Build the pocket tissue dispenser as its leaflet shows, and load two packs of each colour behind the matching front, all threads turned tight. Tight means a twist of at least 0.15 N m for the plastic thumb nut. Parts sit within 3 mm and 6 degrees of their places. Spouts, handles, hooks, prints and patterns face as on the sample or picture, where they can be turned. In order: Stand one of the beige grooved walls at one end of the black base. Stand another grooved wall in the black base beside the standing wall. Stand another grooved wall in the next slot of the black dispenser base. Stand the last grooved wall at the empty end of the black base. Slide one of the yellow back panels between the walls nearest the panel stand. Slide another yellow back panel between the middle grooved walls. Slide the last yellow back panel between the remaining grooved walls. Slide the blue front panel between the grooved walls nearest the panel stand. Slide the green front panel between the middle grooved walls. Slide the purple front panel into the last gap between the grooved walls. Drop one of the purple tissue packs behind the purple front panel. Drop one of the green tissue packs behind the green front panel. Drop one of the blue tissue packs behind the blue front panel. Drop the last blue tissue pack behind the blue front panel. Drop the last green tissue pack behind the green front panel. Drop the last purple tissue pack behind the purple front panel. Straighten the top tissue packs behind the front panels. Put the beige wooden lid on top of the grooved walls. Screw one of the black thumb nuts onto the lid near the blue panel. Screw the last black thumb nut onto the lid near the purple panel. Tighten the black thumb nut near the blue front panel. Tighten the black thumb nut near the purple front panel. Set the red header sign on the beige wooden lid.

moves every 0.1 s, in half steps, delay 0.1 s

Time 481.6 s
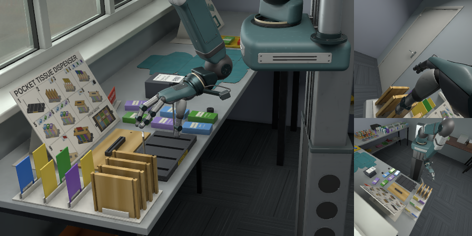C524 R483655579460588473423452458096t515488623i521606624m504606625e498539593

hold
R491492494
R477480486
R463470476
R452462469
R454462470
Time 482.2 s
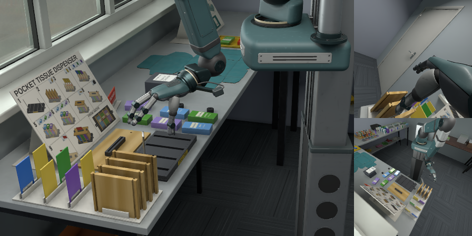C524 R477650575460588473423452458096t515488623i521606624m504606625e501533594

R463470476500500500500
R477482486
R491492496
hold
hold
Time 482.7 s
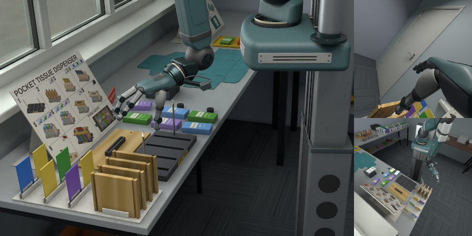C524 R470645571461588473423452458096t515488623i521606624m504606625e506524597

R500500500
R500504500
R500514500e500514500
R500526500e502526500
R500538500e502538500
R500548500e497550497
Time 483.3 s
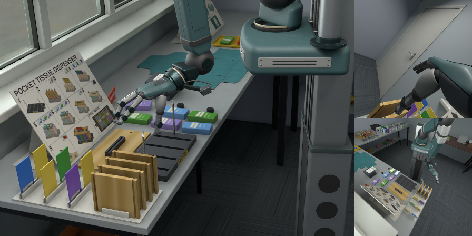C524 R470649571461588473423452458096t515488623i521606624m504606625e506527597

R500552500e495554497
R500550500e497550497
R500544500e500544500
R502542500e500542500
R502540500e500540500
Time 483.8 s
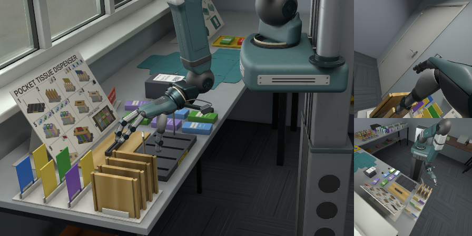C524 R470662571460588473423452458096t515488623i521606624m504606625e505540596

R500540500e500540500
R500540500e500540500
R500538500e502538500
R500540500e500540500
R500540500e500540500
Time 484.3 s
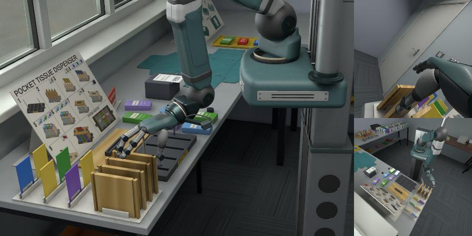C524 R470673571461588473423452458096t515488623i521606624m504606625e505551596

R500538502e502538500
R500532502e507530504
R500520500e509520504
hold
hold
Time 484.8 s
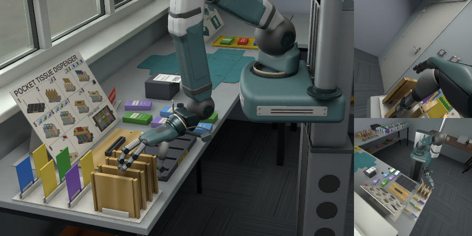C524 R470681571461588473423452458096t515488623i521606624m504606625e506560597

hold
hold
hold
hold
Ri501500500
Rm501500500
Ri502500500m502500500
Rm502500500
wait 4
R487474493t500509501i501488501m500491500
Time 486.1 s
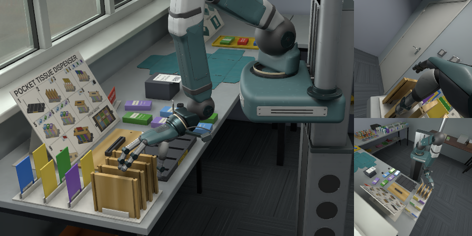C524 R470681571461588473423452458096t515488623i523606624m506606625e506560597

R475450485502498500500t500511501i500485501m500488500
R471444482508496502500t500514501i500487500m500488500
R473452483516492504500t500512500i500489500m500488500
R478468488523488506500t500512500i500488500m500488500
R485484494530486505500t500512500i500488500m500488500
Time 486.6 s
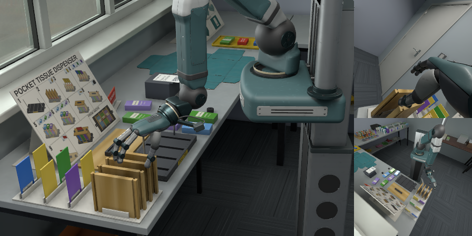C524 R465670567460589477425454453072t515503625i524588625m506592625e514549602

R489494495530484505500t500512500i500488500m500488500
R491496496530482505500t500511500i500488500m500488500
R492498498530482505500t500509500i500488500m500488500
R492498498529482507500t500509500i500495500m500488500
R492500498529482507500t500509500i500496500m500495500
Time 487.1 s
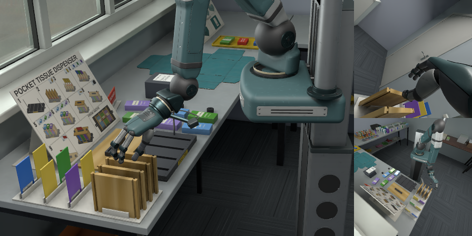C524 R461668567457590495436466431036t515520625i524569626m506573625e519544604

R492502498528482505500t500504500m500496500
R492502498528480505500t500504500
R492502498528480505500t500504499i500497499m500496499
R492504498528480505500t500501500i500499500m500499500
R492506498528480505500t500501500
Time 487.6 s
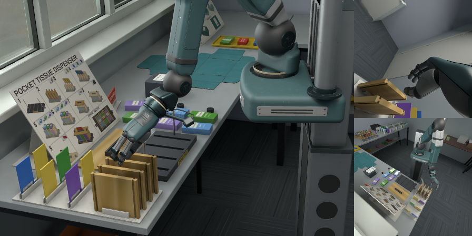C524 R459668567451587510452483414021t515528624i524565625m506565625e521543604

R494518500526480504500i500501500
R494530500522482504500
R496540499514488503500
R500546500
R502532500
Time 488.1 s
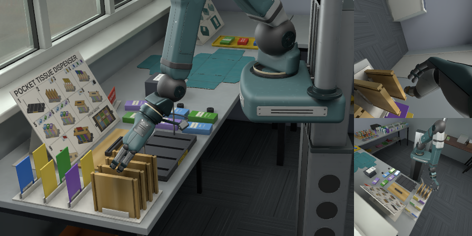C524 R457674567445582519467500406021t515529624i524565625m506565625e518546602

R500514500
R500502500
hold
hold
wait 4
R500518502
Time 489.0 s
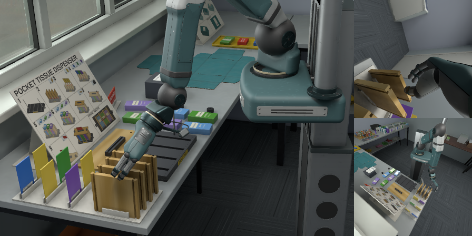C524 R457678567445581519467500406021t515529624i524565625m506565625e515549600

R501534504500502500500
R499540504
R500536502t500505500i500496500m500495500
R500522500500500500500
R500508500t500505500i500496500m500494500
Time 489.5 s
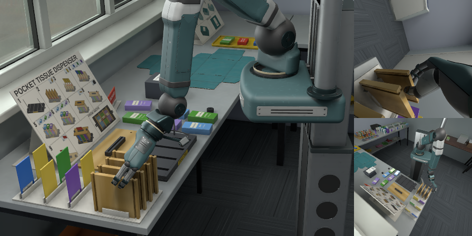C524 R457686568445581519467500406019t515530624i524564625m506564626e510555597

Rt500505500i500496500m500494500
Rt500505500i500496500m500494500
Rt500500499i500496500m500500499
Rt500502499i500499500m500498499
Rt500509498i500498499m500495498
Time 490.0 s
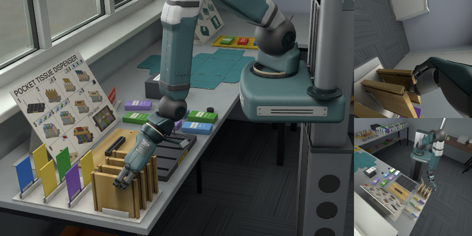C524 R457687568445581519467500406009t515534625i524558626m506558626e510556597

Rt501514496i499496498m500492497
Rt502517494i499494497m500491496
hold
R500500500i499494498m499491496
Rt501515495
R500496500
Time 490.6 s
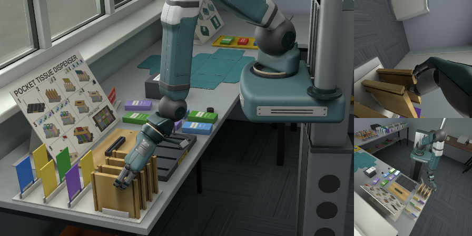C524 R457687568445581519467500406007t515536624i524558625m507557626e510556597

R500470500
R500438500
R502412500
R501398502
R500392502
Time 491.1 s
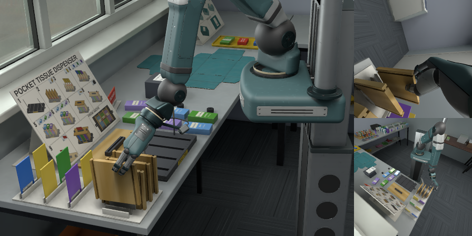C524 R457673567445581519467500406007t516536624i524558625m507557626e517547601

R497394505500502500500
R494406525500506498500
R489424551500512498500
R482454578500518500500
R479484598500524500500
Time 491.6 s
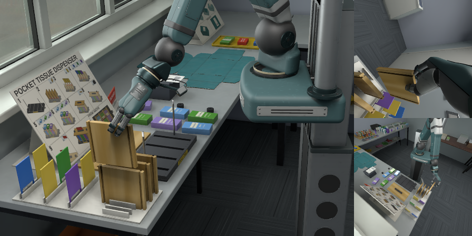C524 R456649575447582522461500408007t516536624i524558625m507557626e535532615

R477498606500526500500
R475500607500526500500
R474500609500528498500
R476500610500528498500
R476500610500528500500
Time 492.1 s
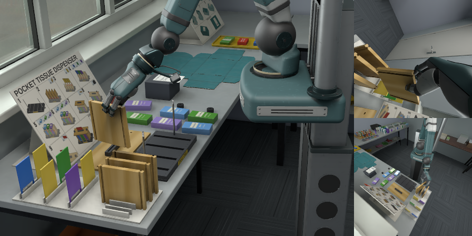C524 R450648602455583533441500420007t516536624i524558625m507557626e537530623

R476500610500528500500
R476500611500528500500
R476500611500526500500
R476500611500526500500
R479498608500526500500
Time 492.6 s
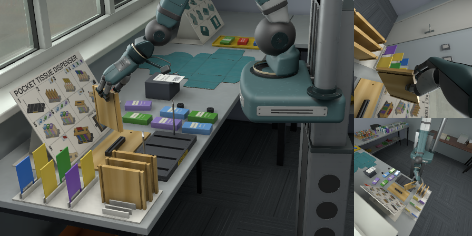C524 R445648629465583542423500436007t516536624i524558625m507557626e535530630

R483500593500522500500
R486500573500516500500
R491500543502508500500
hold
hold
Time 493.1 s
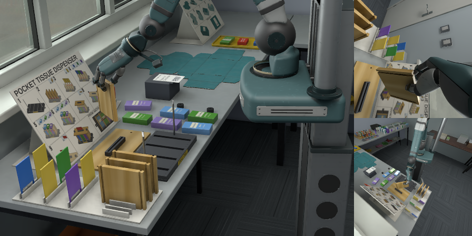C524 R441648647472584547414500448007t516536624i524558625m507557626e532532636

hold
hold
hold
B500500502
B500500508
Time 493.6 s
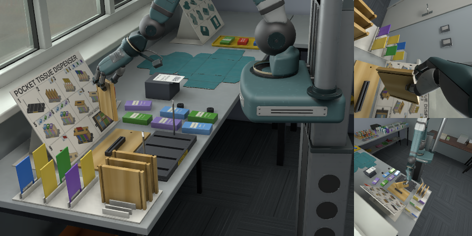C524 R441648647471583547414500448007t516536624i524558625m507557626e531532636

B500500517
B500500527
B500500536
B500500544
R500500498 B500500551
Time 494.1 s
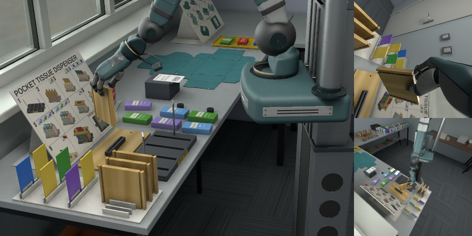C524 R440648635467583544419500441007t516536624i524558625m507557626e531532632

B500500558
B500500564
R500498500 B500500570
B500500574
B500500578
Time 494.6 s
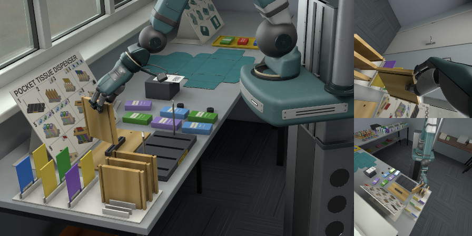C524 R443648602458583535435500424007t516536624i524558625m507557626e532532621

B500500581
B500500583
B500500584
B500500583
B500500583
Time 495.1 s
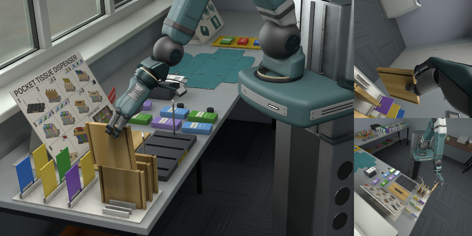C524 R458648562449583521461500408007t516536624i524558625m507557626e537532608

B500500580
B500500576
B500500572
B500500567
B500500561
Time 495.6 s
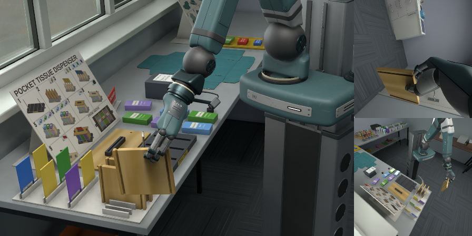C524 R483648531445583506489500401007t516536624i524558625m507557626e546532596

B500500554
B500500546
B500500539
B500500530
R500500502 B500500521
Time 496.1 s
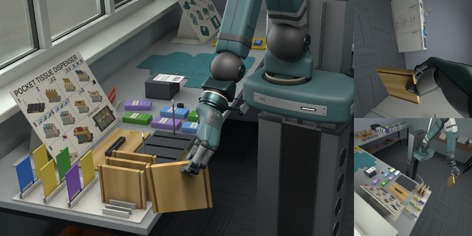C524 R502648515445583496507500400007t516536624i524558625m507557626e553532590

B500500512
R498498501 B499500505
B494500502
B486500503
R501498502 B477500506
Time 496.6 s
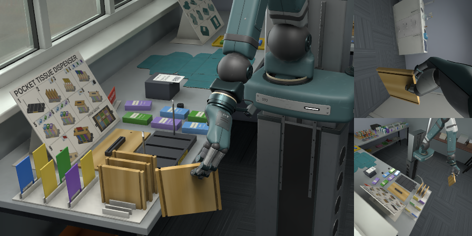C524 R507649514445583495510500401007t516536624i524558625m507557626e556532590

B469500509
B462500512
B455499514
B448499516
B443499516
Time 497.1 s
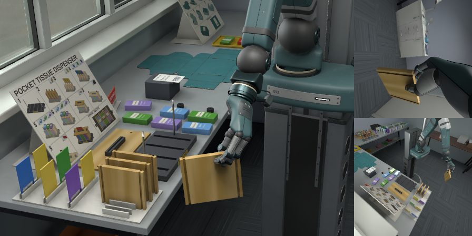C524 R521649527446583492514500401007t516536624i524558625m507557626e566532604

B438499517
B434499520
B431499521
R501498502 B429499521
B428498521
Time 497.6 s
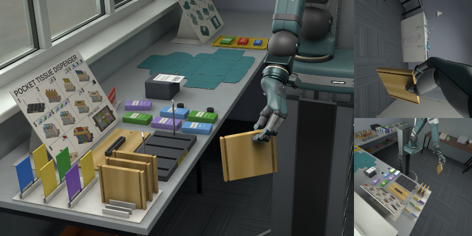C524 R546648554446583488521500402007t516536624i524558625m507557626e584532633

B428498522
B429498520
B430499518
B434499518
B438499519
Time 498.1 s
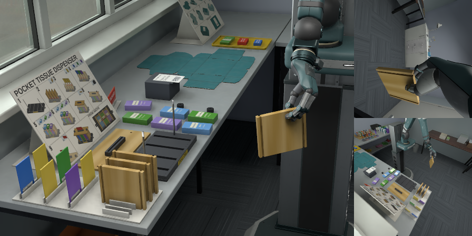C524 R570648585447583484529500404007t516536624i524558625m507557626e602532667

B443499518
B448499515
B454499513
B461499511
B469499508
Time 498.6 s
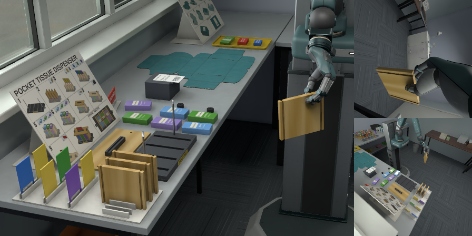C524 R587648609448583481534500406007t516536624i524558625m507557626e615532694

B478500505
B486500503
Rt502515496 B494500502
hold
hold
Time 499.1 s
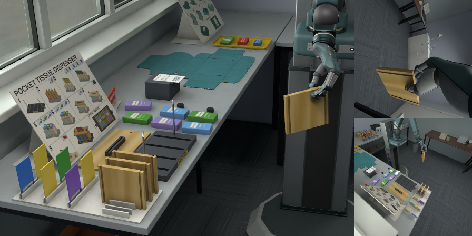C524 R591648617449583480536500407007t516536625i524558625m507557626e619532704

hold
hold
R494472500500502500500
R481448501500504500500
R449458506500512500500
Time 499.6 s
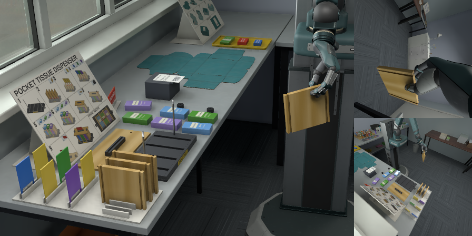C524 R591645616448583481535500406007t516536625i524558625m507557626e619531705

R416482507500518500500
R395498506502522500500
R391500507500522502500
R392498512500522502500
R390498511500520502500
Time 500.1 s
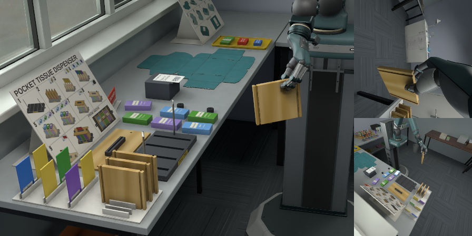C524 R568641618446583490519500402007t516536625i524558625m507557626e614531707

R390498509500520502500
R390500509500520500500
R392500512502518500500
R392498512501518502500
R392498510500516502500t500515495
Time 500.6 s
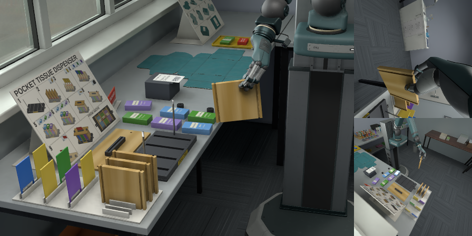C524 R540641621445584500501501400007t516536625i524558625m507557626e604535703

R392498510500516502500
R392498510500516502500
R392500510500514502500
R394500510500514502500
R394498510500514500500
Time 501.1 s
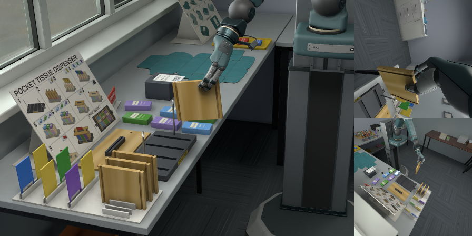C524 R511641623445583508487501401007t516536625i524558625m507557626e592542699

R394498510500512500500
R394500510500512502500
R394504510500512502500
R401512510500510502500
R426544506500506502500
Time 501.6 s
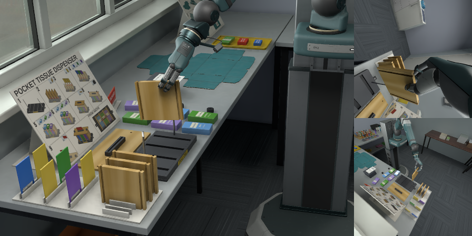C524 R483642625447583515475501403007t516536625i524558625m507557626e578554696

R455576505500504502500
R481596501
R496602501
R502606500
R502602500
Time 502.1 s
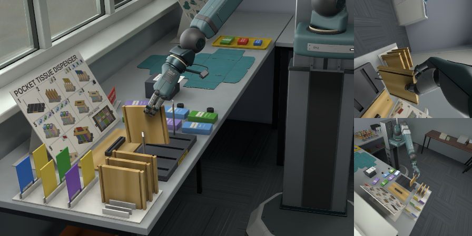C524 R475664626447583517472501404007t516536625i524558625m507557626e568569691

R502582500
R502560500
R502532500
R500512500
hold
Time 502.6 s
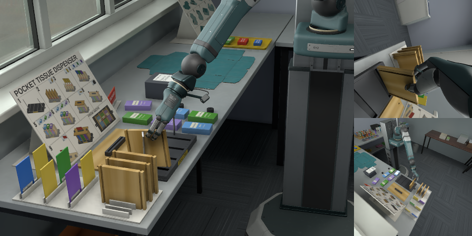C524 R475681626447583516472501404007t516536625i524558625m507557626e564581688

hold
hold
R499496504502500499500
R496494507
R494494507502500499500t499515495
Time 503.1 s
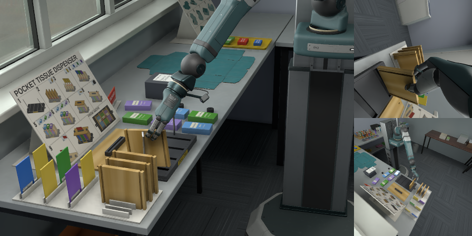C524 R475681626447583517472502404007t516536625i524558625m507557626e564581688

R497496503502500499500
hold
hold
R500502502
R500506502
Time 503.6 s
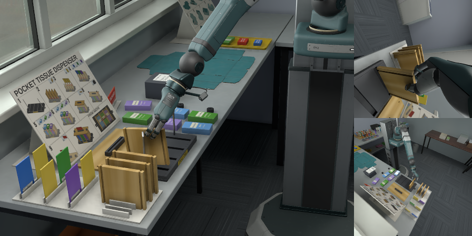C524 R474680627448583518472503404007t516536625i524558625m507557626e563581688

R500510502
R502510500
R502506500
R500502500
hold
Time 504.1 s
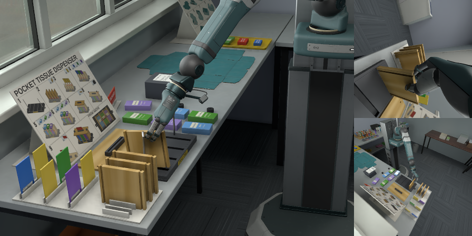C524 R474682627448583518472503404007t516536625i524558625m507557626e563582688

hold
hold
R495504503
R491508504500502500500
R491508502
R496504501
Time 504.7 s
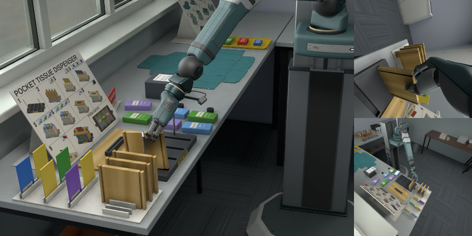C524 R473684628448583518472503404007t516535625i524558625m507556626e562584688

R502508500
R507514498500500500500
R511514497
R513514497500500500500
R507510498
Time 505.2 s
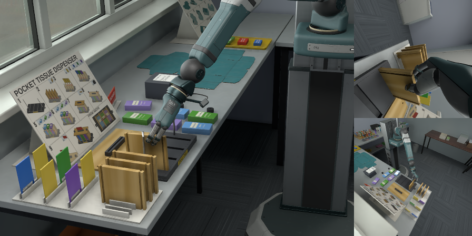C524 R475686627448583518472503404007t516535625i524558625m507557626e562584688

hold
R500502500
hold
Rt500512496i499496499m499494498
Rt500504499i500498500m500498500
Rt500499500i500501500m500501500
Rt500497500i500503500m500503500
Rt500495499i500505499m500505499
R500500500500500500500t500492499i500509500m500509499
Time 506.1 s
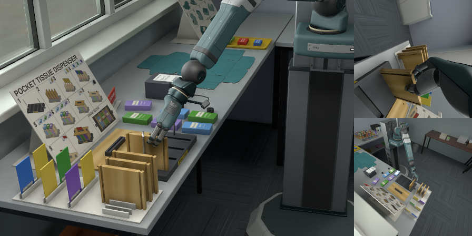C524 R475687627448584518472503404011t516533625i524560625m506558626e563585687

Rt500495499i500505500m500506499
Rt500498500i500501501m500503500
hold
R500498498i500499500
hold
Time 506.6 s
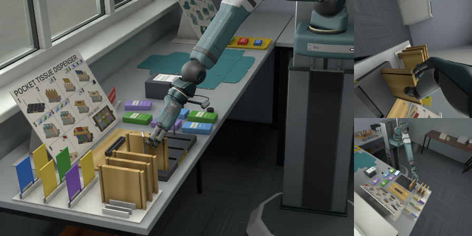C524 R475687627448584518472503404023t515528624i524566626m506566625e563585687

R500498500
R500494500t500501500m500499500
R500470500
R501442502
R505422514
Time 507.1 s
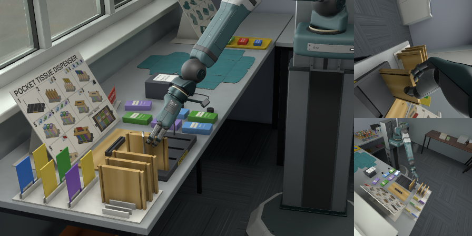C524 R475684627448584517472503404022t516528624i524565625m506565625e563583688

R507418529500502502500
R511442544499502504500
R514474551499502506500
R510494535
hold
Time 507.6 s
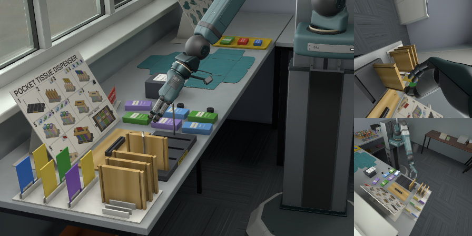C524 R478668635446582518471501404021t516529624i524565625m506565625e568567694

hold
hold
hold
R500500500500500500500
hold
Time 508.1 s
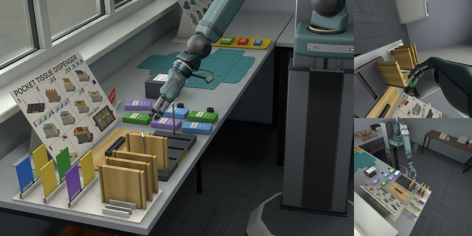C524 R478668636445582518470501404021t516529624i524565625m506565625e568566694

hold
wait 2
B503500499
B512500499
B524500498
B536500498
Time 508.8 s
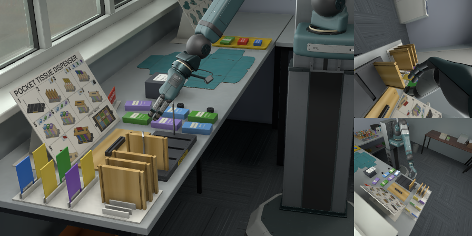C524 R477668634445582518470501405021t516529624i524565625m506565625e567566693

R499502496 B546500497
B555500497
B561500496
B565500496
B566500496
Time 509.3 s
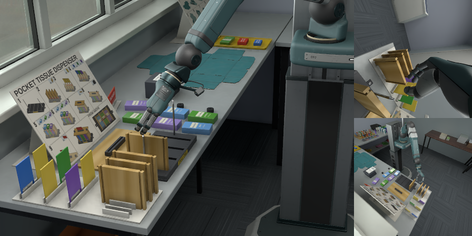C524 R468668609445582519469501405021t516529624i524565625m506565625e560566669

B566500496
B563500496
B557500496
B550500496
B541500497
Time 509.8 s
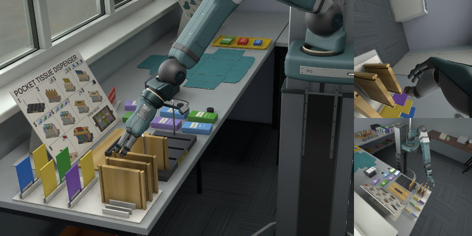C524 R457668579446582519468501405021t516529624i524565625m506565625e549566637

B530500498
B518500499
hold
hold
hold
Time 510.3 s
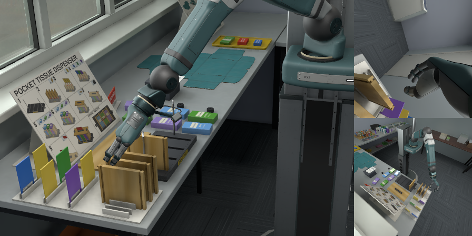C524 R453668569446582520467501405021t516529624i524565625m506565625e545566624

hold
hold
hold
hold
R507510514500500502500
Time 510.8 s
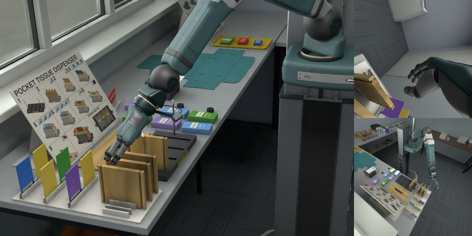C524 R453668569446582520467501405021t516529624i524565625m506565625e545566625

R513522530501502504500
R520530544501502504500
R521534547501502504500
R516534535501502504500
R507530520
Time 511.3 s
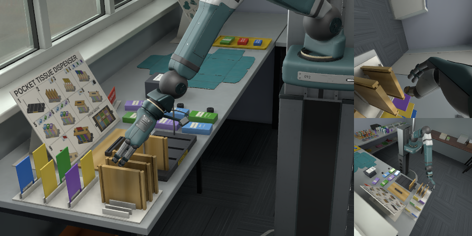C524 R457675578443580520466500406021t516529624i524565625m506565625e544565626

R502520509
hold
R500502502
hold
hold
hold
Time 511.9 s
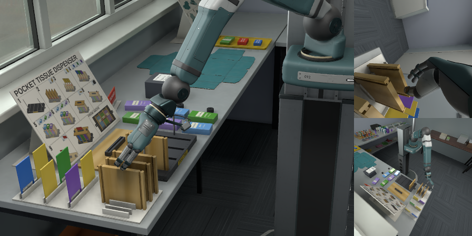C524 R458678580443579521466500406021t516529624i524565625m506565625e543567627

R499518498
R495534495
R495542495
R499536498t500505500i500495500m500495500
R502522500
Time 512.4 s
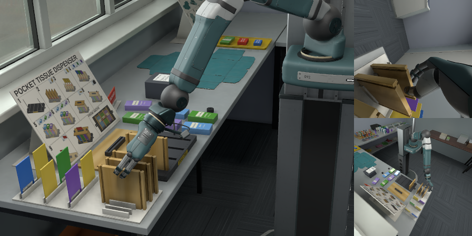C524 R457685579443579521466500406021t516529624i524565625m506564625e541571625

Ri500495500m500495500
Rt499504500i500495500m500494500
Rt499504500i500495500m500495500
Rt499500500i500494500m500499500
Rt500504499i499498500m500498499
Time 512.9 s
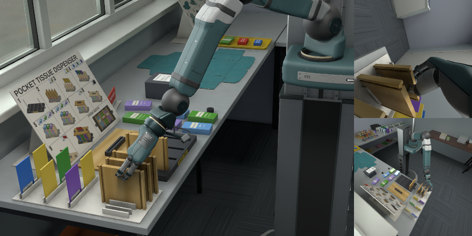C524 R457687580443579521466500406009t515533625i524558626m507557626e540573625

Rt501510497i499497498m500495497
Rt502516495i498495497m499493497
Rt502516494i498494497m499493496
R500500500i498493498m499492497
Rt501515495
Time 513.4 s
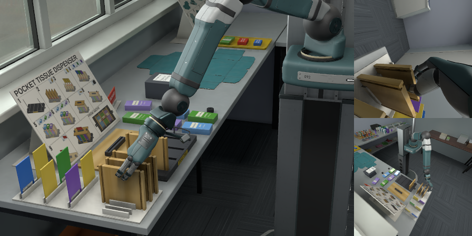C524 R457687580443579521466500406007t515535624i523557626m506557626e540573625

hold
R500494500
R500468500
R500436500
R500408500
R500392500
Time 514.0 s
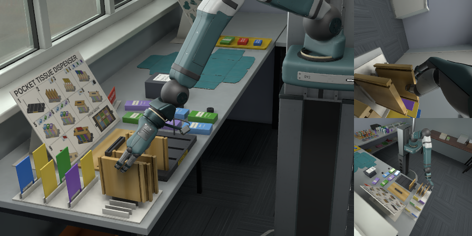C524 R457678579443579521466500406007t515535624i523557626m506557626e542569626

R499388498
R496390491
R494396474499498498500
R492404457499498496500
R491422454499498496500
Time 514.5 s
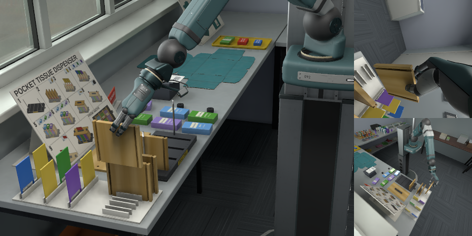C524 R457650575443580520467500406007t515535624i523557626m506557626e552553631

R493442461499498496500
R497470479
hold
hold
R500500500
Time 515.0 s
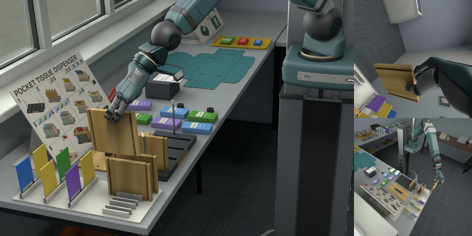C524 R456640569445582519468500405007t515535624i523557626m506557626e554551630

hold
B495500499
B487500499
B476500499
B467500499
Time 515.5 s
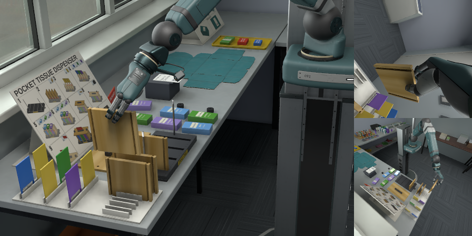C524 R456640572445582519468501405007t515535624i523557626m506557626e555551632

B458500498
B451500497
B444500497
B438500496
Rt500514495 B434500496
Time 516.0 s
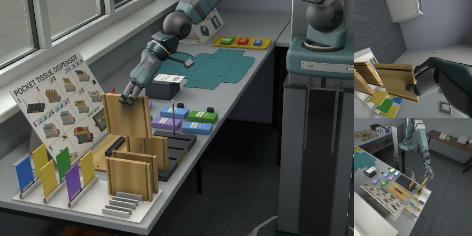C524 R463640597446582519467500406007t515535624i523557626m506557626e562551655

B432500496
B430500496
B429500495
B431501495
B434500496
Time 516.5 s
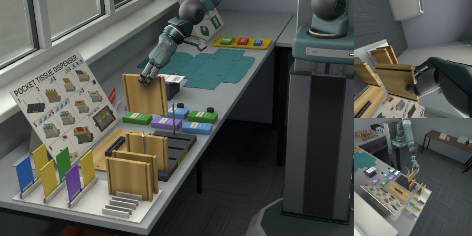C524 R473640635446582520466500406007t515535624i523557626m506557626e573551690

B438500498
B443500498
B450500496
B458500497
B466500498
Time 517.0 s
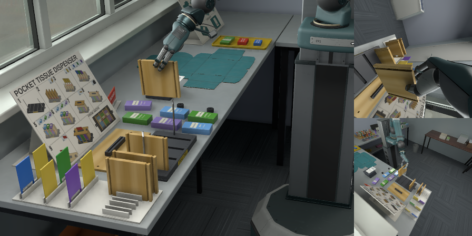C524 R482639666446582520465500406007t515535624i523557626m506557626e583551721

B475500499
B485500499
B494500499
hold
hold
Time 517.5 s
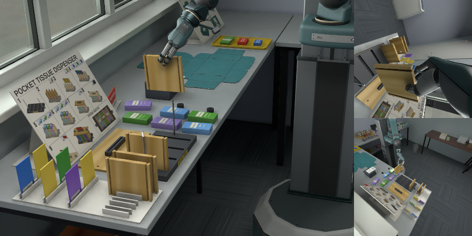C524 R485640676446582521464500407007t515535624i523557626m506557626e586551733

hold
hold
hold
R499502496
R494512474498498500500
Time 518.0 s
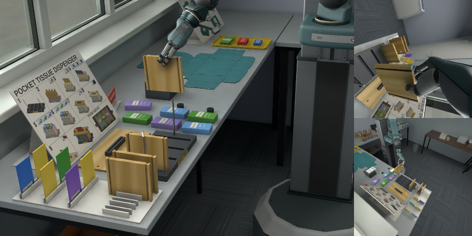C524 R485640675446582521464500407007t515535624i523557626m506557626e586551733

R487524445498496500500
R481534421498494500500
R478540410496494499500
R479544406496494499500
R480550408496494499500
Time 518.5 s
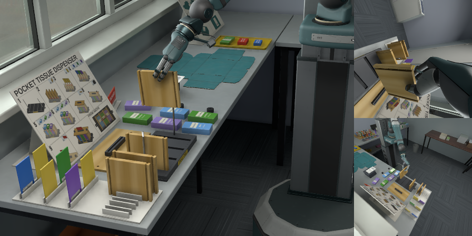C524 R480648658447583517468499405007t515535624i523557626m506557626e581563725

R483568428
R490588452498496501500
R496600476
R501602490
R503586497
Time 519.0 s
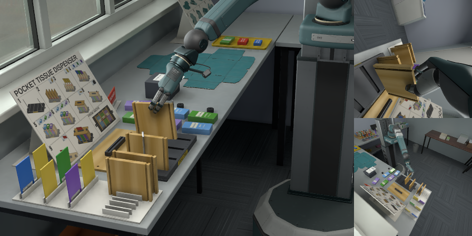C524 R477670644446583514471498404007t515535624i523557626m506557626e574586715

R502564499
R502534500500500500500
R502514500
R500500500
hold
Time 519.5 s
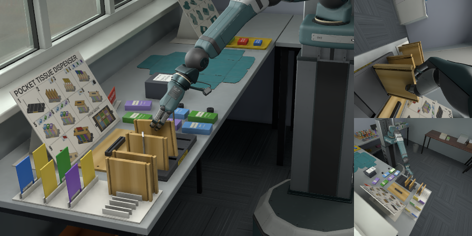C524 R477682644446583514471498404007t515535624i523557626m506557626e573596713

hold
hold
R500500502
R501500504500500502500
R501502504
hold
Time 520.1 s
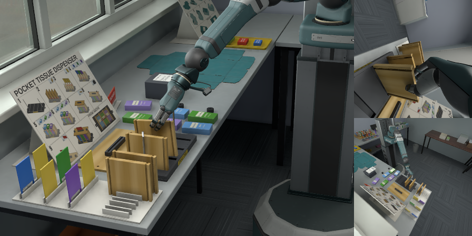C524 R477682644446583514471497404007t515535624i523557626m506557626e573595713

R500506500
R500508500
R500508500
hold
Rt500513496i500493497m499492496
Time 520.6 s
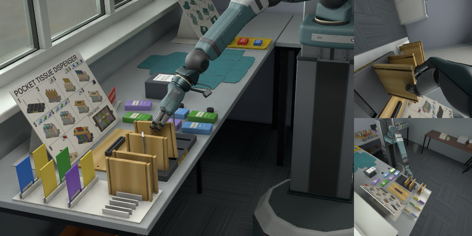C524 R477683644446583514471497404007t515535624i523557626m506557626e572596713

hold
hold
R495502503
R489506503
R491508502
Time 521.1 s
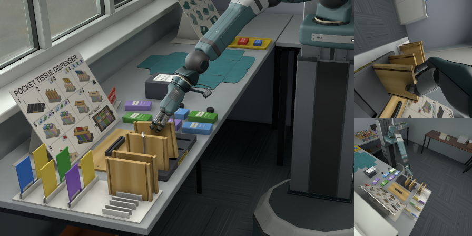C524 R477684645446583514471497404007t515535624i525557625m505557626e572597713

R500508500
R509510498
R516514496
R511510497
hold
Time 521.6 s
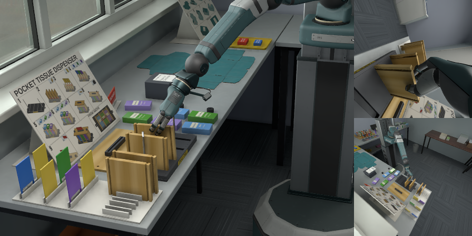C524 R477686644446583514471497404007t515535624i525557625m505556625e572599713

hold
R500502500t501510497i499495498m500494497
Rt500504499i499498499m500498499
R500500498t500499500i500501500m500501500
Rt500497500i500503500m500503500
Rt500495500i500505500m500505500
Rt500494500i500507500m500509500
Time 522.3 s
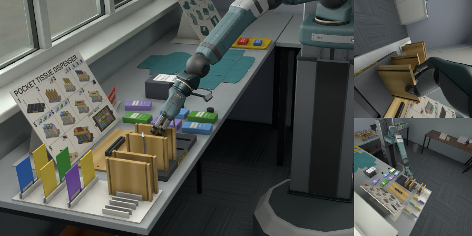C524 R478687644446583513472497404012t514532624i525559625m505559625e572599713

Rt501497500m500506500
Ri499503500m501503500
hold
hold
hold
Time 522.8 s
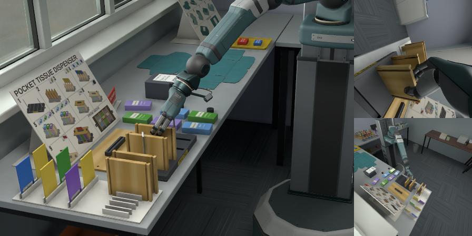C524 R478687644446583513472497404022t515528624i524565625m506565625e572599713

R500498500
R500494500
R500476500
R501454504
R509440523
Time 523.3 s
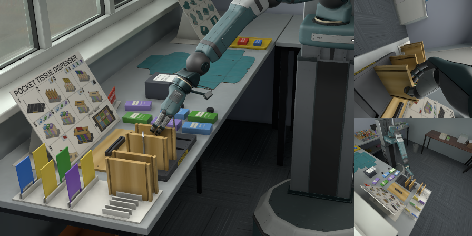C524 R478683644446583513472497404022t515528624i524565625m506565625e572597713

R517438546501502502500
R525448564501504502500
R529460573502504500500
R524474566504504501500
R516482550
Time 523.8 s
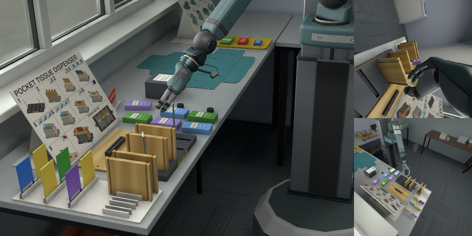C524 R483670658445582515469497405022t515528624i524565625m506565625e576575719

R507492529
R501498511
hold
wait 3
R498500501
hold
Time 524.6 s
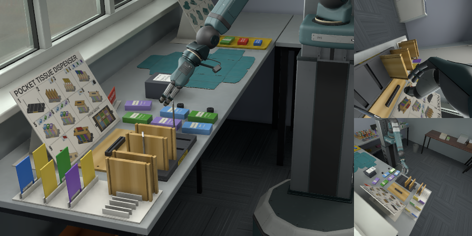C524 R485668663444581517469498405022t515528624i524565625m506565625e577569722

hold
hold
B502500500
B509500500
B519500500
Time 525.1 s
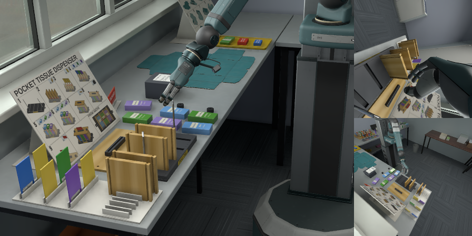C524 R485668663444581517469498405022t515528624i524565625m506565625e577569722

R499502498500500500500 B530500500
B539500500
B548500500
B555500500
B561500500
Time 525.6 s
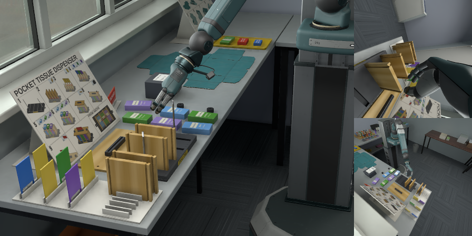C524 R478668645444581517468498405022t515528624i524565625m506565625e571569706

B565500500
B568500500
B569500500
B569500500
B567500500
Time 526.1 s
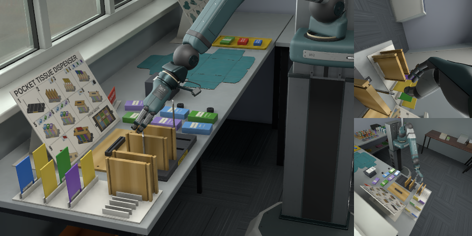C524 R466668611444581517468498405022t515528624i524565625m506565625e560569673

B564500500
B559500500
B553500500
B545500500
B536500500
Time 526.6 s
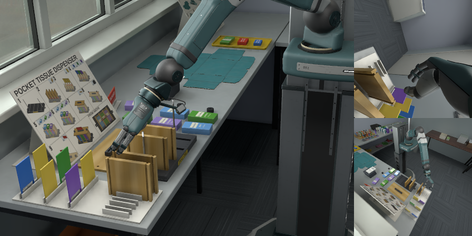C524 R455668581444581517468498405022t515528624i524565625m506565625e548569642

B527500500
B518500500
hold
hold
hold
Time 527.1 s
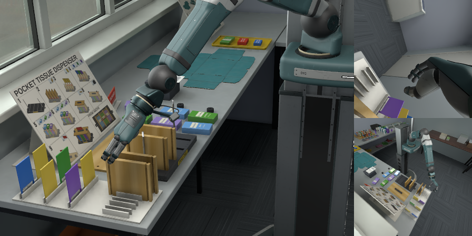C524 R451669571444581517468498405022t515528624i524565625m506565625e544569630

hold
hold
hold
hold
hold
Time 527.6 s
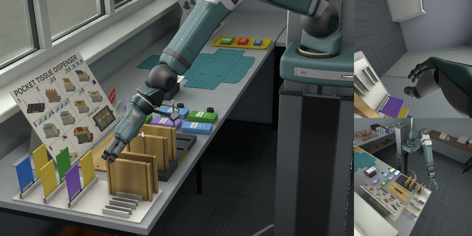C524 R451668572444581517468498405022t515528624i524565625m506565625e544569631

hold
R512510524502500500500
R528520553501502502500
R537528571503502503500
R540532576503502503500
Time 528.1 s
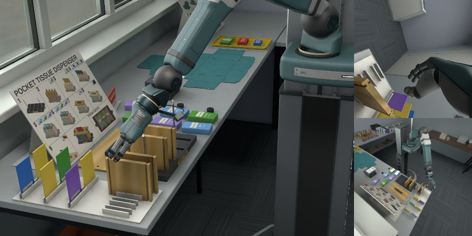C524 R455671579444581518468499405022t515528624i524565625m506565625e545567632

R531534564503502503500
R520532542502502500500
R509522521
R502510509
R499502504500500500500
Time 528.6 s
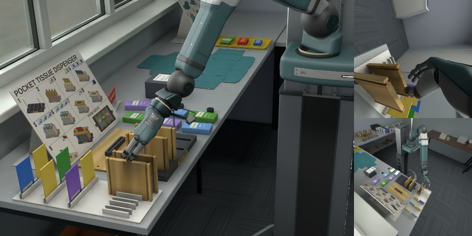C524 R461678591443579521466500406022t515528624i524565625m506565625e544564636

hold
hold
hold
R499516496
R498534493
R497542495
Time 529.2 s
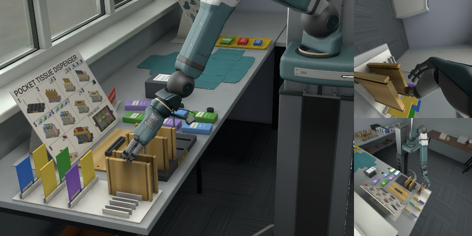C524 R461679591443579521466500406022t515528624i524565625m506565625e544565635

R499538498t500506500i500496500m500495500
R500522500
Ri500496500m500495500
Rt500505500i500496500m500495500
Rt500504500i500496500m500495500
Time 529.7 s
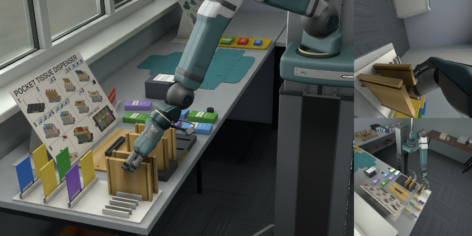C524 R461687590443579521466500406012t515533624i524561625m506560625e541571634

Rt499500500i500495500m500499500
R500502500t500502499i500499500m500498499
Rt500508498i500498499m500496498
Rt501514496i499497498m499494497
Rt502517495i499494498m499492497
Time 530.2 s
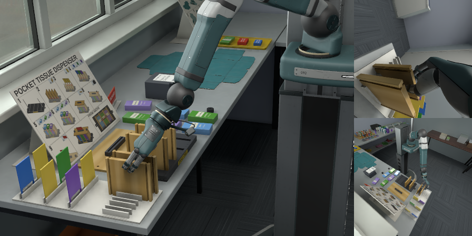C524 R461687590443579521466500406009t515534625i524558625m507558626e541571634

Rt502515495
hold
Rm500492496
hold
hold
R502500499
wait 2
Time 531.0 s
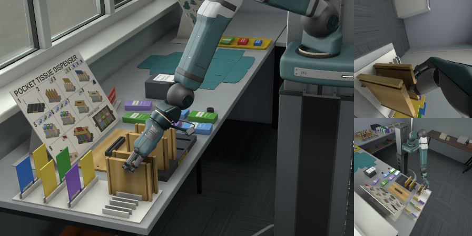C524 R461687590443579521466500406007t515536624i524558625m507558626e541571634

hold
R500468500
R500434500
R500406500
R500394500
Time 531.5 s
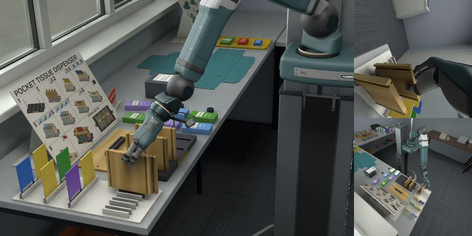C524 R461678590443579521466500406007t516536624i524559625m507558626e543566635

R497390497
R494392492500500498500
R485394478499500498500i498493497
R478402465499500496500
R474422463499500496500
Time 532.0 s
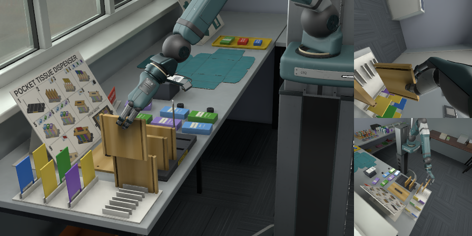C524 R459650586444580520466500406007t516536624i524558625m507558625e553551640

R479442470499500498500
R488468482499500498500
hold
hold
R500500500
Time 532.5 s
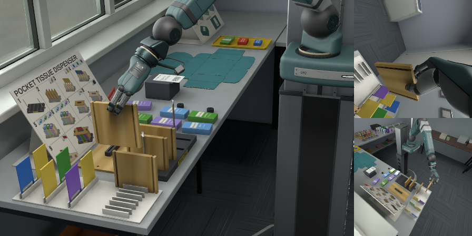C524 R456640581446582520466500406007t516536624i523559625m507558625e555550640

hold
B495500500
B486500500
B476500500
B467500500
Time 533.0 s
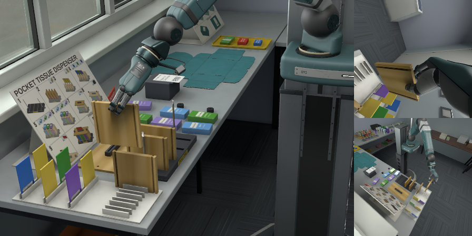C524 R457640584446582520466500406007t516536624i523559625m507558625e556550643

B458500501
B450500501
B443500501
B438500500
B434500501
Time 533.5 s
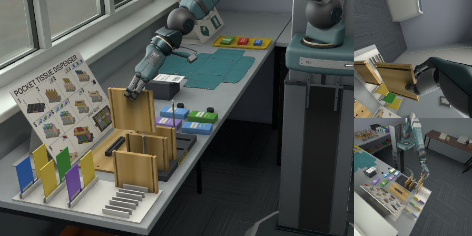C524 R466640608446582520467500406007t516536624i523559625m507558625e564550664

B432500501
B430500501
B430500500
B432500501
B435500501
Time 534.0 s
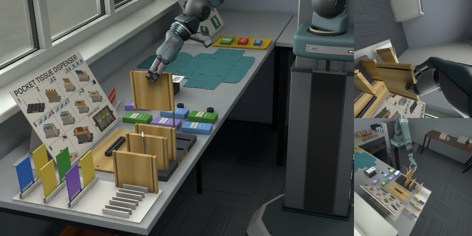C524 R478640643446582519467500406007t516536624i523559625m507558625e576550699

B439500501
B446500500
B453500500
R499502498500500500500 B460500500
B469500501
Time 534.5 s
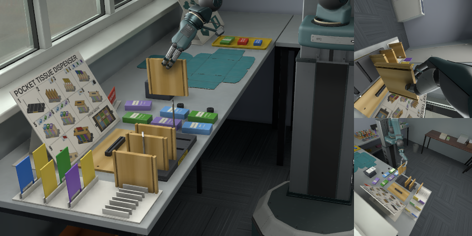C524 R488640670445582519467500406007t516536624i523559625m507558625e587550728

B479500500
B489500500
hold
hold
R500498500
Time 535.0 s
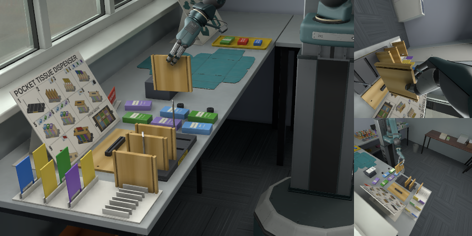C524 R491640677445582519467500406007t516536624i523559625m507558625e590550737

hold
hold
hold
hold
R489518479500498498500
R476538455
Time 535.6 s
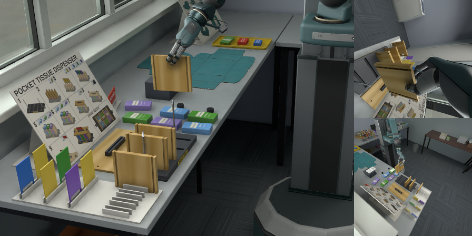C524 R491640677445582519467500406007t516536624i523559625m507558625e590550737

R468558438501496496500
R467570434501496496500
R475584446501496496500
R483596463
R493604480
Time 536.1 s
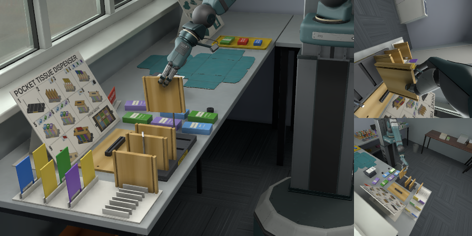C524 R484656663448583519470502405007t516536624i523559625m507558625e580568727

R500602492t500514495m499493497
R502586499
R502564500
R502536500
R502514499
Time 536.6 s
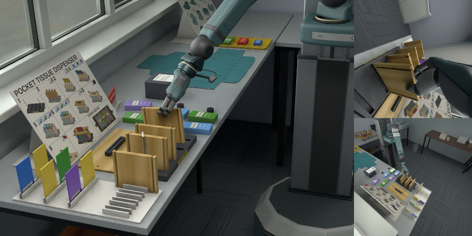C524 R483680661448584518470502405007t515536624i523559625m507558625e575584723

hold
hold
R500498500
hold
hold
hold
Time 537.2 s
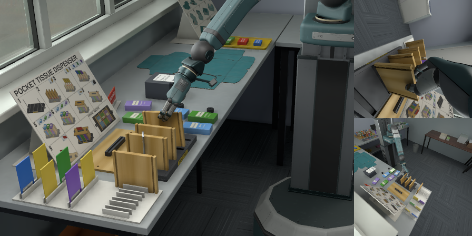C524 R483682661448583518470502405007t515536624i523559625m507558626e575585722

R500498502
R499498504
R499500504498502501500
R500502502
R501506502500500500500
R502508500
R500508500
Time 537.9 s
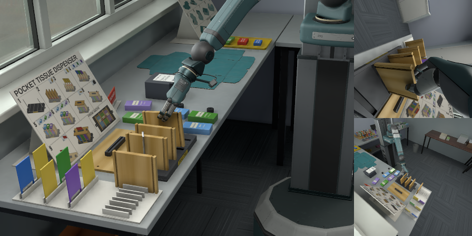C524 R483682661448583518470501405007t515536624i523559625m507558626e574585723

hold
hold
hold
R495502503
R489506503
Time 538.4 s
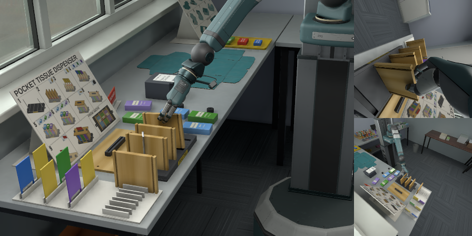C524 R483683661448583518470501405007t515536624i523559625m507558626e574586722

R491508504
R500508502500500500500
R506506500
R509508498
R509508496
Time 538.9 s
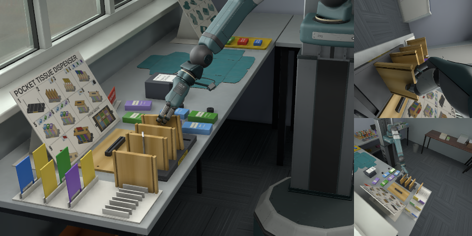C524 R482685662448583518469502405007t515536624i523558625m507558626e574588722

R509510496
R507506498500500500500
hold
hold
R500502500t500511497i500495499m499494498
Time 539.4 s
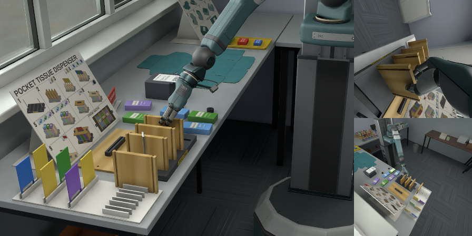C524 R483687661448583518470501405007t515536624i524559625m506558625e574588722

Rt500504499i500498499m500498499
Rt500499500i500501500m500501500
Rt500497500i499503500m500503500
Rt500495500i500505500m500505500
R500498498t500493500i500507500m500507500
Rt500495500i500503500m500505500
Ri500501500
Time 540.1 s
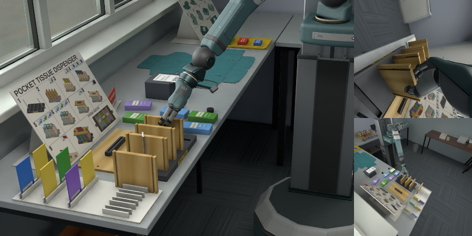C524 R483687661448583518470501405020t515529625i523565625m506564625e574588722

R500500500
hold
R500498500
hold
R500494500
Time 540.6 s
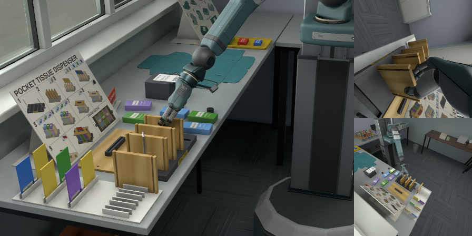C524 R483687661448583518470501405022t515528625i523565625m506566626e574588722

R500480500
R501460502t500501500m500499500
R509444515
R515436529
R524444545500502502500
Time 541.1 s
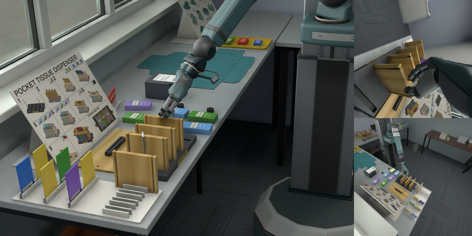C524 R485677663447583518470501405021t515529625i523565625m506565625e575581723

R529458557501502504500
R526472552
R519482540500502502500
R509490521500502500500
hold
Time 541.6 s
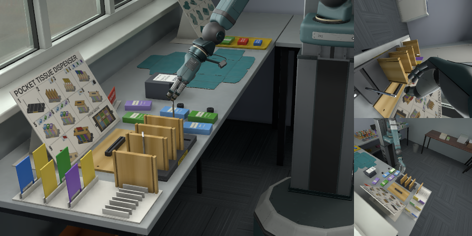C524 R491668675445582519468500405021t515529625i523565625m506565625e580565730

R500500502
hold
hold
hold
hold
B505500500
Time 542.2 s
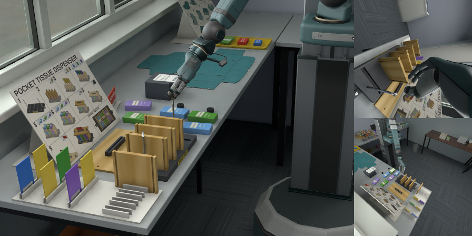C524 R491668675446582519468501405021t515529625i523565625m506565625e581564730

B514500500
B525500500
B536500500
B545500500
B552500500
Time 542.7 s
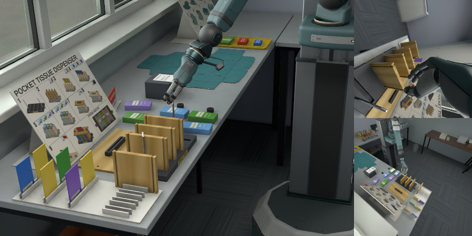C524 R487668664446582519468501405021t515529625i523565625m506565625e577564721

B558500500
B563500500
B567500500
B569500501
B569500501
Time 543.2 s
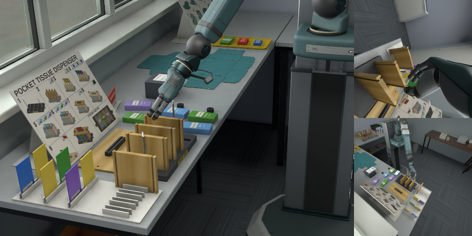C524 R476668633446582519468501405021t515529625i523565625m506565625e567564691

B567500500
B565500500
B560500500
B554500500
B546500500
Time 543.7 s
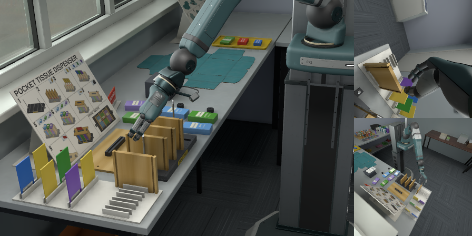C524 R464668600446582519468501405021t515529625i523565625m506565625e555564658

B537500500
B527500500
B517500500
hold
hold
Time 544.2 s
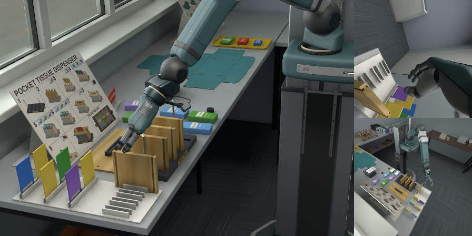C524 R459668585446582519468501405021t515529625i523565625m506565625e549564641

hold
R512510518500500502500 B501500500
R526522537501502502500
R538532555501502504500
R540534562501502504500
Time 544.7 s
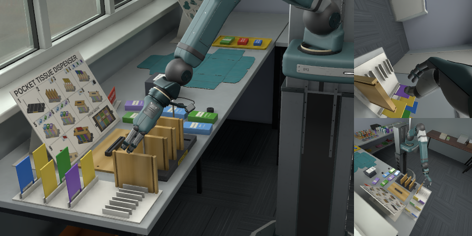C524 R463671591445581519467501405021t515529625i523565625m506565625e549563642

R531534547501502504500
R518532527
R507522514
hold
R500502502
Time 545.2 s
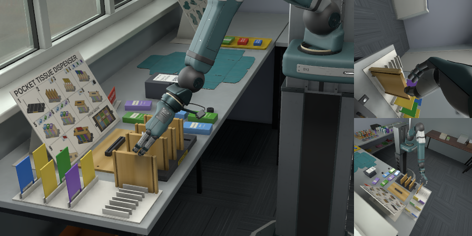C524 R468678599443579520466500406021t515529625i523565625m506565625e549562644

hold
R500500500
hold
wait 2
R496518499
R492534498
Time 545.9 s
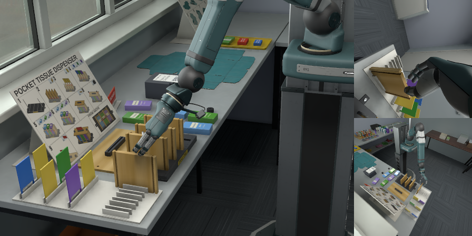C524 R469679600443579520466500406021t515529625i523565625m506565625e549562644

R494540499
R498536500t500506500i500496500m500495500
R500522500
R500508498t500506500i500496500m500494500
Rt500505500i500496500m500494500
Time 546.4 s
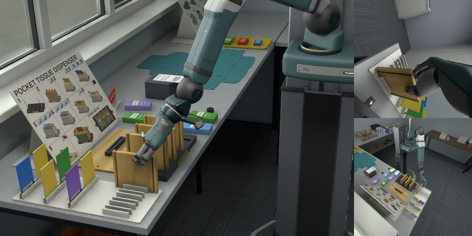C524 R467687599443579521466500406014t515533625i523562625m506561626e545569642

Rt500503500i500496500m500494500
Rt500500499i500496500m500500499
Rt500503499i500499500m500498499
Rt501509497i500499499m500495498
Rt502515496i499496498m499492497
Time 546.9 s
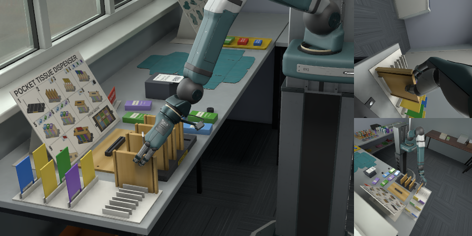C524 R468687599443579520466500406010t515534625i524558626m507558626e545569642

Rt502518494i499494497m499491496
hold
Rt502516495i499494498
hold
R500494500
R500468500
R500436500
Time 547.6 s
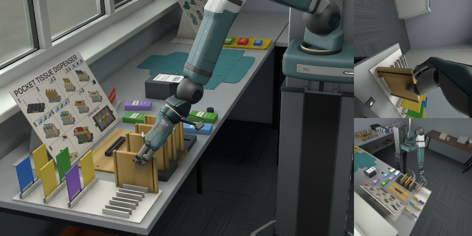C524 R468687599443579520466500406007t515536625i524558625m506558626e545569642

R500408502
R500396502
R497390497500500498500
R494390492
R485394478499500498500
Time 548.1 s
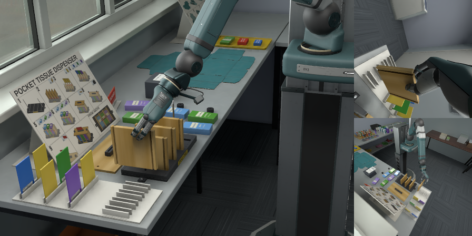C524 R467664599443580520466500406007t515536625i524559625m506558626e554554647

R478402465497500495500
R476422463
R481442468499500498500
R490468481
hold
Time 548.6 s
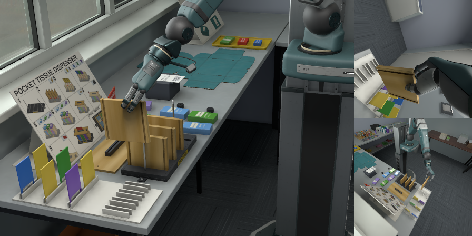C524 R463641591446582520466500406007t515536625i524559625m506558626e560548649

hold
Rt500515495i499493498
B499500500
B495500500
B487500500
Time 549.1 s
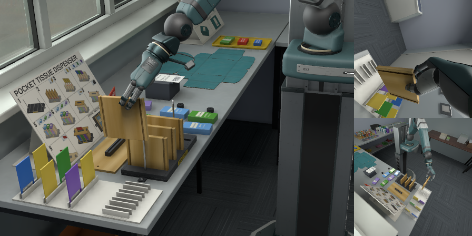C524 R463640590446582519466500406007t515536625i524559625m506558626e560548649

B476500500
B466500500
B458500500
B451500500
B444500500
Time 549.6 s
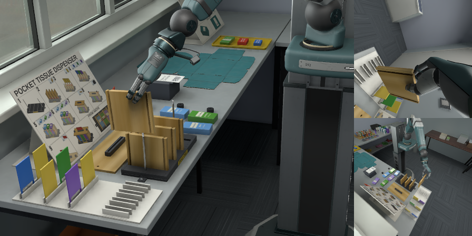C524 R467640603446582519466500406007t515536625i524558625m506558626e565548662

B439500500
B434500500
B432500500
B430500501
B431500501
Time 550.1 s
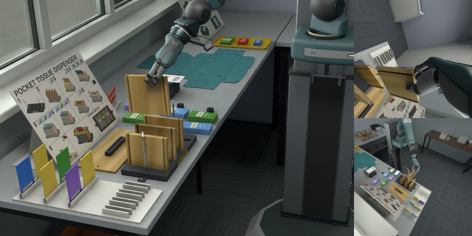C524 R478640635446582519466500406007t515536625i524558625m506558626e576548693

B432500500
B435500500
B439500500
B446500500
B452500500
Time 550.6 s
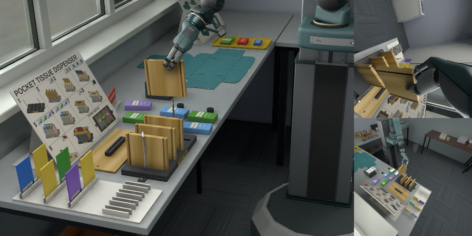C524 R490640668446582519467500406007t515536625i524558625m506558626e588548727

B460500500
B468500500
B478500500
B488500500
hold
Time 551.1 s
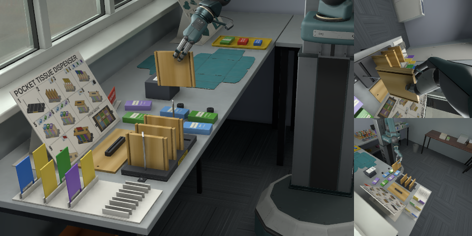C524 R497639687446582519467500406007t515536625i524558625m506558626e595548746

hold
hold
hold
R487502472500498500500
R475514444500496498500
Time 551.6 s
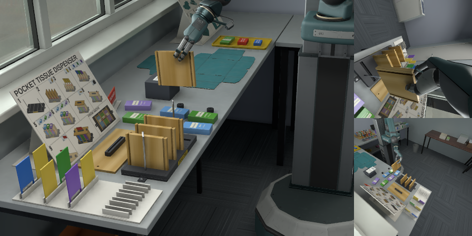C524 R497640688446582519467500406007t515536625i524558625m506558626e595548747

R474546442500496498500
R480576456
R489596477498498500500
R498606491
R502610499
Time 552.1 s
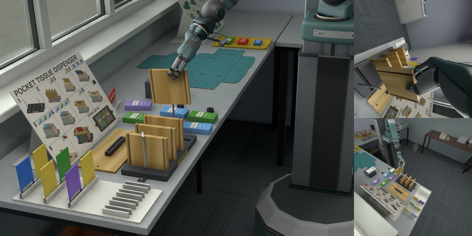C524 R492654676447583518469500405007t515536625i524558625m506558626e586561738

R502608499
R500590500
R502566500500500500500
R502536500
R502514500
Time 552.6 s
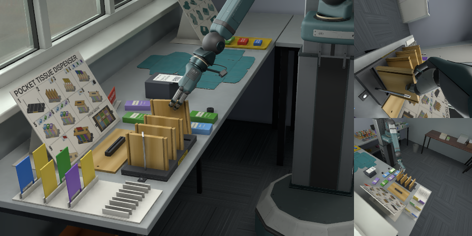C524 R492680676447583518469500405007t515536625i524558625m506558626e580575733

hold
hold
hold
R500498500
hold
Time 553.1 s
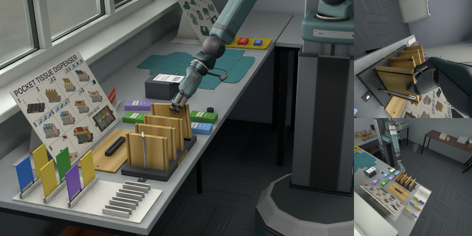C524 R492682676447583518469500405007t515536625i524558625m506558626e579577733

R500498500
hold
R500498500
R500498500
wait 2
R500500502
R501500504500500502500
R501502504
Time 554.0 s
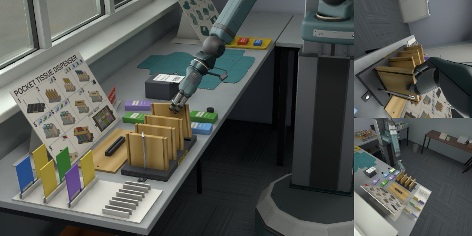C524 R492681676446583517469500405007t515536625i524558625m506558626e579577733

hold
R500506500
R500510500
R500508500
R500502500i498492497
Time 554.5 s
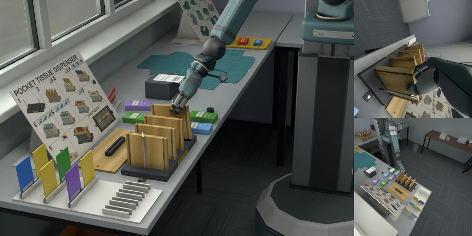C524 R492683676446582517469500405007t515536625i524558625m506558626e579577733

hold
hold
R493502502
R488504505
R491506504502500500500
R500508500
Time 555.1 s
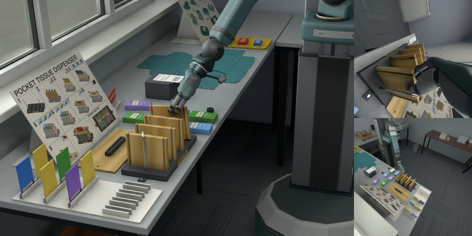C524 R490684677446582518469500405007t515536625i523558625m506558626e578579733

R509514496
R516516496498500500500
R513510499
R504504499
hold
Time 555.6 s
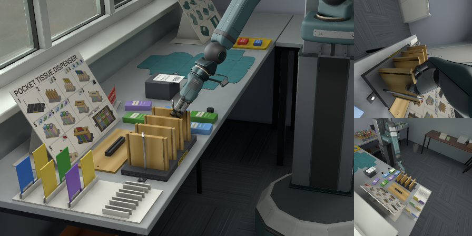C524 R492687676446582517469500405007t515536625i523558625m506558626e578580732

hold
Rt501511496i499494498m500493497
Rt500504499i500498499m500498499
Rt500499500i500501500m500501500
Rt500497500i500503500m500503500
Rt500495500i500505500m500505500
Rt501493499i500508500m500508499
Ri500505500m500505499
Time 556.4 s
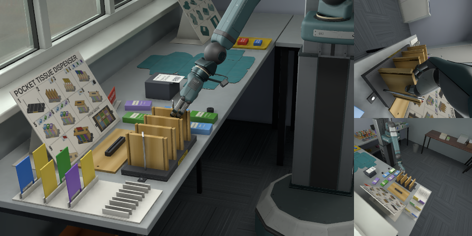C524 R492687676446582517469500405015t514531625i523562625m507562626e578580732

Rt501498500i500501501
Ri500499500
R500498500
hold
R500498500
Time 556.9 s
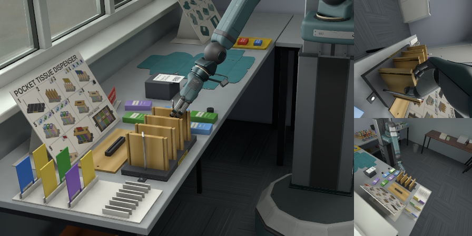C524 R492687676446582517469500405022t515528625i523565625m507566625e578580732

R500494500t500503499i501497500m500497500
R500468500t500505499i500499500m500499500
R501440504t500503500i500498500m500497500
R502422523499506498500t500504499
R502422548497512495500t500498500i500501500m500501500
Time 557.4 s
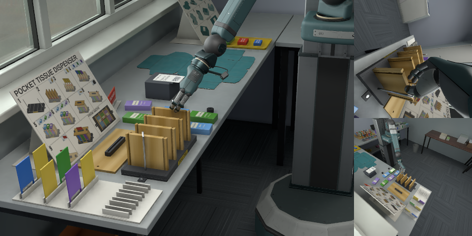C524 R493678677446582517469500405016t515532624i523563625m507563625e580575733

R503450577494518492500t500504499i500498499m500498499
R506480599492526490500t500497500i500501500m500501500
R505496611490528489500t500503500i500498500m500498500
R504500613490530489500t501507498i500497499m500496499
R506500615490530489500t501512497i499494499m499494498
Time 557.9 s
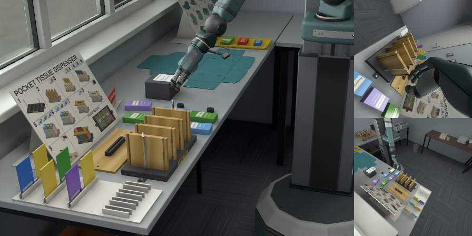C524 R494669700457588521450496413014t515533624i524562625m507562625e583560744

R506500615490532489500t499496501i500501501m500501501
R505498617490532489500
R504498614490532491500
R504498614490534491500
R505500617490534491500
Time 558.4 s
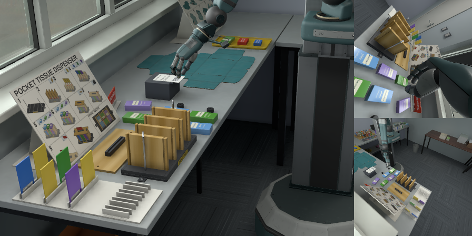C524 R497669730471593523427494432015t515532624i523562626m507562625e584553757

R505500617490534491500
R506500615489534493500
R506498615489536493500
R506498613489536493500
R506500613489534493500
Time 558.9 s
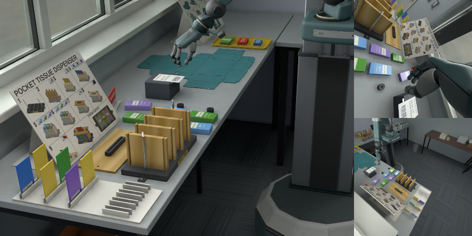C524 R499669759485597519408494460016t515531624i523562626m507562625e584549769

R506500613491534496500
R506500613489536495500
R509500612489536495500
R509500612490536498500
R509500612490534498500
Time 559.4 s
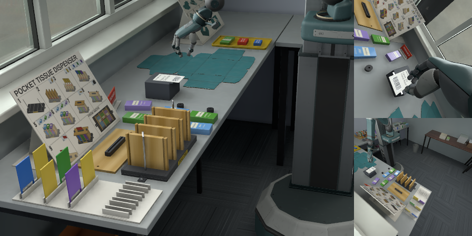C524 R501669788495599512400496492016t515531624i523562626m507562625e585548782

R509500612490536498500
R509500612488536497500
R509500612490536499500
R508504605490532499500
R505522576494522499500
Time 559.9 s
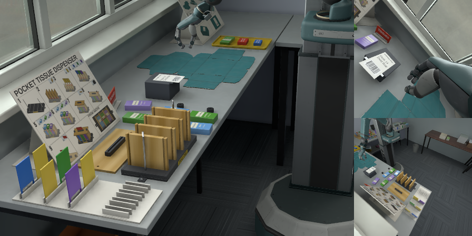C524 R503670816499600502403499525016t515531624i523562626m507562625e586549794

R504542540496512499500
R502532515
R503512505
hold
hold
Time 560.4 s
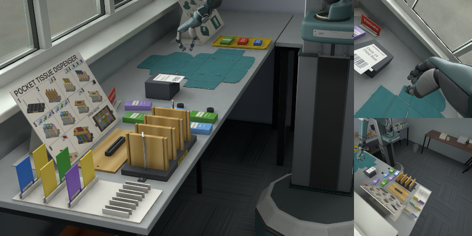C524 R503676823500600500406500533016t515531624i523562626m507562625e583553799

hold
B503500500
B507500500
B513500500
B518500500
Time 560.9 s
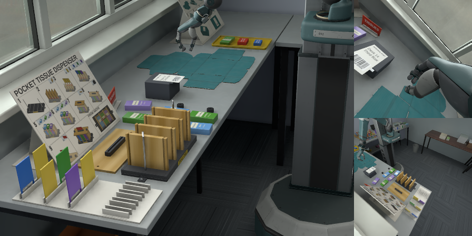C524 R503675822500600500406500533016t515531624i523562626m507562625e583553798

B523500500
B528500500
B533500500
B538500499
B543500499
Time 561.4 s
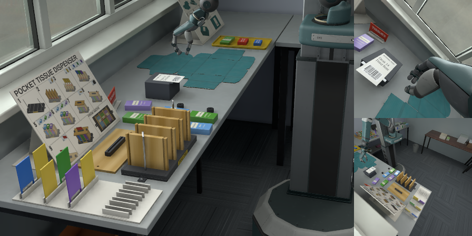C524 R498676808500600500406500533016t515531624i523562626m507562625e578553786

B547500499
B551500500
B555500500
B559500500
B562500499
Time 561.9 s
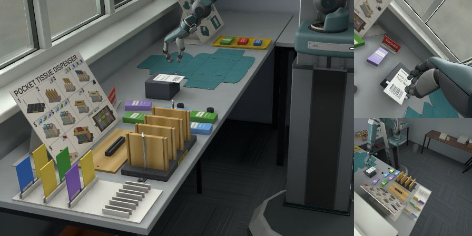C524 R489676783500600500406500533016t515531624i523562626m507562625e570553762

B565500499
B567500499
B569500499
B572500499
B574500500
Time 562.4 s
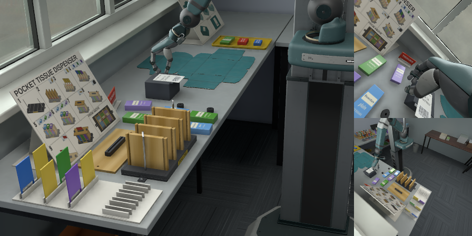C524 R477676750500600500406500534016t515531624i523562626m507562625e558553729

B575500500
B575500499
B575500499
B576500499
B576500499
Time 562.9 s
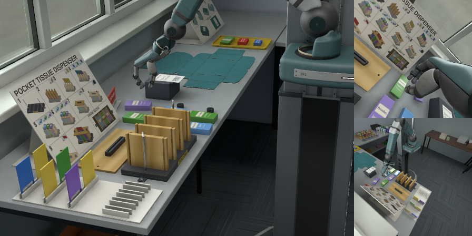C524 R464676712500600500406500534016t515531624i523562626m507562625e545553691

B575500499
B574500500
B573500500
B571500499
B569500499
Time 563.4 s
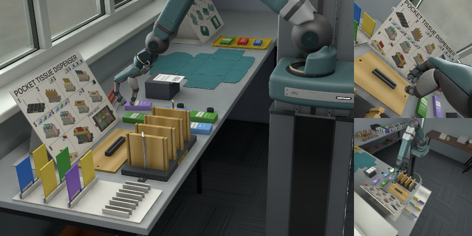C524 R450676675500600500406500534016t515531624i523562626m507562625e531553654

B567500499
B564500499
B561500499
B558500500
B553500500
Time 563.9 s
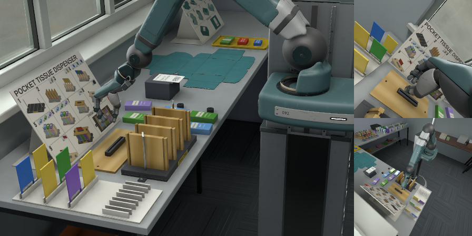C524 R439676643500600500406500534016t515531624i523562626m507562625e519553621

B550500500
B546500499
B541500500
B536500500
B532500500
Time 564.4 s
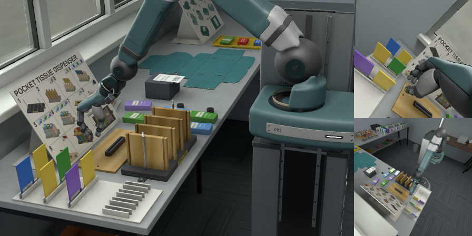C524 R430676619500600500406500534016t515531624i523562626m507562625e510553596

B527500499
B522500500
B517500500
B511500500
B506500500
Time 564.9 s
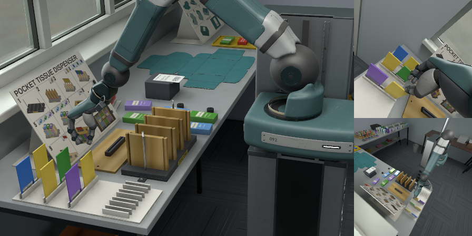C524 R426676608500600500406500534016t515531624i523562626m507562625e506553584

hold
hold
hold
R505510512502500499500
R511520521504500499500
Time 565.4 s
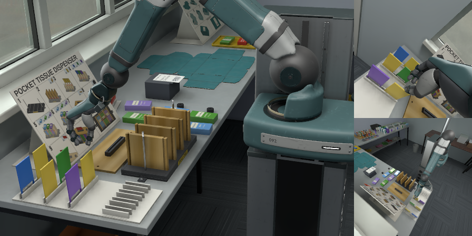C524 R426676607500600500406500534016t515531624i523562626m507562625e505553582

R510526519
R505524512
R502516507
hold
R501502502
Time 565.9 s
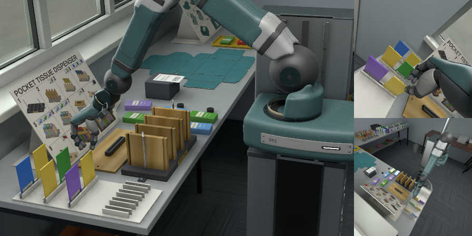C524 R428681611501600502406500535016t515531624i523562626m507562625e503557585

hold
R500500500
hold
R499498498500498500500
R498498485
R494500476498498500500
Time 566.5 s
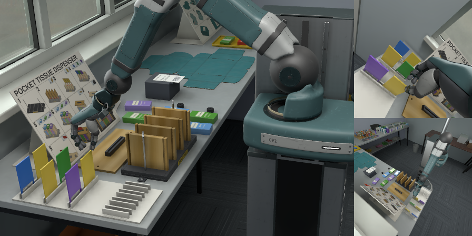C524 R427681611501600502406500534016t515531624i523562626m507562625e503557585

R494516482498500500500
R498534493
R500544498
R500540498t501505500i500495500m500495500
R500524498
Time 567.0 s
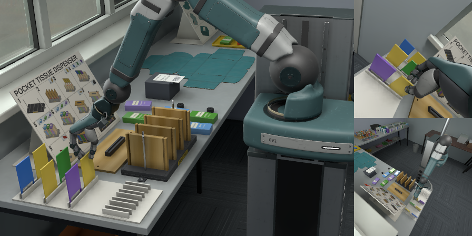C524 R427688608501600501406501534016t515531624i524562626m507562625e500560584

R500510500i500494500m500494500
Rt500504500i500494500m500494500
Rt500504500i500494500m500494500
Rt500504500i500495499m500495499
Rt500502499i500498499m500498499
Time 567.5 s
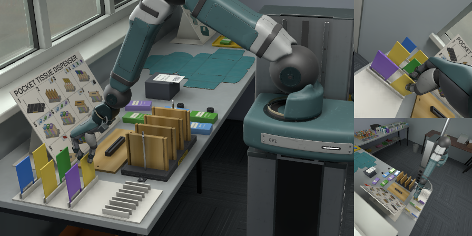C524 R427690608501600501406500534001t515537625i524554626m507553626e498563585

Rt501507497i499497498m499497498
Rt501513495i498495498m499495497
Ri498494498
Rt501512496m500494497
hold
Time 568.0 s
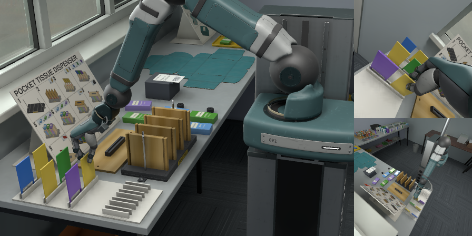C524 R427690608501600501406500534000t515538624i523553625m506553625e498563585

hold
R500476500
R500450500
R500426498
R500416498500500500500
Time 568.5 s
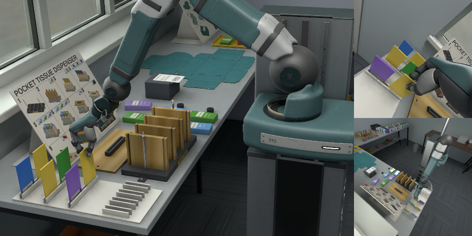C524 R427684608501600501406500534000t515538624i523553626m507552625e501559584

R500410500
R506414500
R529434493
R549460488501502502500
R544494489
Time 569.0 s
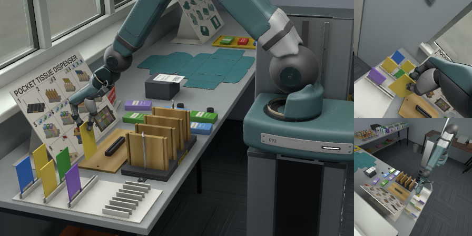C524 R431663607500600501406500534000t515538624i523553626m507552625e513546580

R526518494
R509520498
R502510499
hold
hold
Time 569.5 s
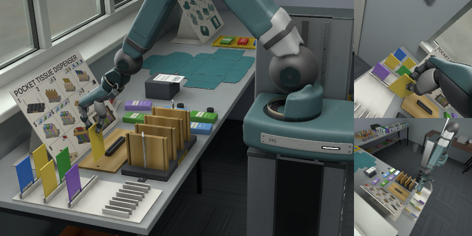C524 R436665605499600501406499534000t515538624i523553626m507552625e515543579

hold
B492500500
B479500500
B464500501
B452500502
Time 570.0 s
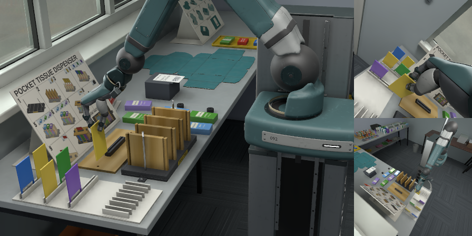C524 R437665610499600502406499534000t515538624i523553626m507552625e516543583

B444500502
B441500502
B442500502
B447500502
B457500501
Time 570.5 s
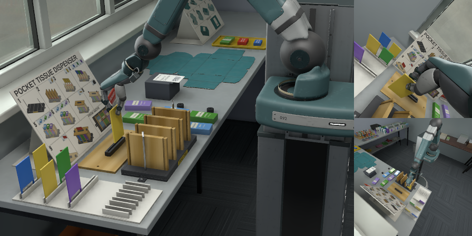C524 R448665638499600501406499534000t515538624i523553626m507552625e526543609

B470500501
B485500500
hold
hold
R500500500
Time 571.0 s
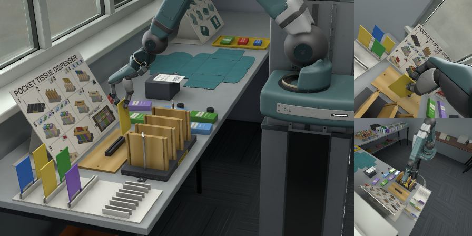C524 R451665648499600501406499533000t515538624i523553626m507552625e531543622

hold
hold
hold
R500468500
R505440497
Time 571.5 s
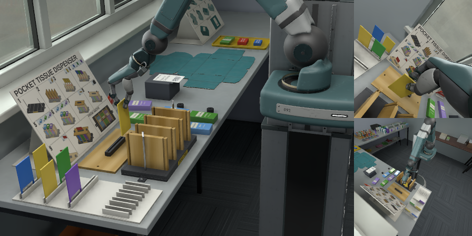C524 R451665648499600501406499533000t515538624i523553626m507552625e531543622

R528438478501500504500
R549458463502498509500
R541496467502498509500
R521528483
R506532493
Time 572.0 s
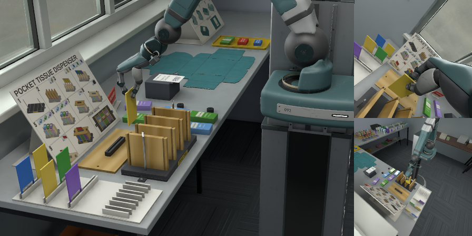C524 R459656642493600502406493533000t515538624i523553626m507552625e542535617

R500516498
hold
hold
hold
hold
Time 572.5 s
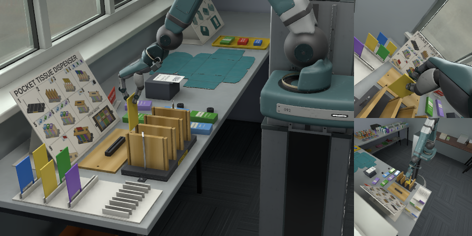C524 R459659642494600502406493532000t515538624i523553626m507552625e540537618

R500500502500500502500
R500502502
hold
R500502500500500500500
R500506500
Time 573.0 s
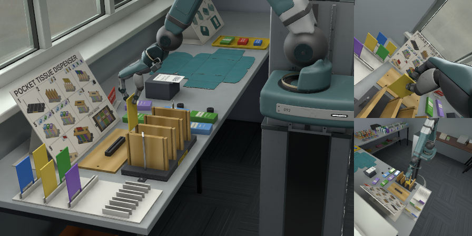C524 R459659642493600502406493533000t515538624i523553626m507552625e539537618

R500510500
R498512501
R500512500
hold
hold
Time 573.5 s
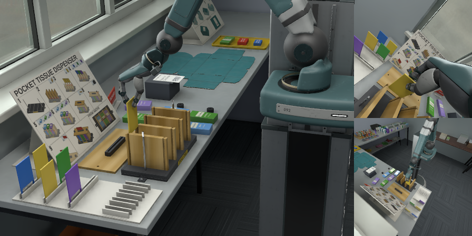C524 R459662642493600502406493533000t515538624i523553626m507552625e537538619

hold
R500522500
R500546500
R500558500
R500560500
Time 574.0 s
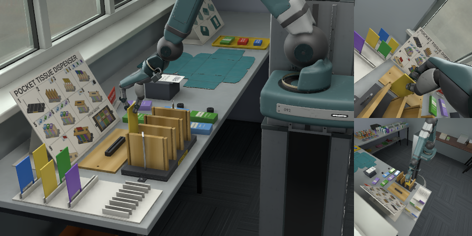C524 R459668642493600502406493533000t515538624i523553626m507552625e534541620

R500560500
R500558500
R500552500
R500542500
R502530499
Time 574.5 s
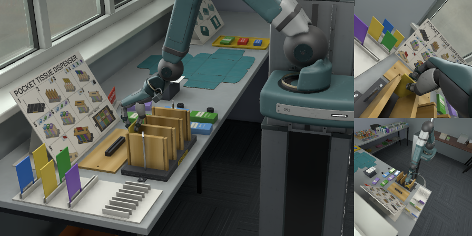C524 R459684642493600502406493533000t515538624i523553626m507552625e523551624

R502522499
hold
R500504500
hold
hold
Rt502509497i500496499m499495498
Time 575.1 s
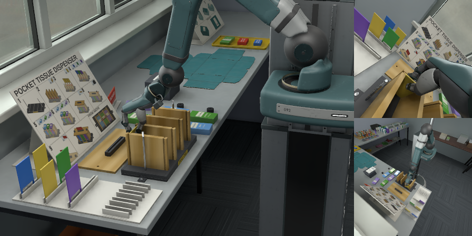C524 R459687642493600502406493533000t515538624i523553626m507552625e520554625

R500500500t501503499i500499499m500498499
Rt500499500i500501500m500501500
Rt500497500i500503500m500503500
Rt500495500i499505500m500505500
Rt500492500i500509500m500510500
Rt500496500i500507500m500507500
hold
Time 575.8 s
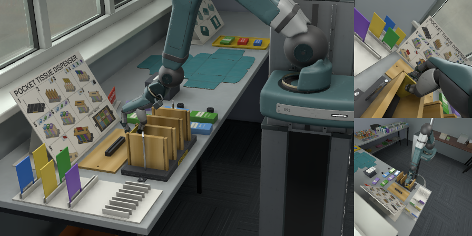C524 R459687642493600502406493533011t515533624i523558625m507558625e520554625

hold
Rm499500500
hold
R500498500
R500494500
R500468500
R498442501
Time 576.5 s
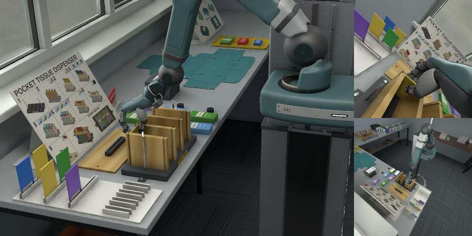C524 R459686642493600502406493533016t515531624i524562626m506562625e520554625

R479426509
R454430519499500498500
R424458530499500496500
R413490535497500495500
R435522527
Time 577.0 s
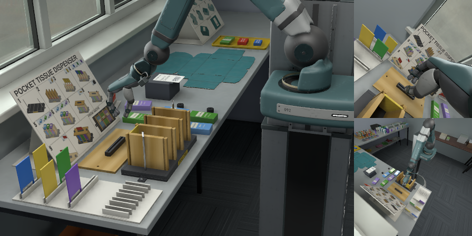C524 R447671646495600502406495533016t515531624i524562626m506562625e527547623

R468540512500500500500
R491532504500500500500
hold
hold
hold
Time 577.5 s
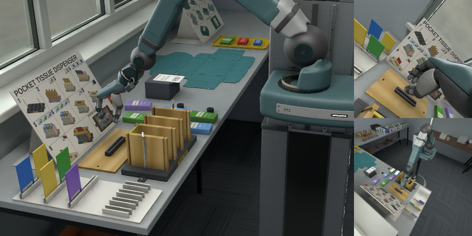C524 R441677649497600501406497533016t515531624i524563626m506562625e520554625

B503500500
B512500500
B524500500
B537500500
B548500500
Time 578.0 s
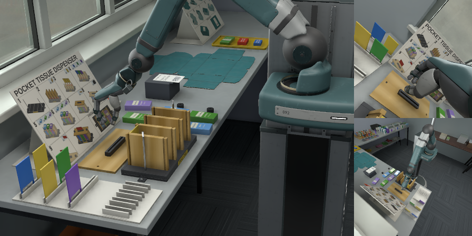C524 R439677643497600501406497533016t515531624i524563626m506562625e518554620

B556500500
B562500500
B564500501
B564500501
B562500500
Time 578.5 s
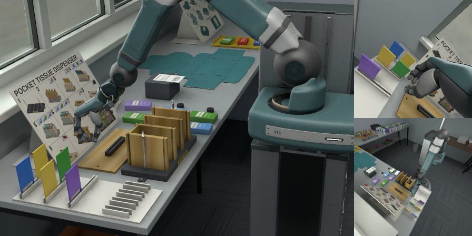C524 R428677613497600501406497533016t515531624i524563626m506562625e508554592

B556500500
B548500500
B537500500
B525500500
B513500500
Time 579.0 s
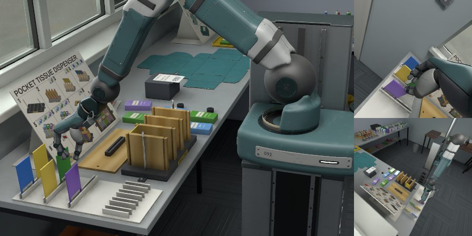C524 R419677588497600501406497533016t515531624i524563626m506562625e499554566

hold
hold
hold
hold
R477502511
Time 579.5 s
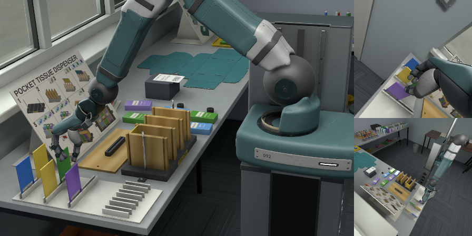C524 R419677587497600501406497533016t515531624i524563626m506562625e498554563

R453504523499500498500
R432506532499500496500
R425508535499500496500
R443514529
R466518518
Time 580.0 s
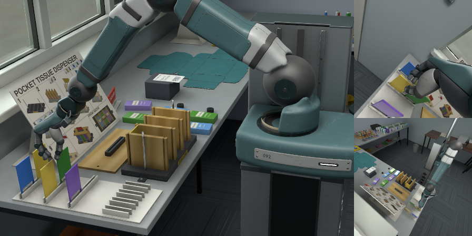C524 R404679593500600500406500533016t515531624i524563626m506562625e492562566

R483514508
hold
R500502500500500500500
R500500500
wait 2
R500516498
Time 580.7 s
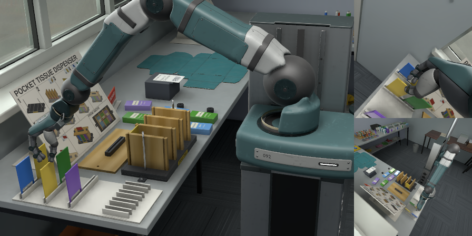C524 R401681595500600501406500533016t515531624i524563626m506562625e489568567

R499534498
R499542498498502500500
R500538500t500504501i500494500m500495500
R502524500500500500500
R500508500t500504500i500494500m500495500
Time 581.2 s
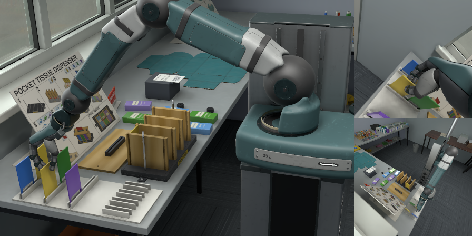C524 R401689595500600500406501534015t515532624i524561626m506561625e487573568

Rt500506500i500494500m500495500
Rt500506500i500494500m500495500
Rm500495500
Rt500503499i500497499m500499499
Rt500508497i499496498m500498498
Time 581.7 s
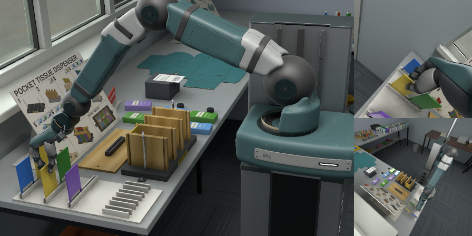C524 R401690595500600500406500534001t515537625i524553626m506554626e486574568

Rt501513495i498494497m500496497
Rt501514495i498493497m500495497
R500500500i498492497m499494497
hold
hold
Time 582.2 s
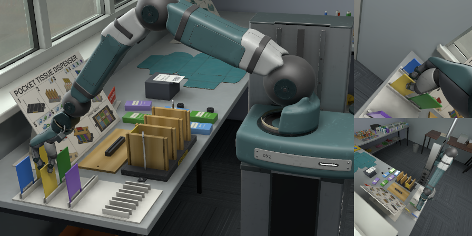C524 R401690595500600500406500534000t515539624i524553626m506554625e486574568

R500472500
R500442500
R502416499
R504406499
R509402496
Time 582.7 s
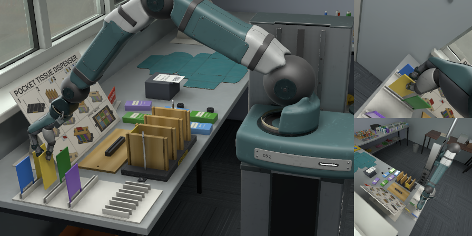C524 R401677595500600500406500534000t515539624i524553626m506554625e490567567

R523408489500500500500
R551426480
R573448471501500502500
R587464466
R589472465
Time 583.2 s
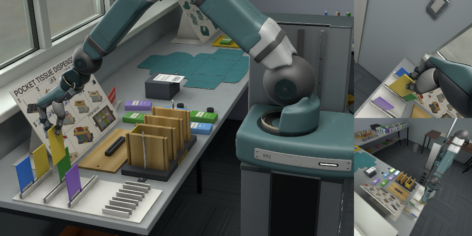C524 R413658590498600501406498534000t515539624i524553626m506554625e503549562

R589476465500500500500
R587476465
R576480470502498500500
R555484479
R528492488500500500500
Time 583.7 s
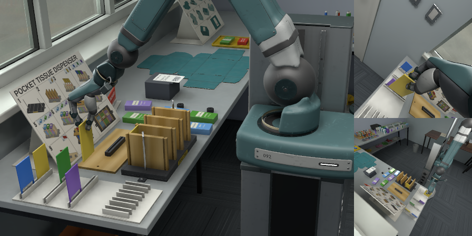C524 R435652582497600502406496533000t515539624i524553626m506554625e520535555

R509498496
hold
hold
hold
B494500500
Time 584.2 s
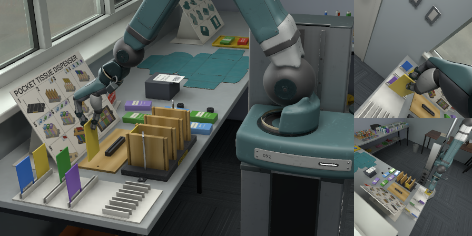C524 R437651581497600501406496533000t515539624i524553626m506554625e523534554

Rt502514495i498492497m500495498 B484500500
B472500500
B462500500
B452500500
B444500500
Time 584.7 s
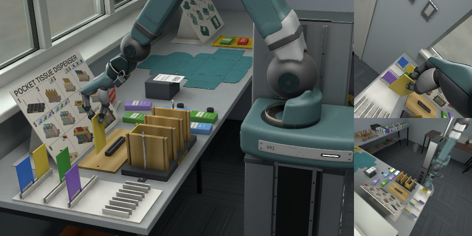C524 R442651593497600502406496533000t515539624i524553626m506554625e526534564

B438500500
B435500500
B433500500
B433500500
B435500500
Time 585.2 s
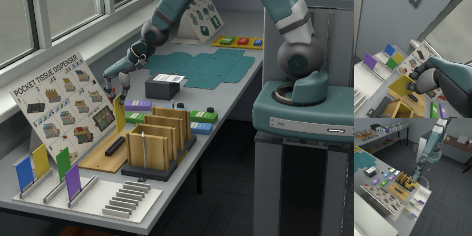C524 R453651625497600501406496533000t515539624i524553626m506554625e537534595

B439500500
B446500500
R499500498 B454500500
B463500501
B474500501
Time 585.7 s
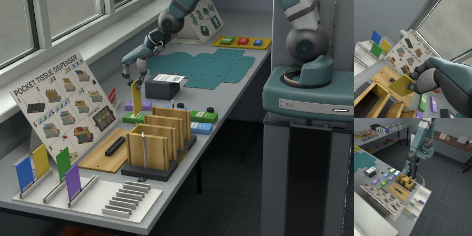C524 R463651653497600501406496533000t515539624i524553626m506554625e548534624

B485500500
hold
hold
hold
hold
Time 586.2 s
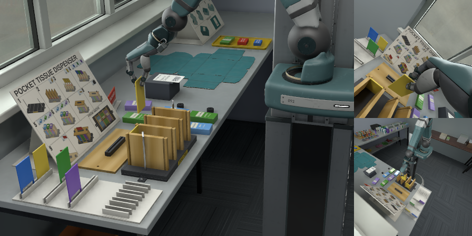C524 R465651658497600502406496533000t515539624i524553626m506554625e550534631

hold
hold
hold
R503514503500504502500
R507528506497506503500
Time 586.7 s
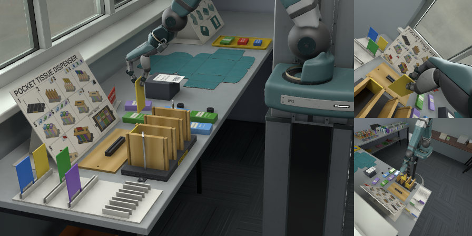C524 R465651658496600501406496533000t515539624i524553626m506554625e550534631

R505534503497506503500
R502530500
R500520500
R500508500
hold
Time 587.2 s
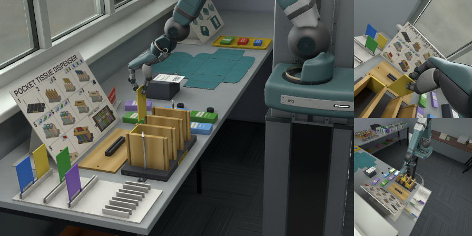C524 R465658658495600500407495537000t515539624i524553626m506554625e546536633

hold
R500500500
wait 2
R500502502
R500504502
R500504502
R500504502
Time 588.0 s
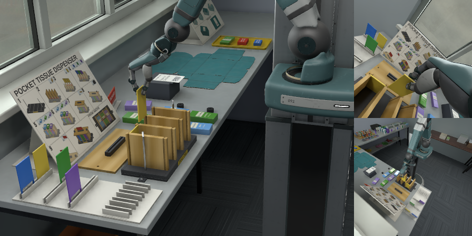C524 R465659659495600500407495537000t515539624i524553626m506554625e545537634

R502506500
R500508500
R500510500
R500512500
hold
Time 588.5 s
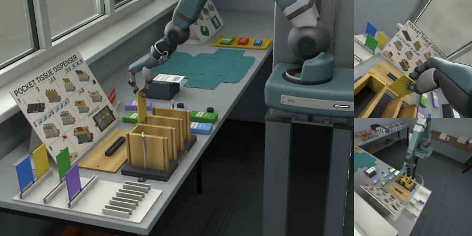C524 R465661659495600500407495537000t515539624i524553626m506554625e544538634

hold
R500500500
hold
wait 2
R500522500
R500546500t503514495i498491497
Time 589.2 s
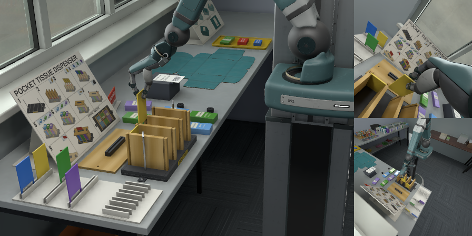C524 R465662659495600500407495537000t515539624i524553626m506554625e543538634

R500558500
R500560500
R500560500
R500558500
R500552498
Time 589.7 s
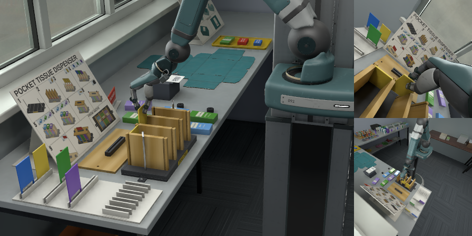C524 R465676659495600500407495537000t516539624i525552626m506554625e533546638

R500542498
R500530500
R500522500
R500512500
hold
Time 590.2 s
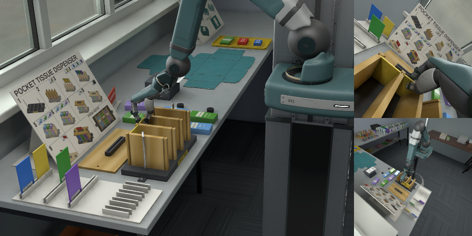C524 R465687659495600500407495537000t516539624i525552626m506554625e526554641

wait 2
Rt501507498i498495498m500498499
Rt500501500i500500501m500499500
Rt500498500i500502500m500502500
Rt500496500i500505500m500504500
Rt500492500i499508499m500509500
Rt500493499i500510499m500507500
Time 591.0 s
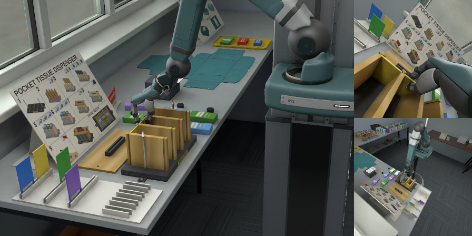C524 R465687659495600500407495537004t515536625i524554626m506556625e526554641

R500498500t500497500i500506500
hold
hold
hold
R500498500
hold
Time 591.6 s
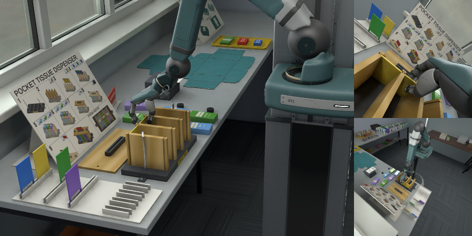C524 R465687659495600500407495537017t515531625i524563626m506563625e526554641

R500484500
R500456500
R491434504
R470424511500498498500
R443440521
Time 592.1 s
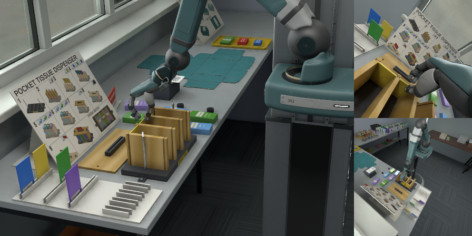C524 R464679659494600500407495537017t515531625i524563626m506563625e531548639

R418470529
R403494533499500498500
R398502536499498496500
R420514529
R457536516
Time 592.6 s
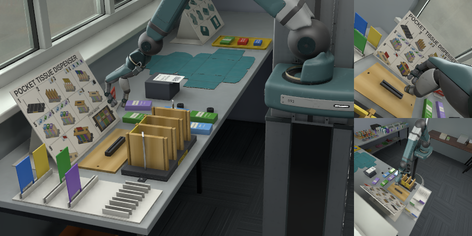C524 R443671666498600500407498535017t515531625i524563626m506563625e527552640

R484538506
R496520501
hold
hold
hold
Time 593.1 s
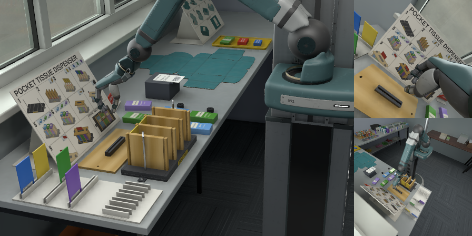C524 R437677668498600500406498535017t515531625i524563626m506563625e522559642

B503500500
B512500500
B525500500
B538500500
B549500500
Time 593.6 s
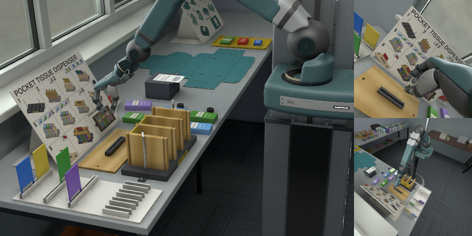C524 R436677664497600500406498535017t515531625i524563626m506563625e520559637

B557500500
B562500500
B564500500
B563500499
B559500499
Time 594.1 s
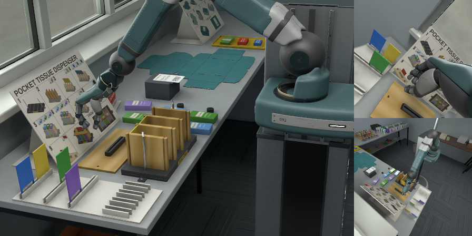C524 R425677635498600500406498535017t515531625i524563626m506563625e510559609

B551500500
B542500500
B531500500
B517500500
hold
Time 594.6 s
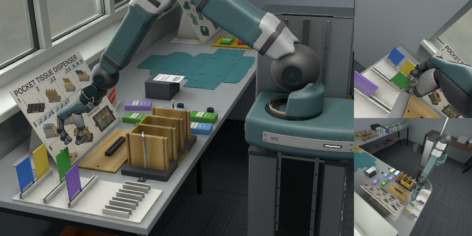C524 R417677611498600500406498535017t515531625i524563626m506563625e501559585

hold
hold
hold
hold
hold
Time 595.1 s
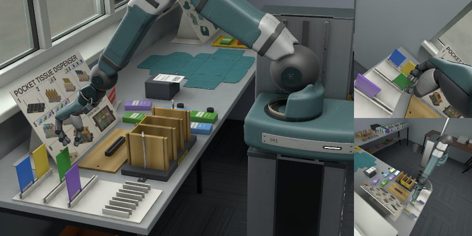C524 R417677610498600500406498535017t515531625i524563626m506563625e501559584

R477500511
R452502519500500498500
R431506528
R419506535500498498500
R414504536
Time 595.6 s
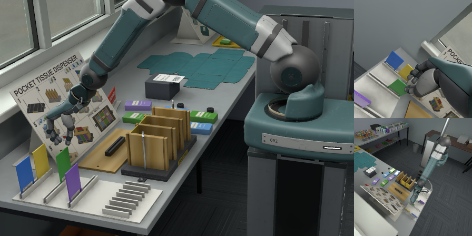C524 R408678614499600500406499535017t515531625i524563626m506563625e497565585

R419506533500498498500
R442512524
R465518516
R483512508
R493506502
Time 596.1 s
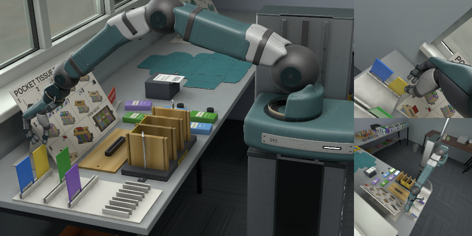C524 R390681621501600500406501534017t515531625i524563626m506563625e490583588

hold
hold
hold
R500516498
R500534498
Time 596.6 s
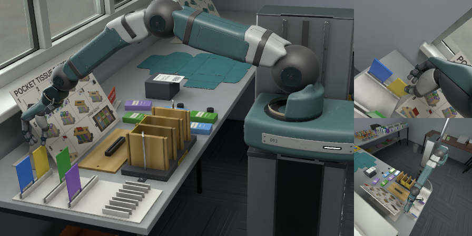C524 R389681621500600500406500534017t515531625i524563626m506563625e489584588

R500542498
R500538500t500507500i500494500m500495500
R500522500
R500510500t500507499i500493499m500495500
Rt500506499i500493499m500495500
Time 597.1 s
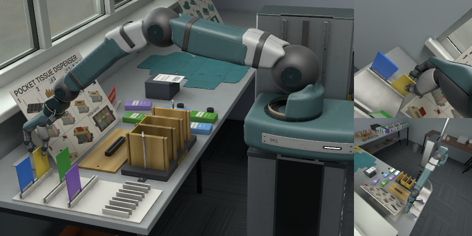C524 R389690621500600500406500534008t515536625i524559626m506559625e488590589

Rt500505500m500495500
Rt500499500i499500500m500495500
Rt500502499i499499499m500499499
Rt500507497i499497499m500498498
Rt501513496i499494499m500497498
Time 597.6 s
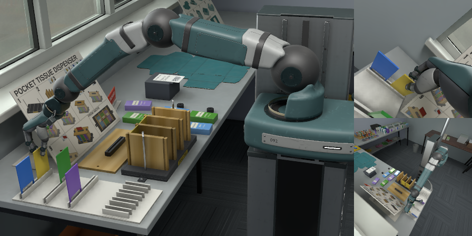C524 R389690621500600500406500534002t515537625i524555625m506554626e488590589

Rt501514495i498493498m500495497
hold
Ri498493497m499494497
hold
hold
R502470500
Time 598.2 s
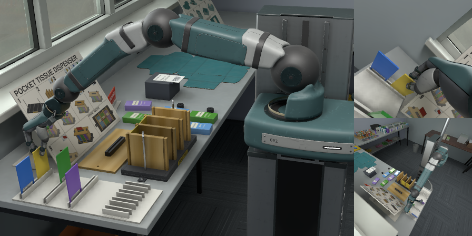C524 R389690621500600500406500534000t515540624i523554625m506554625e488590589

R502438500
R500412500
R500402500
R502396499
R509400496
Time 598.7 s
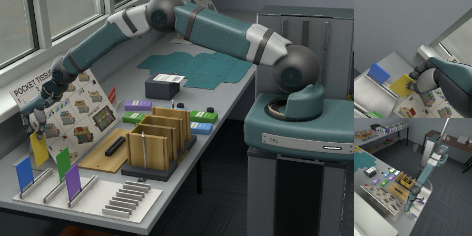C524 R389674621500600501406500534000t515540624i523554625m506554625e491579588

R535418486500500500500
R562442477
R585468468
R594492464500500500500
R589516465500500502500
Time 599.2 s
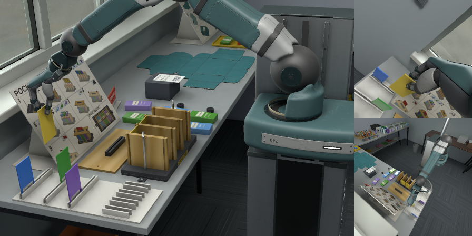C524 R401655617499600501406499534000t515540624i523554625m506554625e502558584

R578532470
R546546483
R516550494
R500536500
hold
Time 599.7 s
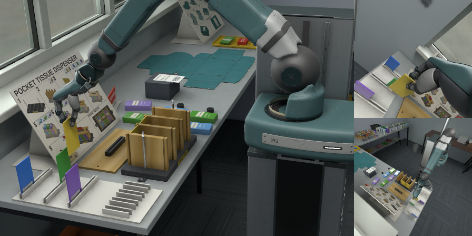C524 R417664611498600501406498534000t515540624i523554625m506554625e507552582

R500498500500500500500
hold
R500500500
B494500500
B484500500
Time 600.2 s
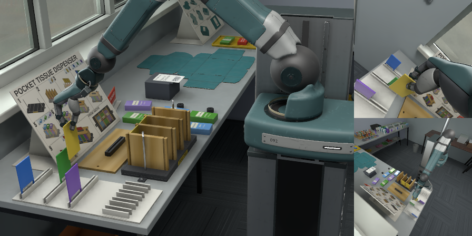C524 R417665611499600501406498534000t515540624i523554625m506554625e506553582

B472500500
Ri499492497m500495498 B461500500
B452500500
B445500500
B439500500
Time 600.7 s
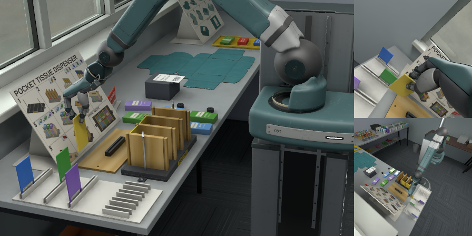C524 R422665626499600501406498534000t515540624i524553625m506555625e512553597

B434500500
B432500500
B433500500
B436500499
B440500499
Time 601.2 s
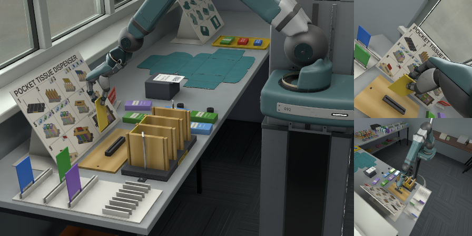C524 R434665659499600501406498534000t515540624i525553625m506555625e523553630

B446500500
B455500500
B464500500
B475500500
B487500500
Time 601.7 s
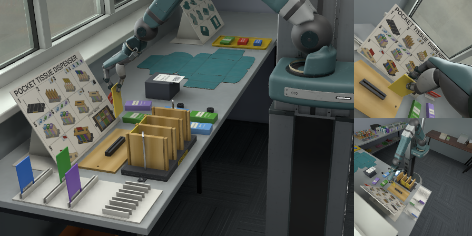C524 R443665684498600501406498534000t515540624i525553625m506555625e532553655

hold
hold
Rt503512496i497492497
hold
hold
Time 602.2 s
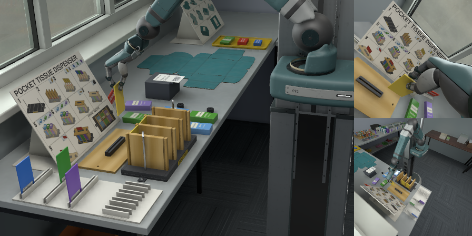C524 R444665687499600501406498534000t515540624i524553625m506555625e533553658

hold
R526488488500502502500
R553476477499502504500
R575468465499502504500
R584464462499502504500
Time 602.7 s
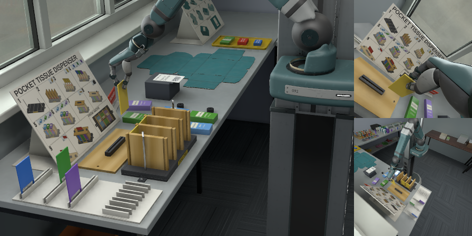C524 R449663685497600500406497535000t515540624i523553625m506555625e537548657

R587464460497504503500
R584468462497504503500
R561492472
R533518484500502502500
R512522495
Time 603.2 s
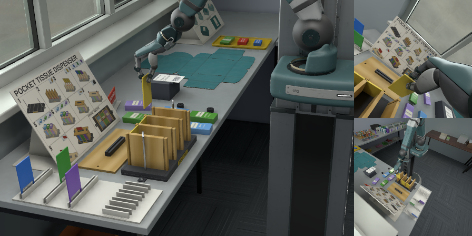C524 R470655676493600499408493537000t515540624i523553625m506555625e553536650

R502510499
R502502499500500498500
hold
hold
hold
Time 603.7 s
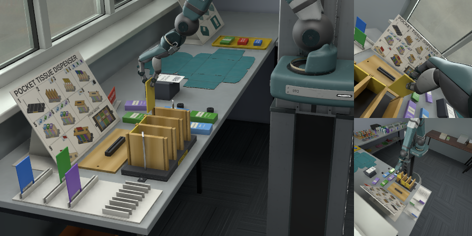C524 R472658675492600499408493538000t515540624i523553625m506555625e552536651

R500500500500500500500
hold
R498502501
R500504502
R500504502
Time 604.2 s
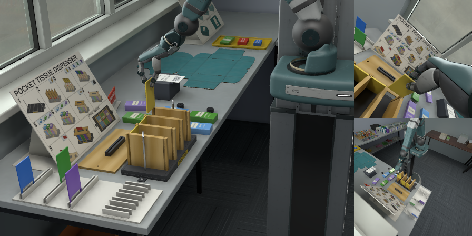C524 R471659675493600499408494538000t515540624i523553625m506555625e552537651

R500504500
R500506500
R500510500
R500512500
R500510500
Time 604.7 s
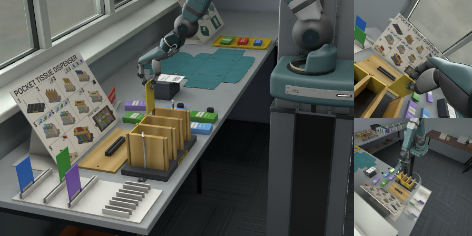C524 R471660675493600499408494538000t515540624i523553625m506555625e550537651

hold
hold
hold
R500522500
R500546500
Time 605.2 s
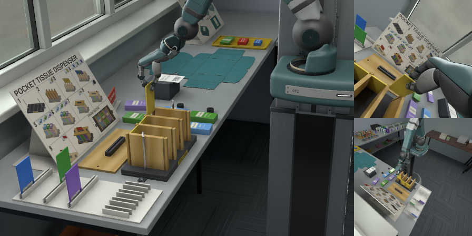C524 R471662675492600499408493538000t515540624i523553625m506555625e549538652

R498558500
R498560500
R500560498502498500500
R500558498
R500550500
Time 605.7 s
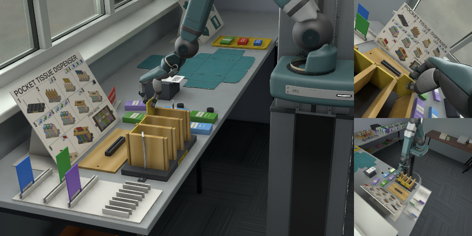C524 R471678675493600499407493537000t515540624i523553625m506554625e539546655

R500542500
R502532500
R500522500
R500510500
hold
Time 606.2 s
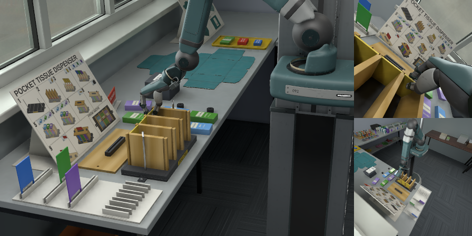C524 R471687675493600500407493537000t515540624i523553625m506554625e532554658

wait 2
Rt501509497i499494498m500497499
Rt500503499i500498499m500499499
Rt500499500i500501500m500501500
Rt500497500i500503500m500503500
Rt500495500i500505500m500505500
Rt500492500i500509500m500507500
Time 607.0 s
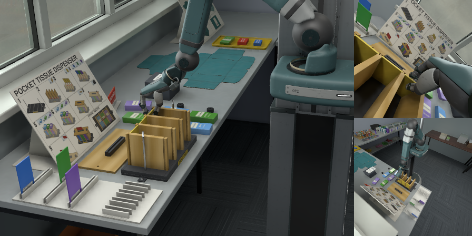C524 R471687675493600500407493537004t515537624i524556626m506557625e532554658

Rt500495500i500506500m500505500
hold
hold
hold
R500498500
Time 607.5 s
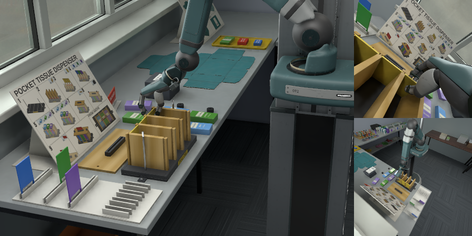C524 R471687675493600500407493537016t515532624i524562626m506562625e532554658

hold
R500494500
R500470500
R498444501
R480428507
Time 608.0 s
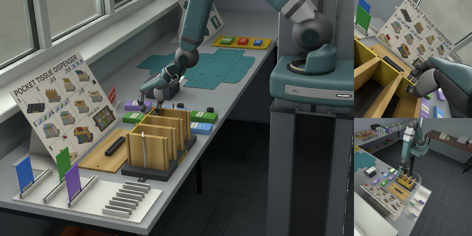C524 R471683675493600500407493537016t515532624i524562625m506562625e534552657

R457428516499500498500
R430454525499500496500
R411484535501498496500
R402500537501498496500
R406506536501498496500
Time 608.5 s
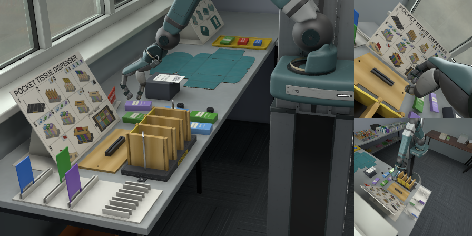C524 R455671681495600499407496536016t515532624i524562625m506562625e537548656

R438524523
R472540512
R491532502
hold
hold
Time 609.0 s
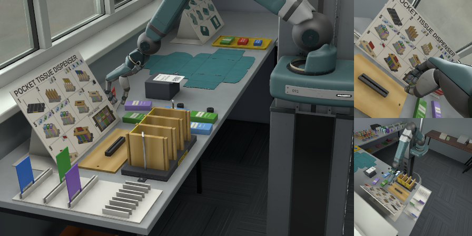C524 R443677685497600499407497535016t515532624i524562626m506562625e528559659

hold
B502500500
B509500500
B519500500
B529500500
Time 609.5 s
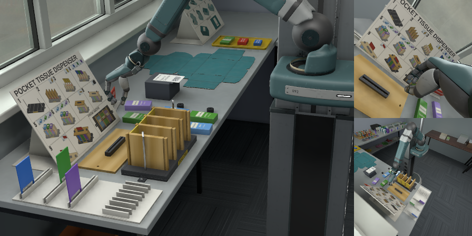C524 R443677683496600499407497535016t515532624i524562626m506562625e528559658

B539500500
R500500500 B547500500
B554500500
B560500500
B564500500
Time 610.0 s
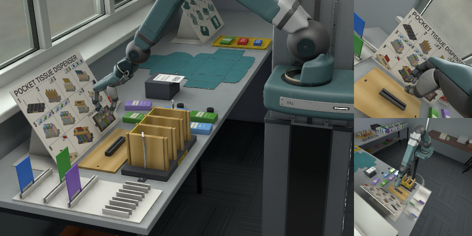C524 R435677661496600500407497535016t515532624i524562626m506562625e520559638

B568500500
B569500500
B569500500
B568500500
B566500500
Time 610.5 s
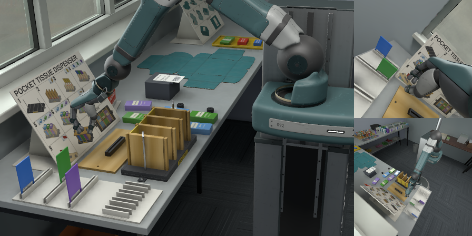C524 R422677626497600500407497535016t515532624i524562626m506562625e508559604

B561500500
B555500500
B548500500
B540500500
B531500500
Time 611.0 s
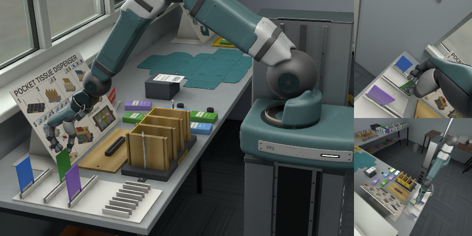C524 R412677598497600500407497535016t515532624i524562626m506562625e498559574

B522500499
B512500499
hold
hold
hold
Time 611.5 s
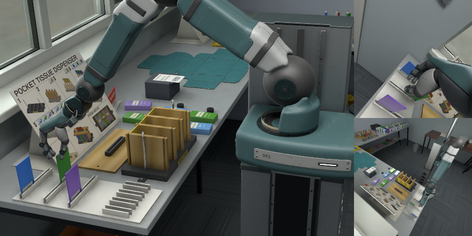C524 R410677591497600500407497536016t515532624i524562626m506562625e494559565

hold
hold
hold
hold
R477502509
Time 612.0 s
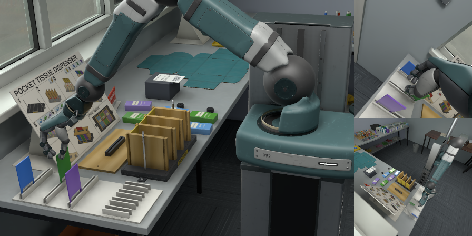C524 R410677591496600500407497536016t515532624i524562626m506562625e494559565

R452502519500498498500
R431506528501498496500
R419506533
R417504535500498498500
R419504533501498496500
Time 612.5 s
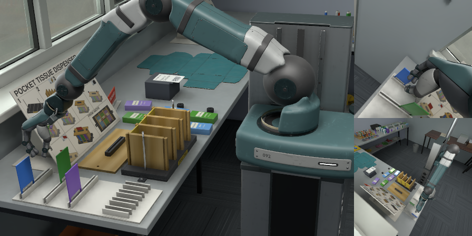C524 R394678597499600500406499535016t515532624i524562626m506562625e489569567

R440512524
R465518514
R484512506
R495506503
hold
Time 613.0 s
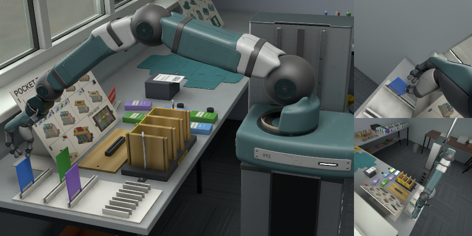C524 R383681602501600500406501534016t515532624i524562626m506562625e483583570

hold
R500500500
hold
R500504500
R499518498
R495534497
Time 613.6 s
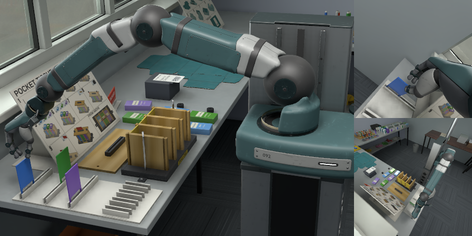C524 R383682602500600500406500534016t515532624i524562626m506562625e482584570

R495540497
R499538498500500500500t500505500i500495500m500495500
R500522500
R500508500t500505500i500494500m500495500
Rt500504500i500494500m500495500
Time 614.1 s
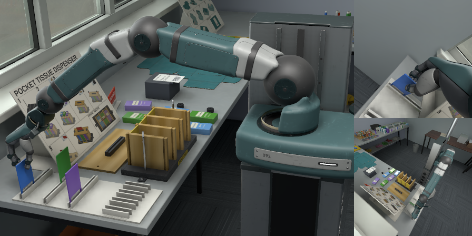C524 R382690601500600500406500534008t515536624i524558626m506558625e481590570

Rt500504500i500494500m500495500
R502500500t500504500i500494500m500495500
Rt500502499i499498499m500499499
Rt501507497i499496498m500498498
Rt501512495i498494496m500496497
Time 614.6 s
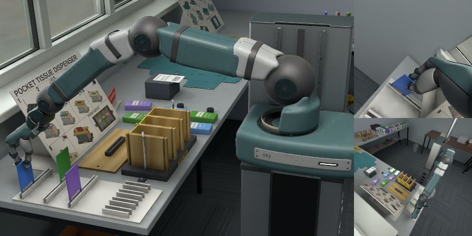C524 R382690601500600500406500534001t515537625i524553626m506554625e481590570

Rt501515495i499496497
Rt501515495i498494497m499495498
hold
Rt501512496i498492497
hold
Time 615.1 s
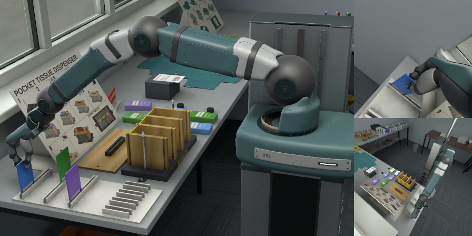C524 R382690601500600500406500534000t515539624i524554626m506554625e481590570

hold
R500472498
R504444493
R522436471500496500500
R541446446500494500500
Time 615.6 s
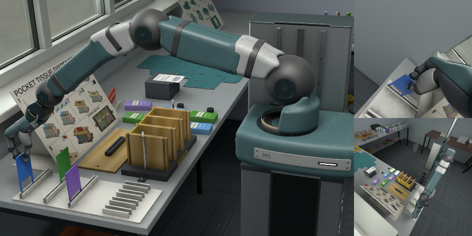C524 R383683600500600500406500533000t515539624i524553626m506553625e482586569

R553458431500492500500
R559468422500492500500
R562472421500490500500
R560472420500490500500
R560472420500490500500
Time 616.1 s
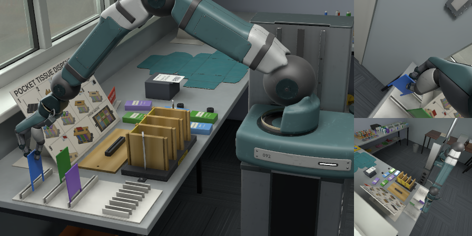C524 R398673582499600501403499526000t515539624i524553626m506553625e490564561

R560472418500488500500
R562472421500488500500
R563472423500488500500
R568472429500490500500
R575472434500490498500
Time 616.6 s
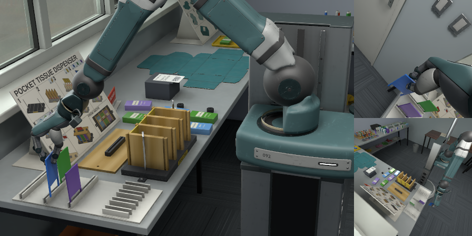C524 R415666562497600501401497515000t515539624i524553626m506553625e501548552

R577470439500490498500
R579470442500490500500
R581470442500490500500
R581470442500490500500
R581468442500488500500
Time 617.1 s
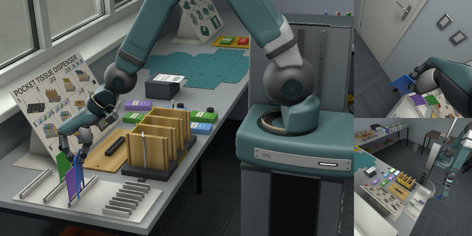C524 R436658547497600501400497506000t515539624i524553626m506553625e517536545

R578470446500488500500
R566476453498490500500
R548482465499492498500
R524490479500494498500
hold
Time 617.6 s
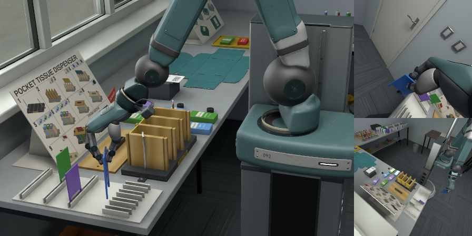C524 R453651536496600500400496497000t515539624i524553626m506553625e534528541

hold
hold
R500500498
hold
R500500498
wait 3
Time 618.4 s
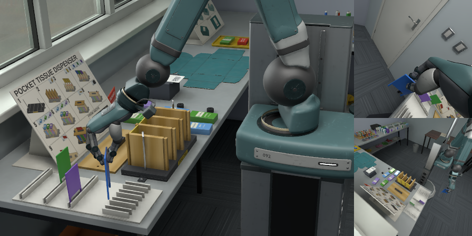C524 R453651535496600500400496496000t515539624i524553626m506554625e535528541

B497500497
B487500487
B473501472
R502500507 B459502457
B449502447
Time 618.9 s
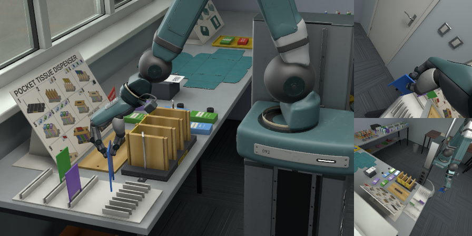C524 R455651548497600501400497502000t515539624i524553626m506554625e537528547

B443503441
B439504436
Rt502513496m500493497 B439504437
B442503443
R500498500 B450502450
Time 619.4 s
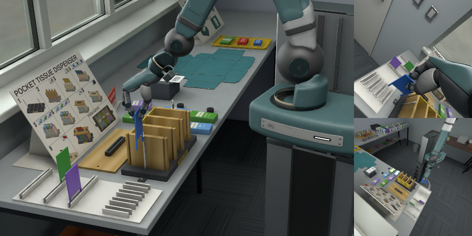C524 R470651601497600501403497524000t515539624i524553626m506553625e548528581

B460502459
R499500498 B474501472
B488501488
hold
hold
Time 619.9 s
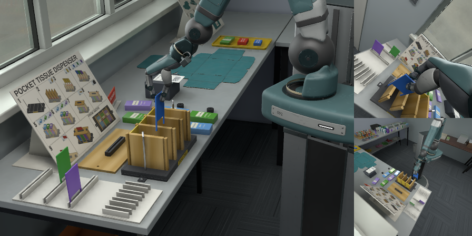C524 R481651625497600502406496534000t515539624i524553626m506553625e559528599

R500500500
hold
hold
hold
R517508523505502497500 B500500500
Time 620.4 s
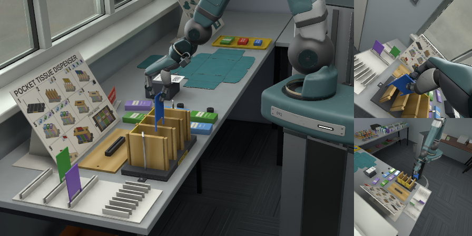C524 R481651624497600502406496534000t515539624i524553626m506553625e559528599

R532518543507502496500
R527530538507502496500
R515538522
R505528512
R503512505
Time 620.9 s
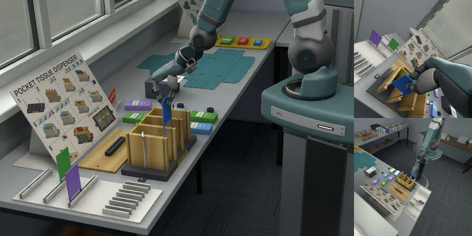C524 R486658631500600506406498535000t515539624i524553626m506553625e556529603

hold
R502500500
hold
hold
Ri499494498
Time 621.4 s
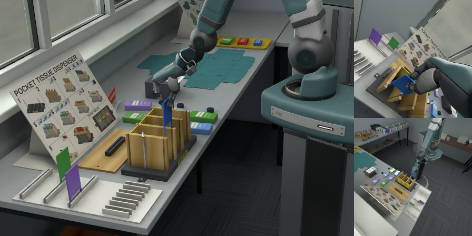C524 R486659632500600506406497535000t515539624i524553626m506553625e554530603

hold
R500502502500500500500
R499502504
R499502504
R500502502
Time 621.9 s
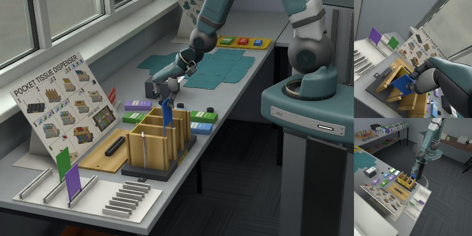C524 R486659632500600506407497535000t515539624i524553626m507553625e554530604

R500506500
R500510500
R500512500
R500512500
R500508500
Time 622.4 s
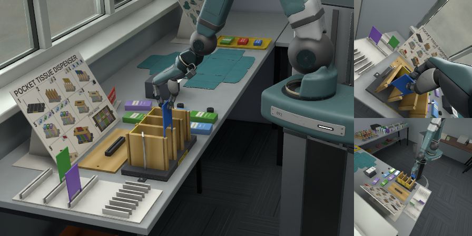C524 R486661632500600506407497535000t515539624i524553626m507553625e552531605

hold
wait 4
R501500502
hold
R500500500500500500500
R500500500
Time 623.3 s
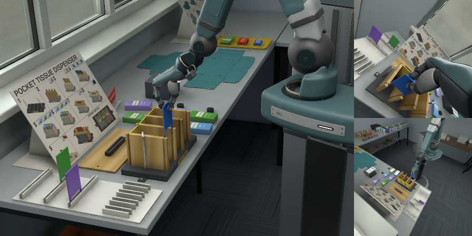C524 R486662632500600507407497535000t515539624i524553626m507553625e551532605

hold
R500502500
R500522500
R500544500
R500556500
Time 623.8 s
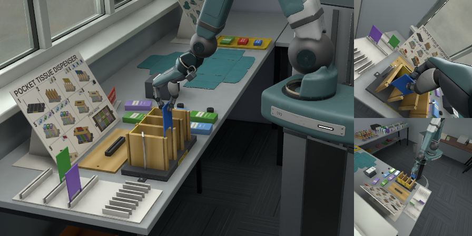C524 R486664632500600507407497535000t515539624i524553626m507553625e549532606

R500560500502498500500
R500560500
R500558500
R500552500
R500542500
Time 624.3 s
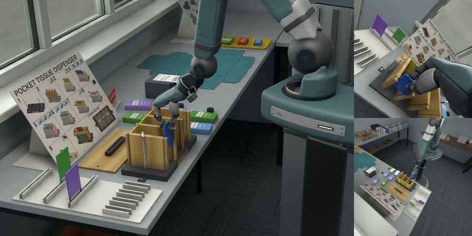C524 R486680632500600507406497535000t515539624i524553626m507553625e534542613

R500530500
R500522500
hold
hold
hold
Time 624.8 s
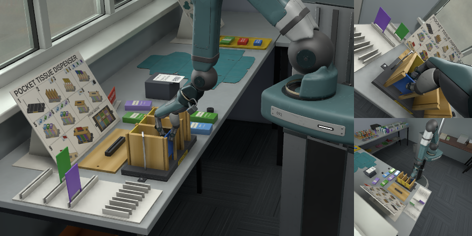C524 R486687632499600507406497535000t515539624i524553626m507553625e528548616

Rt501510497i498495498m499495497
Rt500503499i499498499m500498499
Rt500499500i500501500m500501500
Rt500497500i500503500m500503500
Rt500495500i500505500m500505500
Rt500492499i500510499m500509500
Rt500495500i500507500m500506501
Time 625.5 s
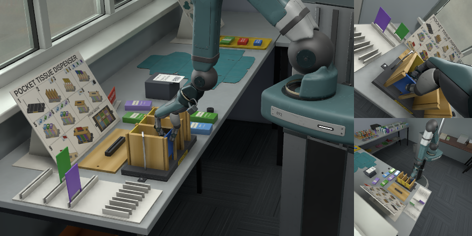C524 R486687632500600507406497535007t515535625i524557626m506557625e528548616

Rt500498500i500504500m500504500
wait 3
R500498500
R500494500
R500474500
R497452503
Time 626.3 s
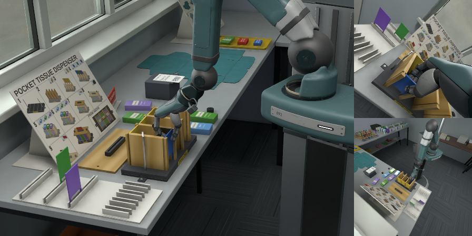C524 R486687632499600507406497535016t515531624i524563625m506563625e528548616

R480442524500506500500
R461446548498510500500
R447458563496512499500
R443466568496512499500
R452474558496512501500
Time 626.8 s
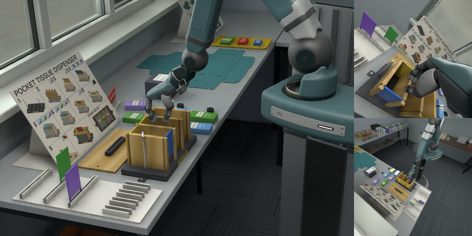C524 R479674641500600506408498540016t515531624i524563625m506563625e537541614

R464482544498508501500
R481490526
hold
hold
R500500500500500500500
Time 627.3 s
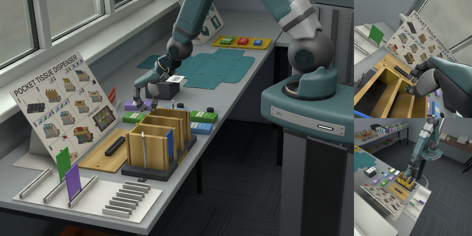C524 R471670650500600504411499546016t515531624i524563625m506563625e537542616

R500500500
hold
B501500501
B509500510
B524501526
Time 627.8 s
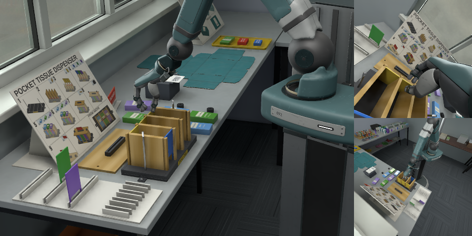C524 R471670650500600504411499546016t515531624i524563625m506563625e537542616

R497502495 B539501542
R496502493 B550502552
R499500498 B554503557
B551503555
B542502543
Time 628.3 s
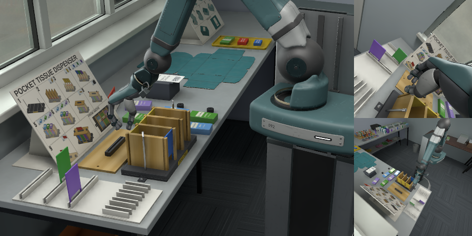C524 R452670614500600504405499531016t515531624i524563625m506563625e523542591

B528501528
hold
R503498505
hold
hold
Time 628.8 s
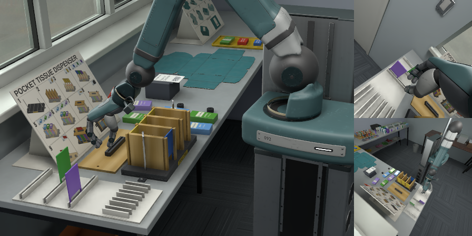C524 R444670592499600504403499523016t515531624i524563625m506563625e516542575

hold
hold
hold
hold
R496500501
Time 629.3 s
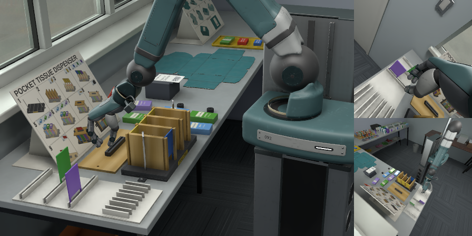C524 R444670592499600504403499522016t515531624i524563625m506563625e516542576

R478506515500502500500
R455512530498504500500
R434518541498508500500
R422520548498508500500
R419522551498508500500
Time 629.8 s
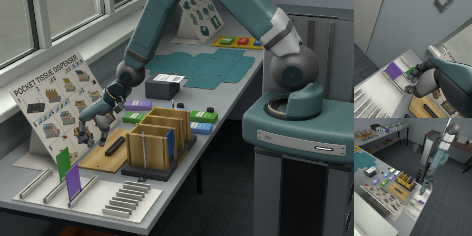C524 R435672597500600503403499525016t515531624i524563625m506563625e511546578

R419522551498508501500
R419522551498508501500
R422520548498506501500
R441522537500504502500
R465524522500502502500
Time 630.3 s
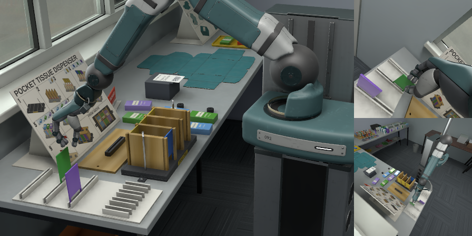C524 R413678610501600500405501532016t515531624i524563625m506563625e499561585

R485516511
R495506505
R498502501
hold
hold
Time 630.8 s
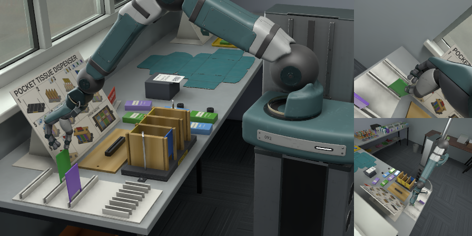C524 R408681614500600500406500533016t515531624i524563625m506563625e496567586

hold
R501518502500500500500
R501534504
R499542504
R500536502t500506500i500495500m500496500
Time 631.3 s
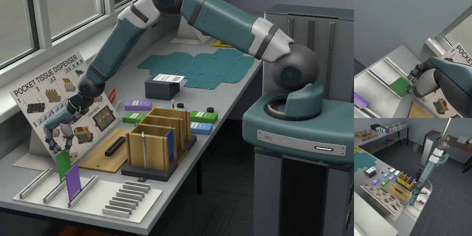C524 R408686614500600500406500533016t515531624i524563625m506563625e495569587

R500522500
Rt500506500i500494500m500496500
R502502500t500505500i500494500m500496500
Rt500504500i500494500m500496500
R500500500t500505500i500494500m500496501
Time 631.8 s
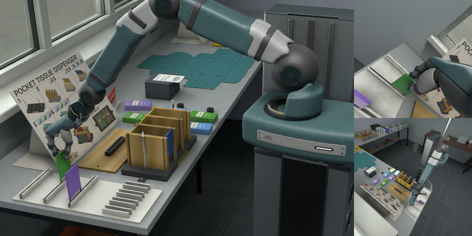C524 R408690614500600500406500533003t515538625i524556626m506557625e493573588

Rt500500499i499499499m500495500
Rt500500499m500495500
Rt500508498i499494498m500499499
Rt501514496i499493498m500498498
Rt502518494i498491497m499496496
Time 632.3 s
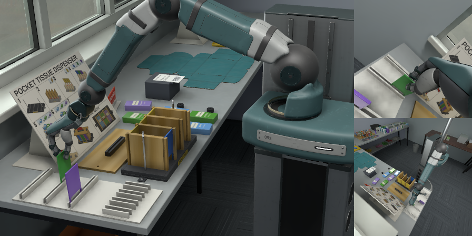C524 R408690614500600500406500533000t515538625i524553626m507554626e493573588

Ri497491497
Ri497490497
Rt501515495m500495498
hold
R500496500
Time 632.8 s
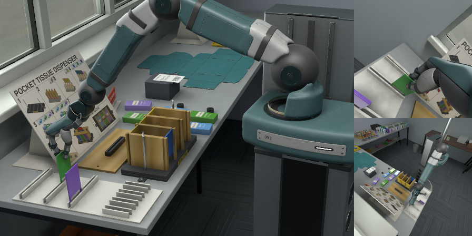C524 R408690614500600500406500533000t515539625i524553627m506554625e493573588

R502474500
R506448500
R531434493500502500500
R557436488
R576444484500502500500
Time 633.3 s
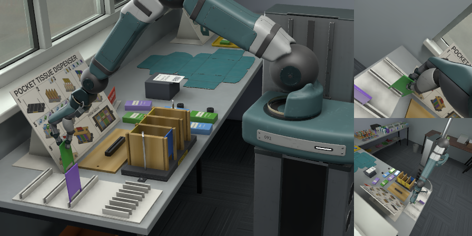C524 R412680613500600500406500534000t514539625i524552626m507555625e497565587

R585452482502502500500
R589456483501502502500
R589456483t503515494i498491496
R589456482500504500500
R589458482
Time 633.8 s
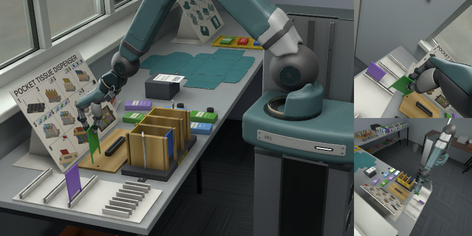C524 R435667609498600501407498536000t514539625i524552626m507555625e512546582

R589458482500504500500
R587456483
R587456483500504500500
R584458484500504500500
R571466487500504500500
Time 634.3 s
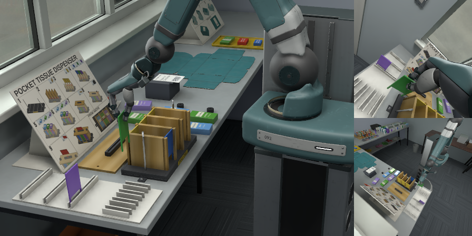C524 R458655604497600502408496539000t515539624i524552626m507555625e532533576

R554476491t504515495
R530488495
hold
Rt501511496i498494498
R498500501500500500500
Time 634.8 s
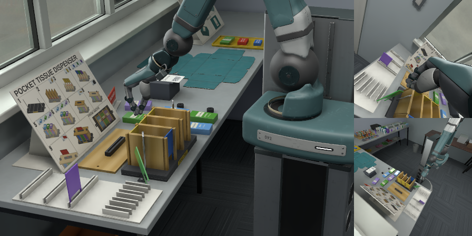C524 R468651602497600502409496541000t515544623i524550625m506552624e544528572

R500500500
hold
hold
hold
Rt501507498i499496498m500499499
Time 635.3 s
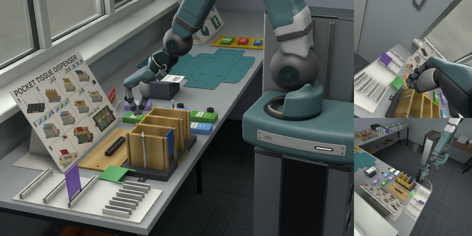C524 R468651603497600502409496541000t515544623i524550625m506552624e544528572

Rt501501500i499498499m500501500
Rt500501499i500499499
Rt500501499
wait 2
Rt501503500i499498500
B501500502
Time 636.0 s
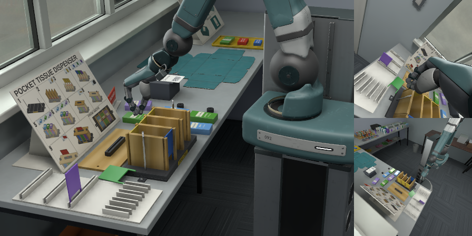C524 R468651603497600502409496541000t515543623i524551625m506553624e544528572

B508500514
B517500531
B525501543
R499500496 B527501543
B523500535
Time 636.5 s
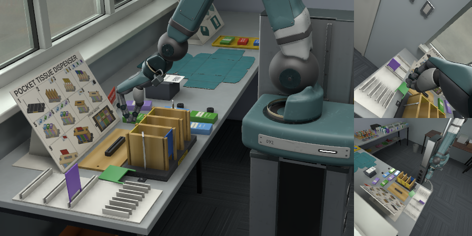C524 R463651587497600502405496532000t515543624i524551626m507553624e542528563

B512500518
B506500501
B510500482
B521499463
R497500495 B530498446
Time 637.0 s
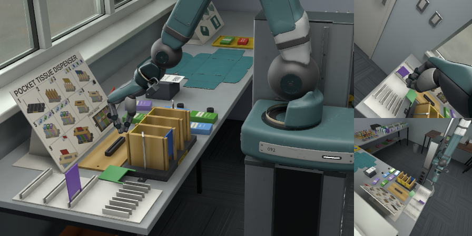C524 R460651576496600502404496528000t515543624i524551626m507553624e539528555

B535498436
B536497435
B532498441
B524498455
B513499474
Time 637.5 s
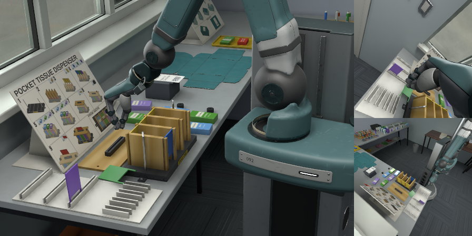C524 R457651581497600503412496547000t515543624i524551626m507553624e531528545

hold
R502500500
hold
hold
hold
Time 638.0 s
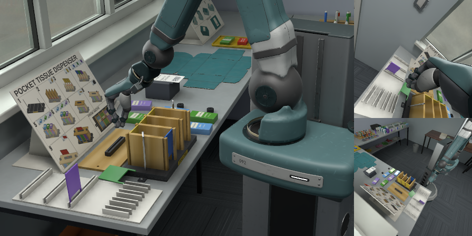C524 R457651583497600503414496551000t515543624i524551626m507553624e529528544

hold
hold
R494522517500502498500t500498500i500502500m500504501
R485546533499504496500t500479503i502518503m500518504
R477564548500504494500t500462502i503538502m500537502
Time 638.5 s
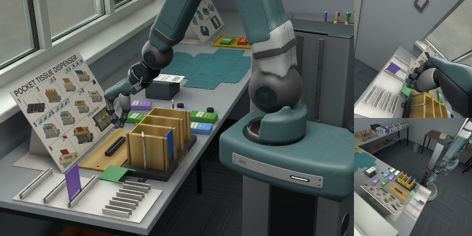C524 R457653584497600503414496551000t515543624i524551626m507554624e527529545

R477572556500504494500t500456500i502540500m500537500
R476576560500504494500i498525498m500526498
R476578562500504494500i497515497m500513498
R476578562500504494500
R476578560500504494500
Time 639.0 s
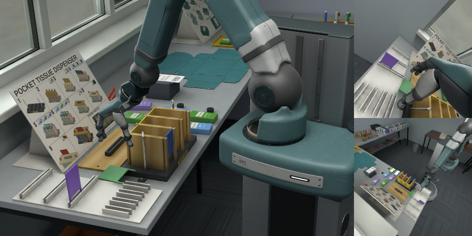C524 R450672598504600502416503554084t515496625i525594627m507597626e509541560

R478578561
R478578561499502496500
R476576560500502494500
R477572556499502496500
R485562542499502496500
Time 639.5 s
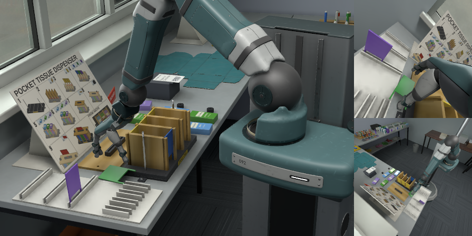C524 R444693614510599500418508556089t515495625i524599626m507599625e496560575

R491548527
R495528513
hold
hold
hold
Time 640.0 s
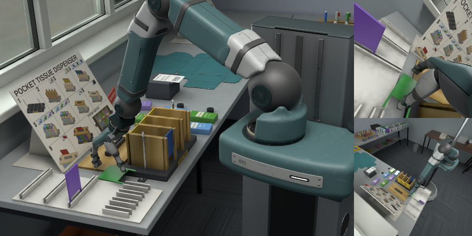C524 R441704620512599499418510557089t515495625i524599626m507599625e492570580

R500500500
hold
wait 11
R500516500
R500530498
R499534498
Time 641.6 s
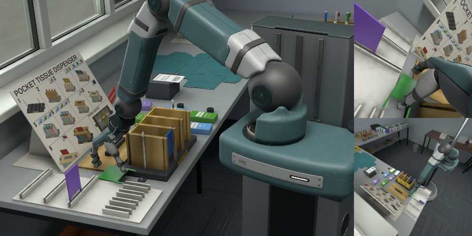C524 R441705620512599500418510557089t515495625i524599626m507599625e492571581

R498528500t500503500i500496500m500495500
R500520500
Ri500496500m500495500
Rt500502499i500496500m500495500
R502502499t500502500i500496500m500495500
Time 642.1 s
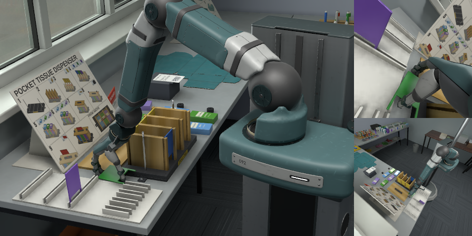C524 R441711620512599500418510557082t515497625i524595626m507594625e490576582

Rt500503500i500496500m500495500
Rt500499500i500495500m499500500
Ri500495500m500501500
Ri500495500
Ri500495500
Rt500503500i500498500m500499500
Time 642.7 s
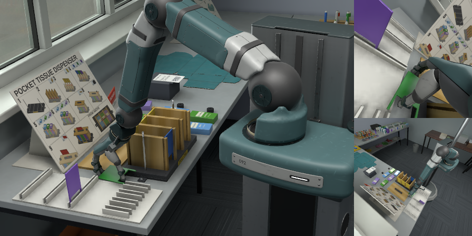C524 R441711620512599500418510557078t515498625i524590625m506591625e490576582

Rt500509501i500496501m500496500
Rt501515501i499494500m500493499
Rt501515501i499492500m500493499
Ri499491500m500493499
R500500502t500515500m500493499
R500492502
R500480500t500515501
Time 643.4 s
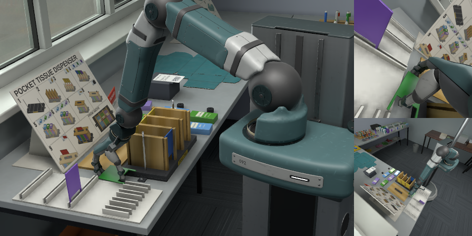C524 R441711620512599500418510557074t515500625i524588625m507589625e490576582

R502464500
R502452500t500515500i500495500m500489499
R500452500
R500458500
R500476500
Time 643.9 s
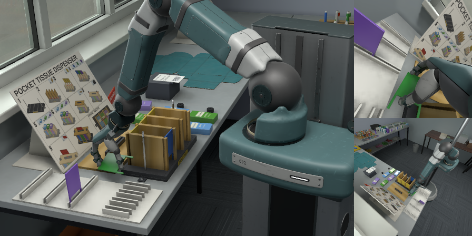C524 R441700620512599500418510557070t515502625i524584625m507591625e493569580

hold
Rt501514499i500493499m500490499
Rt501511499i500490499m500492500
Rt500502500i500495500m500497501
Rt499502500i500496500m500497501
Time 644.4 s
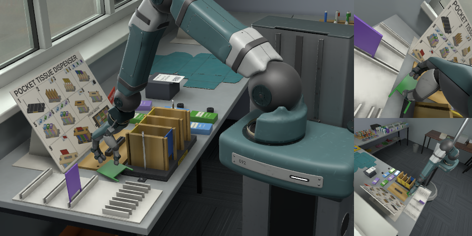C524 R441698620512599499418510557039t516521624i523574625m506576624e494566579

Rt499502500i500497500m500497501
Ri500496500m500496500
Rt500503500m500496500
Rt500503500i500497500m500495500
Rt500503500i500497500
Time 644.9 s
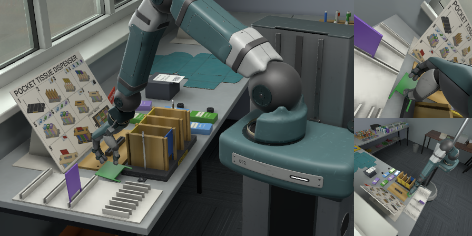C524 R441698620512599499418510557032t515523624i523570625m506571625e494566579

Rt500504500i500497500m500496500
Ri500497500m500495500
Rt500504500i500497500
Rt500504500i500497500m500495500
Rt500504500i500497500m500495500
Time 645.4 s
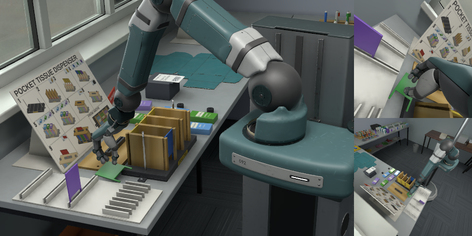C524 R441698620512599499418510557022t515528624i523565625m506564625e494566579

Rt500504500i500502500m500495500
Rt500504500m500495500
Rt500504500m500495500
Rt500504500m500495500
Rt500504500i500501500m500495500
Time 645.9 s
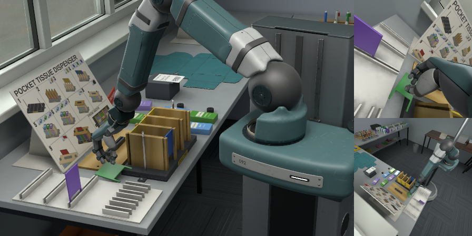C524 R441698620512599499418510557012t515534624i523566625m506556625e494566579

Rt500504500m500495500
Rt500504500i500501500m500496500
Rt500504500
Rt499504500i500501500
Rt499504500
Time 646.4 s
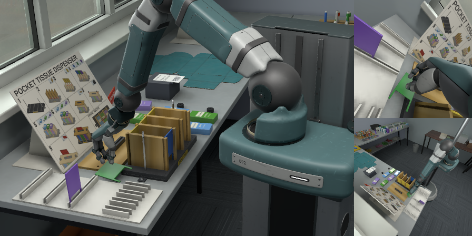C524 R441698620512599499418510557004t516540624i523567625m506551625e494566579

Rt500503499i500498500m500498499
Rt500500499i500500501m500501499
Rt499483502i501511502m501517503
Rt499462502i501526501m501535503
Rt500457500i500529499m500544500
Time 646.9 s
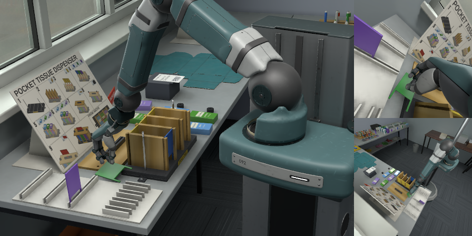C524 R441698620512599499418510557019t515533625i524574627m507560627e494566579

Rm499531497
Rm499516497
hold
hold
hold
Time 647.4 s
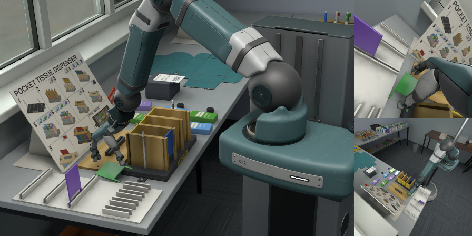C524 R441698620512599499418510557088t515495625i524599625m507598625e494566579

hold
R494500525504498499500
R488500548508494500500
R486500554509494498500
R488498547508494500500
R493498529
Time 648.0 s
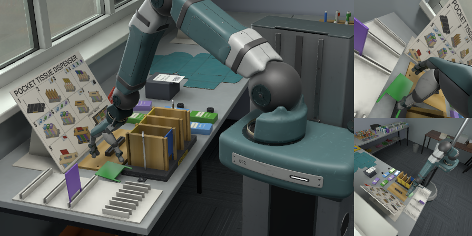C524 R439699628513599504417508555088t515495624i524599625m507598625e494569582

hold
R501500502500500500500
hold
hold
B500500506
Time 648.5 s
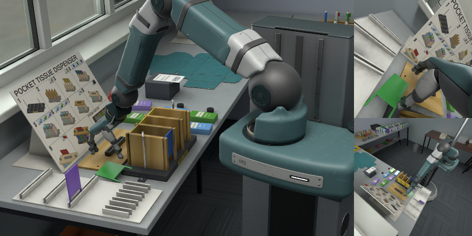C524 R438698632513599507416507554088t515495624i524599625m507598625e494570583

B500500518
B500500533
R499500498 B500500545
B500500556
B500500564
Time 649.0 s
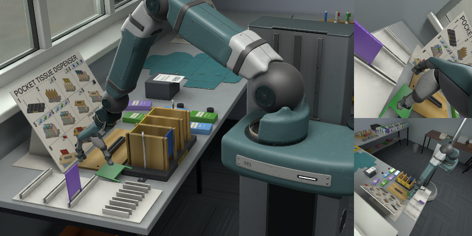C524 R429698618512599508411507544088t515495624i524599625m507598625e491570577

R500500500 B501500571
B501500574
R499500498 B501500577
B500500576
B501500573
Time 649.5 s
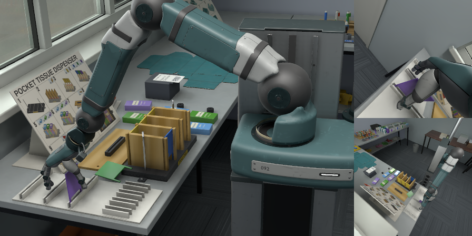C524 R414699581509599511402507519088t515495624i524599625m507598625e484571559

B501500567
B501500560
R500498500 B501500551
R501498502 B501500539
B501500526
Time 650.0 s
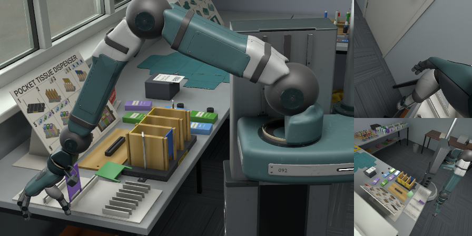C524 R409698548507599512400507497088t515495624i524599625m507598625e483570541

R500500500 B501500513
R500500502 B502500499
B504500487
B507499475
R500500500 B511499465
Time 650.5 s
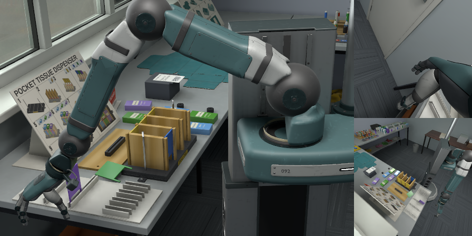C524 R410698546506599513400507496088t515495624i524599625m507598625e483570538

B515499456
R500500500 B518499449
R500500500 B520499441
R500500502 B522498434
B523498428
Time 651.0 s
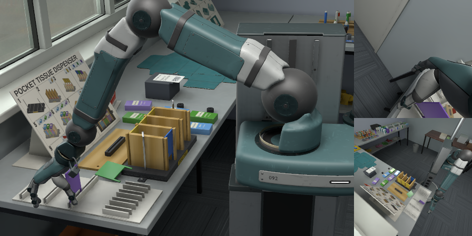C524 R412698567509599511401507516088t515495624i524599625m507598625e483571543

B524498425
R502500500 B525498424
B525498424
B524498425
B522498429
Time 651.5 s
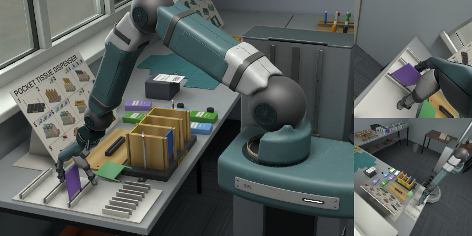C524 R424698595512599508410507544088t515495624i524599625m507598625e484571552

B521498435
B519498441
R498500500 B516499449
B513499458
B510499466
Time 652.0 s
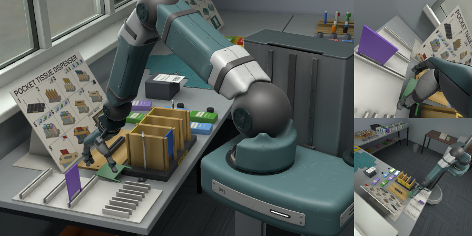C524 R438698613513599505422507563088t515495624i524599625m507598625e487571558

B507499477
R500500498 B503499488
R500500498
hold
hold
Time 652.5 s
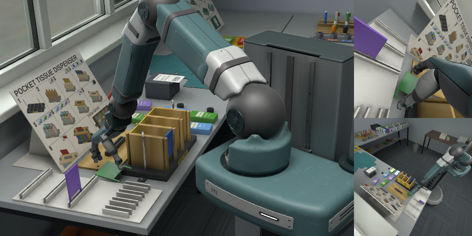C524 R441698617513599504426507567088t515495624i524599625m507598625e488571559

hold
hold
hold
hold
hold
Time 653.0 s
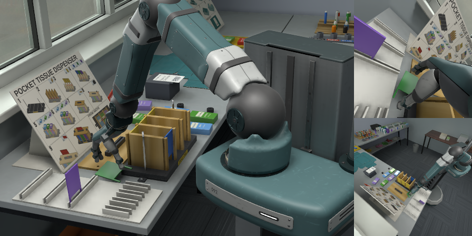C524 R442698617513599504426507567088t515495624i524599625m507598625e489570560

R501492519502498499500 B500500500
R500488539505498497500
R502500558507496498500
R502516566509496496500
R503532546507496498500
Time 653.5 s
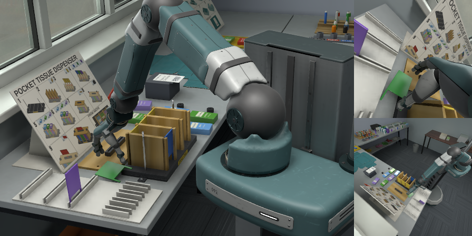C524 R442698627515598509425506566088t515495624i524599625m507598625e490573562

R502538517
R501526502
R500510500
R500502500
hold
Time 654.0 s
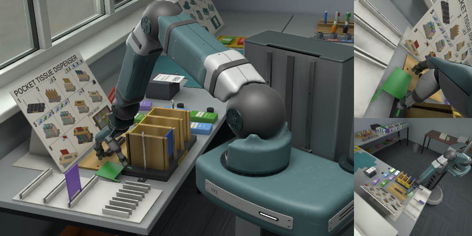C524 R442704631516598511424505565088t515495624i524599625m507598625e489580565

hold
hold
R499510498
R497520495
R497524497
R498520500
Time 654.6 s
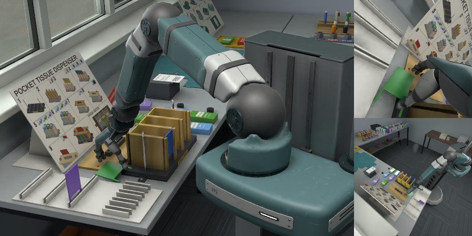C524 R442706630516598511424505565088t515495624i524599625m507598625e489582566

R500512500
hold
hold
Rt500505500i500494500m500495500
hold
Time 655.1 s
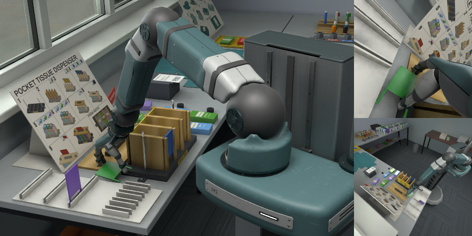C524 R442709630515598511424505565088t515495624i524598625m507598625e488584566

Ri500499500m500495500
Rt500504500i500502500m500495500
Rt500504500m500495500
Rt500501500i500498500m500500499
Rt500505501i500495501m500499500
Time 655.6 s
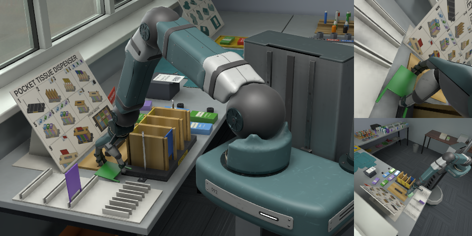C524 R442709630515598511424505565079t516500624i524596625m507592625e488584566

Rt500509501i500493501m500496500
Rt500510501m500494500
Rm500493500
hold
Rt499509500
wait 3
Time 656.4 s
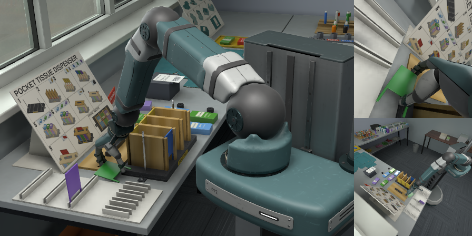C524 R442709630515598511424505565075t515502625i524592626m507593625e488584566

hold
R500492498
R499486496
R499480496
R499482496500500500500
R499488498
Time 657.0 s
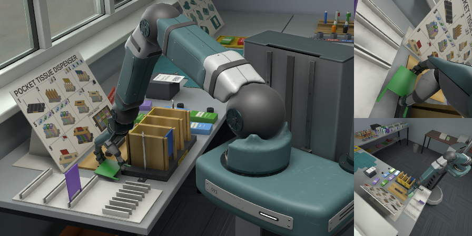C524 R442706629515598511424505565075t515502625i524592626m507593625e488582565

hold
hold
R500468500
R496438499501500502500
R484424490510500509500
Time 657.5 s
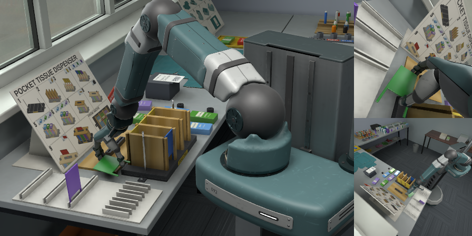C524 R441701629515598511424504565075t515502625i524592626m507593625e489579564

R470430480518498517500
R459440473521498524500
R456450470522498526500
R456456470522498528500
R456458472522498528500
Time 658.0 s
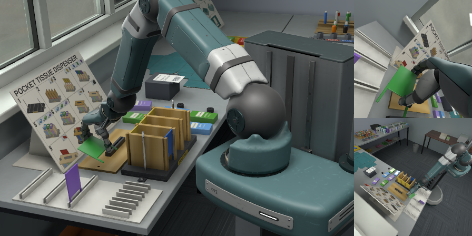C524 R432684624496596528425479562075t515502625i524592626m507593625e489566557

R456458472522496528500
R456460470519496530500t501509501
R456460472519496530500
R456460472519496530500
R457462473517496531500
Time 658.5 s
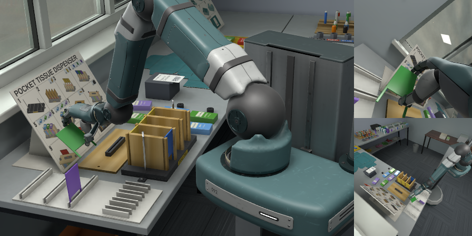C524 R419672617470585544433449553075t516502625i524592626m507592625e486564552

R456462472517494531500
R455462474517494531500
R455460474517494531500
R457460475517492531500
R455462474516492533500
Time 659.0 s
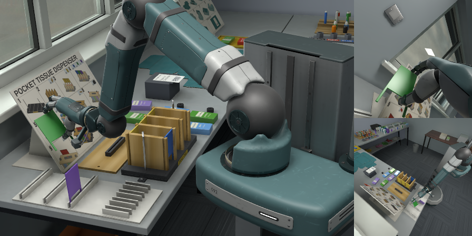C524 R407661611446565553448424540075t516502625i524592626m507592625e480567550

R455462474514492533500
R457464475514492533500
R457464475514490533500
R458464477513490530500
R464470480510492525500
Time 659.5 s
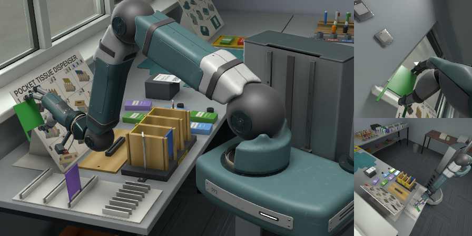C524 R395650604426539555471408526075t516502625i524592626m507592625e474575548

R473478485509494521500
R484488490505496512500
R495496497
hold
hold
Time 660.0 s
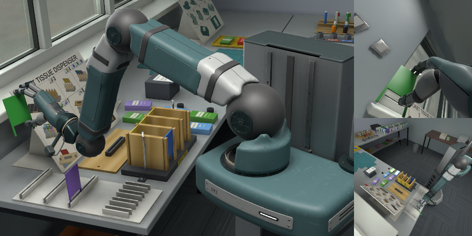C524 R390646602420527554481404520075t516502625i524592626m507592625e471580547

B499500499
B492500491
B480500476
B466501458
R505498505500500502500 B453503442
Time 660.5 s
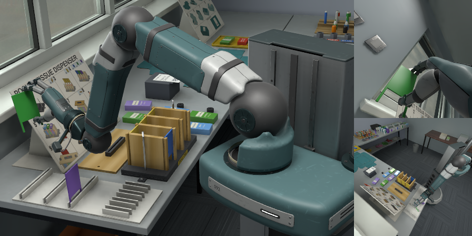C524 R397646611423527557482404521075t516502625i524592626m507592625e474580551

R503498503 B444504433
B440504430
R502498499 B440504431
R500500498 B444504434
B451503442
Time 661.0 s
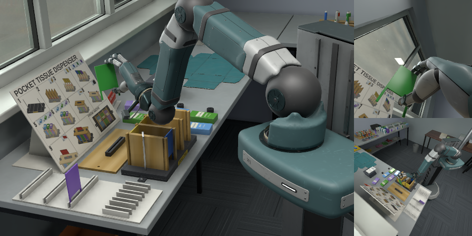C524 R450646664439526574489404525075t516502625i524592626m507592625e508580586

Rt499509500 B462502456
B475501472
R495500497 B489501489
R495500497 B494501502
B490501512
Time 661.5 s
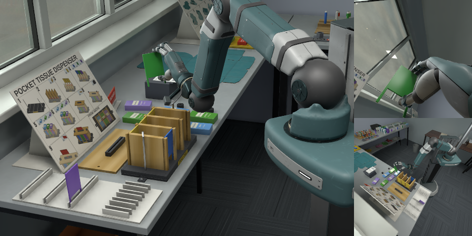C524 R479646684448526581492404526075t515502625i524592626m507592625e532580602

B480500519
B471500527
R500498500 B464500534
B457499541
B451498548
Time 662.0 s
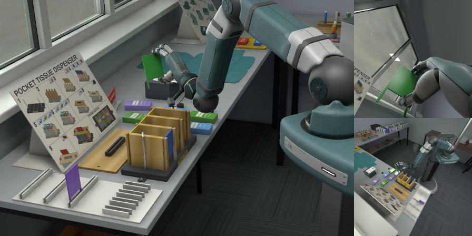C524 R479646680441526576489404525075t515502625i524592626m507592625e538580603

R502500499 B444498552
B439497555
R500500500500500500500 B435497559
B432496562
B430496564
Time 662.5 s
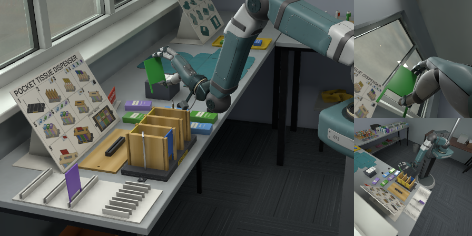C524 R482646671427526563484404522075t515502625i524592626m507592625e553580606

B428495566
B428495565
B429495564
Rt501510501i499498500 B431496561
B433496558
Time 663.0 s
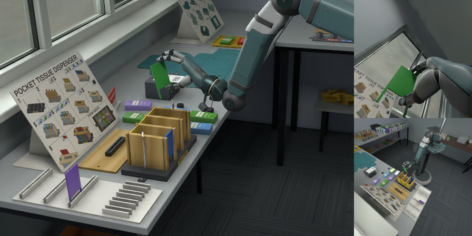C524 R486645660414526543479404518075t515502625i524592626m507592625e571580615

B436496556
B442497552
B447497546
B453497541
B459498535
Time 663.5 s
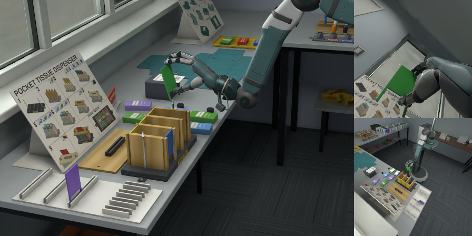C524 R492646653407526526476404513075t516502625i523592626m507592625e585580626

R500500500 B467498527
R498500500 B475499521
B483499514
R500500500 B491499506
hold
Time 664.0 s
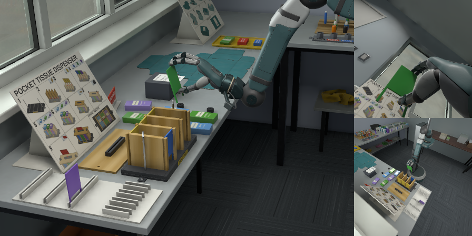C524 R495645652405526518475404511075t516502625i523592626m507592625e591580633

hold
Rt499509500i501497500
hold
hold
hold
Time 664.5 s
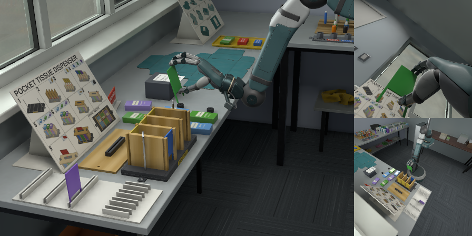C524 R495646652405526518475404511075t515502625i524592626m507592625e591580634

hold
hold
B500500500
B504500500
B514500500
B522500501
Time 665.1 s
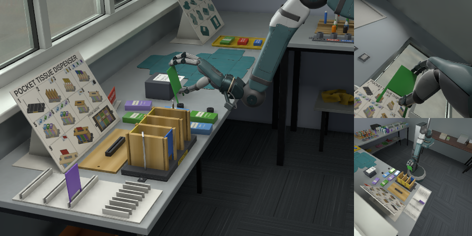C524 R495645652405526518475404511075t515502625i524592625m507592625e591580633

B521500504
hold
hold
hold
hold
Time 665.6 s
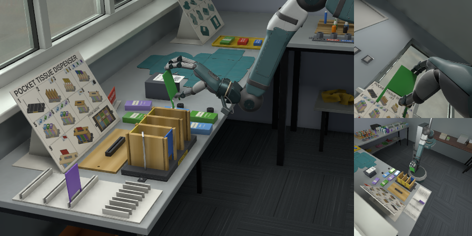C524 R492646643405526517475404511075t515502625i524592625m507592625e588580626

hold
hold
Rt501509500i499498500
hold
hold
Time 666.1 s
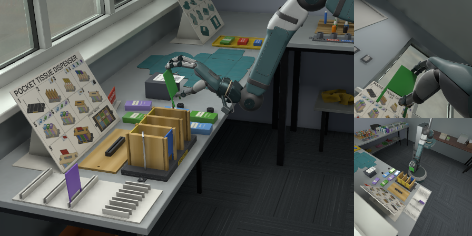C524 R492646645405526518475404511075t515502625i524592625m507592625e588580627

hold
R504514507502502507500
R505532514504502516500
R507548520505504520500
R508554525506504524500
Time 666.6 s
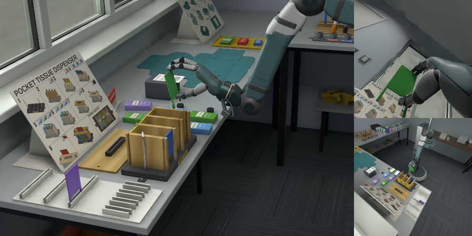C524 R493648646404521519481402510075t516502624i523592625m507592625e586585628

R512558528508504527500
R510558525506504524500
R508550517504504516500
R504540507502502509500
R501522502
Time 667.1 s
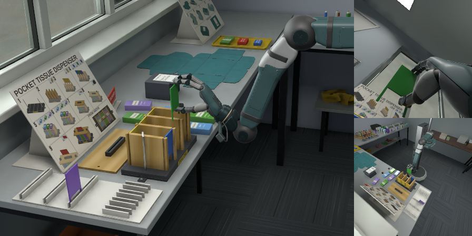C524 R495662652403500523501400505075t516502624i523592625m507592625e584610632

R501510502
hold
R500500500
hold
hold
R500502500502502500500
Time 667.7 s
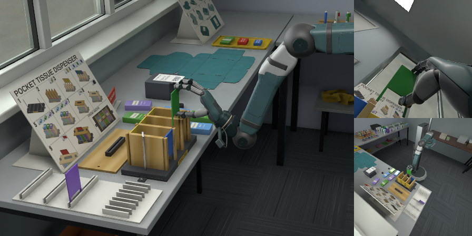C524 R495665653403499523502400505075t516502624i523592625m507592625e584614632

R500504500504502501500
R500506498t499509501i501497500
R500506498
R500506500
R500506500
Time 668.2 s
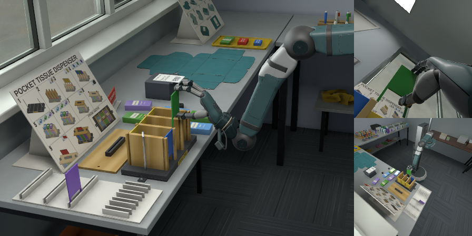C524 R495666652403498524503400503075t515502625i524592625m507592625e584616632

R500504500
R500504500
hold
hold
hold
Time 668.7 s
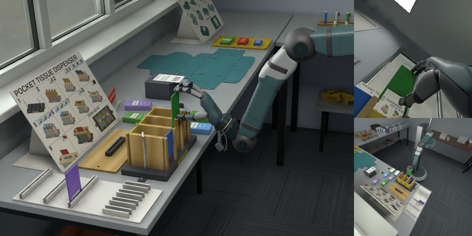C524 R495668652403498524503400503075t515502625i524592625m507593625e584617632

R500514500
R500528500498500500500
R500534500498498500500
R500534500
R500538500
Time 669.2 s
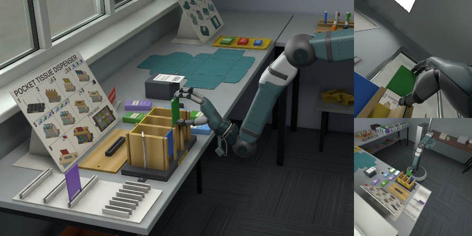C524 R495673652403499524503400504075t515502625i524592625m507593625e584622632

R500540500t501509500i499497500
R500540500
R500540500
R502540500
R502540500
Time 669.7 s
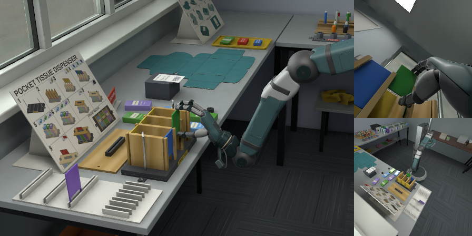C524 R495684652403498524503400504075t516502624i524592625m507593625e587634631

R500536500
R500532498
R500526498
R500520500
R500510500
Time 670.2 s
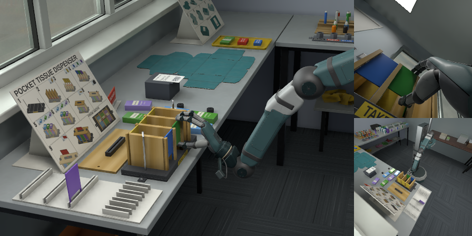C524 R495692652403498523503400504075t516502624i524592625m507593625e591646630

R502504500
hold
hold
Rt500507501i500498501m500496500
Rt500502500i500499500m500499500
Rt500499500i500501500m500501500
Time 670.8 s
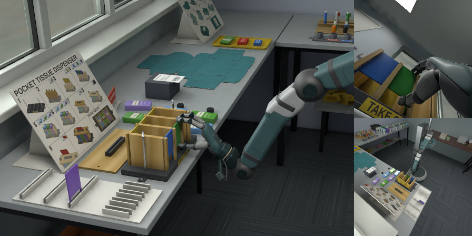C524 R495693652403499524503400504075t516502624i524592625m507593625e592648630

Rt500497500i500503500m500503500
Rt500495500i500505500m500505500
Rt500495500i500505500m500505500
Rt500497500m500502500
Ri500501500
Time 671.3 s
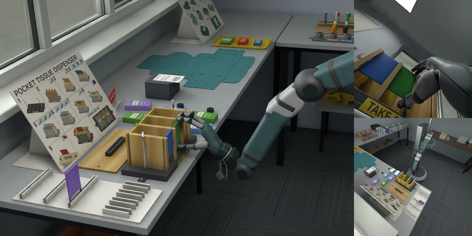C524 R495693652403499524503400504086t515496624i524597625m507597625e592648630

hold
hold
R502498499
R517500496
R533498492499500498500
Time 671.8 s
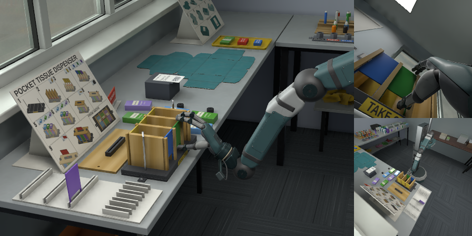C524 R495693652403499524502400504088t515495624i524598625m507598625e592647630

R544486491497500489500
R544470489493500478500
R541460484491500471500
R539458477492498467500t500506500i500493500m500494500
R539460452491494469500t500512500i500487500m500488500
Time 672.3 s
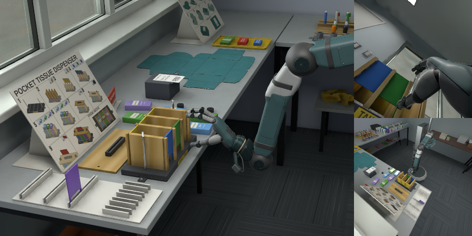C524 R506689649404514523488401509088t515495624i524598625m507598625e585625632

R544462426493490471500t500512500i500487500m500488500
R546464410496486474500t500511500i500487500m500488500
R545466406496484476500t500511500i500487500m500488500
R545468404496484476500t500511500i500488500m500488500
R545470404498482477500t500510500i500488500m500487500
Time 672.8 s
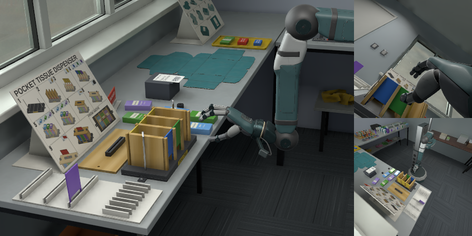C524 R518680631409539513462408511054t515511625i524579625m507581626e583597624

R544470402500482477500t500509500i500488500m500487500
R544468402500480477500t500510500i500493500m500492500
R543468404500480477500t500510500i500495500m500494500
R543470404500480475500t500502499m500497499
R543470404502478476500t500505498i500495499m500495498
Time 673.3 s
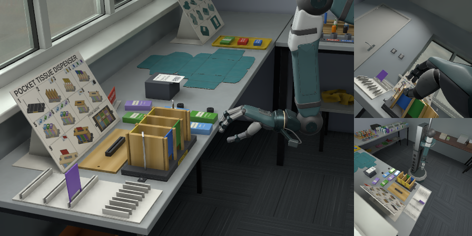C524 R530673606418558498442418504023t515526625i524564625m507564626e587577609

R544470402502478476500t500501500i500499500m500499500
R546470402504476476500t500505500i500499500m500498500
R543470406504478478500t500508498i499498499m499497499
R537474421503480480500t499500500i499500500m499500500
R528480439504484484500t500499501i500501501m500502501
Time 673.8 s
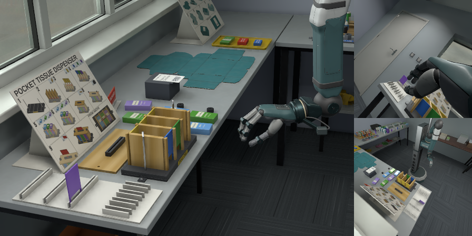C524 R543665581434574485427433488013t516532624i524561625m506560625e600557596

R515490465i501502501
R504496484
hold
hold
hold
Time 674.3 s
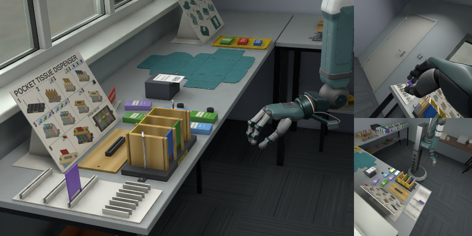C524 R547663573441579482423438482016t515531625i524562626m506562626e606551593

B504500496
B510500488
B517500478
B525499470
R500500502 B532499461
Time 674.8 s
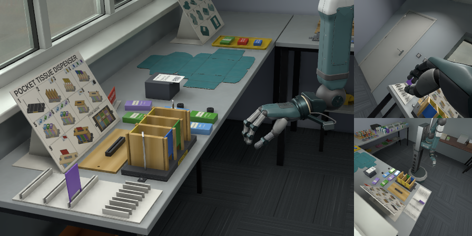C524 R543663573440579485423438485016t515531625i524562626m506562626e604551591

B538498455
B544498448
B550497441
R498502500 B554497435
B559496430
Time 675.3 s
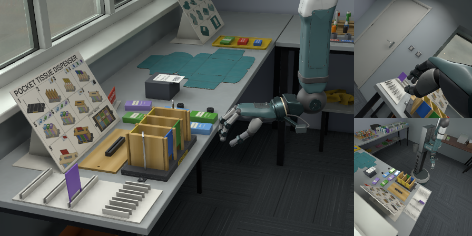C524 R526663578438579497421438500016t515531625i524562626m506562626e590551585

B563496426
B566495422
B568495419
R500500502 B569495418
B569494418
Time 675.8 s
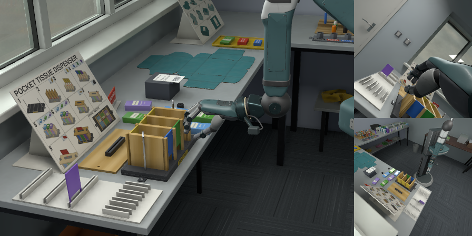C524 R503663591440579514425438523016t515531625i524562626m506562626e567551579

B569494417
B569494420
B567495422
B564495425
B561495427
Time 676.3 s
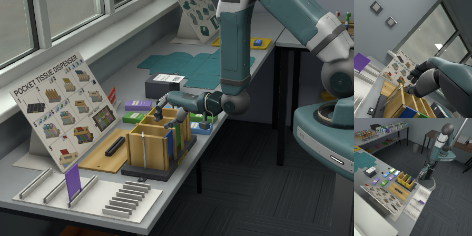C524 R483663612447579532435438544016t515531625i524562626m506562626e540551581

B558495431
B554496438
B548497446
B542497452
B536498458
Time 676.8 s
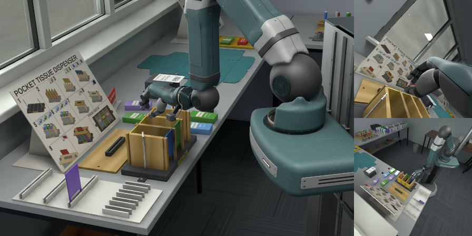C524 R472663632456579544448438559016t515531625i524562626m506562626e520551588

R500500500 B530498467
B522498476
B515499484
R502498499 B508499492
hold
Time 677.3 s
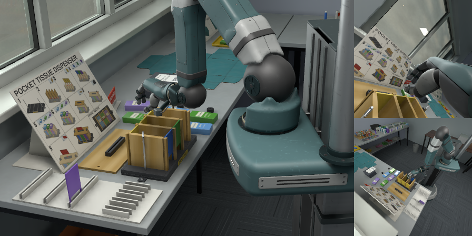C524 R469663641461579548454438564016t515531625i524562626m506562626e510551593

hold
hold
hold
hold
hold
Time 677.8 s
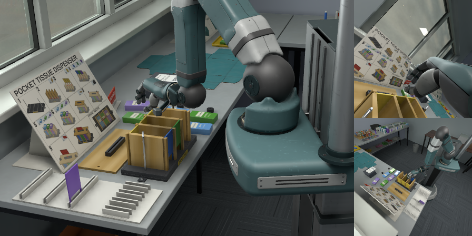C524 R469663641461579548454438564016t515531625i524562626m506562626e510551593

hold
hold
hold
R482506481495494495500 B500500500
R462510461488486491500
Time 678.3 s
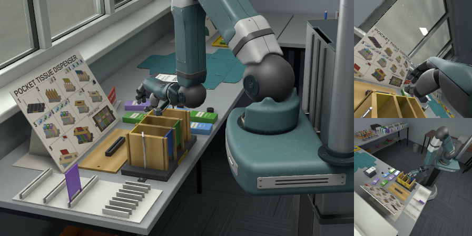C524 R469663641461579548454439564016t515531625i524562626m506562626e510551594

R446514445485482486500
R438516435484478483500
R435518432482478481500
R433518431482476481500
R431518431484476481500
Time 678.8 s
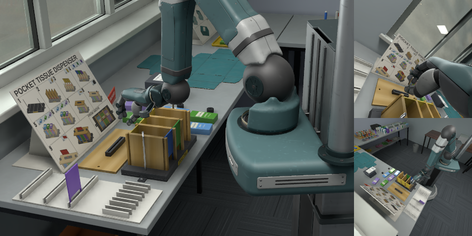C524 R454668625467590529434456561016t515531625i524562626m506562626e506547584

R431518429485476480500
R430520428485476478500
R430518428485478478500
R428518428487478478500
R428520426487478478500
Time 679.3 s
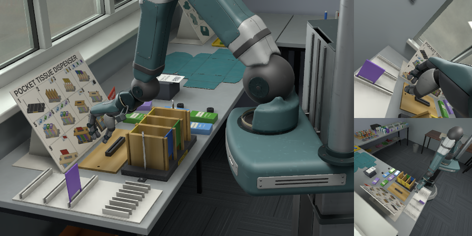C524 R437673606482598511416479550016t515531625i524562626m506562626e500546574

R430522426488478476500
R431520429489480477500
R448522443494484484500
R468524463496490491500
R485518480497496495500
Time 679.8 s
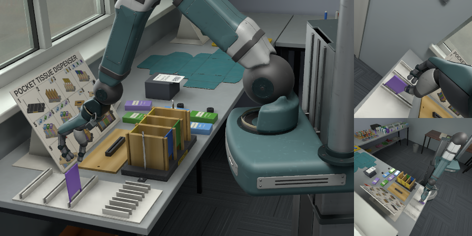C524 R422680589499600501406499535016t515531625i524562626m506562626e491550567

R492508492
hold
R500500498
hold
hold
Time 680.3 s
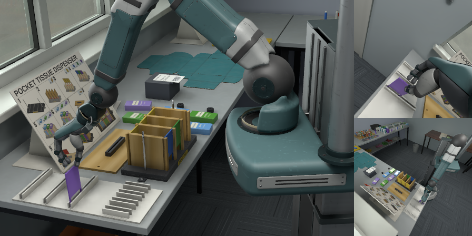C524 R421681587501600500406501534016t515531625i524562626m506562626e489552566

R498516501
R497534505
R497542505
R500538502t500506500i500494500m500494500
R500522500
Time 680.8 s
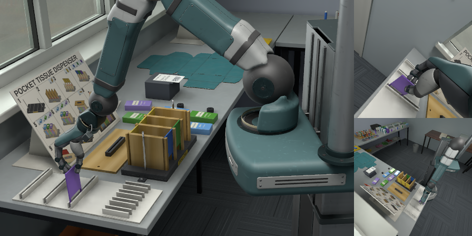C524 R420688588501600500406501534016t515531625i524562626m506562626e486556567

R500508500t500506500i500494500m500494500
Rt500505500i500494500m500494500
Rt500505500i500494500m500494500
Rt500501499i499497499m500499499
Rt500507497i499497498m500497497
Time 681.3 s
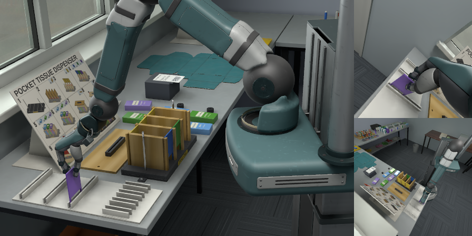C524 R420690588501600500406500534001t515537625i525554626m507553626e484558568

Rt501514494i498496497m499495496
Rt502517493i498494497m499493496
Rt502515495
hold
Ri499493497
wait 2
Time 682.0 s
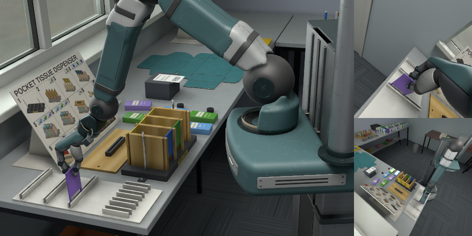C524 R420690588501600500406500534000t515540624i524554625m506554625e484558568

R500468500
R500434500
R500408498
R502396500
R503390503
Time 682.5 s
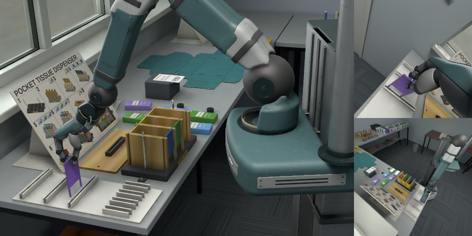C524 R420678588500600500406500534000t516539624i524553625m506554625e491550566

R510396511500502500500
R530422535500510500500
R552452563500516500500
R565478578500522500500
R571492584500524500500
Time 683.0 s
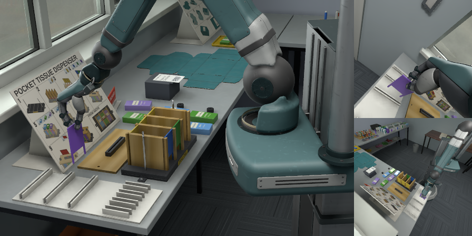C524 R426656595500600501409500540000t516539624i524553625m506554625e507537563

R573496585500524498500
R573496587500524498500
R577498586500524500500
R579498586502526500500t501515494i498494498
R580498584502524500500
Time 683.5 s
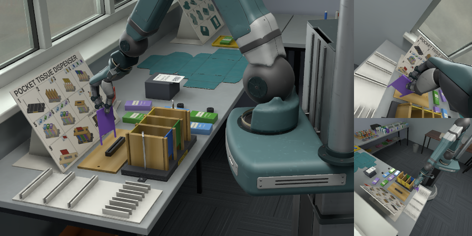C524 R445654616500600500420500560000t516539624i524553625m506554625e516534568

R580498582502524500500
R583498581502526500500
R585496579500526500500
R587496578500526498500
R590496575502524499500
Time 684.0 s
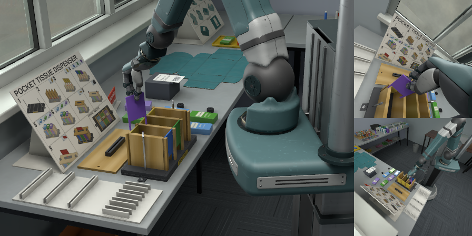C524 R465653637499600501436499577000t516540624i524554625m506554625e523533573

R594498567502524500500
R598498560502526500500
R602496555502526500500
R605496551500526498500
R606498548500524498500
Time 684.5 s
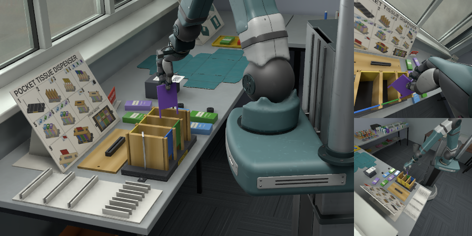C524 R489652654499600502456498590000t516540624i524554625m506554625e531533578

R607498540502524499500
R611496518502524500500
R613496494502524500500
R611496477500524500500
R610498466500524498500t500514494m500494497
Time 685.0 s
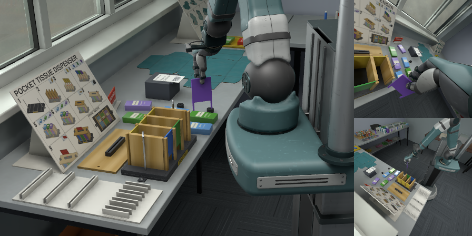C524 R516652660499600503477497597000t516540624i524554625m506554625e540532577

R611498462500524498500
R606496463500524498500
R591498467500522498500
R570500477500518498500
R540500488
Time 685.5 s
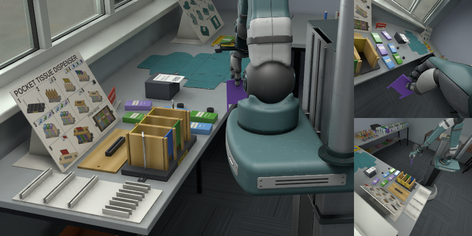C524 R542651651500600503499497600000t515540624i524554625m507554625e547528569

hold
hold
R502500499
B500500501
B500500506
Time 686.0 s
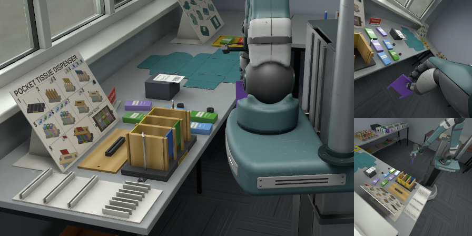C524 R548651650501600503503497600000t516540624i524554625m507554625e548528567

B500500516
B500500528
B500500540
B500500550
R498498500 B500500558
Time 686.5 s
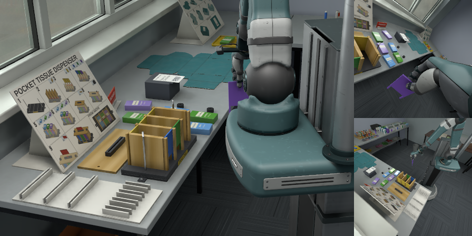C524 R540651648501600503495497600000t516540624i524554625m507554625e547528566

B500500565
B500500572
B500500577
B500500579
B500500580
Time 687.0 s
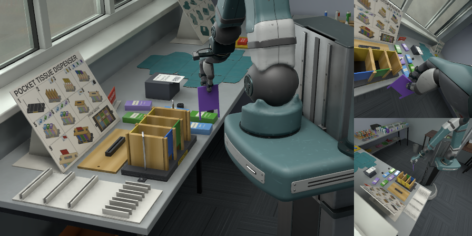C524 R515651640500600503471497596000t516540624i524554625m507554625e542528562

R498500500 B500500579
B500500576
B501500571
R500500500 B501500566
B500500559
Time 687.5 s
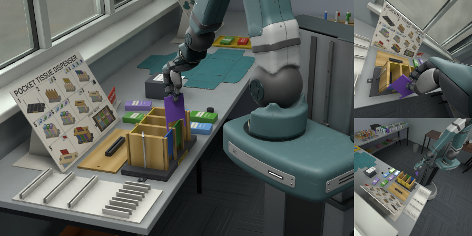C524 R490651622499600503445497583000t516540624i524554625m507554625e538528555

B500500550
B500500539
R500500500 B500500528
B500500517
R501500502 B499500507
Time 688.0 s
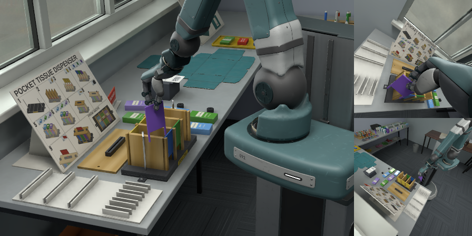C524 R478651609498600503431497573000t516540624i524554625m507554625e537528551

B494500504
B486500506
B477500512
B468499516
B460499521
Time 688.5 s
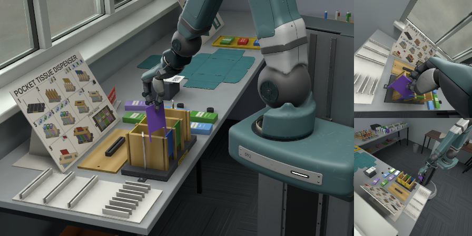C524 R480651610498600503429497570000t516540624i524554625m507554625e540528554

R500500500 B453499524
B446499528
B440498532
R500500500 B436498535
B433498535
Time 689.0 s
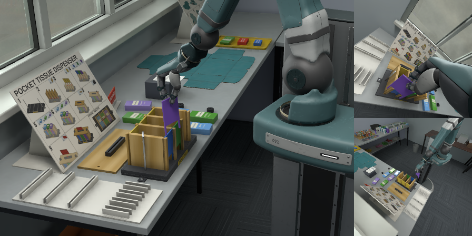C524 R490651621498600503422497563000t516540624i524554625m507554625e556528572

B430498537
B428497539
B429497539
B430498536
B433498534
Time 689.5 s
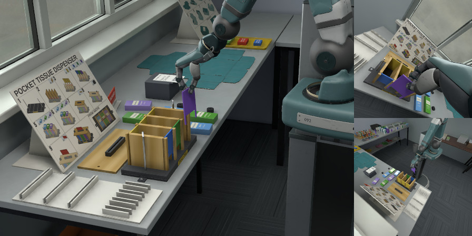C524 R504651640497600502414497551000t516540624i524554625m507554625e576528600

B436498535
B440498533
B446498529
B453498525
B460499521
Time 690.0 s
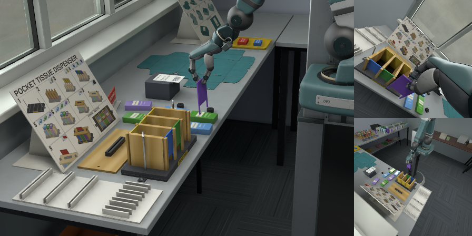C524 R514651658497600502409497540000t516540624i524554625m507554625e590528627

B468499516
R500500500 B476499512
B485499508
hold
hold
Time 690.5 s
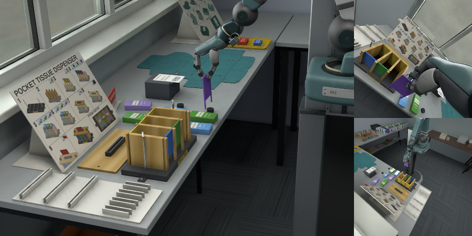C524 R518651667497600502406497535000t516540624i524554625m507554625e596528640

hold
hold
hold
hold
hold
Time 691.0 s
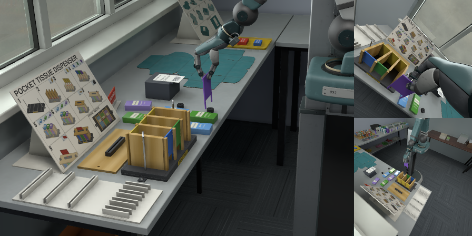C524 R518651667497600502406497535000t516540624i524554625m507554625e596528640

hold
hold
R474502497500498502500 B500500500
R443502496501496504500
R419504494500496508500
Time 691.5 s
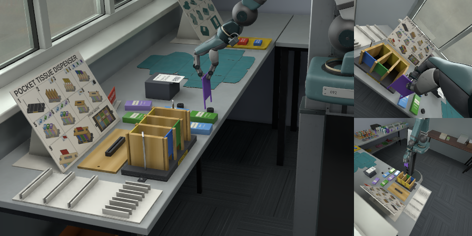C524 R516651666496600502406496534000t516540624i524554625m507554625e594528641

R413508492500496508500
R439522495500496506500
R470532496
R488524497
R497510497
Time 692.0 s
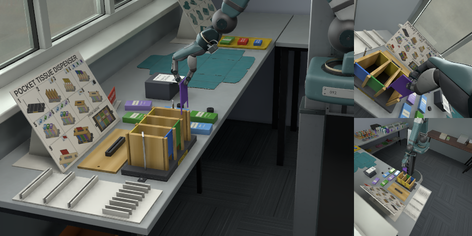C524 R499655665492600502405492531000t516540624i524554625m507554625e581534643

hold
hold
R500500500
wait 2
R500500502
R499502504
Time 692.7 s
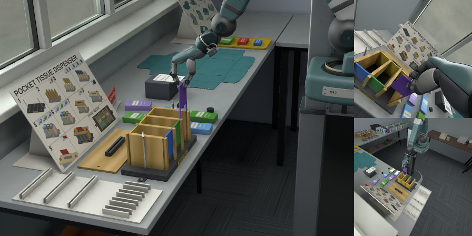C524 R498657665491600501405491531000t516540624i524554625m507554625e579534644

R499502504500500502500
R500502500
R502506500
R502510500500500500500
R500512500
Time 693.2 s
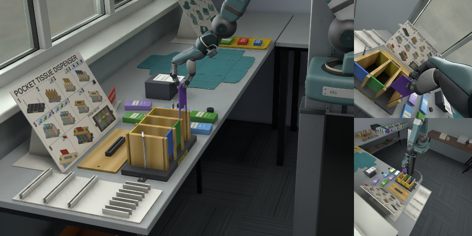C524 R498658665490600502406490531000t516540624i524554625m507554625e578535644

R500512500
R500508500
hold
hold
hold
R500522500
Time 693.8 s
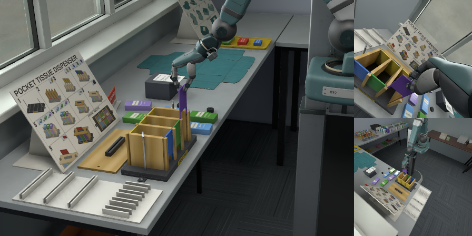C524 R498660665490600502406490531000t516540624i524554625m507554625e577536645

R500544500
R500558500
R500560500
R502562500
R502560500
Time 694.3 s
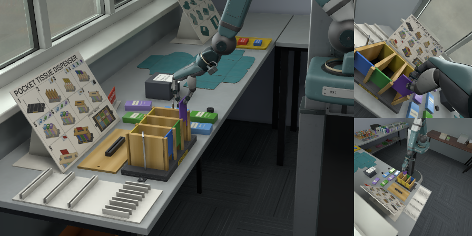C524 R498673665491600502406491531000t516540624i524554625m507554625e568542647

R500552500
R500540500
R500530500
R500522500
R500512500
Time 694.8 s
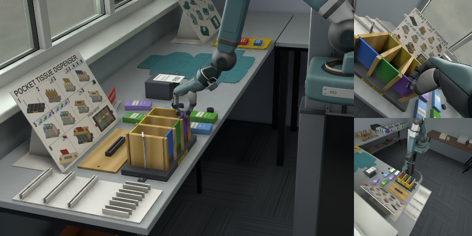C524 R498684665491600502406491532000t516540624i524554625m507554625e559551650

hold
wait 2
Rt500507498i500497499m499497499
Rt500499500i500499500m500499500
Rt500498500i500502500m500502500
Rt500496500i500504500m501504500
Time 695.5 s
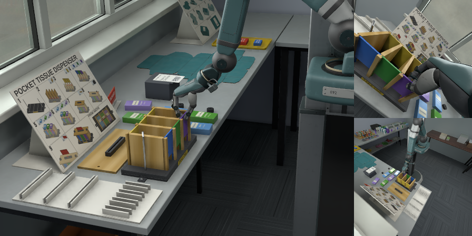C524 R498685665490600502406490532000t515539624i524554625m507554625e558552651

Rt500494500i500508500m500508500
Rt500494500
Rt500496500
hold
R500498500
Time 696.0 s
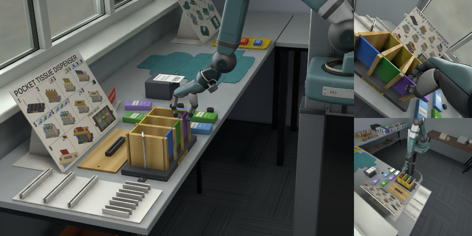C524 R498685665490600502406490532015t515532624i524562625m507562625e558552651

hold
hold
hold
R500484500t500487500i500512500m499513500
R500456498t500475500i500523500m499522500
R499446481504492501500t500476500i500524500m500523500
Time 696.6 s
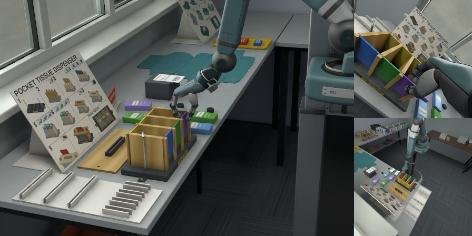C524 R498684665491600502406490532021t515529624i524565626m507565625e558551650

R498460452509478498500m500515500
R493480432513470497500
R491492423513468499500m500503500
R493498422513466499500
R493500422515466500500
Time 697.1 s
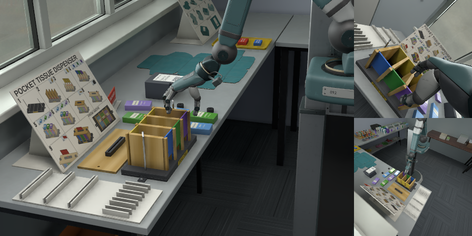C524 R497675653490599508401489512068t515505624i524589626m506588625e564544643

R493502422514466502500
R493502422512468501500
R493500422512468501500
R493500422514468502500
R495500431512470501500
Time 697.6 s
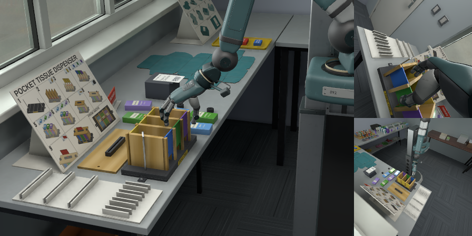C524 R495675634486597517403489480069t515505624i524589626m506589625e563544633

R496500441510476502500
R498500460506484501500
R499500481
R500500494
hold
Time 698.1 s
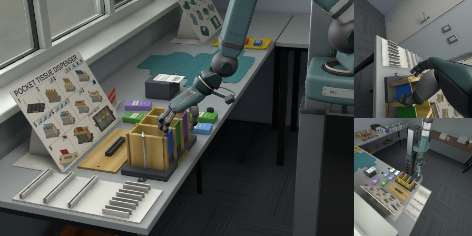C524 R494675622481596522408490461069t515505624i524589626m506589625e562545628

hold
B497500503
B486500513
B472499526
R503498503 B458499538
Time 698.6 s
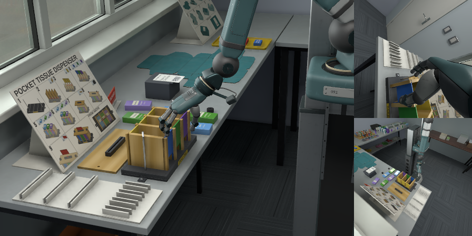C524 R496676621481596521409491459069t515505624i524589626m506589625e563545629

B448498546
B442497553
B440497556
B441497553
B447498548
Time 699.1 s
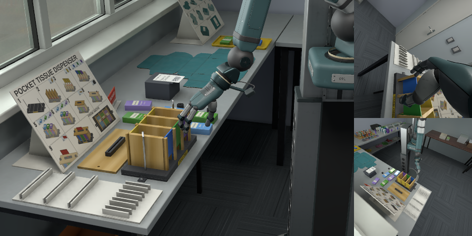C524 R509675627477596517418490443069t515505624i524589626m506589625e573545645

B457498540
B469499528
B484500515
R498500500 B493500502
B491500495
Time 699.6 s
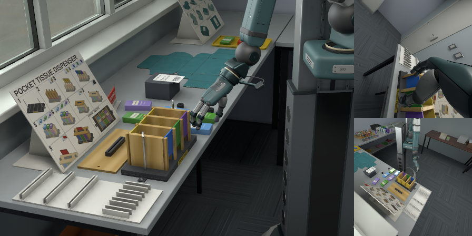C524 R516675632475596514425490435069t515505624i524589626m506589625e578545659

B481500490
B470500484
B460501478
R500500500 B452501473
B446501471
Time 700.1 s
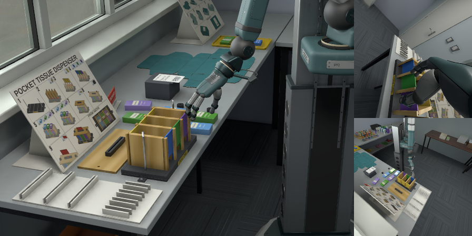C524 R512675653476596516421490439069t515505624i524589626m506589625e577545673

B440502468
B435502464
B432502464
B430502464
R500500500 B430502463
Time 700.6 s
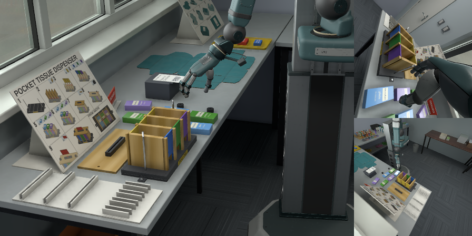C524 R509675701478596519414490449069t515505624i524589626m506589625e576545712

B433502464
B436502465
B441502468
B447502472
B454501476
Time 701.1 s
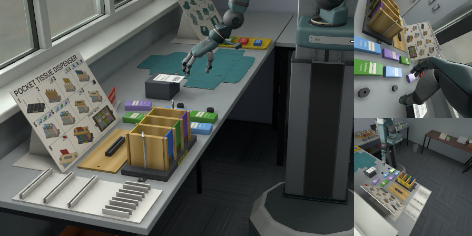C524 R512675751481596521409490461069t515505624i524589626m506589625e580545754

B461501481
R500500498 B471501485
B481501490
B492501497
hold
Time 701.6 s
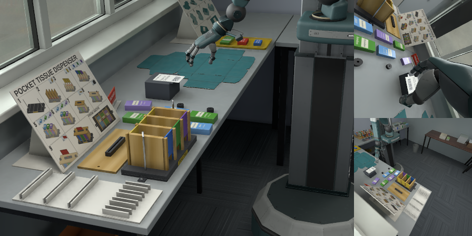C524 R516675774482596522406490466069t515505624i524589626m506589625e584545776

hold
hold
hold
R488510474504490501500 B500500500
R474520448506482501500
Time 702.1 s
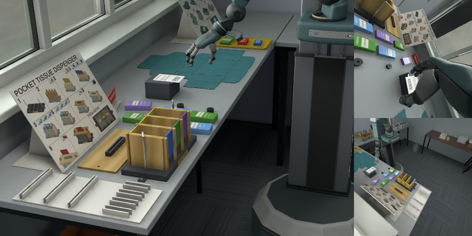C524 R516675773482596523407490465069t515505624i524589626m506589625e584545776

R463530427508476502500
R457534417510472502500
R457536411512470503500
R457536409511470505500
R457534409511472505500
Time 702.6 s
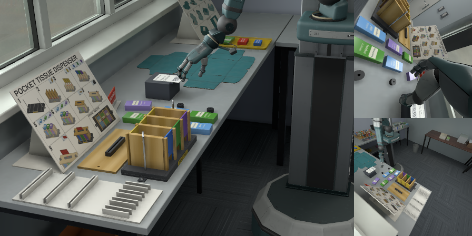C524 R505684753474593526418493443069t515505624i524589626m506589625e576554767

R457534409509472504500
R457536409509474506500
R457536409509474506500
R457536409511474507500
R457534409511476507500
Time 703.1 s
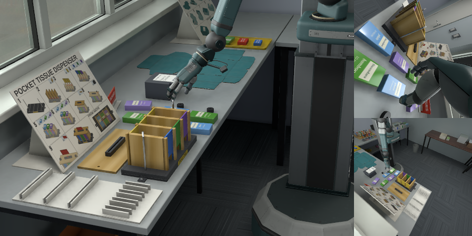C524 R493693730463589527435496424069t515505624i524589626m506589625e569567755

R459534411509476506500
R460534413509478506500
R471534435507484506500
R482532458503490503500
R491520477501496502500
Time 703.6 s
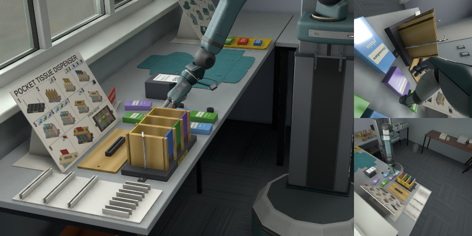C524 R483702710454585527450500413069t515505624i524589626m506589625e566583745

R499508489500498502500
hold
hold
hold
R499494512500502500500
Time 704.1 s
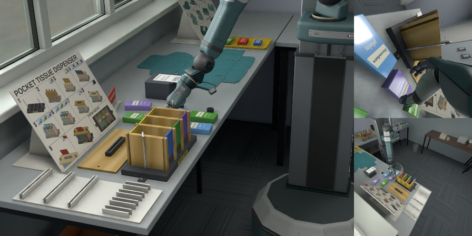C524 R482704708453584526451500413069t515505624i524589626m506589625e565587743

R500492523500504500500
R501508519
R500530508
R498538501
R500534502t500508500i500495500m500494500
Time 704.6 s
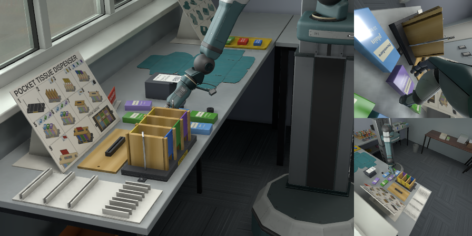C524 R482708711454584527450500414069t515505624i524589626m506589625e564587744

R500520500t500514500i500488500m500488500
Rt500513500m500488500
R502502500t500501500i500497500m500497500
Rt500503500i500499500m500499500
Rt500508499i500496499m500497499
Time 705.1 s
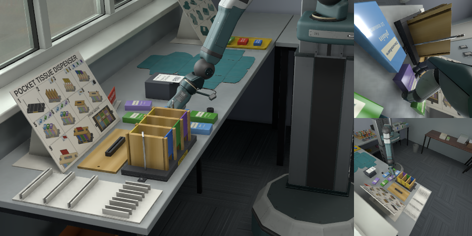C524 R482711711453584527450500414049t515515624i524580626m506579625e563591744

Rt501511499i500495499m500495499
Rt501510499i500494500m500495499
Rt500508499i500495500m500495499
Ri500495500m500495499
Rt500506499i500495499m500495499
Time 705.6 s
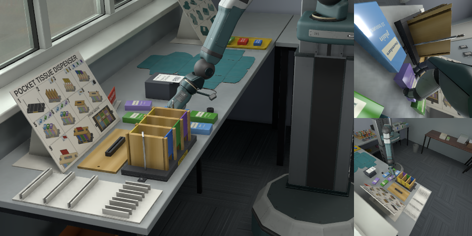C524 R482711711453584527450500414034t516525623i524575625m507574624e563591744

Rt500504500m500496500
Rt500502500i500497500m500498500
Rt499500500
hold
Rt499500500m500499500
Ri500499500
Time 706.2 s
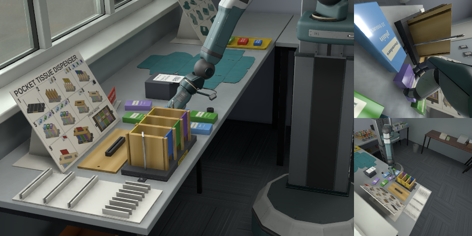C524 R482711711454584527450500414033t515525624i523573625m507572625e563591744

Rt501500500
R500498502
R500486500m500499500
R498470500t500501500
R498464500
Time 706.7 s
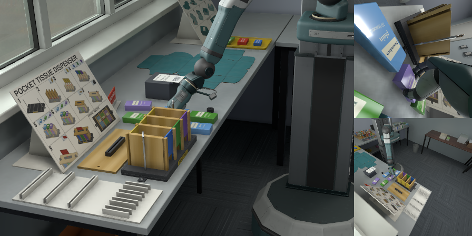C524 R482710711454584527450500414035t516522624i524573625m507572625e564590744

R500466500
R500480500
hold
hold
Rt500501500
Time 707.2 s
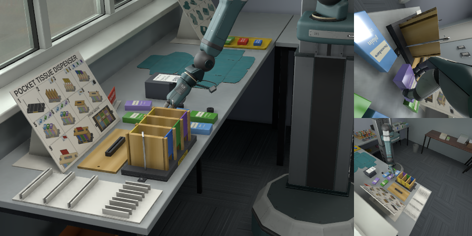C524 R482704711454584527450500414036t516522624i524573625m507572625e565585745

R501496502
R512476511
R526454519501500502500
R538434528501498504500
R545422534502498507500
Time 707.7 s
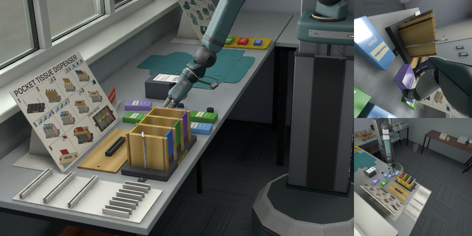C524 R485699713453584527450500414036t516521624i524573625m507572625e566579746

R544418536502498507500
R546416537503500505500
R546418537503500505500
R544420536503500505500
R536434530503500505500
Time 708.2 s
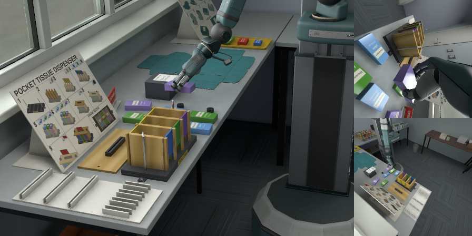C524 R497677722448580528451498413036t516521624i524573625m507572625e578557752

R527450523
R513474514
R502490507
hold
hold
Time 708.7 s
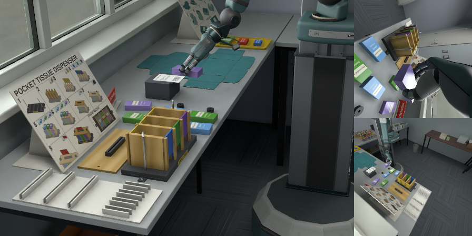C524 R503666727446579529451498413036t516521624i524573625m507572625e585548756

hold
hold
B503500500
B512500500
B526500501
B539500502
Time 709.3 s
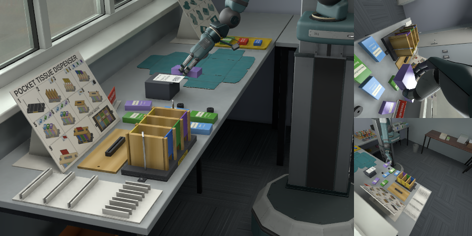C524 R502666726446579528451498413036t516521624i524573625m507572625e585548755

B550500502
B558500503
B562500503
B563500503
B561500503
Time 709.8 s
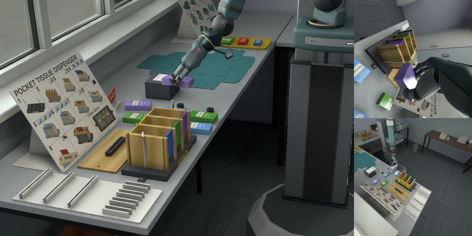C524 R494666699446579528452498412036t516521624i524573625m507572625e576548729

B556500503
B548500503
R502500500 B537500502
B525500502
B511500501
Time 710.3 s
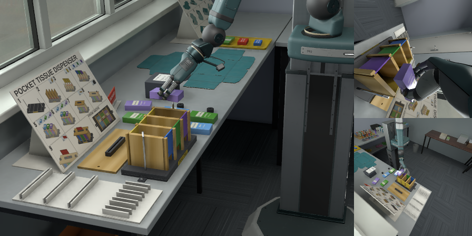C524 R485666671445579528453498412036t516521624i524573625m507572625e567548702

hold
hold
hold
hold
hold
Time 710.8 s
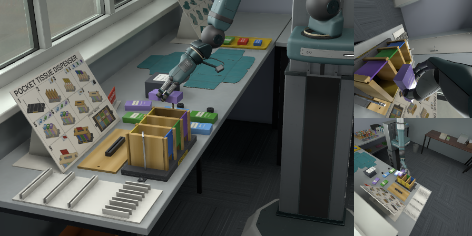C524 R485666669445579528453498412036t516521624i524573625m507572625e567548699

hold
hold
hold
R503520505503496505500
R506542508506494508500
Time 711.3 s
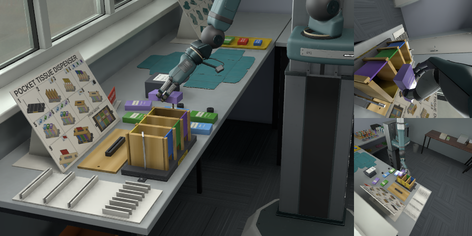C524 R485666669445579528453498412036t516521624i524573625m507572625e567548699

R504548507
R501540502501498502500
R502524500
hold
hold
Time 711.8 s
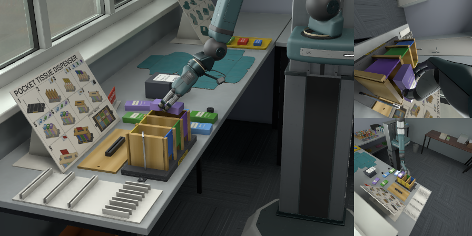C524 R485676670441576528456499410036t516521624i524573625m507572625e561554697

R500500500
hold
hold
hold
R498502500
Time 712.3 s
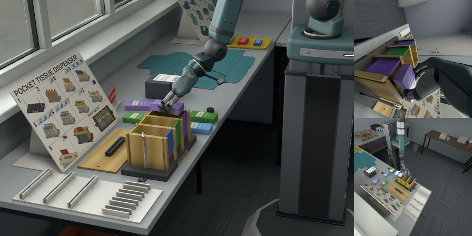C524 R485676670441576528456499410036t516521624i524573625m507572625e561554697

R497506497500500498500
R499506498
R500504498
R502506500
R500508500i501500500
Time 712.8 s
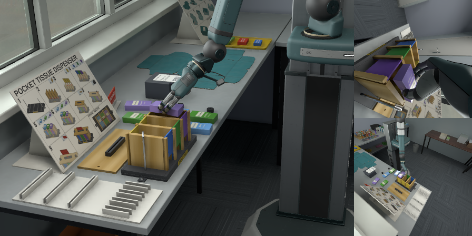C524 R485677669442576528456499410036t516521624i524573625m507572625e560555697

Rt500499500i500502500m500502500
Rt500494500i500506500m500507500
Rt500491500i500508500m500509500
Rt500492500
hold
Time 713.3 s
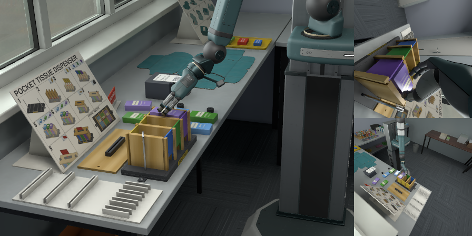C524 R485678669442576528456499410050t515515625i524580625m507579625e560556696

hold
hold
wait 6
R500498500
hold
hold
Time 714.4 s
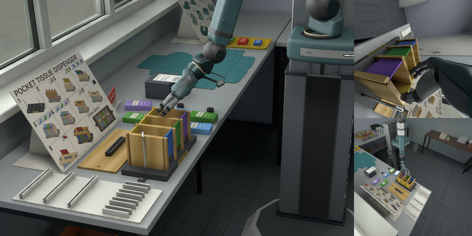C524 R485678669442576528456499410055t515512625i524581625m507581625e560556696

hold
R500472500t500496500i500505500m500505500
R503444495500498498500
R516442469499494498500
R530458440499490496500
R537480419498486493500t500499500
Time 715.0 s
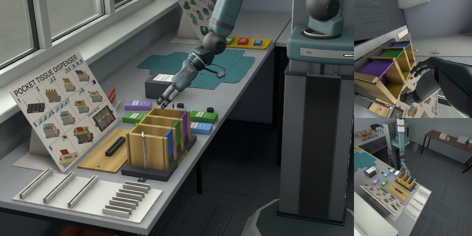C524 R486669667442577527457500410063t515508625i524586625m507586625e565549698

R538500417498486493500
R527524443
R513540472499496498500
R504532491
hold
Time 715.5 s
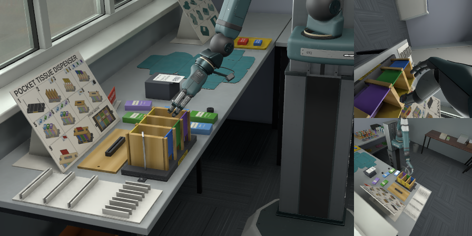C524 R494671651443580521466500406064t515507625i524586625m507586625e568550691

hold
hold
hold
B494500500
B483500500
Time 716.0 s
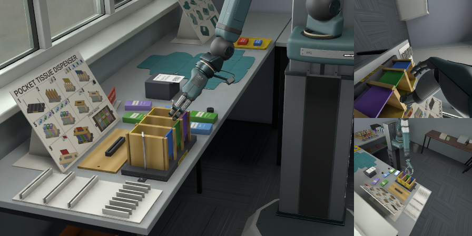C524 R494673651443580521466500406064t515507625i524586625m507586625e567551690

B471500499
B460500498
B451500498
B443500498
B437500497
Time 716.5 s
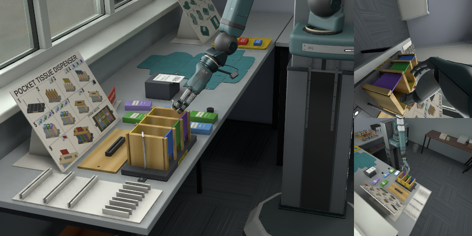C524 R499673667444580521465500406064t515507625i524586625m507586625e572551706

B434500497
B433500497
B435500497
B439500497
B445500498
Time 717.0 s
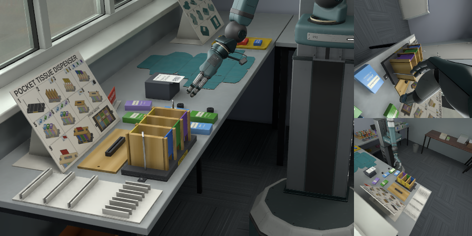C524 R510673701444580521465500406064t515507625i524586625m507586625e583551739

B453500498
B463500499
B474500499
B486500500
hold
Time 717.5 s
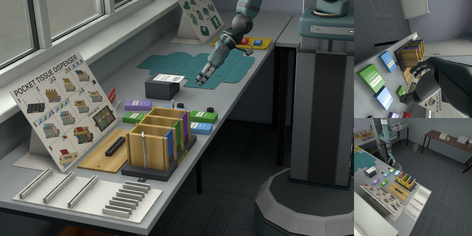C524 R517673723444580521464500407064t515507625i524586625m507586625e591551761

hold
hold
hold
hold
hold
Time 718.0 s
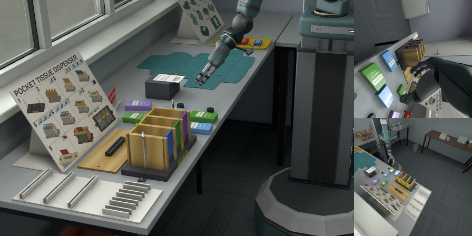C524 R517673724444580522464500407064t515507625i524586625m507586625e591551762

R499524498
R497552495
R496574491
R498586491
R498590491500500500500
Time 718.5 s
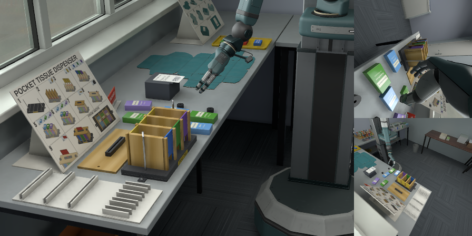C524 R517683723444580521464500407064t515507625i524586625m507586625e586558759

R498588491
R498570491500500500500
R501552496
R502528499500500500500
R500510498
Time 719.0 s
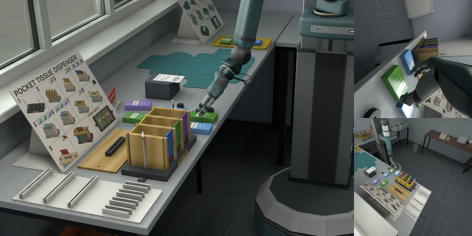C524 R516703721444580521465500406064t515507625i524586625m507586625e578575754

R500502498
hold
hold
hold
R499512506
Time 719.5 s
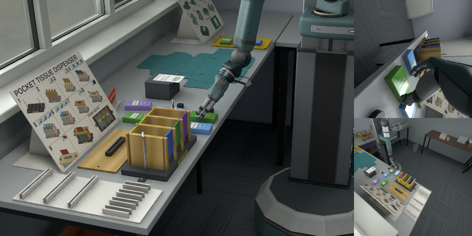C524 R516704721444580521465500406064t515507625i524586625m507586625e577576753

R499524512
R498530510
R500528502500500500500t500505500i500494500m500494500
R500518500t500511500i500488500m500488500
R502508500t500511500i500488500m500488500
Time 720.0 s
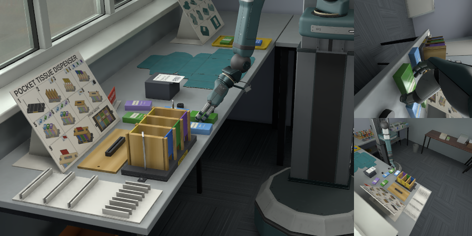C524 R516710723444580522464500407058t515510625i524583625m507583625e575581753

Rt500501500i500499500m500499500
Rt500505499i500497499m500498499
Rt500509498i500495499m500496499
Rt500511498
Rt501509499i500494500m500495500
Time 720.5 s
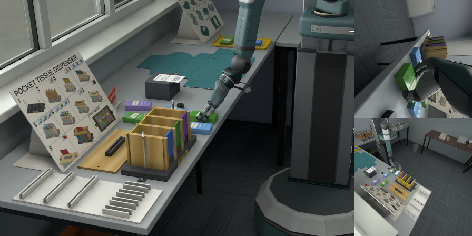C524 R516711723444580522464500407039t515520624i524575625m507574624e575582753

Rt501507500i500494500m500496500
Rt500507500m500496500
Rt500505499i500495499m500496499
Rt500503500i500496500m500497500
Rt500501500
hold
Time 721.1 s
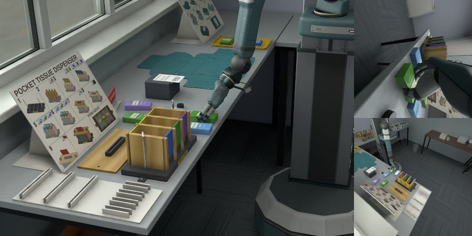C524 R516711723444580522464500407030t515525624i524571625m507570625e575582753

Rt500501500
hold
Rt500501500
Ri500498500
hold
R498500501t500501500m500499500
R498488501
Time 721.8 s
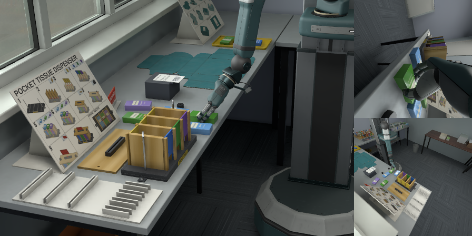C524 R516711723444580521464500407032t515523625i524570626m507569625e575582753

R498472501
R500464500
R500466500
R500480500
hold
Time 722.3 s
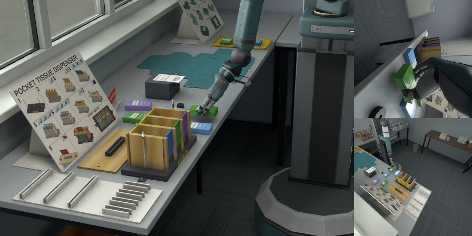C524 R516704723444580522464500407033t515522625i524570626m507569625e577576754

hold
R496472499
R493444496
R479426484
R463422474
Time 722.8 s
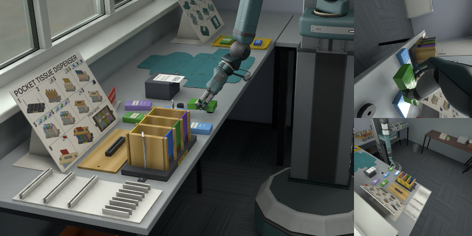C524 R515696722444580522464500407033t515522625i524570626m507569625e579571755

R453418467498500501500
R451418467
R453420467
R455422468
R461434474
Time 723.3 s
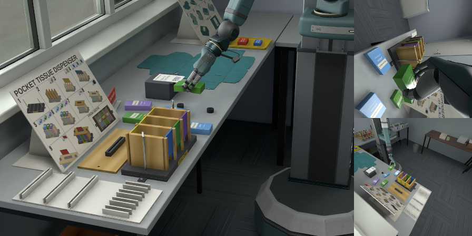C524 R503674713444580521464499407033t515522625i524570626m507569625e585561758

R472452480
R484474490498500501500
hold
R500500500
R500500500500500500500
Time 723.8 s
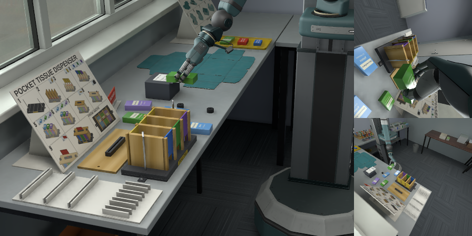C524 R498666710444580520464498407033t515522625i524570626m507569625e587558759

hold
B501500500
B507500500
B519500500
B533500501
B545500501
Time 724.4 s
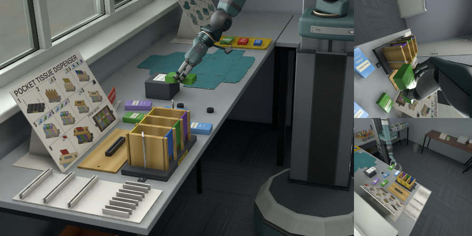C524 R496665706443580520464498407033t515522625i524570626m507569625e585558756

B553500502
B560500502
B563500502
B563500502
B559500502
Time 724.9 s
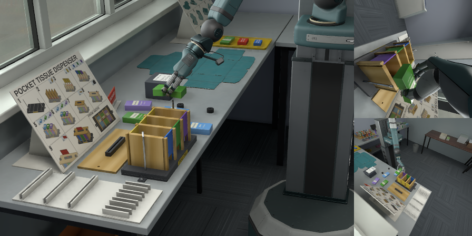C524 R486666676444580520465498406033t515522625i524570626m507569625e576558728

B552500502
B543500501
B531500501
B518500501
hold
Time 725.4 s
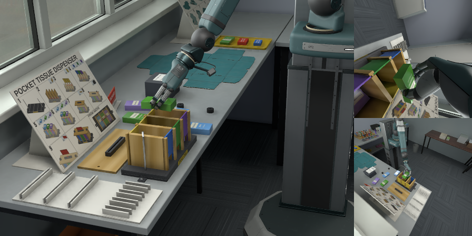C524 R479666653443580520465498406033t515522625i524570626m507569625e568558704

hold
hold
hold
hold
hold
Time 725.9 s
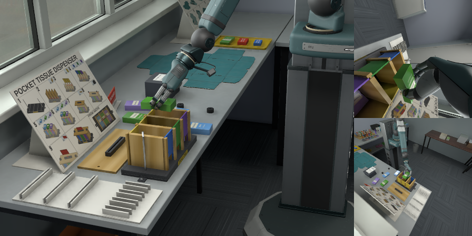C524 R479666652443580519465498406033t515522625i524570626m507569625e567558702

hold
hold
R500522500
R500544502
R500550502
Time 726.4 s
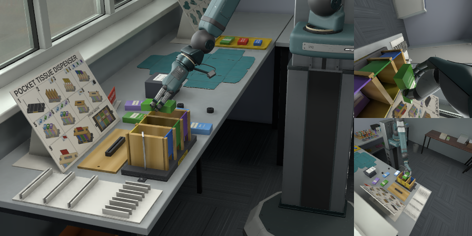C524 R479669653443580519465498406033t515522625i524570626m507569625e567559702

R500542500
R502526500
hold
R500502500
hold
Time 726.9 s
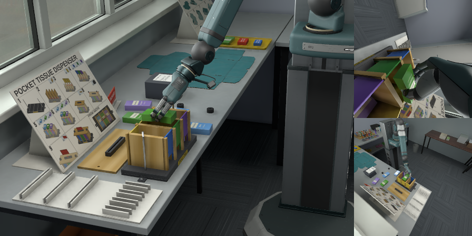C524 R479676653443580520465498406033t515522625i524570626m507569625e564564700

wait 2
R500502500
R498506500
R498508500500500498500
R500508500
Rt500499500i500502500m500502500
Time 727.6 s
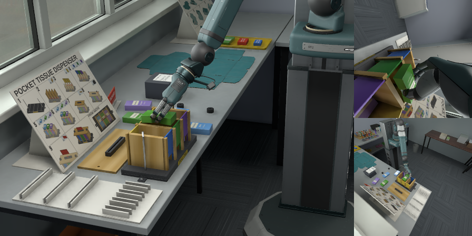C524 R479678653444580520465499406033t515522625i524570626m507569625e563565700

Rt500494500i500507500m500508500
Rt500491500i500511500m500511500
Ri500509500m500509500
hold
hold
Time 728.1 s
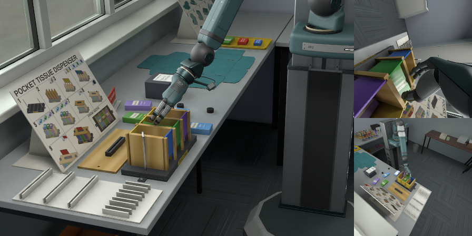C524 R479678653444580520465499406050t515514625i524580626m507580625e563566700

hold
hold
hold
hold
hold
hold
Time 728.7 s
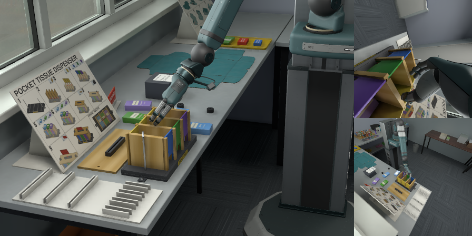C524 R479678653444580520465499406054t515513625i524581626m507581625e563566700

hold
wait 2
R514480495500498500500t500495500i500505500m500505500
R529464493500496500500
R544470489502494500500
R549490488502492500500
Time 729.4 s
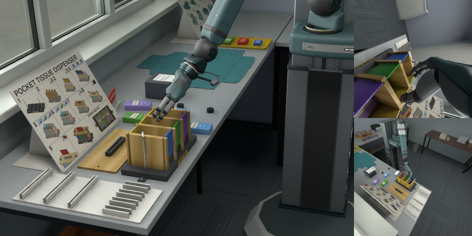C524 R483673652443580519467499406062t515509625i524586626m507585625e565562700

R532500489
hold
hold
hold
B497500500
B487500500
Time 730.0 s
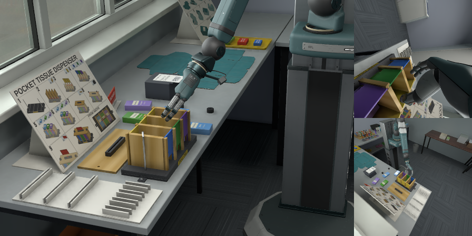C524 R488673650443580518470499405063t515508625i524586626m507586625e568559699

R501498502 B474500499
B461500499
B450500498
B442500498
B439500498
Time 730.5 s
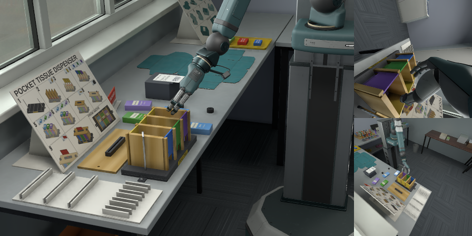C524 R493673665443580518470500405063t515508625i524586626m507586625e573559714

B438500498
R500500498 B439500498
B445500498
B454500499
B465500499
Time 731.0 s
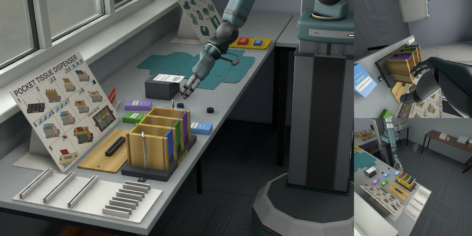C524 R503673696443580518469499405063t515508625i524586626m507586625e584559745

B478500499
hold
hold
hold
hold
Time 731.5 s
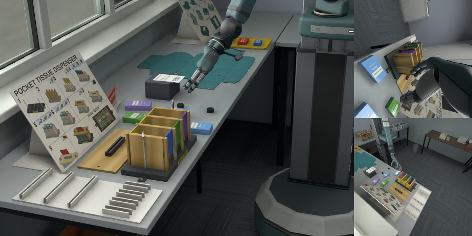C524 R506673706443580518469499405063t515508625i524586626m507586625e587559755

hold
hold
hold
hold
R500504500500500500500
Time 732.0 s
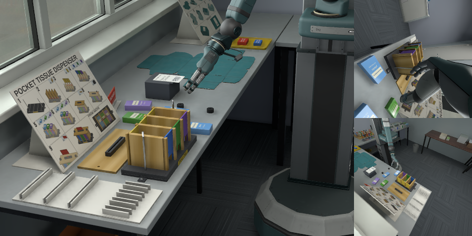C524 R506673706443580518469499405063t515508625i524586626m507586625e587559754

R504524493500498500500
R507550487
R509574482500496500500
R510586478500494500500
R512590476502494500500
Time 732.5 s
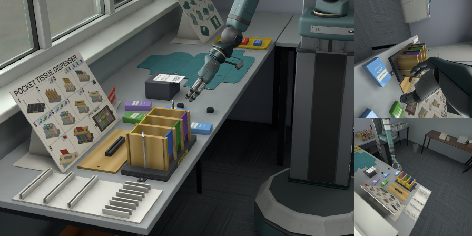C524 R507683704443580517470499405063t515508625i524586626m507586625e584565751

R512586476500494500500
R511572482
R507552489500498500500
R503528495
R502512499
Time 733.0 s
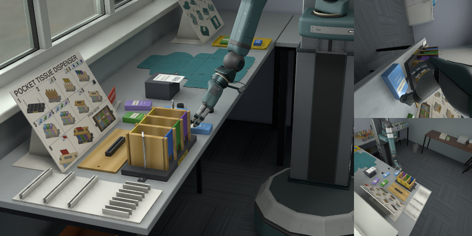C524 R510703699442580516474500403063t515508625i524586626m507586625e579581745

R502502499
hold
hold
hold
R499514504
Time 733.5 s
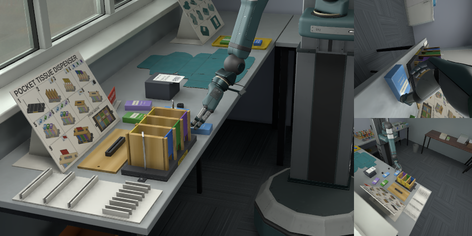C524 R510704698442580516474500403063t515508625i524586626m507586625e579582744

R498526508
R499532506
R500528502t500505500i500495500m499494500
R500516500t500511500i500489500m499488500
R502506500m500488500
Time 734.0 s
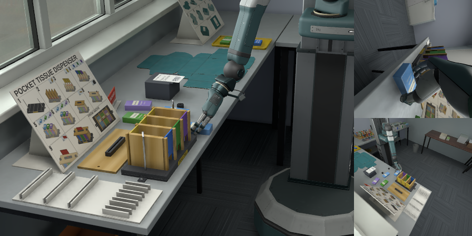C524 R510711699442580516474500404058t515510625i524584626m506583625e577587744

Rt500508500i500495500m500495500
R500502500t500503500i500495500m500497500
Rt500499500i500498500m500499500
Rt501504499i500495499m500496499
Rt501509498i500493499m500494499
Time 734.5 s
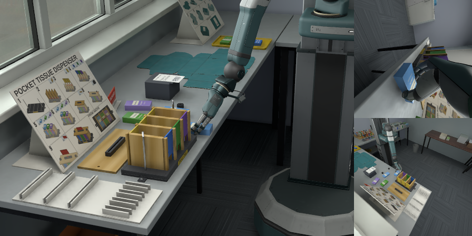C524 R510711699442580516474500403043t515517625i524576626m506574626e577588743

Rt501512498i500493499m500493499
Ri500494499m500495499
Rt500505499
Rt500502500i500497500
Rt500501500i500498500m500498500
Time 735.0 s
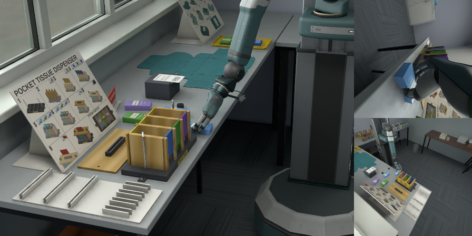C524 R510711699442580516474500403030t515524624i524571625m506569625e577588743

Rt500500501m500499500
Rt500501500
Rt500501500
hold
hold
R500486502t500501500
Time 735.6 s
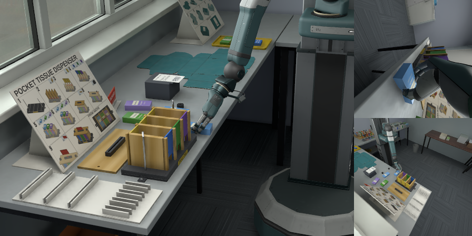C524 R510711699442580516474500403033t515522625i524571625m506569625e577588743

R500470502m500499500
R500462500i500499500
R500468500
R500482500
hold
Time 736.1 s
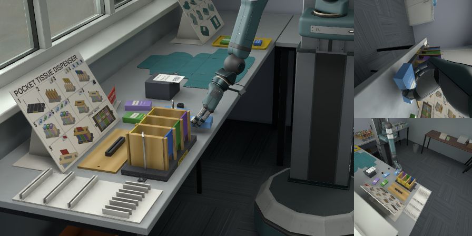C524 R510704699442580516474500403034t515521625i524570625m506569625e579582744

R498498500
hold
R499496504
R497476518500502502500
R493454535500504502500
R491434551501506502500
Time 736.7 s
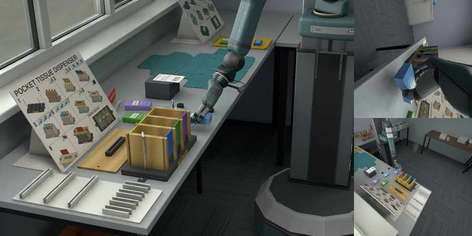C524 R509700702442580516473500404034t515521625i524570625m506569625e579580746

R488422563501508504500
R487418567501508504500
R487418567501510502500
R488418565501510502500
R486420564503508505500
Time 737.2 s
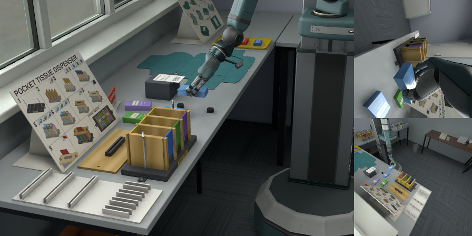C524 R507679718441578521466499406034t515521625i524570625m506569625e583562756

R488434557503508505500
R491450543501506502500
R494472525
hold
hold
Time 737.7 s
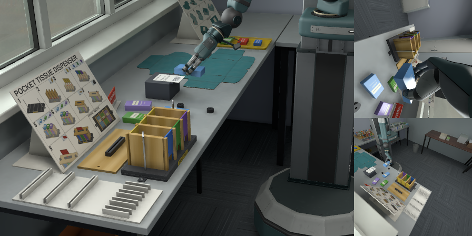C524 R505666729440576525461500408034t515521625i524570625m506569625e589551765

hold
hold
hold
hold
B502500500
B509500500
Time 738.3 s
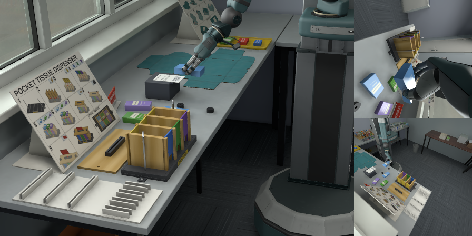C524 R504666729440576525461500408034t515521625i524570625m506569625e589551765

B519500500
B530500500
B539500501
B547500501
B554500501
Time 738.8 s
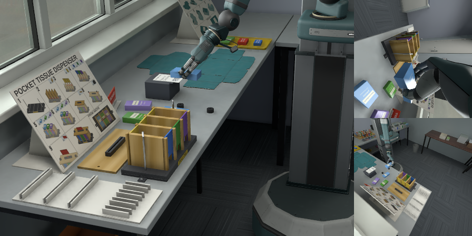C524 R500666718440576525461500408034t515521625i524570625m506569625e585551754

B560500500
B565500501
B568500501
B569500501
B569500500
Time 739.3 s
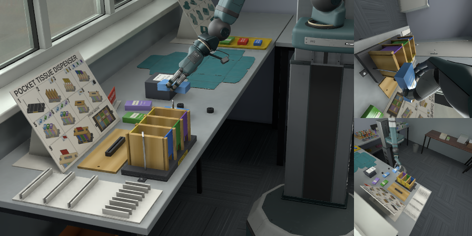C524 R490666687440576525461500408034t515521625i524570625m506569625e574551723

B568500500
B565500501
B561500501
B555500501
B548500500
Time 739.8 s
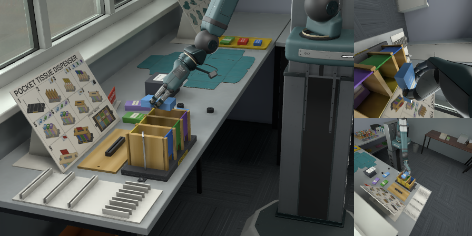C524 R478666653440576525462500408034t515521625i524570625m506569625e562551690

B539500500
B530500500
B521500500
B511500500
hold
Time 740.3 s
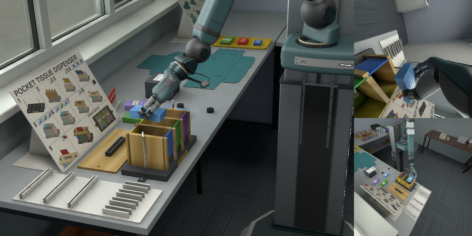C524 R471666634440576525462500408034t515521625i524570625m506569625e556551671

hold
hold
hold
hold
hold
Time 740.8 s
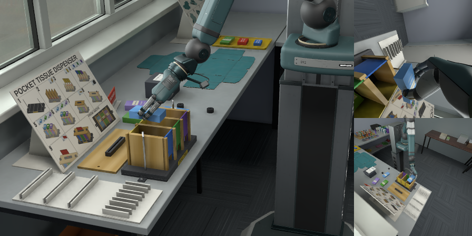C524 R471666634440576525462500408034t515521625i524570625m506569625e556551671

hold
hold
hold
R508520510501500502500
R512540518500500506500
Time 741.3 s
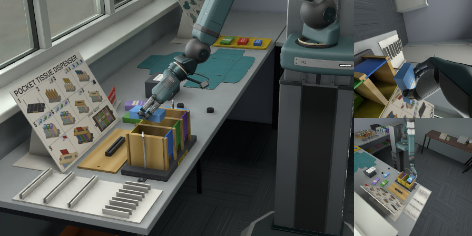C524 R471666634440576525462500408034t515521625i524570625m506569625e556551671

R509548513
R505540505
R501526502
hold
R500502500
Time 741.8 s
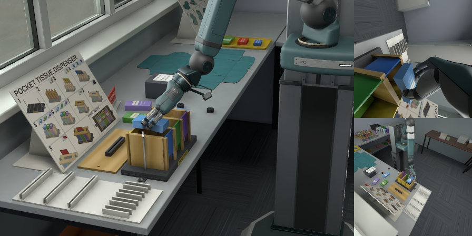C524 R473676636438574525462499408034t515521625i524570625m506569625e551556669

hold
hold
hold
hold
R500506500
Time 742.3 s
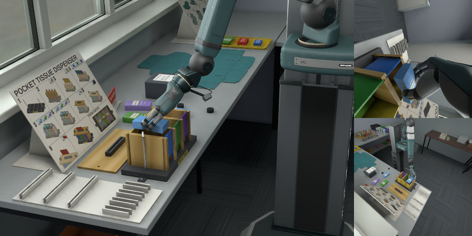C524 R473676636438574525462499408034t515521625i524570625m506569625e551557669

R500510500
R500512500500500498500
R500510500
Rt500499500i500502500m500502500
Rt500495500i500507500m500508500
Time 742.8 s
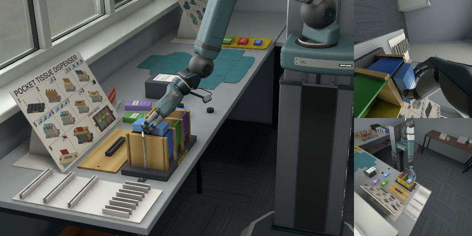C524 R473678636438574525462500408034t515521625i524570625m506569625e550558668

Rt500492500i500510500m500511500
Rt500493500i500508500m500510500
Rm500505500
Rm500502500
hold
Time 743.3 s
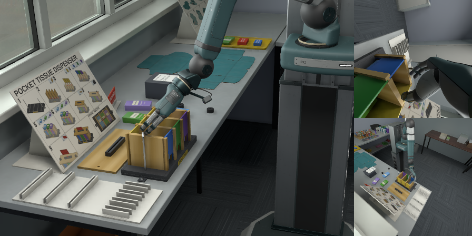C524 R473678636438574525462500408053t515513625i524581625m507581625e550558668

hold
hold
hold
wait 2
R500498500
hold
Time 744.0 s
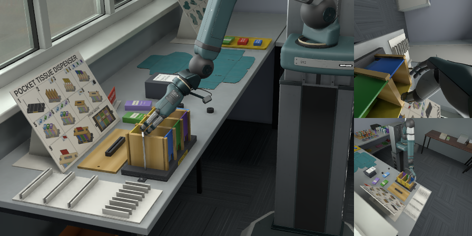C524 R473678636438574525462500408054t515512625i524581625m507581625e550558668

hold
hold
R500476500t500495500i500505500m500505500
R497452497
R479444484498500500500
R459454467499500496500
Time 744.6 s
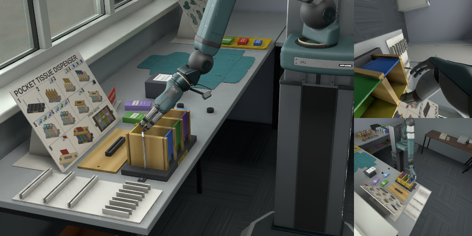C524 R472673636438574525462499408061t515509625i524585625m507585625e552555670

R440478454500500494500
R438502451497500495500
R459524467
R485536486498500500500
R499526496
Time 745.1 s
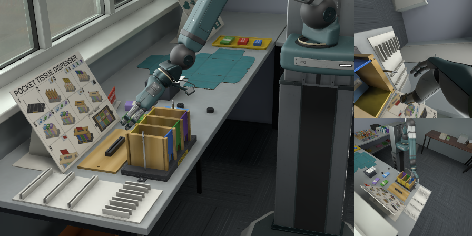C524 R460670626441577524461500408064t515507625i524586625m507586625e550559667

R502510499500500500500
hold
R500500500
hold
R500500500 B496500500
B488500500
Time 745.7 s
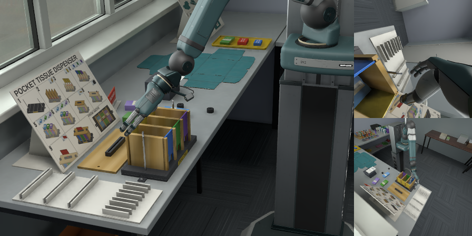C524 R460673626441577524461500408064t515507625i524586625m507586625e548561666

B479500500
B471500500
B464500500
B457500500
B450500500
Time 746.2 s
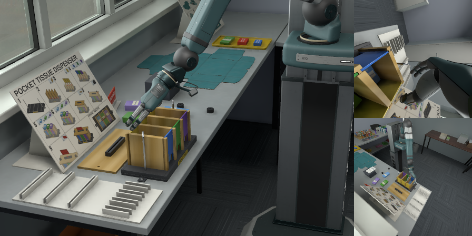C524 R464673637441577524461500408064t515507625i524586625m507586625e552561677

B444500500
B439500500
B435500499
B431500499
B429500500
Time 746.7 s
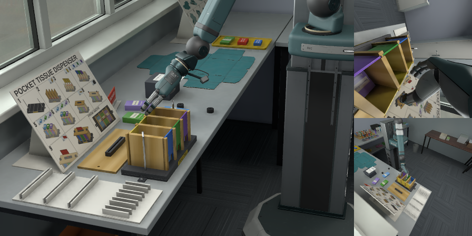C524 R474673666441577524461500408064t515507625i524586625m507586625e562561706

B428500500
B428500500
B430500500
B431500500
B434500500
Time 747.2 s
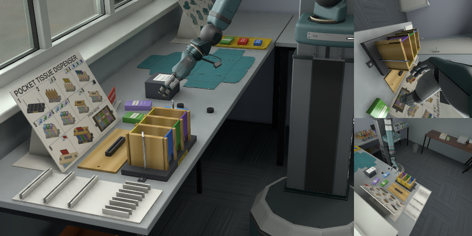C524 R487673702441577524461499408064t515507625i524586625m507586625e575561742

B438500500
B443500500
B448500499
B455500499
B462500500
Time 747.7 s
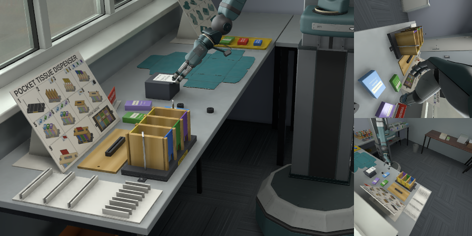C524 R497673733441577524461499408064t515507625i524586625m507586625e586561773

B470500500
B478500500
B486500500
hold
hold
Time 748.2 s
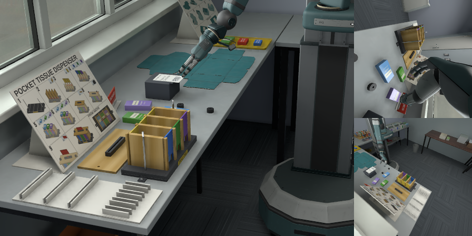C524 R502673747441577524461499408064t515507625i524586625m507586625e591561787

hold
R488526489 B499500500
R477550478499500498500
R467574467499500496500
R462582461
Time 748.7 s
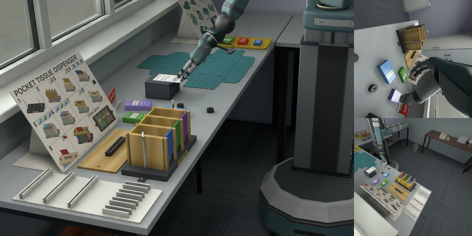C524 R500678745442578524461500408064t515507625i524586625m507586625e588567785

R461588459499498498500
R462584461499500498500
R473574470499500498500
R485556480
R495530488
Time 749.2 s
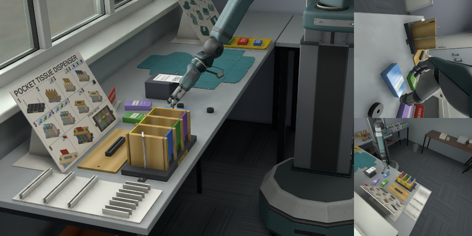C524 R490700736445580524461500408064t515507625i524586625m507586625e580591779

R500510494500500500500
hold
R500500498
hold
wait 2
R500512506
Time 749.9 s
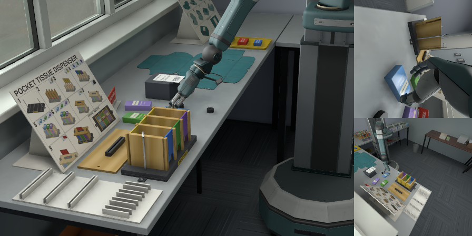C524 R490704734445580523462500408064t515507625i524586625m507586625e579595779

R499526510
R500532508
R501530502t500504500i500494500m500494500
R500518500t500511500i500488500m500488500
Rm500488500
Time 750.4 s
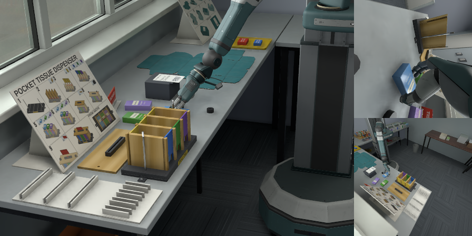C524 R490710735445580524461500408062t515508625i524585625m507585625e579600779

Rt500509500i500495500m500495500
Rt500503500i500496500m500497500
Rt500503500
Rt500502499i500498499
Rt501507498i500495499m500495499
Rt501511498i500493499m500493498
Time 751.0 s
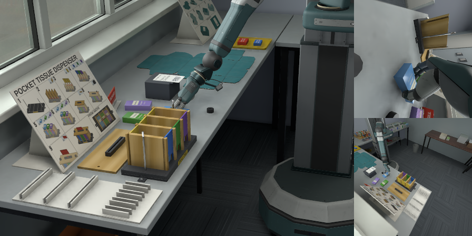C524 R490711735444580524461500408041t515518625i523575625m507574625e579601779

hold
hold
Rt500504500m500498500
Rt500502500i500498500
Rt500501500
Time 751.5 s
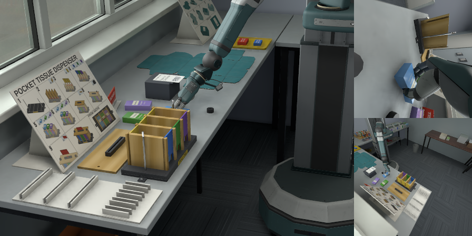C524 R490711735445580524461500408030t516524624i523571625m507569624e579601779

Rt500501500
R500498502t499500500m500499500
R500486502i500499500
R500470500t500501500
R500464500t500501500
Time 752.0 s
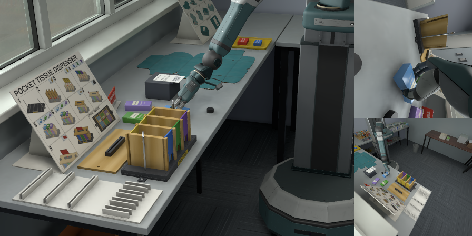C524 R490709736445580524461500408033t515522624i524571625m507569625e579600779

R500468500
R498480500
Rm500499500
hold
hold
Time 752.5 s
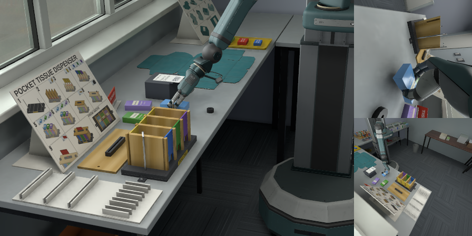C524 R489703735445580524461500408034t515521625i524571625m507569625e579594779

R508478500
R519454499t500501500
R526430496498498500500
R528420495
R528416495
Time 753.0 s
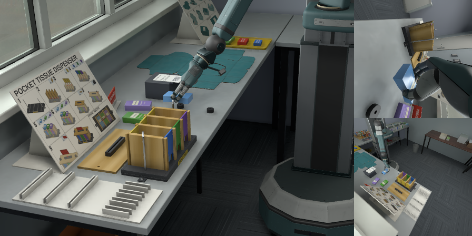C524 R494693735444580523462500408035t515520625i524571625m507569625e582585779

R530414497499500498500
R530416497499500498500
R530420497
R524434496500498500500
R517450498
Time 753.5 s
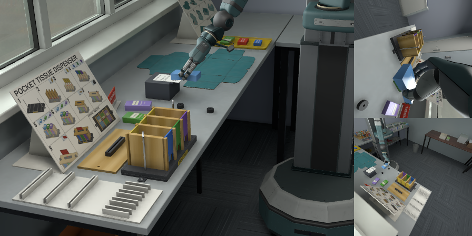C524 R502671734445581521463499407035t515520625i524571625m507569625e591565782

R508474500
hold
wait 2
R500500500
hold
hold
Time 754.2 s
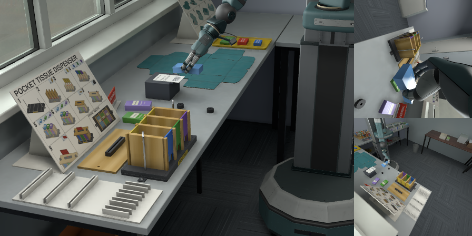C524 R503666734445581520464499407035t515520625i524571625m507569625e594560783

hold
B501500500
B506500500
B515500500
B525500501
R499502496 B534500501
B542500502
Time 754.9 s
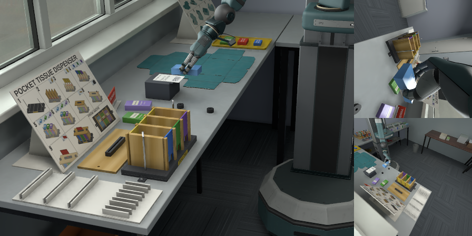C524 R501666728445581520464499407035t515520625i524571625m507569625e592560778

B550500502
B556500502
B561500502
B565500502
B568500502
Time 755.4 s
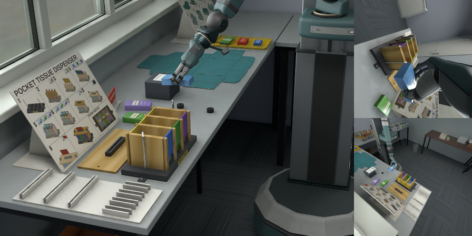C524 R493666701445581520464499407035t515520625i524571625m507569625e583560752

B570500503
B571500503
B570500503
B567500502
B563500502
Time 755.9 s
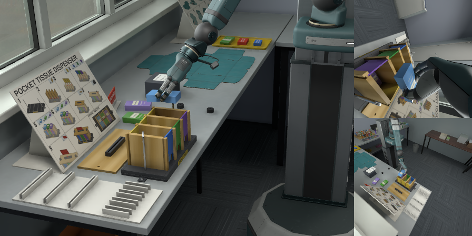C524 R482666665444581520465499406035t515520625i524571625m507569625e572560716

B559500502
B553500502
B546500502
B538500501
B530500501
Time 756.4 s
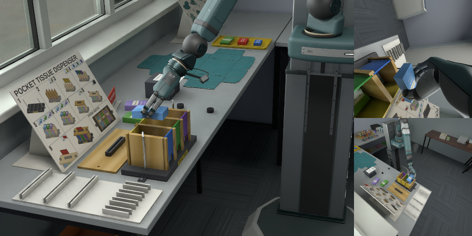C524 R473666635444581519466499406035t515520625i524571625m507569625e562560687

B520500501
B510500500
hold
hold
hold
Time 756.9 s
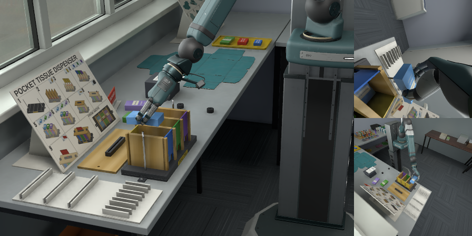C524 R470666626444581519466499406035t515520625i524571625m507569625e559560678

R500500498500500500500
hold
hold
hold
hold
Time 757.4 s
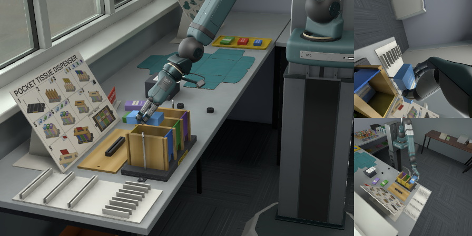C524 R470666626444581519466499406035t515520625i524571625m507569625e559560678

hold
R506508516
R510520534501502502500
R513530547501504502500
R514536549501504502500
R510536534
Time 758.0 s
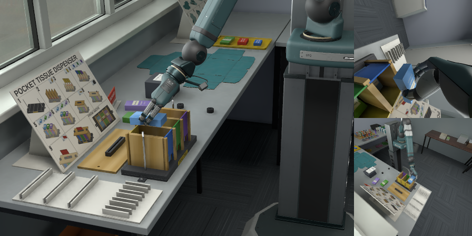C524 R472671634444580521464499407035t515520625i524571625m507569625e559560680

R503534513
R499522504
R500508502
hold
R500500500
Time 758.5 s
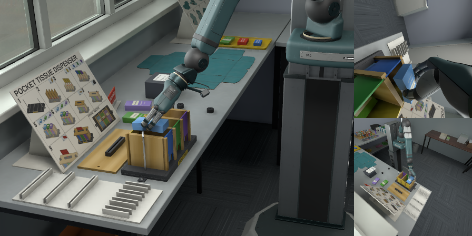C524 R473676637443579522463499407035t515520625i524571625m507569625e557562680

hold
hold
hold
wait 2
R500502498499502498500
R499506496
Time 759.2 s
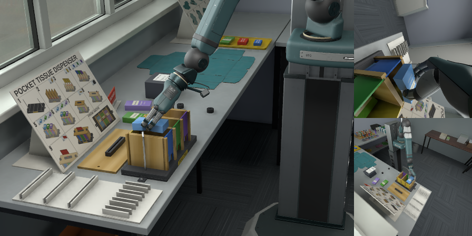C524 R473677637444580522463499407035t515520625i524571625m507569625e557562680

R499506496500500498500
hold
R500504500
R500506500
R500504500t500499499i500502500m500502500
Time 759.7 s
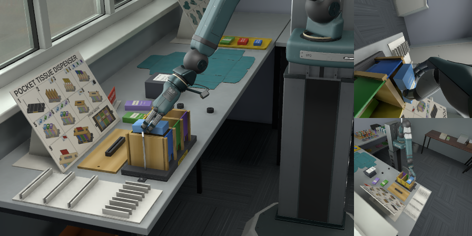C524 R473678636445580522463500407035t515520625i524571625m507569625e556563679

Rt500495499i500507500m500508500
Rt500493500i500510500m500511500
Rt500493500i500508500m500509500
Rt500496500
hold
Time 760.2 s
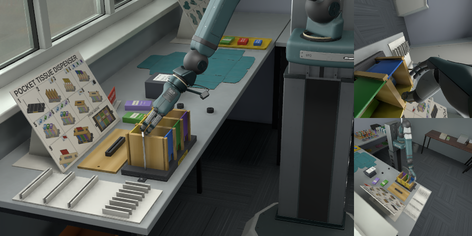C524 R473678636445580522463500407052t515513624i524580625m507580625e556564679

hold
hold
hold
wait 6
R500472500t501492500i500508500m500508500
R500446500
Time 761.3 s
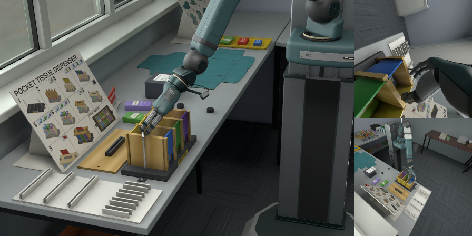C524 R473678636445580522463500407054t515512624i524581625m507581625e556564679

R502438500i500506500
R500448500t500498500
R500470500
R500490502
hold
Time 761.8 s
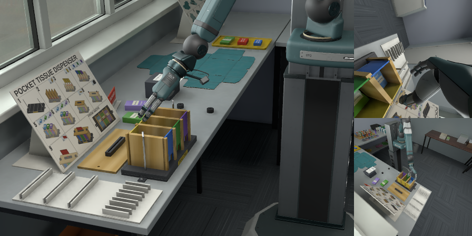C524 R473666636445580522463499407069t515505624i524589625m507589625e561556682

hold
B499500501
B491500505
B477500514
B462499523
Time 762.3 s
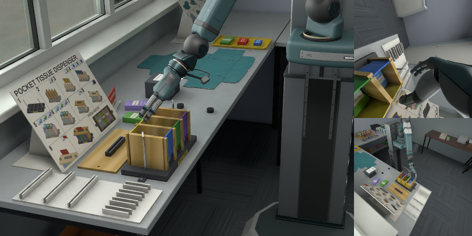C524 R474666637445580522464500407069t515505624i524589625m507589625e561556683

R503496505 B451499530
R502498500 B445498533
R500500498 B445498533
B450499530
B461499522
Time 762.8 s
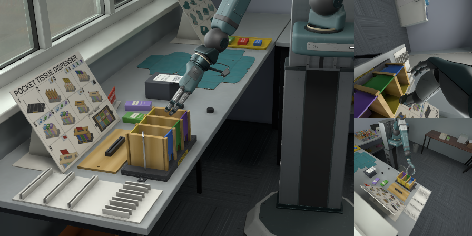C524 R493666646442580515475499403069t515505624i524589625m507589625e573556701

B475499515
R499502498 B489500504
B489500490
B477500476
R499498506 B460501462
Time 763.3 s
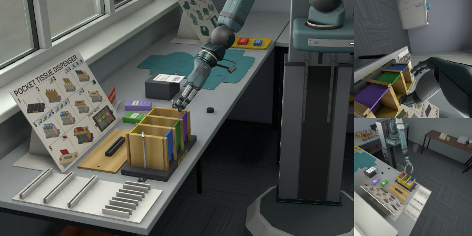C524 R497666654442580514476500403069t515505624i524589625m507589625e578556712

B449502450
R501498504 B443503445
B443503446
B447502451
B457502461
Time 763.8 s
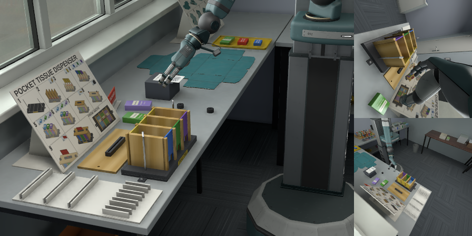C524 R485666709446580524459500409069t515505624i524589625m507589625e575556747

B470501472
R499502496 B486500487
R500502494
hold
hold
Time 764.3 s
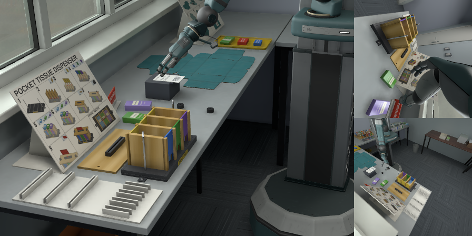C524 R484666729447580528453500412069t515505624i524589625m507589625e577556765

hold
hold
hold
hold
R500500500
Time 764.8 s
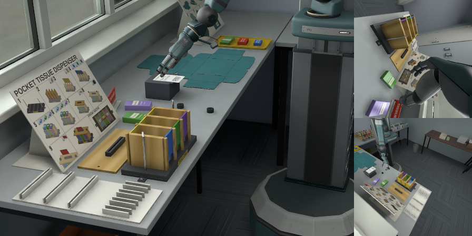C524 R484666729447580528453500412069t515505624i524589625m507589625e577556765

hold
R498502500
R484518498
R465542493
R447564489500502500500
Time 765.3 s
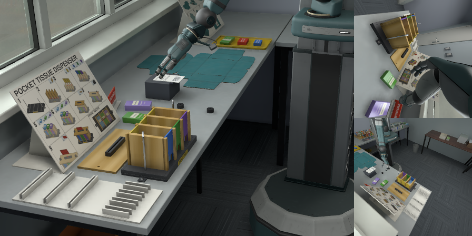C524 R482668729447580528453500412069t515505624i524589625m507589625e576557765

R437576486
R434582485500502500500
R432582485
R432582485500502502500
R434582485
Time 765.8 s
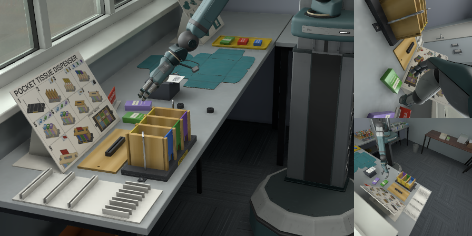C524 R465689725449581529451501413069t515505624i524589625m507589625e563580761

R450572487
R467558492
R483534494
R493514496
hold
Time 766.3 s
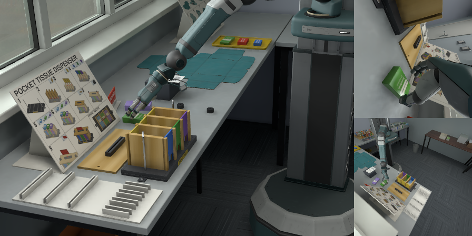C524 R455704723448580530450500413069t515505624i524589625m507589625e558605760

hold
hold
R500500500
R500506502
R499516510500502500500
R500526515
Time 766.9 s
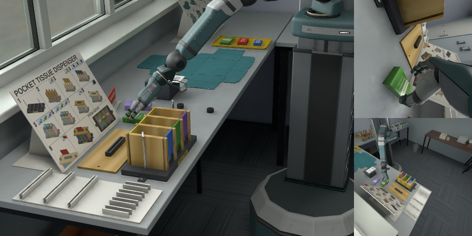C524 R455705723448580530450500413069t515505624i524589625m507589625e558606760

R500532508
R501528502t500511500i500490500m500490500
R500514500t500513500i500488500m500488500
R500506500t500512500i500488500m500488500
Rt500502500i500499500m500499500
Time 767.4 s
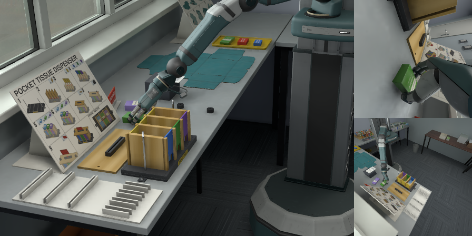C524 R455711725448580530450500414050t515515624i524580625m507579625e558611760

Rt500506499i500497499m500498499
Rt500510499i500495500m499496499
Ri500495500
Rt500508499i500495500m500495499
Rt500507499i500494499m500495499
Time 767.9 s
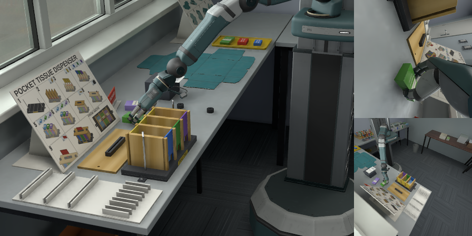C524 R455711724448580530450500414037t515523624i523576625m506575625e558612760

Ri500494499m500495499
Rt500504500m500496500
Rt500502500i501497500
Rt500501500m500498500
Rt500501500
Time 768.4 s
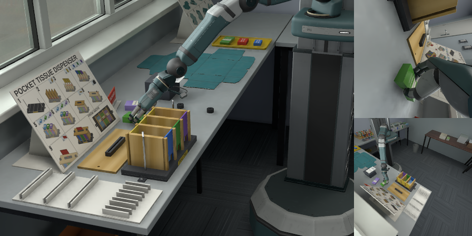C524 R455711724448580530450500414032t515525624i523572625m506572625e558612760

Rt500500501m500499500
Ri500498500
Rt500501500
hold
Rm500498500
R500496502
R500480502
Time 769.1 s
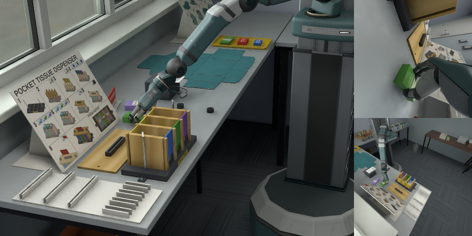C524 R455711724448580530450500414034t515523625i523572625m506572625e558611760

R500466500m500499500
R500464500
R500472500
R500484500
Rt500501500
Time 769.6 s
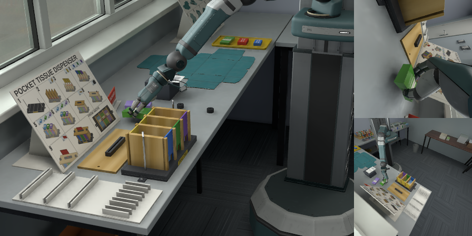C524 R455704725448580530450500414034t515522625i524572625m506571625e558605761

R500500500
hold
hold
hold
R515486522500502500500
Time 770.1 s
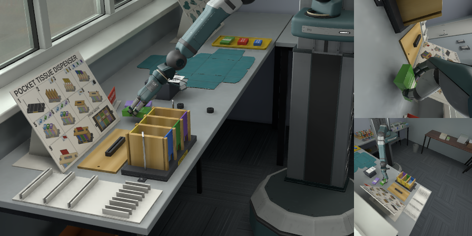C524 R455704725448580530450500414035t515522625i524572625m506571625e558604761

R531472547500506500500
R545458567500508502500
R551454577500508502500
R552452579502508500500
R553452582502508500500
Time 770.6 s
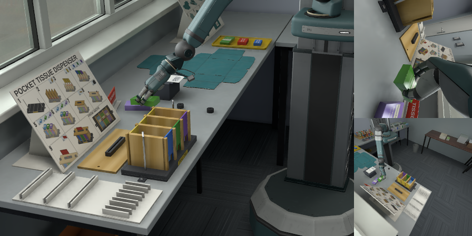C524 R463696737449580532446499416035t515522625i524572625m506571625e559587765

R553452584502510500500
R553452584500510500500
R551450583500512500500
R551450583502512500500
R552452586502512500500
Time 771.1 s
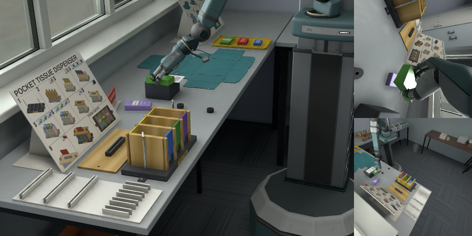C524 R477683758451579537439498421035t515522625i524572625m506571625e566566775

R552452586501512502500
R551452583501512502500
R550454581502514500500
R542462571502512500500
R531470555502510500500
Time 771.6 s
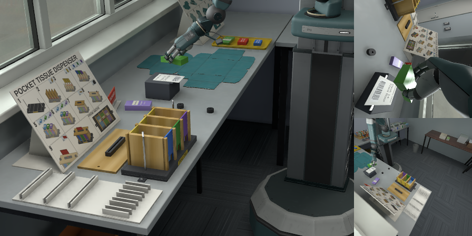C524 R491670779454578542430498428035t515522625i524572625m506571625e576550785

R517484531
R505494514
hold
hold
hold
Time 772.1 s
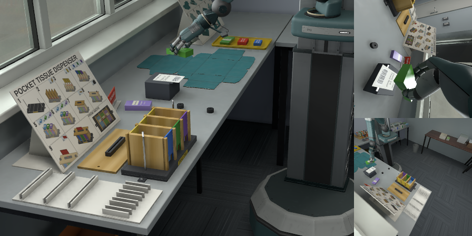C524 R496666787455577545427498431035t515522625i524572625m506571625e581546788

B505500502
B515500506
B526500512
B536501519
B545501524
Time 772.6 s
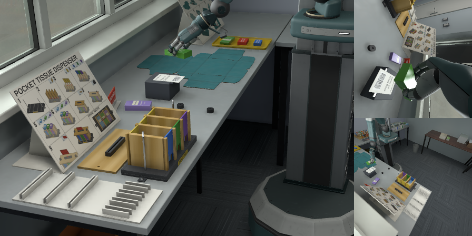C524 R494666780455577544428498431035t515522625i524572625m506571625e578546782

R500500498 B553502525
B559502526
B564502528
B568502528
B569502530
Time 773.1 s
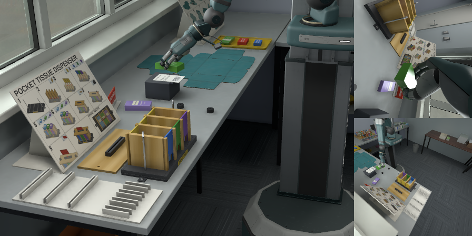C524 R486666739451577540435498424035t515522625i524572625m506571625e570546749

B569502530
B566502528
B563502526
B558502524
B551502521
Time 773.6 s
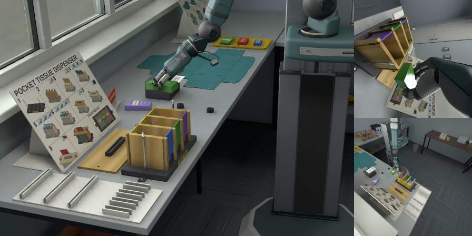C524 R481666689447577535444498417035t515522625i524572625m506571625e563546709

B542501517
R501498504 B533501512
B523501509
B512501505
hold
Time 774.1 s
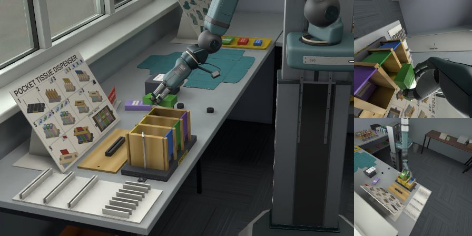C524 R480666660445577531449498414035t515522625i524572625m506571625e561546684

hold
R500500500
hold
hold
hold
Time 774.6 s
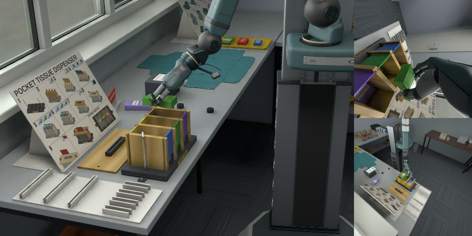C524 R480666659445577531449498414035t515522625i524572625m506571625e561546684

hold
hold
B500500500
hold
hold
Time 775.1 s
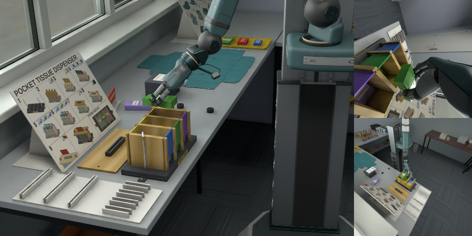C524 R480666659445577531449498414035t515522625i524572625m506571625e561546683

hold
hold
R499520481502496500500
R495538464501492502500
R496548468501492502500
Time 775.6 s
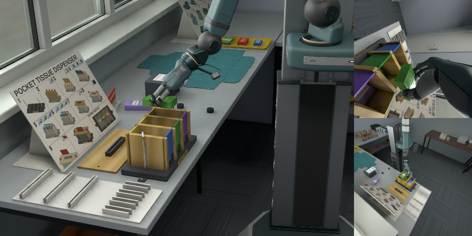C524 R480668658444577531450498413035t515522625i524572625m506571625e560547682

R498546483
R501530494
R501512496
hold
hold
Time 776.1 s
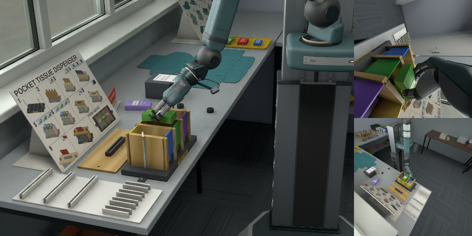C524 R479677653442576529453498412035t515522625i524572625m506571625e555554678

hold
R500502500
R499502498500500498500
R499502498
R500502500
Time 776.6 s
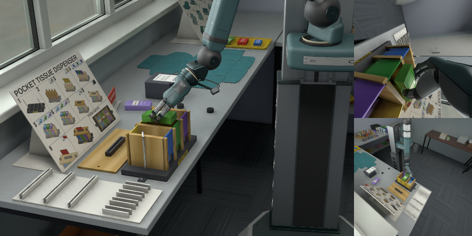C524 R479677653443577529453499412035t515522625i524572625m506571625e554555678

R500506500
R500506500
R500504500t500499499i500502500m500502500
Rt500494499i500506500m500507500
Rt500491500i500509500m500510500
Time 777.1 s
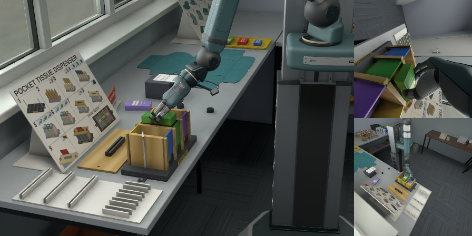C524 R479678653443577529453499412036t515521625i524572625m506572625e554555678

Rt500492500i500508500
hold
Ri500502500
hold
hold
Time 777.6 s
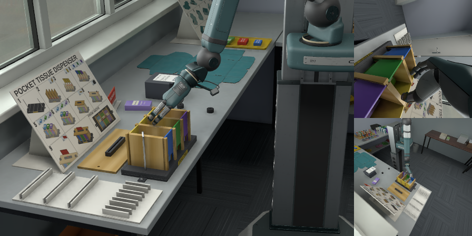C524 R479678653443577529453499412055t515512624i524582625m506582625e554556678

hold
hold
hold
hold
hold
hold
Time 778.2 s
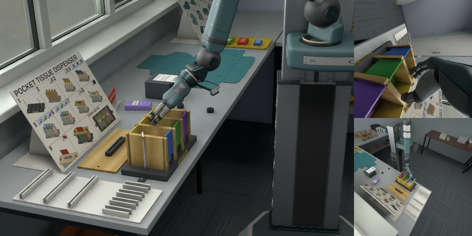C524 R479678653443577529453499412055t515512624i524582625m506582625e554556678

hold
R506480510496504499500t500493500i500507500m500507500
R511464521493510496500
R519468540485518494500
R527486554482526491500
R528498561480530491500
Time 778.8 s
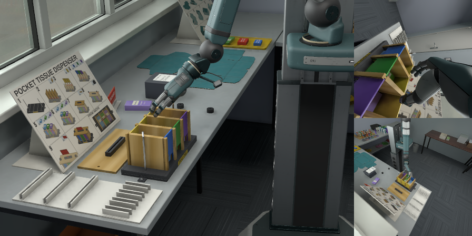C524 R483673659448581529444494417068t515506624i524588625m507588625e557551681

R527500563480530491500
R525498562479530493500
R520498561479530493500
R508500558479530493500
R494500554479530493500
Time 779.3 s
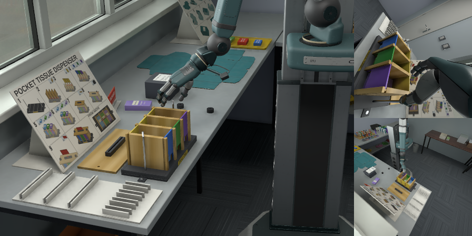C524 R489673674462589524423485438068t515505624i524589625m507588625e559547689

R478500552479532493500
R464498551479530495500
R453498548481530495500
R449500547481530495500
R449500547478530496500
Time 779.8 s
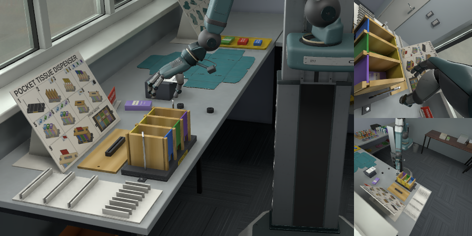C524 R482673686474595515408480465068t515505624i524589625m507588625e557547695

R449498547478530498500
R455498540482524499500
R467500531488518499500
R483500518494510499500
R494498507498504500500
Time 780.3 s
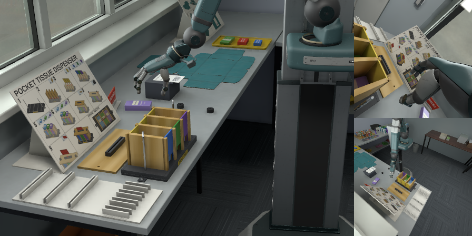C524 R470673696478597505403479490068t515505624i524589625m507588625e553551701

hold
hold
B502500498
B510500491
R500500500 B520500481
B531499470
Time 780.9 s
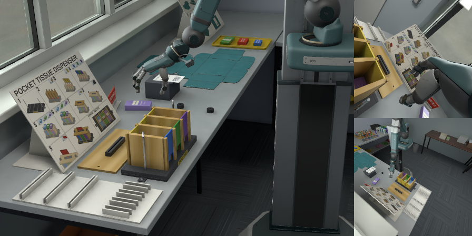C524 R470673696478598505403479491068t515505624i524589625m507588625e553551700

B541498460
R500500502 B549498453
B556497448
B562497442
B566496439
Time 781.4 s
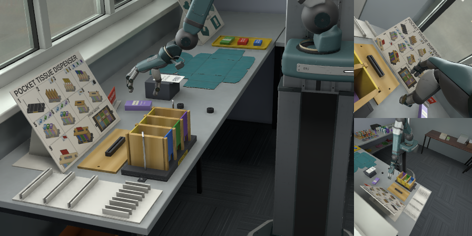C524 R463673696479597508402479506068t515505624i524589625m507588625e546551688

B568496437
B568496437
B567496439
B564496441
B559497446
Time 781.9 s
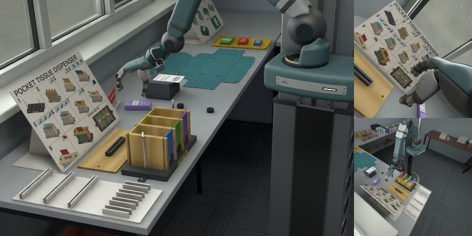C524 R453673698482597513407479529068t515505624i524589625m507588625e532551671

B553497453
B546498459
R500500500 B536498467
B526499477
B516499486
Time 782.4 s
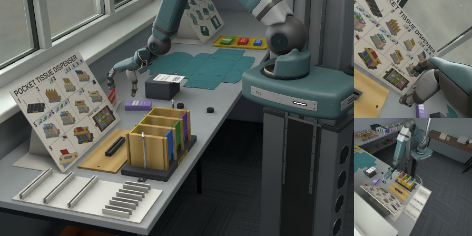C524 R446673700484597516413479544068t515505624i524589625m507588625e519551660

R500500500
hold
hold
hold
hold
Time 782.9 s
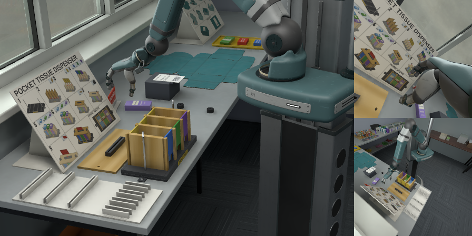C524 R445673701485598516414479546068t515505624i524589625m507588625e516551659

R504508517495508503500 B500500500
R509518539490518506500
R511528554485526509500
R511530561483528510500
R515532564483530510500
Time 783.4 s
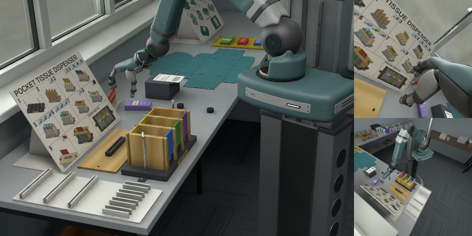C524 R445677707482598511420479557068t515505624i524589625m507588625e515554663

R514532566482530512500
R514532567484530513500
R514532567484530513500
R516532568484530513500
R516532568484530513500
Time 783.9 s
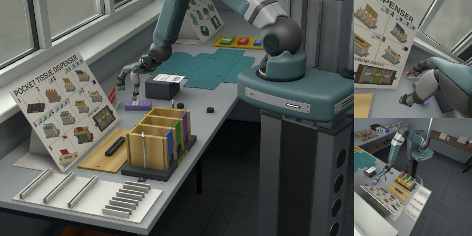C524 R448685724474597502442483580068t515505624i524589625m507588625e515564673

R518532568484530513500
R518534568484530514500
R518534568486530515500
R518534568486530515500
R518534568486530515500
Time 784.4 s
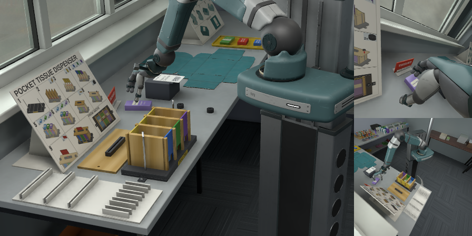C524 R451694741462592496468491594068t515505624i524589625m507588625e516575683

R516536566486528513500
R514536551489522510500
R510532534494514507500
R508520518499508504500
R504508507500504502500
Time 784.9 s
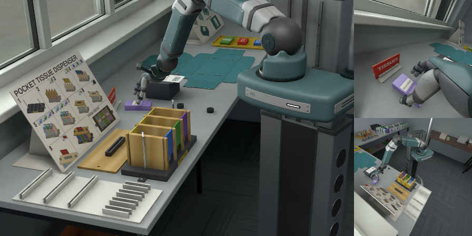C524 R454703756452588495490500599068t515505624i524589625m507588625e517587690

hold
hold
R502516500
R501530502500502502500
R500534500
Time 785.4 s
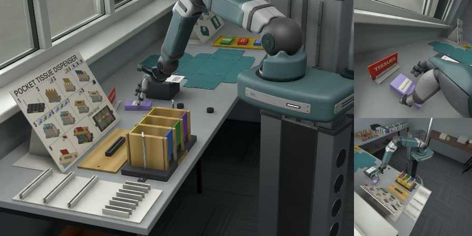C524 R454705757451587496491500600068t515505624i524589625m507588625e517589691

R500528500t501507500i500494500m500494500
R500518500t501513500i500488500m500488500
Rt500513500i500488500m500488500
R500506498500500500500t500501500i500499500m499499500
Rt500504500i500499500m499498500
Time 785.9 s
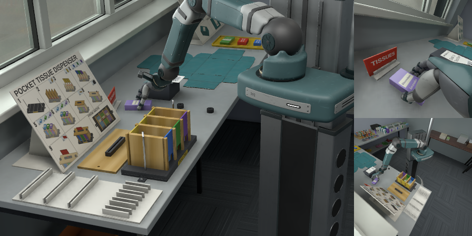C524 R454711757450586496492500600049t515515624i524578625m507580625e517595692

Rt501508499i500496499m499496499
Rt501511498i500494499m499494499
Rt500509498i500494499m499494499
Rt500507499i499495500m499494500
Rt500506500i499495500
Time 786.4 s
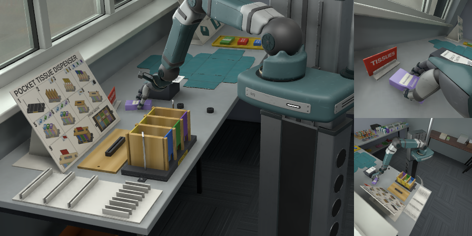C524 R454711757450586497492499600038t516523623i524575625m507577624e517595692

Rm500495500
Rt500506499i500495499m500494499
Rt500503500i500496500m500495500
Rt500501500i500497500
Ri500499500
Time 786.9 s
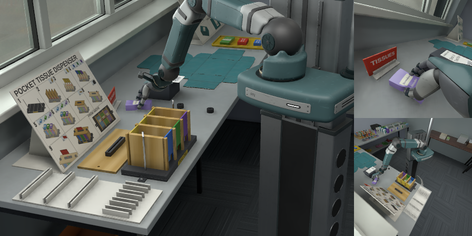C524 R455711757450586497492499600031t515526624i523571625m507574624e517595692

Rt500501500
Rt501500500m499498500
hold
hold
Rt500501500i500499500
Rt500501500
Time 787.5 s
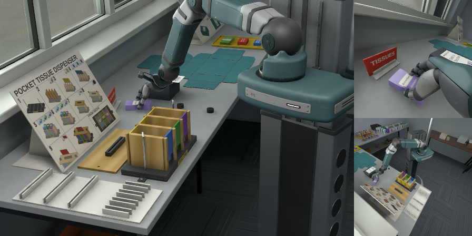C524 R455711757450586497492499600035t515523624i524572625m507573625e517595692

R499498496m500499500
R499484496t500501500
R499470498
R500464500
R500470500
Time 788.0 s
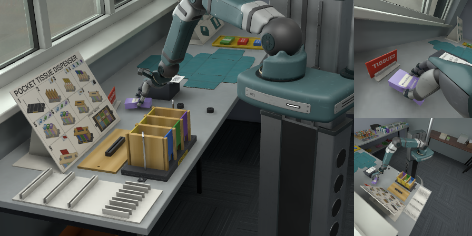C524 R454707757450586496492500600036t515522625i524572625m507573625e517592691

R498484500
hold
hold
hold
R519480484500502500500
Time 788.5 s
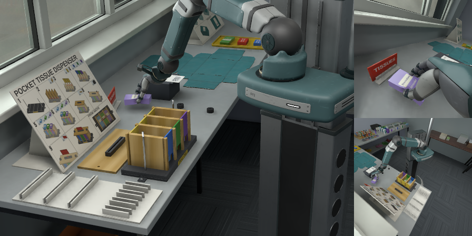C524 R454704757450586496492500600036t515521625i524572625m507573625e517588691

R539460467500504502500
R554444452499504504500
R559438445499506504500
R562434444499506504500
R564434442500506502500
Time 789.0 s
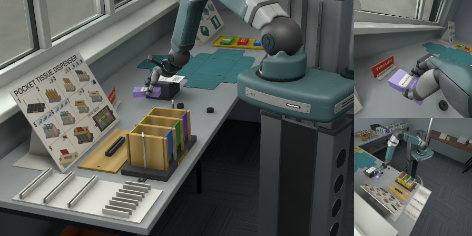C524 R466692747447585498496500600036t515521625i524572625m507573625e522573687

R565434440500506502500
R563434440499506504500
R562434442499506504500
R562436444498506501500
R552444451498506501500
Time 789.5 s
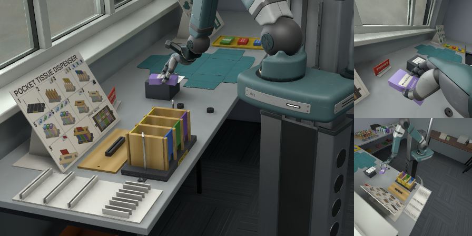C524 R483674732445583501502500600036t515521625i524572625m507573625e532552677

R539458462500504502500
R520478480
hold
R500500500498500500500
hold
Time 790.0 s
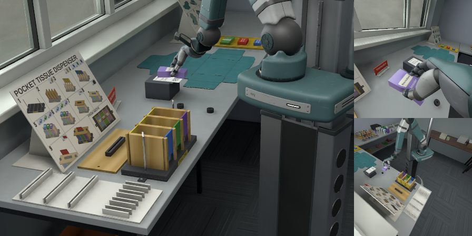C524 R490667725444583502505500600036t515521625i524572625m507573625e539543669

hold
hold
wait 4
B500500505
B500500513
B500500522
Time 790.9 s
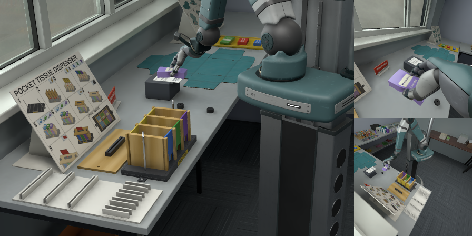C524 R490667725444583502504501600036t515521625i524572625m507573625e539543669

B500500531
R498500500 B500500540
B500500548
R500500498 B500500554
R500500498 B500500561
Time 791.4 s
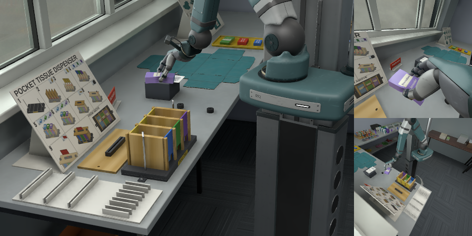C524 R478667711444583494490501599036t515521625i524572625m507573625e535543664

B500500567
B500500573
B500500577
B500500580
B500500581
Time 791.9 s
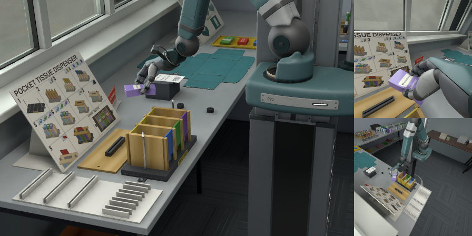C524 R462667682448583479464501593036t515521625i524572625m507573625e530543652

B500500583
B500500583
B500500583
B500500581
B500500579
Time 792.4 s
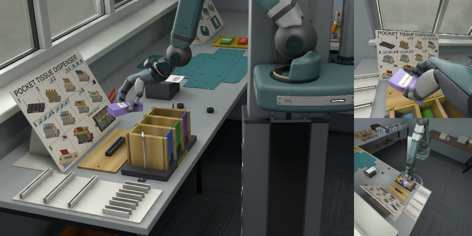C524 R454667645457583465438501578036t515521625i524572625m507573625e528543636

B500500574
B500500569
B500500564
B500500557
B500500550
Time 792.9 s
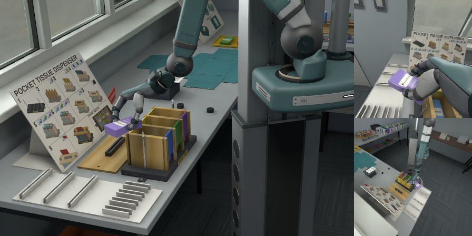C524 R456667612467583455419501559036t515521625i524572625m507573625e530543623

B500500543
R500500500 B500500535
B500500526
B500500516
R500500502 B500500507
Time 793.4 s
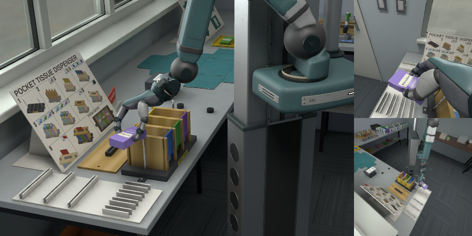C524 R460667596474583451412501548036t515521625i524572625m507573625e532543616

B502500499
B504500490
B507500481
B511499472
B514499465
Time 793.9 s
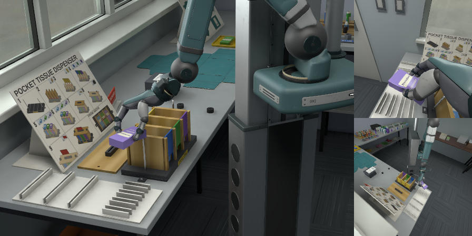C524 R460667598472583451414501551036t515521625i524572625m507573625e532543615

R500498500 B517499458
B519499452
R500500502 B522499444
B524498439
B527498432
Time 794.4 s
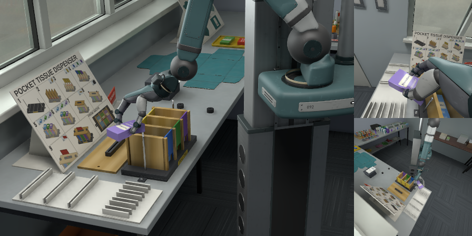C524 R458667610464583457424501565036t515521625i524572625m507573625e532543614

B529498429
B530498426
R500500502500502500500 B531497422
B532497419
B533497418
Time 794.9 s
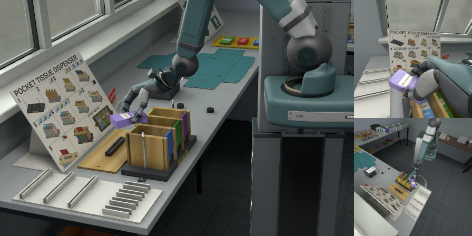C524 R459667630453583469446501584036t515521625i524572625m507573625e532543613

R500500500500500500500 B533497418
B533497417
B533497418
R500500500 B532497420
B531497422
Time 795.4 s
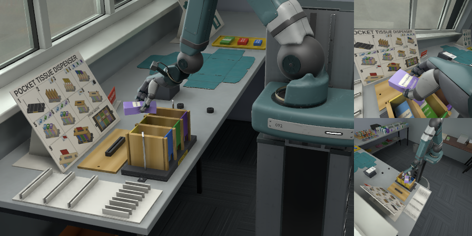C524 R467667650446583485474501597036t515521625i524572625m507573625e531543611

B530497426
B528498431
B526498436
R500500500 B524498440
B521498445
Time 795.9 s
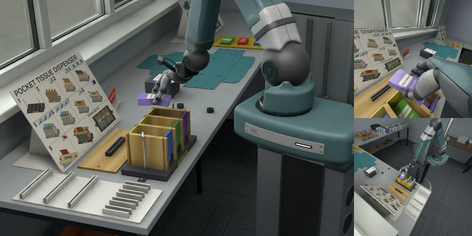C524 R478667664444583500501501600036t515521625i524572625m507573625e529543610

B519498452
B516498459
R500500500 B513499468
B509499476
B506499482
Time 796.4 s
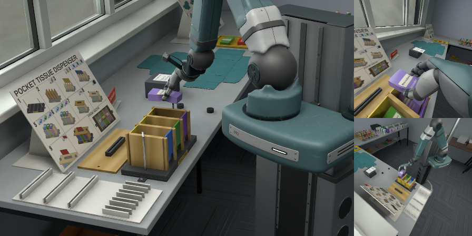C524 R485667670444583508516501599036t515521625i524572625m507573625e528543609

R500500500 B503499489
hold
hold
R500502500 B500500500
R497520497498502501500
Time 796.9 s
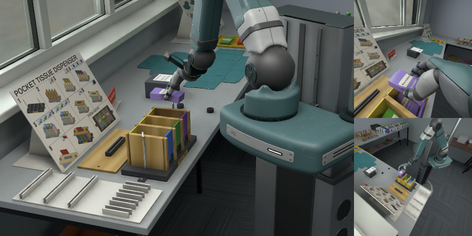C524 R487667671445583510518501598036t515521625i524572625m507573625e528543609

R493536494495502503500
R495540497
R499536498
R500522498
R500510500
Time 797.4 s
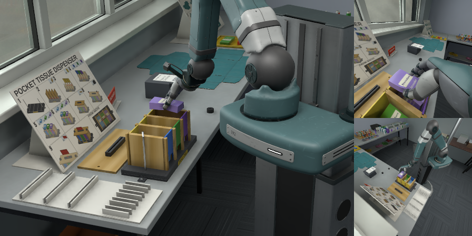C524 R486675670444582508519503598036t515521625i524572625m507573625e524548614

hold
hold
hold
R502504499500502502500
R502508499
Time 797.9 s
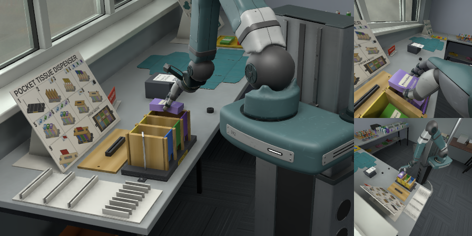C524 R486676670444582508519503598036t515521625i524572625m507573625e524549615

R502508500500502502500
R500506500
R500506500
R500506500t500501500i500499500
Rt500499500i500502500m500501500
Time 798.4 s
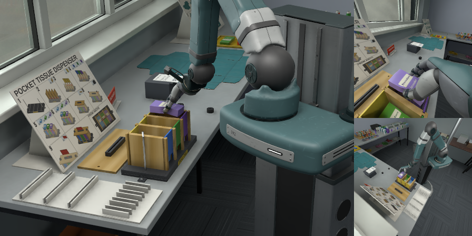C524 R486678670443581509521504598036t515521625i524572625m507573625e523551617

Rt500494500i500506500m500505500
Rt500491500i500509500m500508500
Rm500507500
hold
hold
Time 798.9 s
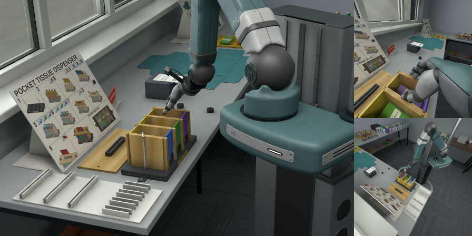C524 R486678670443581509521504598053t515513625i524581625m507580625e523551617

hold
Rm499502500
hold
hold
Rm500502501
hold
hold
Rm501502500
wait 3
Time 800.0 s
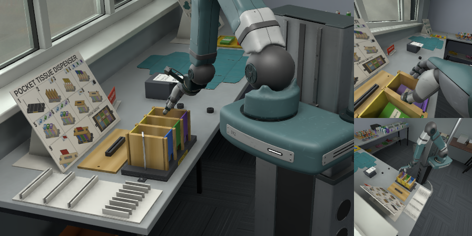C524 R486678670443581509521504598055t515512625i524581625m506582626e523551617

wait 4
R498494500t500501500i500499500m501500500
R498466500t500512500i500488500m500488500
R495440497500496498500
R487444480506486491500t500512500i500488500m500487500
R475464467512476486500t500511500i500489500m500489500
R469484461513470483500t500510500i500495500m500494500
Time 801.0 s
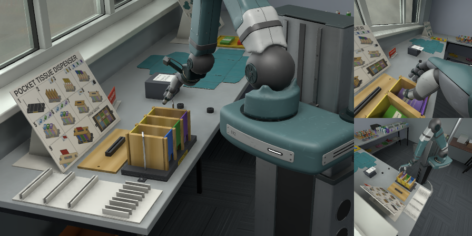C524 R485669669444583508517501599032t515523625i524570625m506570626e526544610

R467494461513470483500t500505500i500495500m500495500
R467498459515470483500t500501499m500498499
R467498459515470483500t501505498i500495499m500495498
R467500459514470485500t500501500i500499500m500499500
R465500458514470485500
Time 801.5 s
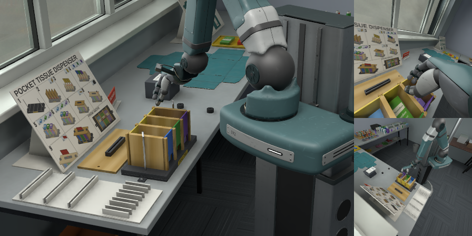C524 R478667658456590506488488599014t515532624i524561625m506561625e523541604

R465498458516470486500
R467498459516470486500
R469500459516470486500
R469500459516470486500
R467500459516470486500
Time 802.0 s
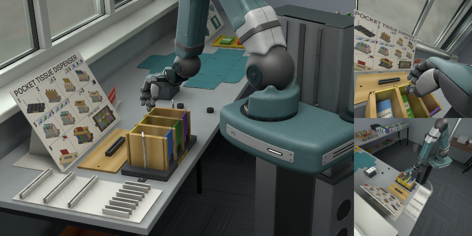C524 R470667648467594509459478589014t515532625i524561626m506561626e519540600

R467500459516470486500
R470500457518470488500
R471500460518472488500
R474502464515476489500
R480504474510482492500
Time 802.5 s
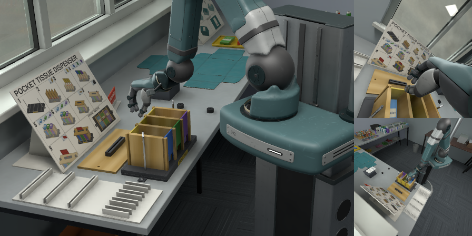C524 R463667638476596516434471569014t515532625i524561626m506561626e515540595

R489504485505490497500
hold
R499500498
R498500500500500500500
hold
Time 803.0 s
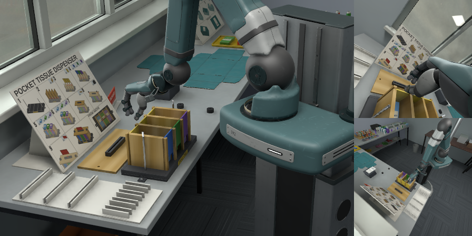C524 R461667634478596519427470562014t515532625i524561626m506561626e513541594

R500500500 B494500502
B483500506
B470500511
B459500514
B450499518
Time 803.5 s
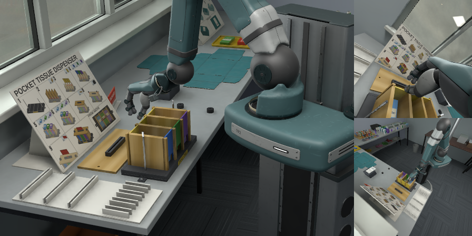C524 R464668636477596519426471561014t515532625i524561626m506561626e518541597

B443499522
B437499523
B434499523
R500500500 B434499525
B437499525
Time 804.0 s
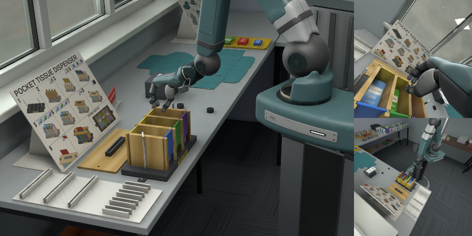C524 R482667650476596517422470555014t515532625i524561626m506561626e539541615

B442499523
B449499520
B457499516
B467499512
B479500507
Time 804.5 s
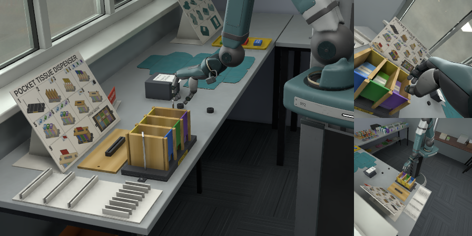C524 R498667663474596515417470548014t515532625i524561626m506561626e557541632

hold
hold
hold
hold
hold
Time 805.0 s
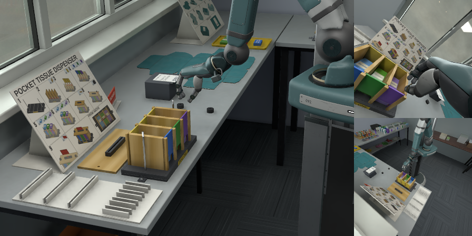C524 R501668665474596515417471547014t515532625i524561626m506561626e560541636

hold
hold
R496500499
R493500496500498500500
R493500496
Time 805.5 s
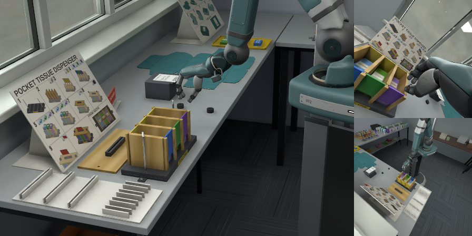C524 R501667665474596514417470547014t515532625i524561626m506561626e560541636

R495500497
hold
hold
hold
R480510505496498491500
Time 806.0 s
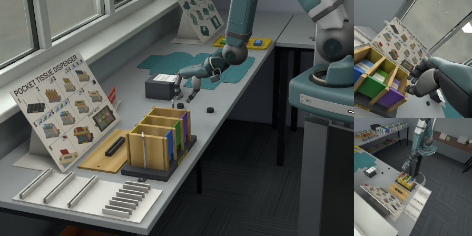C524 R499667665474596514416471546014t515532625i524561626m506561626e560541635

R460522510490498481500
R445532515486496474500
R441534514485496471500
R448528511486498476500
R461520509490498483500
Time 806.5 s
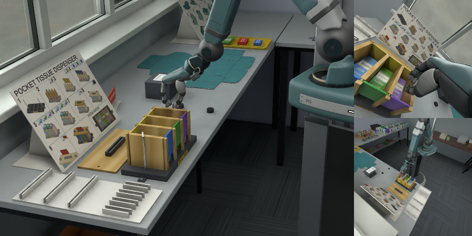C524 R488675667493600504411493546014t515532625i524561626m506561626e555545637

R478512507494498490500
hold
R500500500500500500500
R500500500500500500500
hold
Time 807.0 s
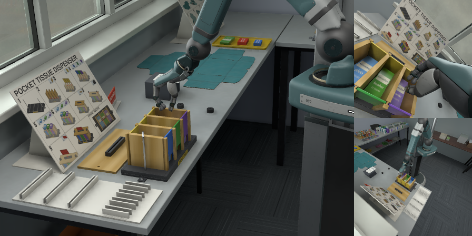C524 R485677668500600500411500545014t515532625i524561626m506561626e551548638

hold
R502526500
R502556500
R501574504
R501574504500502500500
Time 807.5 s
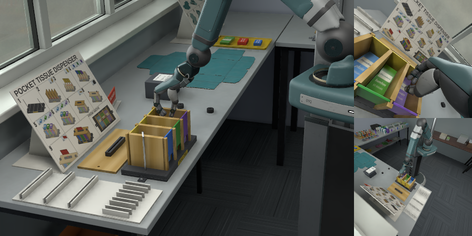C524 R485685668500600500411500545014t515532625i524561626m506561626e548552640

R503562503
R502542500
R499522498
R498506493500498500500
R498502491
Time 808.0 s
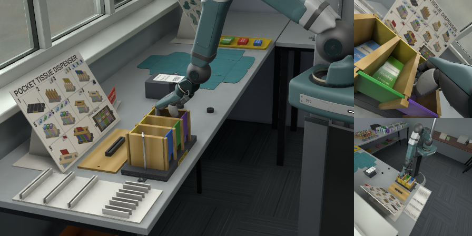C524 R485697668500600500411500546014t515532625i524561626m506561626e541562644

R498500493500498500500
hold
R499498498t500501500m500501500
R500492498
R500488500
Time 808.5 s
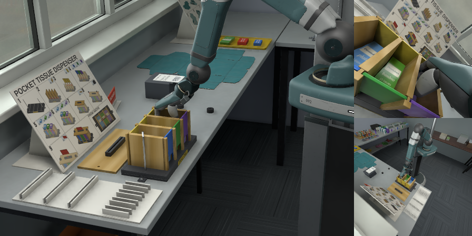C524 R484696667500600500411500545014t515532625i524561626m506561625e541562643

R503490503
R507494506500502500500
R505508503t500499500
R502518500
R500516500
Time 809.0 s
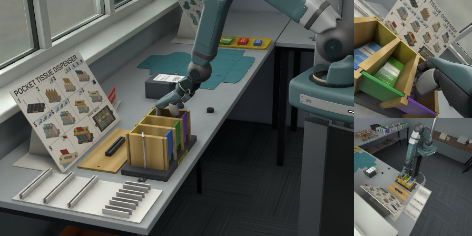C524 R485696668500600500411500546014t515532625i524561626m506562626e542561643

R500508500
R500504500
R496502501
R494502500m500499500
R494502500
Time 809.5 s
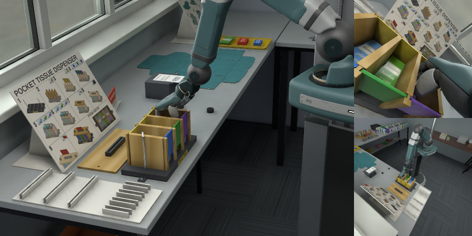C524 R485697668500600500411500546014t515532625i524561625m506562625e540562644

hold
R498496500t500501500m500501500
R498478500
R500456500
R502434499
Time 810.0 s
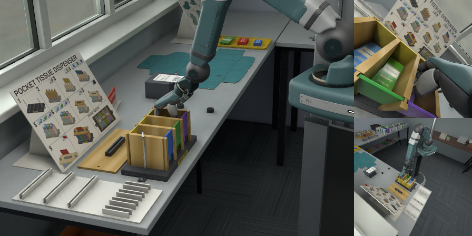C524 R484694668500600500411500546014t515532625i524561626m506561625e541561643

R504422499
R502428500
R502446500
R500472500
R500490500
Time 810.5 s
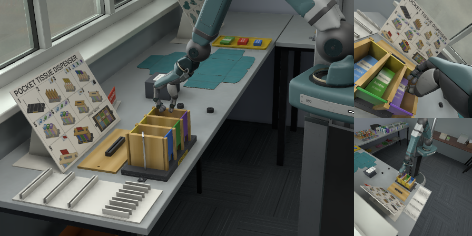C524 R485677668500600500411500546014t515533625i524561626m506561625e550549639

R500498500
hold
hold
R495476488500496500500
R489456470500492500500
R478464439500486500500
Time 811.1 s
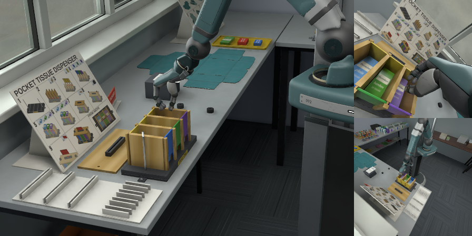C524 R484675667500600500411500545014t515533625i524561626m506561625e552547637

R472492416500482500500
R474522433500486500500
R486540465500492500500
R495532486
R498514493
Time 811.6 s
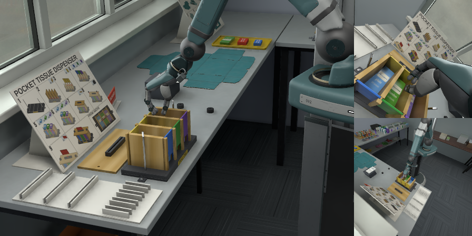C524 R479675653501600500406500534014t515533625i524561626m506561625e550547631

hold
hold
hold
R502528499
R504554499
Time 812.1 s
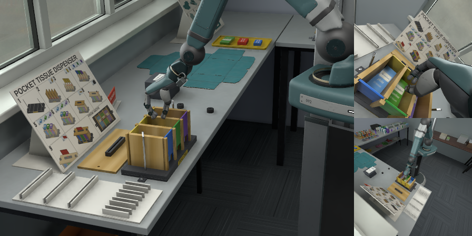C524 R479677652500600500406500534014t515533625i524561626m506561625e549548631

R504572499
R502574499
R502560499
R502542500
R500522502
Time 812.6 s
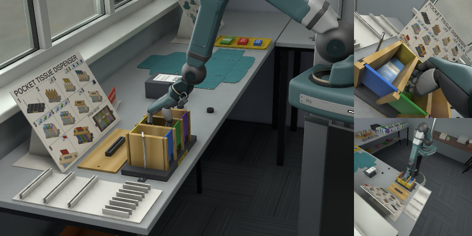C524 R480693652500600500406500534014t515533625i524561626m506561625e539559634

R496508501
R494500500
R493500502
R495500503
R495500503t500499500
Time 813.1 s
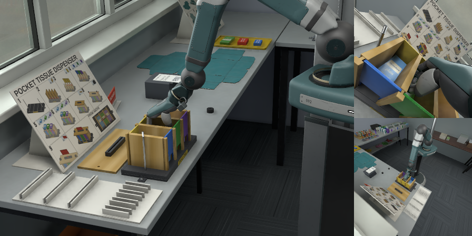C524 R479696652500600500406500534014t515533625i524561626m506561625e537562635

hold
R498498500
R500494500
R500492500
R503492503
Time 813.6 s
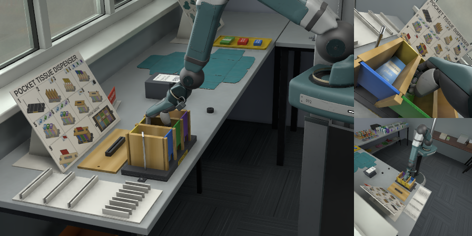C524 R478696652500600500406500534015t515532625i524561626m506561625e537561635

R505496503t500501500
R503508503
R502518500
R500516500
R500508500
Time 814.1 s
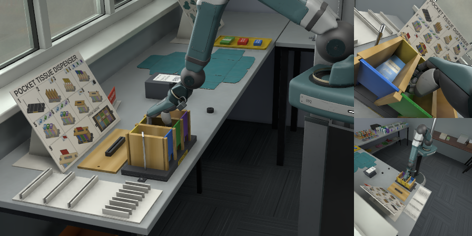C524 R479697653500600500406500534014t515533625i524561626m506561625e537562636

R500504498
R501502496t500499500
R501502494
R501502494m500500501
R501502494
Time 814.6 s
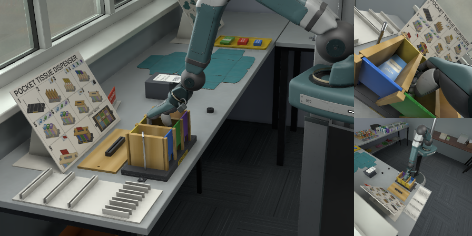C524 R479697652500600500406500534014t515533624i524561626m506561625e537562635

R501502494500498500500
R501500494
R501496496m500501500
R500478500
R500458500
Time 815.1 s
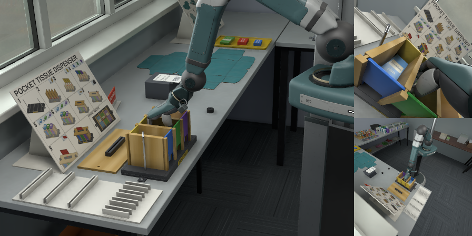C524 R479697651500600500406500533014t515532624i524561626m506561626e537562635

R500434502
R499420504500502500500
R499428504
R499448504
R500472502
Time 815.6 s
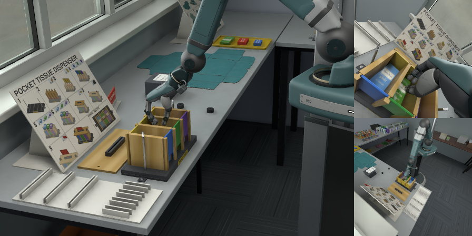C524 R479681652500600500406500534015t515532625i524561626m506562626e546550632

R500488502
hold
hold
hold
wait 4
R495476486500498500500
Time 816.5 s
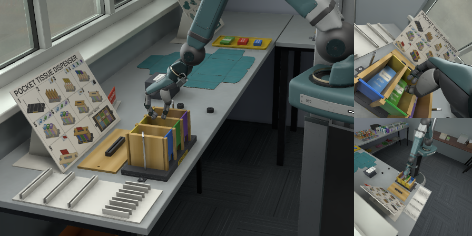C524 R479677652500600500406500534015t515532625i524561626m506562626e548548631

R489456470500494500500
R478464439500486500500
R471492418500480500500
R474522433500484500500
R486540465
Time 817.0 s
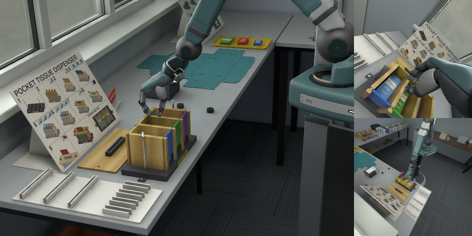C524 R475671641500600500403500525015t515532625i524561626m506562626e550545625

R495530486
R500512494
hold
R500502498
hold
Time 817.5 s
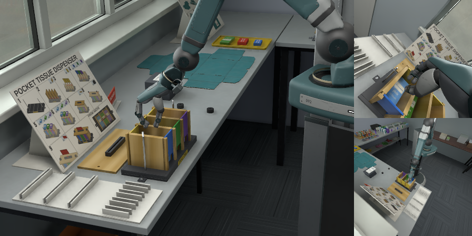C524 R473677636500600500402500522015t515532625i524561626m506562626e546548624

hold
R500528502
R499558504
R499578504
R499578504
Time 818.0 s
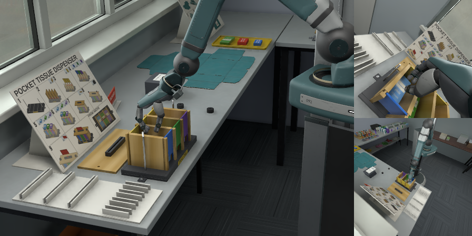C524 R473683637500600500402500522015t515532625i524561626m506562626e542552625

R501562502
R502544500
R500522498
R500506494500498500500
R498500491
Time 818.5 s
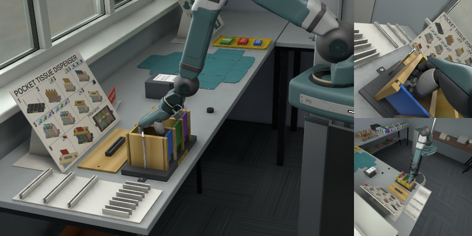C524 R473697637500600500402500522014t515532624i524561625m506562625e534563627

R498502493
R499502496
R500496498m500499500
R500478498
R500456500
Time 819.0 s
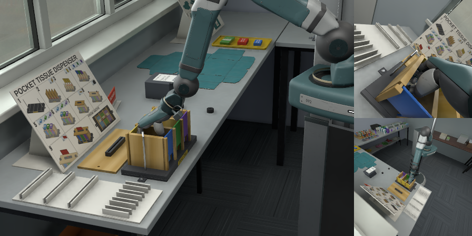C524 R473697636500600500402500521014t515532624i524561625m506561625e534563626

R500434502
R501420504m500501500
R501428502
R501446502
R500472502
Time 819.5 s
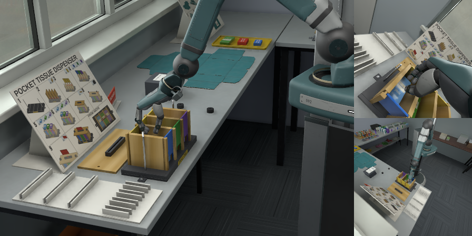C524 R473680636500600500402500521014t515532625i524561626m506561625e543551625

R500490502
hold
hold
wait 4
R516494517501504504500
R537488534501510511500
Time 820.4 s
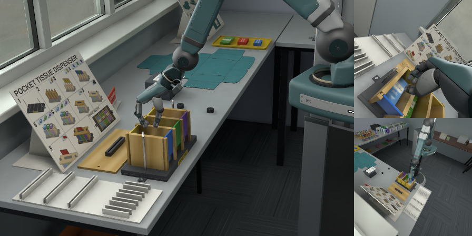C524 R473677637500600500402500521014t515532625i524561626m506562625e546548624

R553482551504514516500
R561480559506516518500
R566480564506518518500
R566480566508520518500
R566480566508520517500
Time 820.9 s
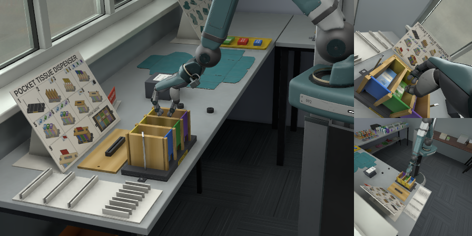C524 R486672649487599505407486533014t515532625i524561626m506562625e554543629

R563480561509520515500
R551484550507516512500
R538490539506512510500
R521496522
R510498511502502500500
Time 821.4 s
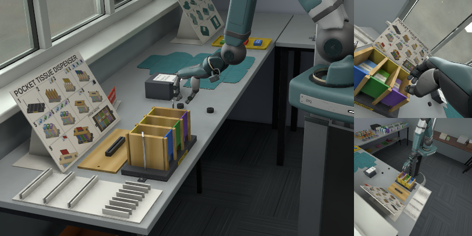C524 R499668664475596513416471546014t515532625i524561626m506562625e560541635

hold
hold
hold
R480512505494500492500
R458522510490498483500
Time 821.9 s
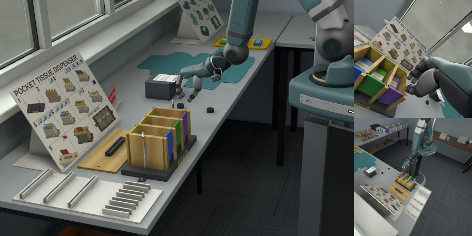C524 R500668665475596514416472547014t515532625i524561626m506562625e560540636

R441532514486496474500
R435534512485494471500
R444528510486496476500
R459520508490498481500
R476512504494498490500
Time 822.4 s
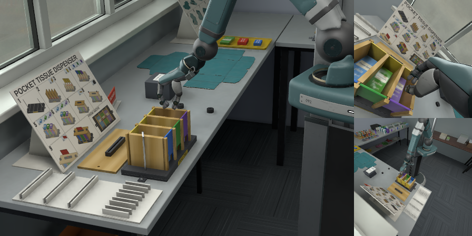C524 R486676668497600502411497546014t515532625i524561626m506562625e553546637

R489504501
R498502500500500500500
hold
R500500500
hold
R500504500
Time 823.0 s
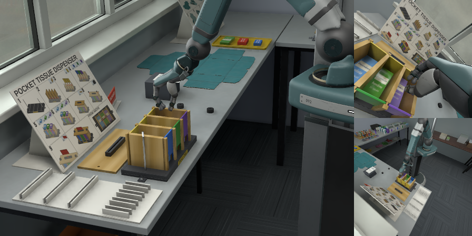C524 R484677668500600500411500545014t515532625i524561626m506562625e551548638

R500530498
R499558498
R496574499
R499578498
R500564498
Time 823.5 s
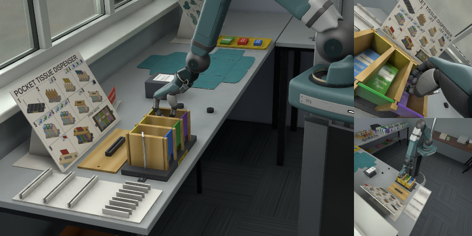C524 R484689668500600500411500545014t515532625i524561626m506562625e545555641

R500544500
R502522500
R504506501
R505500503
R507500504
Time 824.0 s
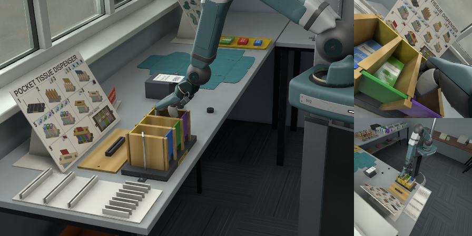C524 R484697668500600500411500545014t515532624i524561625m506562625e540563644

hold
R502496500
R500478500
R500458500
R498434500
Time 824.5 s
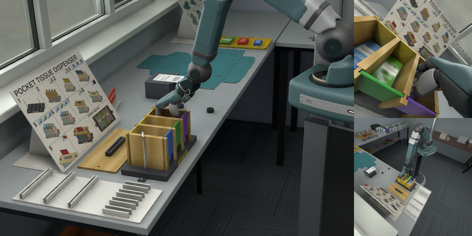C524 R485694668500600500411500545014t515532624i524561626m506562625e541561643

R498420500
R499428498
R498446500
R498470500
R498490500
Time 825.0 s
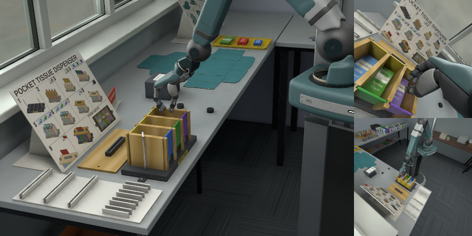C524 R485677668500600500411500545014t515532624i524561626m506562625e551549638

hold
R500500500
hold
hold
R497476489500498500500
R489456470500494500500
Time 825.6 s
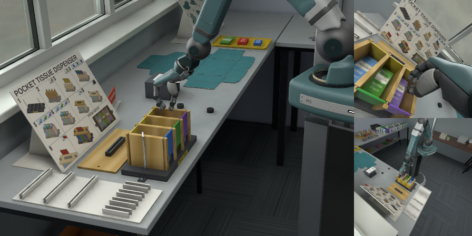C524 R485676668500600500411500545014t515532624i524561626m506562625e551548638

R478464439500486500500
R470492416500480498500
R474522433500484500500
R486540465500492500500
R495532486
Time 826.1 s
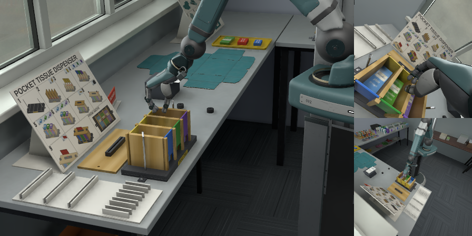C524 R479674653500600501406500534014t515532624i524561626m506562625e552545631

R498514493
hold
hold
R500500500
hold
R500504500
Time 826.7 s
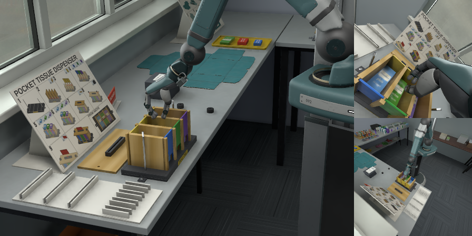C524 R479677652500600500406500533014t515532624i524561626m506562625e549548631

R502528499
R502552499
R502570499
R503574497
R503562497
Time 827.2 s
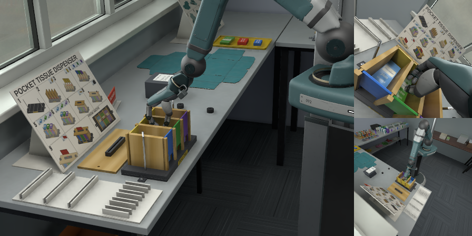C524 R480689652500600500406500533014t515532624i524561626m506562625e543554633

R502544499
R500524502
R495508503
R493500504
R493500504
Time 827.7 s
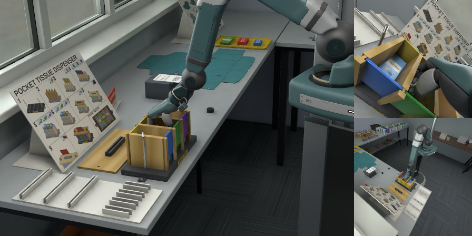C524 R479696652500600500406500533014t515532625i524561626m506562625e537562635

R495500505
R495500505
hold
R498498501
R500492500
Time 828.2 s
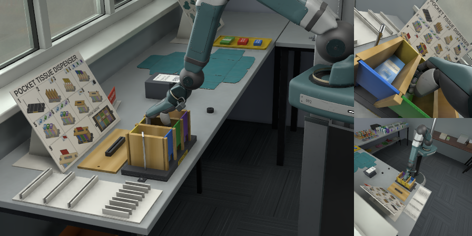C524 R478696653500600500406500534014t515532625i524561626m506562625e537562635

R500488500
R502490499
hold
R502508499
R502518499
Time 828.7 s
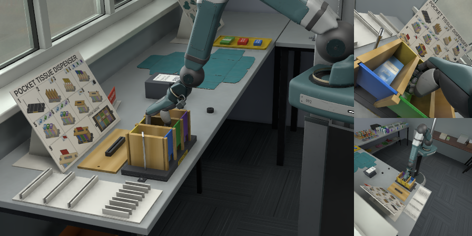C524 R478695653500600500406500534014t515532625i524561626m506562625e538561635

R500516500
R500508500
R502504499
R505502497
R505502495
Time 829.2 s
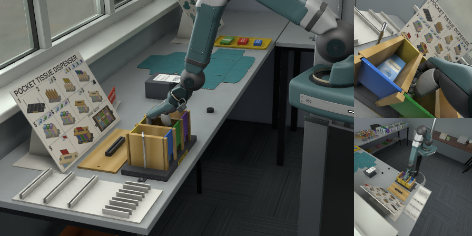C524 R478697653500600500406500534014t515532624i524561626m506562625e537563635

R505502495
hold
R500496498
R500478498
R500456500m500499500
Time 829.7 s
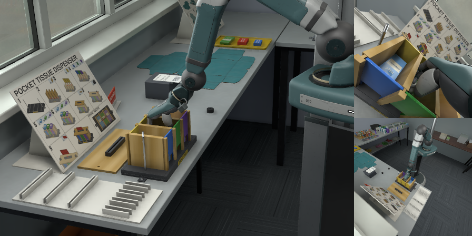C524 R479697652500600500406500533014t515532624i524562626m506562625e537562635

R500432502
R498420501
R498430501
R498448501
R498470501
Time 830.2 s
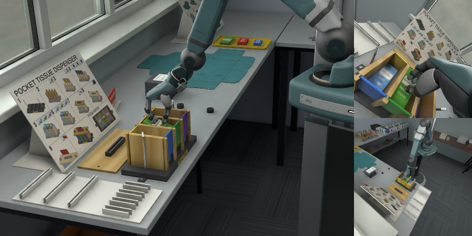C524 R479680652500600500406500533014t515532625i524561626m506561625e546550632

R500488500
hold
R500500500
hold
hold
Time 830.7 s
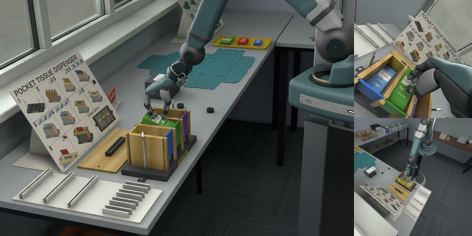C524 R479677652500600500406500533014t515532625i524561626m506561625e548548631

Rm500501500
hold
hold
Rm500499500
hold
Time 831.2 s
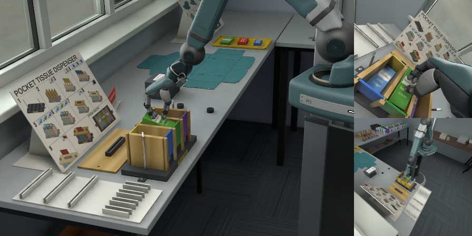C524 R479677652500600500406500533015t515532625i524561626m506562626e548548631

R513494505501502504500
R533486517503506511500
R551478527508510518500
R563474535509512521500
R567474536511514523500
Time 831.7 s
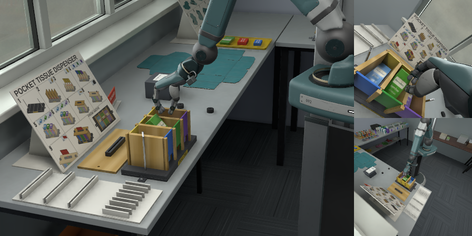C524 R486674656491599504408490538014t515532625i524562626m506561626e552545632

R567474536511514523500
R556478531510512519500
R543484525507510512500
R525492517504506507500
R510496509
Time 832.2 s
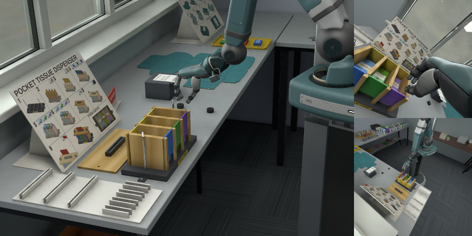C524 R500668664475596514416472546014t515532625i524561626m506561626e560541635

R505500503
hold
R500500502500500500500
hold
hold
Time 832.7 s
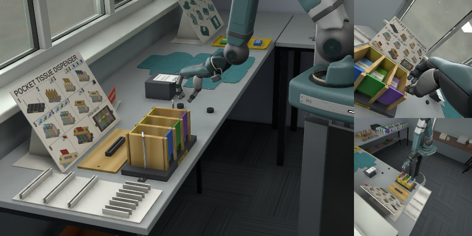C524 R501667665474596515417471547014t515532625i524562626m506561626e560541636

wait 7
R484508490497496495500
R464514480493492488500
R445522472490488481500
R437526465489486479500
R433526462489486477500
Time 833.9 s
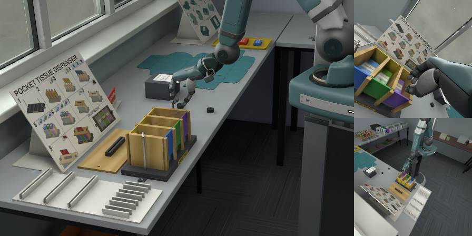C524 R494670662482598509412479543014t515532625i524561626m506561626e557542634

R433524462491486477500
R444520469492488482500
R461514476495492488500
R479508484497496495500
R491502494499500498500
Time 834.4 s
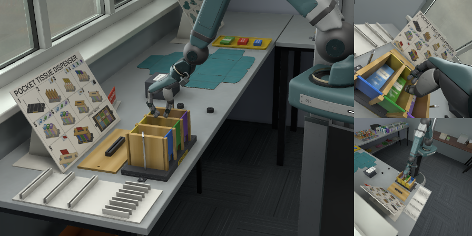C524 R480677653499600501406499534014t515532625i524562626m506561626e549547631

hold
R500500498500500500500
hold
R500500500
R500504500
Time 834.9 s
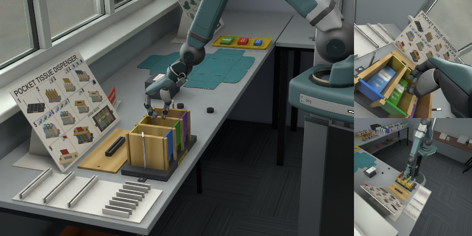C524 R479677652500600500406500534014t515532625i524562626m506561626e549548631

R500528500
R499554498
R497570497
R499574498
R500562498
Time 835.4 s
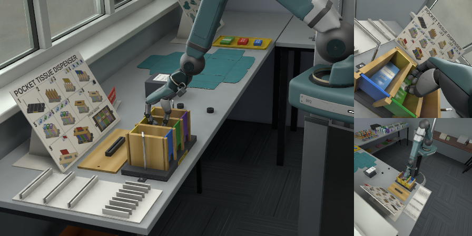C524 R478687652500600500406500533014t515532625i524562626m506561626e543554633

R500544498
R500522502
R501506504
R503500505
R505500505
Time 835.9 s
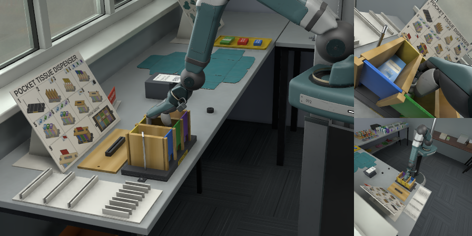C524 R478697652500600500406500534014t515532625i524561626m506561626e537562635

R503500505
R501496502
R500478500
R500458500
R499434498
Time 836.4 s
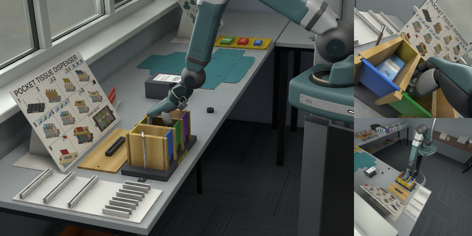C524 R479695653500600500406500534014t515532625i524561626m506561626e538560635

R499424498
R499432498
R499450498
R499472498
R500490500
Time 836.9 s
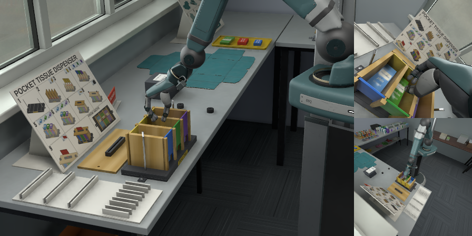C524 R479678652500600500406500534014t515532625i524561626m506561626e548549631

R500498500
hold
hold
R518492509502504507500
R540484521505508514500
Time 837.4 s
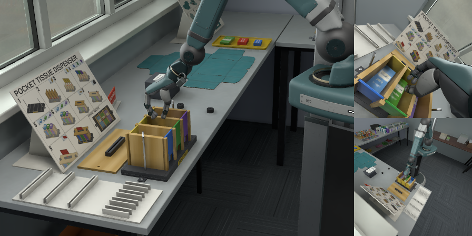C524 R479677652500600500406499534014t515532625i524561626m506561626e548548631

R556476531508510518500
R565474535509512521500
R567474538511514523500
R565476535511514521500
R555480528510512517500
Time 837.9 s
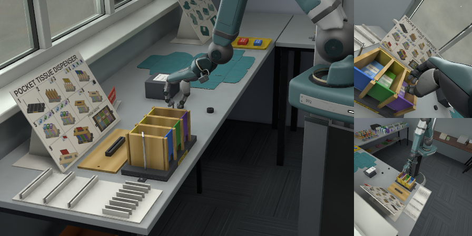C524 R494670661481598509412479543014t515532625i524561626m506561626e557542634

R538486522507508512500
R519494513505506505500
R509498506501502502500
R503500503
hold
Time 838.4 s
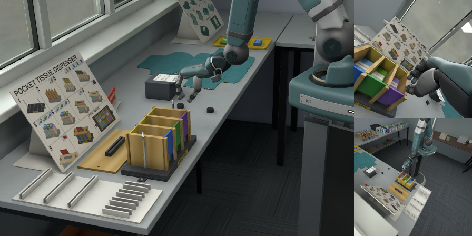C524 R501667665474596515417470547014t515532625i524561626m506561626e560541636

hold
R468504502497496495500t500495500i500505500m500506500
R433506504496492491500t500491500i500509500m500510500
R406510505495490488500
R394512504493490488500
R390512503493490486500
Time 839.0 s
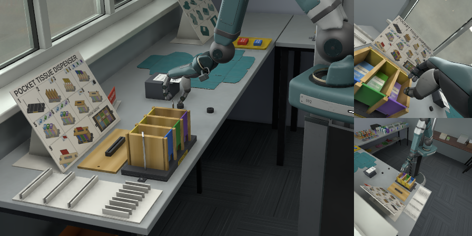C524 R489669666479597511413476543029t515525625i524569626m506569626e556543635

R390510503493490486500
R388510502495490486500
R388512502495492486500
R388514502495492486500
R392520503495494488500
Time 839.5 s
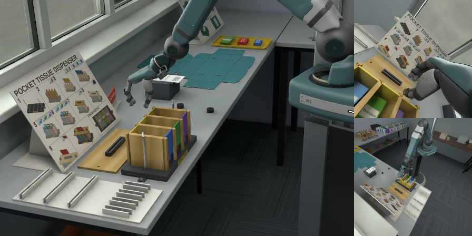C524 R460672666492600504407491536032t515523624i524570626m506571626e544554636

R413544502496496491500
R438574501498496493500
R467596500
R487602501
R500588500
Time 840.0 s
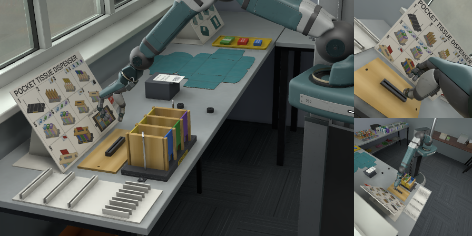C524 R440687667501600501405501533032t515523624i524570626m506571626e530576638

R502568500
R502538500
R502514500
hold
R500500498
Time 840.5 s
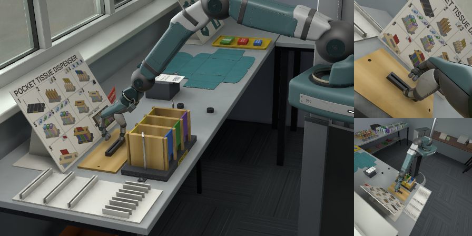C524 R440702667500600501405500533032t515523624i524570626m506571626e526587639

hold
hold
R501516502
R501530502
R500534502
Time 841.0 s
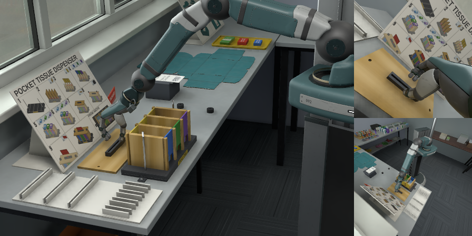C524 R440703667500600501405500533032t515523624i524570626m506571626e526588639

R500530502t500506500i500494500m500494500
R502518500
R502508500t500506500i500494500m500494500
Rt500505500i500494500m500494500
Rt500504500i500494500m500494500
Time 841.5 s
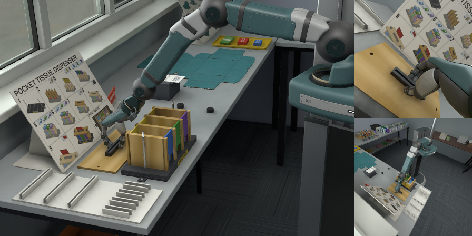C524 R440710667500600501406500533021t515529625i524565626m506565626e525593640

Rt500499500i500494500m500494500
Rt500504499i499497499m500498499
Rt501512497i499496498m500496498
Rt502520494i499494497m500495496
Ri499493497m499493496
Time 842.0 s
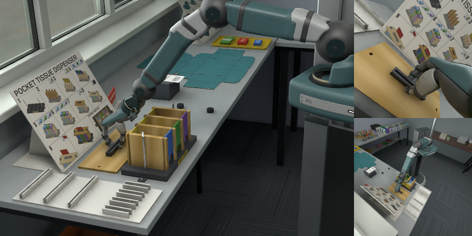C524 R440710667500600501406500533016t515530625i524561626m507561626e525593640

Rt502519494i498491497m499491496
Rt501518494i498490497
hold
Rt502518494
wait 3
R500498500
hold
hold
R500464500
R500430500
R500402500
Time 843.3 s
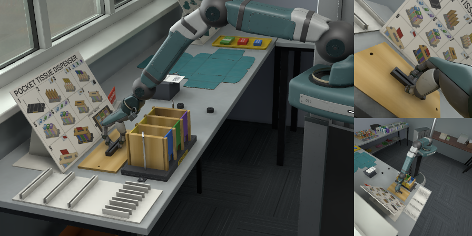C524 R440708667500600501406500533015t515531624i524561626m506561625e525591640

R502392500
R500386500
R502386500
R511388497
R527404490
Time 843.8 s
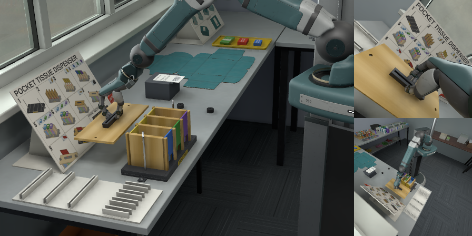C524 R440679667500600501406499533003t516539622i523557624m506557624e532570637

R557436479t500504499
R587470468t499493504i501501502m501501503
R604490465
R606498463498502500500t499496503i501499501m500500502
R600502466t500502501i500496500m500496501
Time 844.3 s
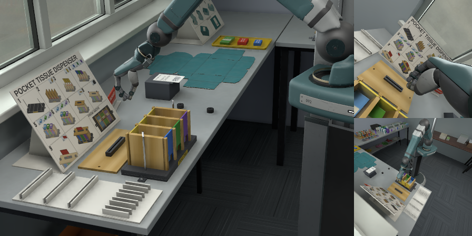C524 R457664661500600502406499533000t515540623i524555625m507554625e546551633

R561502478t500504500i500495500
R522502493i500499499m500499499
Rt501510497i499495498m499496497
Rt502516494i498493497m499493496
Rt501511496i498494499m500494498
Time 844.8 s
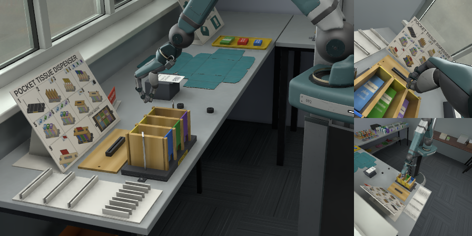C524 R471665657500600501406500534000t515542624i524552625m506552625e552544630

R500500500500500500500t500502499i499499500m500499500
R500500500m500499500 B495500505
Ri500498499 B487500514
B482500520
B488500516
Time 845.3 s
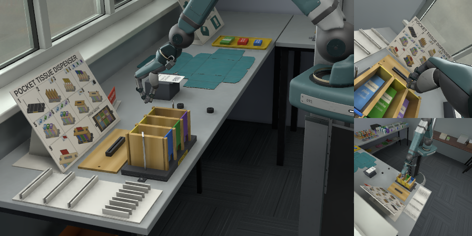C524 R472665657500600501405500533000t515543624i523551625m506551625e554544631

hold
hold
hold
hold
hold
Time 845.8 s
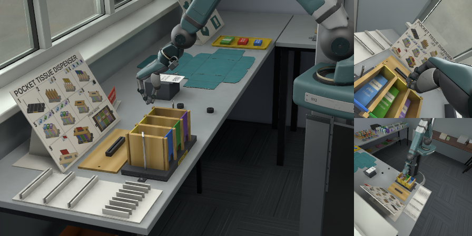C524 R473665655500600501405500530000t515542624i524551625m506551625e555544632

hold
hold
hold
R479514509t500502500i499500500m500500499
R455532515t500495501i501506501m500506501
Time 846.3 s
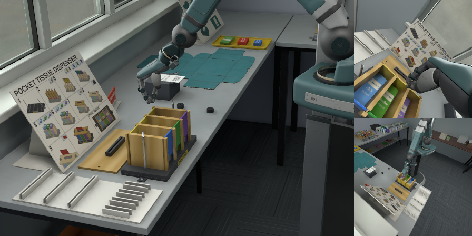C524 R473664655500600501405500530000t515542624i524551625m506551625e555544632

R436546523t500485501i502514501m500514501
R427552529500502500500t500481500i501513500m500514500
R422554530i499514500m500514500
R423554528500502502500
R423558528i499505500m500505500
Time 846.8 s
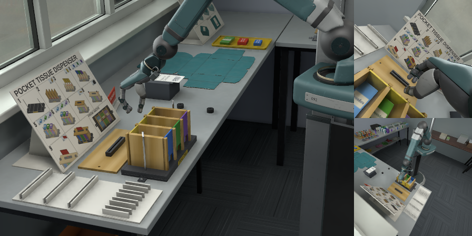C524 R456676661501600500405501531025t515526625i525565626m506566625e542559637

R429562527
R447574522
R468582512
R486574505
R496556501
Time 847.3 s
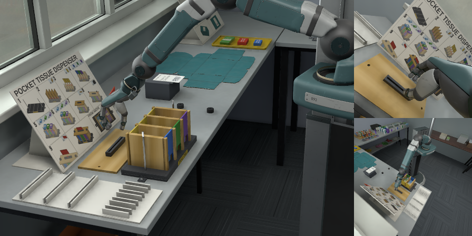C524 R441694667501600500405501531033t515523624i524570626m506571625e531582641

R500532500
hold
R502502500
hold
hold
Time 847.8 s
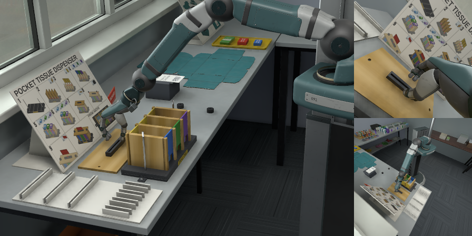C524 R440702667500600500405500531033t515523624i524570626m506571625e529589641

hold
hold
R500500498
R499500498
R499500498
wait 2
R500516500
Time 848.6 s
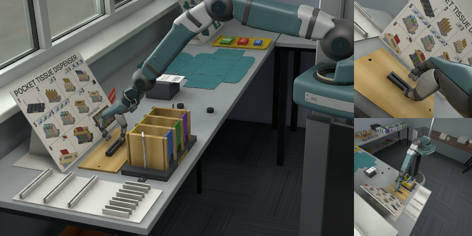C524 R440703667500600500405500531033t515523624i524570626m506571625e529589641

R500530500
R500534500
R498528500t500505500i500494500m500495500
R500518500
Rt500505500i500493500m500495500
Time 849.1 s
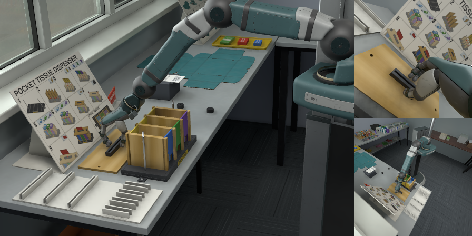C524 R440709667500600500405500531031t515524624i524569626m506570625e528594642

R500502500t500504500i500493499m500495500
Rt500504500i500493499m500495500
Rt500504500i500494500m500495500
Rt500505500i500499500m500495500
Rt500504499i499497499m500498499
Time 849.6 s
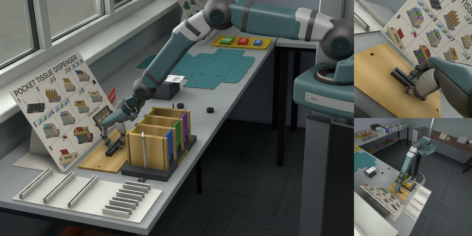C524 R440710667500600500405500531017t515529625i524561626m506562626e528595642

Rt501513496i499493497m500495497
Rt502521492i498488495m499491495
Rt502523491i498487495m499489495
Rt502523492i497487496
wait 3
R502488500
R501476502
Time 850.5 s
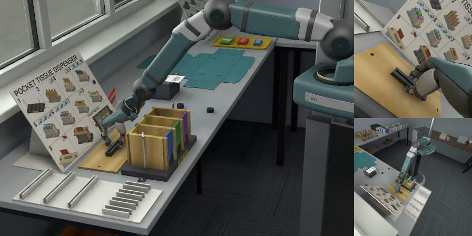C524 R440710667500600500405500531014t514531624i523560626m506561625e528595642

R500468502
R500468500
R500478500
hold
hold
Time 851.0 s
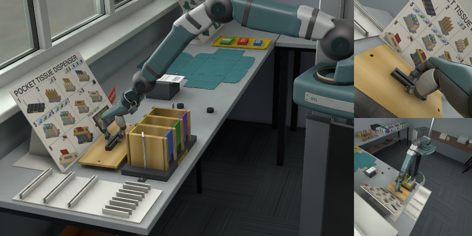C524 R440704667500600500405500531014t514531624i523560626m506561625e529590641

hold
R500468500
R500434500
R500408500
R500398500
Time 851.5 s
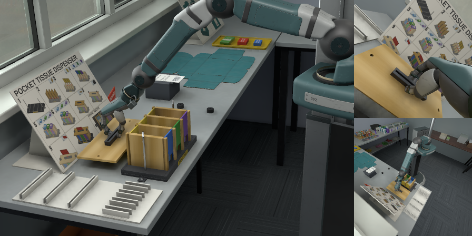C524 R440697667500600500405500531014t514531624i523560626m506561625e530585641

R500392500
R504394499
R520400493
R543416484498502500500
R569448474
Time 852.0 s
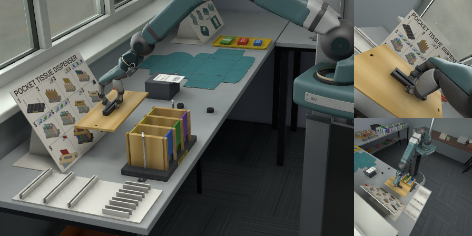C524 R442670666500600500405499531014t514531624i523560626m506561625e538566638

R589480467498502500500
R600496464498502501500
R603500462
R603502462498502500500
R593508466498502500500
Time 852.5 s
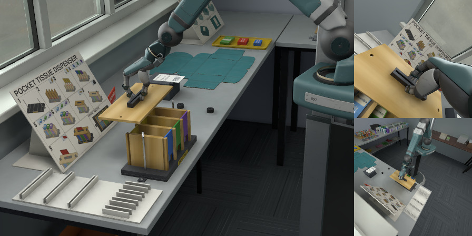C524 R465664658498600499406498533014t514531624i523560626m506561625e552548633

R562526477
R527540490
R505534497
R500514500
hold
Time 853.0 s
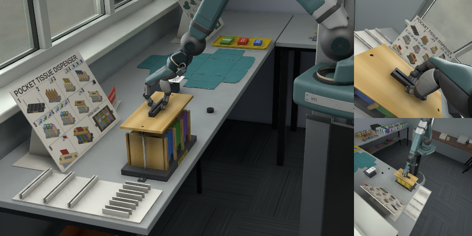C524 R478670653498600498406499534014t514531624i523560626m506561625e555545632

hold
hold
hold
R500500500
R500502500
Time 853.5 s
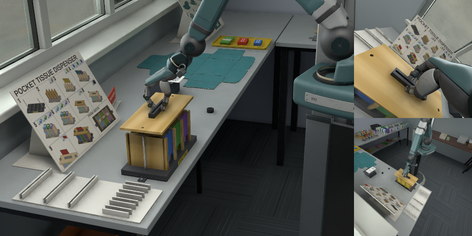C524 R478670653498600498406499534014t514531624i523560626m506561625e555545632

R498502500
R498502500
R500504500
R502506500
R502510500
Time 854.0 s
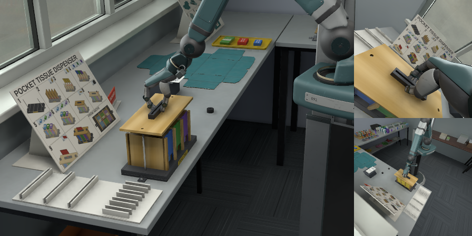C524 R478671653498600498406499534014t514531624i523560626m506561625e554546633

R500510500
hold
R500500500
Ri499486495m500490496
hold
R500500500
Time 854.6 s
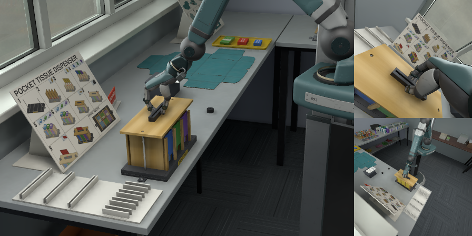C524 R478673653498600498406499534014t515531624i524560626m506560625e553547633

R500508500
R500516500
R500520498
R500518498
R500510498
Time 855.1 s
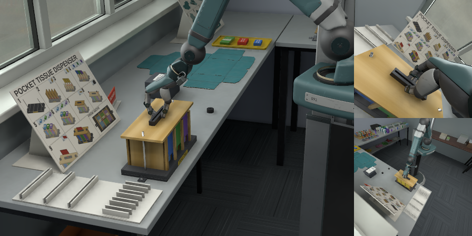C524 R478677653498600498406499534014t515531624i525560626m507560625e551549634

R500508498
R500508498500500500500
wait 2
R500504500
R500500500498502500500
R500496500
R500494500
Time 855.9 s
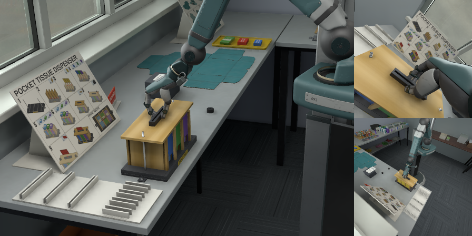C524 R478677654498600498406499535014t515531624i525560626m507560625e551549634

R500494498
R500498498
R500502498
R500506498
R500506498
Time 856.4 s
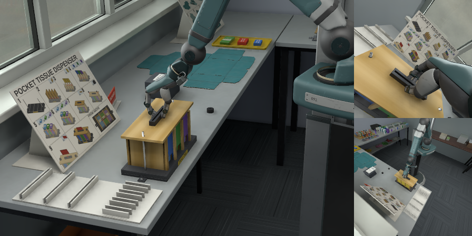C524 R478677654498600498406499535014t515531624i525560626m507560625e551549634

R500506498
R500508500
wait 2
R500502500
R500498500
R500494500498502501500
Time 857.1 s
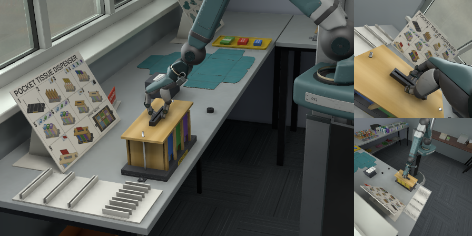C524 R478677654498600498406499535014t515531624i525560626m507560625e550549634

R500492498
hold
R500496498
hold
R500498500
hold
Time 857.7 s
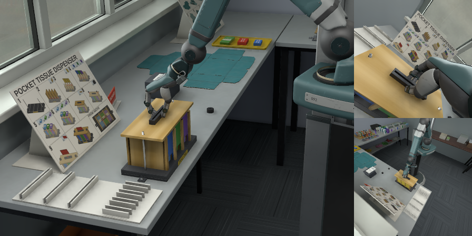C524 R478676654497600497407499536014t515531624i525560626m507560625e551548634

hold
R498496500
R500494500498502500500
Rt504523492m499491496
hold
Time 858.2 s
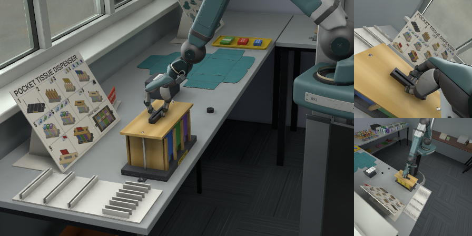C524 R478676654497600496407499537014t515531624i525560626m507560625e551548634

hold
R500504500
R500508500
R500510500
R500508500
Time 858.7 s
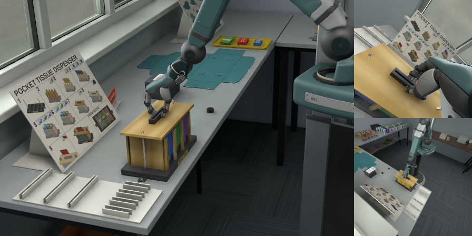C524 R478676654498600496407499537014t515531624i525560626m506560625e551549634

R500506498
hold
R502508500
R502508500
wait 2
R502504500
R502502500
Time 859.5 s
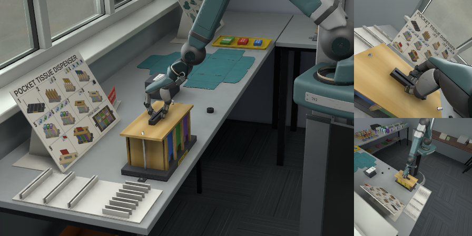C524 R478677653497600496407499537014t515531624i525559626m506560625e550549634

R502500500
R502498500i496486494
R502498500
R502498500
R502500500
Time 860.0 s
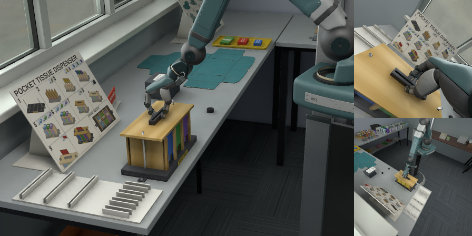C524 R478677654498600496407499537014t515531624i524560626m506560625e551549634

R500502500
R500504500
R500504500
hold
hold
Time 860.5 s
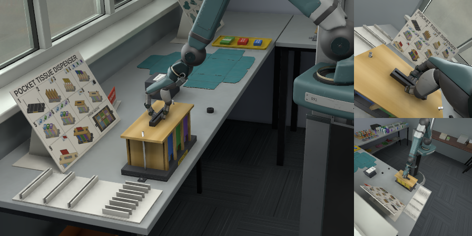C524 R478678654498600496407499537014t515531624i523560625m506560625e550550634

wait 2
R500502500t503518494i498489496m500493497
Rt501506499i499496499m500498499
R500500500t500499500i500501500m500501500
Rt500497500i500503500m500503500
Rt500495500i500505500m500505500
Rt500493500i500510500m500509500
Rt501493500i500507500m500507500
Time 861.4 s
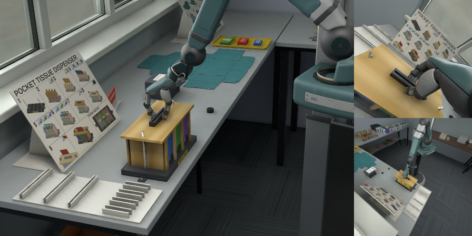C524 R478678654498600496407499537023t515527624i523564626m507565625e550550634

Rt501494500m500504500
hold
Rt500499500
Rt500502500
Rt500501500
Rt500505499i500498499m500498499
Rt500509499i500496499m500496499
R502494500t500509498i500496499
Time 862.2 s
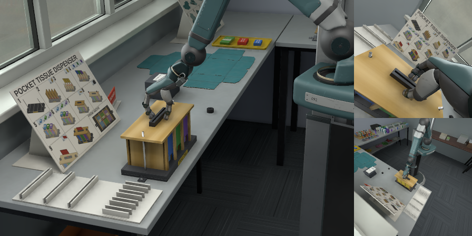C524 R478678654498600496407499537033t515522624i523569625m507570625e550550634

R503472505t500503500i500499500m500499500
R508452517502502500500t500495501i500505501m500505501
R523462549502510500500t500491501i500508501m500508501
R535484581500518498500t500492501
R541498599500520498500
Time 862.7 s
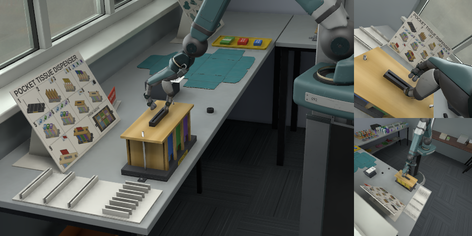C524 R481671658497600497408498540031t515524624i523571625m507571625e555545635

R541498597502520499500
R536498584502516499500
R529500565502512499500
R517502537
R507500514
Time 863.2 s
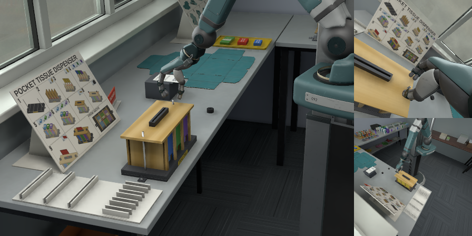C524 R490671680498600498416499554039t515520625i523574626m507574625e560545644

hold
hold
hold
hold
B502500497
B508500487
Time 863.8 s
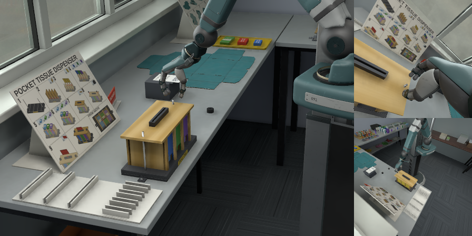C524 R491671682498600499416499554039t515520625i523574626m507574625e560545644

R500500500 B516500472
R498500500500502500500 B525499456
R500500500 B533498443
B538498433
R500500500 B542497428
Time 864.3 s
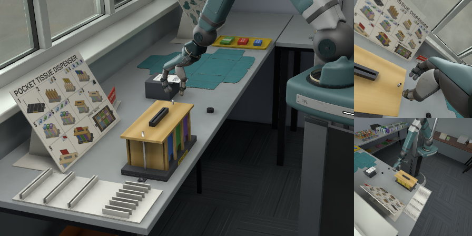C524 R492670689498600499423499564039t515520625i523574626m507574625e556545643

R500500502 B544497424
B544497424
B542497428
B538497434
B533498444
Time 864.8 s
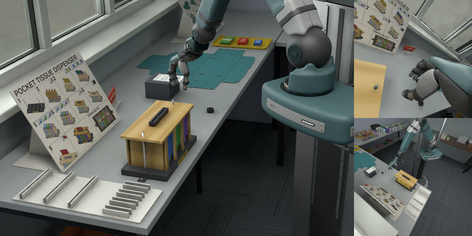C524 R497670703498600500443499582039t515520625i523574626m507574625e547545642

B526498456
R500500500 B519499470
B510499485
R500500498
hold
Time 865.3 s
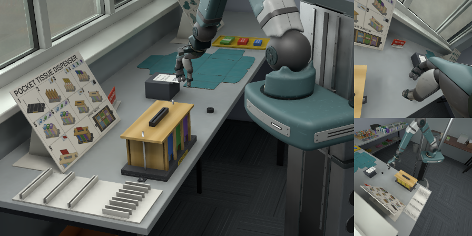C524 R500671710498600500456499590039t515520625i523574626m507574625e541545643

hold
hold
hold
hold
R503502503
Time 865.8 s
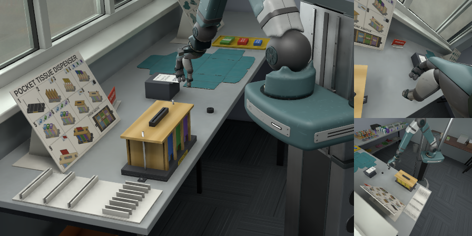C524 R501671710498600500455499589039t515520625i523574626m507574625e541545643

R513516516500504500500
R523532533500506500500
R535548548500510500500
R541556556500512498500
R547560559500512498500
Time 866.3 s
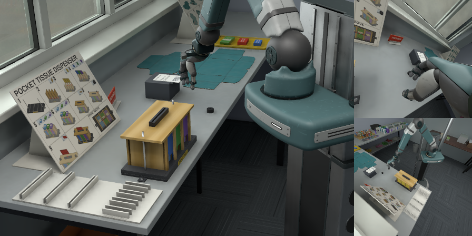C524 R505677716498600500459499591039t515520625i523574626m507574625e541550649

R547560559500512498500
R546560561500510498500
R549558560502510499500
R549558560502510499500
R544556555500510500500
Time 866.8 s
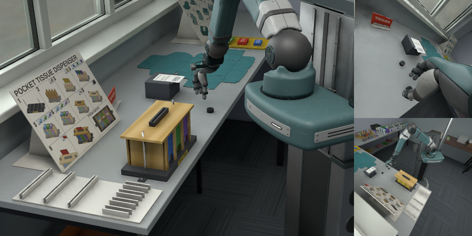C524 R517693732499600500469500595039t515520625i523574626m507574625e544565662

R533550541500508500500
R521540524
R510524511
R505508503
hold
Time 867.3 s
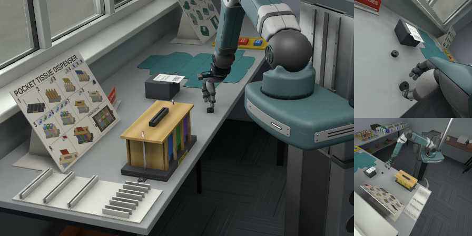C524 R524705741500600499474500597039t515520625i523574626m507574625e547577670

hold
R500500500
R500500500500500500500
R500502500
R500516502
R500530502
R498534501
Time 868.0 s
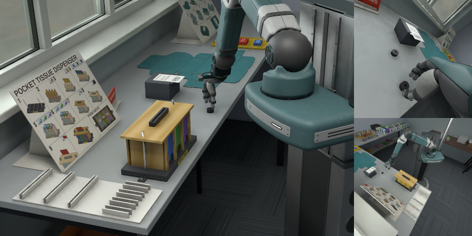C524 R524706742500600500474500597039t515520625i523574626m507574625e547579670

R500530500t500507500i500494500m500495500
R500520498
R500508500i500494500m500495500
Rt500506500i500494500m500495500
Ri500494500m500495500
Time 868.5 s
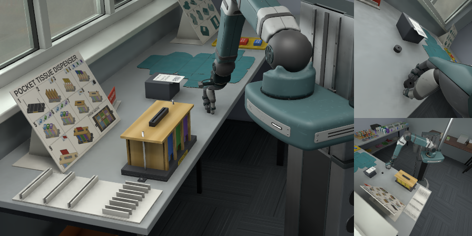C524 R524712742500600500474500597030t515524625i523568626m507570625e546583672

Rt500507500i500494500m500495500
Rt500508499i500494500m500495500
Rt500503499i500499499m500495500
Rm500495500
Rt500504499i500497499m500499500
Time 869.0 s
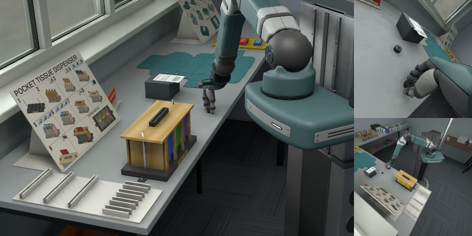C524 R524712742500600500474500597022t515526625i524562626m507562625e546583672

Rt501510498i500494499m500498499
Rt501516497i499492499m500496498
Rt502520495i498491498m499494497
Rt502519495
Ri498491497
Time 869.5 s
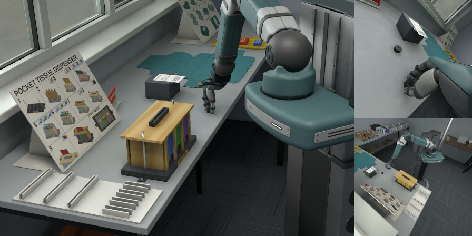C524 R524712742500600500474500597019t514527625i524561626m507561625e546583672

R500500498
R499476498
R494450492500498500500t503515496i499491497m500496498
R474436473500492500500t502513497i499492498m500497499
R450438452500488500500
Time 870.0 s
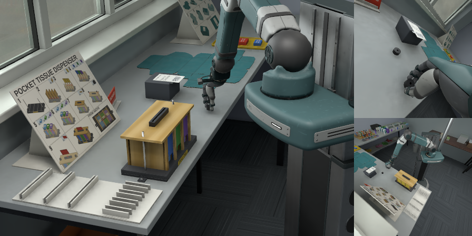C524 R523707741500600500474500597019t514527625i524562626m506561625e546579670

R439444441500486500500m500496499
R435446438500484500500t502515496i498491497m500495498
R435446438500484500500t503516495i498490496m500494497
R435446438498484500500t503517495i498489496
R433448438498484500500
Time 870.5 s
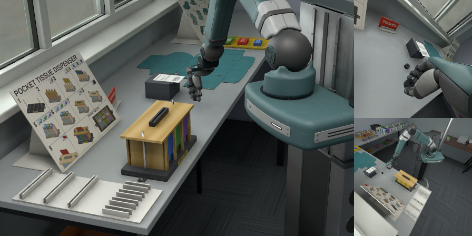C524 R508691727500600501461499592019t514528625i524562626m506561625e540563660

R433448438498484500500
R433448438500484500500
R433446438500482500500
R433446438500482500500
R437450440498484500500
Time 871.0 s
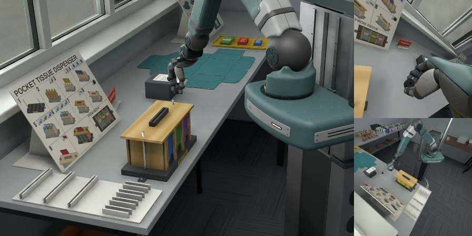C524 R492677710500600501447500585019t514528624i524562626m506561625e535551646

R447458447498486500500
R458468460500488500500
R475482477t502512498i498492498m500497499
hold
Rt502512497
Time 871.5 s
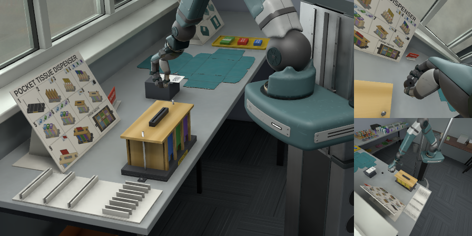C524 R480667699500600501438500578019t514528625i524562626m506561625e534545637

Ri499491497
hold
hold
hold
hold
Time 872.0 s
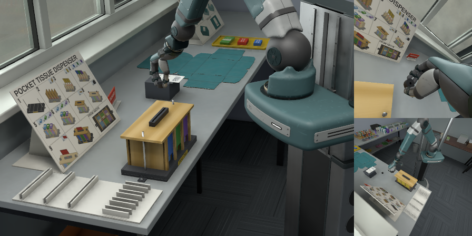C524 R480667699500600500438500578019t514527625i525562626m506561625e534545636

hold
B499500503
B496500510
B492500521
B488500530
R500500500 B484500539
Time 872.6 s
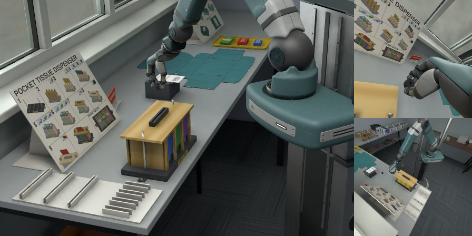C524 R477667694500600500434500575019t514527625i525562626m506561625e534545635

B481499547
B478499554
R500500498500500500500 B475499561
B474499566
B473499570
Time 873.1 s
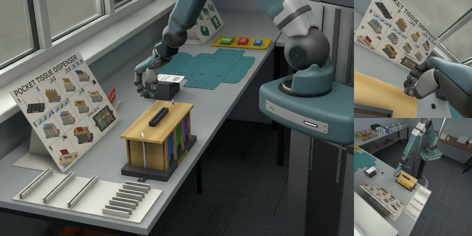C524 R468668674500600500419500558019t514527625i525562626m506561625e537545630

B472499572
B472499573
B473499573
B473499572
B475499568
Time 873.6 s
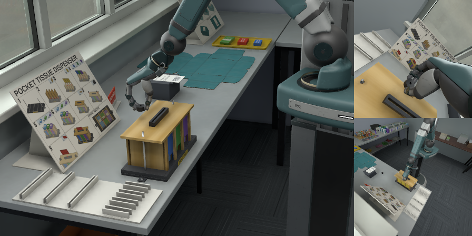C524 R465668647500600500406500533019t514527625i525562626m506561625e543545624

B477499562
B480499556
B483500547
Rt503513497i498491497 B487500538
R498500500 B491500529
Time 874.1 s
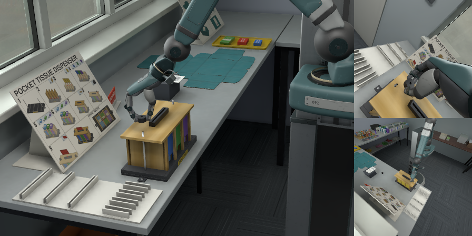C524 R467668628500600500401500513019t514527625i525562626m506561625e549545621

B495500519
R500500500
R500500502
hold
hold
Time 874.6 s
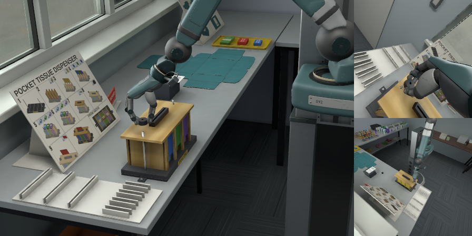C524 R468668624500600500400500509019t515527625i524562626m506561625e550545620

hold
hold
hold
hold
R500506498498504500500
R499514498494508500500
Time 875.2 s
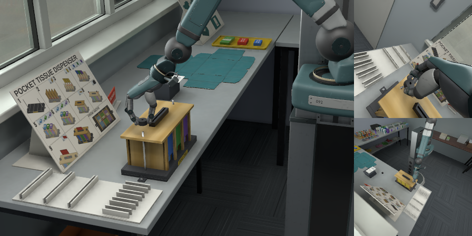C524 R468668623500600500400500508019t515527625i524562626m506561625e550545620

R499522498
R498524500
R500516500
R500506500
hold
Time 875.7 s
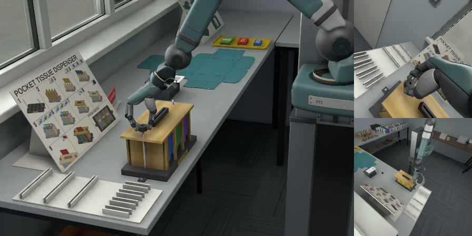C524 R468672623500600497401500512019t515527625i524562626m506561625e547547620

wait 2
R500502502
R501504504500502500500
R501504504
R500504502
R500504500
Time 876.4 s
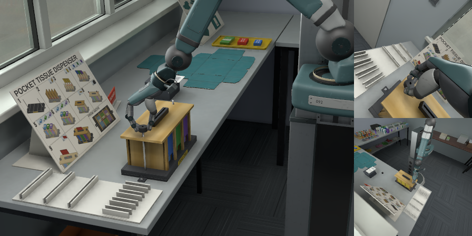C524 R468673624500600497401500513019t515527625i524562626m506561625e546548621

R500506500
R500506500
R498504500
R500504500
R500504500
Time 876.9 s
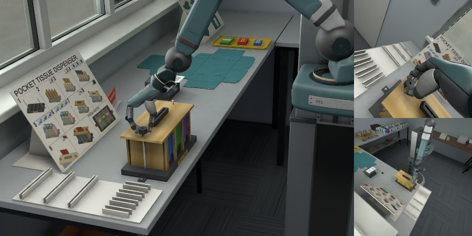C524 R467675624500600497401500513019t515527625i524562626m506561625e545549621

R500504500
hold
hold
hold
R500504500500502500500
R500508500498502500500
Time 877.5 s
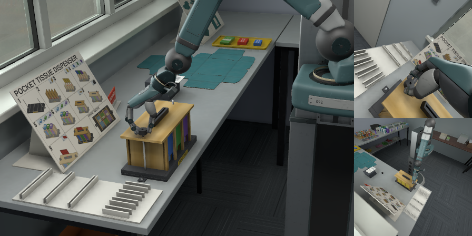C524 R467675624500600497401500513019t515527625i524562626m506561625e545549621

R500508500
R500506500
R500504500
R500504500
hold
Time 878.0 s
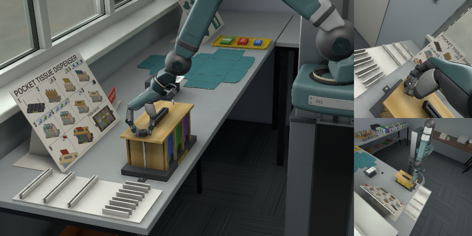C524 R467677624500600497401500514019t515527625i524562626m506561625e544550621

Rt503514497i498490497
Rt503516496m500496498
Rt503517495i498489496m500495498
Rt502513497i498492498m500496499
R500500500t501504499i499497499m500499500
Rt500499500i500501500m500501500
R492500500504494501500t500497500i500503500m500503500
R486500498508490500500t500495500i500505500m500506500
R485500494506490500500t501491499i500513499m500512500
R486500490i500510499
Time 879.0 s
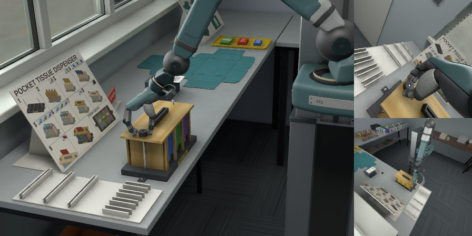C524 R466677623500600500400500509031t514520625i524566626m506565625e543551621

R487500486500498500500i500507500
R487500484500498500500
R483500485500496500500t501502500
R476500490t501503500
R473500501t500505500i500499500
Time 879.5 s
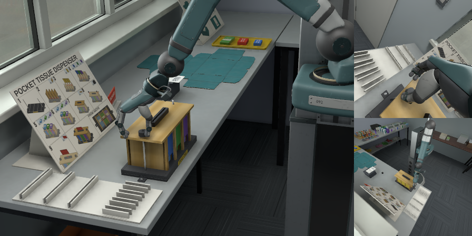C524 R462677620500600500400500506047t516512624i524575626m506574625e542552619

R474500512500502500500t499507500
R480500522500504502500t497508500
R489500528500504500500t493507500
R500502531500504500500t490503500
R513502528500504500500t490498500
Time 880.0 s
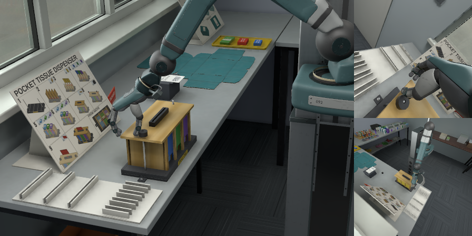C524 R456677624500600500400500508035t519524624i524574626m506574625e540555621

R524502519500504500500t493495500
R529500509t496494500
R529500499t499493500
R525500490t502494501
R517500482500496500500t503495501
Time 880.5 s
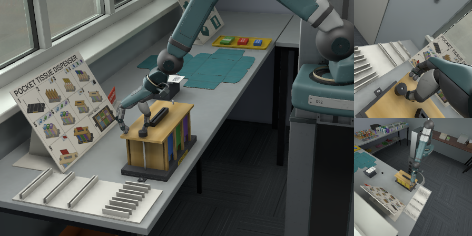C524 R463677627500600500401500511040t510519624i524574626m506574625e542553622

R508500475500494500500t504497501
R497500472500494500500t505499500
R490502475500496500500t505501500
R482500483t505503500
R476500490500498500500t504505500
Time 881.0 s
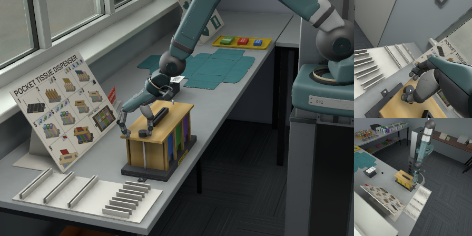C524 R463677621500600500400500507047t514512625i524574626m506574625e542552620

R473500499t502507499
R475500510500502500500t499509499
R480500520500504500500t496509499
R490500524500504500500
R501500527500504500500t490502500
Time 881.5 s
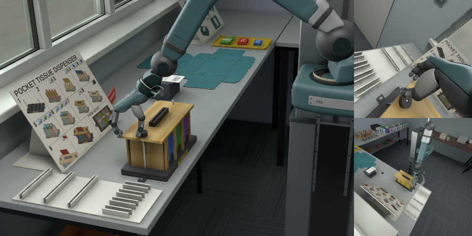C524 R457677623500600500400500508037t524522624i524574626m506574625e540554620

R512500526500504500500t490497500
R520502518t492494501
R525502508500502500500t494492501
R527502499500500500500t498490502
R525502492t501490501
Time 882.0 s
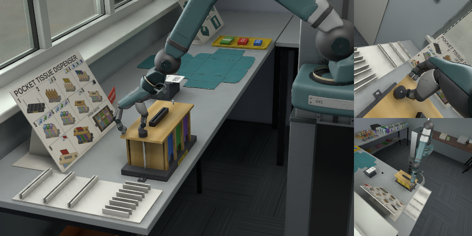C524 R461677627500600500401500511036t510523623i524574626m506574625e541553622

R519502484500496500500t504492501
R510500478500496500500t506495501
R500500475500496500500t506498501
R491500477500496500500t506501500
R484500483500496500500t505504500
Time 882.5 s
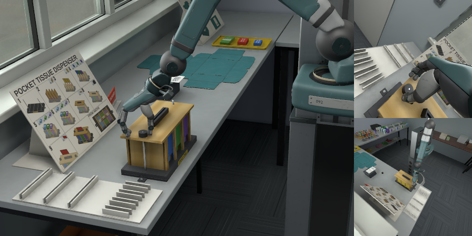C524 R464677622500600500400500507047t513511625i524574626m506574625e542552620

R478500490t504505500
R475500500t502507499
R475500508500502500500t499509499
R481500518t496509499
R489500526500504500500t493508499
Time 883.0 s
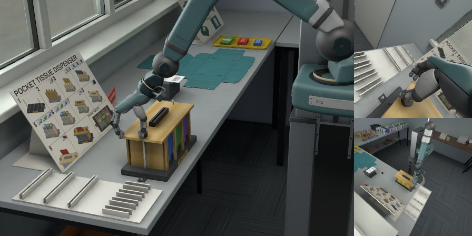C524 R458677621500600500400500507043t523516624i524574626m506574625e540554619

R501502529500504500500t491503500
R512500526500504500500t490498500
R520500518500504500500t492494501
R527502509t494492501
R527502499t497491501
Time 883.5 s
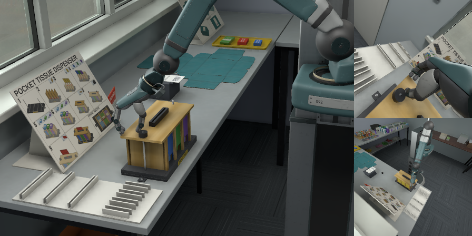C524 R459677627500600500401500511033t512525623i524574626m506574625e541554622

R527502490500498500500t501491501
R527502482500496500500t503492501
R528500478500496500500t505495501
R520500485t506497501
Rt504503500
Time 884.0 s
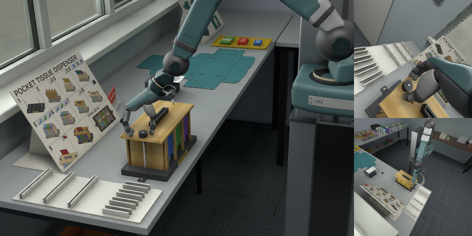C524 R467677624500600500400500509044t512514625i524574626m506574625e543551621

Rt502505500
R500500500
hold
hold
R500470500
R499442506
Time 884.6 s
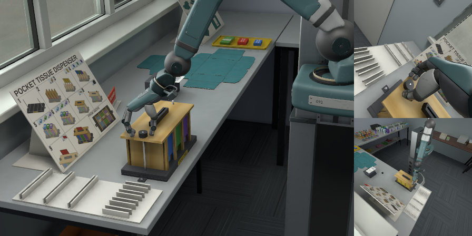C524 R467677623500600500400500509040t515519625i524574626m506574625e544551621

R490436532500506500500
R480452563500512500500
R472476586500516498500
R467492599500518500500
R467500603500518500500
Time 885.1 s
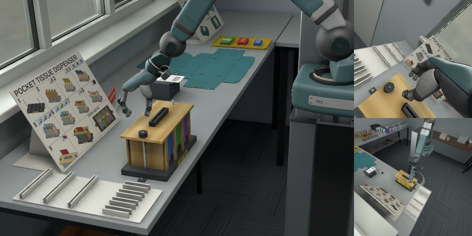C524 R463665635500600500401500516040t515519625i524574626m506574625e549546624

R471506598500516500500
R481524567500510500500
R492540533
R499532512501502502500
hold
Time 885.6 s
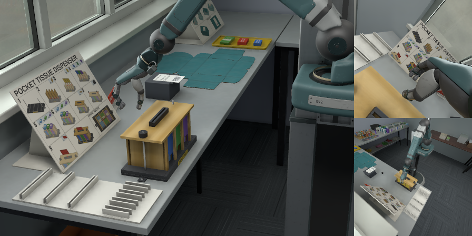C524 R457670654501600500404501527040t515519625i524574626m506574625e544553633

R502500500500500500500
hold
R500500500
B500500499
B498500491
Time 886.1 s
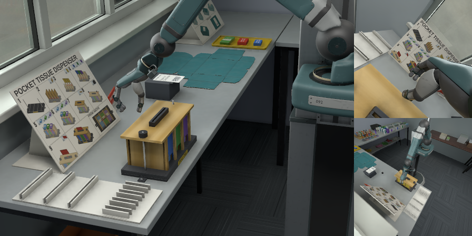C524 R457671654500600500404500528040t515519625i524574626m506574625e543554633

B495500476
R501500502 B491500459
B488501445
B486501436
R500500500 B486501432
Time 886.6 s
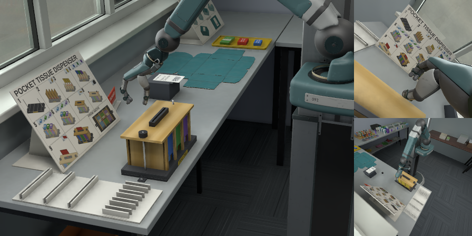C524 R462671674500600500408500538040t515519625i524574626m506574625e545554644

R500500500 B486501433
B487501436
B488501446
B491500458
B494500475
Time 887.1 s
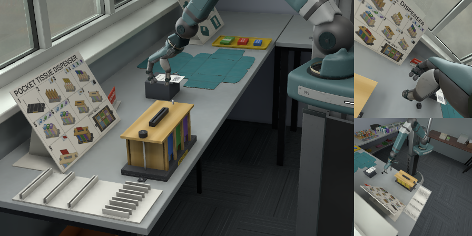C524 R480671715500600500419500559040t515519625i524574626m506574625e554554665

R499500498
R499500498
hold
hold
hold
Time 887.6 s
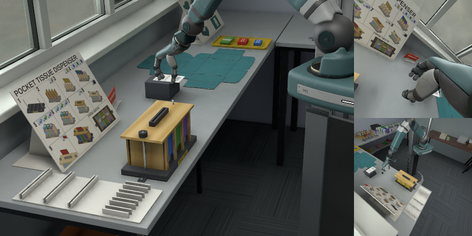C524 R484671721500600500422500562040t515519625i524574626m506574625e556554669

R508518525500504500500
R516540550500510500500
R523554572500512500500
R528560584500514500500
R530564586500516500500
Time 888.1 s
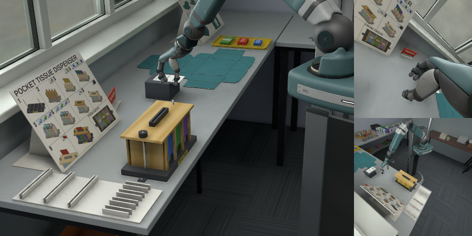C524 R487678730500600500425500567040t515519625i524574626m506574625e554560675

R530566586502514500500
R529570582502514500500
R527572573502512500500
R519568548502508500500
R508560518
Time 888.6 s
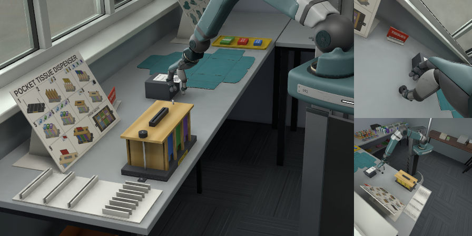C524 R494697752500600499435501576040t515519625i524574626m506574625e554578688

R503538503
R502514500
hold
hold
hold
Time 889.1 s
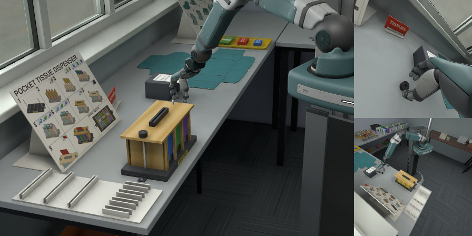C524 R495705754500600500436500576040t515519625i524574626m506574625e553585691

R500514502
R499530504
R500536502
R500530500
R500516500
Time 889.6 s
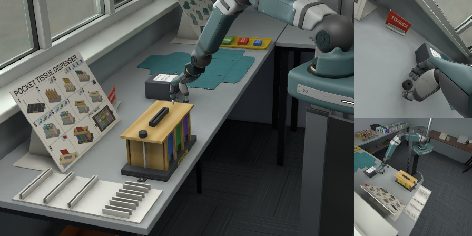C524 R495711755500600500436500576040t515519625i524574626m506574625e552590692

hold
hold
Rt500506500i500494500m500496501
hold
Ri500494500m500496501
R500502500t500506500i500494500m500494500
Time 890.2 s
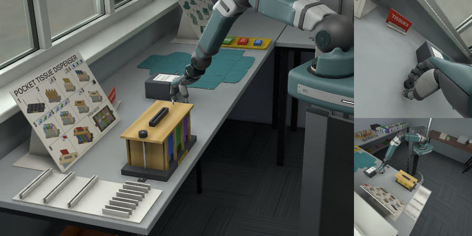C524 R495712755500600500436500576032t515522625i524569626m506571626e552591692

Rt500506500i500494500m500494500
Rt500506500i500494500m500494500
Rt500507500i500494500m500494500
Rt500502499i500499499m500494499
Rt500505499i499497499m500498499
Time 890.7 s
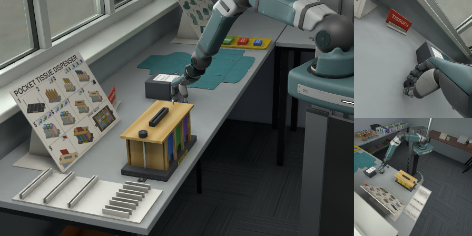C524 R495712755500600500436500576022t515526626i524562626m506563626e552591692

Rt500511497i499495498m500497498
Rt501517496i499492498m500496498
Rt501520495i499491498m500493497
Rt502518495
hold
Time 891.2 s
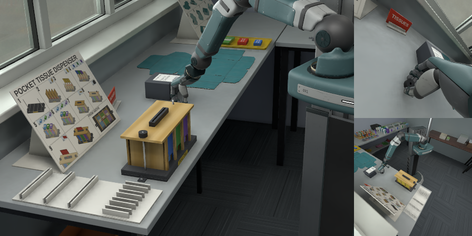C524 R495712755500600500436500576019t515528625i525561626m506562625e552591692

hold
hold
hold
R500504500
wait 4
R500474500
R500442500
R500412500
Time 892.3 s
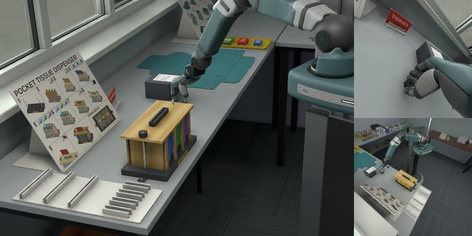C524 R495710755500600500436500576019t515528625i525561626m506562625e552590692

R500398498
R500394494
R499400481500498500500
R496424450500494500500t503517495i497491496
R494450420498490500500
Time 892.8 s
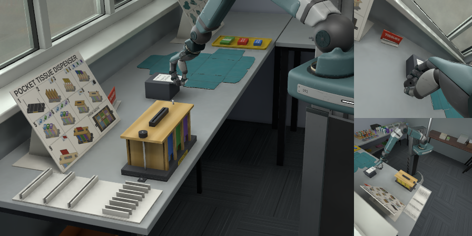C524 R495685753500600500435499576019t515528625i525561626m506562625e557570686

R492470403498488500500
R489480396500486500500
R490484394500486500500
R490484394498486500500
R488484394498484500500
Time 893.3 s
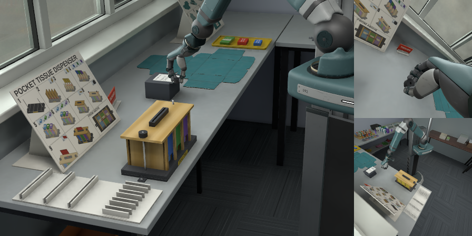C524 R493676729499600501427499568019t516528625i524562625m506562625e558555673

R488484392498484500500
R488484392498484500500
R490484394500482502500
R488484394500482502500
R489488398498482500500
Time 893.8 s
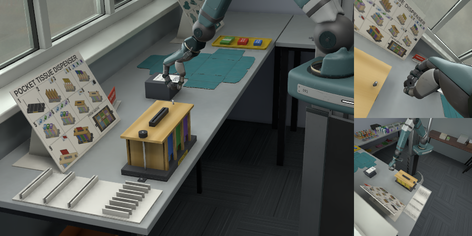C524 R491671701499600500417499556019t516528625i524562625m506562625e559546660

R491502423498486500500
R493516453498492500500
R496516476498496500500
R497508489
hold
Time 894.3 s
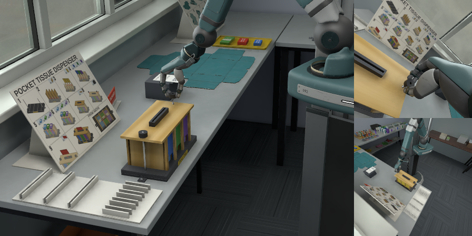C524 R490672684499600499412499547019t516528625i524562625m506562625e558544654

hold
Rt501516495i499490497
hold
hold
R500504500502498500500
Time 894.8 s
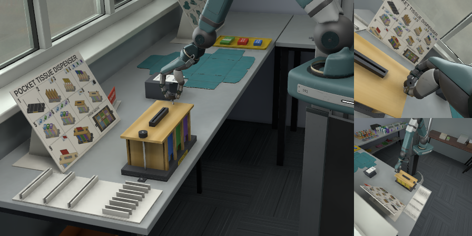C524 R489672684499600499412499547019t516528624i525562625m506562625e557544653

R500508500
R502508500
R500506500
R500504502
R500504502
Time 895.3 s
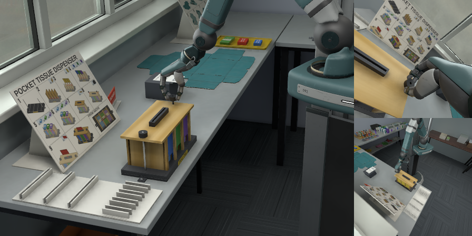C524 R489674684499600500411499546019t515528624i525562625m506562625e556545654

R500506502
R500506500
hold
hold
hold
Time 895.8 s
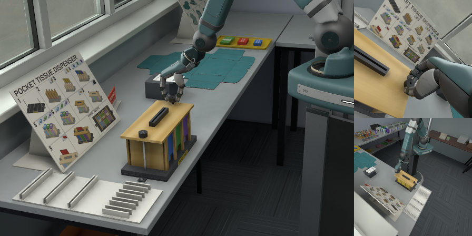C524 R489675684499600500411499546019t515528624i525561625m506562625e556546654

R500504498
R500506498502498500500
R500506498
R500506500500500500500
R500504500
R500502500
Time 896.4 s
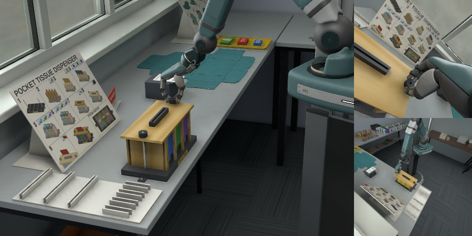C524 R489677684498600500411498546019t515528624i525561625m506562625e555547655

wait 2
Rt501508499i499495499m500496499
Rt499500500i500499500m500499500
Rt500498500i500502500m500502500
Rt500496500i500504500m500504500
Rt500491499i501512499m500512499
Ri499513499m500513499
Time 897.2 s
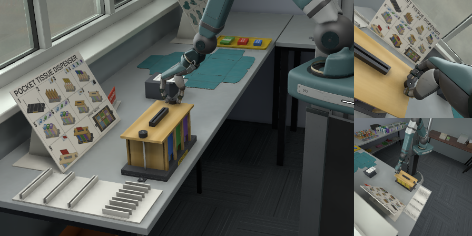C524 R489677684498600500411499546026t515524625i525565626m506565626e555547655

Rt500496500i499508500m500508500
Rm500502500
R496498501
R488498505500498498500i499499500m500499500
R484498506
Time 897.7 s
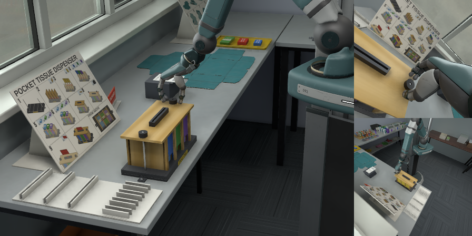C524 R489677684499600500411499546041t514519624i524575625m506575625e555547655

R485500500499498498500
R485500494500498498500t501501500
R484500490500496500500
R479500493t502505499
R474500497500498500500t501506499
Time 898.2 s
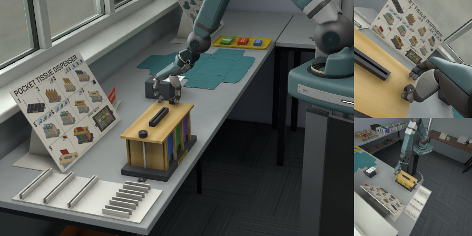C524 R485677683500600500410500543044t515515625i524574625m506575625e553548654

R474498506t500507499
R475498516t498507499
R483500525500502500500t496507499
R495500530500504500500
R507500529500506500500t492502500
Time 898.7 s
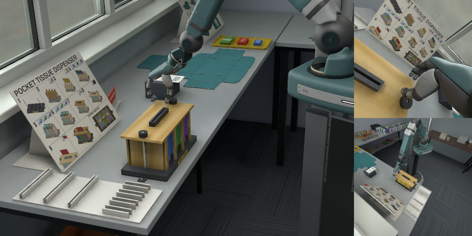C524 R479677686500600500410500544036t520524623i524574625m506575625e551550655

R517500523t494498501
R523500514502504500500t495496501
R529500507500504500500t497494501
R528500495t499493501
R524500486t501493501
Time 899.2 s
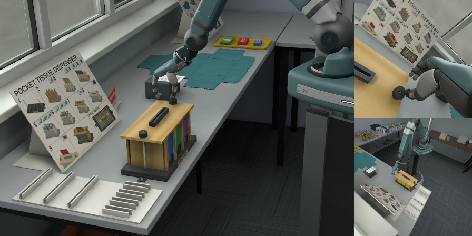C524 R485676691500600500412500548036t511523624i524574625m506575625e553550657

R514502477500498500500t502494500
R503500474500494500500t504496500
R492500475500494500500t505498500
R483500479500494500500t505501500
R477500486t505504500
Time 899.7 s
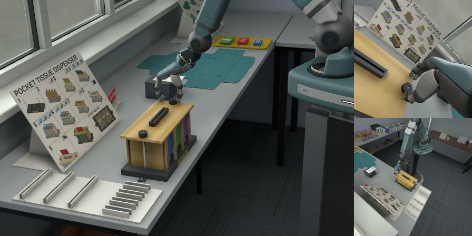C524 R486677685500600500411500545046t513514624i524574625m506575625e554548655

R474500496500498500500t504506500
R474500506t502508500
R478500515t499509499
R484500521t496509499
R494500525500504502500t494507499
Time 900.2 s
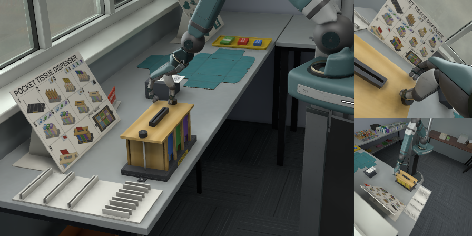C524 R481677685501600500410501543042t522517625i524574625m506575625e551550655

R503500528500506502500t491505499
R515500522500504500500t490500500
R523500514500502500500t492496501
R526500504500502500500t494493501
R526502496t497492501
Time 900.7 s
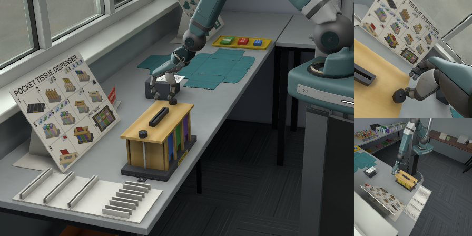C524 R483676690500600500412500547033t512527623i524574625m506575625e552550657

R522502487t500491501
R516502479500498500500t503492501
R504500476500496500500t504495501
R494500476500494500500t506498501
R485500480500494500500t507501500
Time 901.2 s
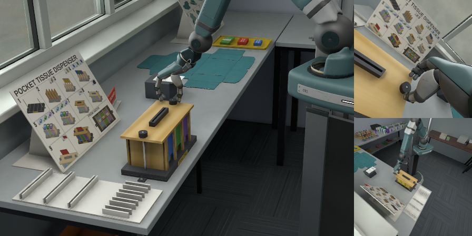C524 R487677686500600500411500546044t510515624i524574625m506575625e554548656

R479500486500496500500
R474500496t505506500
R474498506t503507500
R478498515t500508499
R484500523500502500500t497508499
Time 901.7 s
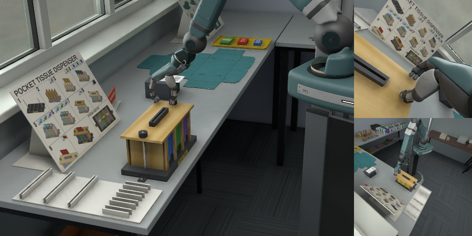C524 R481677684500600500410500543045t521515625i524574625m506575625e552549655

R493500527500504500500t494507499
R506500526500504500500t492504500
R515500522500504500500t490499500
R521500514500504500500t492496500
R526502504t494493501
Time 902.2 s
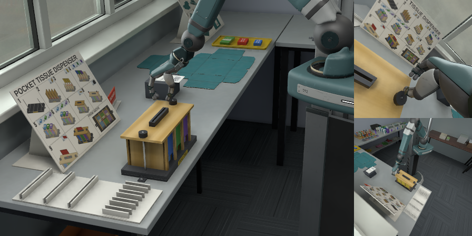C524 R482677690500600500412500547032t516528623i524574625m506575625e552551657

R526502496t496491501
R522502487t499490501
R520500478500498500500t502491501
R518500470500496500500t505493501
R515500473t506496501
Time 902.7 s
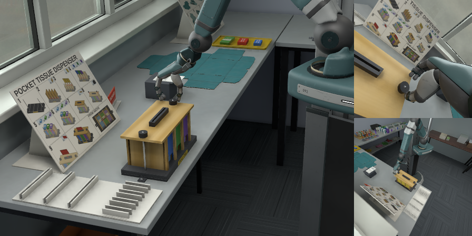C524 R487677687500600500411500546042t510517624i524574625m506575625e554549656

R508500485500498500500t504500500
Rt502503500
Rt501504500
hold
hold
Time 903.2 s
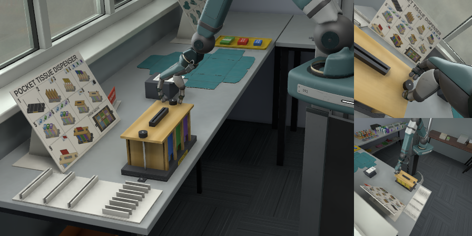C524 R489677684500600500411500545041t515518624i524574625m506575625e554547655

hold
R495502503
R491502504
R487500501
R486500497500498500500
R485500494
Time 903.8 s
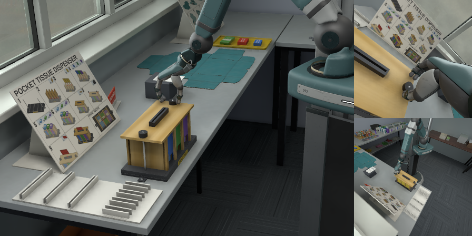C524 R487677684500600500411500545043t515517625i524574625m506575625e554548655

R481500495500498500500
R478500498500498500500t501505499
R475500502t500507499
R475500510t499509499
R479500519t496510499
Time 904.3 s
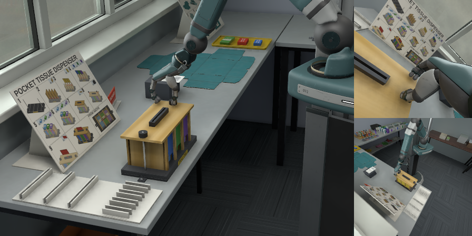C524 R482677683500600500410501543045t519514625i524574625m506575625e552549655

R490500524502502500500t494510499
R501500527502504500500t491506499
R512500524500504500500t490500500
R518500517500504500500t493497500
R523500508500504500500t496494501
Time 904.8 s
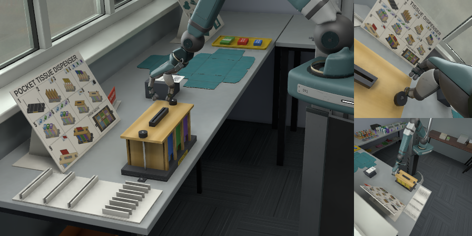C524 R481677690500600500411500546032t513527623i524574625m506575625e551551657

R525500500t498493501
R523500491t501492501
R519500484t502492501
R510500478500496500500t504493501
R500500475t505495501
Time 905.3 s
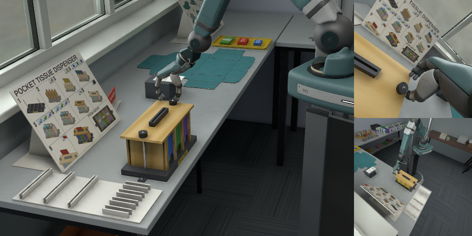C524 R487677688500600500412500547040t509519624i524574625m506575625e553549657

R489500477500494500500t507498501
R480500480t508501500
R474500489500496500500t506504500
R473498499t505507500
R475498510t502508500
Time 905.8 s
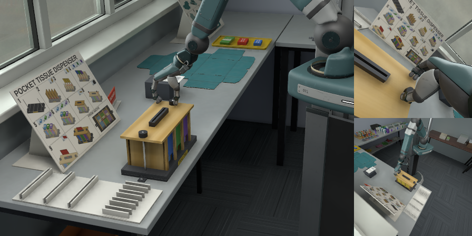C524 R483677683500600500410500543047t517512625i524574625m506575625e552549655

R479498517t500509499
R487500526500504500500t497512499
R495500530500506502500t494513499
R505498528501506502500t493514499
R514498526502504500500t487516498
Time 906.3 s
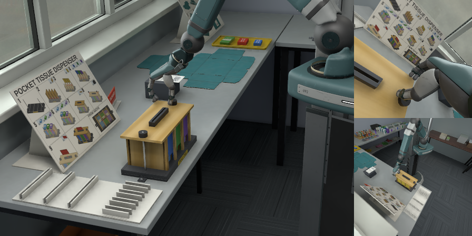C524 R481677687500600499411501546047t530512625i524574625m506575625e551551656

R518500519502502500500t480516498
R522500512t474515498
R522498502t469512499
R521500491t465509499
R521500481500494500500t461504499
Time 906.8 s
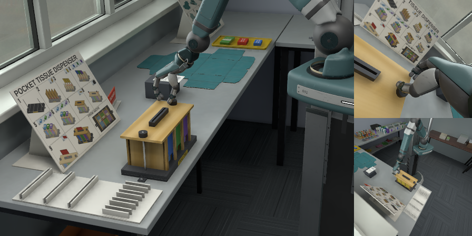C524 R485677688500600500412500548032t540528621i524574625m506575625e553549657

R521500474500492498500t459499499
R518500480t459493500
R513502489t461487500
Rt466484500
R496512499t484490499
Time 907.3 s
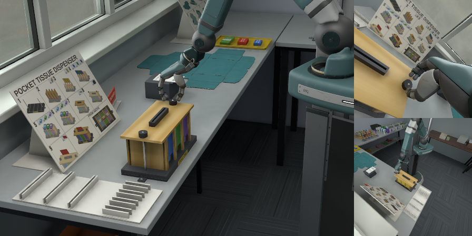C524 R490676685500600499411500546034t503526621i524574625m506575625e555547655

Rt510495503
R500498494502498500500t516499504
R500498498t517501503
R499496498
R497476489500498500500
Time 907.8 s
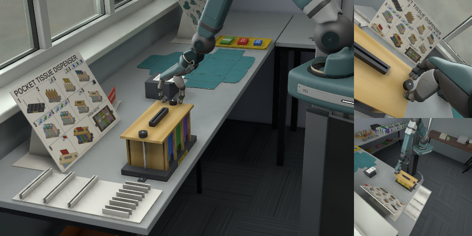C524 R489677684500600500411500545040t513519624i524574625m506575625e554548655

R493456478500494500500
R480464448500488500500
R469486418500482500500
R463500402500478500500
R462500397500476500500
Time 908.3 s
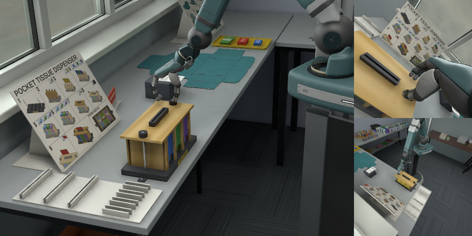C524 R484671671500600500406500535040t515519625i524574625m506575625e556543649

R462500397500476500500
R463500396500476500500
R463500396498478500500
R463500396498478500500
R463500396500478500500
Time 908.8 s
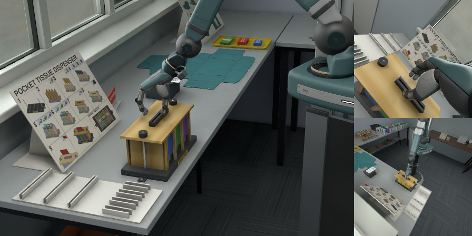C524 R475671644500600500401500514040t515519625i524574625m506575625e552544638

R466500400500480502500
R471504418500484502500
R480508441500488500500
R489506468
R497504487
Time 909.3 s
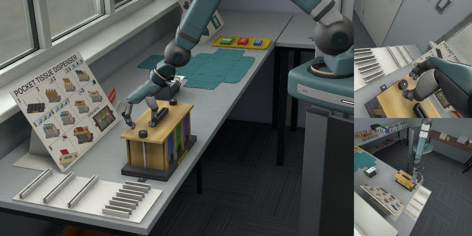C524 R467672624500600501400500499040t515519625i524574625m506575625e548548629

hold
R501500496
hold
R500500500500500500500
R500502500
R500516500
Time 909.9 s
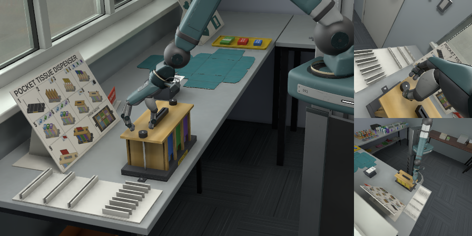C524 R467672623500600500400500499040t515519625i524574625m506575625e547548628

R498530500
R492526500
R487512501
R489502495
R490500491500498500500
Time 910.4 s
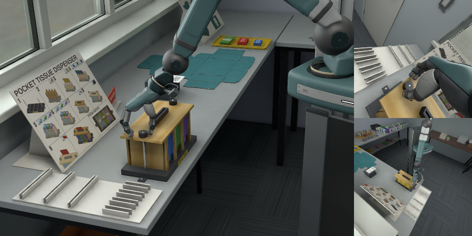C524 R466677623500600500400500499041t515519625i524574625m506575625e544551628

R487500486
R485500488500498500500
R482500489500498502500t501505499
R478500490500498502500t500507499
R472500497t499509499
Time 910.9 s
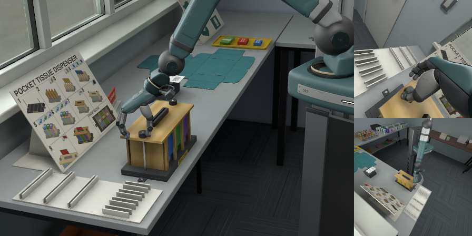C524 R463677620500600500400500497046t516513625i524574625m506575625e543553627

R473500508500500500500t497511499
R479500517500502500500t494510499
R488500524500504500500t491506499
R499500527500504500500t490500499
R509500523500504500500t494497500
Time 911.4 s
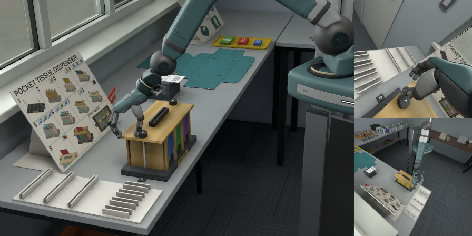C524 R457677623500600500400500499033t517526623i524574625m506575625e541555628

R516500517t496495500
R522500512500502500500t498493501
R524500504t500492501
R526502494500498500500t502490502
R520502485t504489502
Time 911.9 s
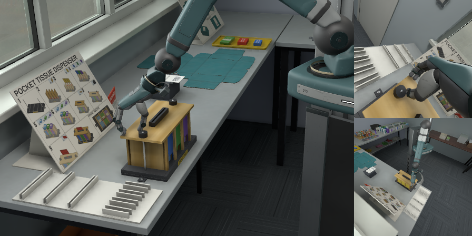C524 R461677627500600500400500501033t510526623i524574625m506575625e542553629

R516502477500496500500t506489502
R507502473500494500500t510489502
R497500470t514492502
R483500479500498500500t511500501
R476500490500498500500t506503500
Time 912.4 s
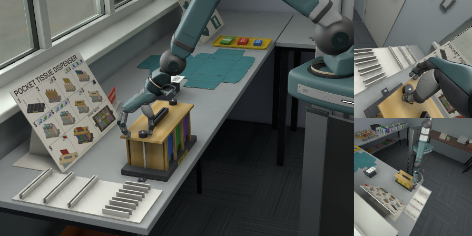C524 R464677621500600500400500497048t515512625i524574625m506575625e543552627

R476500498t502505500
R478500505500502500500t499507500
R481500516500504500500t497508499
R486500523500504500500t495509499
R496500526500504500500t493508499
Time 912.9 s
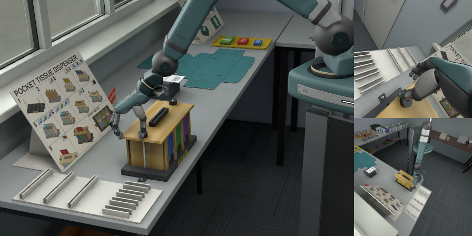C524 R458677621500600500400500498046t525514625i524574625m506575625e541555627

R505500528500504502500t490507500
R514500526t485506500
R520500520502500500500t481503501
R525502508t475498501
R531502500t471493502
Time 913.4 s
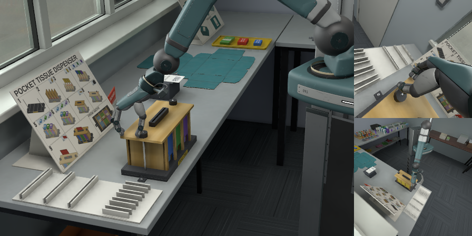C524 R459677626499600500400499502031t538528622i524574625m506575625e542554629

R535502490500494498500t468488502
R541502486t466481503
R536500489t464474503
R528500495t464466504
R525498498503496497500t464460503
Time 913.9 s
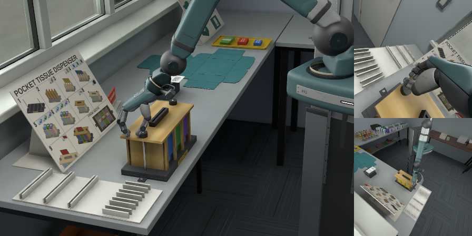C524 R464677623499600499400499501016t531544618i524574625m506575625e544552628

Rt463455502
Rt461450500
R528500505501498496500t457449497
R530502505503494497500t472465503i500496500m500496500
R531504506513482497500t485481504i500498500m500498500
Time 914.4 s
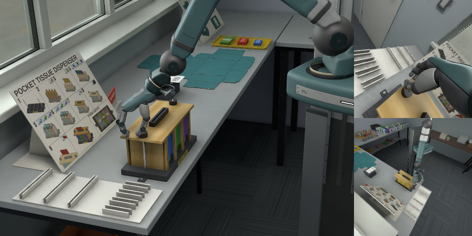C524 R463677622498600499400498500018t526541621i524574625m506575625e544552628

R532504504523466498500t489488502i500496499m500496499
R527504501529460499500t489477505i500498500m500498500
R521500497528460503500t485468507
R519498497530460505500t483462509
R519500499527462507500t481473510i500496500m500496500
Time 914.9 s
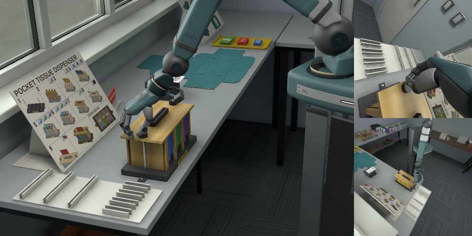C524 R465677623494598517403499475004t529551615i524570625m506571625e544551627

R520500501517476504500t485479509i500495500m500495500
R519500505t487482509i500495500
Rt489483509i500495500m500495500
R511498507499502498500t489482509i500495500m500495500
Rt489483508i500495500m500495500
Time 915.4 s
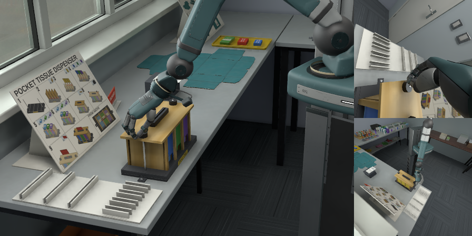C524 R466677622486595528409499458000t526555616i524565625m506565625e544551626

R509500506495506497500t489485508i500494500m500495500
R508500510485520494500i500493499m500495500
R505500512475534492500t490486507i500491499m500495500
R505500514471540491500t489487507i499490499m500495500
R505502514471542493500i499489499m500501500
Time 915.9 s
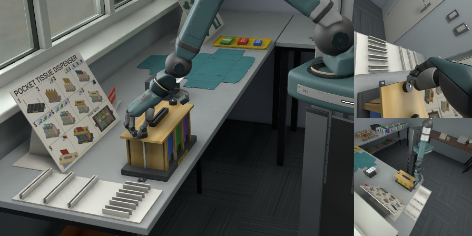C524 R466677622493598519404499471000t526555618i525563627m506558625e544551626

R507502514470542495500t489486505i498490498m500498499
R509504515470542496500t490494502i497489496m499495498
R511504515471542499500t491501498i496486494m499491496
R513502516470542503500t491507497i496484494m499489495
R511502515470542505500
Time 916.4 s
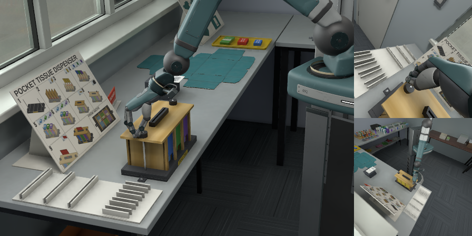C524 R466677622499600493400499508000t527553620i525560627m506558626e544551628

R513500514469542507500i497486495
R515500514469542509500
R515502512470538511500
R514502510482524508500t491508496
Rm499489495
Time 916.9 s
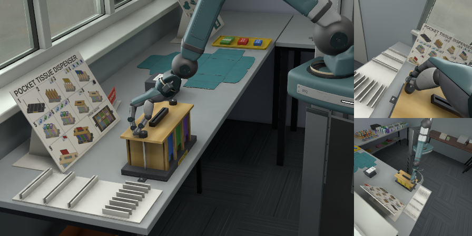C524 R466677624484594469410499544000t525552620i524559627m506557626e544551630

R510504502499502498500
hold
R510504501
Rt494506497
R508504500500498498500t493498500i499491496m500495496
R508504500503496497500t492483504i500503499m500504499
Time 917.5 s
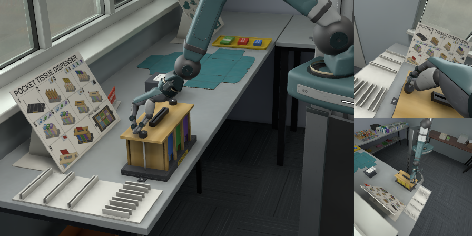C524 R466676624481592466412499547000t524553620i524560627m506557626e544551630

R508504500505494495500t492474505i500511500m500511500
R508504500510490494500t491470505i500509499m500512500
R507506496523472489500t490466505
R502510490537452485500t489467504m500503500
R501512490543442484500t489469503
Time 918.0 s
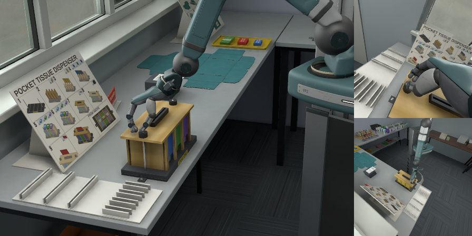C524 R467676624487596473407498537014t520540620i524569626m506569625e545551630

R507514489544440489500t490469503
R513514491545438495500t489468503
R512516493545438501500t489469503
R508514492545438509500t495487502
R502500490542442513500t504502500i500495500m500495500
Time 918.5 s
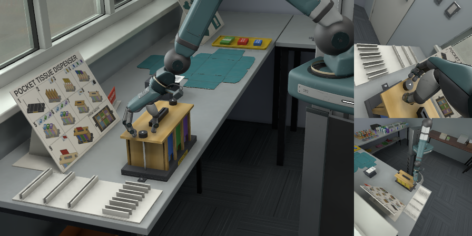C524 R467677623498599511401500483047t510508624i524570625m506569625e544551627

R504498493527464509500t506504500
Rt505505500i500495500m500495500
R500500500500500500500t503508500i500495500m500495500
R500500500i500495500m500495500
R500500500498504500500t501507500i500495500m500495500
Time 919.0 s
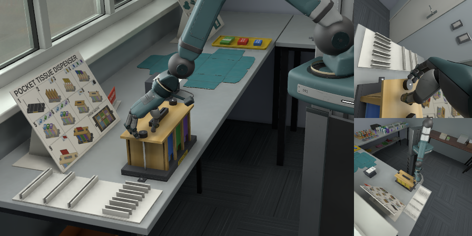C524 R467677623487595528410500457037t514511624i524564625m506563625e545551626

R500500502495506497500t500507500i500494500m500499500
R499500504485520494500t500506500i499499500
R499500506475534492500t500506500
R499500506471540493500t500506500
R498500508470542495500t500506500
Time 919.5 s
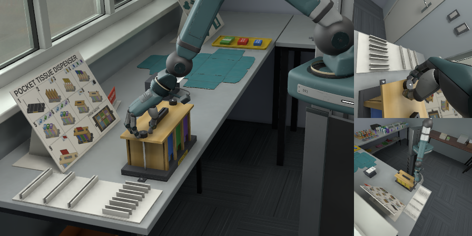C524 R467677623494598519404500471024t515522624i524561626m506562626e544551626

R498500508470542496500t500506500
R500500508471542499500t501508498i499494498m500495498
R500500506471542501500t503516496i499490497m500491496
R500500506470542503500i499489496
R502500507472540505500t505517496
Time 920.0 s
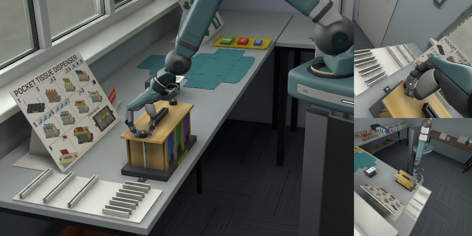C524 R467677623499600493400500509020t513526624i524560626m506561625e544551628

R502500507471540509500t507519495m499491496
R504500507470540511500t509521494i497490497m499490496
R504500507470536511500t511522493i497490496m499489495
R503500505482524508500i497489496m499488495
Rt513522494
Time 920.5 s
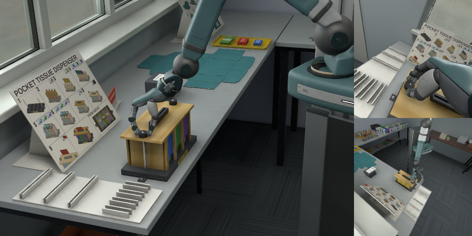C524 R467677624485594469410500543018t508527624i524559625m507562625e544551630

hold
hold
Rt507516496i498492497m499490496
R501500502502498499500t502505499i499497499m500497499
R500500502505494497500t499499500i500501500m500501500
R500500500509490496500t499497500i500503500m500503500
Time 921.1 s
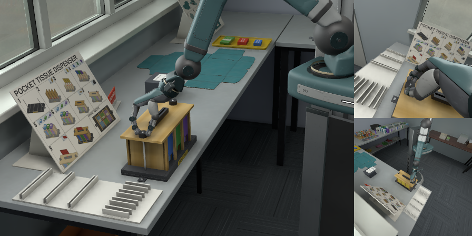C524 R467677624483593467411500546019t514526624i524558625m507562626e544551630

R499500498523472491500t500495500i500505500m500505500
R495500495536454487500t501495500i500510500m500508500
R496500493542444488500t502498500i500510500m499506500
R496500491543440492500t502502500i500505500m499503500
R499500489544438499500t501503500
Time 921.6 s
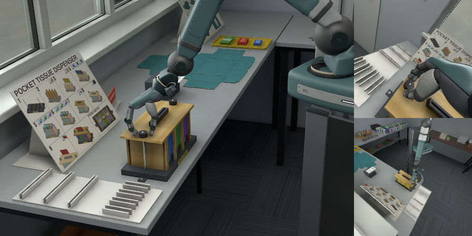C524 R467677624497599488401500517033t514521624i524568625m507570626e544551629

R501500490543438503500m500499500
R502498490543440509500t500502500
R504498491540446512500t500505500i500495500m500495500
R504500493525466508500m500495500
Rt500499500i500495500m500494500
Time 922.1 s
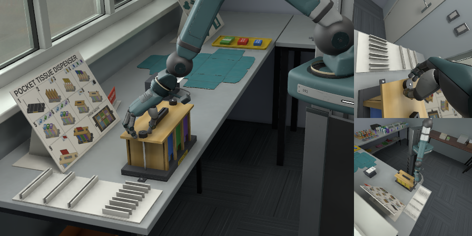C524 R467677623489596525407500462029t515524624i524568625m506568626e545551626

R500500500i500495500m500494500
Ri500495500m500494500
R500500500498502500500i500495500m500494500
R500500502495506497500i500494500m500499499
R499500504485520494500t500506499i499498499m500497498
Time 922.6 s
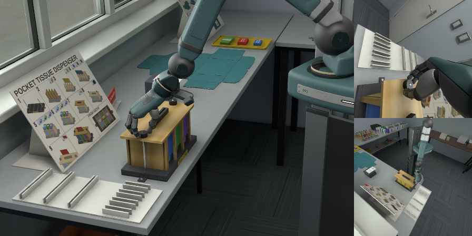C524 R467677622487595528409500458023t515523624i524561626m506561626e545551626

R499500506475534492500t501515497i499495498m500493497
R498500508471540493500t502522494i498491496m499489495
R498500508470542495500t503519495
R498500508470542496500t504520495m499488495
R498500508469542498500t506520494i498491496
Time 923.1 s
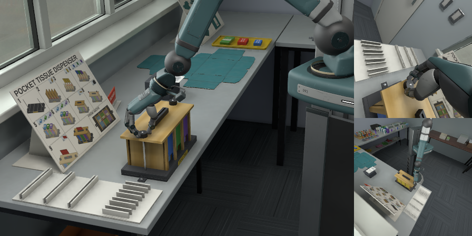C524 R467677623498600509401500485018t512526624i524559625m506560625e544551627

R500500508471542501500
R502500509470542503500t509520494
R502500509470542505500
R504500507469540507500t511520495i497490497
R504500507470540511500
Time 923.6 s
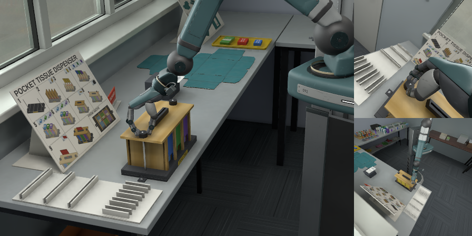C524 R467677624496598482403500524017t508527623i525559625m506560625e544551629

R504500507470538513500t514519495
R503500505481524510500
Rt516520494i498490496m499488494
hold
hold
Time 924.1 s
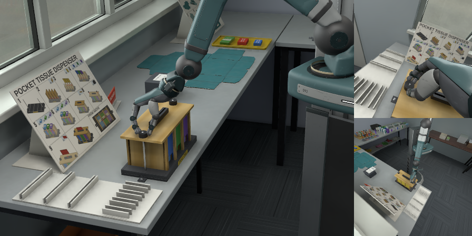C524 R467677624482592466412500547017t508527623i524558625m506560625e544551630

R500502500500498498500t509510498i499495498m500494497
R500502498503496497500t499500500i499500500m501500500
R499500498505494497500t500498500i500502500m500502500
R499500498509490496500t500496500i500504500m500504500
R497502495523472491500t503494500i500510500m500509500
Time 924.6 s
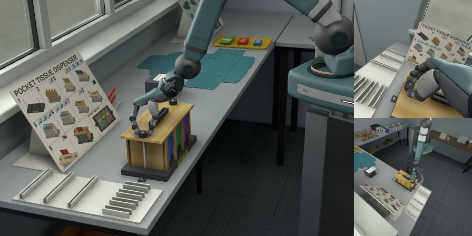C524 R467677624484593468411500545020t506526623i524560625m506562626e544551630

R495502495536452487500t506495501i500510500
R496500493544442489500t506500501i500506500m500505500
R498500491543440492500t505503501
R501498490542440498500
R501500490543440503500m500499500
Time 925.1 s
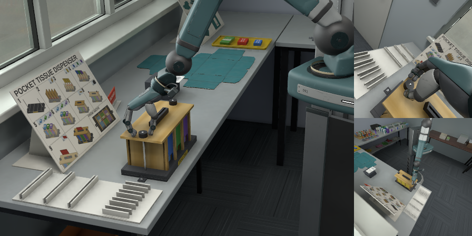C524 R467677623499600496400500505033t513522624i524570625m506570625e544551628

R502500490543440509500t501501500
R504500491540444512500t501505500i500496500m500495500
R504498493527464509500t500501500m500495500
Ri500496500m500495500
R498500500500500500500i500496500m500495500
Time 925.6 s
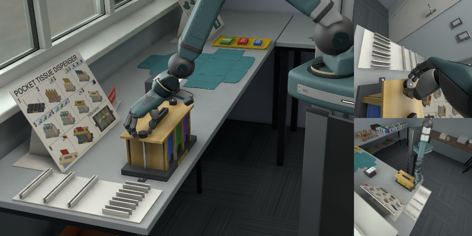C524 R468677623487595528409500458027t515524625i524567625m506566626e545551626

Ri500496500m500495500
R500500500498504500500t500501500i500495500m500494500
R500500502494506499500i500495500m500494500
R497500503485520494500i500495500m500500499
R497500505475534492500t500503500i499500500m500498499
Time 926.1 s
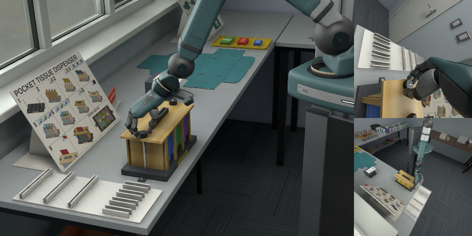C524 R467677623488596527409500459023t515523625i524561625m506560626e545551626

R499500506471540491500t501512498i499497499m500494498
R499502506471542493500t502519495i498494497m499490496
R500502508470542496500
R500500508471542499500t503519495i499493498m499488495
R500500508471542501500t505520494i499492497m500487494
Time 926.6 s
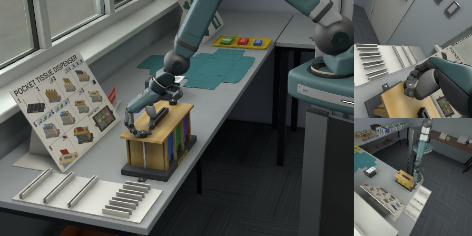C524 R467677623500600504400500493019t513526624i524559625m506561626e544551628

R500500508470542503500t507522494i498490497m500486494
R502500509472540505500i498491497
R504500507471540509500t510522494
R504500507470540511500t511522494
R505500505470538511500
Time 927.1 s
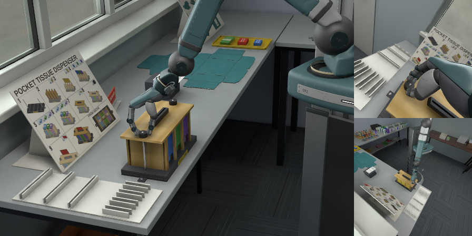C524 R467677624493597478405500530018t509527624i524559625m507560626e544551629

R503500503482524508500t514521493
hold
Rt517521494i497491496m498485493
hold
Rt513516496i498493497m498488495
Rt505506499i500498499m500496498
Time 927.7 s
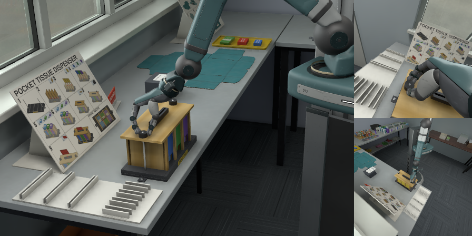C524 R467677624482593467411500546017t507528623i523559625m507561626e544551630

R500500500502498499500t500499500i501501500m501501500
R500500500505496497500t500497500i501503500m501503500
R500500500505496497500t501495500i500505500m500505500
R500500500504496499500t505491501i500512501m499512499
R498494500502496499500t506494501i500510501m499511499
R500472500498502501500t506496501i500509500m499509499
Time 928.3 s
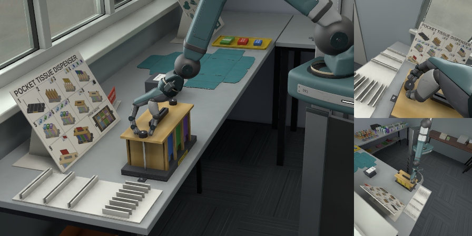C524 R467677624485594469410500544029t508522623i524565625m507567626e544551630

R503450505495508503500t504500501m500503500
R512444526503502503500
R519450548515492500500m500499500
R522470566524486496500
R527490573528484495500
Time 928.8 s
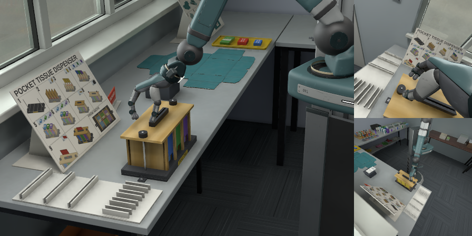C524 R469666629483595472410497544041t514519625i524574625m507575626e552544632

R528498577528484495500
R529500580528484495500
R531500582529484493500
R531500582529484493500
R529500582529484491500
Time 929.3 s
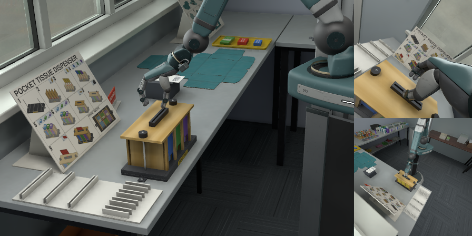C524 R477665650490599495404492528040t514519625i524574625m507575625e557541639

R529500582529482491500
R531500582528484488500
R531502582528484488500
R529506580526484488500
R527516573523484489500
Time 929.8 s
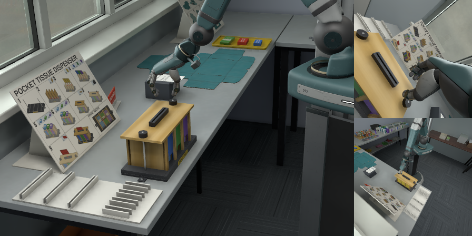C524 R485665672498598520401496511040t514519625i524574625m507575625e560540646

R519530548516490494500
R509540521
R502530507t501500499
R500514502
R500502500500500500500
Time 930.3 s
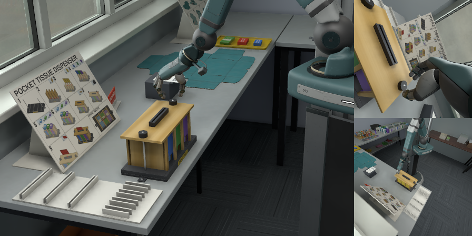C524 R489672683501595531400500503040t514519625i524574625m507575625e557544651

hold
R500500500
hold
R500502500
R502516500
R502530500t500504500i500496500m500495500
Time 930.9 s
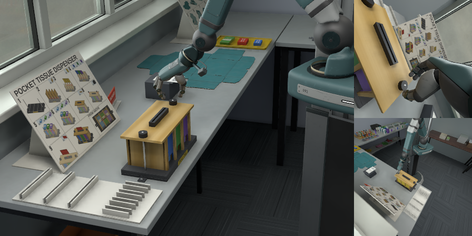C524 R489672683501595531400500503040t515519624i524574625m507575625e556544651

R500526500
R500512500i500496500m500495500
R500502500498502500500t500503500i500496500m500495500
Rt500503500i500496500m500495500
R500500500498502500500t500503500i500496500m500495500
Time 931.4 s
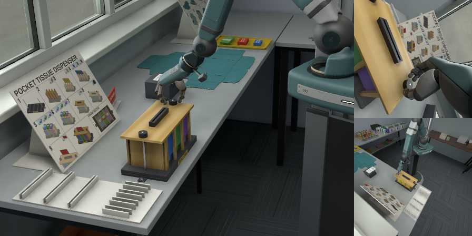C524 R489677683501595531400500504031t515523624i524569625m507568625e553547653

R500500500496506501500t500499500i500496500m500495500
R499500504485520502500i500496500m500495500
R499500506474534504500i500496500m500495500
R500500506469540507500i500496500m500500499
R502500507471542509500i500495500m500500499
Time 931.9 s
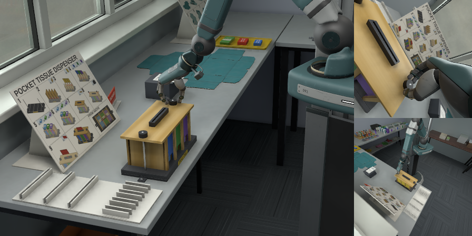C524 R489677683504598520402500518024t515523624i524563625m507562626e554547653

R504500507473542510500i500495500
R504500507474542512500t500504500i499499500m500498500
R505502505476542514500t501510498i498496498m499495498
R505500505475540516500t501516496i498493497m499492497
R505500505477540519500t502513497i499494497m499494497
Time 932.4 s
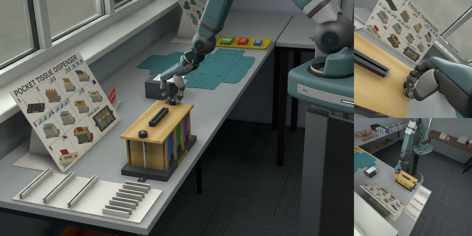C524 R489677684496600494416500554022t514524624i524560626m507562625e554547655

R507500506478540521500t503513498i499493498m500493498
R507498504478540523500
R507498504480536524500
R506500501488524515500t504515496i498492497m499492496
Rt503514497i498493498m499492497
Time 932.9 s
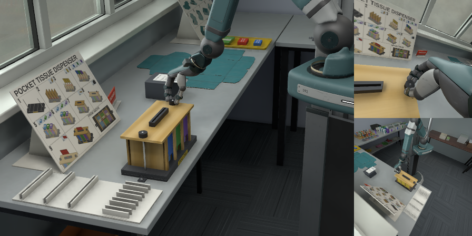C524 R489677684472594479441500580020t514526624i524559625m507561625e555548657

Rt503515496m499491496
R502500500500500500500t504517495i499492497m500490496
Rt504518495m500489496
Rt503514497i499494498m500492497
R502500500500498498500t501505499i499498500m499497499
R500500500503496497500t499499500i499502500m499501500
R500500500503494495500t500497500i499503500m499503500
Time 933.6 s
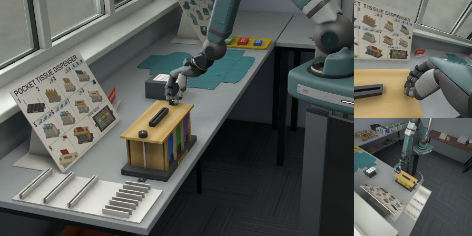C524 R489677684469593479443500582020t514526624i524559625m507561625e554548657

R500500500506490491500t500495500i500505500m500505500
R496500499515472481500i500510500m500508500
R491500496526452472500t501499500m500507500
R489500493532442471500t501503500i500504500m500503500
R492500492536440474500
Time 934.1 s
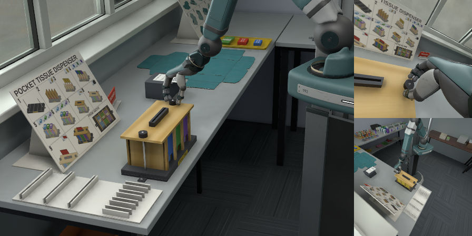C524 R489677684486598485427500569033t514521624i524569625m506569625e555548656

R496498493536440478500
R498498491539440483500
R499500489542438488500
R499500489541444492500t500506500i500495500m500495500
R500500494526466496500t500503500
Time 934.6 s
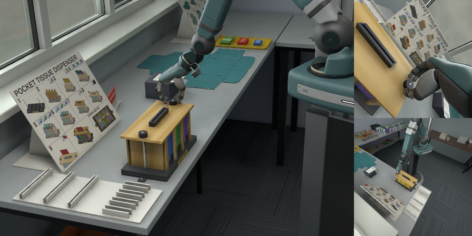C524 R489677683503598519402499519031t515524624i524570626m506570625e554547654

Rt500501500i500494500m500495500
Ri500494500m500495500
Ri500494500m500495500
R500500500498502500500i500494500m500495500
R500502500494506499500i500493500m500495500
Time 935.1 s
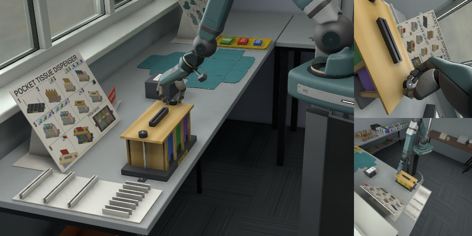C524 R489677683501595531400500504023t516523625i524562626m506562625e553547653

R501502504483520502500t500507499i500497499m500499499
R500502506474534504500t501516496i499494497m500496497
R502502507470540505500t502524493i498491495m500492495
R502500507471542507500t503521494i498491496
R502500507472542512500t503517495i498492497m500492497
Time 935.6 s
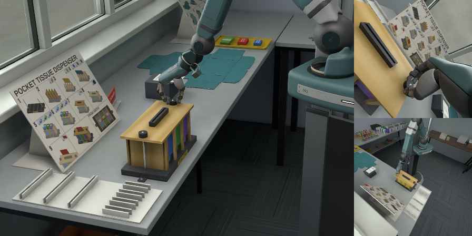C524 R489677683504599514403500525019t514526624i524559625m506561625e554547654

R502500507474542512500t504519495i498491497m499491497
R504500507474542514500t504522494i498490497m499490497
R505502505475542516500t505523493m499489496
R507502506477542519500
R507500506478540521500i497490496
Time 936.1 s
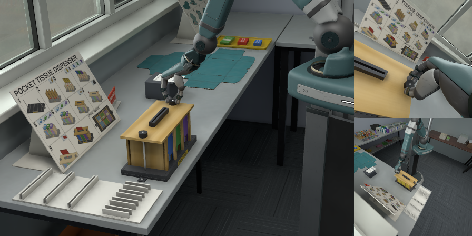C524 R489677684492599490420500560018t514526624i524559625m506561625e554547656

R507500504478540523500
R508500502480536524500
R506500501487524517500
hold
hold
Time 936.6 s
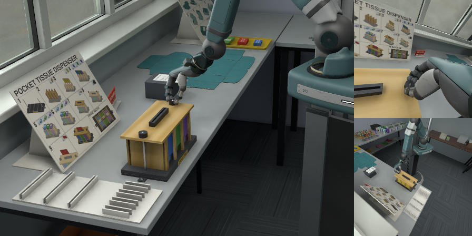C524 R489677684469593479443500582019t514526624i523559626m506561625e554548657

hold
R500500500500498498500t503511497i499494498m500494498
R500500500501496496500t500501500i500500501m500499500
R500498500501496496500t500498500i500502500m500502500
R500498498503494495500t500496500i500504500m500504500
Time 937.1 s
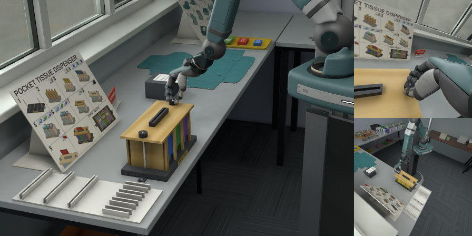C524 R489677684470593479443500582021t514525624i524560626m507562625e554548657

R497498497509482488500t500491500i500513500m500511500
R494498499518468480500t501492500i500516499m500514500
R493496496523458475500t501497500i500511499m500509500
R493498496525454475500t501501500i500504499m500503500
R488500497526454480500i500499500
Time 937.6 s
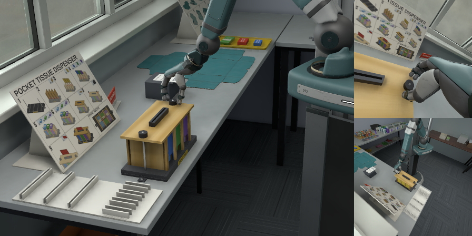C524 R489677684489599487424500565043t515517624i524576625m507575625e555547656

R484502500524460486500
R484502498515474491500t500501500
R485500494
R483500494500496500500
R481500493t502504500
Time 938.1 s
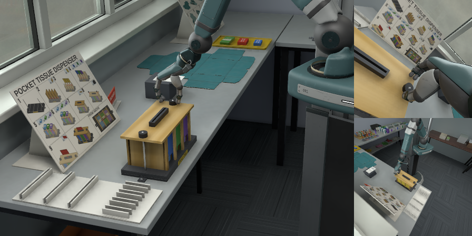C524 R486677684500600500410500544044t513515625i524574625m507575625e553548655

R476500498500498502500t503507499
R472500503t502509499
R477498511t500510499
R479498519500502502500t500514499
R483498527500504502500t499518499
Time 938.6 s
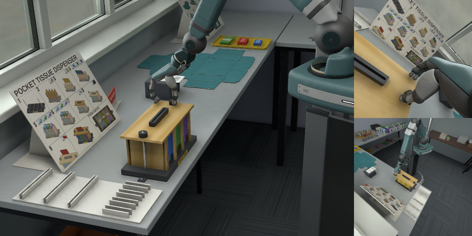C524 R482677684501600500410501543052t518507625i524574625m507575625e551550655

R490498531500506502500t497523498
R498498531501506502500t493527497
R505498528501504502500t489530497
R511498523501504502500t486533496
R514498516t482535496
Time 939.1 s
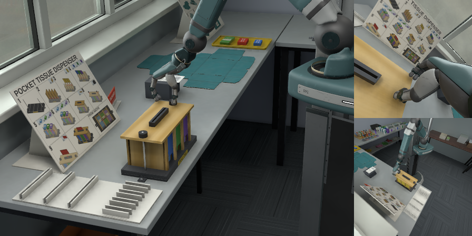C524 R483677688501600499412501547053t533506624i524574625m507575625e552550657

R513498505t476535494
R512498495t473534494
R510498486502496500500t471532493
R507496479502494500500t475530491
R502498478t491522492
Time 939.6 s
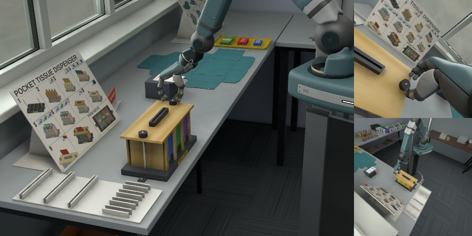C524 R489677687500600500412500547028t507532622i524574625m507575625e554548656

R499500481500498500500t499507497
R499500489t501497501
Rt503491504
Rt505486506
Rt507483507
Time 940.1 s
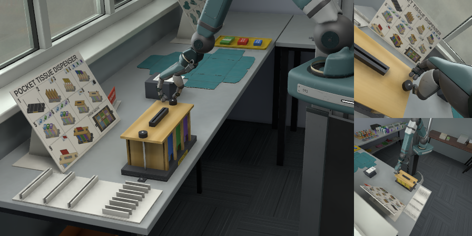C524 R489677684500600500411500545017t501542617i524574625m507575625e554547655

Rt510481507
Rt512480506
R502510499t514481504
Rt513482503
R499506498504494499500t506501501
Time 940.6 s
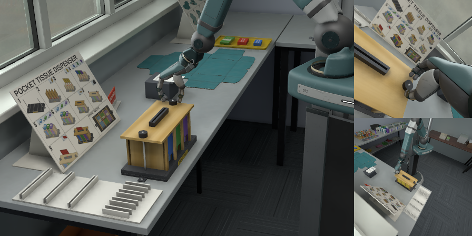C524 R489677684501600500411500545040t514519624i524574625m507575625e554547655

R499500496514478495500t500514498i500496499m500497499
R502500492523466491500t498507500i500496500m500496500
R500500492527462492500t499507499i500495500m500495500
R500500494529462493500t500512497i499493499m500493499
R500500494528462495500t501516495i499491498m499492497
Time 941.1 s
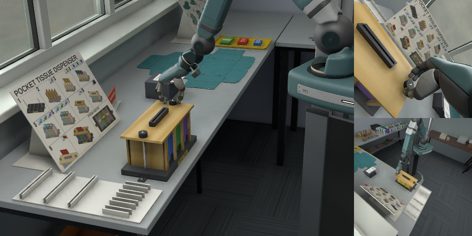C524 R489677683503598518402500521030t516525624i524569625m507570625e554547654

R499498496524468496500t500512497i499495499m500495498
R496498499513484499500t500515496i500496499m500496499
Rt499516495i500496499m500496499
Rt499519495i500493499m500494499
R494498500498502501500
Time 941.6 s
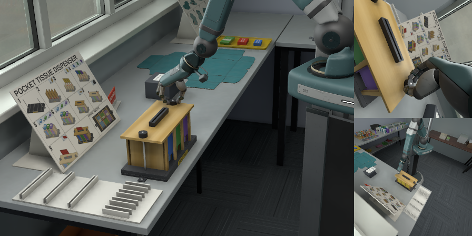C524 R490677683501595531400500503019t518530623i523563624m506564623e553547653

R493498502496504501500t499519494m500494498
R495498505491512502500i499494498
R494498507481526503500
R494498509472538505500m499495498
R496500509469542509500
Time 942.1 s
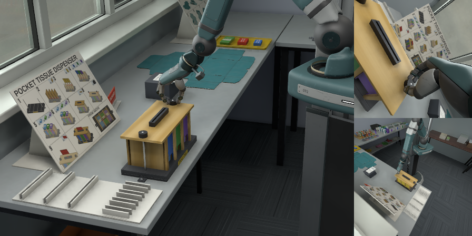C524 R489677683504598521401500516018t517529624i524562624m507564623e554547653

R498500510470544511500
R498500510472544512500
R499500510472544513500
R501500511473544516500
R501500511475544518500
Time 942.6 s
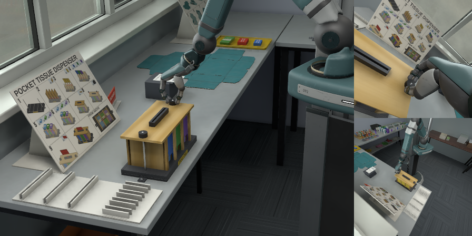C524 R489677683497600495415500552018t515529624i524562624m506564623e554547655

R502498509476544521500
R504498509476542523500t503520494
R504500507477542525500
R504498507482534522500
R502498507490520514500t505520493
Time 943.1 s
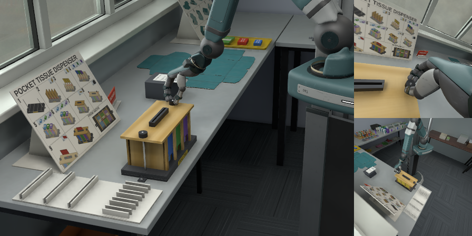C524 R490677683473594480439500579019t514529624i524562624m506564623e554548657

hold
hold
R499498504500500498500t504516495i499496499m500495499
R499498504501498496500t501506499i500499500m500498500
R499498506501496496500t500499500i500501500m500501500
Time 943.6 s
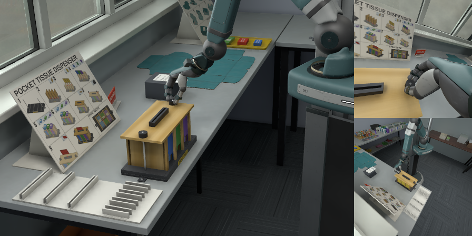C524 R490677684470593479442500582019t515529624i524562624m506565624e554548657

R497500503506492493500t500497500i500503500m500503500
R494500500515472483500
R492500498526454472500m500501500
R493498496532444471500t499500500m500499500
R493498494536440474500
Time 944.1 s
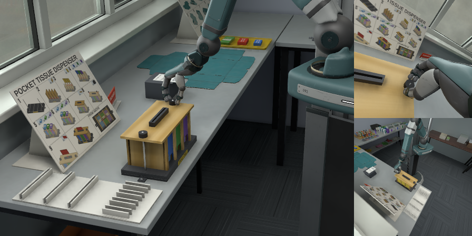C524 R489677684489599488423499564027t516524624i524565624m506567624e554548656

R494500492536440478500
R496500491539440483500t499502499
R499500489542440488500t499503499
R501500490541444492500t500502500i500498501m501498502
R500500494526466494500t501500500
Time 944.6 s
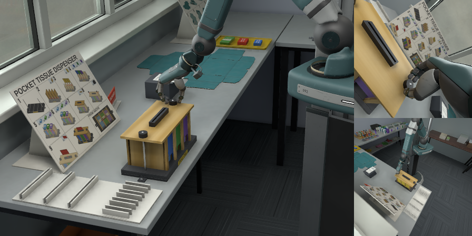C524 R489677683502597523401499514026t515525624i524565624m506566624e554547654

Ri500497501m500497501
Ri500496500m500495500
Ri500495500m500494500
R500500500498502500500i500494500m500495500
R502500500494508500500t500505499i499498499m500498499
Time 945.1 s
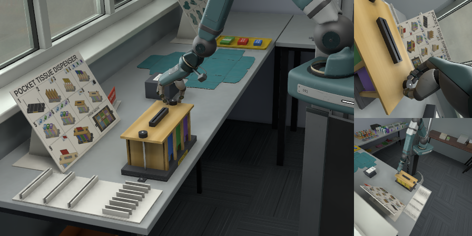C524 R489677683501595531400500504023t515523624i524561626m507561626e553547653

R501502502483520502500t501515497i499495498m499495497
R501502504474534504500t502522494i498492496m499491495
R500500506469540507500t503522494i498490496m499490495
R502500509471542507500t504522494i498490497m500488495
R502500509473542510500
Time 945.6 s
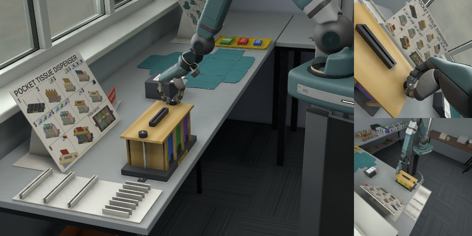C524 R489677683503599511404500529019t512526624i524559625m506561625e554547654

R504500507474542512500t507522494i498490497
R504502507476542514500
R505502505475542516500
R507500506477542519500
R507502506476542521500t510522494
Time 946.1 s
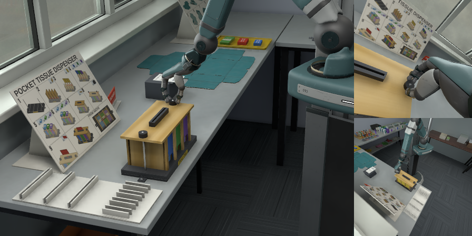C524 R489677684490599488422500563018t510527624i524560626m507561625e554547656

R507502504478540523500
R508500502480536524500
R504500501487524517500t512521493m498487494
hold
R500500500t514521494i498489496
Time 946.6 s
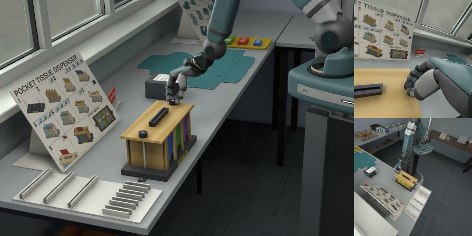C524 R490677684468592479444500583018t510528623i524560626m507561626e554548657

hold
Rt511516496i498491497m499490496
R498500500500498498500t504505499i499497499m500497499
R498500500503496497500t500499500i500501500m500501500
R498500500503494495500t500497500i500503500m500503500
R498500500506490491500t500495500i500505500m500505500
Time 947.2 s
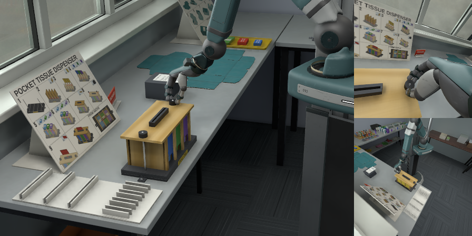C524 R490677684470593479442500582021t509526623i524561626m507562626e554548657

R494500499517472482500t504495500i500510499m500508499
R493500496528452472500t505497501i500507500m500507500
R491500494532442471500t504501501i500504500m500504500
R491500494536440474500
R496500493536440478500t501503500i500499500m500499500
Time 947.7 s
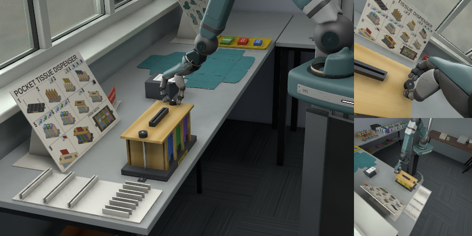C524 R489677684495600493417499555033t514522624i524570626m507570625e554548656

R498500491539440483500
R499500489542440488500t501501500
R499500489542444490500i500494500m500495500
R500500494526464494500
Ri500494500m500495500
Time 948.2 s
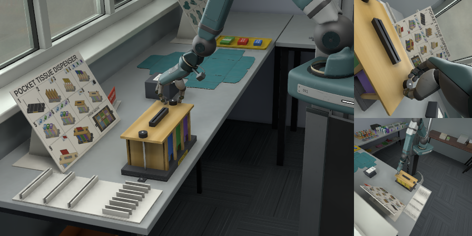C524 R489677683502596530400500506029t515523625i524567626m507567625e553547653

Ri500494500m500495500
R500500498498502500500i500494500m500495500
R500502500498504500500i500493500m500495500
R500502502494506500500i500498499m500495500
R501502504485520502500t501510498i499495498m500497498
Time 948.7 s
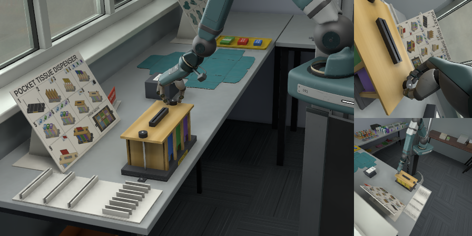C524 R489677683501595530400500505023t515523625i524560626m507560626e553547653

R502502507474534504500t502519496i498492497m499495497
R502500507470540505500t503525493i498489496m499491495
R500500506471542509500
R502500509472544512500t505523493i498487496m499488495
R504500509474542512500t506523493i498489496
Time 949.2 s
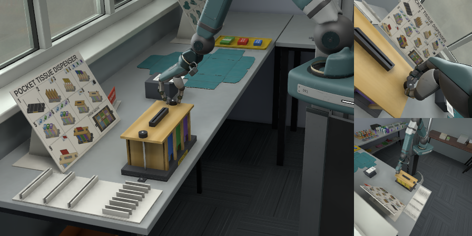C524 R489677683502600506407499536018t511526624i524558625m506561625e554547654

R504500507474542514500t508523493
R506500508475542516500
R507500506477542519500
R507500506478542521500
R507500506478540523500t511521494i496489496
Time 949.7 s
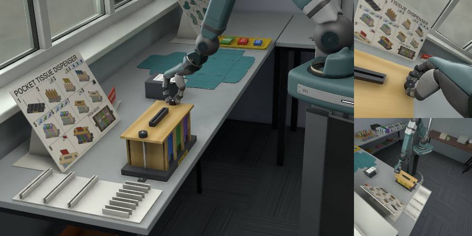C524 R489677684486598485427500569017t510527623i525557625m505561625e555548656

R507500504480538524500
R505500503488524515500
R503500503494510507500t512522493i497488495m500487494
hold
Rt514522493
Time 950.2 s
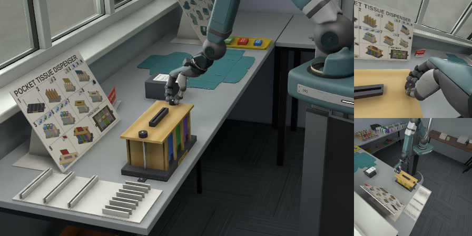C524 R489677684468592479443500583017t510527624i525557626m506562625e554548657

hold
hold
R503500503
R503500505
Rt515522493i496488495m500486494
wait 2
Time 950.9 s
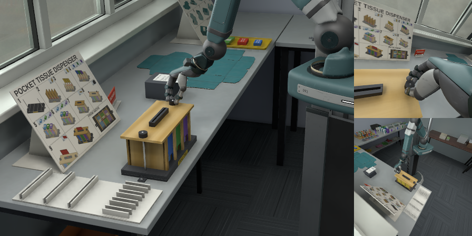C524 R489677684469593479443500582018t513527624i525558626m507561625e554548657

R501500502500500498500t506512498i498493498m499493498
R501500502501498496500t499500500i500499500m499500500
R501500502503494495500t499498500i500502500m500502500
R500500502506490491500t499497500i500504500m500504500
R496500499515472481500t500495500i500512500m500507500
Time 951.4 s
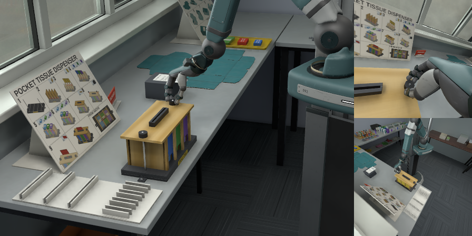C524 R490677684472594480440500580022t513524624i526560626m506563625e555548657

R495500497526454472500t501496500i499511499m500507500
R493500494532444471500t502500500i498508499m500504500
R491500494536440474500t502503500i499501499
R494500492536440478500
R496500491539440483500i500498500
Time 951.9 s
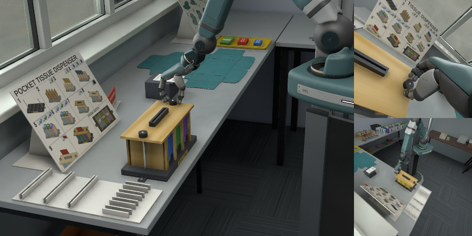C524 R489677684499600500411500546032t514523624i524571625m506569625e554548655

R499500489542438488500
R501500490541444492500t501505500i500496500m500495500
R501500494526466494500
R501500496509488498500t500502500i500496500m500495500
Rt500499500i500496500m500495500
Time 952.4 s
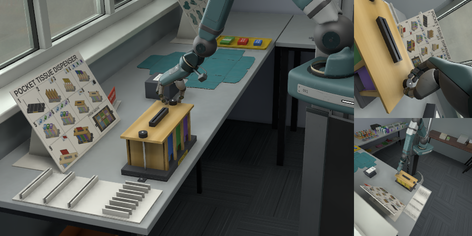C524 R489677683501595531400500504025t515526625i524567625m506565625e553547653

R498500500i500496500m500495500
R500500500498504500500i500496500m500495500
R500500502494508500500i500496500m500500499
R501500504485520502500t500505499i499499500m500498499
R500500506474534504500t501514497i499496499m500494498
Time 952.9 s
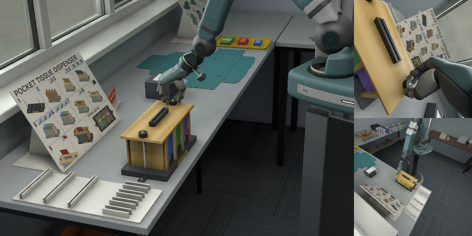C524 R489677683502596528400500508023t515524625i524562625m506561625e553547653

R500500506470540505500t502521494i498492497m500490496
R500500506471542509500t503516496i499493498m500492497
R502500507472542512500t504517495i499493497m499492496
R502500507474542512500t506520494i499493497m499491496
R502500507476542514500t508522493i498492497m499489495
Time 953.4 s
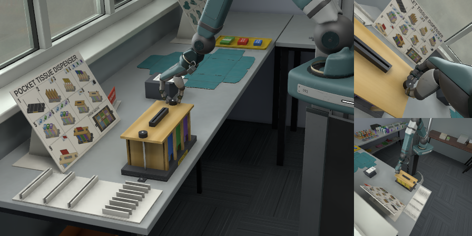C524 R489677684500600501410500544018t511527624i524561625m507560625e554547655

R504500507475542516500
R505500505477542519500t511522494
R507500506478542521500t512521494
R507500506478540523500t514521494
R507500504480538524500
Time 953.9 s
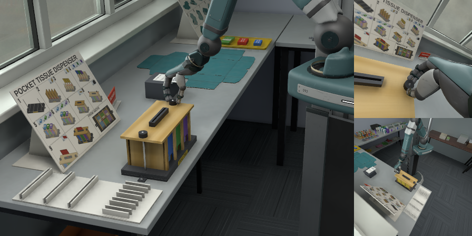C524 R489677684481597483432500574018t508528623i524560625m507561625e555548656

R506500501487524517500t516522493
hold
Rt517521494i498491497
hold
Rt513516496i499493498m499491496
Rt505505499i500497499m500497499
R496502499501498496500t500499500i500501500m500501500
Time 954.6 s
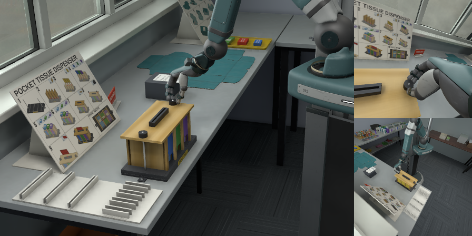C524 R490677685469593479443500583017t508529623i524561625m507561625e555548657

R496502499503494495500t500497500i500503500m500503500
R496500499506488491500t501495500i500505500m500506500
R492500498517470482500t506495501i500507500m500509500
R491500496526452472500t508496501i500505500m500508500
R493500494533442469500t507499501m500503500
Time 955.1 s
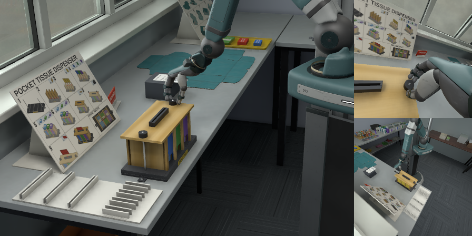C524 R489677684478596482435499576028t508524623i524567625m507567625e555548657

R494500492536440474500t504501500
R494500492536440478500t501502500
R496498491539440483500
R499500489542438488500
R501500490541444492500t500504500i500497500m500496500
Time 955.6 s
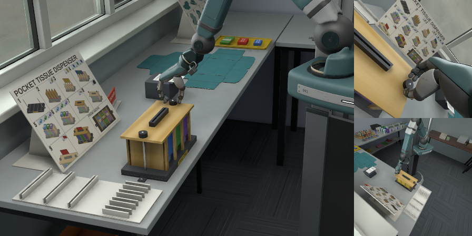C524 R489677684503599511405500530031t515524624i524570625m507570625e554547654

R501500494526466494500
R501500496509488498500t500501500i500497500m500496500
Rt500498500i500497500m500495500
R498500500i500497500
R498500500498502500500i500497500m500495500
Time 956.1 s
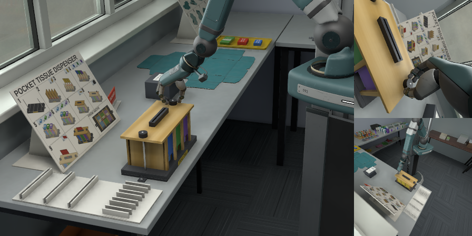C524 R489677683501595531400500504025t515525624i524566625m507565625e553547653

R500500502494508500500i500497500m500495500
R501500504485520502500i500497500m500501500
R500500506474534504500i500496500
R500500506469540507500t501505500i499499500m500496499
R502500507471542509500t501513498i499496499m499492498
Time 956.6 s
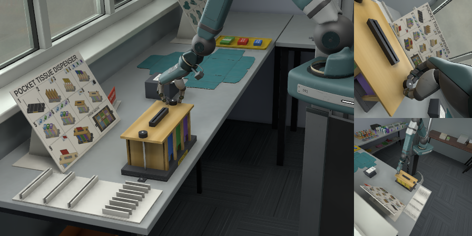C524 R489677684504598520402500518024t515524624i524562625m507563625e554547654

R504500507473542510500t501514497i499496498m499492497
R502500507474542512500t502515496i499494498m499493497
R503500505476542514500m500493497
R505500505475542516500t505516496i499494498m500492497
R505500505477542519500t507518495i498493498m500490496
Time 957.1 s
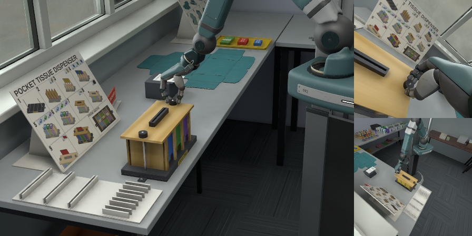C524 R489677684496600494416500554019t511527624i524561625m506560625e554547655

R505500505478540521500t508520494i498492497m499489495
R507500504480540524500t510520494
R507500504480538524500t512520494m499488495
R505500503488524515500
Rt515519495m499487494
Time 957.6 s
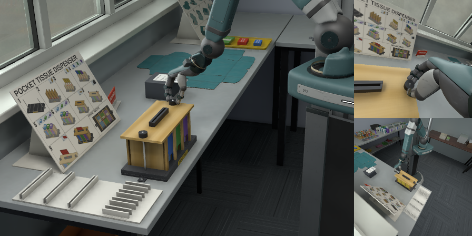C524 R490677684472594480440500580018t507528623i524561625m506561625e555548657

R500500502500502502500
Rt516519495i498491497
hold
Rt513515497i499493498m500492497
R498500500500498498500t504505499i500498499m500497499
R498500500501496496500t500499500i500501500m500501500
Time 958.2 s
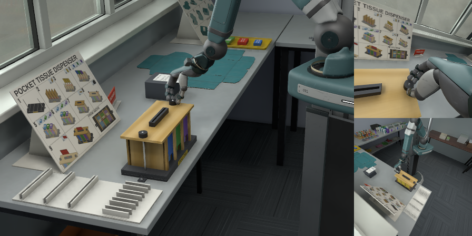C524 R490677685469593479444500583018t508528623i524561625m506560625e554548657

R498500500501496496500t500497500i500503500m500503500
R498500500503496497500t500495500i500505500m500505500
R498498500503494497500t505493501i500509501m500511500
R498494500t509505501i500499501m501502500
R500470500500502502500t508506501m501500500
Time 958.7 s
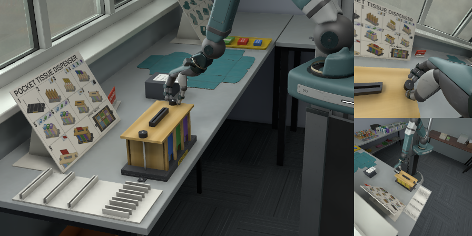C524 R490677684472594480440500580032t509522624i524569625m506568625e555548657

R505444505497508505500t504507500m501500500
R519438530504504499500t501502500m500499500
R535448556515494489500t501509498i499495499m500495499
R544470577519488482500t500503500i500499500m500495500
R549486583520486478500t500505499i499496499m500498499
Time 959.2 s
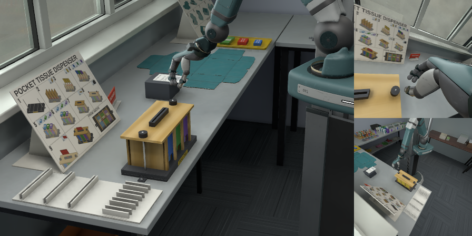C524 R495664693475596485440497580016t516532624i524561625m507564625e564540655

R543494575519488482500t501511497i499494498m499495498
R535496558514490485500t500498501i500501500m500499501
R521498532m500500501
R509500513
hold
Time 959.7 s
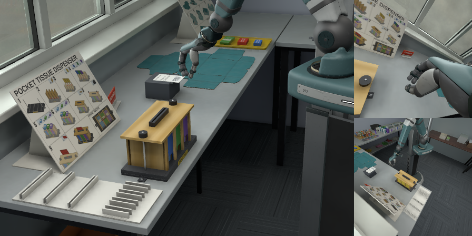C524 R503663707488599495433496575013t515533624i524561625m506562625e569539659

hold
hold
B500500504
B499500512
B498500523
R500500498 B497500532
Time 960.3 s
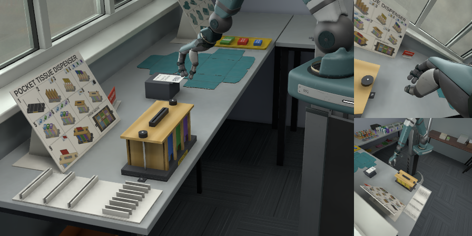C524 R502663705488599495432496573016t515531625i524562625m506562625e569539659

B497500540
B497500547
B496500554
B495500561
R500500500 B495500567
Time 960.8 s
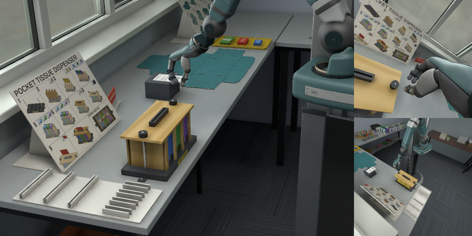C524 R494663686489599493421496561016t515531625i524562625m506562625e568539653

B495500573
R499500498 B494500577
B493499580
R500500500500498500500 B493499582
B494499583
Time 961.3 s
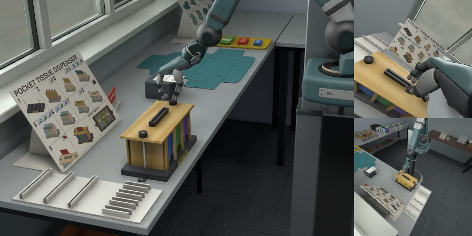C524 R488663653492599490407496536016t515531625i524562625m506562625e568539642

B494499583
B494499582
B494499580
B494499578
R500500500500500500500 B494499573
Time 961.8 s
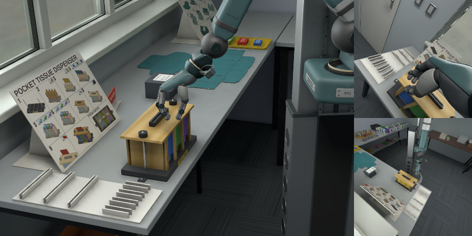C524 R492663616495599489400496505016t515531625i524562625m506562625e571539630

B495499569
B496499563
B496499557
B496499550
B497499542
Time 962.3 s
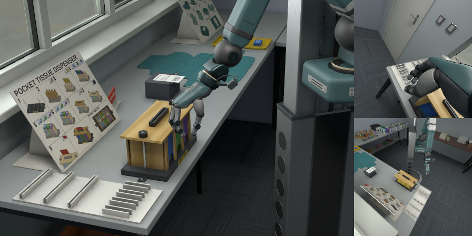C524 R502663590498599488402496482016t515531625i524562625m506562625e577539621

B498499534
R500500500 B499499525
B499499516
R500500502 B499499507
B494499496
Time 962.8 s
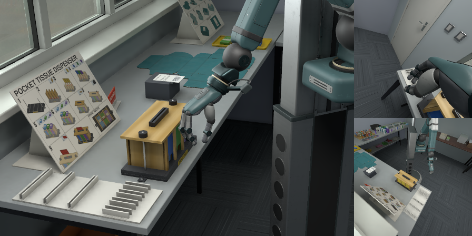C524 R508663580499599488404496472016t515531625i524562625m506562625e580539618

B485500484
B473500469
R497498505498502500500 B461501454
B451502442
R499498504 B443504433
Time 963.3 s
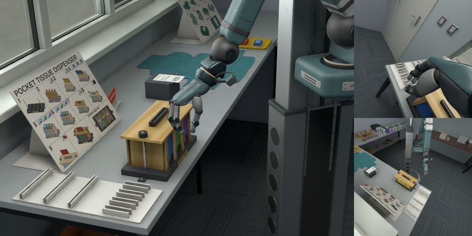C524 R498663601498599488402496481016t515531625i524562625m506562625e574539630

B438505429
B434505427
B433505428
B435506429
B439505433
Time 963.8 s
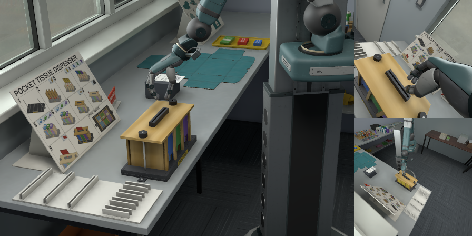C524 R481663666495599488400496506016t515531625i524562625m506562625e562539673

R500500498 B444505442
B452504452
B462503463
R501500496 B473502476
B486502488
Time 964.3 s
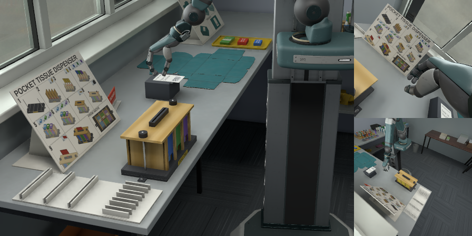C524 R478663716493599489403496525016t515531625i524562625m506562625e559539711

R501500496
hold
hold
hold
hold
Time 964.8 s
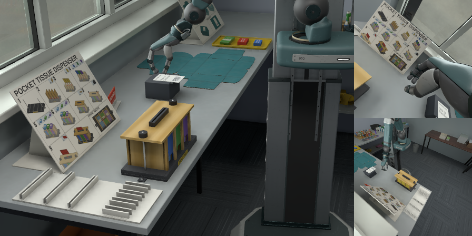C524 R479663719493599490403496526016t515531625i524562625m506562625e560539715

hold
hold
R477512519502500499500 B500500500
R453524538507498498500
R433534553509496498500
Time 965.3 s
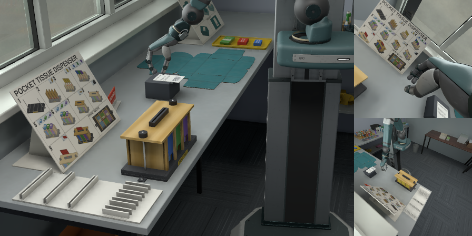C524 R476665722493599491403496526016t515531625i524562625m506562625e558541716

R425538561511496497500
R422540565511494497500
R422540565511494497500
R419542566511494499500
R419542566511494499500
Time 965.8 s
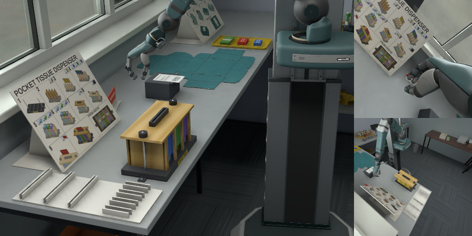C524 R455675738498600500402498521016t515531625i524562625m506562625e543555723

R421540567511492497500
R422540565511492497500
R421540567511492497500
R424540563511492499500
R441540547509492498500
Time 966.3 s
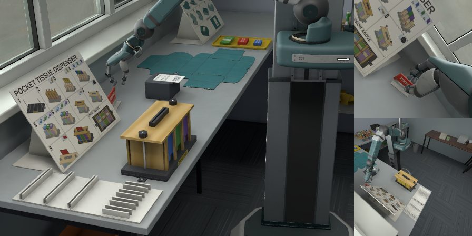C524 R434686755501600510401500514016t515531625i524562625m506562625e531577730

R463536532
R481522516504498501500
R492508506
hold
hold
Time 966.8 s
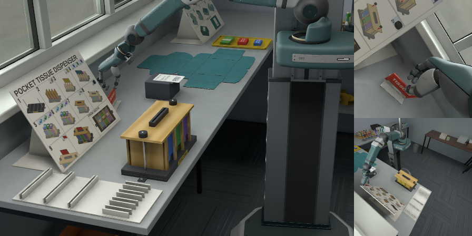C524 R427693761502599514401500510016t515531625i524562625m506562625e527593734

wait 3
R501498496
hold
R500500498500500500500
R500500500
hold
R500500500
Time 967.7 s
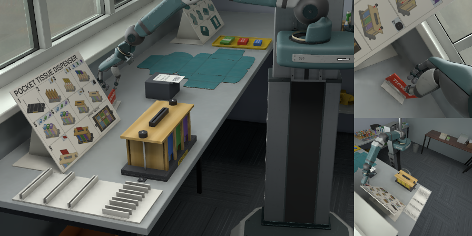C524 R427693761502599513401500510016t515531625i524562625m506562625e527593733

R501514504
R501532511500502500500
R501542511
R499538504t500506500i500496500m500496500
R500524500i500495500
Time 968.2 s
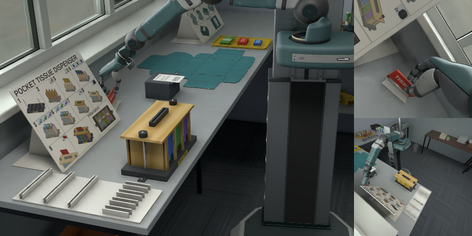C524 R427699762502599513401501511015t515531625i524562625m506562625e526598734

R500510500t500506500i500495500m500495500
Rt500506500i500495500m500495500
Rt500505500i500495500m500495500
Rt500505500i500495500m500495500
Rt500504498i500498499m500499499
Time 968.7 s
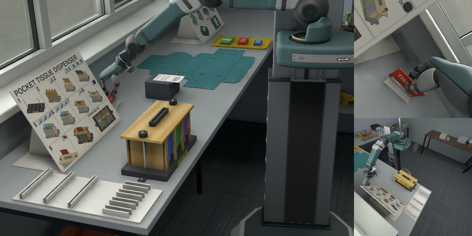C524 R427701762502599513401500511001t515539625i524555626m507555626e526601734

Rt501510496i499497498m500498498
Rt501515494i498495497m499496497
Rt501515495i498494498m499494497
Rt501513495
hold
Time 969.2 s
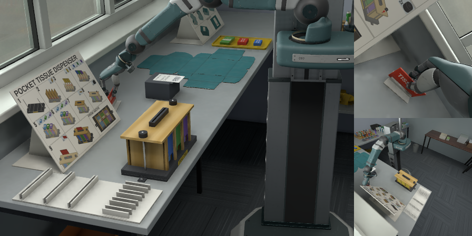C524 R427702762502599513401500511000t515541624i524555626m506555625e526601734

Ri499493497
hold
hold
R502468499
R509438498
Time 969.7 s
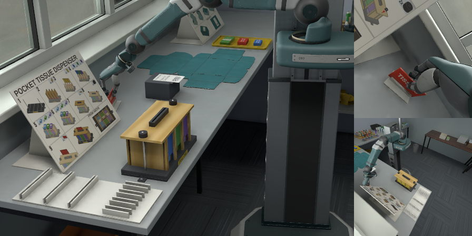C524 R427701762502599513401500511000t515541624i524555625m506555625e526600734

R540430498
R575440498502500500500
R596448498502500499500
R602456497502502499500
R604460498502502499500
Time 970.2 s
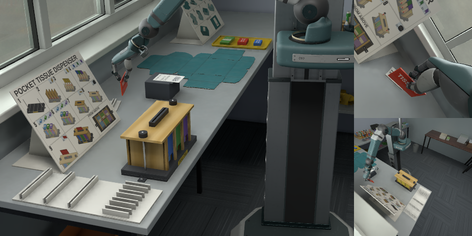C524 R443685762501599515401499512000t515541624i524554625m506555625e533576734

R600462497
R587468498501502496500
R566476498
R537488501500500498500
hold
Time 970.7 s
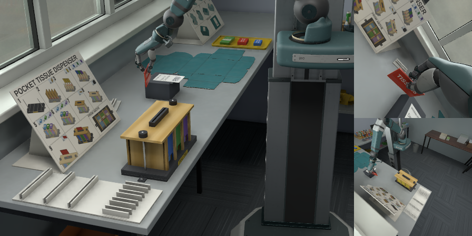C524 R465677761502599517401500513000t515541624i524554625m506555625e545557733

hold
hold
hold
hold
B502500500
B507500499
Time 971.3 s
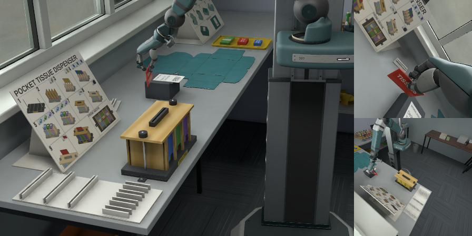C524 R465676761502599517401500513000t515541624i524554625m506555625e545556733

B515500496
B524500493
B532500490
B539499489
B546499487
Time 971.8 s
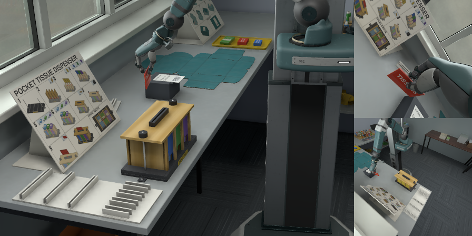C524 R464677753502599517401500514000t515541624i524554625m506555625e544556724

B552499487
B558499487
B563499486
Rt503513496m500493497 B566499486
B568499485
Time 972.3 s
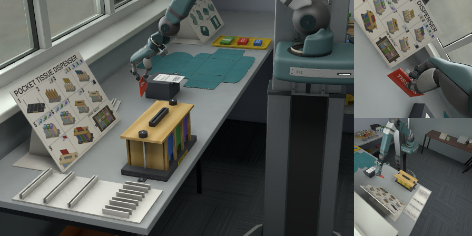C524 R461677733503599517402500519000t515541624i524554625m506555625e539556699

B571499484
B573499483
B572499483
B571499483
B569499484
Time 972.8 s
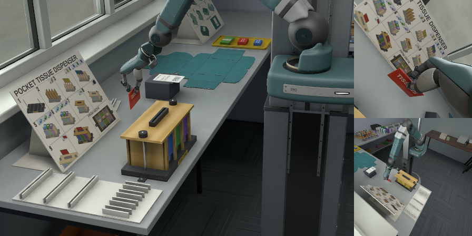C524 R454677704504599517403500525000t516541625i524555625m507555625e531556666

B567499485
B563499486
B558499487
B552499488
B547499490
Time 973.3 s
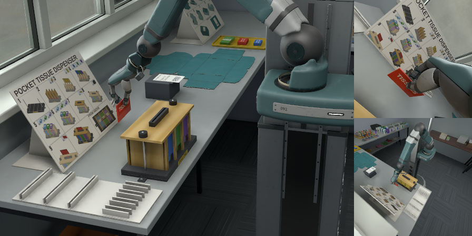C524 R447677679505598516405500530000t516541625i524555625m507555625e521556637

B540499492
B533500494
B525500496
B517500496
B508500497
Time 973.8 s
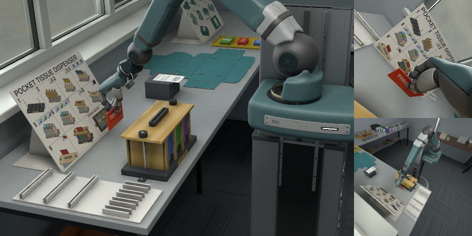C524 R442677664506599516406500533000t516541625i524555625m507555625e515556620

hold
hold
hold
hold
R509472496
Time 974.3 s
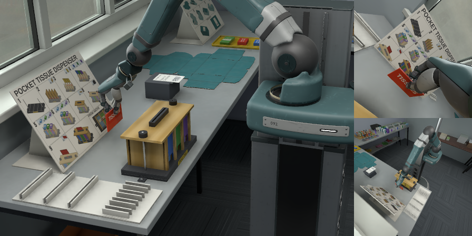C524 R442677663506599516406500534000t516541625i524555625m507555625e514556618

R524446494502500500500
R555444485504500501500
R585458476504500499500
R598464471504502499500
R602466472506502500500
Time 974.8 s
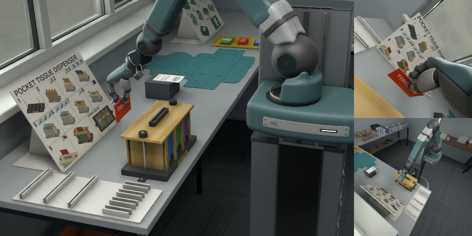C524 R452666660505598518406499533000t516541625i524555625m507555625e523545614

R602466472506502500500
R598470473504502499500
R571494481502502499500
R539518491502502499500
R516522500
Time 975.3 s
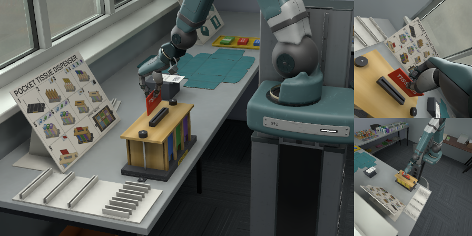C524 R477659653505597523406496535000t516541625i524555625m507555625e539534606

R506512501
hold
hold
hold
hold
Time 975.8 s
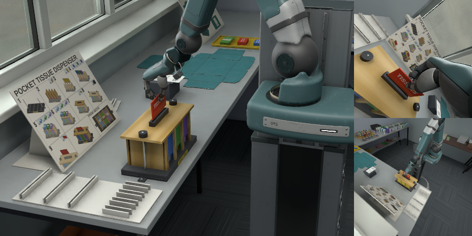C524 R479662652506597524407497535000t516541625i524555625m507555625e538534607

hold
R500500502
hold
R500502502
hold
R500502500
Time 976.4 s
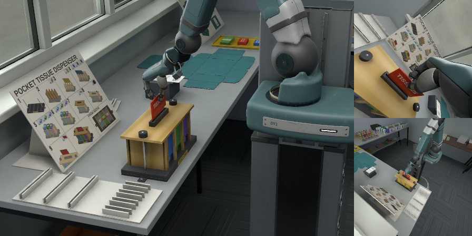C524 R479663653506597524407497535000t516541625i524555625m507555625e538535607

R500504500
R498506500
hold
R499504498
R499506496
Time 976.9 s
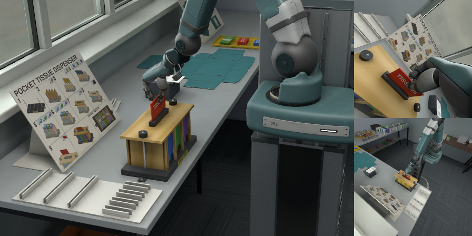C524 R479664653506597524407497535000t516541625i524555625m507555625e537535608

hold
hold
hold
R500500498500500500500
R500502498
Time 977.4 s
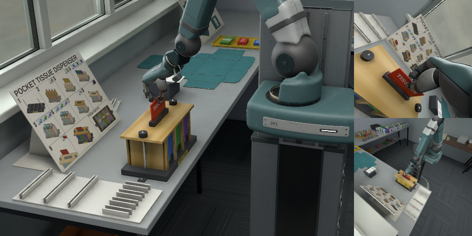C524 R479664652506597523406497535000t516541625i524555625m507555625e537536608

R500508500
R500512500
R500514502
R501514502
R503510503
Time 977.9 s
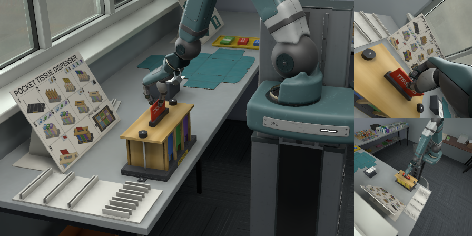C524 R479667652506597523406497535000t516541625i524555625m507555625e535537609

R501506502
hold
hold
hold
Rt501506498i499497499m499496498
Rt501500500i500499500m500499500
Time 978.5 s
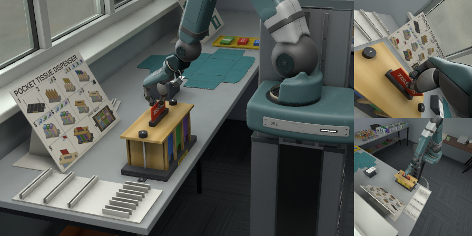C524 R479668653506597523407497535000t516541625i524555625m507555625e534538610

Rt500498500i500502500m500502500
Rt500496500i500504500m500505500
Rt500491500i500510500m500510500
Rt500491500m500507500
Rt500494500i500504500m500503500
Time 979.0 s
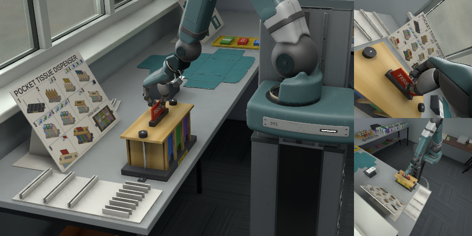C524 R479668653506597523407497535013t516534625i524561625m507562625e534538610

hold
Ri499499500
hold
hold
R500498500
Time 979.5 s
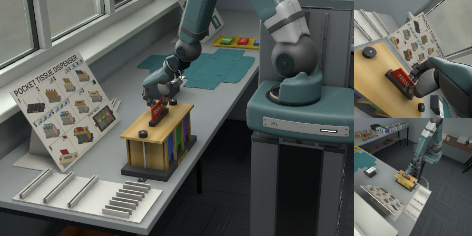C524 R479668653506597524407497535018t516530625i524563625m507563625e534538610

hold
hold
R500482500t499489500i500511500m500512500
R500454500t499477500i500523500m500522500
R500424494499502504500t500467500i500533500m500533500
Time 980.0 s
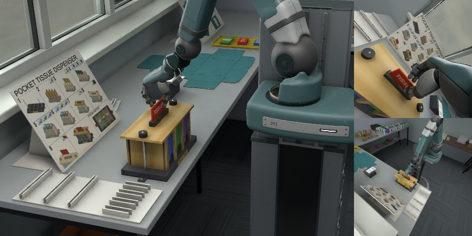C524 R479665653506597524407497535030t515524625i524569626m507570626e535537610

R498406485498508514500t501471499i500529499m500531500
R494398476496512522500t500479497i500518499m500522499
R491396471494514525500
R491396471493514527500i500504499
R491396469493514527500
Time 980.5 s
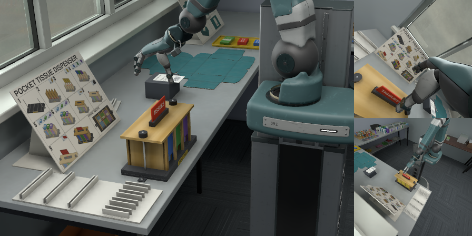C524 R477640647492597521412483544096t515489623i524604625m507606625e553527595

R493406471492512525500
R493426478493510521500
R495452486495506513500
R496478493
R497494497500500502500
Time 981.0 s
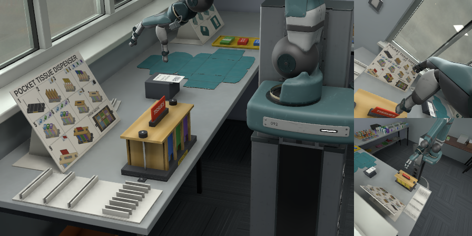C524 R475620642476596517420471553096t515488623i524606624m507606625e570525582

hold
hold
hold
hold
hold
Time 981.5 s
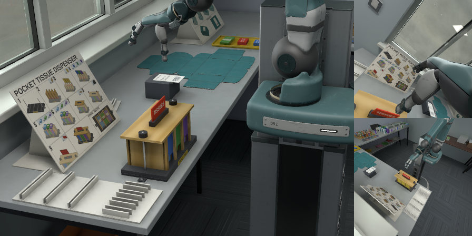C524 R475620641475595517420470553096t515488623i524606624m507606625e571525582

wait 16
R501500502
hold
R500500500
hold
hold
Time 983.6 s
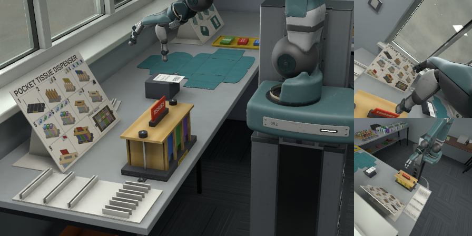C524 R475620642475596517420470553096t515488623i524606624m507606625e571525582

hold
hold
hold
hold
hold
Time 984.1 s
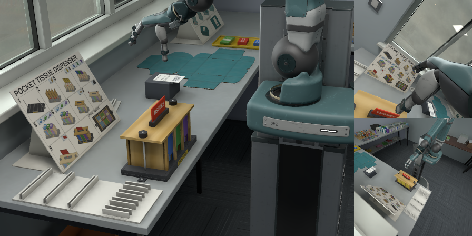C524 R475620642475596517420470553096t515488623i524606624m507606625e571525582

hold
hold
hold
hold
hold
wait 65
done
